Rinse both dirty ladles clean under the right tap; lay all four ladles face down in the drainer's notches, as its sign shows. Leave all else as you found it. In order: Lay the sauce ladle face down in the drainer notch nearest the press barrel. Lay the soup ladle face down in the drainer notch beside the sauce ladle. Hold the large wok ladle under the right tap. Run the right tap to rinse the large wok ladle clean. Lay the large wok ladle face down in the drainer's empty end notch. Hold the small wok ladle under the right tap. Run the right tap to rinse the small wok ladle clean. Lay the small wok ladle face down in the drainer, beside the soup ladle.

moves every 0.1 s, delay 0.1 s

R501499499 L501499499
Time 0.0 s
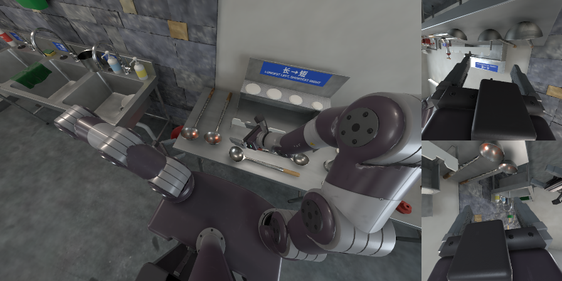C561 R535637336450561561429511431094e562538274 L460678338574541554444492582094e405587312 E523560

E490499
E466495
E437491
E418489
E421489
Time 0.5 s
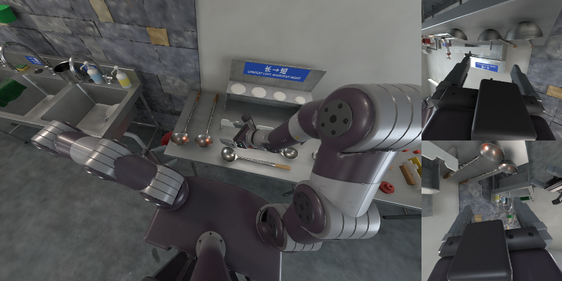C559 R513637340439561550444511418094e552539285 L439679326561541568428492569094e390587290 E511559

E444492
hold
hold
hold
hold
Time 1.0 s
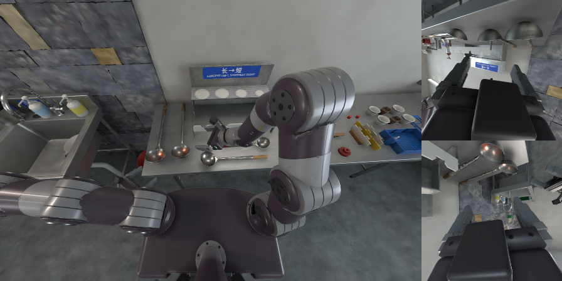C558 R492637340430561537461511409094e541539293 L422679312547541578416492554094e381588267 E500557

hold
hold
hold
B502496501
B505487501
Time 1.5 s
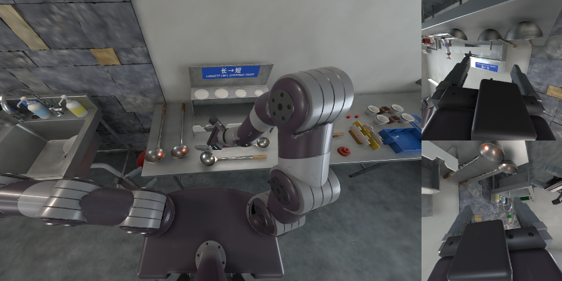C557 R492637340430561537461511408094e542539293 L422679312547541578416492554094e382588267 E500557

B509477502
B512467504
B516459505
B519451506
B521446506
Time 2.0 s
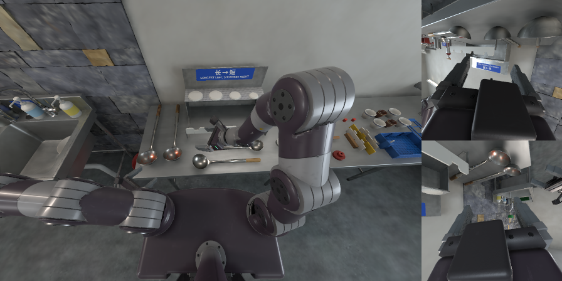C557 R493637340430561537461511408094e539539292 L423679312547541578416492554094e379588266 E500557

L500500501 B523441507
B525438507
B525436507
B525436507
R501500500 B524439507
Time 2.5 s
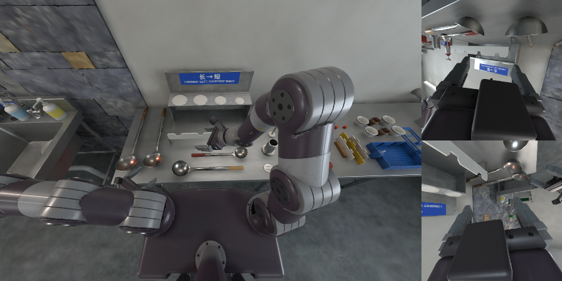C558 R492638340430561537461511408094e541539293 L422679312547541578416492554094e381588267 E500557

B523442507
B521446507
B519453506
B515461504
B512469503
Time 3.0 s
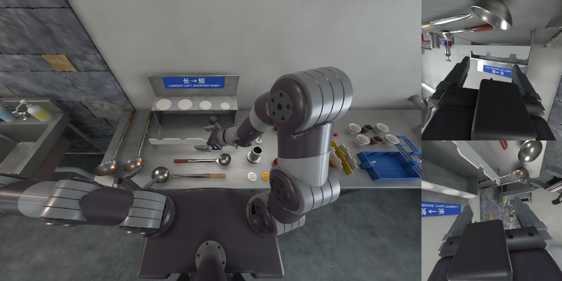C558 R491638340430561537461511408094e538539292 L421679312546541578416492554094e378588266 E500557

B508478503
B505488502
hold
hold
hold
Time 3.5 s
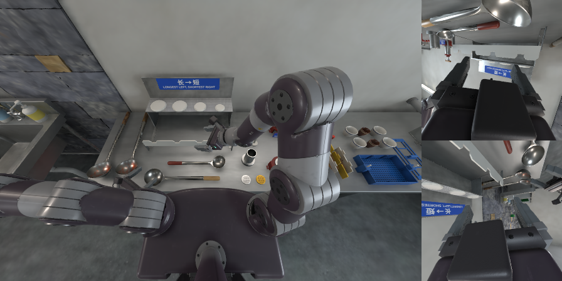C558 R492638340430561537461511408094e541539293 L422679312546541578416492554094e381588267 E500557

hold
hold
hold
hold
hold
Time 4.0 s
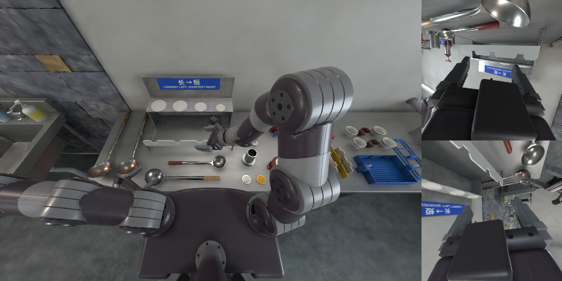C557 R492638340430561537461511408094e541539293 L422679312547541578416492554094e381588267 E500557

R506504502499500498500 L504499501501502502500
R513510505498501495494 L509499504503505504494
R525520510496501491500 L516498508505511508500
R534529514495501487494 L522498511507515511490
R542535516493500484500 L527499512510519514500
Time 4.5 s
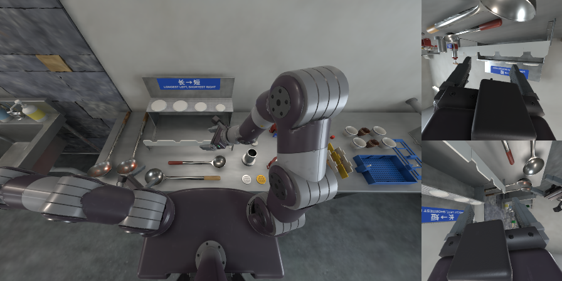C557 R501646344439571534462511408082e543541299 L428679315553541574426479564083e383588274 E500557

R546536514491498482493 L529499512512521515494
R549533513491497481500 L529499511513522516500
R549530512493497480491 L528499510513522516495
R549524512497497477500 L528500508514522515500
R548517513502497474492 L527500507515522515496
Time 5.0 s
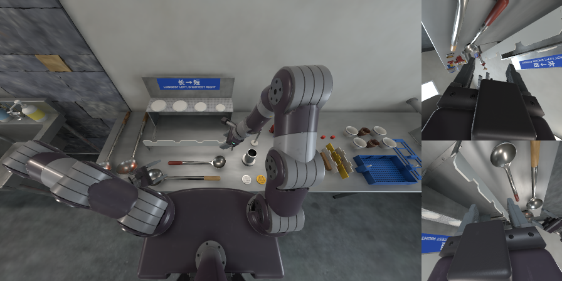C558 R525663351466592521471511405066e547547310 L443679321568543559467446577072e389587292 E500557

R542505517508498472500 L525500506515522515500
R534493519514498472493 L524500505515522514496
R525480522519498474500 L522500505516522513500
R517473523521496478494 L521501505517521513496
R511477521518492484500 L521501505517521513500
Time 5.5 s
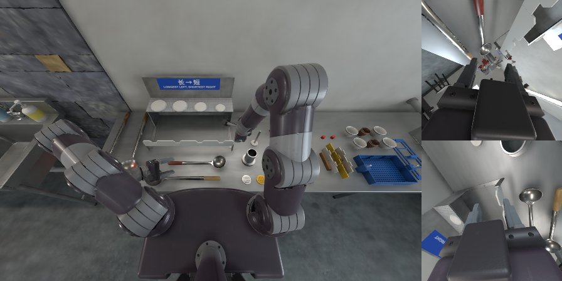C558 R542658362508590544487545411045e543545306 L455680324577547542513422562060e400585307 E500557

R507487519513488490500 L520501505517521513496
R503500513506488498500 L519501506518521513500
R500510505499490504500 L518501506518521512497
R499513501496492506500 L518501504518522511500
R499511500497493506500 L518502503518522511500
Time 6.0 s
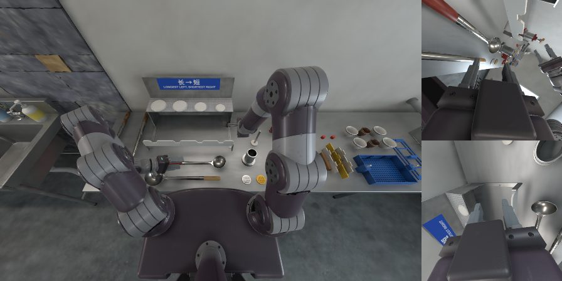C558 R543659368501585552505552415045e545548308 L464681327580554527550416521053e413581317 E500557

R498508501498493507500 L518504502517522511500
R497507501498494507500 L518504502516523511495
R497506503498494507500e509508507 L518505501516524511500e518495508
R496506504499493507500 L518506499516524511500
R495505505501491509500 L517508499515524511500
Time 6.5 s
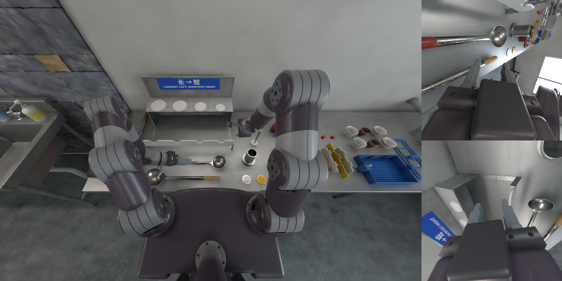C558 R541662370485586548509550414045e550550312 L474683328576564511564429471048e428577324 E500557

R494503509503489512500 L516508499514524511500
R493500515506485515500 L515509499514524511500
R492495521510481518500 L514509500513524512497
R494488524515480519500 L512509502513524512500
R498481525519481519500 L511509503513525512500
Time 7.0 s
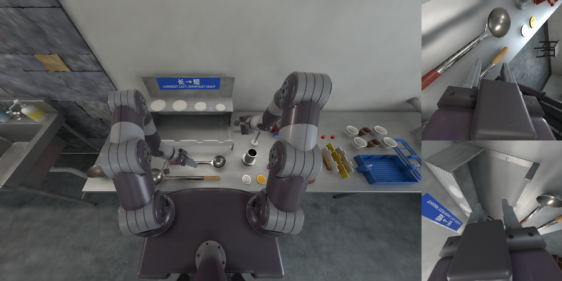C558 R537662378453573549516562423045e559556319 L481688329565576498555452432045e441575327 E500557

R502474524523482517500 L510510505513525512500
R505470523526483515500 L510509508514524512500
R509468520528484514500 L510508511514524513500
R512468516529485512500 L509507514514523513500
R514470511529487510500 L509505517513521511500
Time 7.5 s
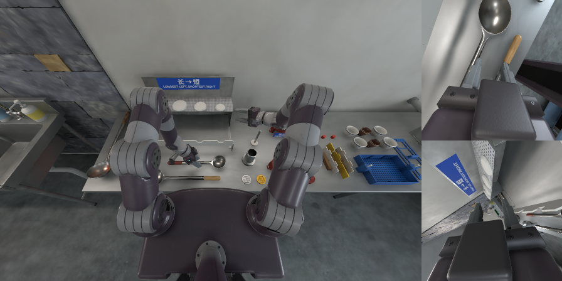C558 R540647391419529551513593466045e575572327 L486694334541591494520485403045e461572327 E500557

R513473506527490509500 L508503517512517510500
R510479503520493507500 L506501514509512507500
R507486501514496504500 L503500509506507504500
R502492500 L501500504503503502500
L499499500501501500500
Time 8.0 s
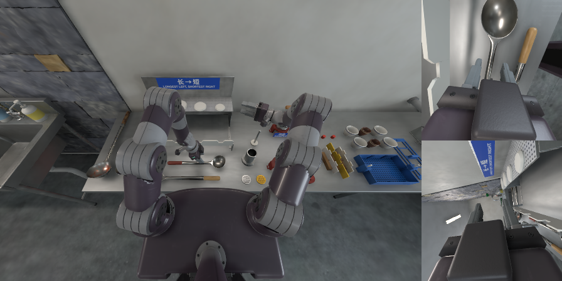C558 R545638393411506546505600497045e580580328 L489695341529596500501500400045e468572325 E500557

hold
hold
hold
hold
hold
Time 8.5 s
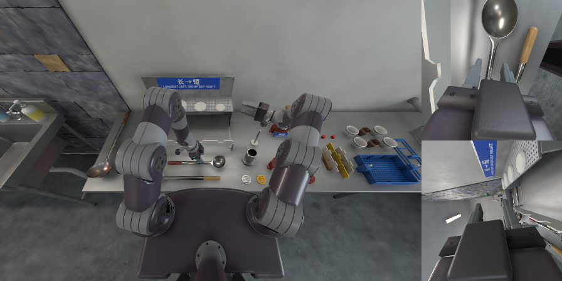C558 R545638393411506546505600498045e580580328 L489695341530596500501500400045e468572325 E500557

R499498498 L499499498
hold
L499500498
L499500498
hold
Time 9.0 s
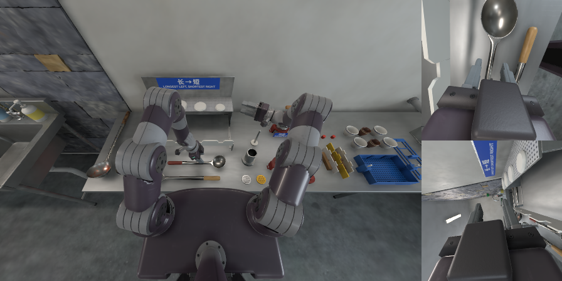C558 R545638393411506546505600498045e580580328 L489695341530596500501500400045e468572325 E500557

L500501499
L501505498
L503512498500500500496
L505520498
L506524498500501500500
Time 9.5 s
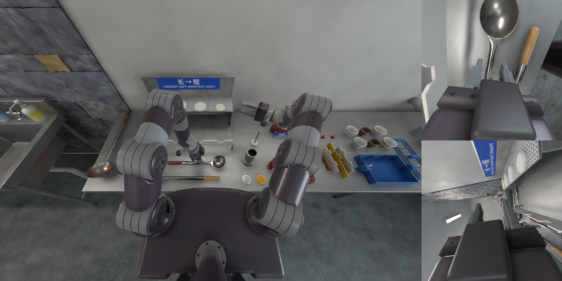C558 R545638393411506546505600498045e580580328 L490699340530596500501499400041e469574326 E500557

L506525498
L506523499
L506520499501500500500
L505515499
L502509499
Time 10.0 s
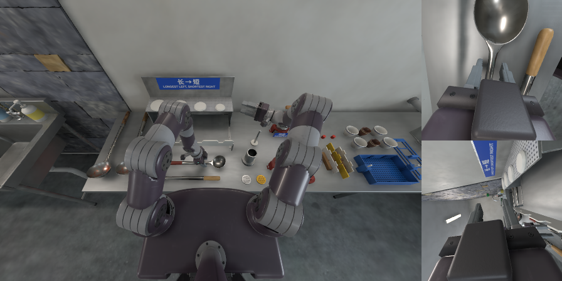C558 R545638393411506546505600498045e580580328 L494712340529596499500499400041e473588328 E500557

L501504500
hold
hold
L499499498500500500460
hold
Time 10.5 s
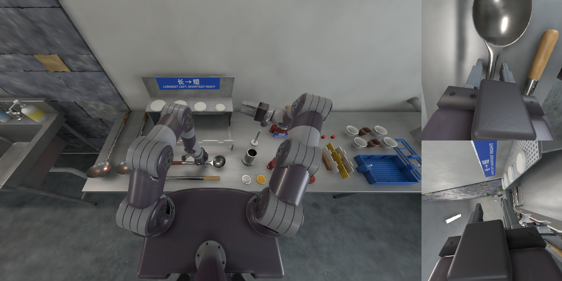C558 R545638393411506546505600498045e580580328 L494714340529596500500500400040e474590329 E500557

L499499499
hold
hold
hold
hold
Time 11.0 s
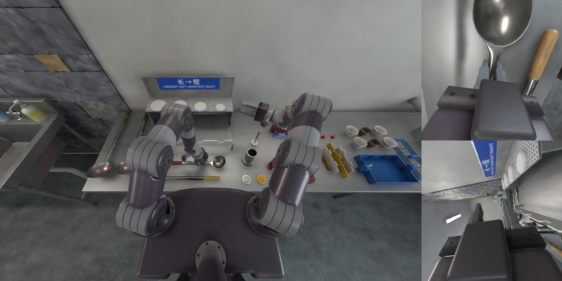C558 R545638393411506546505600498045e580580328 L494713340529596499500500400016e474589329 E500557

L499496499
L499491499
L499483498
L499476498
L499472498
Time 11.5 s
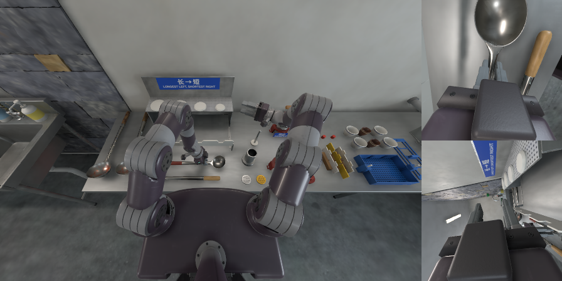C558 R545638393411505546505600498045e580580328 L494709340529596500500500400017e474586328 E500557

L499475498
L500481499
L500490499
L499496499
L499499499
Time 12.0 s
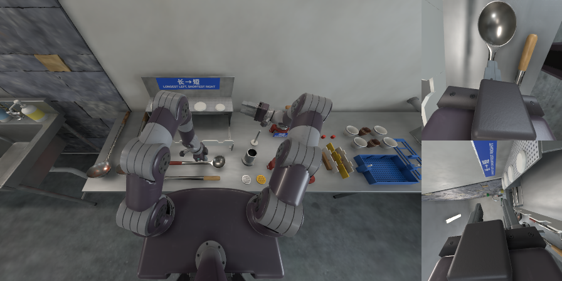C558 R545638393411505546505600498045e580580328 L494699340529596500500500400000e473575326 E500557

hold
L499499499500500500540
hold
hold
hold
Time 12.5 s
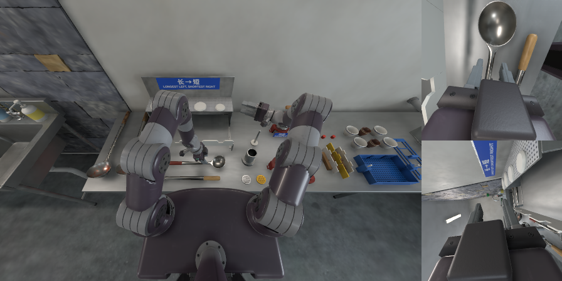C558 R545638393411506546505600498045e580580328 L494699340529596500500500400040e473575326 E500557

hold
L498503499
L496507498
L495514498
L495521499
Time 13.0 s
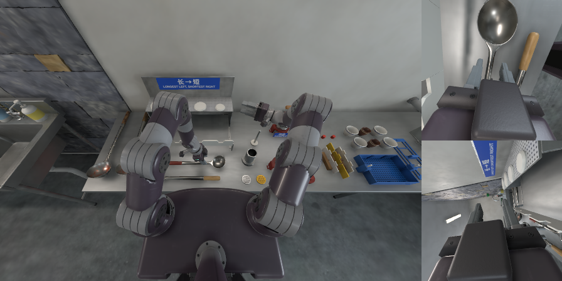C558 R545638393411506546505600498045e580580328 L493702340529596499500500400040e472579327 E500557

L498524499
L502522500501499500500
L504518499
L503511499
L502505499
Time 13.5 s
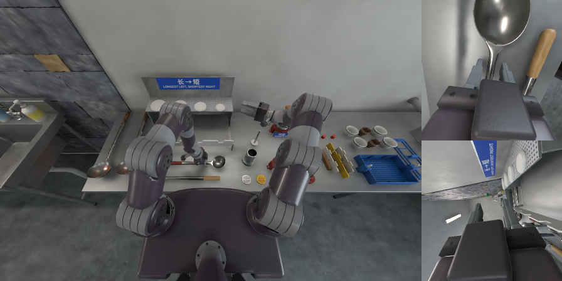C558 R545638393411506546505600498045e580580328 L494713340529596500500500400040e474589328 E500557

hold
L499500499
L499499500500500499460
hold
hold
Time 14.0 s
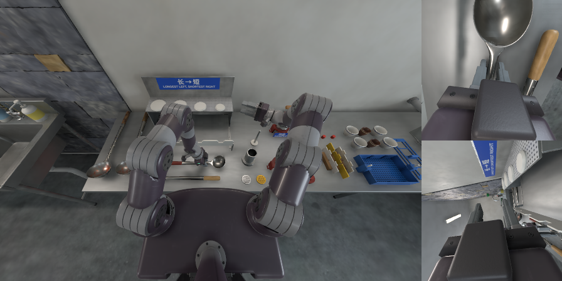C558 R545638393411506546505600498045e580580328 L494713340530595500500500400016e474589329 E500557

hold
hold
hold
hold
L499497498
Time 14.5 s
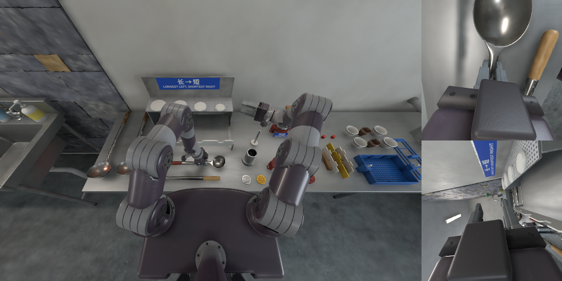C558 R545638393411506546505600498045e580580328 L494713340530595500500500400016e474589329 E500557

L499494498
L499486499
L499478499
L499473498
L500473498
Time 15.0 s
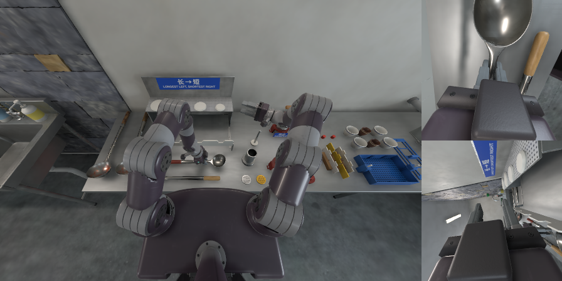C558 R545638393411505546505600498045e580580328 L494705340530595500500500400016e473582327 E500557

L500477499
L499485499
L499492499
L499497499
hold
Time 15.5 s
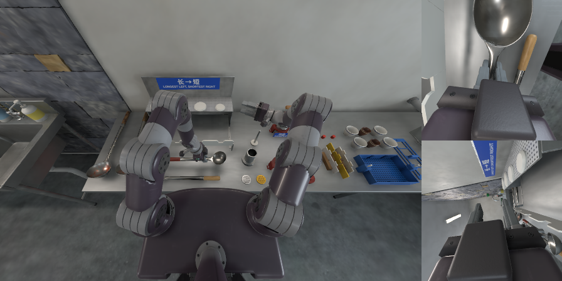C558 R545638393411506546505600498045e580580328 L494698340530595500500500400016e473575325 E500557

hold
L500498499
R499499498 L502495500499500499500
R500500497499499501500 L506490500497499496500
R502501494498498501500 L513479503494496491500
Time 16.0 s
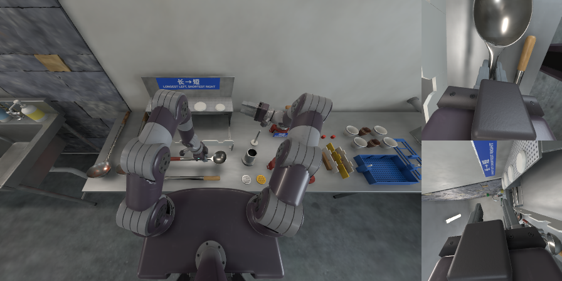C558 R545638392411505546504600497045e580580328 L496696341532595498501498400016e473574326 E500557

R503502492498497501500 L519470506491494487500
R504502490497495502500 L523463509488493484500
R505502488497494504500 L526459512486491482500
R508502486497495505500 L526460516486489481500
R511500485497496507500 L526464519486487481500
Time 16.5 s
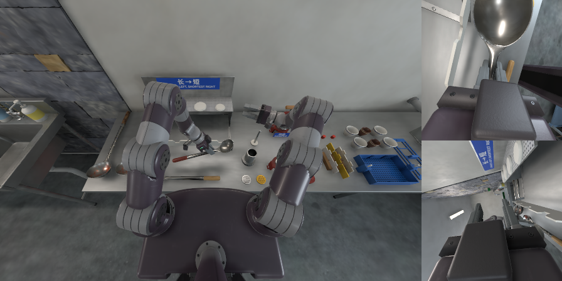C558 R549639387408503538499600492045e584584328 L508678347559580487513475404016e468568326 E500557

R514496485498499509500 L523471522485485482500
R516492487500502510500 L521477524485483483500
R513489490502504511500 L518483525485483484500
R507489493503504511500 L516487527485482484500
R492492496503499508500 L513488527485483483500
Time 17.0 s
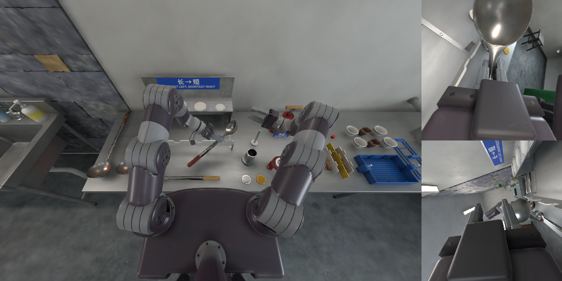C558 R556636382410486541481598493045e589587326 L519667360583555490528444422016e466575331 E500557

R479495498502494506500 L511487527484484483500
R473497500502492503500 L509486528483485483500
R474498500503492501500 L507484528483486482500
R474499500503492501500 L505481528483487481500
R473499500503492501500 L502479528483488481500
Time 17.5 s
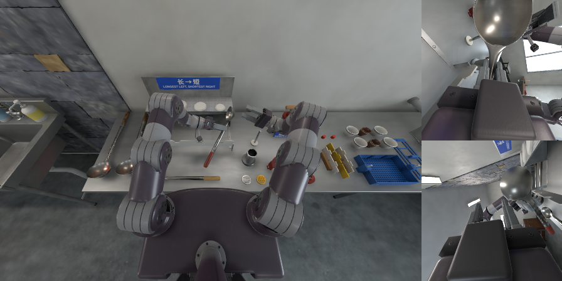C558 R545635382407479530476597494045e584590330 L524661373596529500525418449016e464585335 E500557

R474499499504492501500 L499477526483490480500
R475500499504492501500 L497475525483491479500
R476500499504492500500 L494473524483493478500
R477500499504493500500 L491470522483495478500
R481500499503494500500 L488469518484498477500
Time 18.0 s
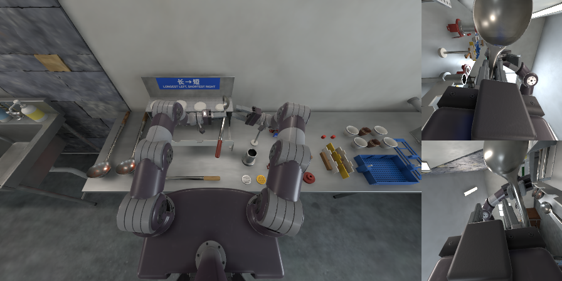C558 R532635382404476514476597497045e576594334 L524649387599494512497402481016e462596339 E500557

R484500499503495500500 L486468514485500477500
R487500499503496500500 L485470510487503478500
R490500499503497500500 L485473506489505480500
R493500499502498500500 L488481501493504485500
R496499499501498500500 L492488499496503490500
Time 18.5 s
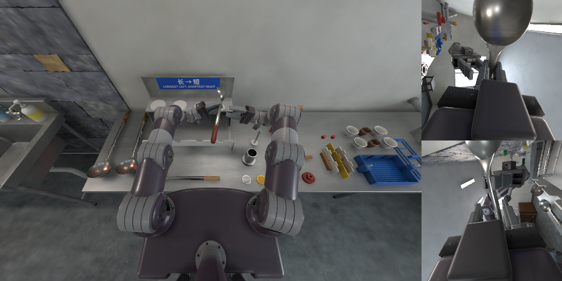C558 R525636382403476505476597500045e570598337 L516633393590460513458409508016e460605340 E500557

R498499498 L496493498
hold
L500498499500500500500
L500499499
hold
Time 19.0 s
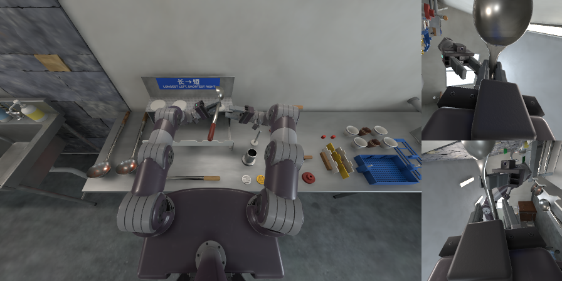C558 R524636382403475504475597500045e570599337 L515632394589456513455411510016e460606340 E500557

R499498499
R496497499
R491496499500501500500
R483494500501502500500
R476491501
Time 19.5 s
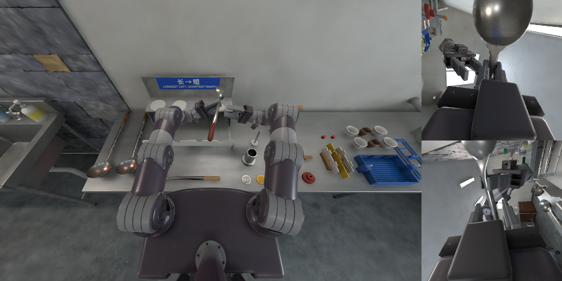C558 R522635383403475504475597501045e569598337 L515632394589456513455411510016e460606340 E500557

R472490501501501500500
R472491501
R475492501
R479493500
R485495499
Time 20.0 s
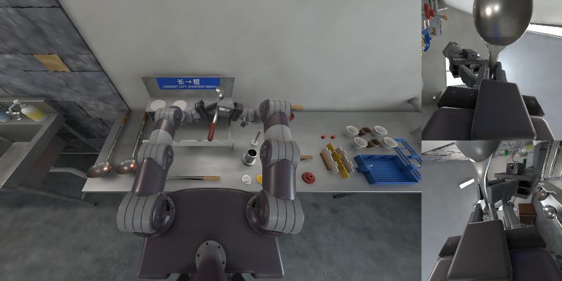C558 R507630384403475505475597502045e559592338 L515632394589456513455411510016e460606340 E500557

R491496499
hold
hold
R500499498500500501460
R500499498500500501460
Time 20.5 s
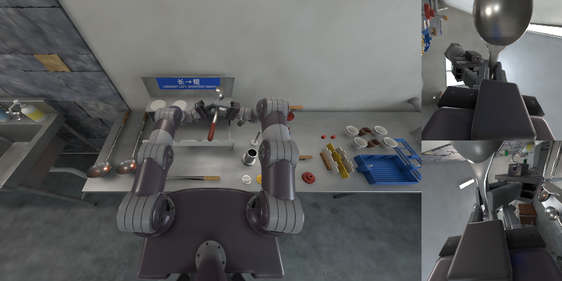C558 R505630384403475505475597502044e557591338 L515632394589456513455411510016e460606340 E500557

R499499498500500500470
hold
hold
R500500499500500500500
hold
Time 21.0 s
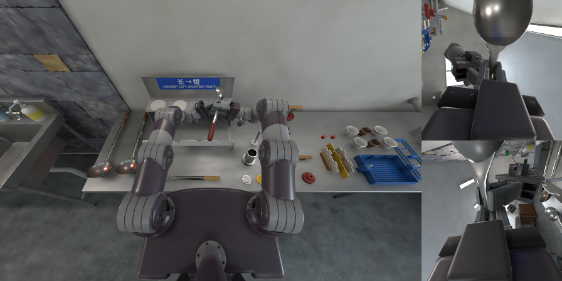C558 R505630384403475505475597503021e557592338 L515632394589456513455411510016e460606340 E500557

hold
hold
hold
hold
L500498498500500500520
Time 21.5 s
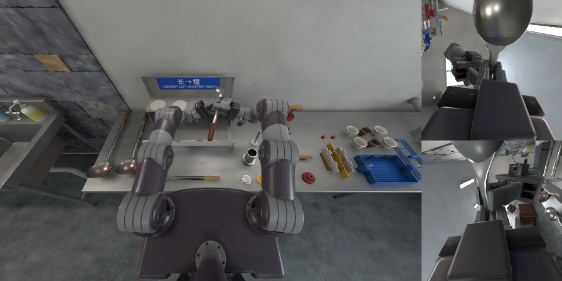C558 R505630384403475505475597503021e557592338 L515632394589456513455411510016e460606340 E500557

hold
hold
hold
L496501498
R499498498 L491504497
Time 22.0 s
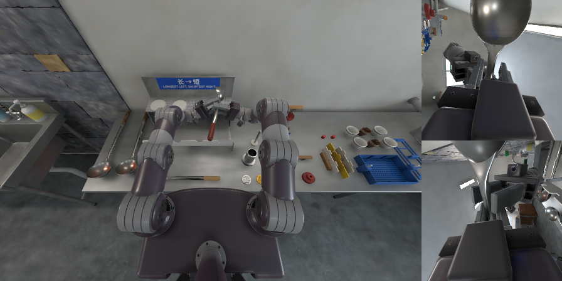C558 R505630384403475506475597502021e557592338 L515632393589456513455411510036e460606340 E500557

R499499499 L481509497
R499502500501500498500 L469514496499499500500
R499506501502501496500 L465517502494495504503
R500511502503501494500 L469516513485488509500
R501517503504501491500 L471510519479484513500
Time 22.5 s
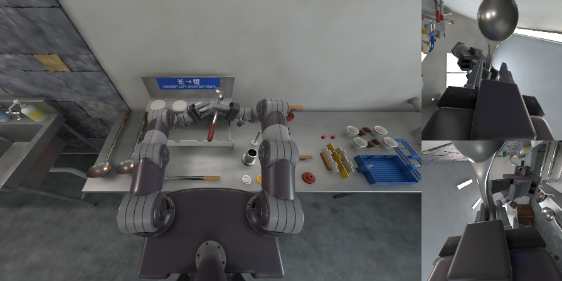C558 R505633385402480506480598504021e558593338 L501640395590464525459410516039e451605340 E500557

R502522505504501488500 L469502515477482514500
R504525506505500487500 L464492508478482514505
R505527505506500487500 L458482501480482513500
R506527504506500486500 L455480496483483512500
R507527504505499486500 L454483495486483511500
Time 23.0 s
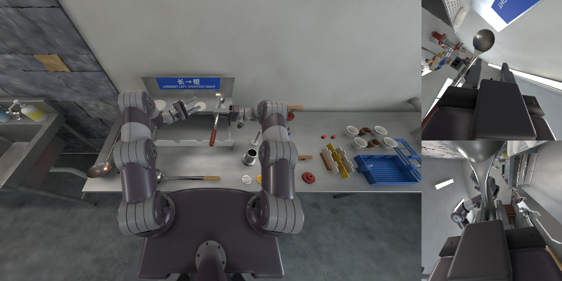C558 R507647388400502504502599514021e560597339 L480636399579501561471413539044e441575330 E500557

R508527504505498486500 L461489497489486509500
R509528504505498486500 L473493498493490506500
R511526504506498487500 L486496499497494503500
R512525502506497487500 L495498500499498501500
R512522501505497488500
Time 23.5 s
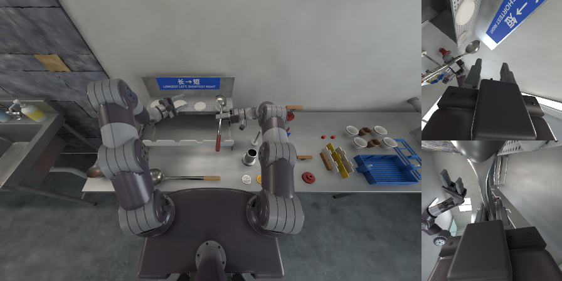C558 R512662391403526501525594524021e562602339 L467633398568516572472415545044e437564322 E500557

R511519500504497490500 L500498499
R508513500503497493500 L500498498
R505507499502498496500
R503503499501499498500
hold
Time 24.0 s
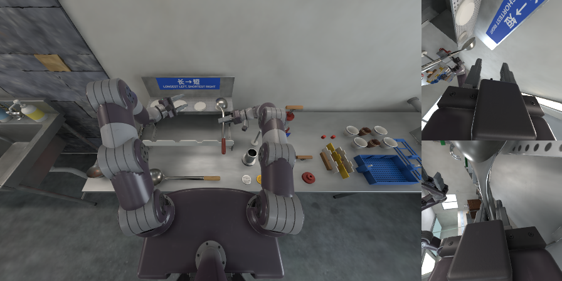C558 R516669391407536498534589529021e562605340 L467633398568516572472415545044e437564322 E500557

R500499499
hold
hold
hold
hold
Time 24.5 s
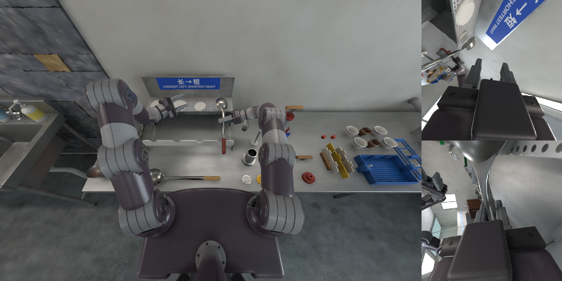C558 R516669391407537498535589529021e562605340 L467633398568516572472415545044e437564322 E500557

R501498498 L501498499
hold
hold
hold
R500500499
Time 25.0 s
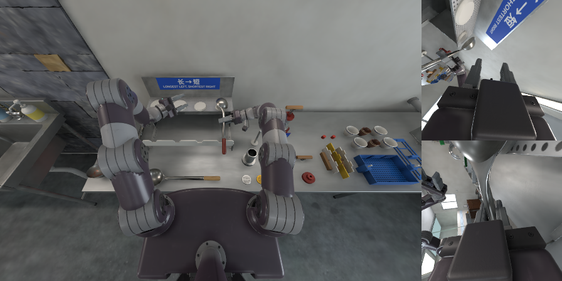C558 R517669391407537498535589529021e563605340 L468632399568516572472415545044e438564322 E500557

R500503498
R500507498500500502500
R500511499
R499511500500502497500
R498509500500504490500
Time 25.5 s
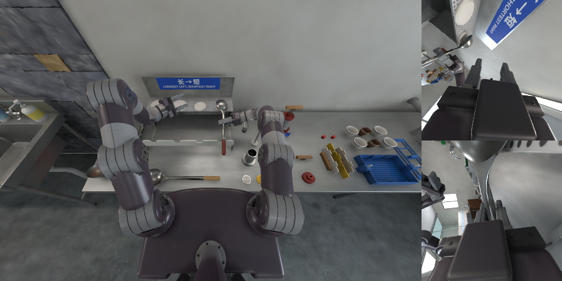C558 R516673392407537499535589529021e562609340 L468632398568516572472415545044e437564322 E500557

R497508499500504486500
R498508499500504485500
R499507500500505485500
R499506500500505485500
R500505500500505486500
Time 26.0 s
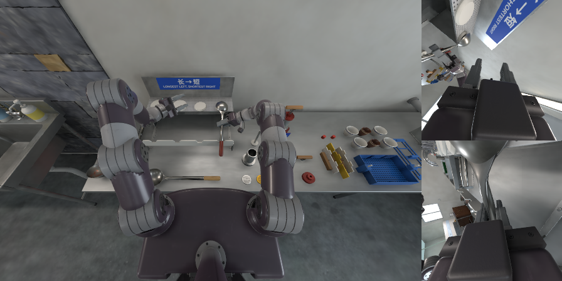C558 R515678392420560506560576525021e557596339 L468632399568516572472415545044e438564322 E500557

R500505499501504487500
R500504500501503490500
R500503500501502494500
hold
hold
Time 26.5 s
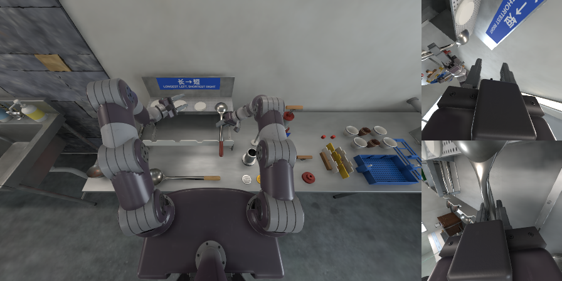C558 R515680392431572510572566521021e554590338 L468632399568516572472415545044e438564323 E500557

R501500500501500500518 L500505496497497502500
L499511491494494503500
R503498499 L498521482491490506500
R506494498 L496531472487486509500
R510488497 L494537463484485512500
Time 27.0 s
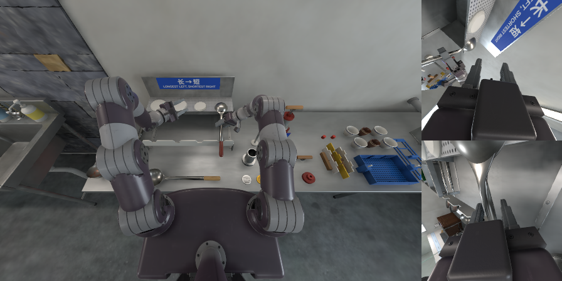C558 R516680392431572510572566522039e554590337 L467639393558528576473418551044e439561320 E500557

R514483497 L493540458482485514500
R518478497500502502500 L491541456480487516500
R520475498499504506503 L489540454478488517500
R516473501500509512500 L487537453478489518500
R512472503500513518500 L486535452478491518500
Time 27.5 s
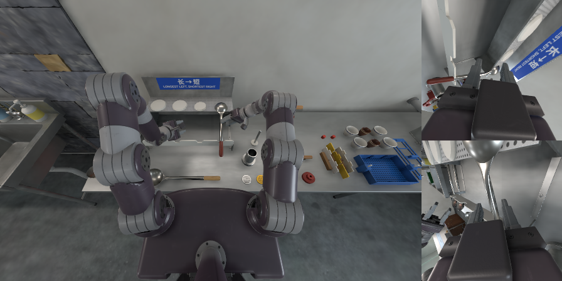C558 R525668392426565515567572517042e561582335 L461662369523569569479435573044e449554315 E500557

R513471504500514521500 L486534450478493517500
R516468506500514522500 L488534449479494515500
R519468506500513522500 L490534448480496514500
R521466505501512522500 L491533447480498515500
R524465503502511522500 L490531446480500515500
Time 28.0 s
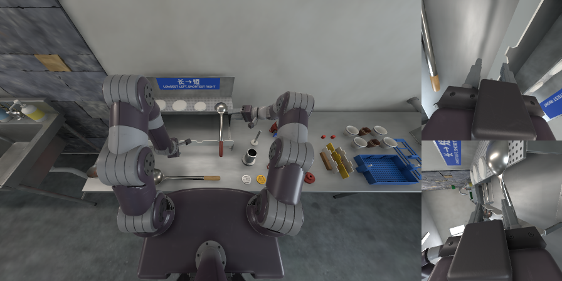C558 R534652395413533536537593503042e572581331 L455681341495592538487461591044e457558317 E500557

R526466502503510521500 L490529445481501515500
R524470501503508519500 L490526448483503515500
R520476500502506515500 L490523454485504514500
R514483499502503510500 L491516467489503511500
R509489498502502506500 L493509479493503507500
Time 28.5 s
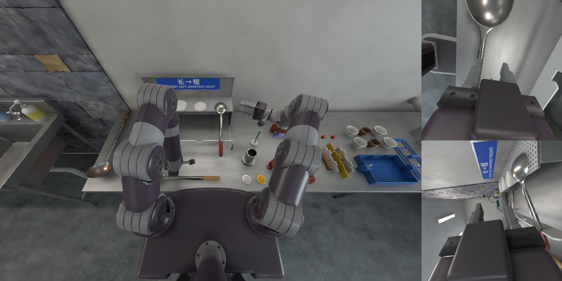C558 R545638396413505548508600504042e579581329 L449693317473596512498487599044e468570325 E500557

R503494498501501503500 L496504490496502503500
L498501496
hold
hold
hold
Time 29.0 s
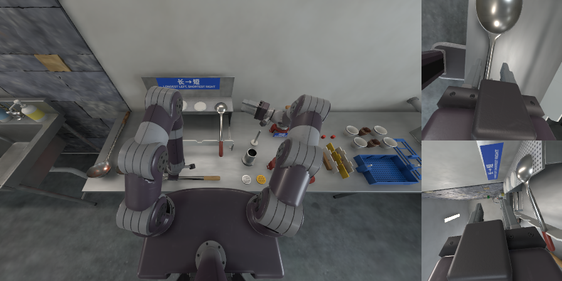C558 R546636396413502549506600505042e580582328 L449694315471595509500491600044e469572326 E500557

hold
R499500499
L499500500
hold
hold
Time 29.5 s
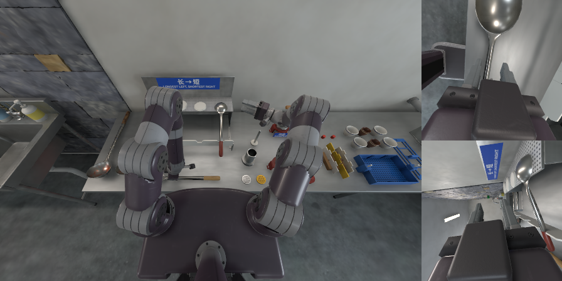C558 R546637396413502549506600505042e580582329 L448694315471595509500491600044e469572326 E500557

R499499499
hold
L499502498
L497506498
L495512498500500500497
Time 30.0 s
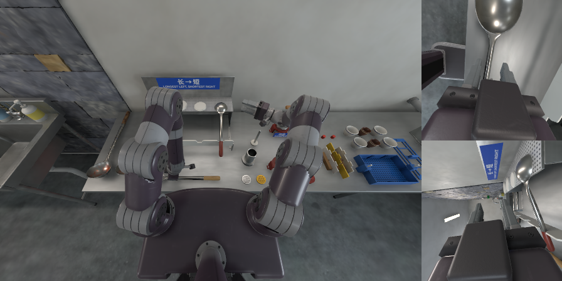C558 R546637396413502549506600505042e580582329 L448696315471595509500490600044e469573327 E500557

L492519498
L490523498
L491524500
L492523501
L493519501
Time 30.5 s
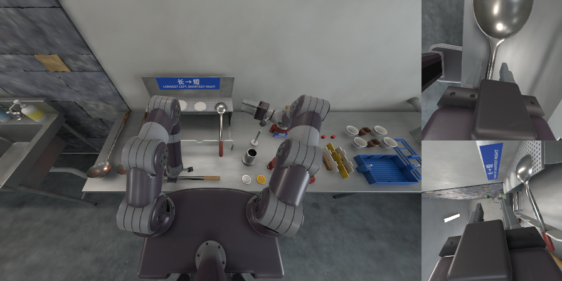C558 R546637396413503549506600505042e580582328 L444706315471595509500491600041e465584331 E500557

L495514501
L497509501
L498505500
R499499499
hold
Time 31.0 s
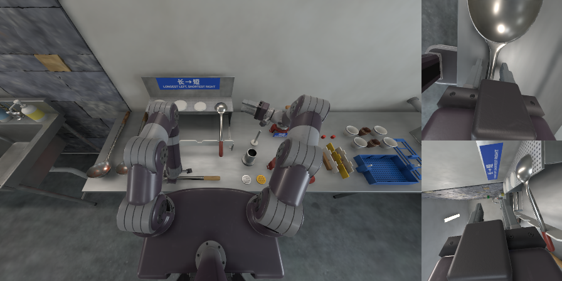C558 R546637396413503549506600505042e580582329 L442712315471595509500491600041e462592334 E500557

L499499499501500500460
hold
hold
hold
hold
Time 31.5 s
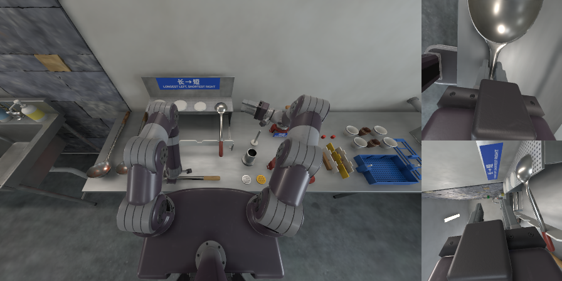C558 R546637396413503549506600505042e580582329 L442712315471595510500490600017e461592334 E500557

hold
L500499499
L500496499
L500491499
L500483498
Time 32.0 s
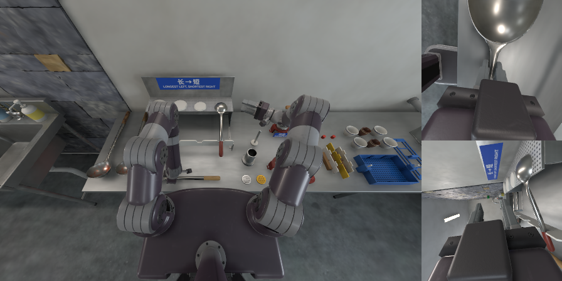C558 R546637396413503549506600505042e580582328 L443711315471595510500490599017e462591333 E500557

L500476498
L499472499
L499473499
L499481499
L500488499
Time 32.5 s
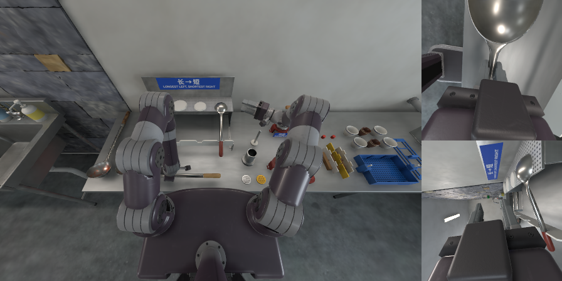C558 R546637396413502549506600505042e580582329 L442699315471595510500490599017e461577329 E500557

L500494500
hold
hold
hold
L501494503501501499500
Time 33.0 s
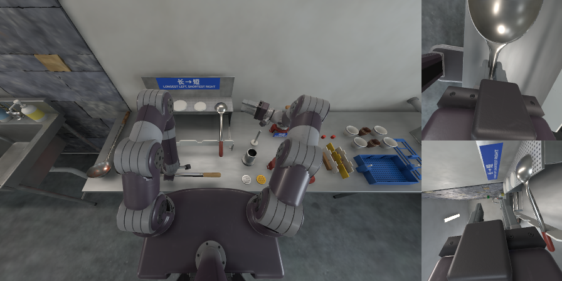C558 R546637396413503549506600505042e580582329 L443697315471595510500490599017e461575328 E500557

R498498499500500501500 L504488509503504499500
R497498498500499501500 L508479519507507497500
R496499498500498501500e499502502 L511471528511510496500e497470477
R495499498500498501500e499502504 L513466536514512495500e496467470
R493499498499498502500 L516463540516513495500
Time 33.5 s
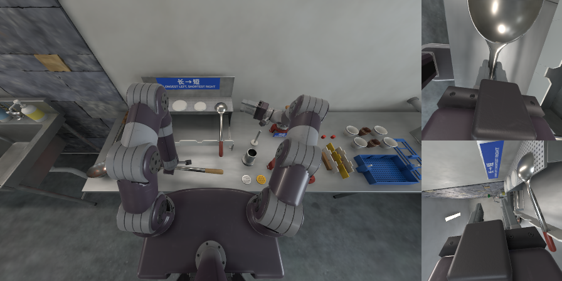C558 R545637395412501548504600505042e580582329 L447687325477594525512478597017e461566322 E500557

R492498498499498503500 L517463541517512495500
R491498498500497503500 L519463542517512495500
R490498497500496503500 L521464542518513495500
R489498497499496503500 L523465541518513494500
R488498496499495504500 L526468540518513493500
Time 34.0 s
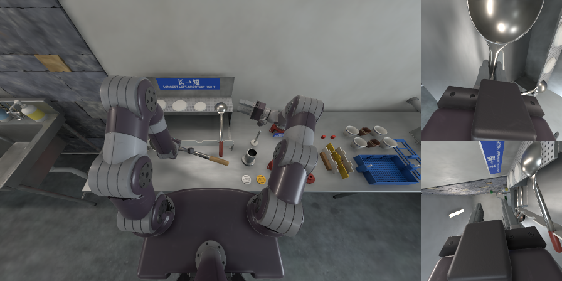C558 R540636395409497542498600503042e578585331 L458667350498581558531445578017e459551308 E500557

R487498496500495504500 L529471541518514492500
R486498496500494504500 L532478540518514490500
R485498496499494505500 L534484538517514488500
R485498495499493505500 L534487536517514486500
R485498495499493505500 L534488535517513485500
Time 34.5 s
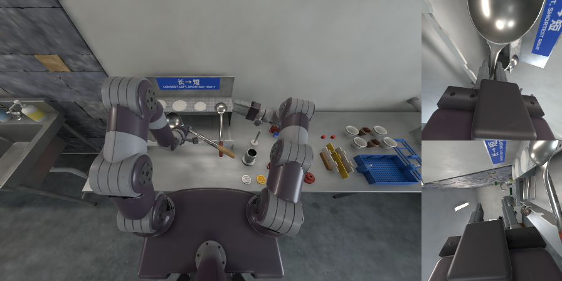C558 R533636393406490532490599501042e574589334 L475657372528557577534419547017e458556313 E500557

R485498494499493505500 L533486533517512483500
R485498494500493505500 L531484531516511482500
R486498494500493505500 L528481529515510480500
R487498494500492504500 L526480527514510479500
R488499494500493504500 L525479525512511478500
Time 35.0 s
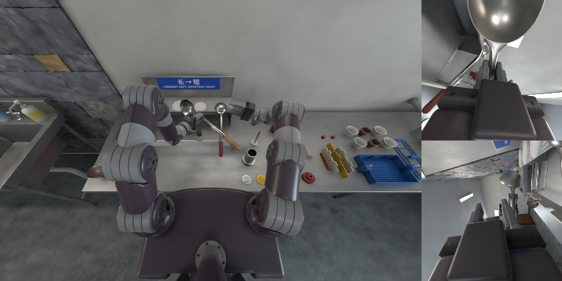C558 R525635391403482519481598498042e570595337 L492648389557520580510402517017e458570324 E500557

R489499494500493504500 L523480522510512478500
R489499494500494504500 L521480518508514478500
R491499494500494503500 L518481515506515478500
R492499495500495502500 L516483511505516479500
R493499495500495502500 L515484508504518480500
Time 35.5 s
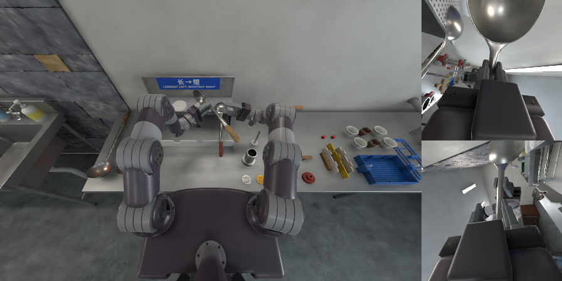C558 R520635389403476508476597495042e567600338 L504638399577483562473404507017e458586333 E500557

R494499495500496502500 L512486504504519482500
R495499496501497502500 L510487501504520484500
R496499497501498502500 L507489497505519486500
R497499497500498501500 L504492494505517489500
R498499497 L502495494505512493500
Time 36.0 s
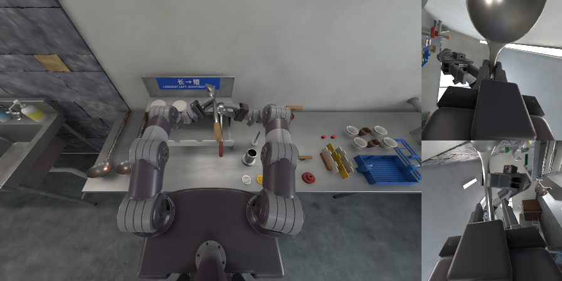C558 R518636387404473503473596494042e565602339 L509633400585459532453413513017e458601337 E500557

R499499498500499500500 L500497495503507496500
R499499498 L500498496501503498500
hold
L500498499
hold
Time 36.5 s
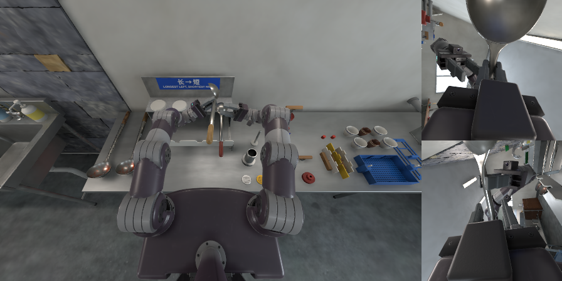C558 R518636387404473502473596494042e565603339 L509632398585453522450415515017e458608339 E500557

hold
hold
hold
L499498498
hold
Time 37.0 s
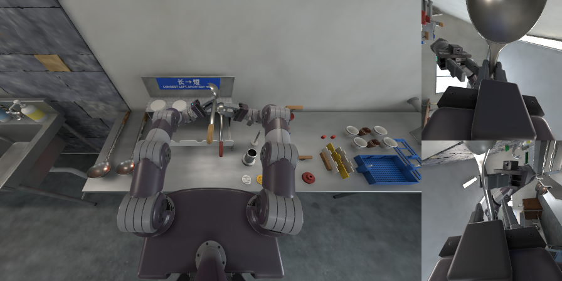C558 R518636387404473502473596494042e565603339 L509632399585453523450415515017e458608339 E500557

hold
L500498498
hold
R498498499
R495496499500499500500
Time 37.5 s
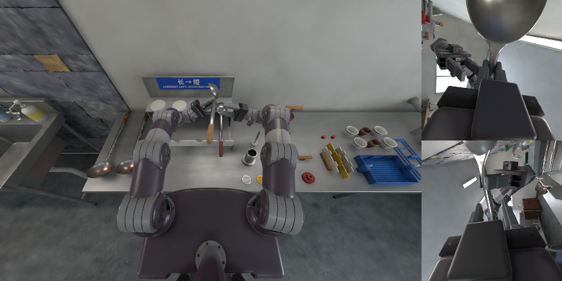C558 R518636387404473502473596494042e565603339 L509632398585453523450415515017e458608339 E500557

R489493500499499500500
R482489501498498500500
R477488500498498500500
R474489499
R475490499499500500500
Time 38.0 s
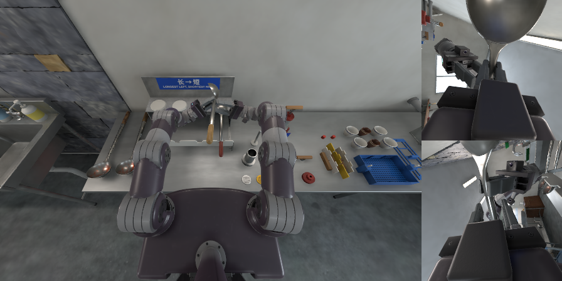C558 R508631388404473500473596491042e559599339 L509632398585453523450415515017e458608339 E500557

R478492499
R483494499
R489496498
R494497498
hold
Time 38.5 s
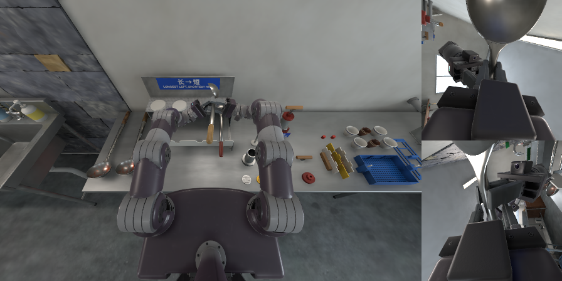C558 R500628388404473500473596490042e554596339 L509632398585453523450415515017e458608339 E500557

hold
R500499498500500500460
R500499498500500500460
R500499499500499500466
hold
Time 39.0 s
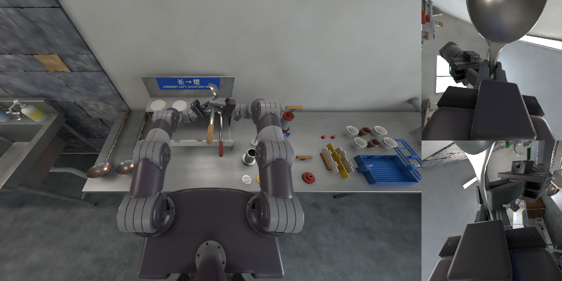C558 R500628388404473500473596490022e554596339 L509632398585453523450415515017e458608339 E500557

R500499499500500500500
hold
hold
L500498498501501500519
hold
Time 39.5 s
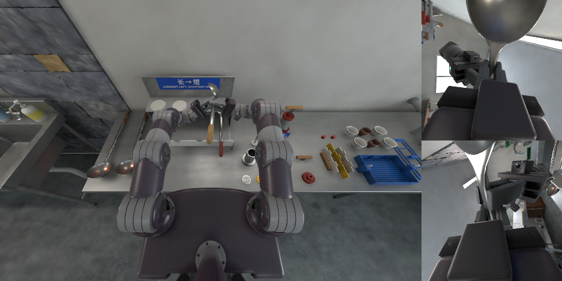C558 R500628388404473500473596490022e554596339 L509632398586453522450415514025e458608339 E500557

R500499498 L500499498500500500500
R500498498501500500500
L497501498
L492504497
R498500499 L482509494
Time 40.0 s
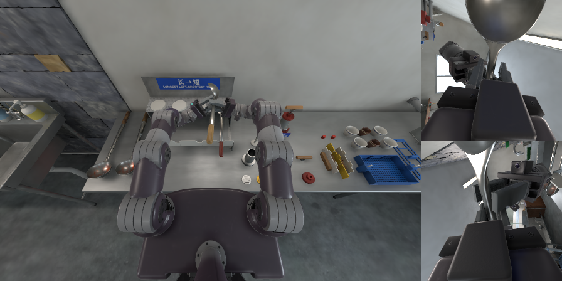C558 R500628388404473500473596490022e554596339 L507633398586453522450415514036e457608339 E500557

R496503499501501498500 L470515492500499500500
R493507500502501496500 L462514498504494505503
R490511500504501494500 L462506509509486512500
R486517500506502491500 L466499516513481518504
R484523500507502489500 L470496516515481521500
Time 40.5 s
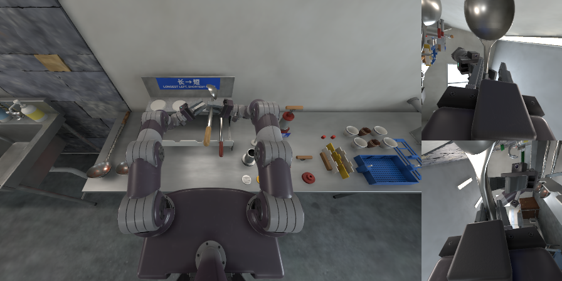C558 R497633389402479500479598494022e553597339 L492638399587461531459409501036e447609338 E500557

R483526500507502487500 L477493512518483523505
R484527500508501487500 L487490505519487524500
R485526499508500487500 L495489500520491525500
R486526498508500487500 L500490498520494526500
R488526498508500487500 L499493499520495527500
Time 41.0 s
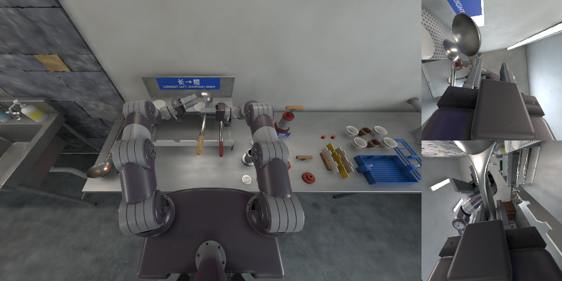C558 R487649389400504501504599510022e547599340 L483634404589489544509409459042e440588333 E500557

R490527498508499486500 L494498502519494527500
R492527500508499486500 L489501504517495527500
R494526500508499487500 L487502505515496526500
R495524500507499488500 L488501505512497522500
R497519499506499489500 L492501502508498515500
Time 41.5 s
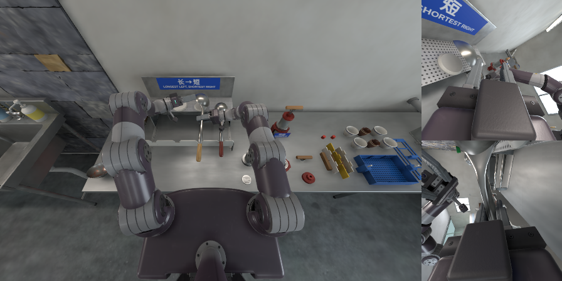C558 R483663389403526500525594524022e544600340 L478634406585514551548437439042e440578328 E500557

R499513499505499492500 L495500500504499508500
R500508499503499495500
R500504499
R500500499501500499500
R501499499
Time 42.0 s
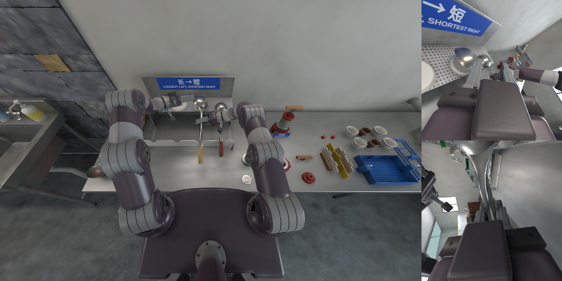C558 R482669390407536501535589529022e542601339 L476635407582520553554445436042e440575327 E500557

hold
hold
hold
L501499499
R502497498 L502499499
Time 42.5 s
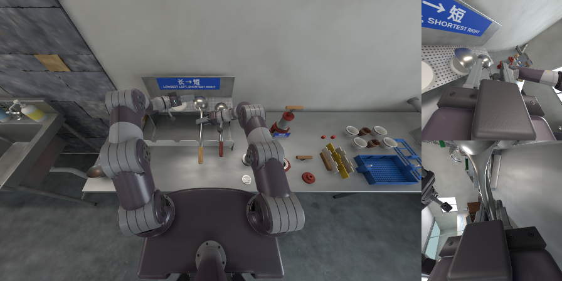C558 R482669390407536501535589530022e542601340 L476635407582520553554445437042e440575327 E500557

hold
hold
hold
R500501499
R500503499
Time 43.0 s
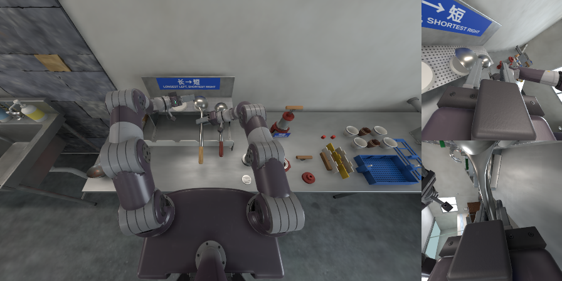C558 R482669390407536501535589530022e542601340 L476635407582520553554445437042e440575327 E500557

R500507500
R500510500500501500500
R499511500500503495500
R498509500500504489500
R497508499500505486500
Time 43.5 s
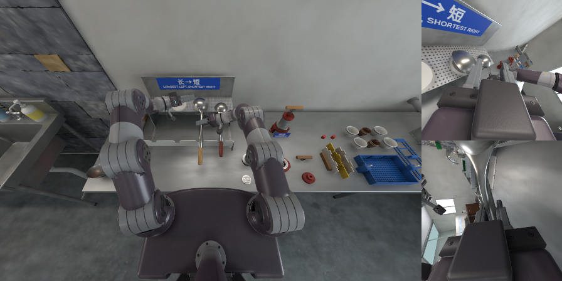C558 R482674390409541503540587528022e541603340 L476635407582520553554445437042e440575327 E500557

R497508499500505485500
R498508499500505485500
R499508500500505485500
R500507500501504486500
R500505500501504487500
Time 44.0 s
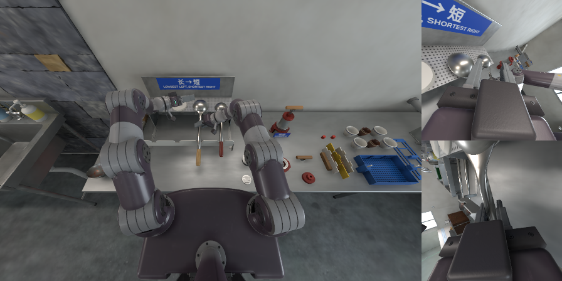C558 R480680391425566511566571523022e534593337 L476635407582520553554445437042e440575327 E500557

R500503499501503490500
R500501499501502494500
hold
L501499499
hold
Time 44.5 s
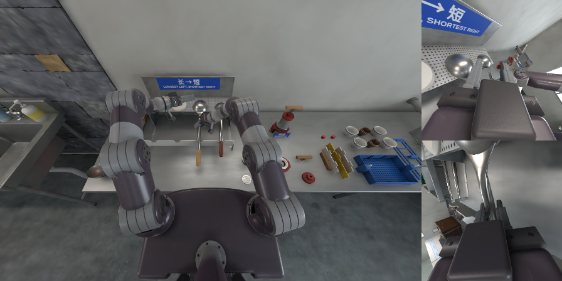C558 R480681391433573513574564521022e531590336 L476635407582520553554445437042e440575327 E500557

hold
R500501500500501500518 L503499500503499503500
R500500499 L505500501506499506500
R501499499 L508501502512500511500
R503497498 L511502503517500516500
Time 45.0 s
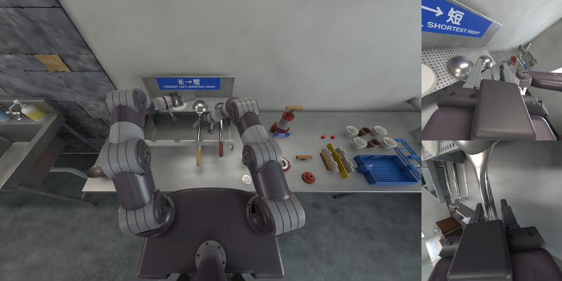C558 R481681391433573514574564521040e532590336 L478635408580522556559456432042e442574326 E500557

R505494498 L514503503520500520500
R508491497 L515502504521500522500
R511488497 L514503504521500524500
R513486497 L513505504520501525500
R515484496e505494500 L511507503518502526500e514493498
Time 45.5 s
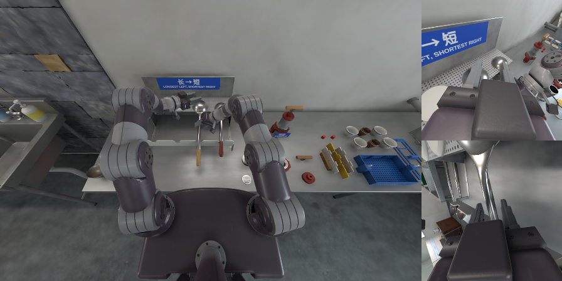C558 R485676390433573514574564521040e534585335 L485638411570531565565510425042e449571324 E500557

R517482494501499499500e510482496 L509508502517502527500e508495499
R519483491504500499500 L507510502515502529500
R520485489507500499500 L506510501514502530500
R521488489508500498500 L504513499512503530500
R521487491509500498500 L501512500510504531500
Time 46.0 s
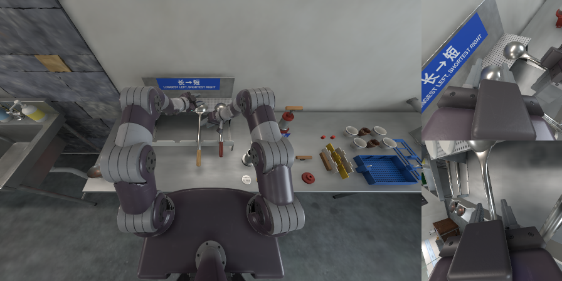C558 R495669386434572521575561526040e540574331 L488645412554545571542560431042e456568322 E500557

R521488492509501497500 L497513499508504532500
R522488493508502497503 L494513498506504532500
R523488493508503497500 L492512496504504532500
R525488494509504496500 L490513494502505533500
R526489495508504496500 L490513491500506532500
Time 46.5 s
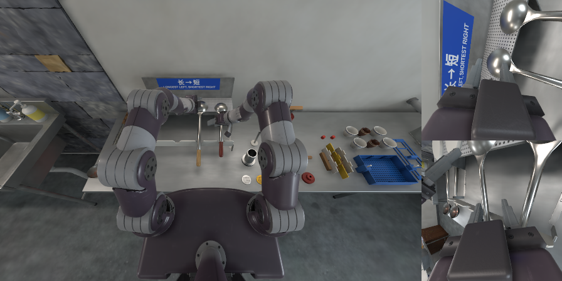C558 R507663383439571535579552532043e545565324 L485652411528563573493577436042e463569317 E500557

R526489496508505496500 L491513488498508532500
R526489497508505495500 L493512485495510531500
R527489497508505495500 L495512482492513530500
R526489497508505495500 L499512479489514526500
R526489497508505494500 L502513476487515523500
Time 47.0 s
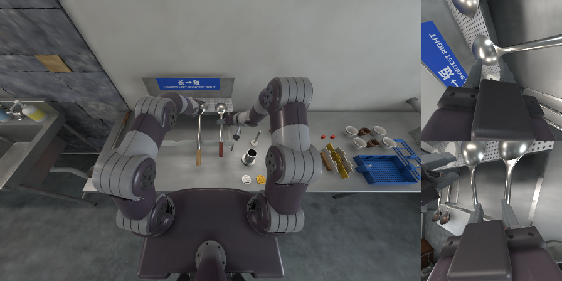C558 R521657381449569551586540531043e551558317 L482659403503579561442551437042e468569315 E500557

R526489497508504493500 L504513475486516519500
R526490496508503492500 L506512474486516515500e510494506
R526490496508503492500 L507511473485516512500e509497504
R526490495508502492500 L509509471484516511500
R525490495508502491500 L510508469483517509500
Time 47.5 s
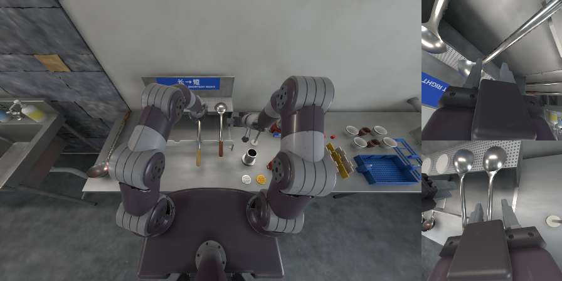C558 R535652380462567564592523531043e555553310 L485665389494592538415515450042e474564318 E500557

R525491495508502490500 L511509465481518507500
R524491495507502491500 L511506463479519505500
R521491495506502493500 L512504460478520504500
R517492496505502494500 L511501461479520502500
R513494497504502495500 L509499464480518501500
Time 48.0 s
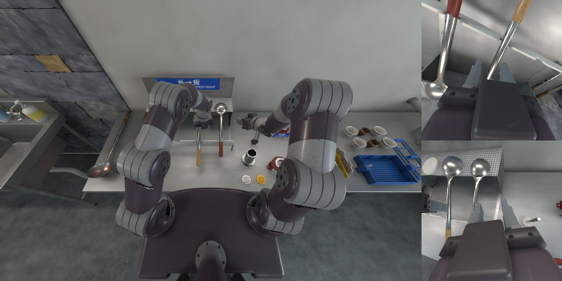C558 R547648378473563573595506530043e557551304 L491668370493600505402494482042e477564319 E500557

R509496498503501496500 L505498473485514501500
R505497498 L503497484491508500500
R502498499500501499500 L500498492495504500500
hold
hold
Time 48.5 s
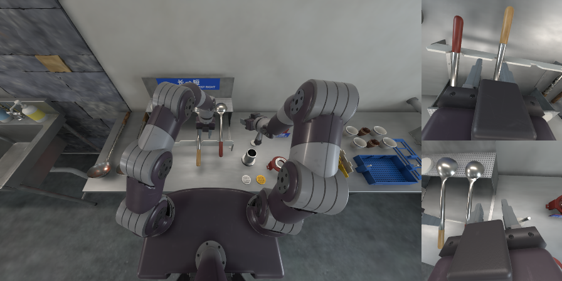C558 R550647377477562575596501529043e558550302 L493668362492599490400491498042e479564319 E500557

hold
hold
R499499498
hold
L498500500
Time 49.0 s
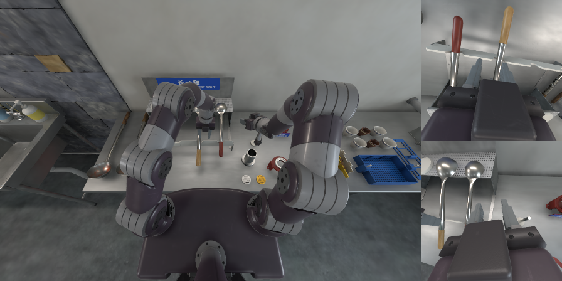C558 R550647377477562575596501528043e558550302 L493668362492599489400491497042e479564319 E500557

hold
hold
L499499499
hold
B500502500
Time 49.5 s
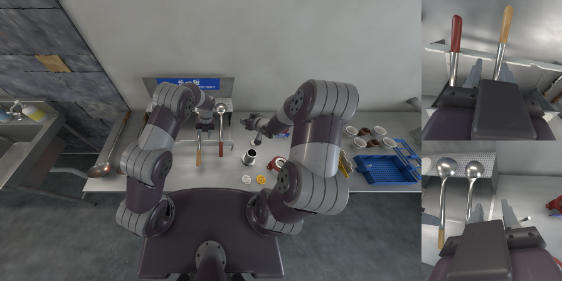C558 R550647377477562575596501528043e558550302 L493668362492599489400491497042e479565319 E500557

B500506500
B500513500
B500521500
B500528500
B500535500
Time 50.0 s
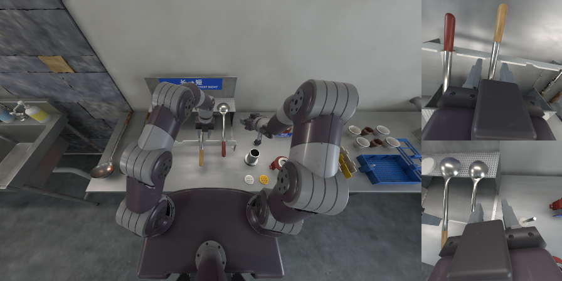C558 R549647377477562575596502529043e556550302 L492668362491599489400491497042e477565319 E500557

B500541501
B500547501
B500551501
B500557500
B500561500
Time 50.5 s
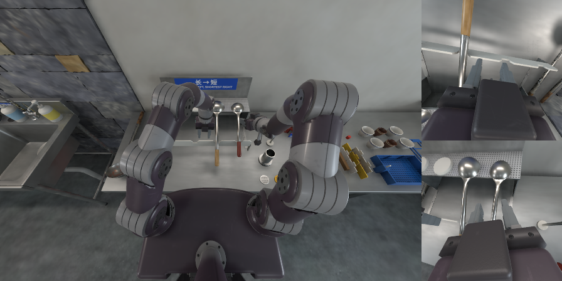C558 R550647377477562575596501528043e560550302 L492668362492599489400491497042e481565319 E500557

B500566500
B500568501
B500570501
B500573501
B500574501
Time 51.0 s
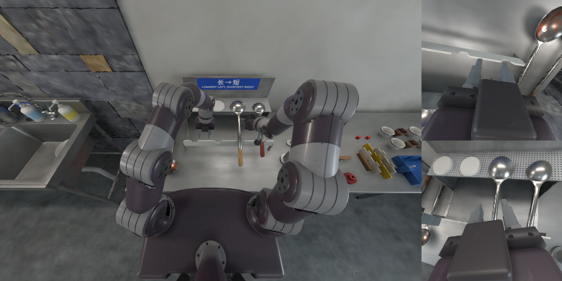C558 R550647377477562575596501528043e561550302 L493668362492599489400491497042e482565319 E500557

B500574501
B500573500
B500571500
B500570501
B500567501
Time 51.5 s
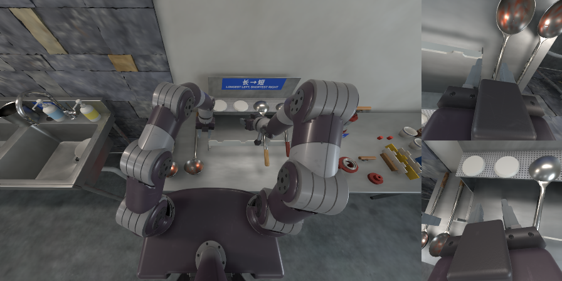C558 R550647377477562575596501528043e562550302 L493668362492599489400491497042e483565319 E500557

B500565501
B500560500
R501499499 B500556500
B500551500
B500545501
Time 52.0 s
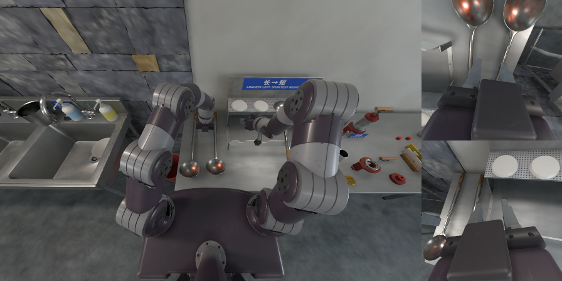C558 R551647377477562575596501528043e558550302 L493668362492599489400492497042e479565319 E500557

B500540501
B500533500
B500526500
B500519500
B500512500
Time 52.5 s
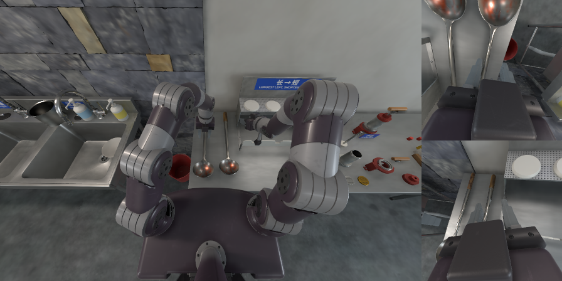C558 R551647377477562575596501528043e559550302 L493668362492599489400492497042e479565319 E500557

hold
hold
hold
L501506498
L499514497499500500500
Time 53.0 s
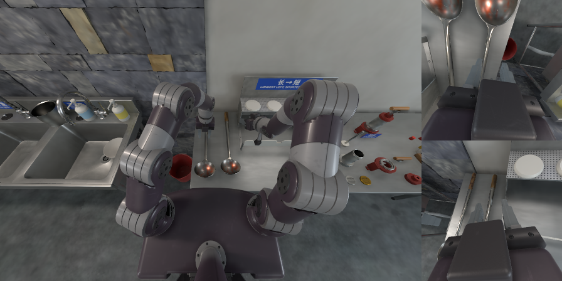C558 R550647377477562575596501528043e557550302 L493668362492599490400491497042e478565319 E500557

L500528497498501501500
L502540497498502501500
L504546498
L504545499500501500500
L503533500
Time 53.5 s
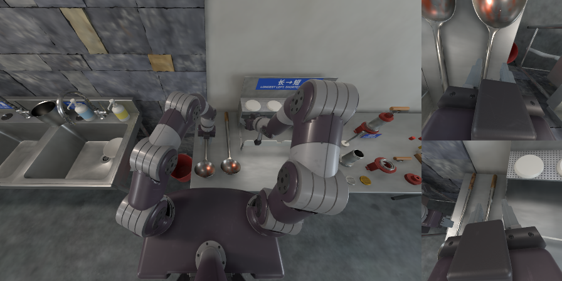C558 R550647377477562575596501528043e557550302 L494689361490599486401490500042e482580326 E500557

L502520500501501500500
L501509500
hold
hold
hold
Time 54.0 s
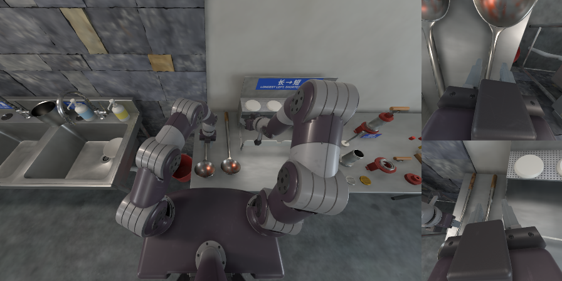C558 R550647377477562575596501528043e558550302 L495695361490599487401490501042e484584328 E500557

hold
L499503498
L498508497
L498516495
L497523494500500500497
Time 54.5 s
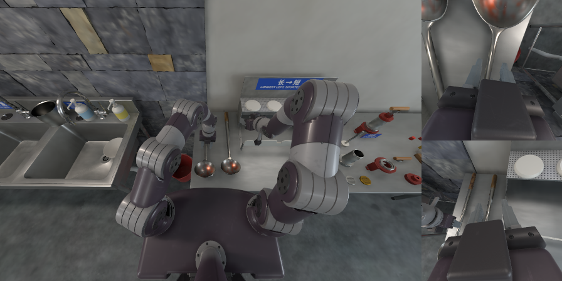C558 R550647377477562575596501528043e558550302 L495699361490599487401490501042e484587328 E500557

L497526494
L496526495
L497523496
L498518497
L498512498
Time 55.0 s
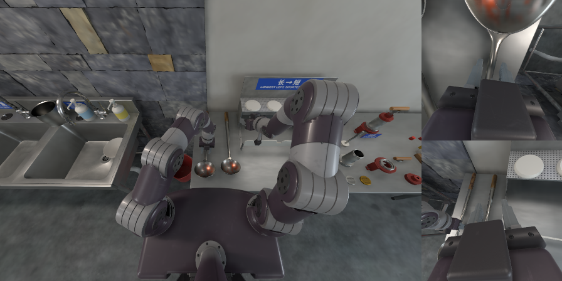C558 R550647377477562575596501528043e558550302 L493711358489599487401489501039e485595330 E500557

L498507498
hold
L500500499
L500499499500500500461
hold
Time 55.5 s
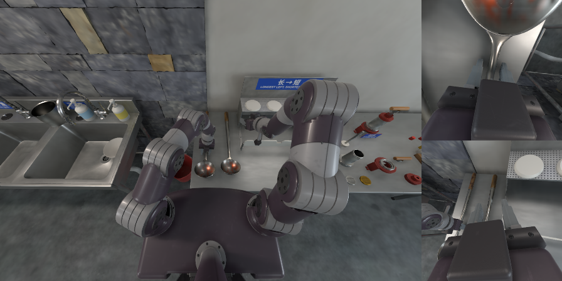C558 R550647377477562575596501528043e558550302 L493714358489599487401489501039e485598331 E500557

hold
hold
hold
hold
hold
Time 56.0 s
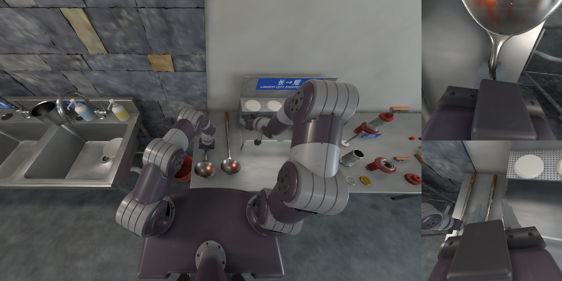C558 R550647377477562575596501528043e558550302 L493714358489599487401489501017e485598331 E500557

L499496498
L499491496
L500482494
L500475491
L499471490
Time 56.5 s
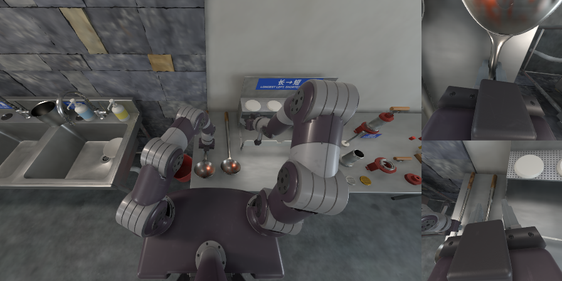C558 R550647377477562575596501528043e558550302 L493708356490599487401490501017e485592329 E500557

L499472491
L499479493
L500486496
L500493498
hold
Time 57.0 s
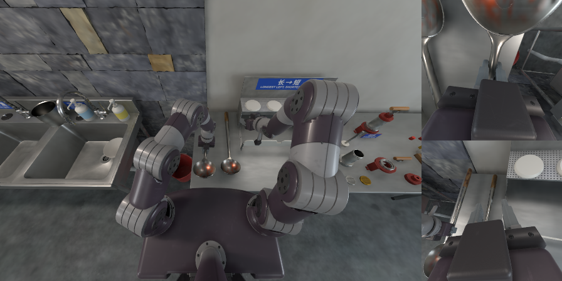C558 R550647377477562575596501528043e558550302 L493699353489599487401489501017e484583326 E500557

hold
L496497497501498500500
L491495494502494501500
L485493490504490502500
L479491486505486503500
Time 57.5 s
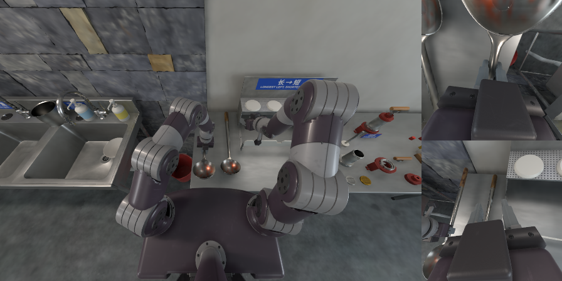C558 R550647377477562575596501528043e557550302 L490698351489599489401488492017e482580325 E500557

L475489483506483504500
L474489483507481504500
L476489484507481502500
L479490485508481501500
L483490487508481499500
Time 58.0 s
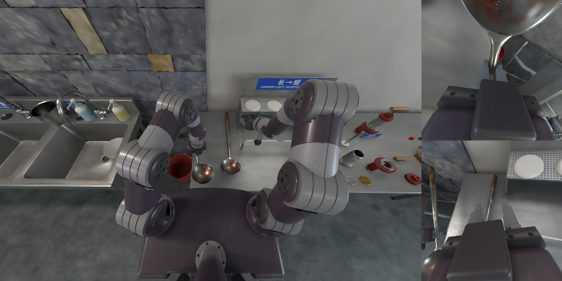C558 R550647377477562575596501528043e558550302 L478693343487599499411488456017e477571319 E500557

L488491488507481496500
L493492490506481494500
L496493492506482492500
L500492495506483491500
L503492497505483490500
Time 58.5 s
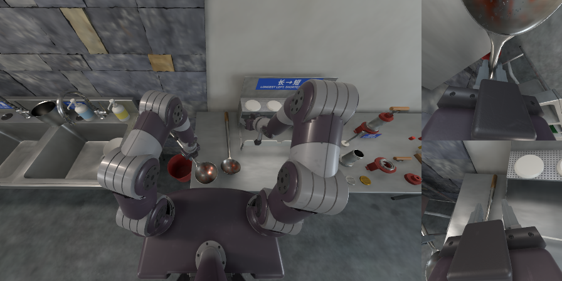C558 R550647377477562575596501528043e558550302 L474689339498600509432505427017e470565313 E500557

L504493497504484490500
L502494497502484491500
L501494496500484491500
L500493494499483490500
L498492494497483491500
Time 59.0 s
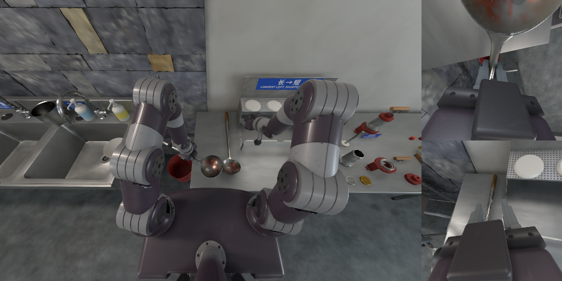C558 R550647377477562575596501528043e558550302 L476686337512598513461517409017e467560320 E500557

L496493494496483492500
L496494494494484493500
L496494494493485494500
L495494494493487496500
L495494494493489497500
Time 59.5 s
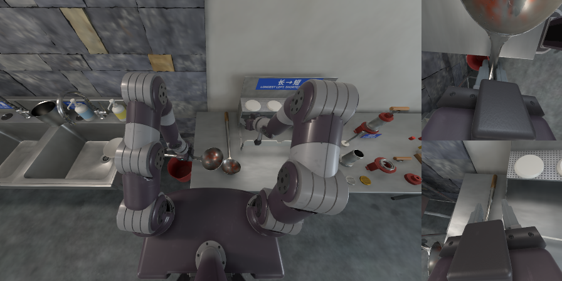C558 R550647377477562575596501528043e558550302 L474683335521598507491509401017e461558321 E500557

L495495494493490497500
L496495493492490497500
L496495493492490497500
L496494493492490497500
L496493493491489497500
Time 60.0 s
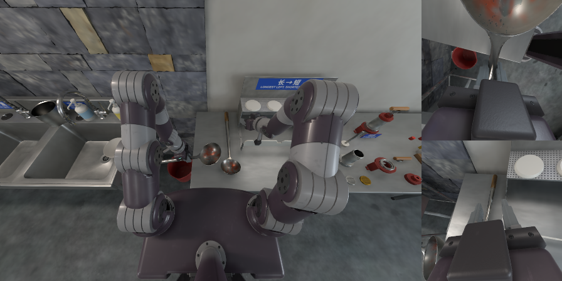C558 R550647377477562575596501528043e558550302 L472681332526597498511495401017e456557321 E500557

L496492493489488497500
L495490492488487496500
L495488492487486496500
L496487493486486496500
L496485493485485496500
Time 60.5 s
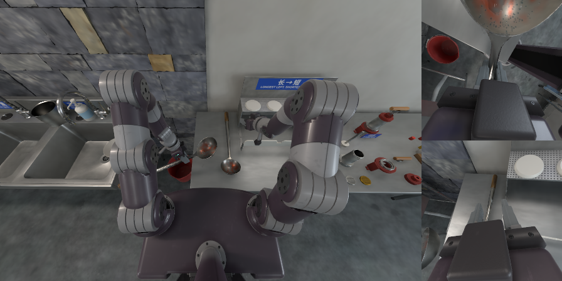C558 R550647377477562575596501528043e558550302 L470676329535592484534472410017e451555319 E500557

L496484493485485496500
L497483494485486496500
L497483495485487496500
L497483496487489496500
L498487497491492497500
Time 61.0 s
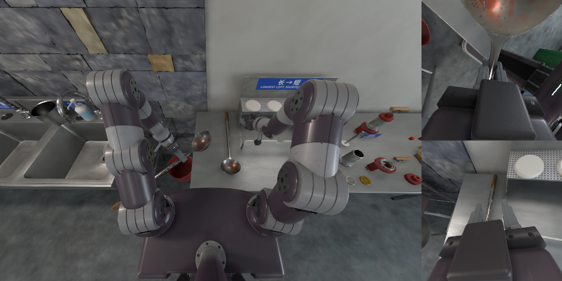C558 R550647377477562575596501528043e558550302 L468668327547583471552447433017e445555318 E500557

L499492498494495498500
L499496499
L500497499
hold
hold
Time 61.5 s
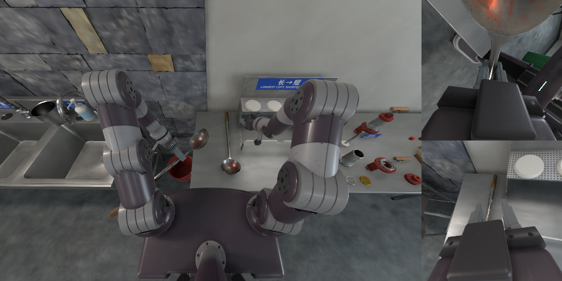C558 R550647377477562575596501528043e558550302 L468666326550581468554443439017e444555318 E500557

hold
L500499499
hold
hold
hold
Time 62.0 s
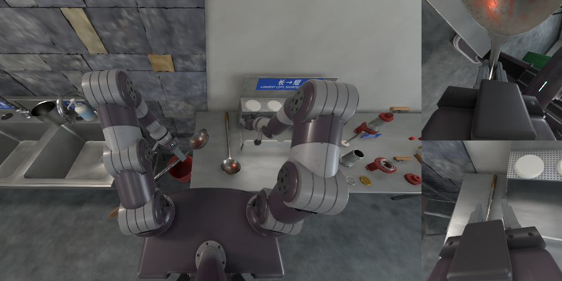C558 R550647377477562575596501528043e558550302 L468666326550581468554443439017e444555318 E500557

hold
hold
hold
hold
hold
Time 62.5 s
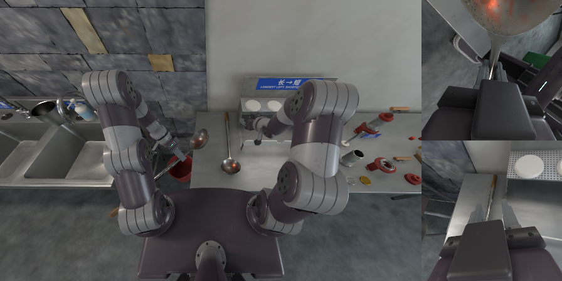C558 R550647377477562575596501528043e558550302 L468666326550581468554443439017e444555318 E500557

hold
hold
hold
hold
hold
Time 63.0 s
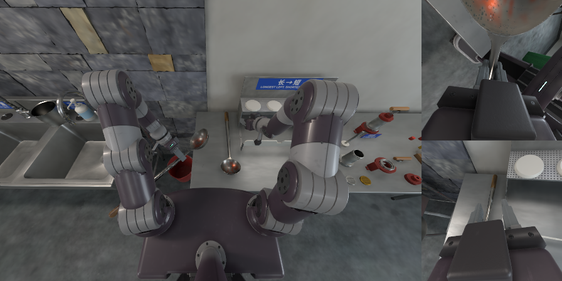C558 R550647377477562575596501528043e558550302 L468666326550581468554443439017e444555318 E500557

hold
hold
hold
hold
B500501500
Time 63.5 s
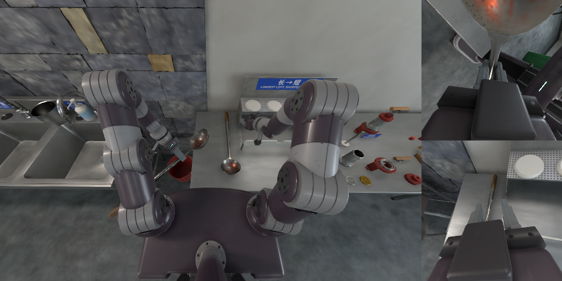C558 R550647377477562575596501528043e558550302 L468666326550581468554443439017e444555318 E500557

B500503500
B499507500
B498512500
B498518500
B498524499
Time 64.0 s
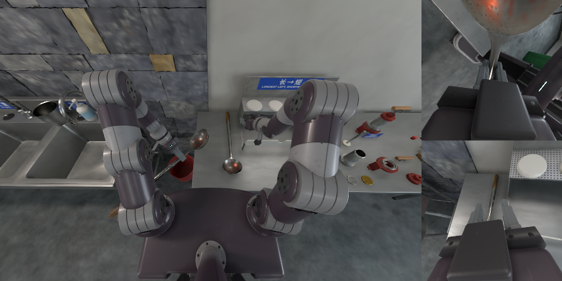C558 R550647377477562575596502528043e558550302 L467666326549581468554443439017e444555318 E500557

B497530499
B496535499
B495540499
B495545499
B495549499
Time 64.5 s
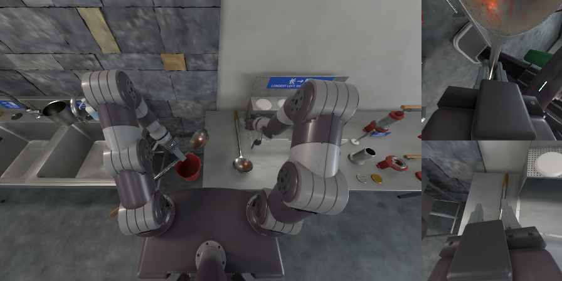C558 R550647377477562575596501528043e557550302 L467666326549581468554443439017e443555318 E500557

B494553499
B493557499
B493560499
B493564499
B493567499
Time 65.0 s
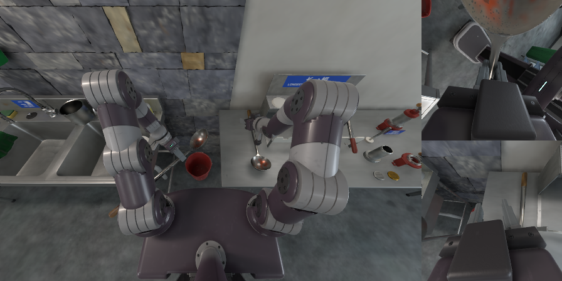C558 R550647377477562575596501528043e561550303 L467666326549581468554443438017e447555318 E500557

B493568498
B492571498
B492573498
B492574499
B492574499
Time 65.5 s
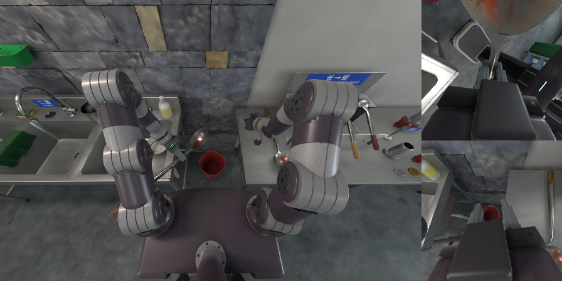C558 R550647377477562575596501528043e561550303 L467666326549581468554443439017e448555318 E500557

B491575499
B492576498
B492574498
B492573498
B492572499
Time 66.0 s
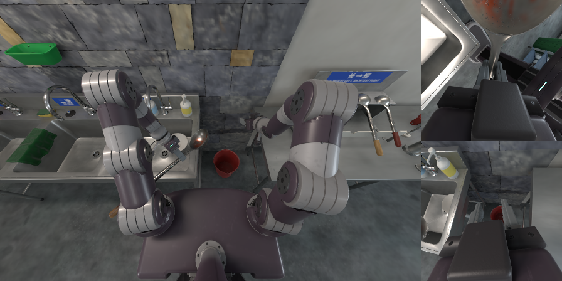C558 R550647377477562575596501528043e558550302 L468666326550581468554443439017e444555318 E500557

B492570499
B492567499
B493564498
B494561498
B494558499
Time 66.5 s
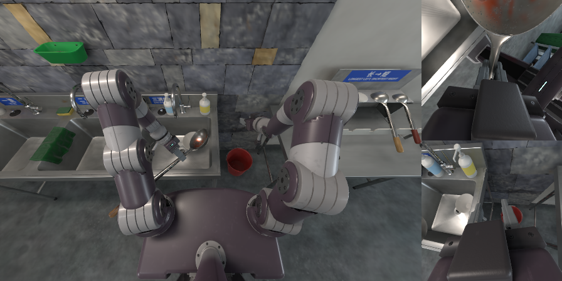C558 R551647377477562575596501528043e558550302 L468666326550581468554443438017e444555318 E500557

B494554499
B494549499
B495545499
B495540499
B496535499
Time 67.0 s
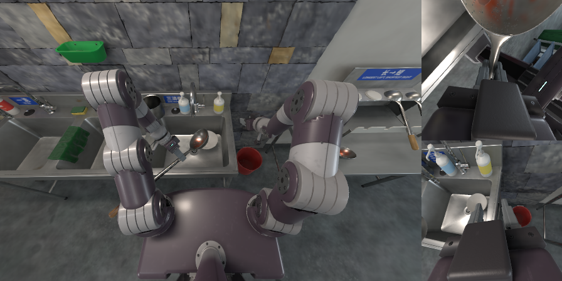C558 R551647377477562575596501528043e559550302 L468666326550581468554443438017e445555318 E500557

B497530499
B498525500
B498519500
B498513500
B499508500
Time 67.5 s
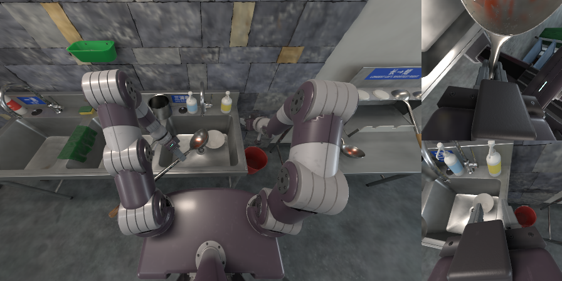C558 R551647377477562575596501528043e559550302 L468666326550581468554443439017e445555318 E500557

B501504500
B509507500
B520516500
B532526500
B540532501
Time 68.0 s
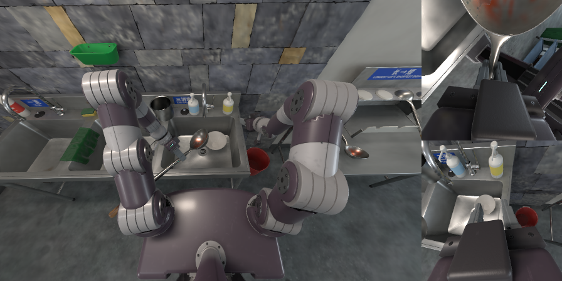C557 R549647378477562575596502528043e557550303 L467665327549581469555443438017e443555319 E500557

B545536501
B545537501
B542534501
B536529501
B526521501
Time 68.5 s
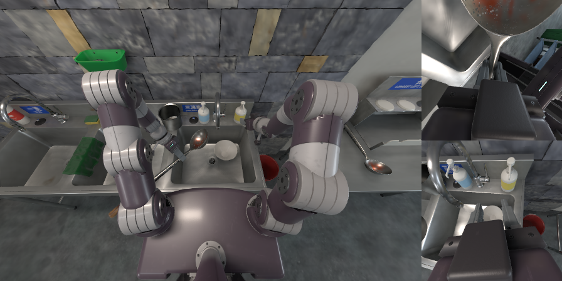C558 R551647376477562575596501528043e559550301 L468666326550581468554442439017e445555317 E500557

B514512500
hold
hold
hold
hold
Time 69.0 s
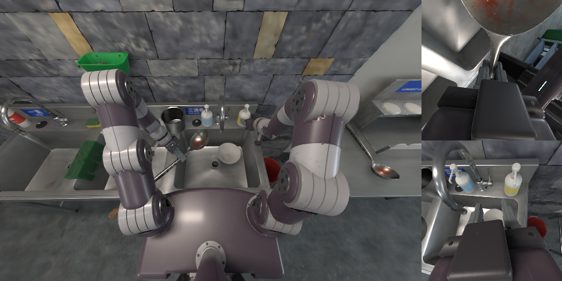C558 R551647377477562575596501528043e558550302 L468665326549581469554443438017e444555318 E500557

hold
hold
hold
hold
hold
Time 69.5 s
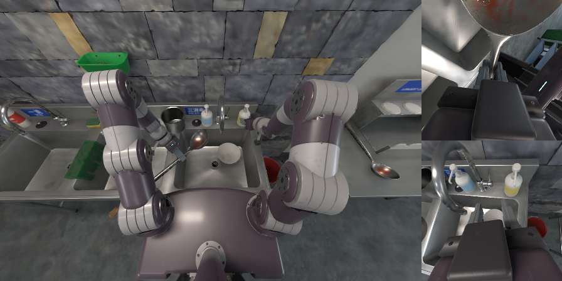C558 R550647377477562575596501528043e558550302 L468666326550581468554443438017e444555318 E500557

hold
hold
hold
hold
hold
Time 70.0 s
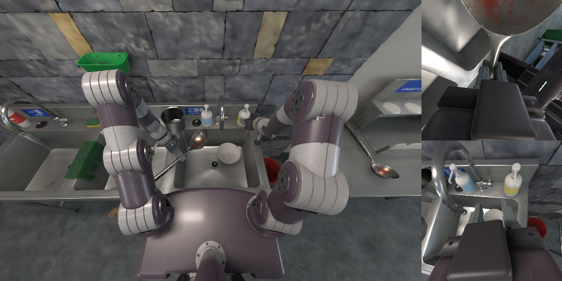C558 R550647377477562575596501528043e558550302 L468666326550581468554443439017e444555318 E500557

hold
hold
hold
hold
hold
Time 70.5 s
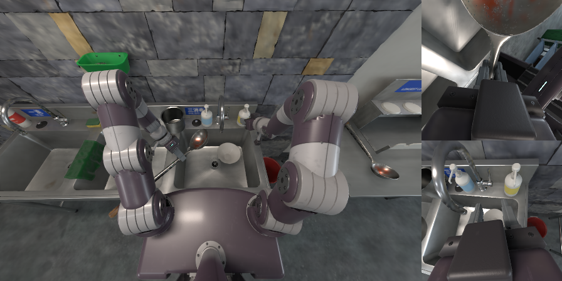C558 R550647377477562575596501528043e558550302 L468666326550581468554443439017e444555318 E500557

hold
hold
hold
hold
hold
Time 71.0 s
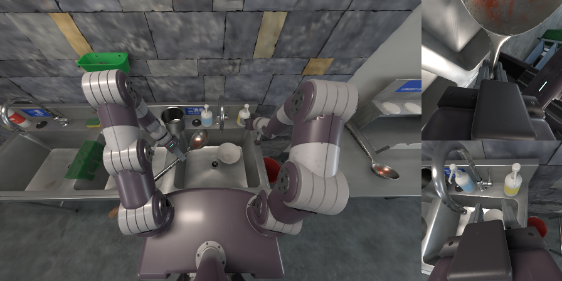C558 R550647377477562575596501528043e558550302 L468666326550581468554443439017e444555318 E500557

hold
hold
hold
hold
hold
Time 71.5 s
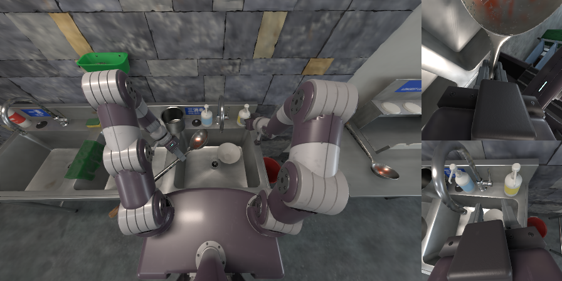C558 R550647377477562575596501528043e558550302 L468666326550581468554443439017e444555318 E500557

hold
hold
hold
hold
hold
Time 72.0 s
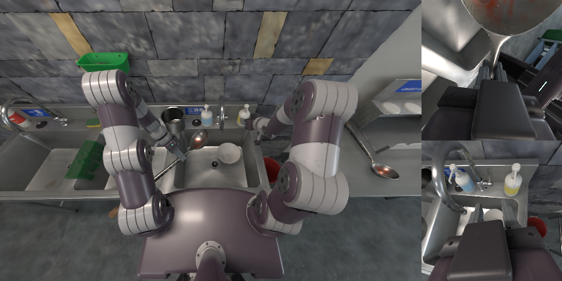C558 R550647377477562575596501528043e558550302 L468666326550581468554443439017e444555318 E500557

hold
R499501501 L502503500499501499500
R497504504 L505510502497502497500
R495509509499499500500 L508521508495503495500
R493514514 L512531513493503494500
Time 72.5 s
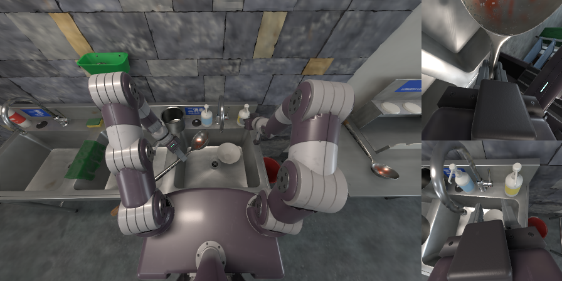C557 R549649380477563574596501529043e557552305 L470671328552577463550438439017e444562324 E500557

R491518519500499501500 L515540518493501496500
R489520524500499501497 L518544521495498499500
R489521527501499500500 L521544522496495503500
R489520529502500500500 L524544521496492506500
R489519531503500500500 L527543520495490507500
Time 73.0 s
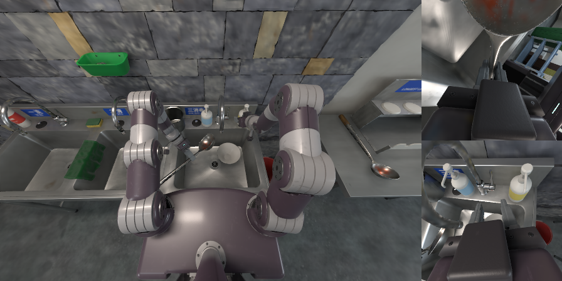C558 R544660393475562574595502530040e555564317 L480694339553573457553432450017e450587337 E500557

R489518532504500500500 L528541519493489506500
R491516532504500501500 L529538515490489504500
R491514531505501501500 L529535511487489503500
R492511527505501500500 L527532510488491503500
R494508521504501500500 L523528509490493502500
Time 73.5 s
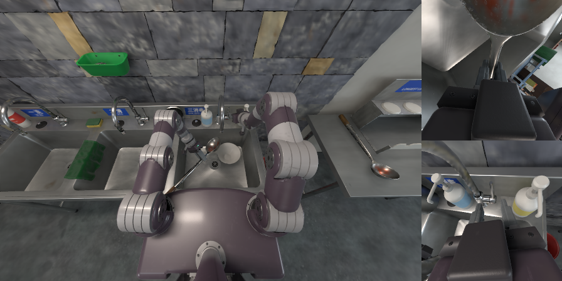C558 R538669410475557578595501530040e552579327 L495715346555569452567430475017e460614340 E500557

R496504514503501500500 L516520507494495501500
R498501508503500500500 L509512504497496501500
L504505502
hold
R500498499
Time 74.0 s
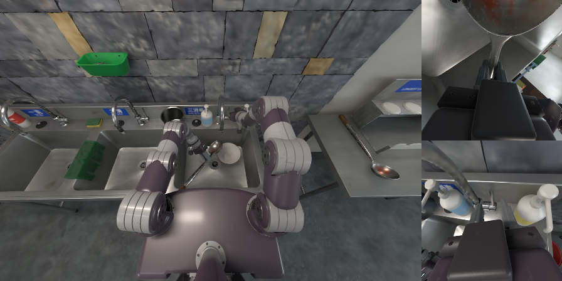C558 R537671415475554580595500530040e551583329 L499722349556566451569429484017e463626339 E500557

hold
hold
hold
R499499499
L500497499
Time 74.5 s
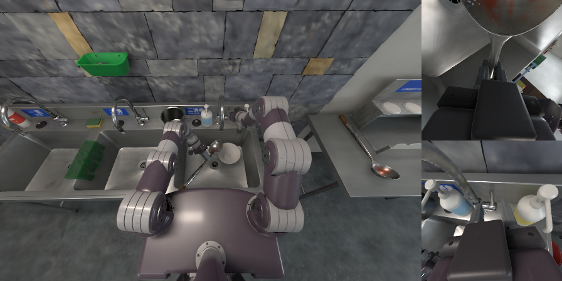C558 R537671415475554580595500530040e551583329 L499722349556566451569429484017e463626339 E500557

hold
hold
hold
hold
hold
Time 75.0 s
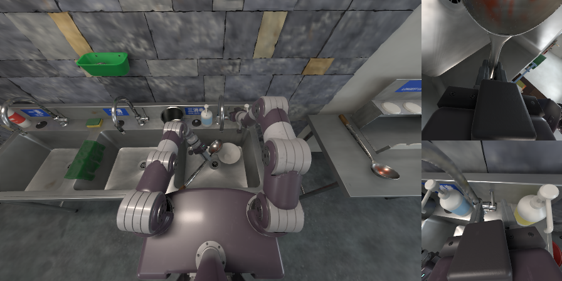C558 R537671415475554580595500530040e551583329 L500722349556566451569429484017e463625339 E500557

hold
hold
hold
hold
hold
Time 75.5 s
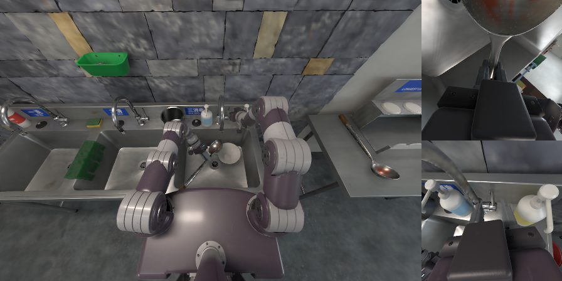C558 R537671415475554580595500530040e551583329 L500722349556566451569429484017e463625339 E500557

hold
hold
hold
hold
hold
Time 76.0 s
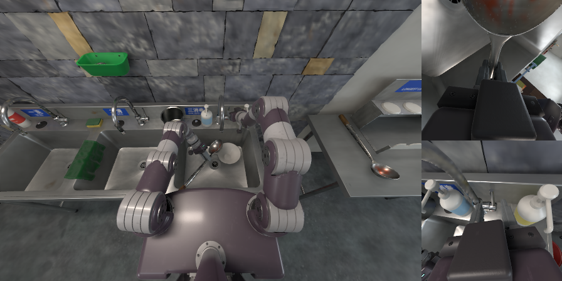C558 R537671415475554580595500530040e551583329 L500722349556566451569429484017e463625339 E500557

hold
hold
hold
hold
hold
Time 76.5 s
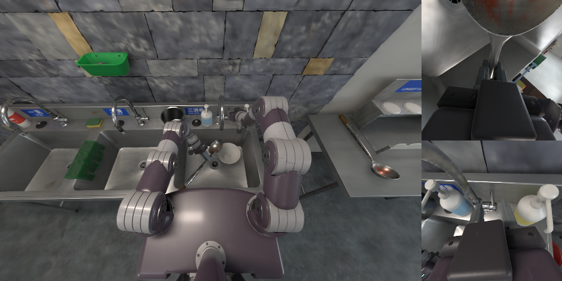C558 R537671415475554580595500530040e551583329 L500722349556566451569429484017e463625339 E500557

hold
hold
hold
hold
hold
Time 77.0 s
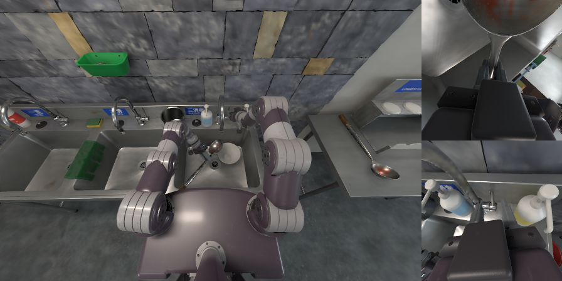C558 R537671415475554580595500530040e551583329 L500722349556566451569429484017e463625339 E500557

hold
hold
hold
hold
hold
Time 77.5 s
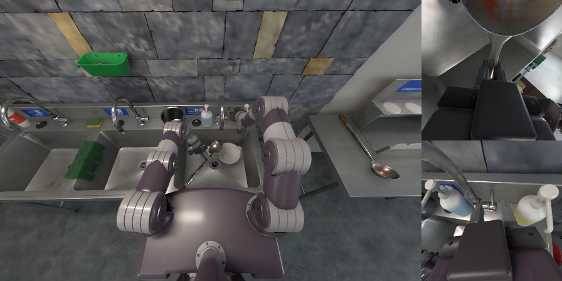C558 R537671415475554580595500530040e551583329 L500722349556566451569429484017e463625339 E500557

hold
hold
hold
hold
hold
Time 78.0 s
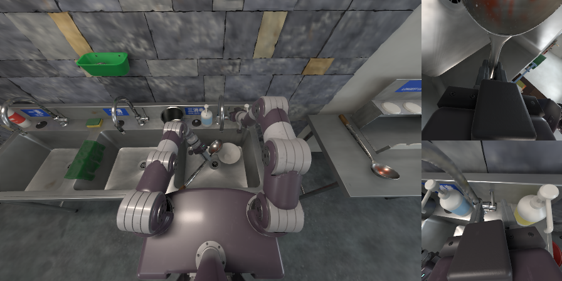C558 R537671415475554580595500530040e551583329 L500722349556566451569429484017e463625339 E500557

hold
hold
hold
hold
hold
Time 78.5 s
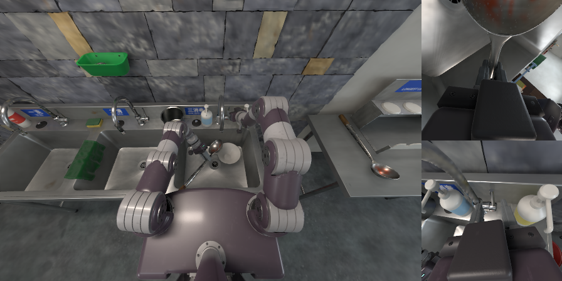C558 R537671415475554580595500530040e551583329 L500722349556566451569429484017e463625339 E500557

hold
hold
hold
hold
hold
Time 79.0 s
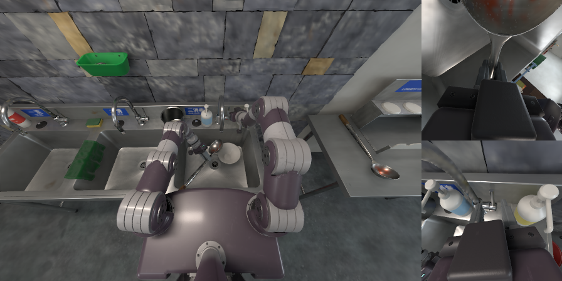C558 R537671415475554580595500530040e551583329 L500722349556566451569429484017e463625339 E500557

hold
hold
hold
hold
hold
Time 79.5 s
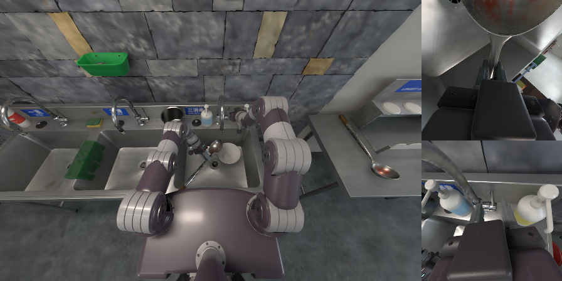C558 R537671415475554580595500530040e551583329 L500722349556566451569429484017e463625339 E500557

hold
hold
hold
hold
hold
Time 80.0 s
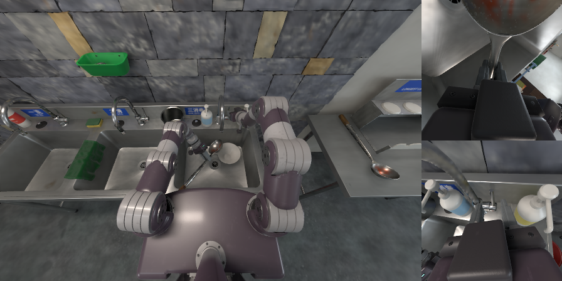C558 R537671415475554580595500530040e551583329 L500722349556566451569429484017e463625339 E500557

hold
hold
hold
hold
hold
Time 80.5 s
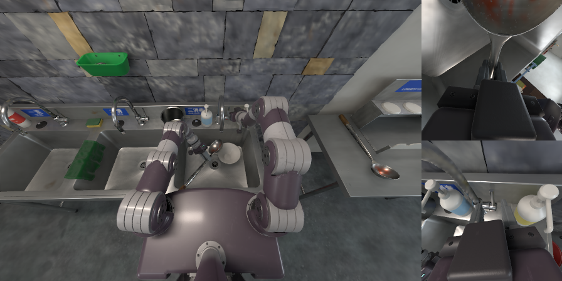C558 R537671415475554580595500530040e551583329 L500722349556566451569429484017e463625339 E500557

hold
hold
hold
hold
R499500502
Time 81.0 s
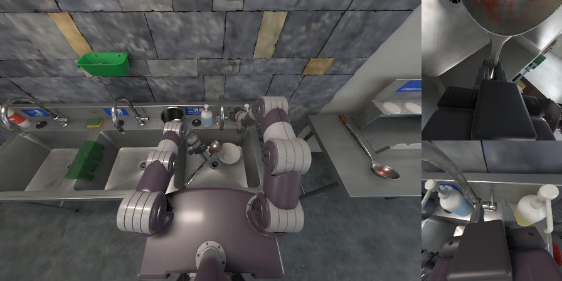C558 R537671415475554580595500530040e551583329 L500722349556566451569429484017e463625339 E500557

R498502507
R496505512
R495508516499500501500
R494509518
R493511519
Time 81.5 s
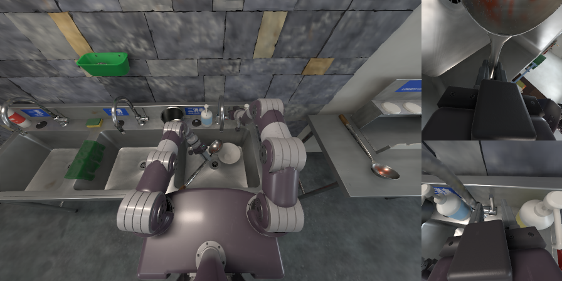C558 R535674423474554580595501530040e550589333 L500722349556566451569429484017e463625339 E500557

R494510517
R495508513
R496505509
R498503505
hold
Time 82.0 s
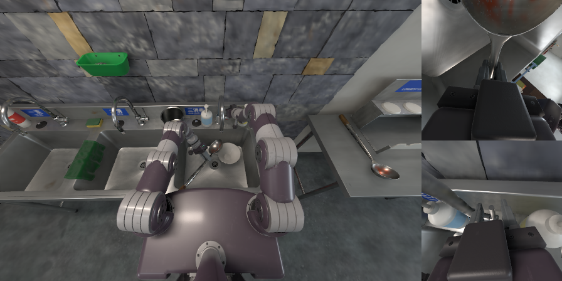C558 R533679430474554580595501530040e548596336 L500722349556566451569429484017e463625339 E500557

R500499499501500500500
hold
R500498499500500500460
hold
hold
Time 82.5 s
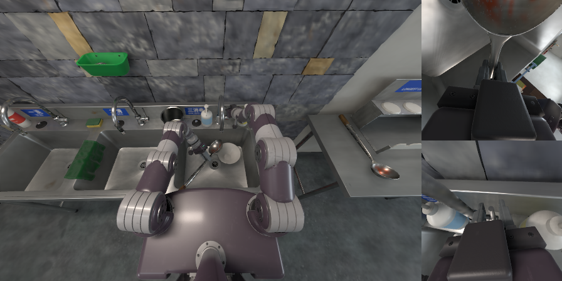C558 R533679430475554580596501530015e548597336 L500722349556566451569429484017e463625339 E500557

hold
hold
R499499498
hold
hold
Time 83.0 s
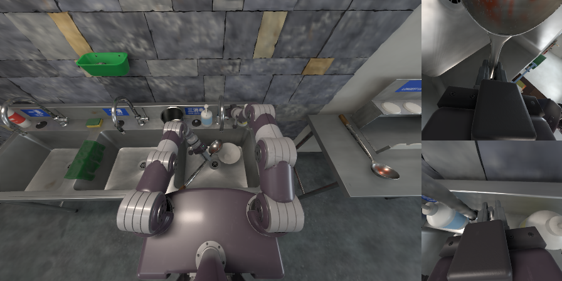C558 R533679430475554580596501530015e548597336 L499722349556566451569429484017e463625339 E500557

R499499495502500500500
R498499492503500500500
R498500488504500500500
R499501484505500500500
R499502482506500499500
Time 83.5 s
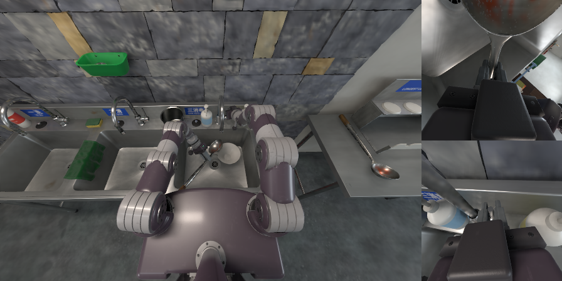C558 R533679427475549583596500529015e548597335 L499722348556566451569429484017e463625338 E500557

R499503482506500499500
R499503486504500500500 L498497495501501501500
R499503490503500500500 L496496491501502502500
L495495489
L495497488
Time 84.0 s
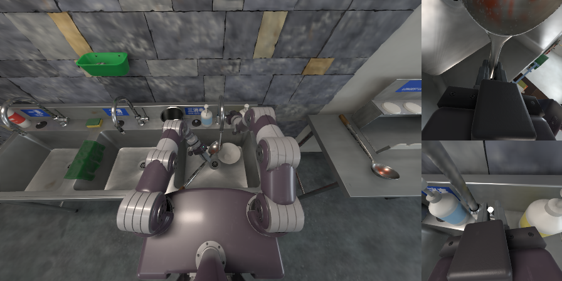C558 R533680422475541588596496529015e548598333 L498721346554568451570431482017e463622339 E500557

L497498487499500499500
L499498487498500498500
L502498488498499497500
L504498492498499497500
L505498500498499497500
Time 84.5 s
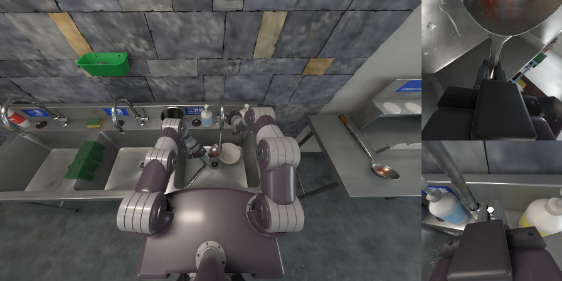C558 R533680422475542588596496529015e548598333 L498721341557565450568428484017e462621340 E500557

L506498508498499497500
L507498513499499497500
L507499515499499498500
L507499516
L507498516501500500500
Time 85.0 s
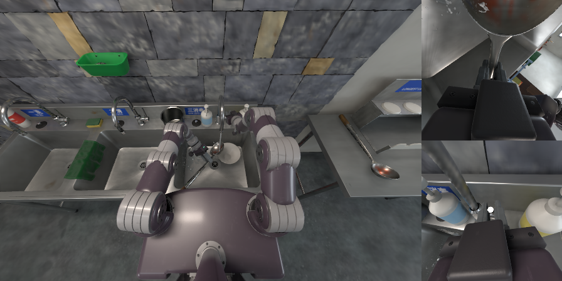C558 R533680422475542588596496529015e548598333 L502721346560561448565425487017e463627338 E500557

L506498515502500502500
L505498513503500503500
L502498509503501503500
L499498506503501503500
L495498503503501503500
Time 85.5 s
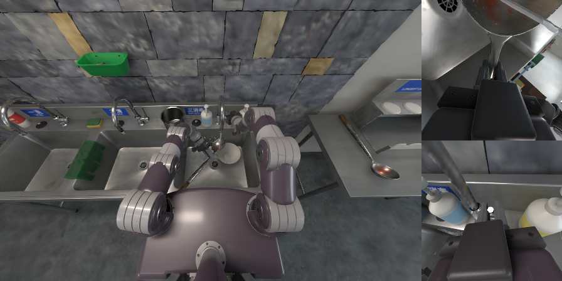C558 R533680422475542588596496529015e548598333 L504721354556565450568429484017e465631337 E500557

L491498499503502504500
L488497494502502504500
L486497490501501503500
L486498487501501502500
L488498484
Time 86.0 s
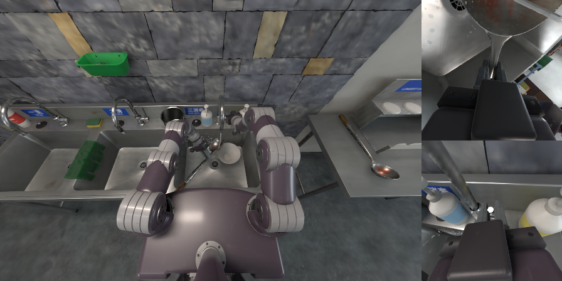C558 R533680422475542588596496529015e548598333 L499721351551571452572434479017e464623339 E500557

L491498482
L494498482499500500500
L497498481498499499500
L501498483498499497500
L503498486497499496500
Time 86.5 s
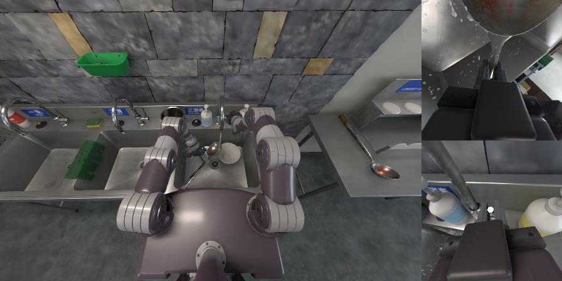C558 R533680422475542588596496529015e548598333 L496721342553570451571432480017e463618340 E500557

L504498490497499496500
L505498495497499496500
L506498500497498496500
L506498506498498497500
L506498510499499497500
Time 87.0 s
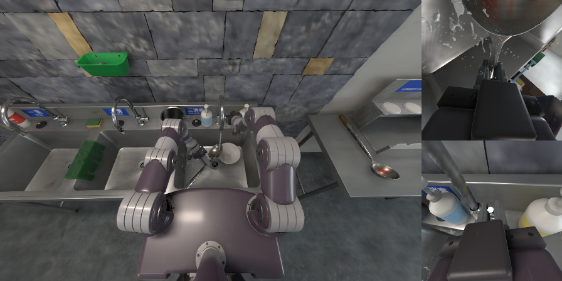C558 R533680422475542587596496529015e548598333 L499721341558563449567427486017e462622339 E500557

L506499513499499497500
L507499515
L507498516
L507498517501500500500
L506499515502501501500
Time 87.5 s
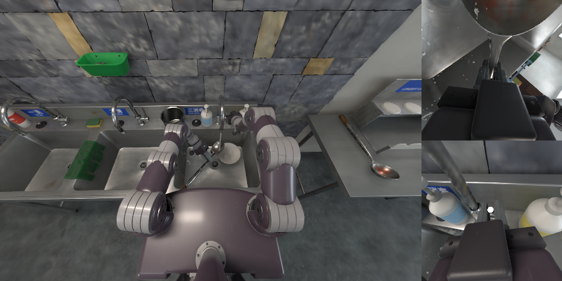C558 R533680422475542587596496529015e548598333 L503721349560561448565425487017e464630338 E500557

L505498513502501503500
L502498509503501503500
L499498506503501503500
L495498502503501504500
L491498499503501504500
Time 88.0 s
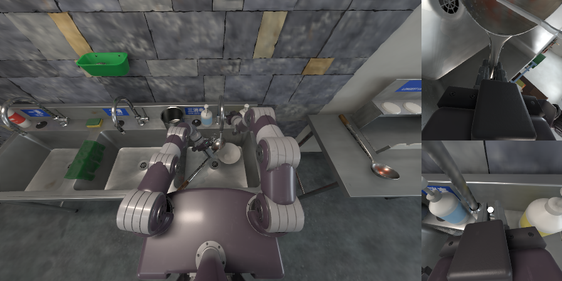C558 R533680422475542587596496529015e548598333 L504721354555567450570430482017e466630337 E500557

L488498494502501503500
L486497491501501503500
L486497487501501503500
L488498484
L491498482
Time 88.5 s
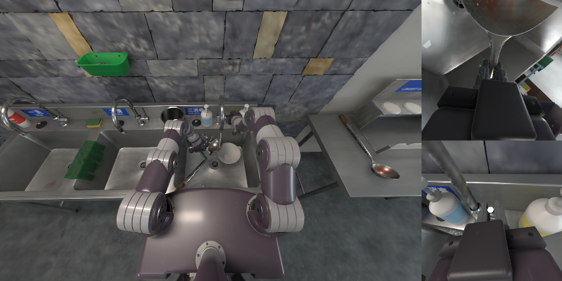C558 R533680422475542587596496529015e548598333 L497721349551572452573434479017e464621339 E500557

L494498481499500499500
L497498481498500498500
L500498483498500498500
L503498487497499497500
L505498490497498496500
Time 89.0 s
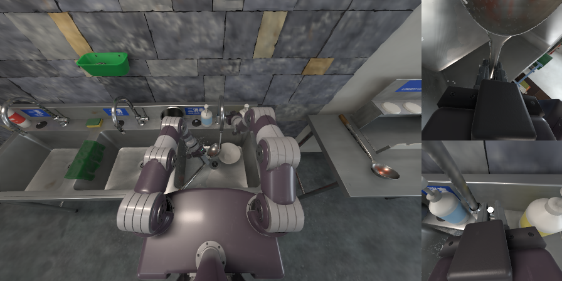C558 R533680422475542587596496529015e548598333 L497721341554568451570431481017e463618340 E500557

L505499495497499496500
L505498500497499496500
L506498506498498496500
L506498510499498496500
L506499513
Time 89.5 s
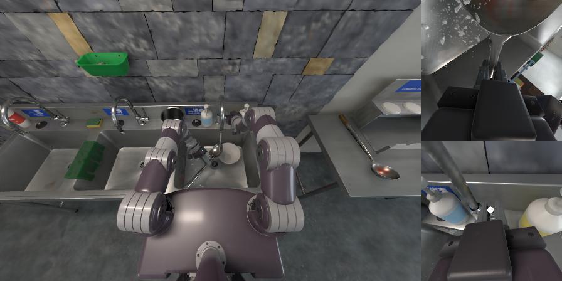C558 R533680422475542587596496529015e548598333 L500721342559562449566426486017e462624339 E500557

L507499515499500499500
L508498516
L507498516501499500500
L506498515502500501500
L505498513503501502500
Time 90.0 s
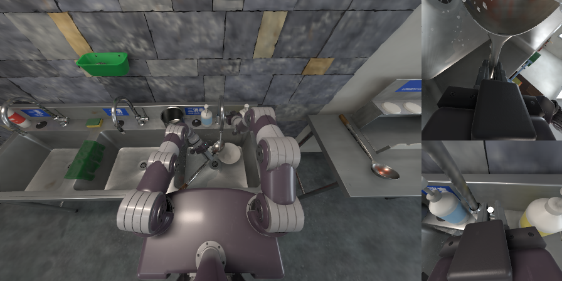C558 R533680422475542587596496529015e548598333 L504721350559562449566426487017e464630338 E500557

L502498509503501503500
L499498506503501504500
L495498503503501504500
L491498499503501503500
L488498494502501503500
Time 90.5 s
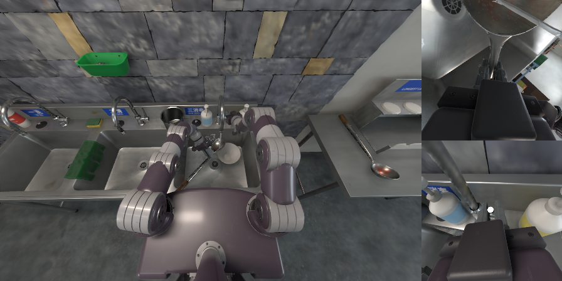C558 R533680422475542587596496529015e548598333 L503721354554569451570431481017e465629338 E500557

L486498490501501503500
L486498487501501503500
L488497486
R499501497 L493497490500501501500
hold
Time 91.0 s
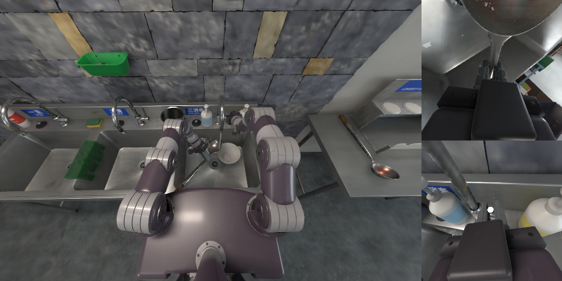C558 R533680422475542587596496529015e548598333 L497721349550572452573435479017e464621340 E500557

hold
hold
hold
hold
hold
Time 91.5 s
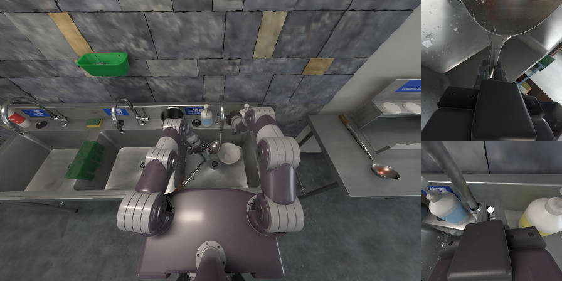C558 R533680422475542587596496529015e548598333 L497721349550572451573435479017e464621339 E500557

hold
hold
L497499492500500499500
L496499484499500499500
L497498481498499498500
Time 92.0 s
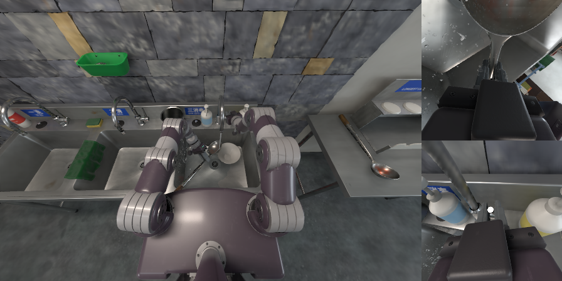C558 R533680422475542587596496529015e548598333 L496721347551571452572434479017e463620340 E500557

L500498482498499497500
L503498486498499497500
L505498490497499497500
L505498495497499496500
L505498501497499496500
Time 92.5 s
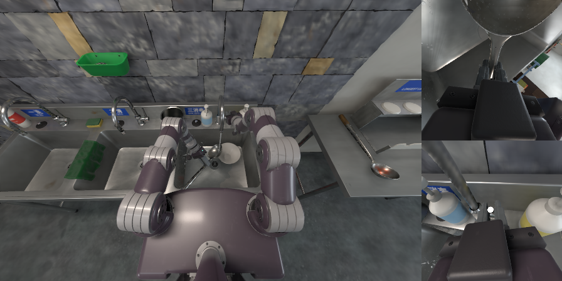C558 R533680422475542587596496529015e548598333 L498721340555567450569430483017e463619340 E500557

L506498506497498496500
L506499510498498496500
L506499513
L507498515
L508498516
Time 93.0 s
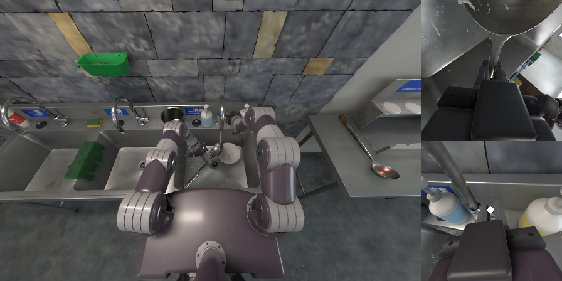C558 R533680422475542587596496529015e548598333 L502721346560561448565426487017e463627338 E500557

L507498516501500500500
L506498515502500501500
L505498513502500502500
L502498509503501503500
L499498506503501503500
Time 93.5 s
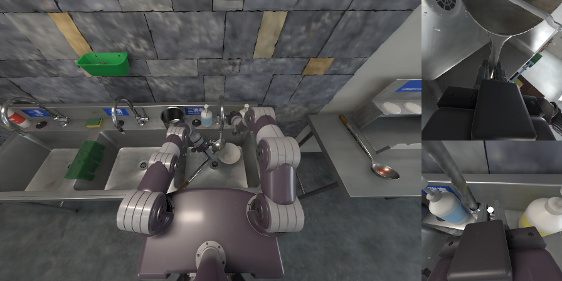C558 R533680422475542587596496529015e548598333 L505721353558564449567427485017e465632337 E500557

L494498502503501504500
L491498499503502504500
L488498495502502503500
L486498491501501503500
L486498487501501502500
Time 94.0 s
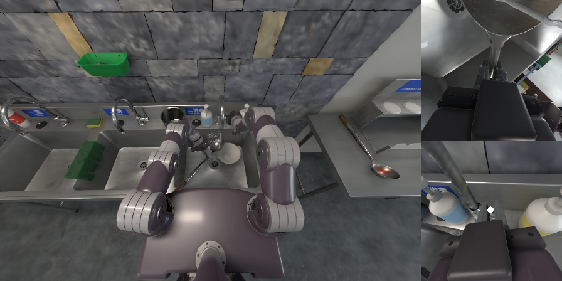C558 R533680422475542587596496529015e548598333 L500721353552570451572433480017e465625339 E500557

L488497485501501502500
L493497490
hold
hold
L500499499
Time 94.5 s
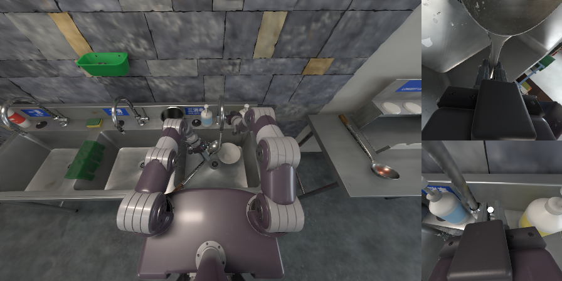C558 R533680422475542587596496529015e548598333 L497721349550572451573435479017e464621339 E500557

hold
hold
hold
hold
hold
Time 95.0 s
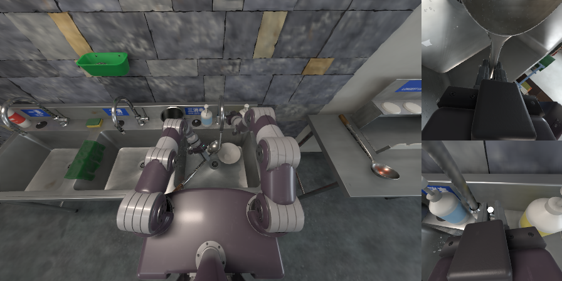C558 R533680422475542587596496529015e548598333 L497721349550572451573435479017e464621339 E500557

hold
hold
hold
hold
hold
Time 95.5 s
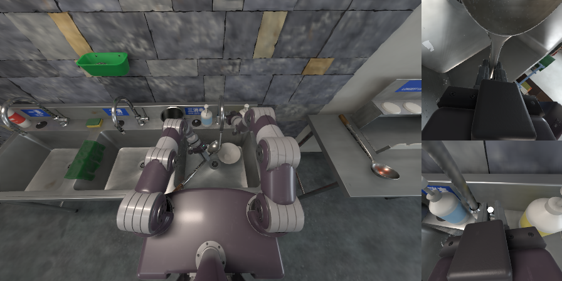C558 R533680422475542587596496529015e548598333 L497721349550572451573435479017e464621339 E500557

hold
hold
hold
hold
hold
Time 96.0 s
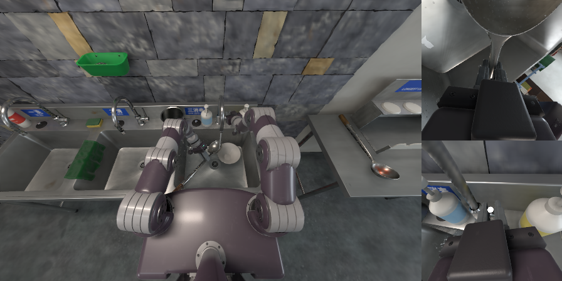C558 R533680422475542587596496529015e548598333 L497721349550572451573435479017e464621339 E500557

hold
hold
hold
hold
hold
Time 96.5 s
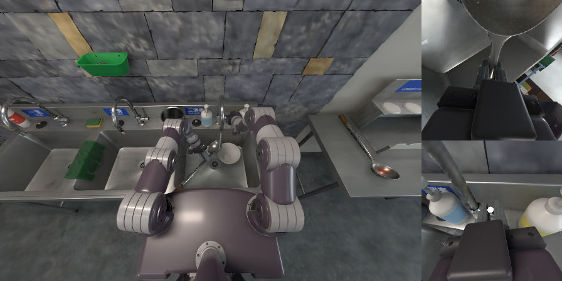C558 R533680422475542587596496529015e548598333 L497721349550572451573435479017e464621339 E500557

hold
hold
hold
hold
R498499502497499500500
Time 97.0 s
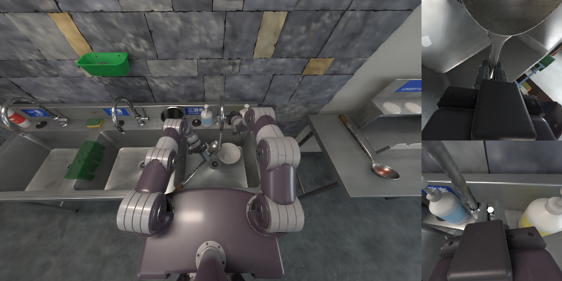C558 R533680422475542587596496529015e548598333 L497721349550572451573435479017e464621339 E500557

R498497507495499500500
R498496514494500500500
R498496517494500500500
R498497516494500500500
R498499513495500499500
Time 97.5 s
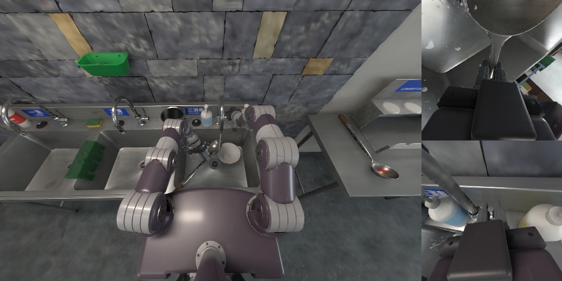C558 R533679427474551582595500530015e548597335 L497721349550572452573435478017e463621340 E500557

R498499509497500499500 L499498499
R498499506498500500500
R498500505 L501496497499500497500
R498500504499500499500 L504494495498500494500
L507490491495499490500
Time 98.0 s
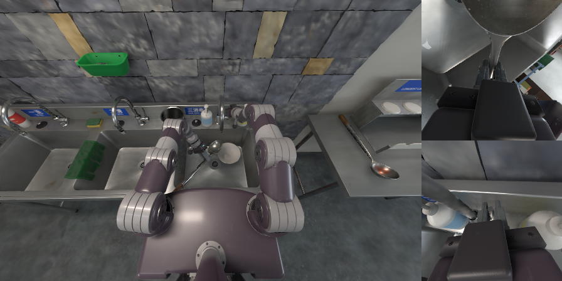C558 R533679431474555579595501530015e548598337 L498720348553569451570432479017e463621340 E500557

L510485488493499486500
L511480487493498482500
L511477486492498480500
L509475488492498480500
L506474489492498480500
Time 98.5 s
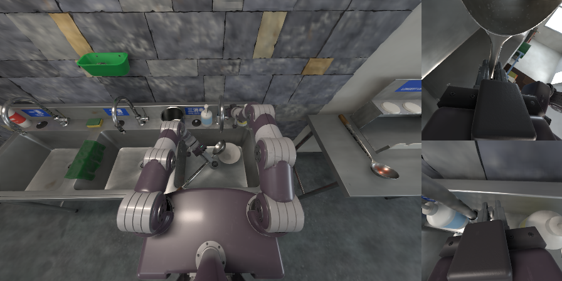C557 R533679431475555579595501530015e548598337 L504710342572543446545411490017e459625340 E500557

L503473491492497480500
L501472492492497480500
L498473494493498481500
L496475495494498483500
L496482497495498488500
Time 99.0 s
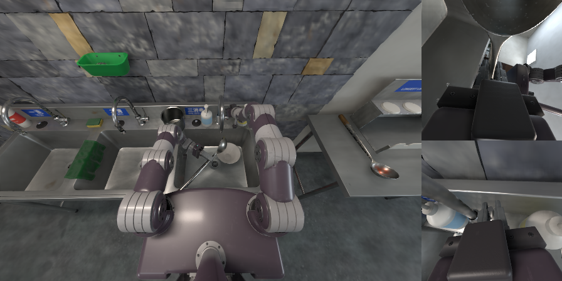C557 R533679431475555579595501530015e548598337 L505697339584511446514401502017e456629339 E500557

L497488498497499493500
L498494499498500496500
hold
hold
hold
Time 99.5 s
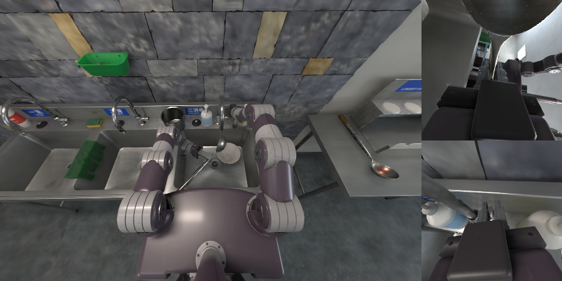C558 R533679431475555579595501530015e548598337 L504693338585500447504400506017e454631338 E500557

hold
L500499500
hold
L500499500
hold
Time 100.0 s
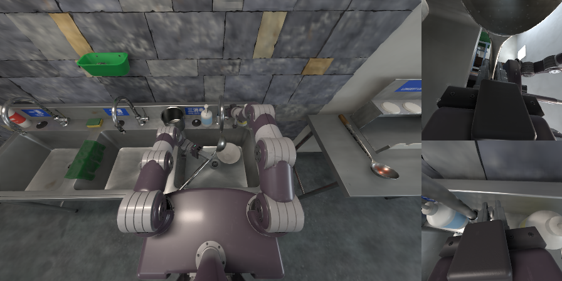C557 R533679431475555579595501530015e548598337 L504693338585500447504400506017e454631338 E500557

hold
R498499503500500500520
hold
L500499500
hold
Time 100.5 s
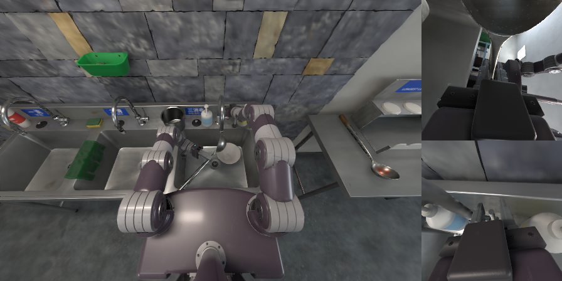C558 R533679431475556579595501530035e548598336 L504693338585500447504400506017e455631337 E500557

R501496496 L499499501501500501500
R502495493 L497502507502498502500
R504492487 L494503519504496503500
R506486480 L491503534507493504500
R507481474499500501500 L488492540511491502500
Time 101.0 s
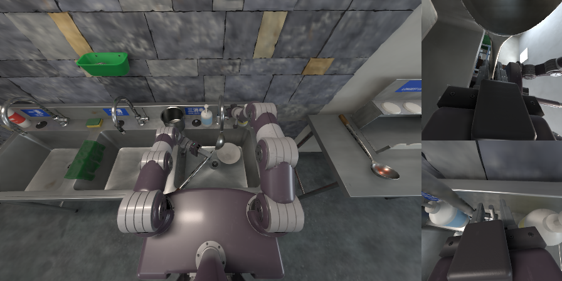C558 R534676426475555579595501530035e549592334 L501695346587507452508400501017e452633337 E500557

R508477470499500503500 L487475538513492496500
R506477474499499509500 L488459530513495491500
R501481484498497517500 L492449516511498487500
R498483491496496523503 L494444508510499484500
R498481493496495526500 L495444505510500483500
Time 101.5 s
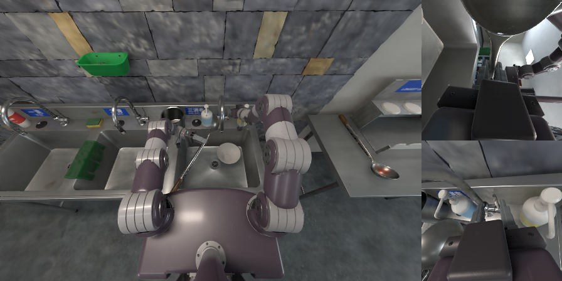C558 R536665416461551577592523532039e556581331 L496674360592501462492403478017e447620340 E500557

R498475491496494528500 L496444506511498484500
R499469489496492529500 L498445509511495485500
R499465486496491529500 L503451517509491488500
R498464483495490529500 L510461526504486491500
R495463481492489528504 L515465532498482493500
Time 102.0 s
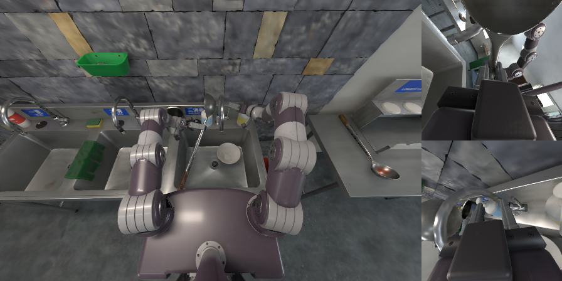C558 R535652411433531568568563538038e564580330 L496650367594486471474412460017e446607340 E500557

R492463478490487526500 L515464534495482492500
R490463476488486525505 L515461531491485491500
R490463474487485524500 L517458527487489490500
R490464472487484523500 L519457521484494490500
R490463471486483522500 L522458516483499490500
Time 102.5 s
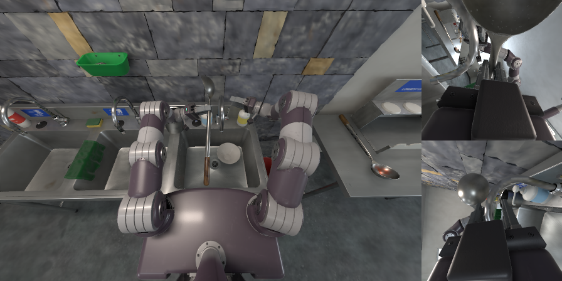C558 R531633400411507546524592531043e570578329 L505630384595469500471410467017e450597339 E500557

R492464470485482521500 L524461512482503491500
R494464470485482521500 L524463509481505492500
R496466471486482519500 L523464506482507492500
R498470473487482516500 L520466503484508492500
R500476477490485513500 L516471501488507492500
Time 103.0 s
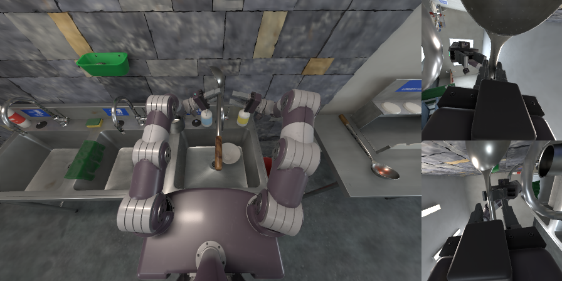C558 R528615385403482518483598506043e570577328 L517611390590456506456410501017e460589337 E500557

R500484484494490508500 L510480499493504494500
R500490491497494504500 L505488499496502497500
R499495496499497502500
L500498498
hold
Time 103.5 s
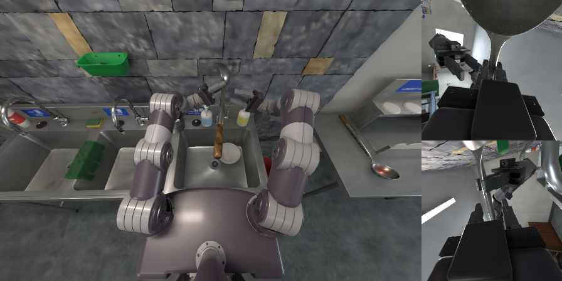C558 R528609380404473508472596495043e570577329 L521604391587451506450414512017e464586336 E500557

hold
hold
hold
R499499498 L499497497
hold
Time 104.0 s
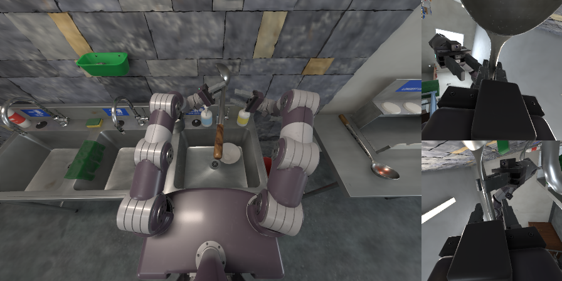C558 R528609380404473508472596495043e570577329 L521604390587451506450414512017e464586336 E500557

R499499498 L499498498
hold
R499499498
hold
L499498498 B494495501
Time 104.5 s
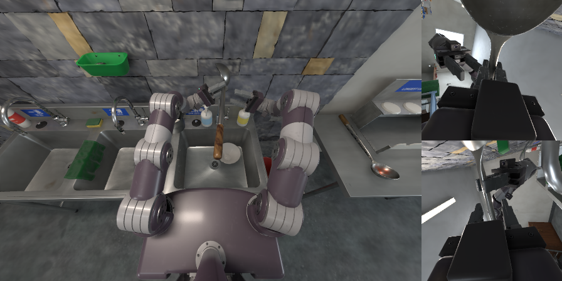C558 R528609380404473508472596495043e570577329 L521604390587451506450414513017e464586336 E500557

B484486501
B472476502
B463469503
B457464504
B455462503
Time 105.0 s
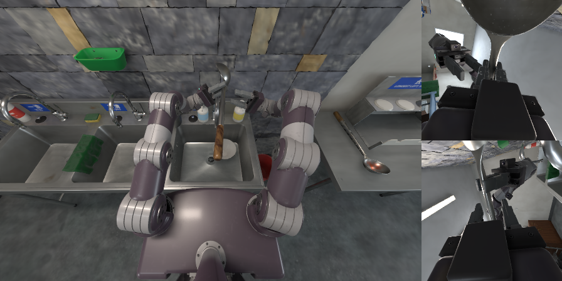C558 R528609379404473508472596495043e570576328 L521603389587451505450414512017e464585336 E500557

B456462503
B460466503
B467472503
B477481502
B488490501
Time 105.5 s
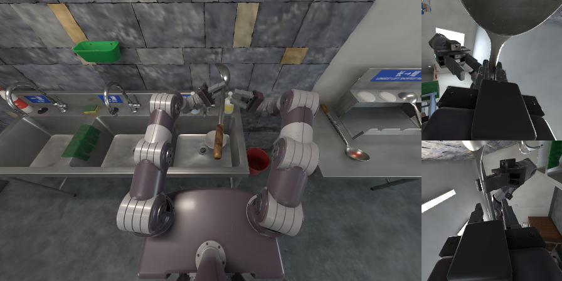C557 R527609380404473508472596495043e568577331 L520604391587451506451414512017e462586339 E500557

B498496500
B501496500
B502491500
B502485500
B502480500
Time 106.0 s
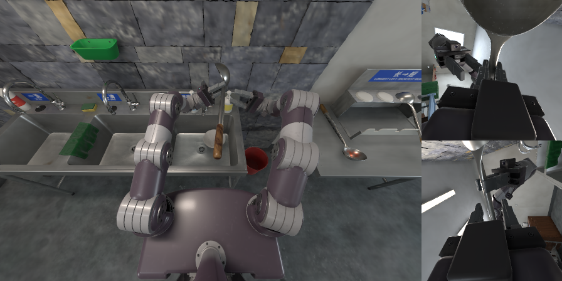C558 R528609379404473508473596495043e572577328 L521604390587450506450414512017e465586336 E500557

L504497496500501500500 B501476500
B502472500
L499499500 B503467500
B504463500
B504460500
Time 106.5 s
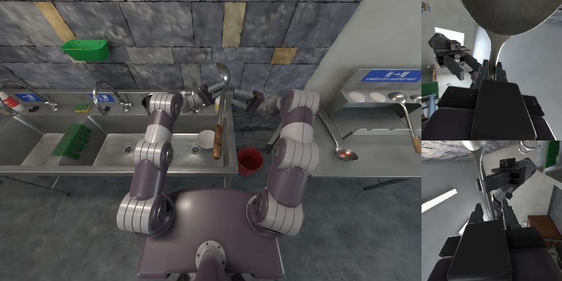C558 R528609380404473508473596495043e569577329 L521604390587450505450414513017e463586336 E500557

B504456499
B504452499
B505448500
B506444500
B506442500
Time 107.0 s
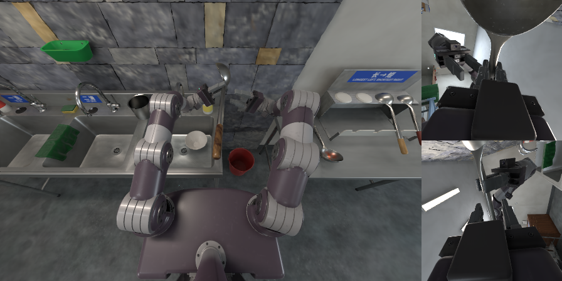C558 R528609380404473508472596495043e571577329 L521604390587450505450414513017e464586337 E500557

B506439500
B506437499
B506434499
B506431500
B506430500
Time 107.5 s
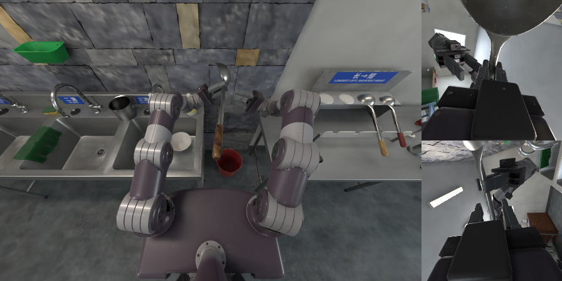C558 R528609380404473508472596495043e570577329 L521604390587450505450414513017e464586336 E500557

B507428499
B507428499
B507426500
B507425500
B507426499
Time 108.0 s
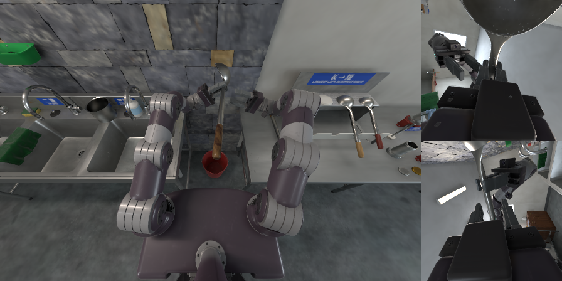C558 R528609380404473508472596495043e570577329 L521604390587450505450414513017e464586336 E500557

B507425499
B507425500
B507425500
B507427500
B507428499
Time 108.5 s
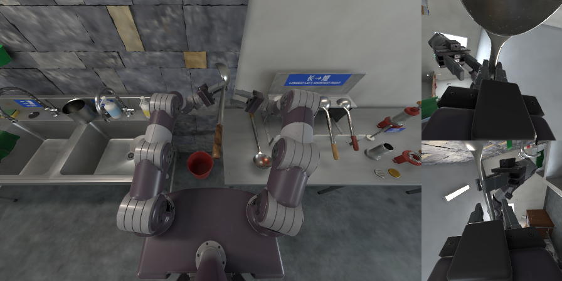C558 R528609380404473508472596495043e566577328 L521604390587451505450414513017e460586336 E500557

B507429499
B506431500
B506432500
B506435500
B506438499
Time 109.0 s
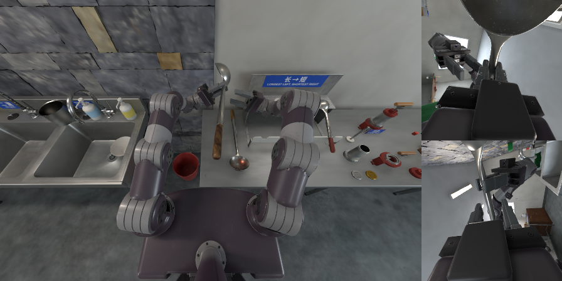C558 R528609380404473508472596495043e566577328 L521604390587451505450414513017e460586336 E500557

B506440499
B505443500
B505447500
B505450500
B504453500
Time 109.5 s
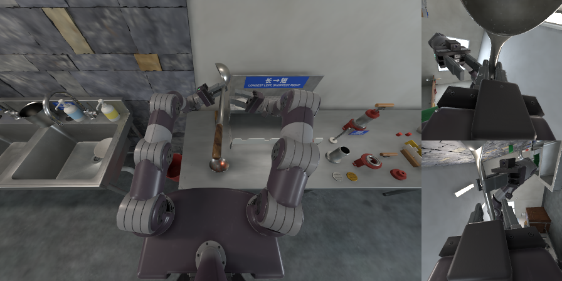C558 R528609380404473508472596495043e570577329 L520604390587451505450414513017e463586336 E500557

B504457500
B504461499
B503466499
B502470500
B503474500
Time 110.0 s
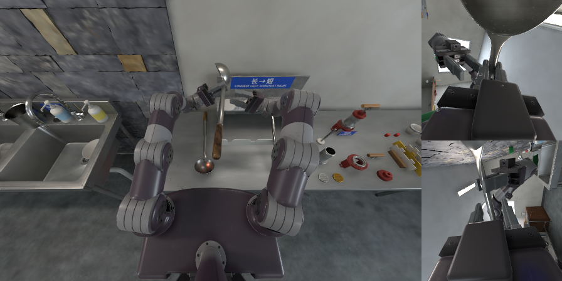C558 R527609379404473508472596495043e569577329 L520604390587451505450414513017e463586336 E500557

B502478500
B502483500
B501488500
B501493500
hold
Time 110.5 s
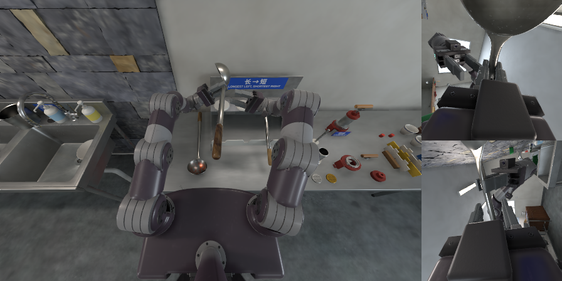C558 R527609379404473508472596495043e569577329 L520604390587451505450414513017e463586336 E500557

hold
hold
hold
hold
R497497499
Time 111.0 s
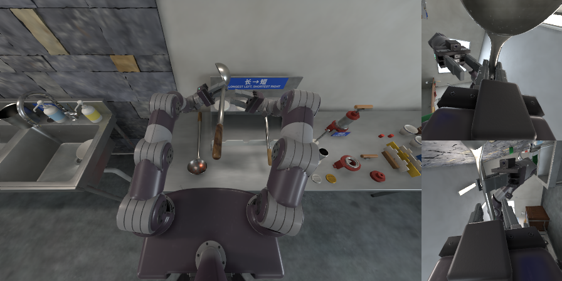C558 R528609380404473508472596495043e570577329 L521604390587450505450414513017e464586336 E500557

R492494499500500499500
R484490500500500497500
R478488500500500496500
R475488500
R474490501500500499500
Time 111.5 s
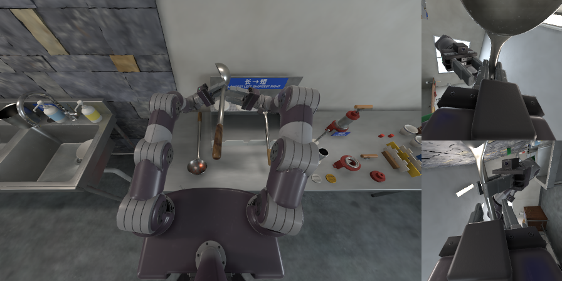C558 R519605380403477508476597494043e565572327 L521604390587450505450414513017e464586336 E500557

R476492501
R479494500
R485495499
R491497499
R496498499
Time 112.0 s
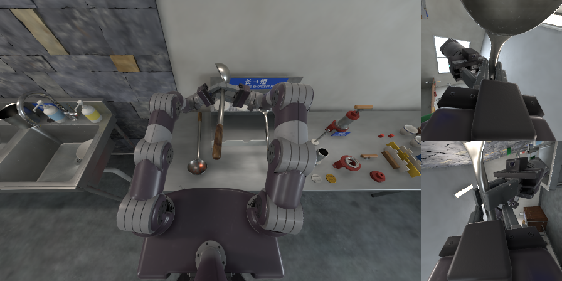C558 R510602381403477508476597494043e560569327 L521604390587450505450414513017e464586336 E500557

hold
R500499498500500500460
R500499498500500500460
R500499498500500499473
hold
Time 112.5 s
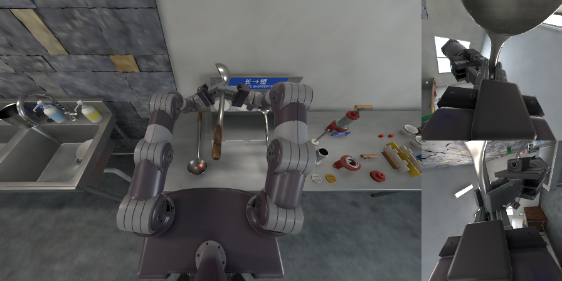C558 R510602381403477508477597495023e559569327 L521604390587450505450414513017e464586336 E500557

hold
hold
L499498499500500500519
hold
hold
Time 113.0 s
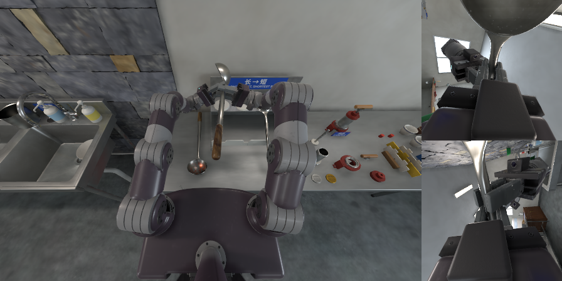C558 R510602381403477508477597494023e559569327 L520604390587450505450414513034e464586336 E500557

L500500498
L497502498
L491504498
R499500499 L481510497
R499504499502500499500 L469517497501499501500
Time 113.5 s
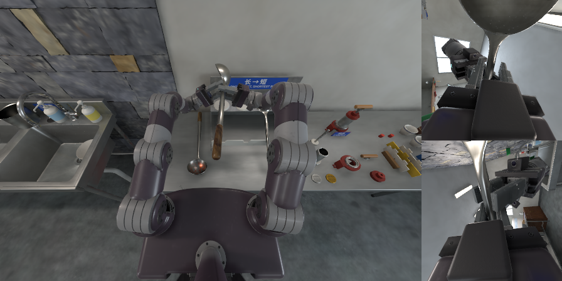C558 R510603381403478508477597494023e559569327 L516606390587450505450414513036e461587337 E500557

R500511499503500498500 L467520502505494504503
R501518500504500497500 L475520510512486510500
R503527500505500495500 L482518516517481515500
R504534500506500493500 L484518518519480519500
R504540499506500491500 L483518518520481520503
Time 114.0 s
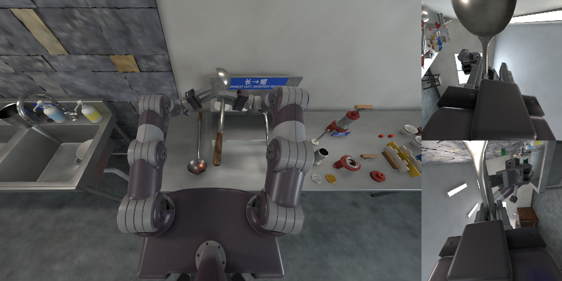C558 R511615382401484506484599503023e561576330 L504617396592466518469407482039e452587337 E500557

R504541499505501489500 L481518517520482521500
R504541499504501489500 L478519517520483522500
R504541498503501488500 L476518516520485524500
R505540499503501487500 L474517515519487525500
R506540500504500487500 L471515515519488525500
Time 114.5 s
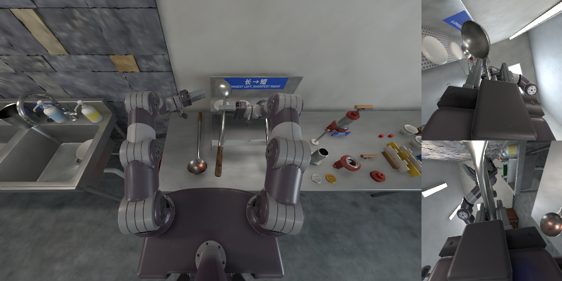C558 R514636382400502506503599510023e563583333 L493626405593492536513415449042e446583335 E500557

R507539503505500488500 L471513514518490525503
R507539506506500488500 L471511512517492524500
R508537508507499488500 L475508509514494519500
R509536508507499489500 L483505505509496513500
R509532508507499490500 L491502502505498508500
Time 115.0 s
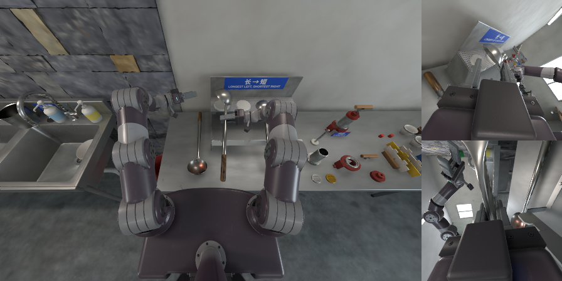C558 R518657385403523505524595521023e565593336 L479633412585515550550446432045e440578332 E500557

R508527507506499491500
R506518505505499493500
R504512503503500496500
R502505501502500498500
hold
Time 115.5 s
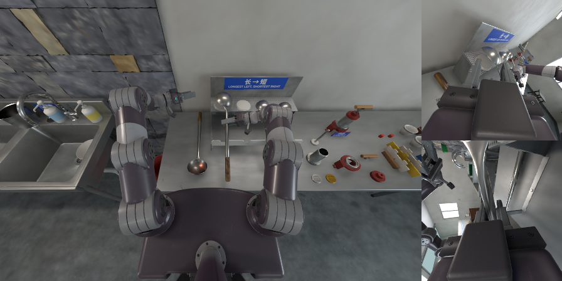C558 R521669389406535505534589530022e566602337 L477633412584518552553451431045e439577331 E500557

R500498499
hold
hold
hold
hold
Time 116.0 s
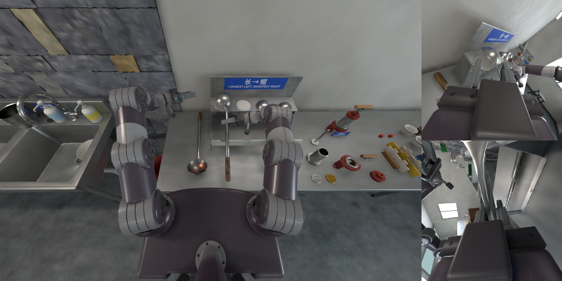C558 R521669389406535505535589530022e566602337 L477633412584518552553451431045e440577331 E500557

R501498499
hold
hold
hold
R500500498
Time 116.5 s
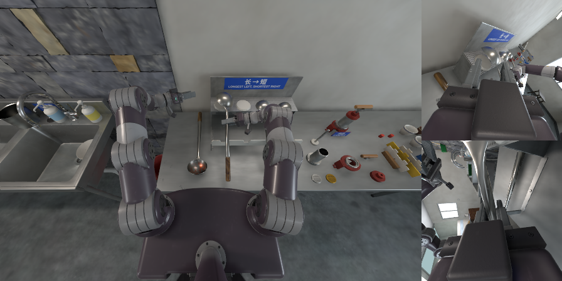C558 R521669389406535505535589530022e566602337 L477633412584518552553451431045e440577331 E500557

R500503498
R500507498500500499500
R499511498500500498500 L501499499
R498512498500502494500
R496510499500504489500
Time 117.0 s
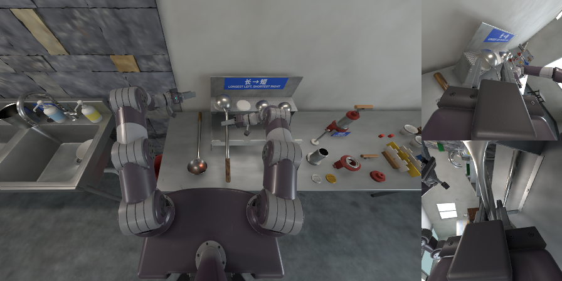C558 R521674389408538506539587530023e565603337 L478633412584518552553451431045e440577331 E500557

R495509499500505486500
R495509499500505485500
R497508499500504484500
R498508499500504484500
R499507500500504486500
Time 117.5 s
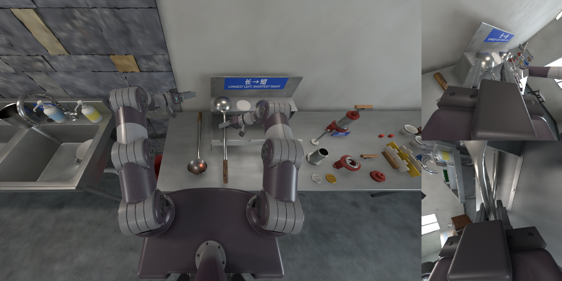C558 R519680389423562514564573525023e559592336 L478633412584518552553451431045e440577331 E500557

R500506499501504487500 L500499498
R500504499501503490500
R500502499501502494500
hold
hold
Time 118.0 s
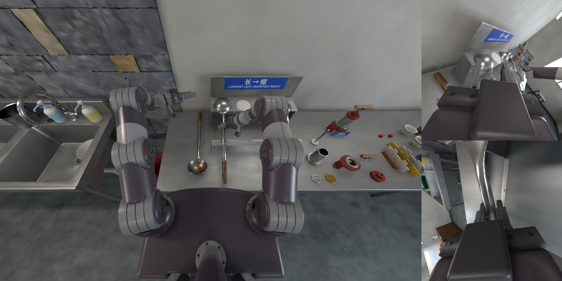C558 R518682389434573518575563522022e555588335 L478633412584518552553451431045e440577332 E500557

hold
R500500499500500500517 L501503500502499503500
L502507501505498507500
R501499499 L503514502509498513500
R502497499 L504521502512497519500
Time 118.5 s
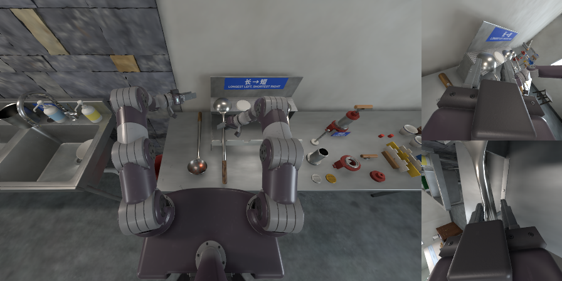C558 R519682389434573518575563521039e555588335 L478637413581522555559462429045e441576331 E500557

R504495498 L505526502514497524500
R506493497 L504528501515498527500
R508491496 L502528500515500528500
R509489496 L501526500515501528500
R511486496 L500525498513502528500
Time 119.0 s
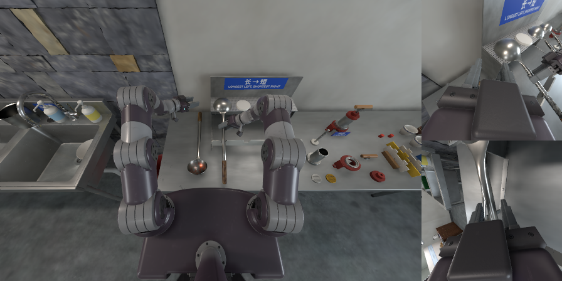C558 R521680388434573518575563522039e556585334 L479651414566539564567508426045e446575331 E500557

R513484496501500499500 L499523497512503529500
R513483495504501498500 L500522495511505529500
R512483495506502498500 L499522493509507529500
R509484496509502497500 L499521491508509530500
R507487496510502496503 L498520490506510530500
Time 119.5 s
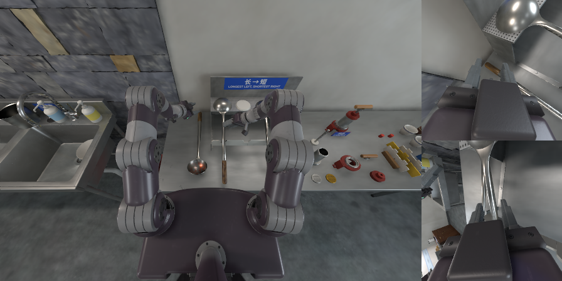C558 R528671387436573524577559524039e559577330 L479664412547556568543553426045e452575331 E500557

R508488496510503495500 L498519489504511529500
R509488496510503495500 L498518488503513529500
R510488495510503494500 L498517485501514529500
R511489494509503493500 L498515483499515528500
R512489494508503493500 L496514482498516528500
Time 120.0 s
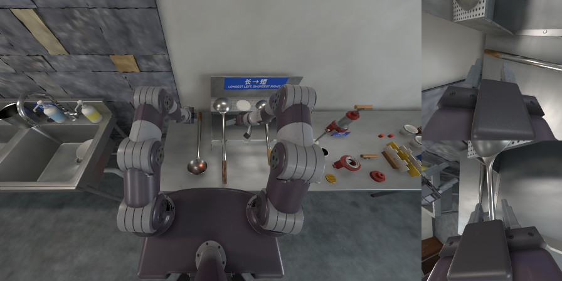C558 R533665384446573543584545530042e559566321 L478675405526575561485565426045e460574330 E500557

R513489493508503493500 L495513481496517527500e512498498
R513489493508503492500 L495511479494518527500e513497498
R513489493508503491500 L495510477492519527500
R513488493508502492500 L496510475490521525500
R513486494508502492500 L496509475489522523500
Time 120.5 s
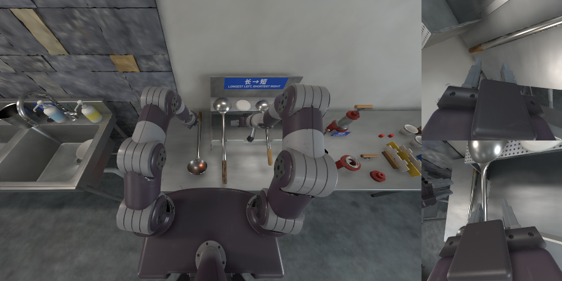C558 R540660381458572555591529531042e558561314 L475680395507588547438541433045e465573327 E500557

R512487495508502492500 L498511476488521520500
R512486495508503493500 L501511476486520517500
R512484495508503493500 L503512476484520513500
R512484494508502493500 L505513475483520510500
R510485495507502494500 L508514474482521508500
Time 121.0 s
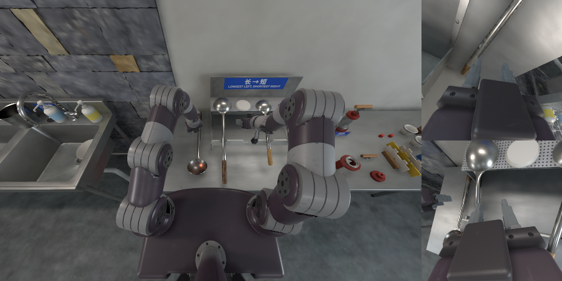C558 R547652379471567568595510530042e557556301 L476687382491597521408500461045e472574330 E500557

R508487496506502495500 L510514473480521505500
R506490496505501495500 L512513475479520502500
R505492496504501496500 L512512478481517499500
R503494498503501498500 L509509483486513498500
R502495498 L506504489491508498500
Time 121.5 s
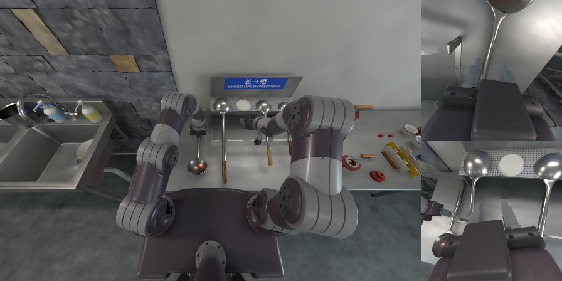C558 R550647377478563574596501528042e556554296 L482694370490599492401489493045e475581332 E500557

R501497498501500499500 L503501495496504499500
hold
R499499499500500500500 L499499499
hold
hold
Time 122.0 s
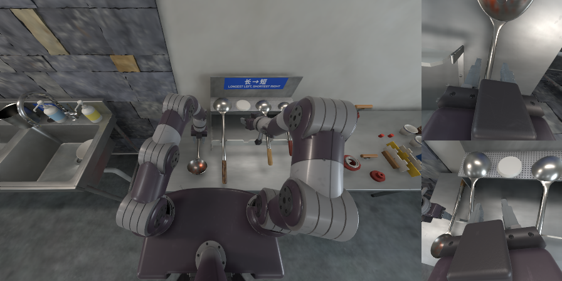C558 R551647377478562575596500528042e556554295 L483694369490599487400490499045e476584333 E500557

hold
R499499499
L499499499
R498500500 L498500500
hold
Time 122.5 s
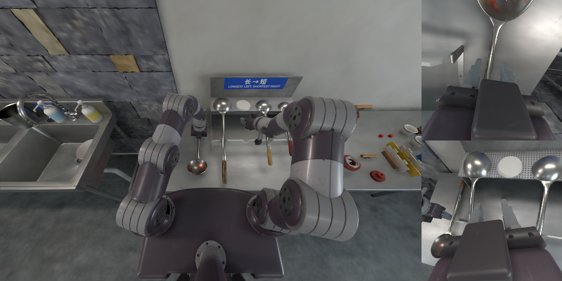C558 R551647378478562575596500528042e556554295 L482695369490599487400490499045e476584333 E500557

hold
hold
hold
L499503497500500500497
L499508496
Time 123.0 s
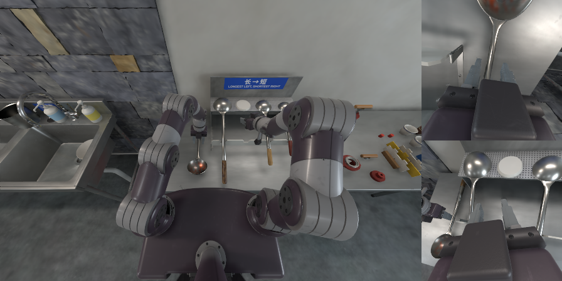C558 R551647378478562575596500528042e556554295 L482695369490599487400490499044e476584334 E500557

L498517494500499500497
L497523493
L496526493
L496526494
L497523495
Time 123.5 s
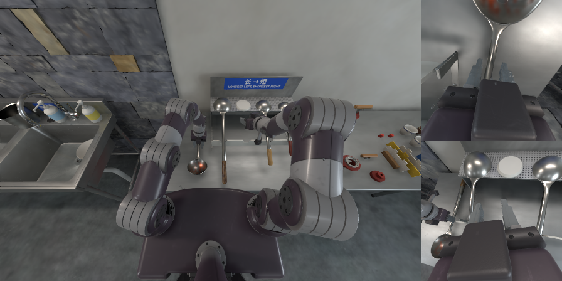C558 R551647378478562575596500528042e556554295 L481706366490599486401490498041e476590335 E500557

L498519496
L498512497
L499507498
L499503499
hold
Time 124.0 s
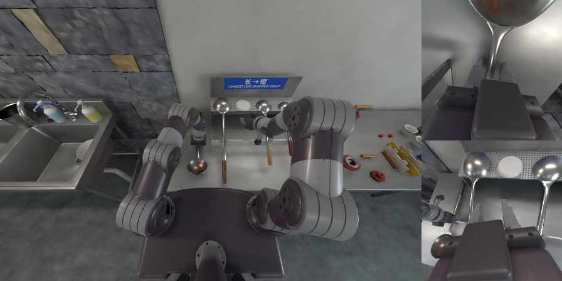C558 R551647378478562575596500528042e556554295 L480714365490599487400490498041e476598337 E500557

hold
L500499499500500500460
hold
hold
hold
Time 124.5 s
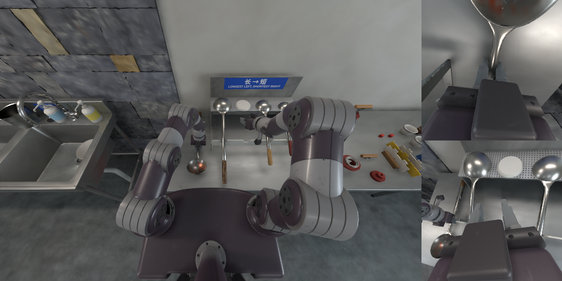C558 R551647378478562575596500528042e556554295 L480714365490599487401490498019e476598337 E500557

hold
hold
hold
L499495497
L499491496
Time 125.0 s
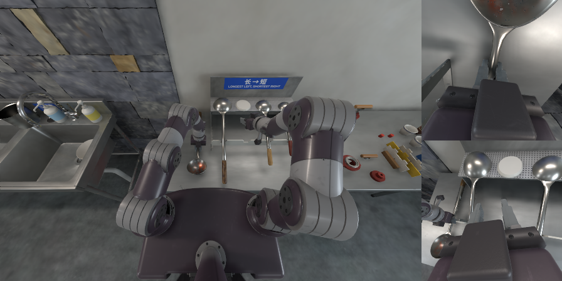C558 R551647378478562575596500528042e556554295 L480714364490599487401490498019e476597336 E500557

L500482494
L500475492
L500470491
L500472491
L500479493
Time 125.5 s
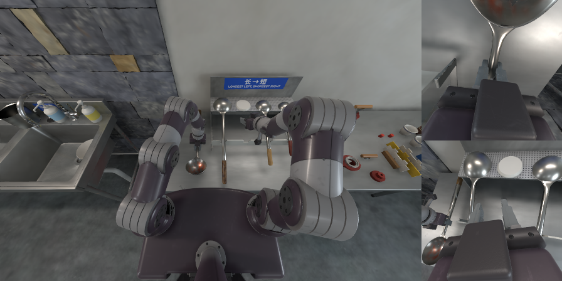C558 R551647378478562575596500528042e556554295 L480702361491599487400490498019e476585333 E500557

L500487495
L500493498
L500496499
hold
L499498499
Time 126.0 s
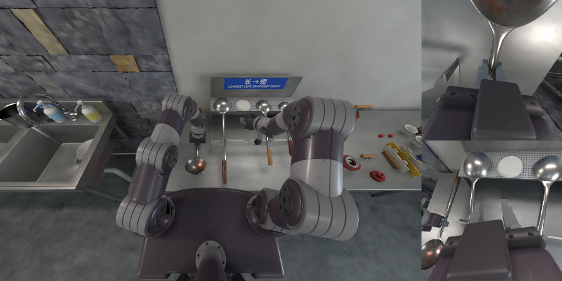C558 R551647378478562575596500528042e556554295 L480699360490599487401490498019e476582332 E500557

hold
hold
hold
hold
hold
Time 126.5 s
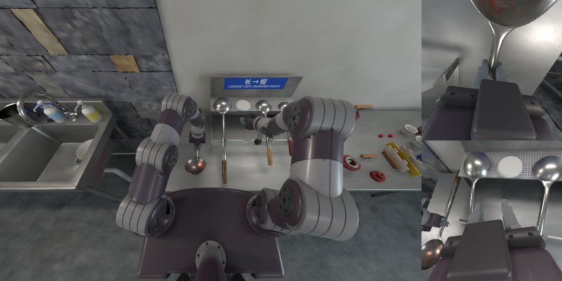C558 R551647378478562575596500528042e556554295 L480699360490599487401490498019e476582332 E500557

hold
hold
hold
hold
hold
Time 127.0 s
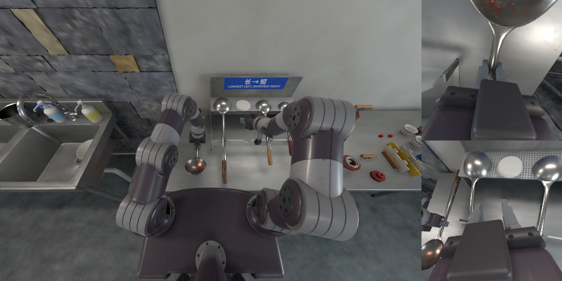C558 R551647378478562575596500528042e556554295 L480699360490599487401490498019e476582332 E500557

hold
hold
hold
hold
hold
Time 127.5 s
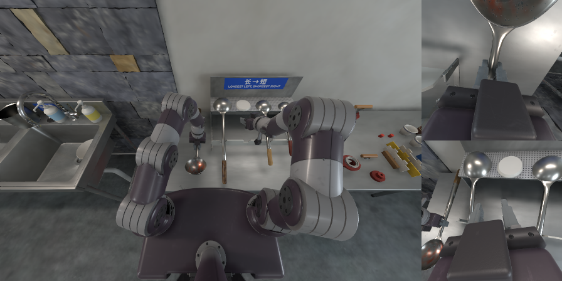C558 R551647378478562575596500528042e556554295 L480699360490599487401490498019e476582332 E500557

hold
hold
hold
hold
hold
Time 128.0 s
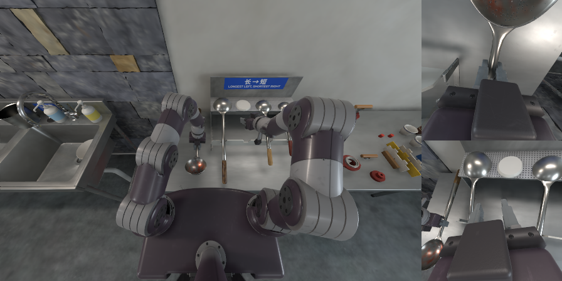C558 R551647378478562575596500528042e556554295 L480699360490599487401490498019e476582332 E500557

hold
hold
hold
hold
hold
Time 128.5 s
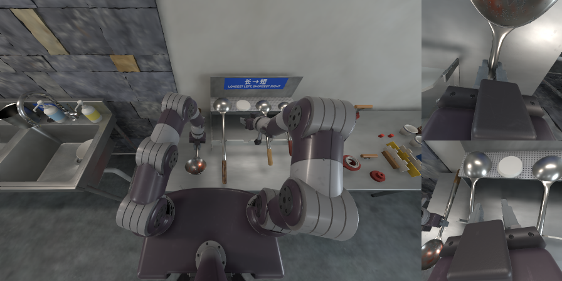C558 R551647378478562575596500528042e556554295 L480699360490599487401490498019e476582332 E500557

hold
hold
hold
hold
L497497498501497501500
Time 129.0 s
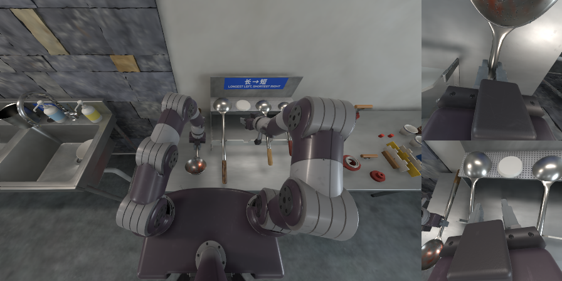C558 R551647378478562575596500528042e556554295 L480699360490599487401490498019e476582332 E500557

L494495496501494502500
L488493493501489503500
L483491490500485504500
L480489489501482506500
L478489488501480507500
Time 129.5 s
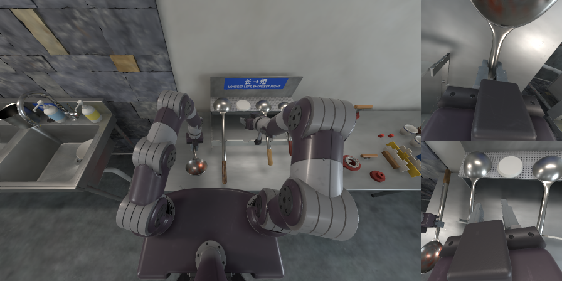C558 R551647378478562575596500528042e556554295 L475696357488598486403485479019e474579331 E500557

L479489489502479506500
L479489489503479506500
L480489489503479506500
L481489489503480505500
L482490490504480504500
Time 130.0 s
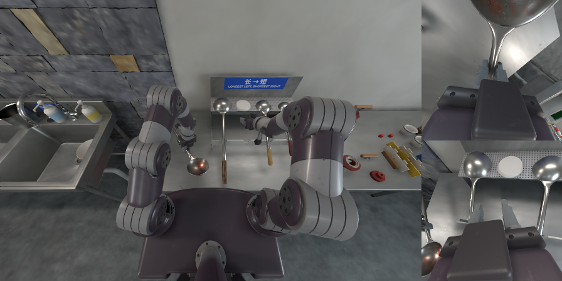C558 R551647378478562575596500528042e556554295 L463691351483597485424477439019e468572329 E500557

L484491491506479503500
L486491492506479502500
L487491493506480502500
L489492495507480501500
L491493496508480499500
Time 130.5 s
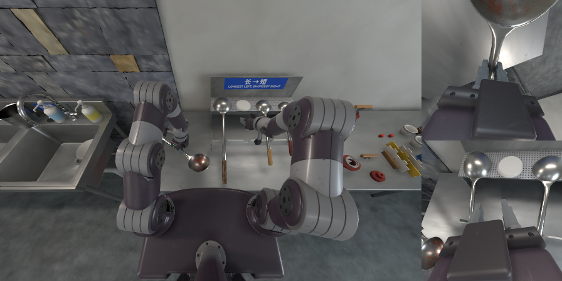C558 R551647378478562575596500528042e556554295 L456687348484598490455484412019e462566325 E500557

L492494497509481498500
L493494499509481497500
L495493501510482496500
L497493501510482495500
L499493503511482494500
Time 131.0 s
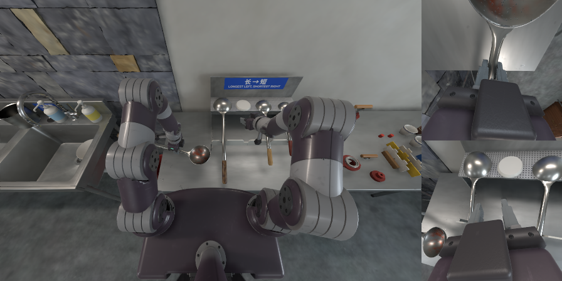C558 R551647378478562575596500528042e556554295 L453685348492600503489503401019e457562321 E500557

L500492503511483493500
L500492503509484492500
L500492501507485492500
L500493500505486493500
L501493499504487492500
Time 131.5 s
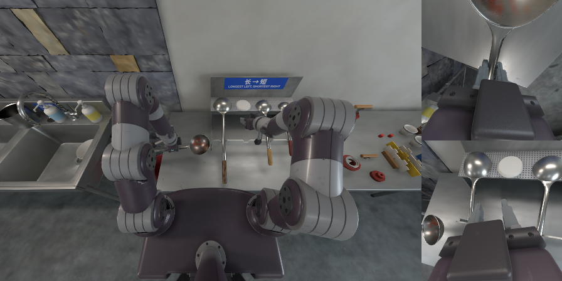C558 R551647378478562575596500528042e556554295 L453681350501598518521518404019e453557320 E500557

L502494497502488491500
L503494495500488491500
L503494493498489492500
L503495492497490492500
L504496493496492493500
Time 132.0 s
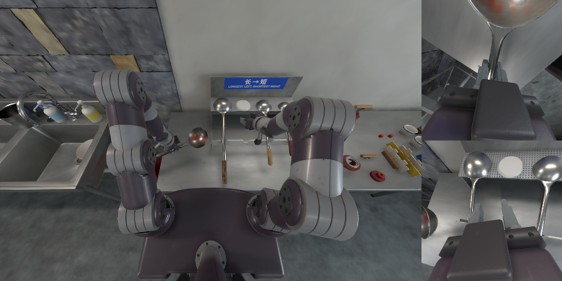C558 R551647378478562575596500528042e556554295 L454679348512597520544512411019e449555319 E500557

L505496491495493493500
L506496490494494493500
L507496489493494493500
L508495487492495493500
L508494485490496493500
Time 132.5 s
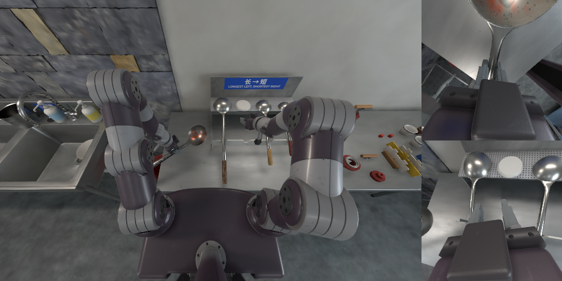C558 R551647378478562575596500528042e556554295 L457677343523597511555496417019e447554318 E500557

L510493482487496492500
L512491480484496491500
L513487478482497490500
L513484476481498489500
L512481478482498489500
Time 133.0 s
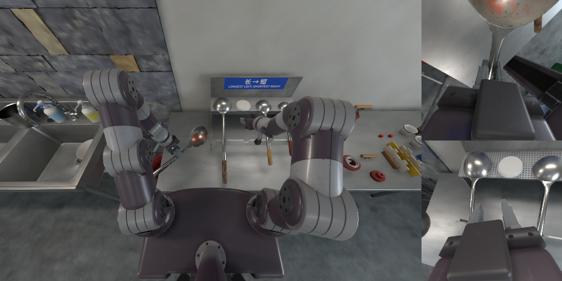C558 R551647378478562575596500528042e556554295 L463673334537592488558467425019e446554317 E500557

L511481481484498491500
L508485486488499493500
L505490491492500495500
L502494495
hold
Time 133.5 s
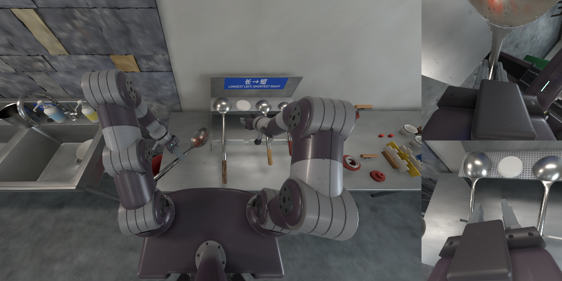C558 R551647378478562575596500528042e556554295 L467666327549581469553444437019e444555318 E500557

hold
hold
hold
hold
L502498499500499500500
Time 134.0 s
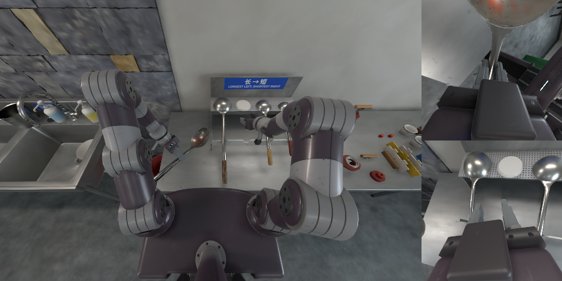C558 R551647378478562575596500528042e556554295 L467666326549581469553444437019e444555318 E500557

hold
hold
L500499499
hold
hold
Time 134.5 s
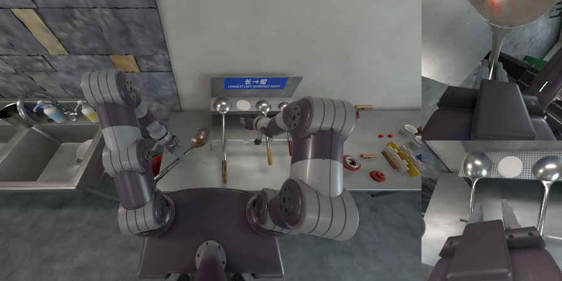C558 R551647378478562575596500528042e556554295 L468666326549581469554444437019e444555318 E500557

hold
hold
hold
hold
hold
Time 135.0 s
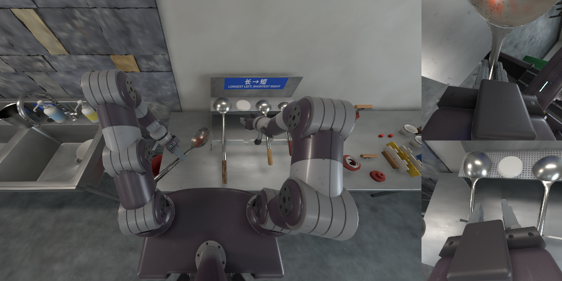C558 R551647378478562575596500528042e556554295 L468666326549581469554444437019e444555318 E500557

hold
hold
hold
hold
hold
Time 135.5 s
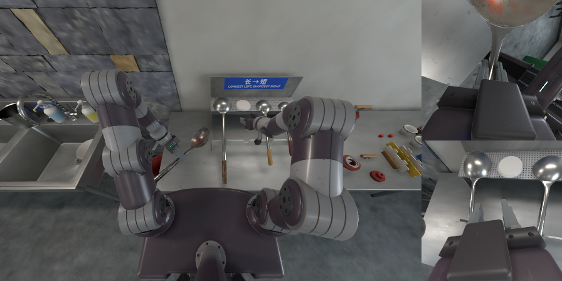C558 R551647378478562575596500528042e556554295 L468666326549581469554444437019e444555318 E500557

hold
hold
hold
hold
hold
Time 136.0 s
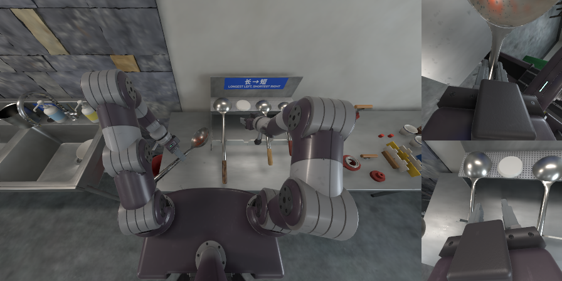C558 R551647378478562575596500528042e556554295 L468666326549581469554444437019e444555318 E500557

B500501500
B500504500
B499508500
B498514500
B498519500
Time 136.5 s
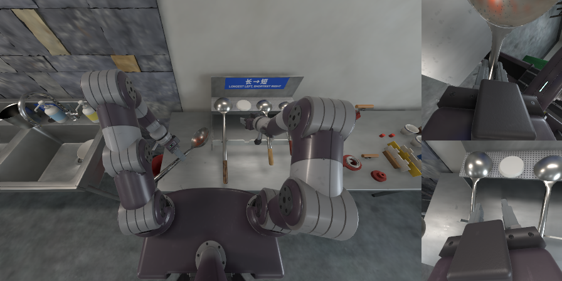C558 R550647378478562575596500528042e555554295 L467666326549581469554444437019e443555317 E500557

B498523501
B497528501
B497533500
B497537500
B496541501
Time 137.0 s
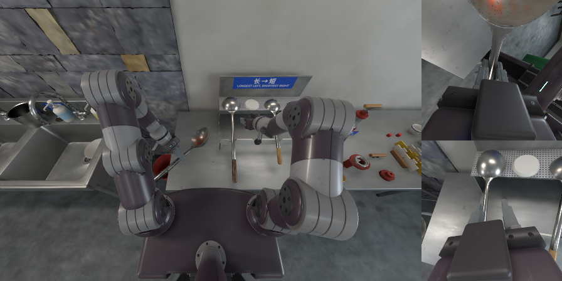C558 R550647378478562575596500528042e558554295 L467666326549581469554444437019e445555318 E500557

B495546501
B495549501
B495553501
B495556501
B494560500
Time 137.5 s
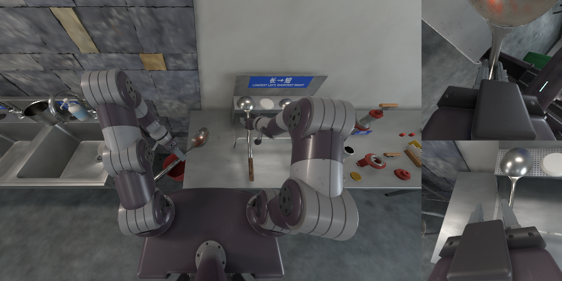C558 R550647378478562575596500528042e556554295 L467666327549581469554444437019e443555318 E500557

B494562500
B494564501
B493567502
B493570501
B493571501
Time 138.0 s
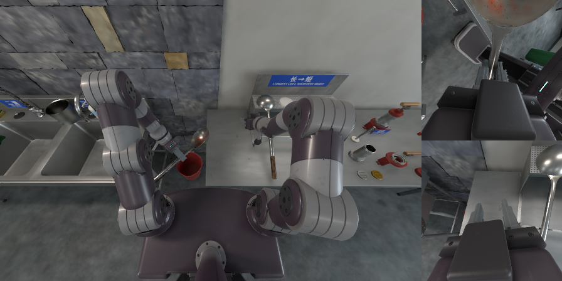C558 R551647378478562575596500528042e560554295 L467666326549581469554444437019e447555318 E500557

B493573501
B493575501
B493575501
B492575501
B492576501
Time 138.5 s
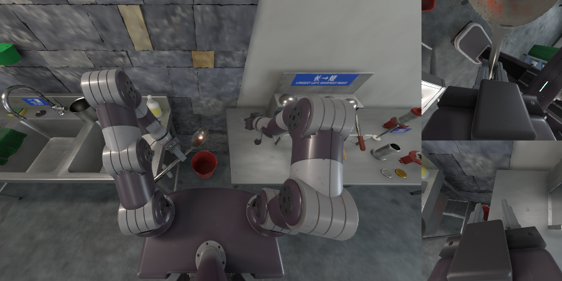C558 R551647378478562575596500528042e556554295 L468666326549581469554444437019e444555317 E500557

B493576501
B493576501
B493574501
B493573501
B493573501
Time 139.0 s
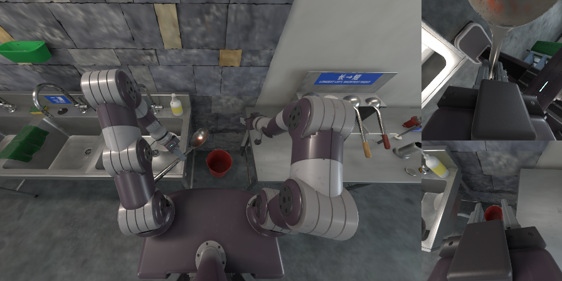C558 R551647378478562575596500528042e561554295 L468666327549581469554444437019e448555318 E500557

B493570501
B493568501
B493566501
B494564501
B494561501
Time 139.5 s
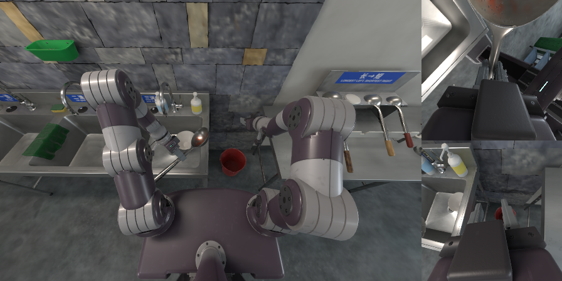C558 R551647378478562575596500528042e557554295 L468666327549581469554444437019e444555318 E500557

B494558501
B495554501
R502499498 B495551501
B495547501
B496543500
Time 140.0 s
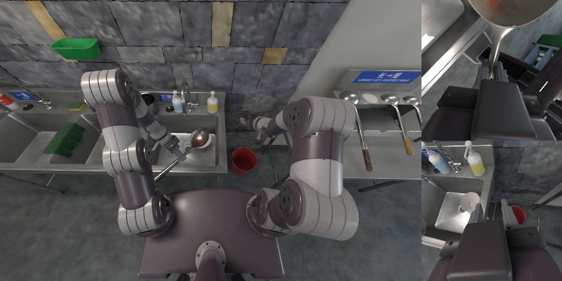C558 R551647378478562575596500528042e557554295 L468666326549581469554444437019e444555318 E500557

B497538500
B497534501
B497530501
B497526500
B498521500
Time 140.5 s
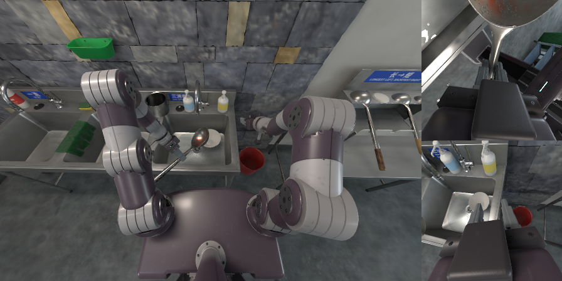C558 R551647378478562575596500528042e557554295 L468666326550581469554444437019e445555318 E500557

B498516500
B499511500
B499506500
B502504500
B510508500
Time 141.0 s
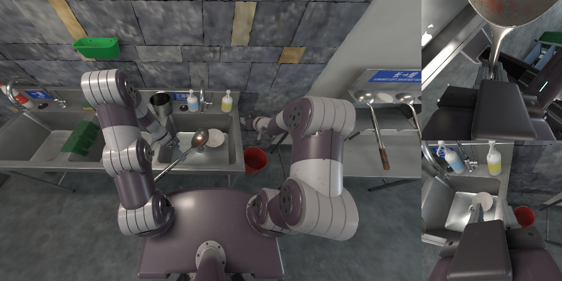C558 R551647378478562575596500528042e557554295 L468666327549581469554444437019e444555318 E500557

B522517500
B533526500
B540533500
B545537500
B546538500
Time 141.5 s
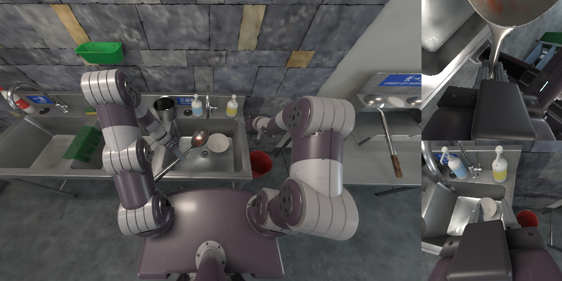C558 R550647378478562575596500528042e556554295 L467666327549581469554444437019e444555318 E500557

B542534499
B534528499
B525520500
B513511500
hold
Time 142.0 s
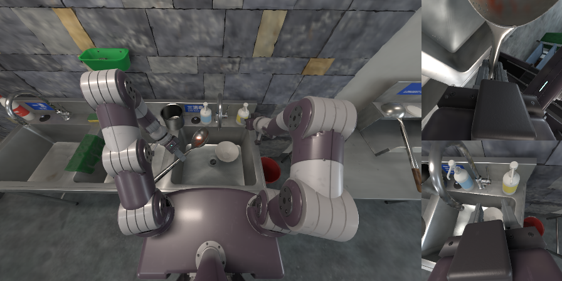C558 R551647376478563575596500528042e558554292 L468666325550581469554443438019e446554315 E500557

hold
hold
hold
hold
hold
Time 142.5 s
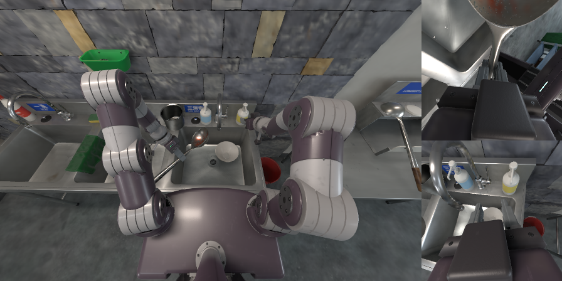C557 R551647378478562575596500528042e556554296 L467666327549581469554444437019e444555318 E500557

hold
hold
hold
hold
hold
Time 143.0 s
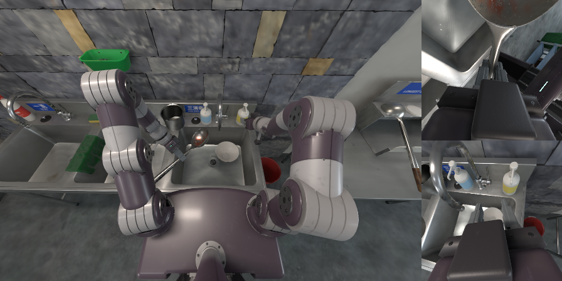C558 R551647378478562575596500528042e556554295 L468666327549581469554444437019e444555318 E500557

hold
hold
hold
hold
hold
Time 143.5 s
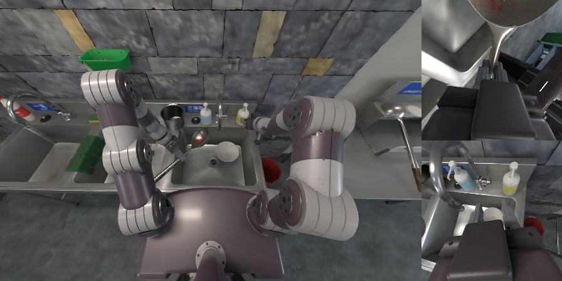C558 R551647378478562575596500528042e556554295 L468666326549581469554444437019e444555318 E500557

hold
hold
hold
hold
hold
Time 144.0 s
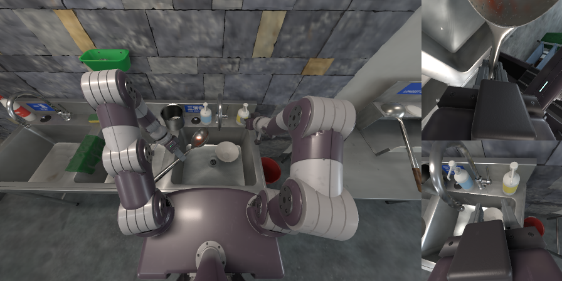C558 R551647378478562575596500528042e556554295 L468666326549581469554444437019e444555318 E500557

hold
hold
hold
hold
hold
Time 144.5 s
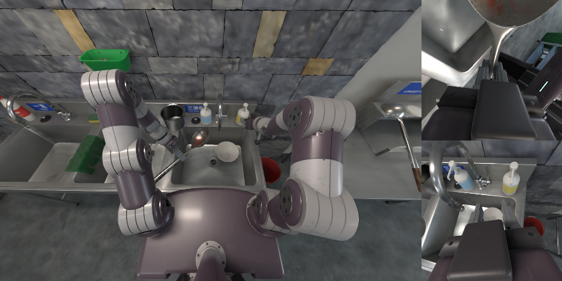C558 R551647378478562575596500528042e556554295 L468666326549581469554444437019e444555318 E500557

hold
hold
hold
hold
hold
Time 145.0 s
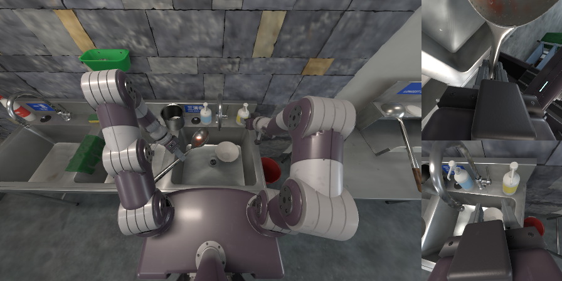C558 R551647378478562575596500528042e556554295 L468666326549581469554444437019e444555318 E500557

hold
hold
hold
hold
R499501501 L500503504501498501500
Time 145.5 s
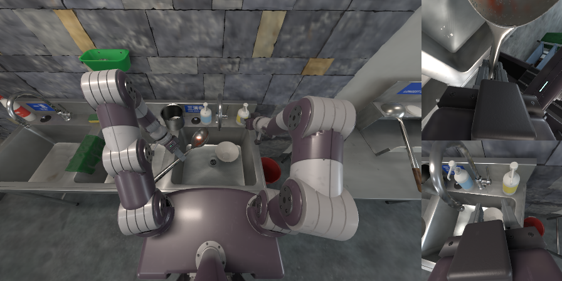C558 R551647378478562575596500528042e556554295 L468666326549581469554444437019e444555318 E500557

R497505504 L501509510502496503500
R494510510499499500500 L501517521505492506500
R492514515 L503525530506490507500
R489518521499499501500 L507536533503491505500
R487521526 L511544530497493502500
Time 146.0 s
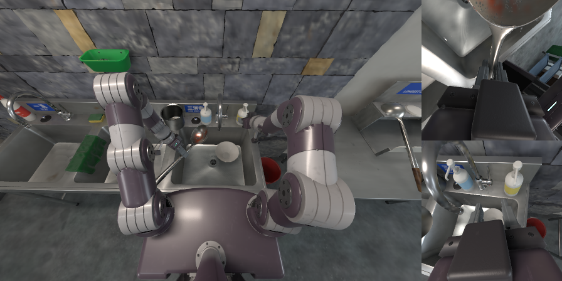C558 R547653385477563574596501529042e555560303 L469678339546587480566452443019e446563325 E500557

R487521530501500501500 L515548523492496499500
R487521532502500500497 L519548517488499497500
R487519533503500500500 L525544510485498496500
R488517534504501501500 L530538505483495496500
R489515534505502501500 L533533502482492497500
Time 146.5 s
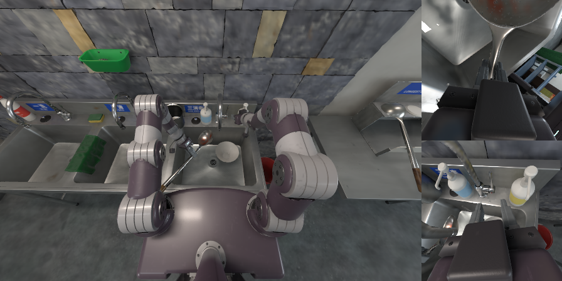C558 R540665402476561576596501529039e552574316 L481702347551578463567437461019e452594339 E500557

R490513533505502501500 L534531501482491499500
R491510529505501501500 L533531502484492500500
R493507524505501501500 L529529504487493500500
R495504516 L521522505492495500500
R497501509503501500500 L513513504496497500500
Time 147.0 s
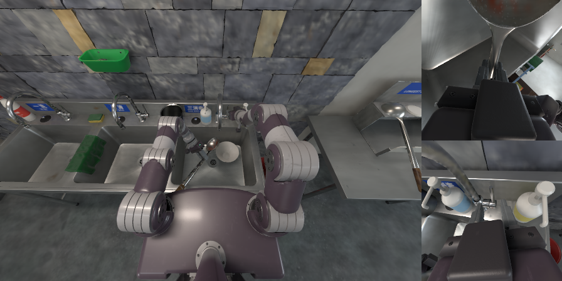C558 R536670417477555580596501527039e549587324 L496718349556566450571431488019e461622339 E500557

R499499503 L505505502
R500498500501500500500
R500498499
R500499499
hold
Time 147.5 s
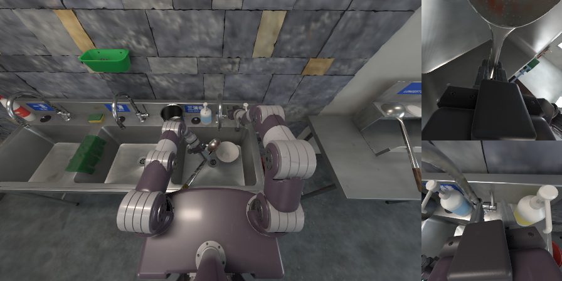C558 R535670418477554581596500527039e549588325 L498720350557566451571430489019e461625339 E500557

hold
hold
R501498499 L499497499
hold
hold
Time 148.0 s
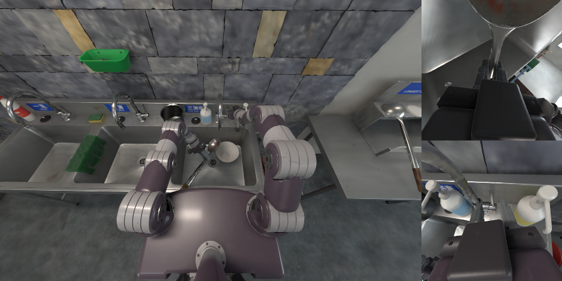C558 R536670418477554581596500527039e549588325 L498720350557566451571430489019e461625339 E500557

hold
hold
hold
hold
hold
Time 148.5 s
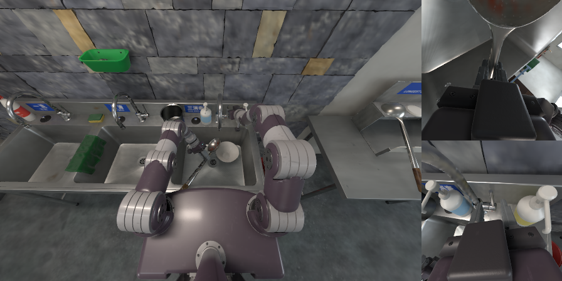C558 R536670418477554581596500527039e549588325 L498720350557566450571430489019e461625339 E500557

hold
hold
hold
hold
hold
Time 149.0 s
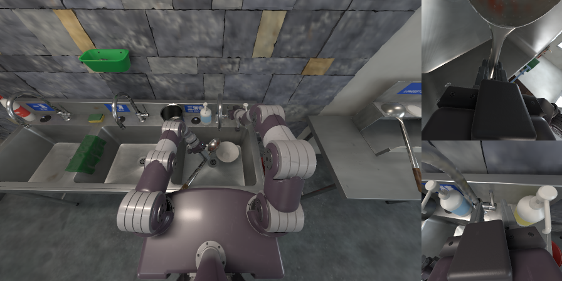C558 R536670418477554581596500527039e549588325 L498720350557566450571430489019e461625339 E500557

hold
hold
hold
hold
hold
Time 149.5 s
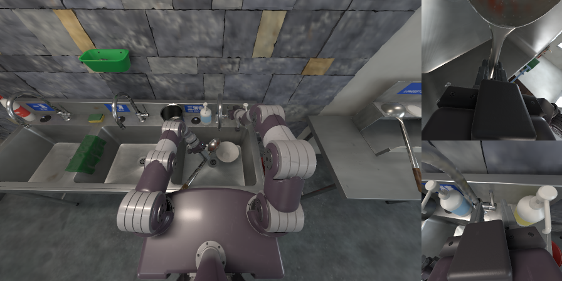C558 R536670418477554581596500527039e549588325 L498720350557566450571430489019e461625339 E500557

hold
hold
hold
hold
hold
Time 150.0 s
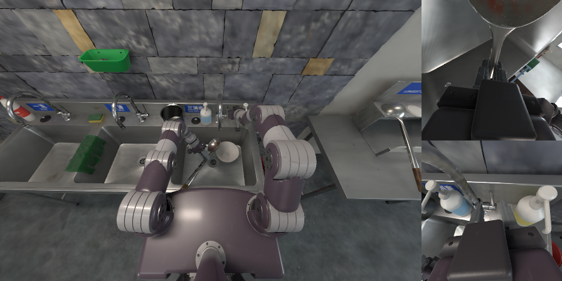C558 R536670418477554581596500527039e549588325 L498720350557566450571430489019e461625339 E500557

hold
hold
hold
hold
hold
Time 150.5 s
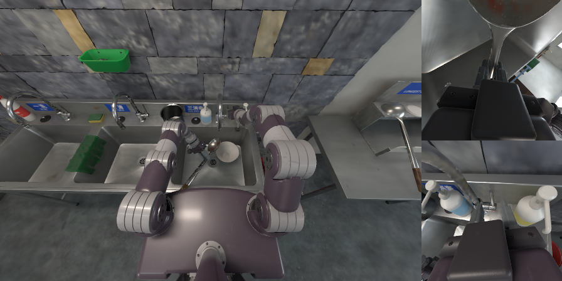C558 R536670418477554581596500527039e549588325 L498720350557566450571430489019e461625339 E500557

hold
hold
hold
hold
hold
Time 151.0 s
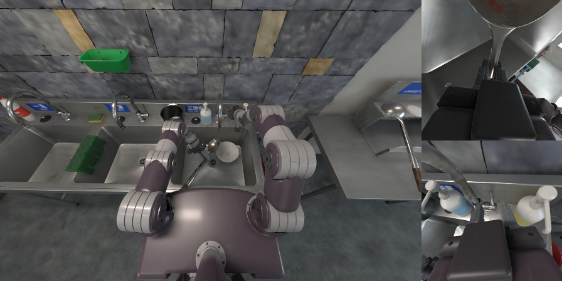C558 R536670418477554581596500527039e549588325 L498720350557566450571430489019e461625339 E500557

hold
hold
hold
hold
hold
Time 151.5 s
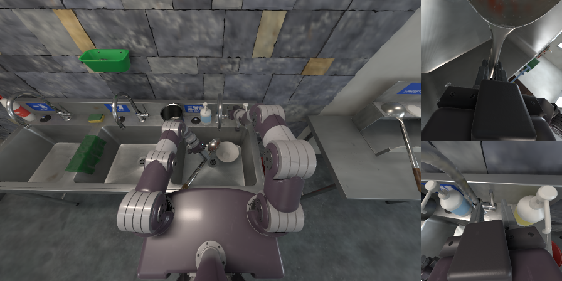C558 R536670418477554581596500527039e549588325 L498720350557566450571430489019e461625339 E500557

hold
hold
hold
hold
hold
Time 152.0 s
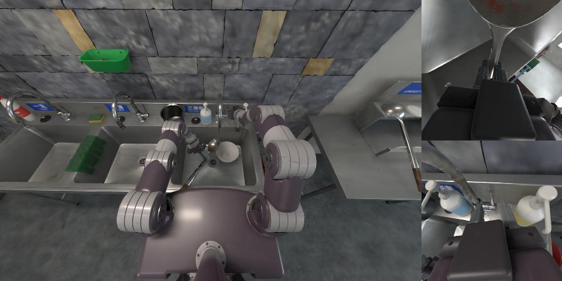C558 R536670418477554581596500527039e549588325 L498720350557566450571430489019e461625339 E500557

hold
hold
hold
hold
hold
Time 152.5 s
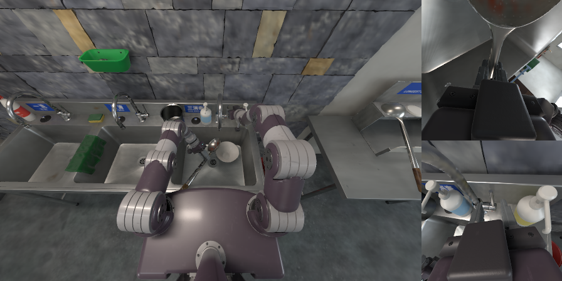C558 R536670418477554581596500527039e549588325 L498720350557566450571430489019e461625339 E500557

hold
hold
hold
hold
R499501502
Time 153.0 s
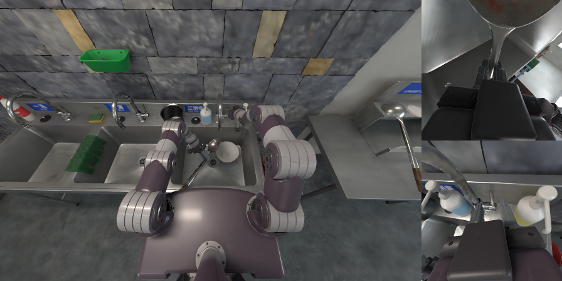C558 R536670418477554581596500527039e549588325 L498720350557566450571430489019e461625339 E500557

R498503506
R496506511
R495508515
R494511518499501500500
R494512519
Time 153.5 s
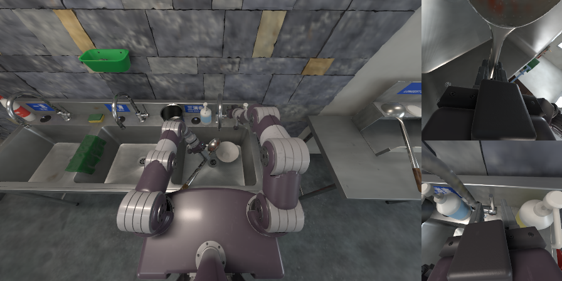C558 R534675426477555581596500527039e548595329 L498720350557566451571430489019e461625339 E500557

R494510517500500500500
R495508514
R497505509
R498502505501500500500
hold
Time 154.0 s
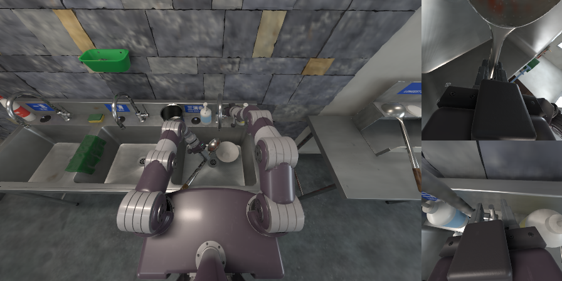C558 R532679433477555581596500527039e547603333 L498720350557566451571430489019e461625339 E500557

R500499499
hold
R500499499500500500460
hold
hold
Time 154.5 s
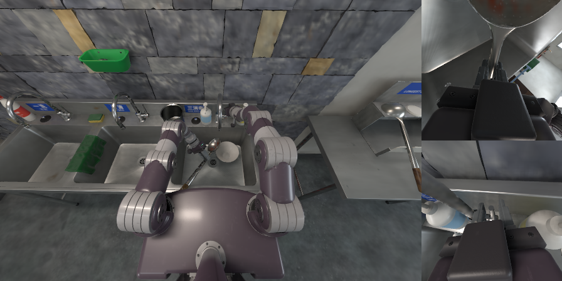C558 R532679433477554581596500527015e547603334 L498720350557566450571430489019e461625339 E500557

hold
hold
hold
R499499495502500500500
R498499492503500500500
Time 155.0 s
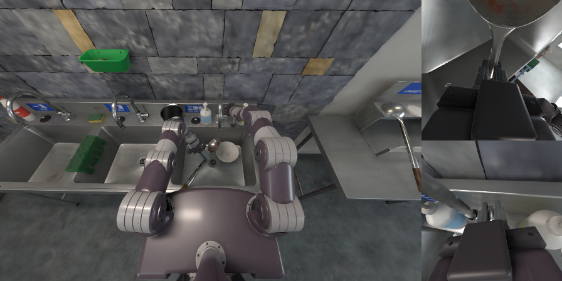C558 R532679433477553581596500527015e547603333 L497720349557566450571430489019e461625339 E500557

R498499487504500500500
R498500483505500500500
R498502482506500500500
R499502483506500499500 L499498498
R499503486505499499500 L497497495500501502500
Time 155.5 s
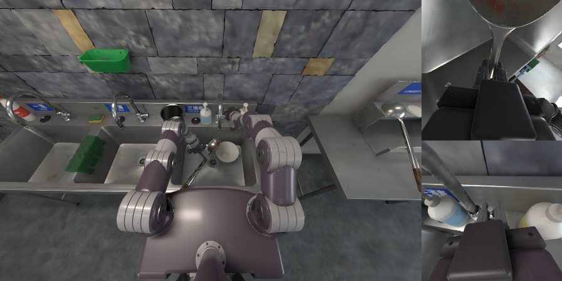C558 R532680426478545587597497526015e546604328 L497720349557566450571430489019e461625339 E500557

R498502490503499500500 L495496492500502503500
L496496490
R499501495500500500500 L496497488499501501500
L498498487499500500500
L500498487499499499500
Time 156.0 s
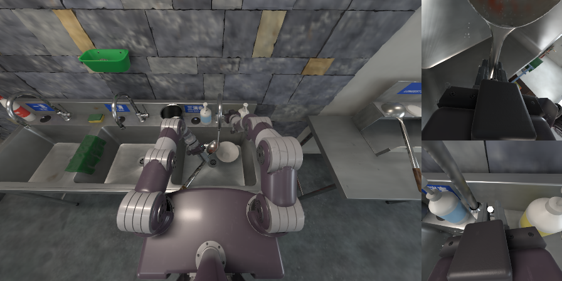C558 R531680425478542588596496526015e546605327 L496719345554567449573433488019e461621339 E500557

R499500497 L503498489498499497500
L504498492497499496500
L505499500498499496500
L505498508498499497500
L505498513499499497500
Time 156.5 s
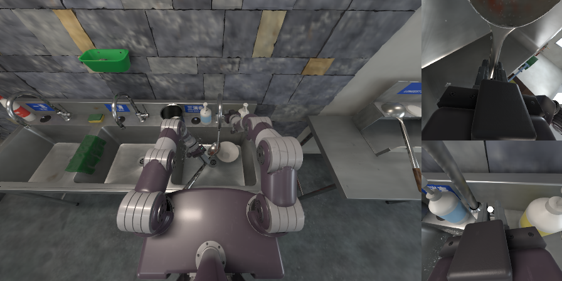C558 R532680425478542588596496526015e546605327 L498719343559562448569428492019e461623339 E500557

L505498514
L506498515
L506498516501500501500
L505498515501500502500
L504498512502500502500
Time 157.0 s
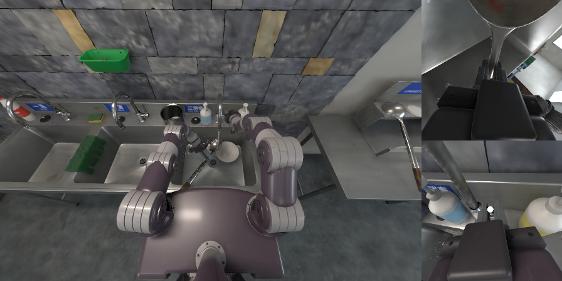C558 R532680425478542588596496526015e546604327 L501719352559562448569428492019e463631337 E500557

L501498509503501503500
L499498506503501504500
L495498502502501504500
L492498498502502504500
L489498494502502503500
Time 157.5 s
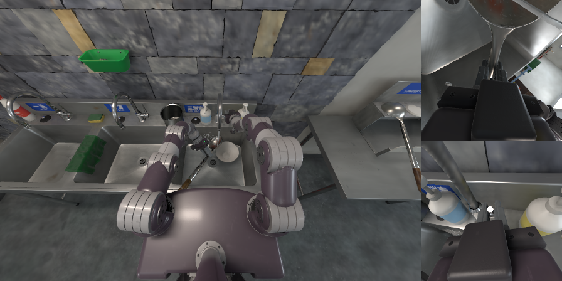C558 R531680425478542588596496526015e546605328 L500719355554567449573433488019e464630338 E500557

L487497490501501503500
L487497487501501503500
L489498484
R499500497 L492498482
L495498481498500499500
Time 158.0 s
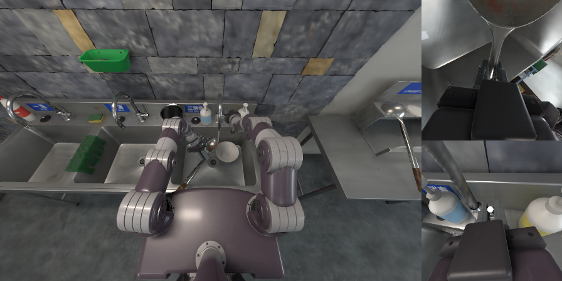C558 R532680425478542588596496526015e546605328 L494719349550571451576436485019e462620340 E500557

L499498481498500498500
L502498484498499497500
L504498487498499497500
L504498490497498496500
L505498496497498496500
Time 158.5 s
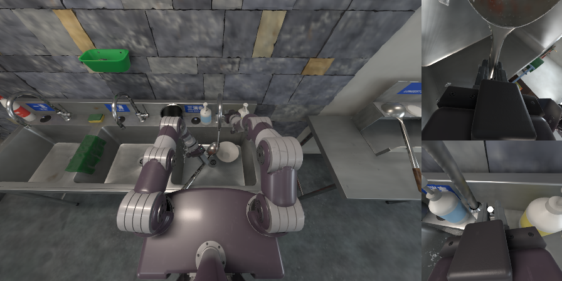C558 R532680425478542588596496526015e546605328 L496719341555567449572432489019e461618340 E500557

L505498501498498496500
L505498505498499496500
L505498510498499497500
L505499513499499498500
L506499515500499498500
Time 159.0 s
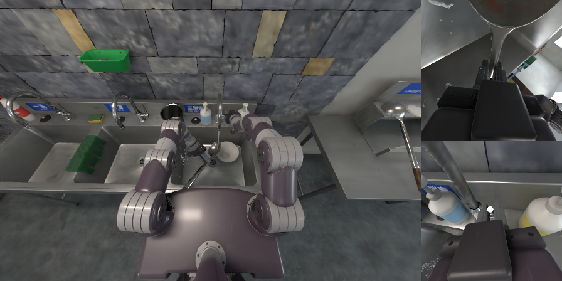C558 R532680425478542588596496526015e546604327 L498719344559561448569428493019e461623339 E500557

L506498516
L506498515501500500500
L505498514502500502500
L504498512502501503500
L501498509502501503500
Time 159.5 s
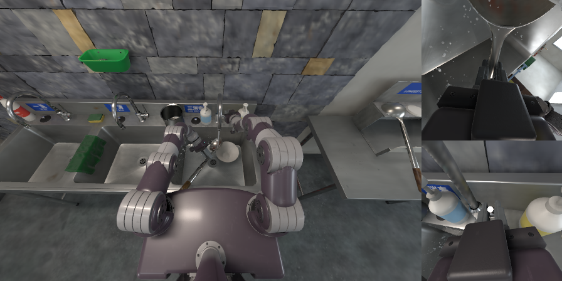C558 R532680425478542588596496526015e546605327 L502719354558563448570429492019e463631337 E500557

L498498505503501503500
L495497502503501504500
L492497498502502504500
L489498494501502504500
L487498491501501503500
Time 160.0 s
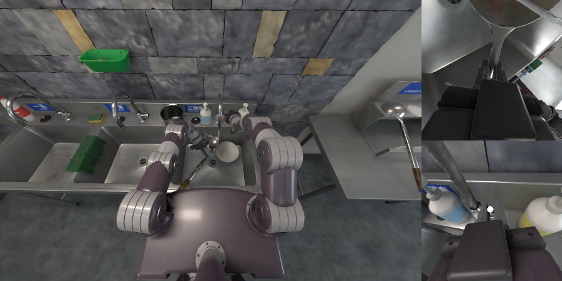C558 R531680425478542588596496526015e546605328 L499719355553568450574434487019e464629338 E500557

L488498487501501502500
L489498484501501502500
L492498482
L495497481499500499500
L499498482498499498500
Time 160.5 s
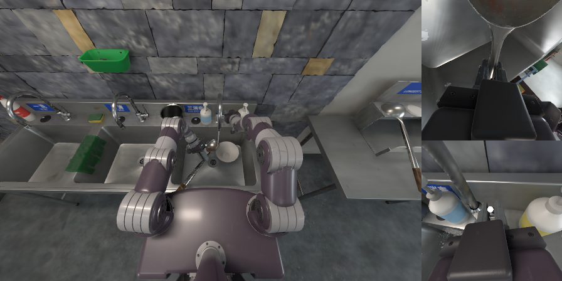C558 R532680425478542588596496526015e546605328 L494719348550571451576436485019e462620340 E500557

L501498483497499497500
L503498487497499497500
L505498491497499496500
L505498495498499496500
L505498500498498496500
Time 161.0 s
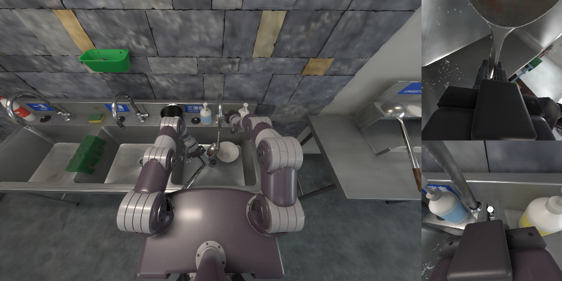C558 R532680425478542588596496526015e546605327 L496719341555566449572431489019e461619340 E500557

L505499506498498496500
L505499510498499496500
L505498513499499497500
L506498515
L506498516
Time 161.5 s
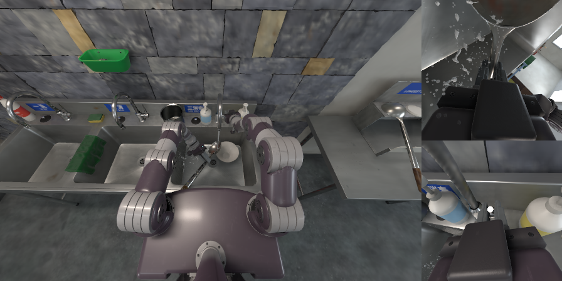C558 R532680424478542588596496526015e546604327 L499719347560561448568427493019e461627338 E500557

L506498515501500501500
L505498514502500502500
L504498512502501502500
L501498509502501503500
L499498506503501504500
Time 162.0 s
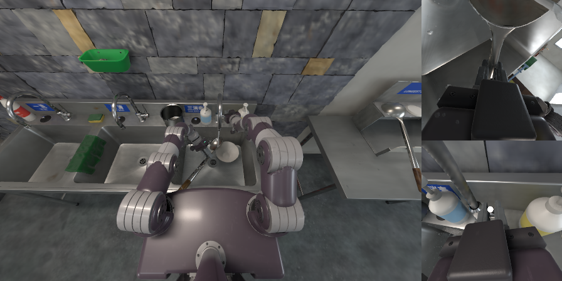C558 R532680424478542588596496526015e546604327 L502719354557564448571430491019e463632337 E500557

L495498502503501504500
L492498498502502504500
L489498494502502503500
L487497490501501503500
L487497487
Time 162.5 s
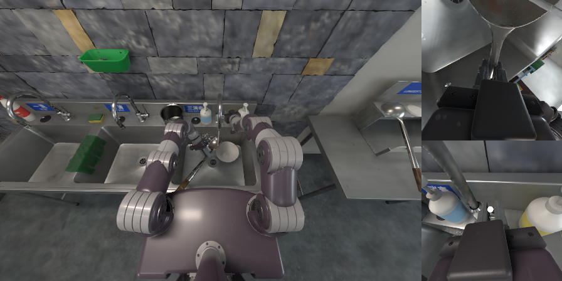C558 R531680425478542588596496526015e546605328 L497719353551570450575435486019e463625339 E500557

L489498485500501502500
L494498490
hold
hold
hold
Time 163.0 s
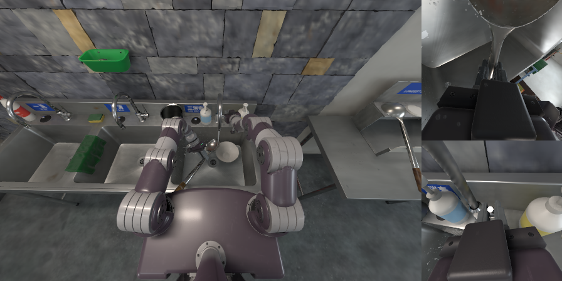C558 R532680425478542588596496526015e546605327 L495719350549571450576437485019e462621339 E500557

hold
hold
hold
hold
L498498491
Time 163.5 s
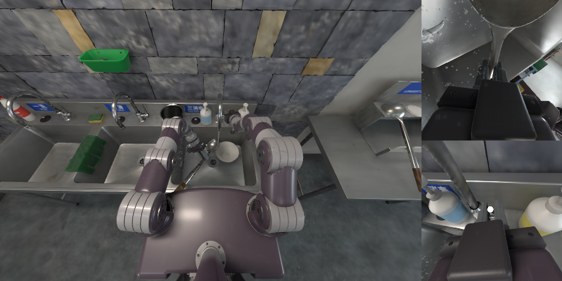C558 R532680425478542588596496526015e546605327 L495719350549571450576437485019e462621340 E500557

L497498484499499499500
L498498483499499498500
L501498483498499497500
L503498487497499496500
L504499490497499496500
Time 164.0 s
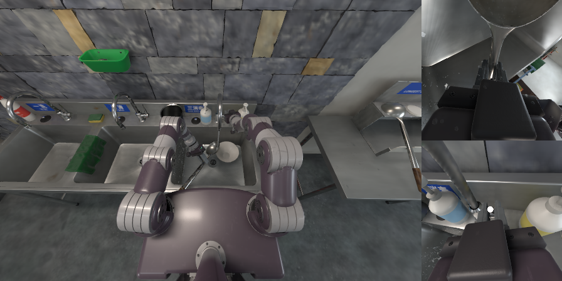C558 R532680425478542588596496526015e546605328 L495719343553569450574434487019e462618340 E500557

L505499496498499496500
L505498500498498496500
L505498506498498496500
L505498510498499497500
L506498513499499498500
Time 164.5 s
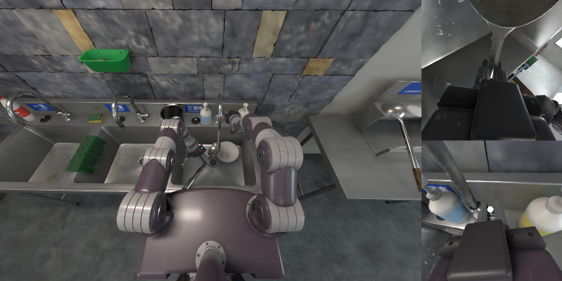C558 R532680424478542588596496526015e546604327 L498719344559562448569428492019e461623339 E500557

L506498515500499498500
L506499515
L506499515501500501500
L505498514501500502500
L504498512502501502500
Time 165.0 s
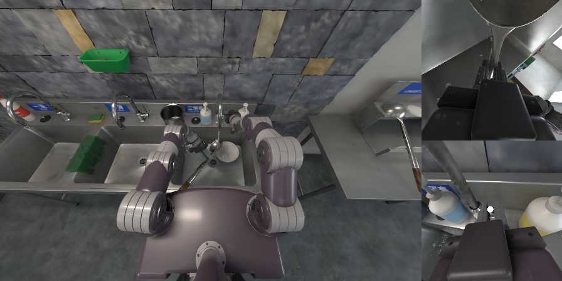C558 R532680424478542588596496526015e546604327 L501719352559562448569428493019e463631337 E500557

L501498509503501503500
L498498506503501504500
L495497502502501504500
L492498498502502504500
L489498494502502503500
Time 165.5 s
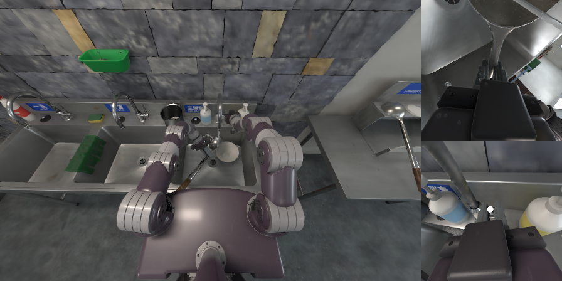C558 R532680425478542588596496526015e546605328 L500719355553568449574433488019e464629338 E500557

L487498490501501503500
L487497487501501503500
L489497486
L494497490
L498498496
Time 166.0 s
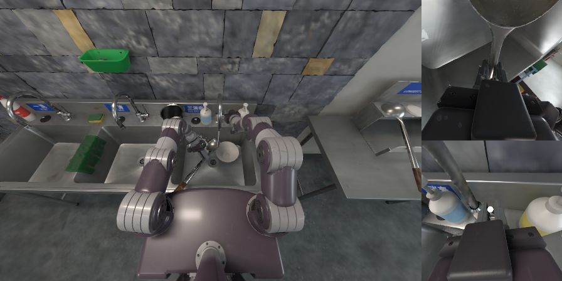C558 R532680425478542588596496526015e546605328 L495719350550571450576436485019e462621340 E500557

hold
hold
hold
hold
L499498499
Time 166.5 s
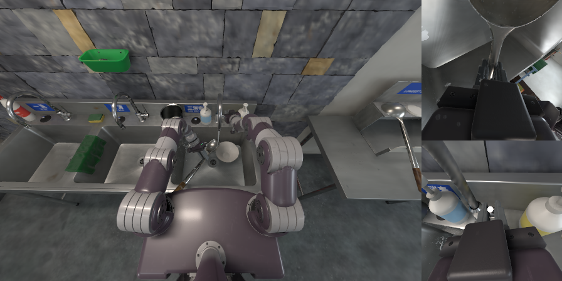C558 R532680425478542588596496526015e546605328 L495719350550571450576436485019e462621340 E500557

hold
hold
hold
hold
hold
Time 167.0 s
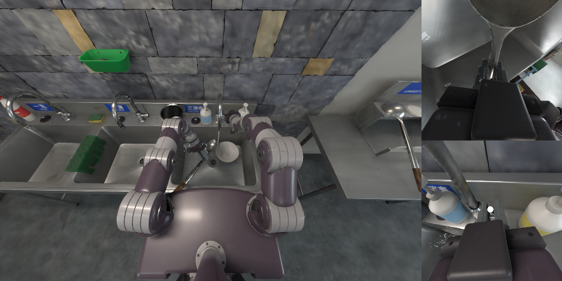C558 R532680425478542588596496526015e546605328 L495719350550571450576436485019e462621340 E500557

hold
hold
hold
hold
hold
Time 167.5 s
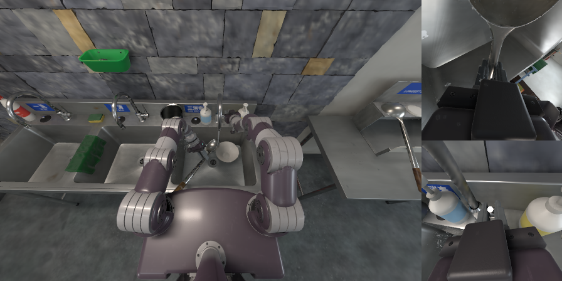C558 R532680425478542588596496526015e546605328 L495719350550571450576436485019e462621340 E500557

hold
hold
hold
R498498503498500500500
R499497508495500500500
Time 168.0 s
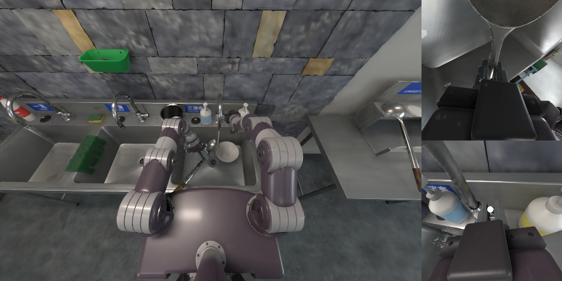C558 R531680425478543587596497526015e546604328 L495719350550571450576436485019e462621340 E500557

R499495514493500500500
R499495517494500500500
R499497516495500500500
R499498512496500500500
R499499508497500500500
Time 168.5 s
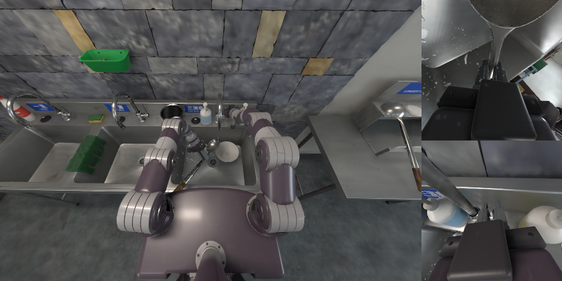C558 R531679432477553582596500526015e546603332 L495719350550571450576436485019e462621340 E500557

R499499506498500500500 L500498499
R499499505 L502496497499500498500
R499499504499500499500 L504494494498500495500
R499499503 L507491489496499489500
L511487486494499485500
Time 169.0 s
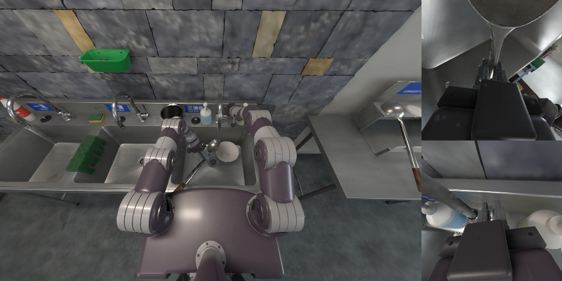C557 R532679434477556580596501527015e547603336 L497717348556565449570430487019e461622341 E500557

L512483485493498482500
L511480486493498480500
L510478486493497479500
L508476488493497480500
L505475490493497480500
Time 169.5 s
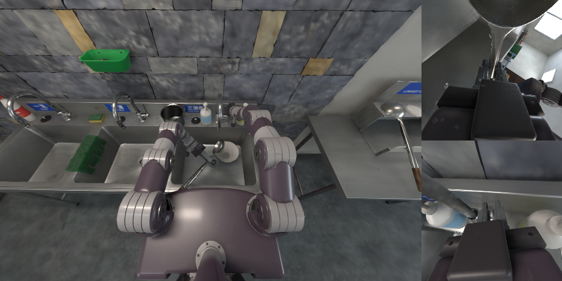C557 R532679434477556580596501527015e547603335 L503707341576536446541409498019e457626340 E500557

L503475492494497480500
L501476493495496480500
L498477495495496483500
L497483497496497488500
L498489498497499492500
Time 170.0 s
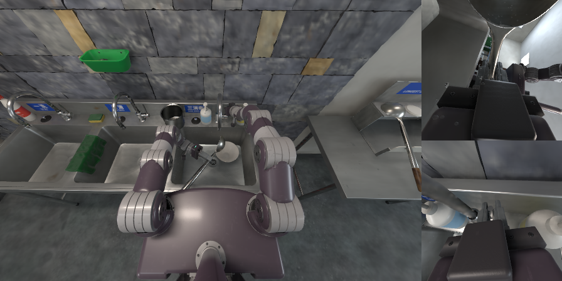C557 R532679434477556580596501527015e547603335 L503695338586505449510401507019e454630339 E500557

hold
L500498499499500499500
L500499500
hold
hold
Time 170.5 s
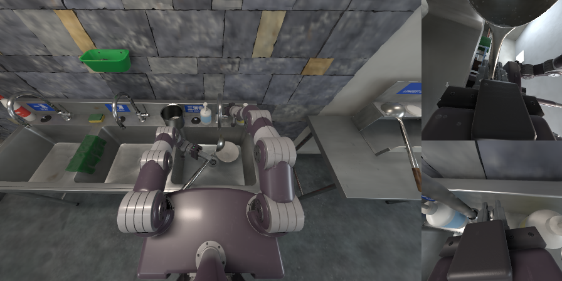C557 R532679434477556580596501527015e547603335 L503694338586501449507401509019e453631339 E500557

hold
hold
hold
hold
hold
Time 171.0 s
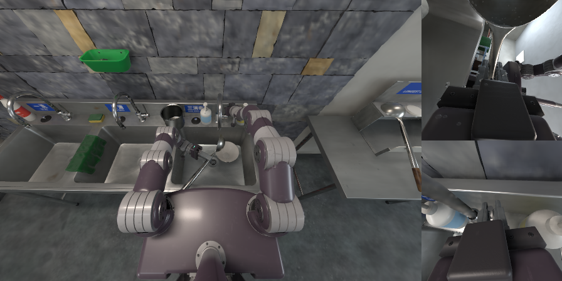C557 R532679434477556580596501527015e547603335 L503694338586502449507401508019e453631338 E500557

hold
hold
hold
hold
hold
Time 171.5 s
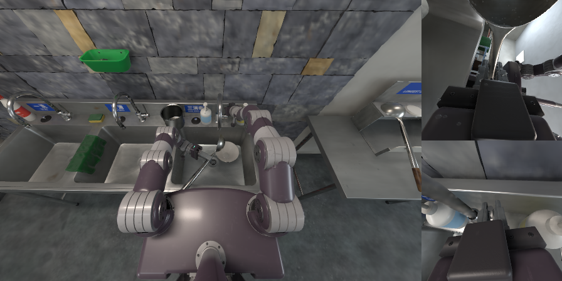C557 R532679434477556580596501527015e547603335 L503694338586502449507401508019e453631338 E500557

hold
hold
hold
hold
hold
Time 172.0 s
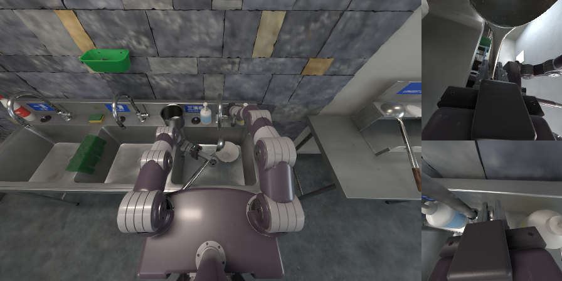C557 R532679434477556580596501527015e547603335 L503694338586502449507401508019e453631338 E500557

hold
hold
hold
hold
hold
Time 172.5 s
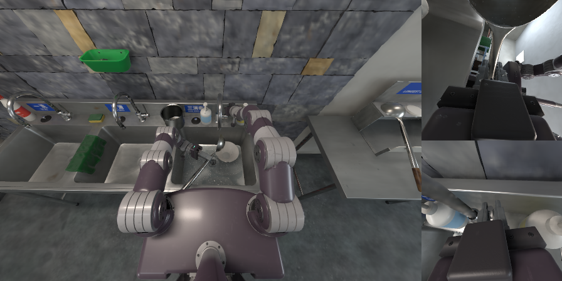C557 R532679434477556580596501527015e547603335 L503694338586502449507401508019e453631338 E500557

hold
hold
hold
hold
hold
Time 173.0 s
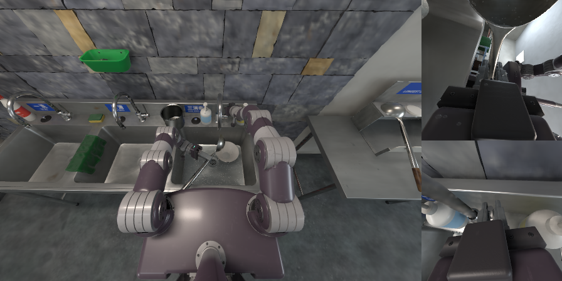C557 R532679434477556580596501527015e547603335 L503694338586502449507401508019e453631338 E500557

hold
hold
hold
hold
hold
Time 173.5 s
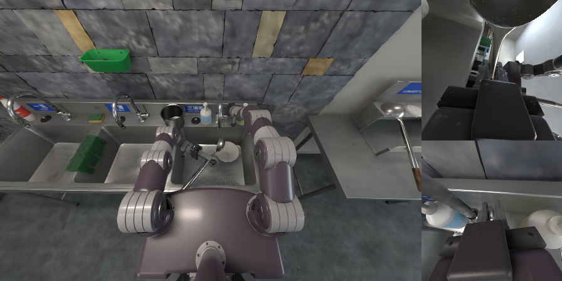C557 R532679434477556580596501527015e547603335 L503694338586502449507401508019e453631338 E500557

hold
hold
hold
hold
hold
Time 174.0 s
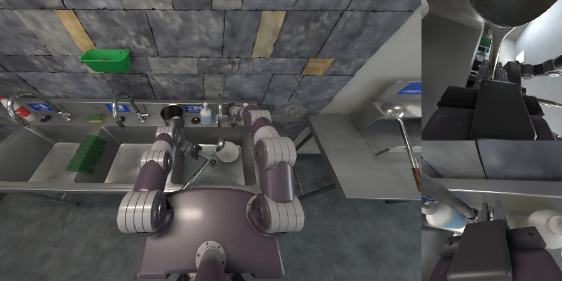C557 R532679434477556580596501527015e547603335 L503694338586502449507401508019e453631338 E500557

hold
hold
hold
hold
hold
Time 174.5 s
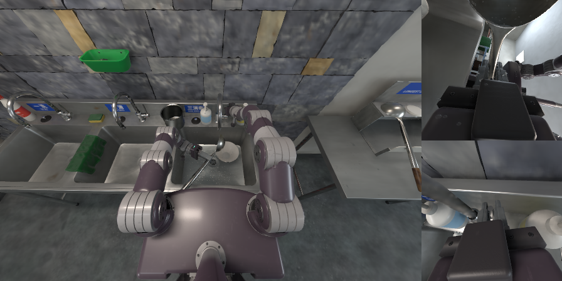C557 R532679434477556580596501527015e547603335 L503694338586502449507401508019e453631338 E500557

hold
hold
hold
hold
hold
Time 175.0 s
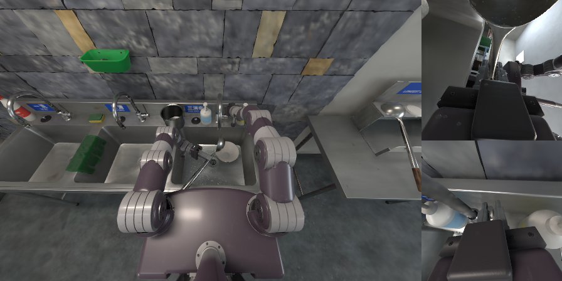C557 R532679434477556580596501527015e547603335 L503694338586502449507401508019e453631338 E500557

hold
hold
hold
hold
hold
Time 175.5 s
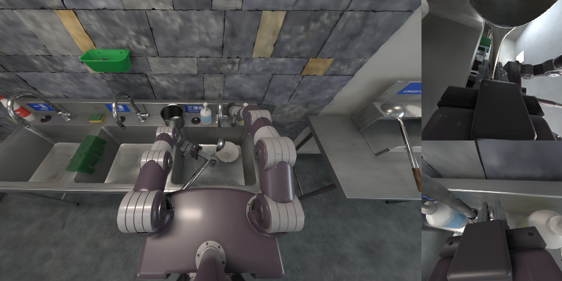C557 R532679434477556580596501527015e547603335 L503694338586502449507401508019e453631338 E500557

hold
hold
R499499503500500500520
hold
hold
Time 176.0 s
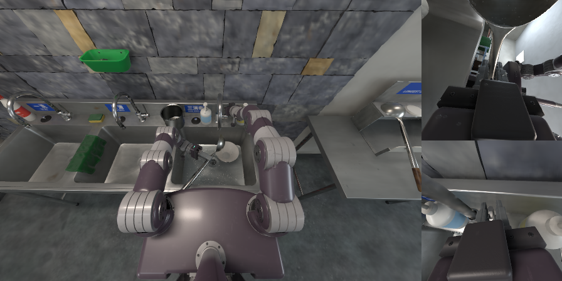C558 R532679435477556580596501527035e547603335 L503695338586501449507401509019e453631338 E500557

hold
L499498498
R501496494 L496499502502500501500
R502495491 L491501509504499501500
R503490486 L484501520508497502500
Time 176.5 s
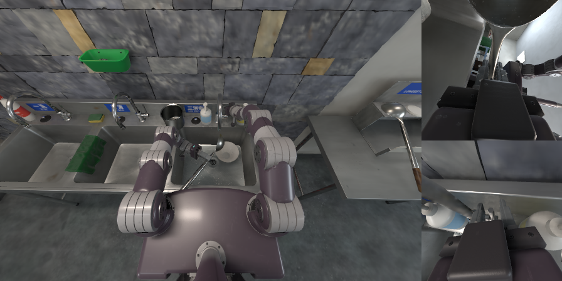C558 R532679434478556580596501527035e547602335 L502695339586503449507400506019e453631338 E500557

R504486480 L479499529511496502500
R506480474500500501500 L480486535514495499500
R507477472500500503500 L486471535514494496500
R504478479500499509500 L496457529510494492500
R501480488500498517503 L503447523507495488500
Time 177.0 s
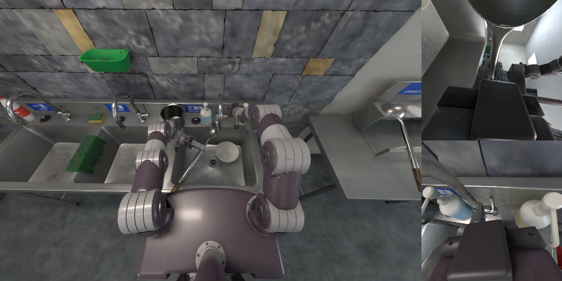C558 R535669422474554580596507527035e550588328 L493685357591510460503401484019e446624339 E500557

R498480496499496522500 L505444519506496487500
R497478498499495525500 L504443518506496487500
R496475496498494527500 L501443519505495487500
R496473492498493527500 L498446521503493488500
R496472488496491526500 L493455525498489491500
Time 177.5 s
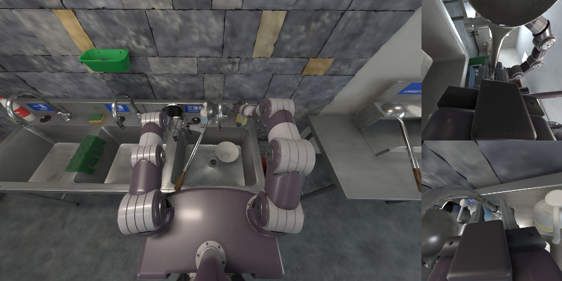C558 R533657419447538575581548533038e559584329 L494656368595492470483405473019e445609340 E500557

R497472485495489526504 L488467528493485494500
R497473482493487525500 L484477529490484496500
R496473478491486524500 L482482529488484496500
R495471475490485523500 L484481529486485494500
R494468473490484522500 L489475528486486493500
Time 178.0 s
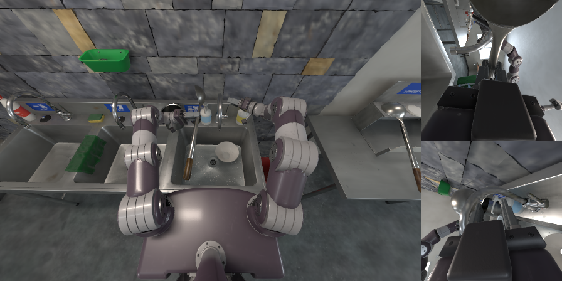C558 R531643410419518557545581538042e567584329 L487643384598480500480403487019e439603338 E500557

R493466473489484522500 L502467525487489491500
R491465473489484522500 L517460521488493489500
R491465472488483521500 L530457514491498489500
R492464472487483520500 L538457507495502490500
R494464471487482518500 L542458501498505491500
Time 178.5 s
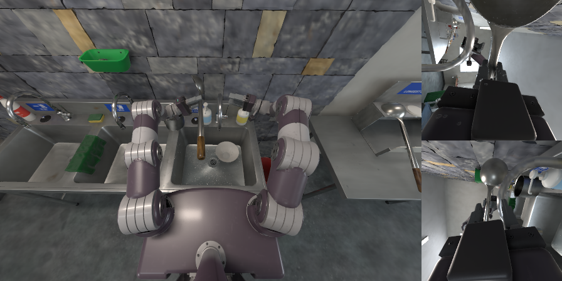C558 R527625396405494530502597524042e569583330 L496623395592465514464407503019e447594338 E500557

R495464470487481517500 L544460497500506491500
R498469472488482515500 L541463495502506492500
R500474477490485512500 L536467493503506494500
R500482483494489508500 L526477493503505495500
R500489488496493505500 L515486495502504497500
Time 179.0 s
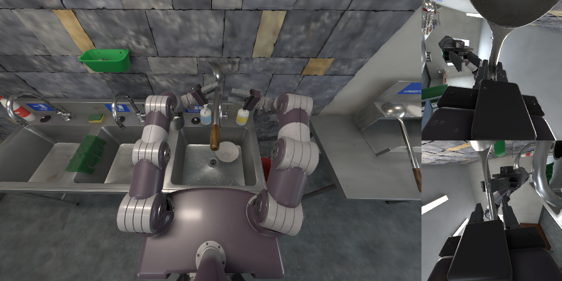C558 R526612385403476508476597502042e569582330 L514606394589454505454412505019e458589338 E500557

R499494494498496502500 L506493497
hold
L500498498500500499500
hold
hold
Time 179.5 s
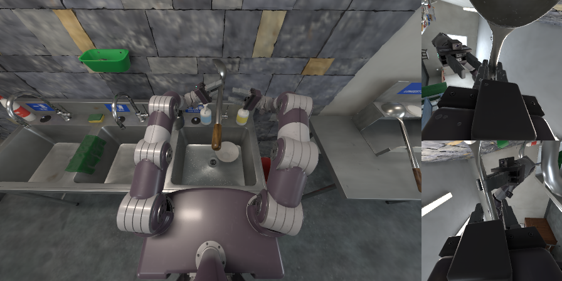C558 R526610383404473504473596499042e569582330 L517604393587452502452413505019e462590338 E500557

hold
hold
R499499498 L499499498
hold
R499499498 L499498498
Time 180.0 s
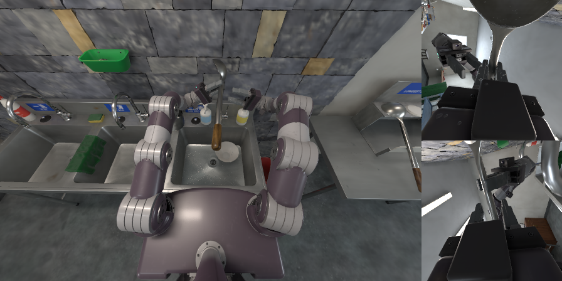C558 R526610383404473504473596499042e569582330 L517604393587452502452413505019e462590338 E500557

hold
L499498498
hold
hold
hold
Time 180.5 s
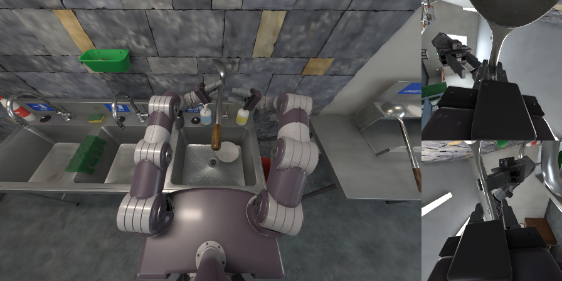C558 R526610383404473504473596499042e568582330 L517604393588452502452413505019e461589338 E500557

hold
hold
B493495500
B481487499
B468478498
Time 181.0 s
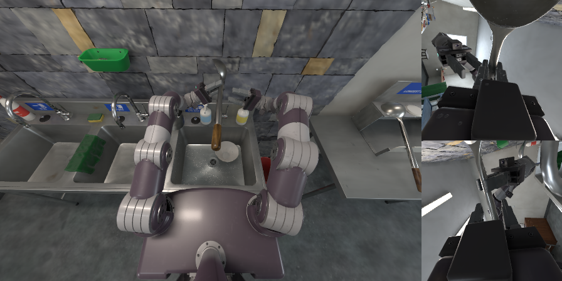C558 R526610382404474504474596498042e570581327 L518605392587451502451413505019e463589335 E500557

B460472497
B454468496
B454468496
B459472497
B468478498
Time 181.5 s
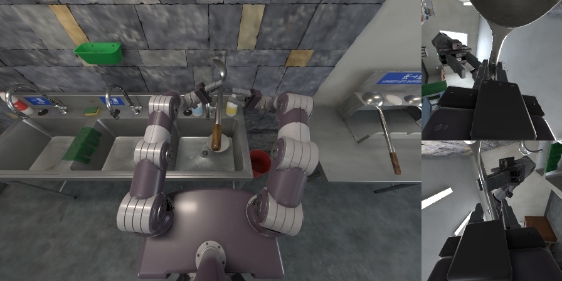C557 R526609383404473504473596499042e566581333 L517604393588452501452412504019e459589341 E500557

B480486499
hold
B500497500
B501494500
B501489500
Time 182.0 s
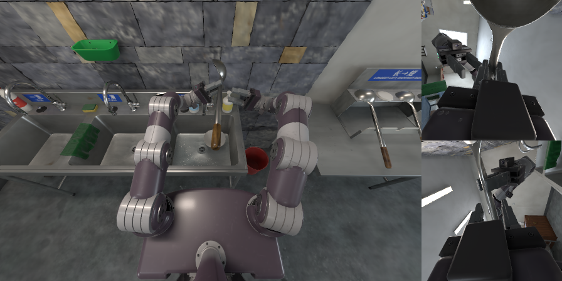C558 R526610383404474504474596498042e570582329 L517605393587451502451413505019e463590337 E500557

B501485500
B502480500
B502476500
B502472500
B503468500
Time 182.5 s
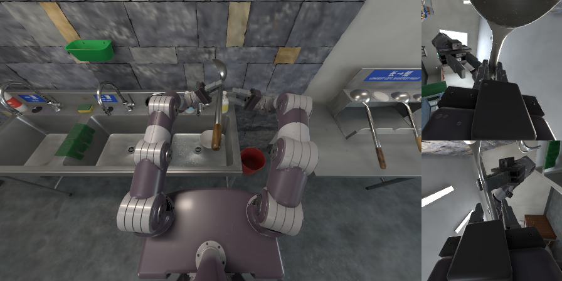C558 R526610383404474504473596499042e569582330 L517604393587452502452413505019e462590338 E500557

B503464500
B503461499
B504457499
B504453500
B504451500
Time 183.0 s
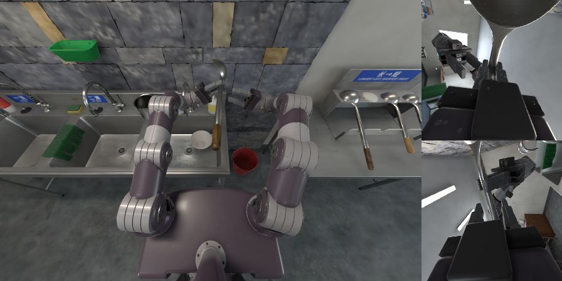C558 R526610383404474504473596499042e569582330 L517604393587452502451413505019e462589338 E500557

B505448500
B505444500
B505441500
B505439499
B506436499
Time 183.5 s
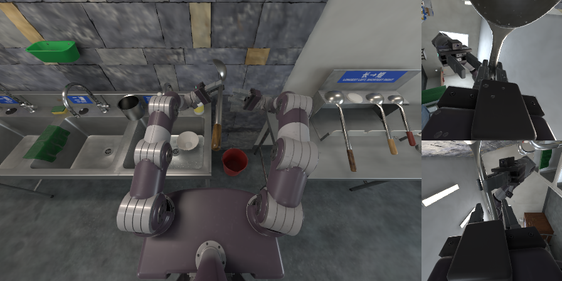C558 R526610383404474504473596499042e569582330 L517604393587452502452413505019e462589338 E500557

B506433500
B506431500
B506430500
B506428500
B506427500
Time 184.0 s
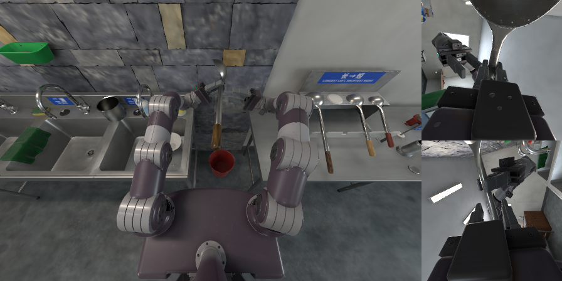C558 R526610383404473504473596499042e569582330 L517604393587452502452413505019e462589338 E500557

B506426499
B507425499
B507424500
B506425500
B506424500
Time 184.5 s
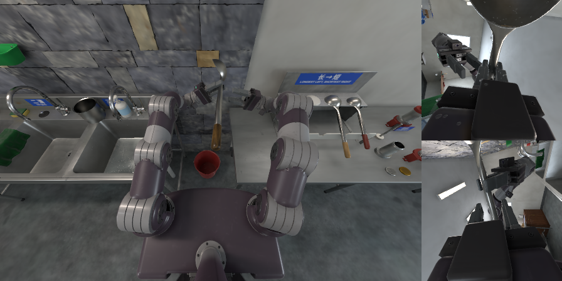C558 R526610383404473504473596499042e569582330 L517604393587452502452413505019e461590337 E500557

B507425499
B507425499
B506425500
B506425500
B506426500
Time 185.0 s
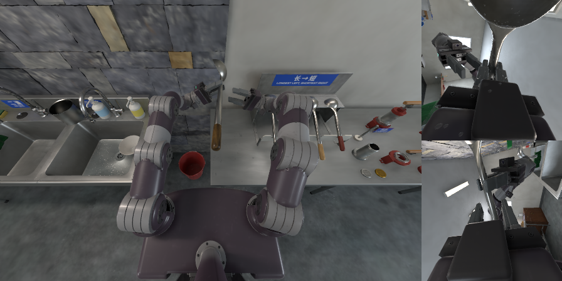C558 R526610383404473504473596499042e569582330 L517604393587452502452413505019e462590337 E500557

B507428500
B506430500
B506431499
B506433499
B506436500
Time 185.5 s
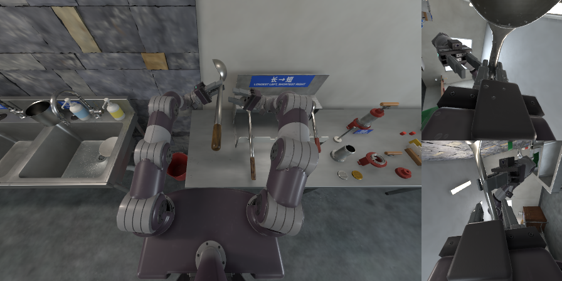C558 R526610383404473504473596499042e568582330 L517604393588452502452413505019e461589338 E500557

L499498498 B505438500
B505440500
B505443500
B505447500
B504449500
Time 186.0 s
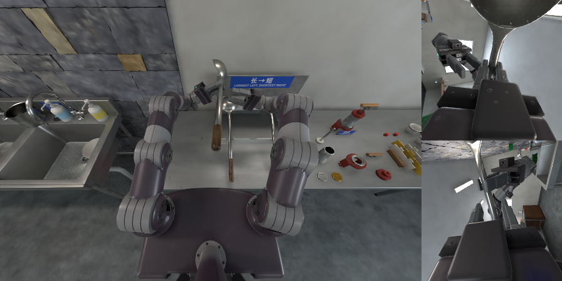C558 R526610383404473504473596499042e568582330 L517604393588452502452413505019e461589338 E500557

B504453500
B504456499
B504460499
B503463500
B502467500
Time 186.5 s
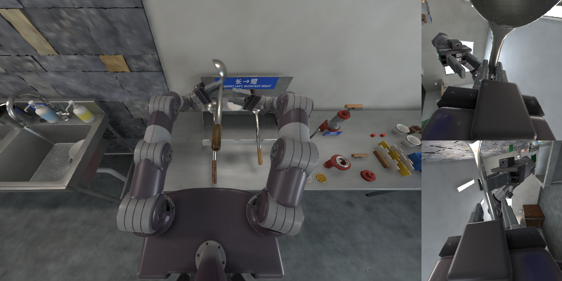C558 R526610383404473504473596499042e566582330 L517604393588452502452413505019e459589337 E500557

B502471500
B502476500
B502480500
B502484500
B501488500
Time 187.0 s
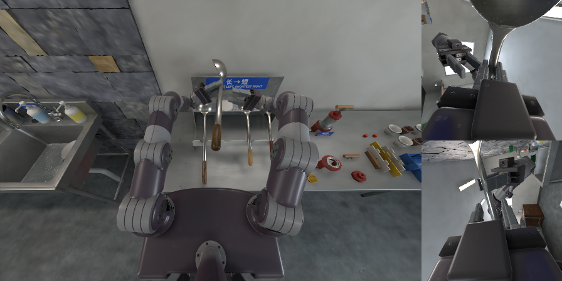C558 R526610383404473504473596499042e568582330 L517604393588452502452413505019e461589338 E500557

B501492500
hold
hold
hold
hold
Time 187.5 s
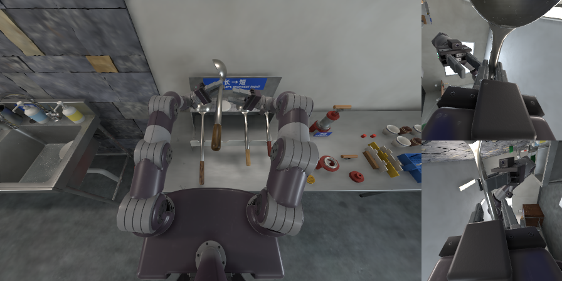C558 R526610383404473504473596499042e568582330 L517604393587452502452413505019e461589338 E500557

hold
hold
hold
hold
hold
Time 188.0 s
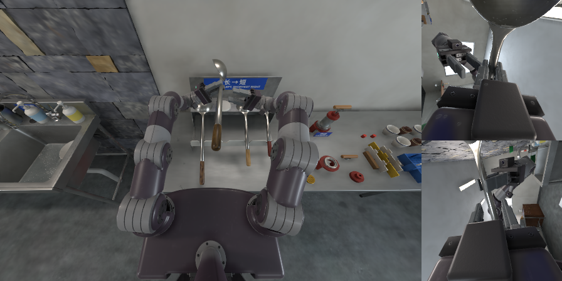C558 R526610383404473504473596499042e568582330 L517604393588452502452413505019e461589338 E500557

hold
hold
hold
hold
hold
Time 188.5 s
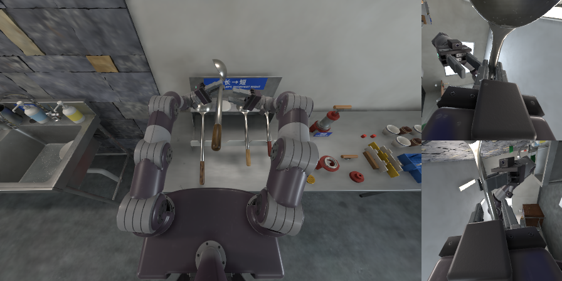C558 R526610383404473504473596499042e568582330 L517604393588452502452413505019e461589338 E500557

hold
hold
hold
hold
hold
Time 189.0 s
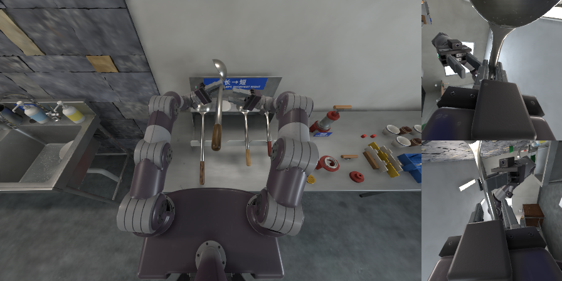C558 R526610383404473504473596499042e568582330 L517604393588452502452413505019e461589338 E500557

hold
hold
hold
hold
hold
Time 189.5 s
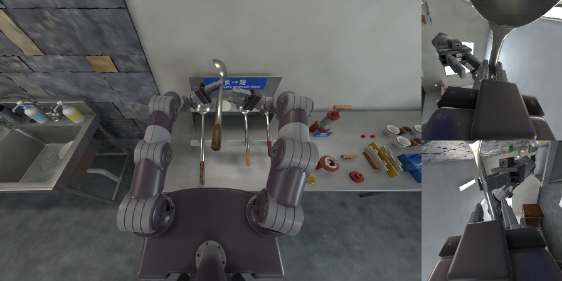C558 R526610383404473504473596499042e568582330 L517604393588452502452413505019e461589338 E500557

hold
hold
hold
hold
hold
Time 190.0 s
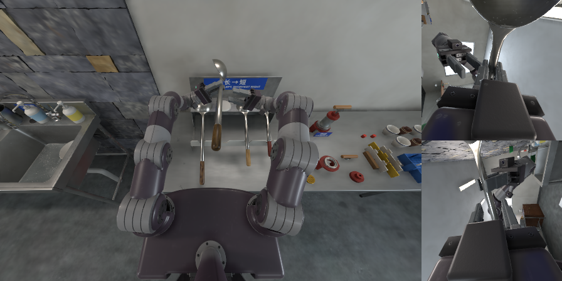C558 R526610383404473504473596499042e568582330 L517604393588452502452413505019e461589338 E500557

R496497498
R491495498501500499500
R484491499502500498500
R478489499503500498500
R474488499
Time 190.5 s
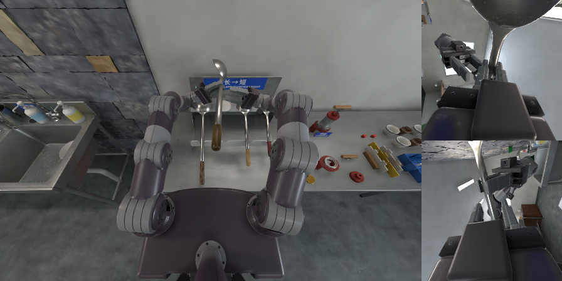C558 R520607383403475503475597501042e565578329 L517604393587452502452413505019e461589338 E500557

R473490499501500499500
R476492499
R480494499
R485495499
R491496499
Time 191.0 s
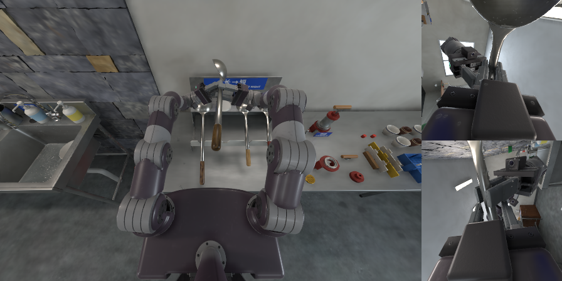C558 R509603383403476503476597502042e559575329 L517604393587452502452413505019e462589338 E500557

hold
R499499498
R500499498501500500460
R500499498501500500460
R500499498500500500460
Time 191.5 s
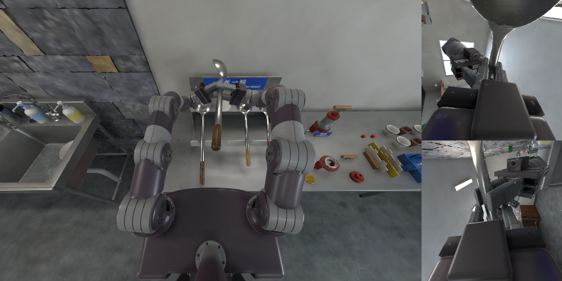C558 R508603383403476503476597503028e558574328 L517604393587452502452413505019e462589338 E500557

R499499498500500500490
R499499498500500500490
R500500499500500500490
hold
hold
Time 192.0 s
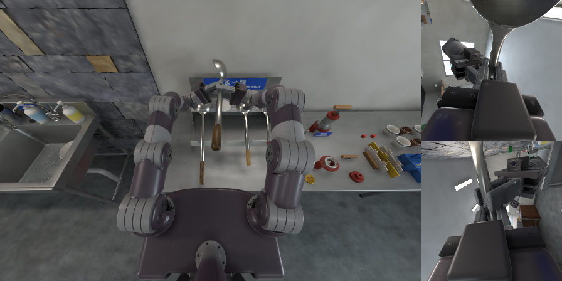C558 R508603383403476503476597503024e558575329 L517604393588452502452413505019e462589338 E500557

R499499498
hold
hold
hold
hold
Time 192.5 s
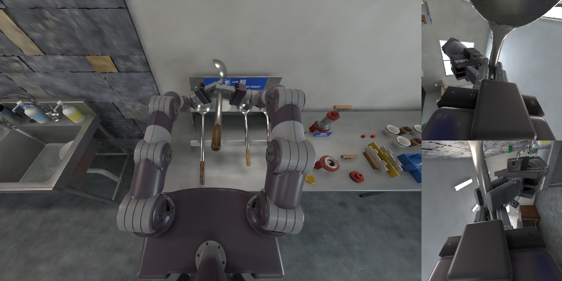C558 R507603383403476503476597503024e558574328 L517604393588452502452413505019e461589338 E500557

hold
hold
hold
hold
hold
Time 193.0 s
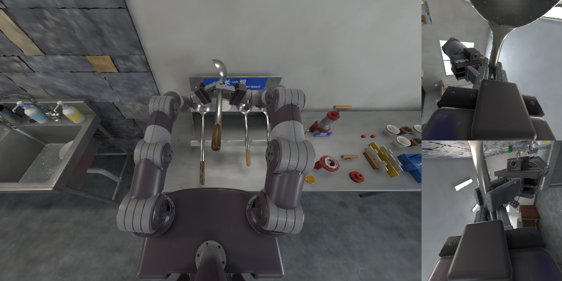C558 R507603383403476503476597503024e558574328 L517604393588452502452413505019e461589338 E500557

hold
hold
hold
hold
hold
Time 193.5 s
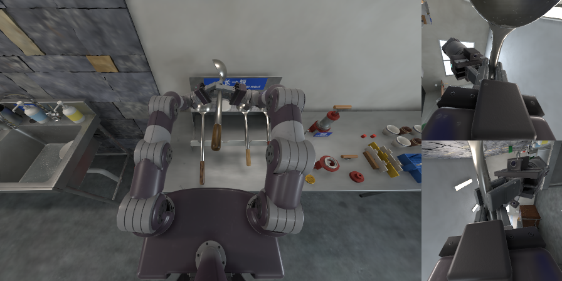C558 R507603383403476503476597503024e558574328 L517604393588452502452413505019e461589338 E500557

hold
hold
hold
hold
hold
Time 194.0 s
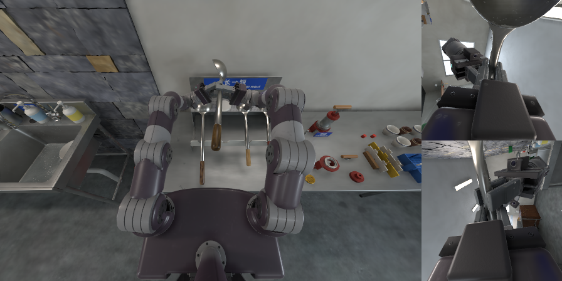C558 R507603383403476503476597503024e558574328 L517604393588452502452413505019e461589338 E500557

hold
hold
hold
hold
hold
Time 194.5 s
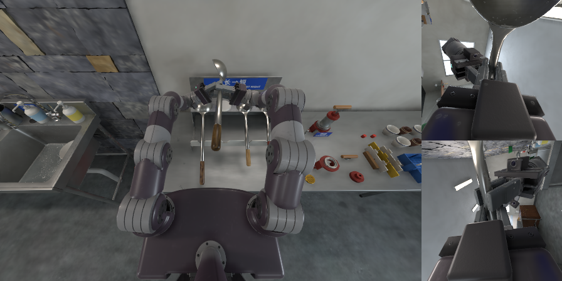C558 R507603383403476503476597503024e558574328 L517604393588452502452413505019e461589338 E500557

hold
hold
hold
L500498498500500500518
hold
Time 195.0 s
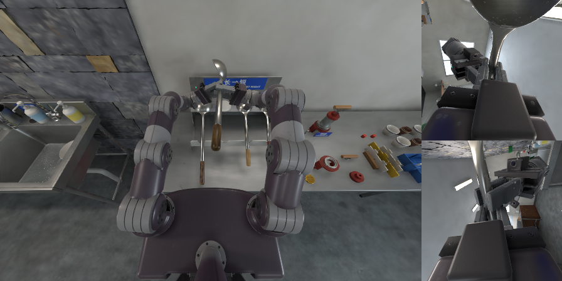C558 R507603383403476503476597503024e558574328 L517604393588452502452413505027e461589338 E500557

hold
hold
L498501499
L493503498
R500499499 L486507498
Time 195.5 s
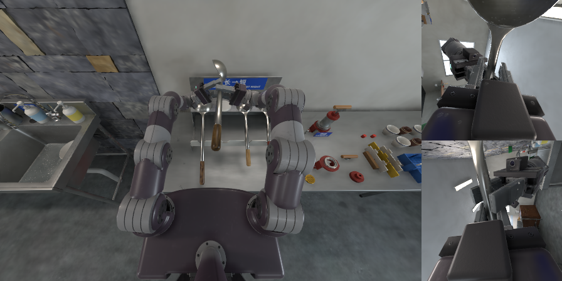C558 R507603383403476503476597502024e558575329 L517604393588452502452413505037e461589338 E500557

R501503498501500499500 L475512498
R502508497502501498500 L470517502497497502507
R503516497503502496500 L473521509491490505500
R504524496503502494500 L479524513487484509509
R505532495504502491500 L482528513485480513500
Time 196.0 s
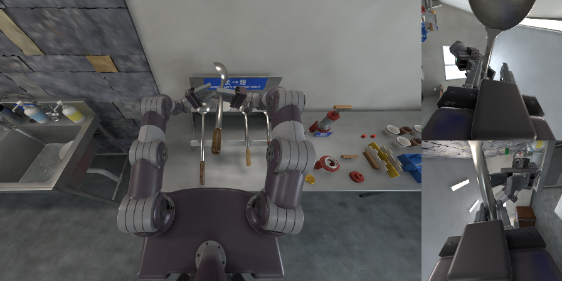C558 R509609383402480504480598506024e559576329 L504614395589457514455411508053e454591338 E500557

R505537496505503490500 L488525509489484513517
R504540497505503489500 L502515500501496509500
R502540498505503489500 L513502493514508503508
R502541498505502488500 L511491490520514497500
R504541497505501488500 L499485492518514493503
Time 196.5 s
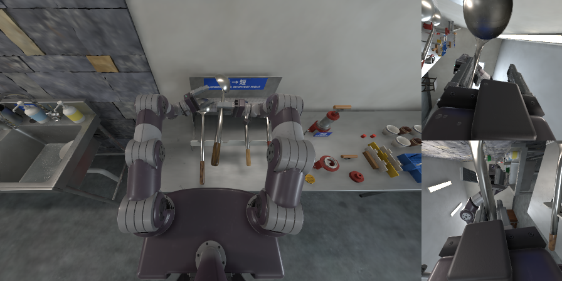C558 R511633382400500508502599517023e561583331 L504621397592467518466406500078e452590338 E500557

R506539497505500488500 L480484498511510492500
R508539498504499488500 L470487503504505493500
R510539501503499488500 L474492504500501495500
R512539503503499489500 L484495503499499497500
R514537505503499490500
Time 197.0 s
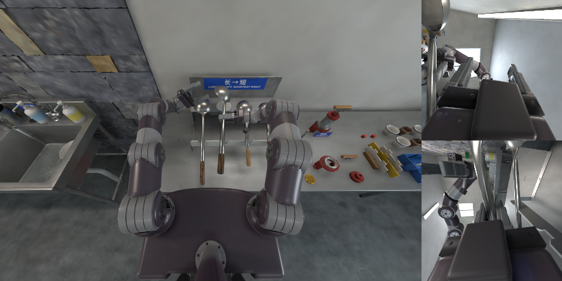C558 R516655382402521507522594525023e565592333 L493616398590456507457410495081e447599339 E500557

R515534505503499490500
R514529505503500491500
R511521505502500493500
R507513503501500496500
R503507501501500498500
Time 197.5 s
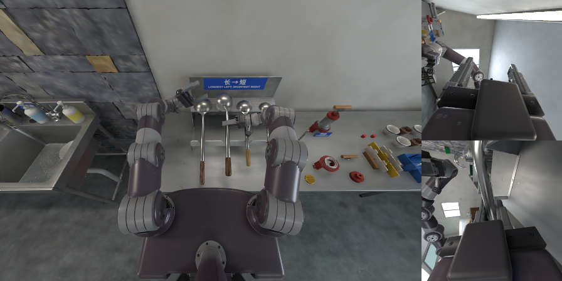C558 R522669386406534506534589529023e567601335 L493616398589456508456410495081e447599339 E500557

R501502499
hold
hold
hold
hold
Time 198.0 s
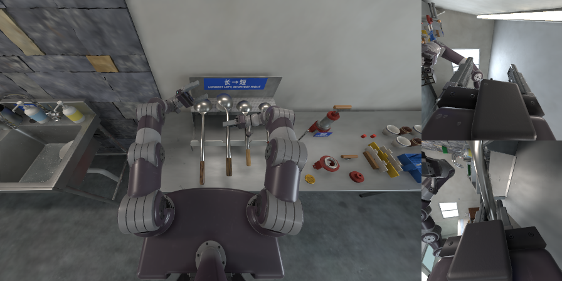C558 R523670386406534506535589529023e567601335 L493615398589456508456410495081e447599339 E500557

R500497499
hold
R501497499
hold
R500498499
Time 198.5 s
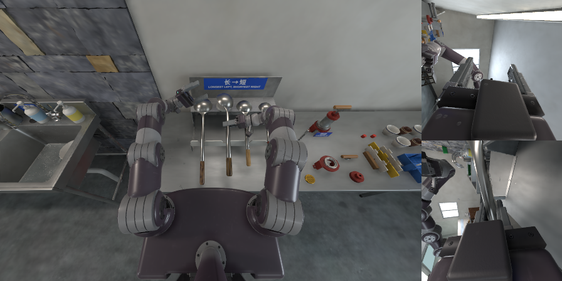C558 R523670386406534506535589529023e567601335 L493615398589456508456410495081e447599339 E500557

hold
hold
hold
hold
hold
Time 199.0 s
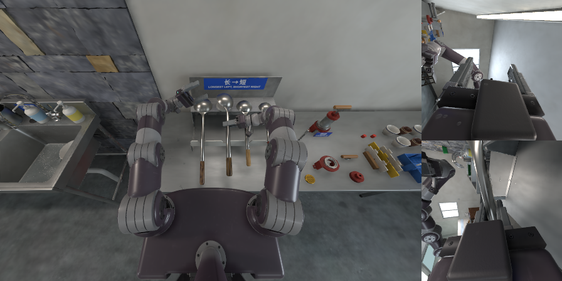C558 R523670386406534506535589529023e567601335 L493615398589456508456410495081e447599339 E500557

hold
hold
hold
hold
hold
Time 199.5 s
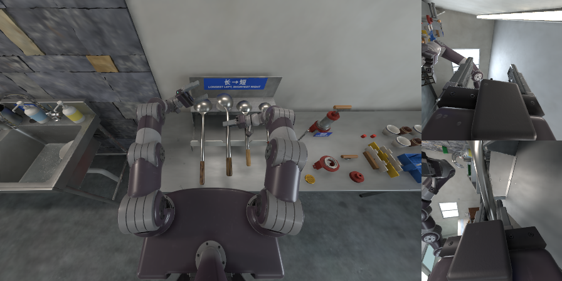C558 R523670386406534506535589529023e567601335 L493615398589456508456410495081e447599339 E500557

hold
hold
hold
hold
hold
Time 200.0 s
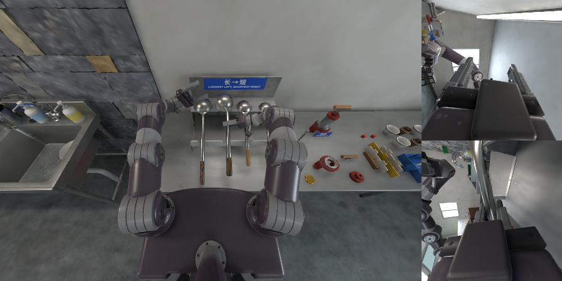C558 R523670386406534506535589529023e567601335 L493615398589456508456410495081e447599339 E500557

hold
hold
hold
hold
hold
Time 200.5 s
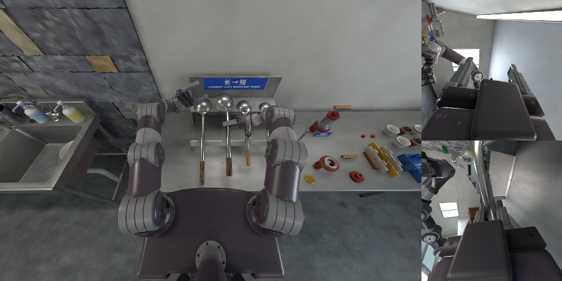C558 R523670386406534506535589529023e567601335 L493615398589456508456410495081e447599339 E500557

hold
hold
hold
hold
hold
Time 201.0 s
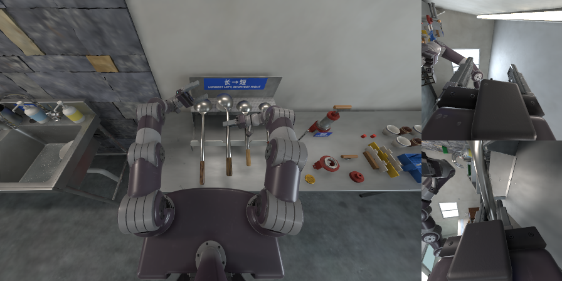C558 R523670386406534506535589529023e567601335 L493615398589456508456410495081e447599339 E500557

hold
R500500499
R500502498
R499505498501500501500
R499508498501500502500
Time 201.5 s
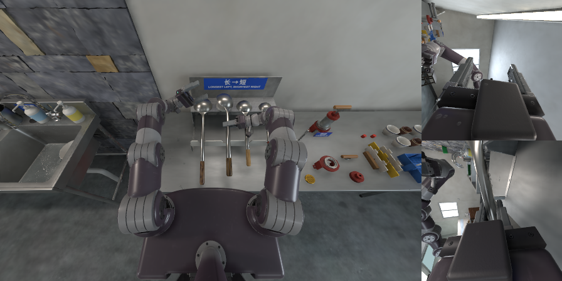C558 R523671386406534506535589530023e567602335 L493615398589456508456410495081e447599339 E500557

R498510498500501500500
R497510498500502496500
R496509498500503491500
R496508499500504488500
R497507499500505487500
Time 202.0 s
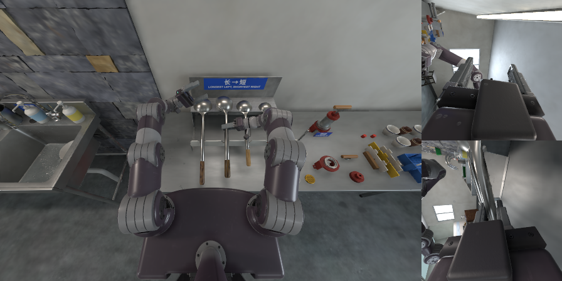C558 R521677386410543511544585529023e565601335 L493615398589456508456410495081e447599339 E500557

R498507499500505486500
R498507500500504486500
R498506500500504487500
R498505499500504488500
R499505499500503489500
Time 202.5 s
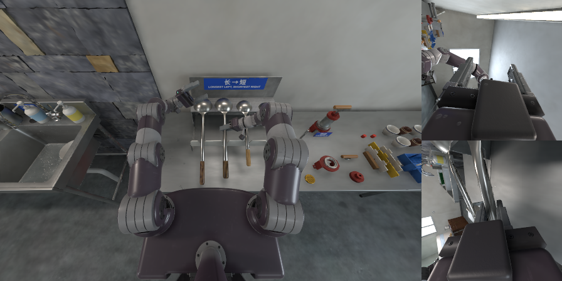C558 R520682386425563518566571524023e559591333 L493615398589456508456410495081e447599339 E500557

R500504499500502492500
R500504499500501496500
R499504499
R499504499500500499500
hold
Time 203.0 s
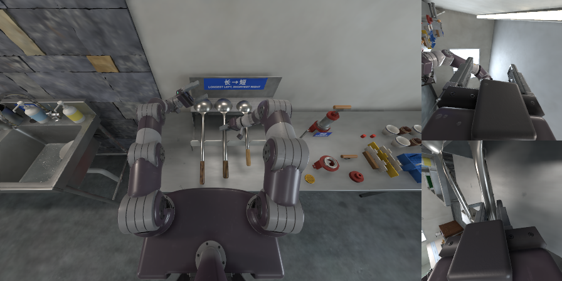C558 R521682387430569519571566523022e557589333 L493615399589456508456410495081e447600340 E500557

hold
hold
hold
hold
hold
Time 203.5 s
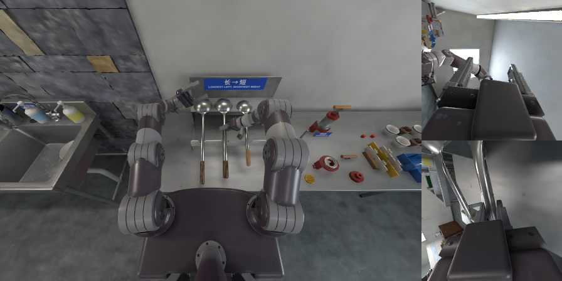C558 R521682387430569519571566523022e557589333 L493615399589456508456410495081e447600340 E500557

hold
hold
hold
hold
hold
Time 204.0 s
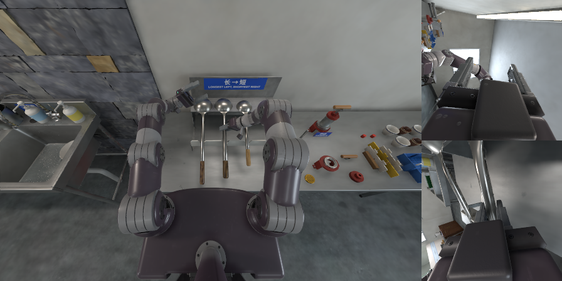C558 R521682387430569519571566523022e557589333 L493615399589456508456410495081e447599340 E500557

hold
hold
hold
hold
hold
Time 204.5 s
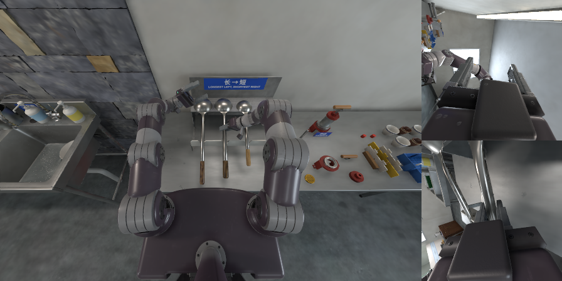C558 R521682387430569519571566523022e557589333 L493615399589456508456410495081e447599340 E500557

hold
hold
hold
hold
hold
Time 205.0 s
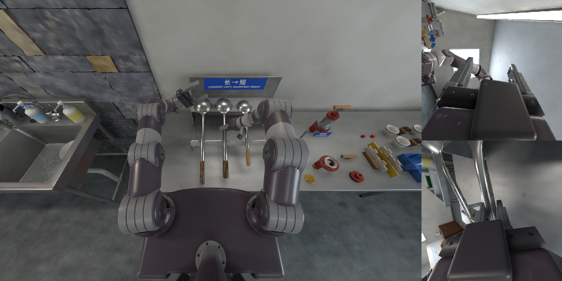C558 R521682387430569519571566523022e557589333 L493615399589456508456410495081e447599340 E500557

hold
hold
hold
hold
R499504499500500500517
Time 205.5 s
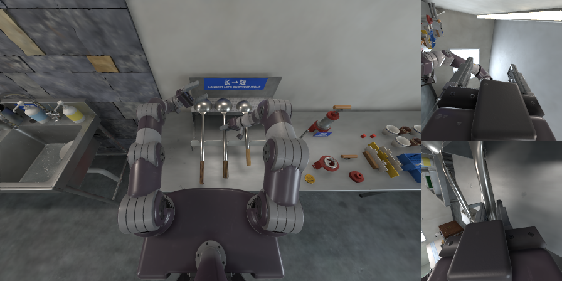C558 R521682387430569519571566523022e557589333 L493615399589456508456410495081e447599340 E500557

hold
hold
hold
hold
R502496498
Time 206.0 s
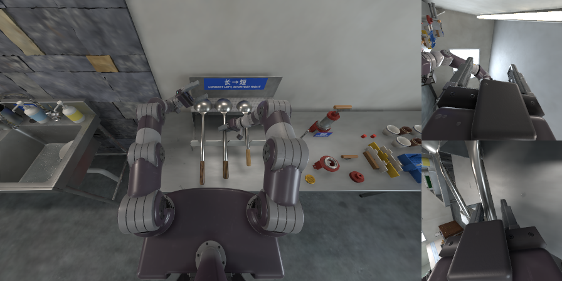C558 R520683386430569519572566523039e557589333 L493615398589456508456410495081e447599339 E500557

R506493497
R512487495
R520479492500500500519
R523468487499500500500 L500499498
R522459480498499501531
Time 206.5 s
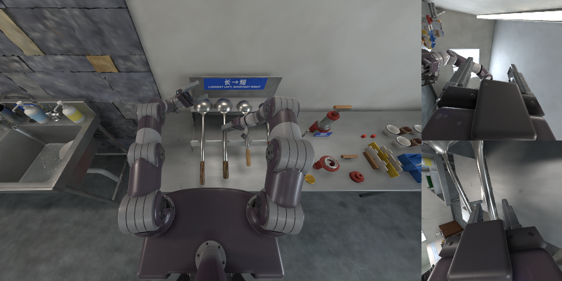C558 R527676384430569520572566522058e560584331 L493615398589456508456410495081e447599339 E500557

R520452477498499501500
R519449479498499500504
R518449482499499500500
R518453483501500499500
R515463486
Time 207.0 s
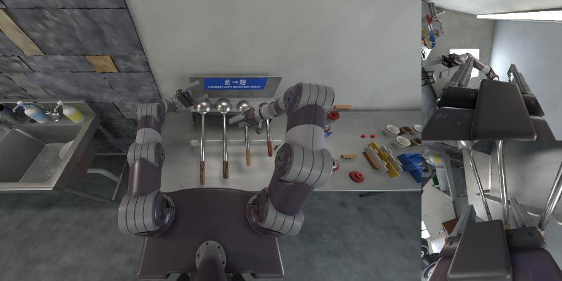C558 R538649373430569519572566522079e566560316 L493615399589456507456410495081e447599339 E500557

R510474490501499500500
R505487495
R502495498
R500498499500500500500
R500499499
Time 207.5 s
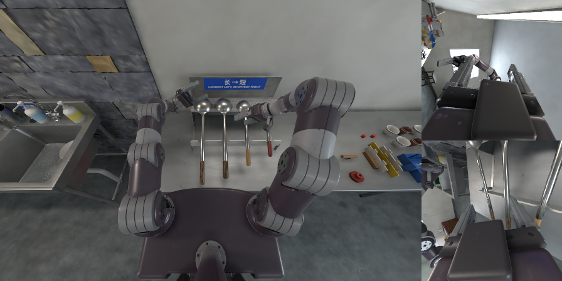C558 R541642371430569519572566523079e566556312 L493616399589456508456410495081e447599339 E500557

hold
hold
hold
R500500499
hold
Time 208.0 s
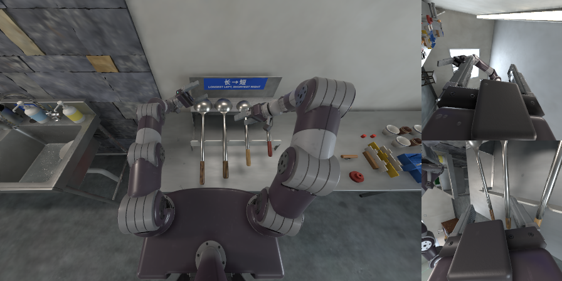C558 R541642371430569519572566523079e566556312 L493615399589456508456410495081e447599339 E500557

R500500499
hold
hold
hold
hold
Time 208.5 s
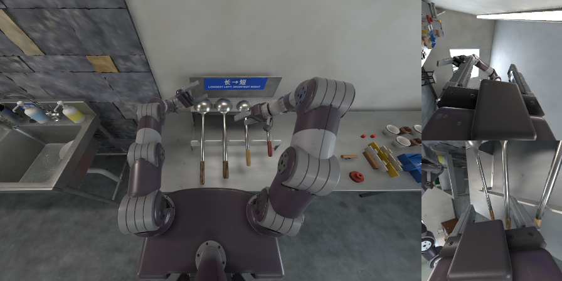C558 R541643371430569519572566523079e566556312 L493615399589456508456410495081e447599339 E500557

hold
hold
hold
hold
hold
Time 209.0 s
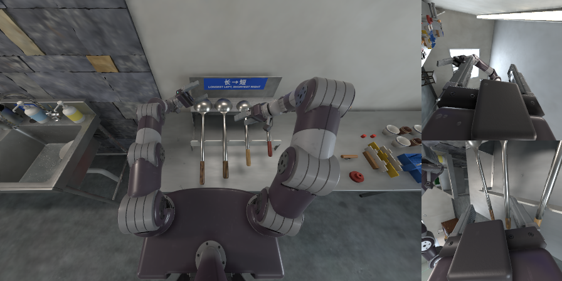C558 R541643371430569519572566523079e566556312 L493615399589456508456410495081e447599339 E500557

hold
hold
hold
hold
hold
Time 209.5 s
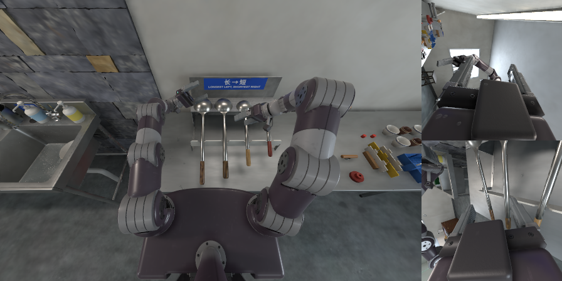C558 R541643371430569519572566523079e566556312 L493616399589456508456410495081e447599339 E500557

hold
hold
hold
hold
hold
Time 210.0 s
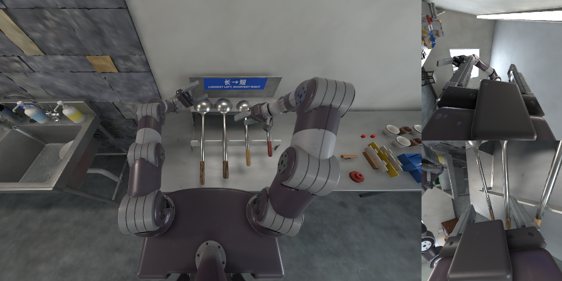C558 R541643371430569519572566523079e566556312 L493616399589456508456410495081e447599339 E500557

hold
hold
hold
hold
hold
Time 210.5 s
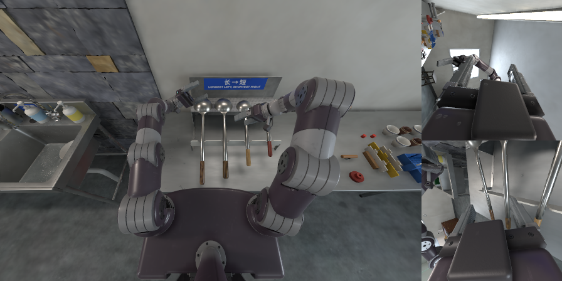C558 R541643371430569519572566523079e567556312 L493616399589456508456410495081e447599339 E500557

done
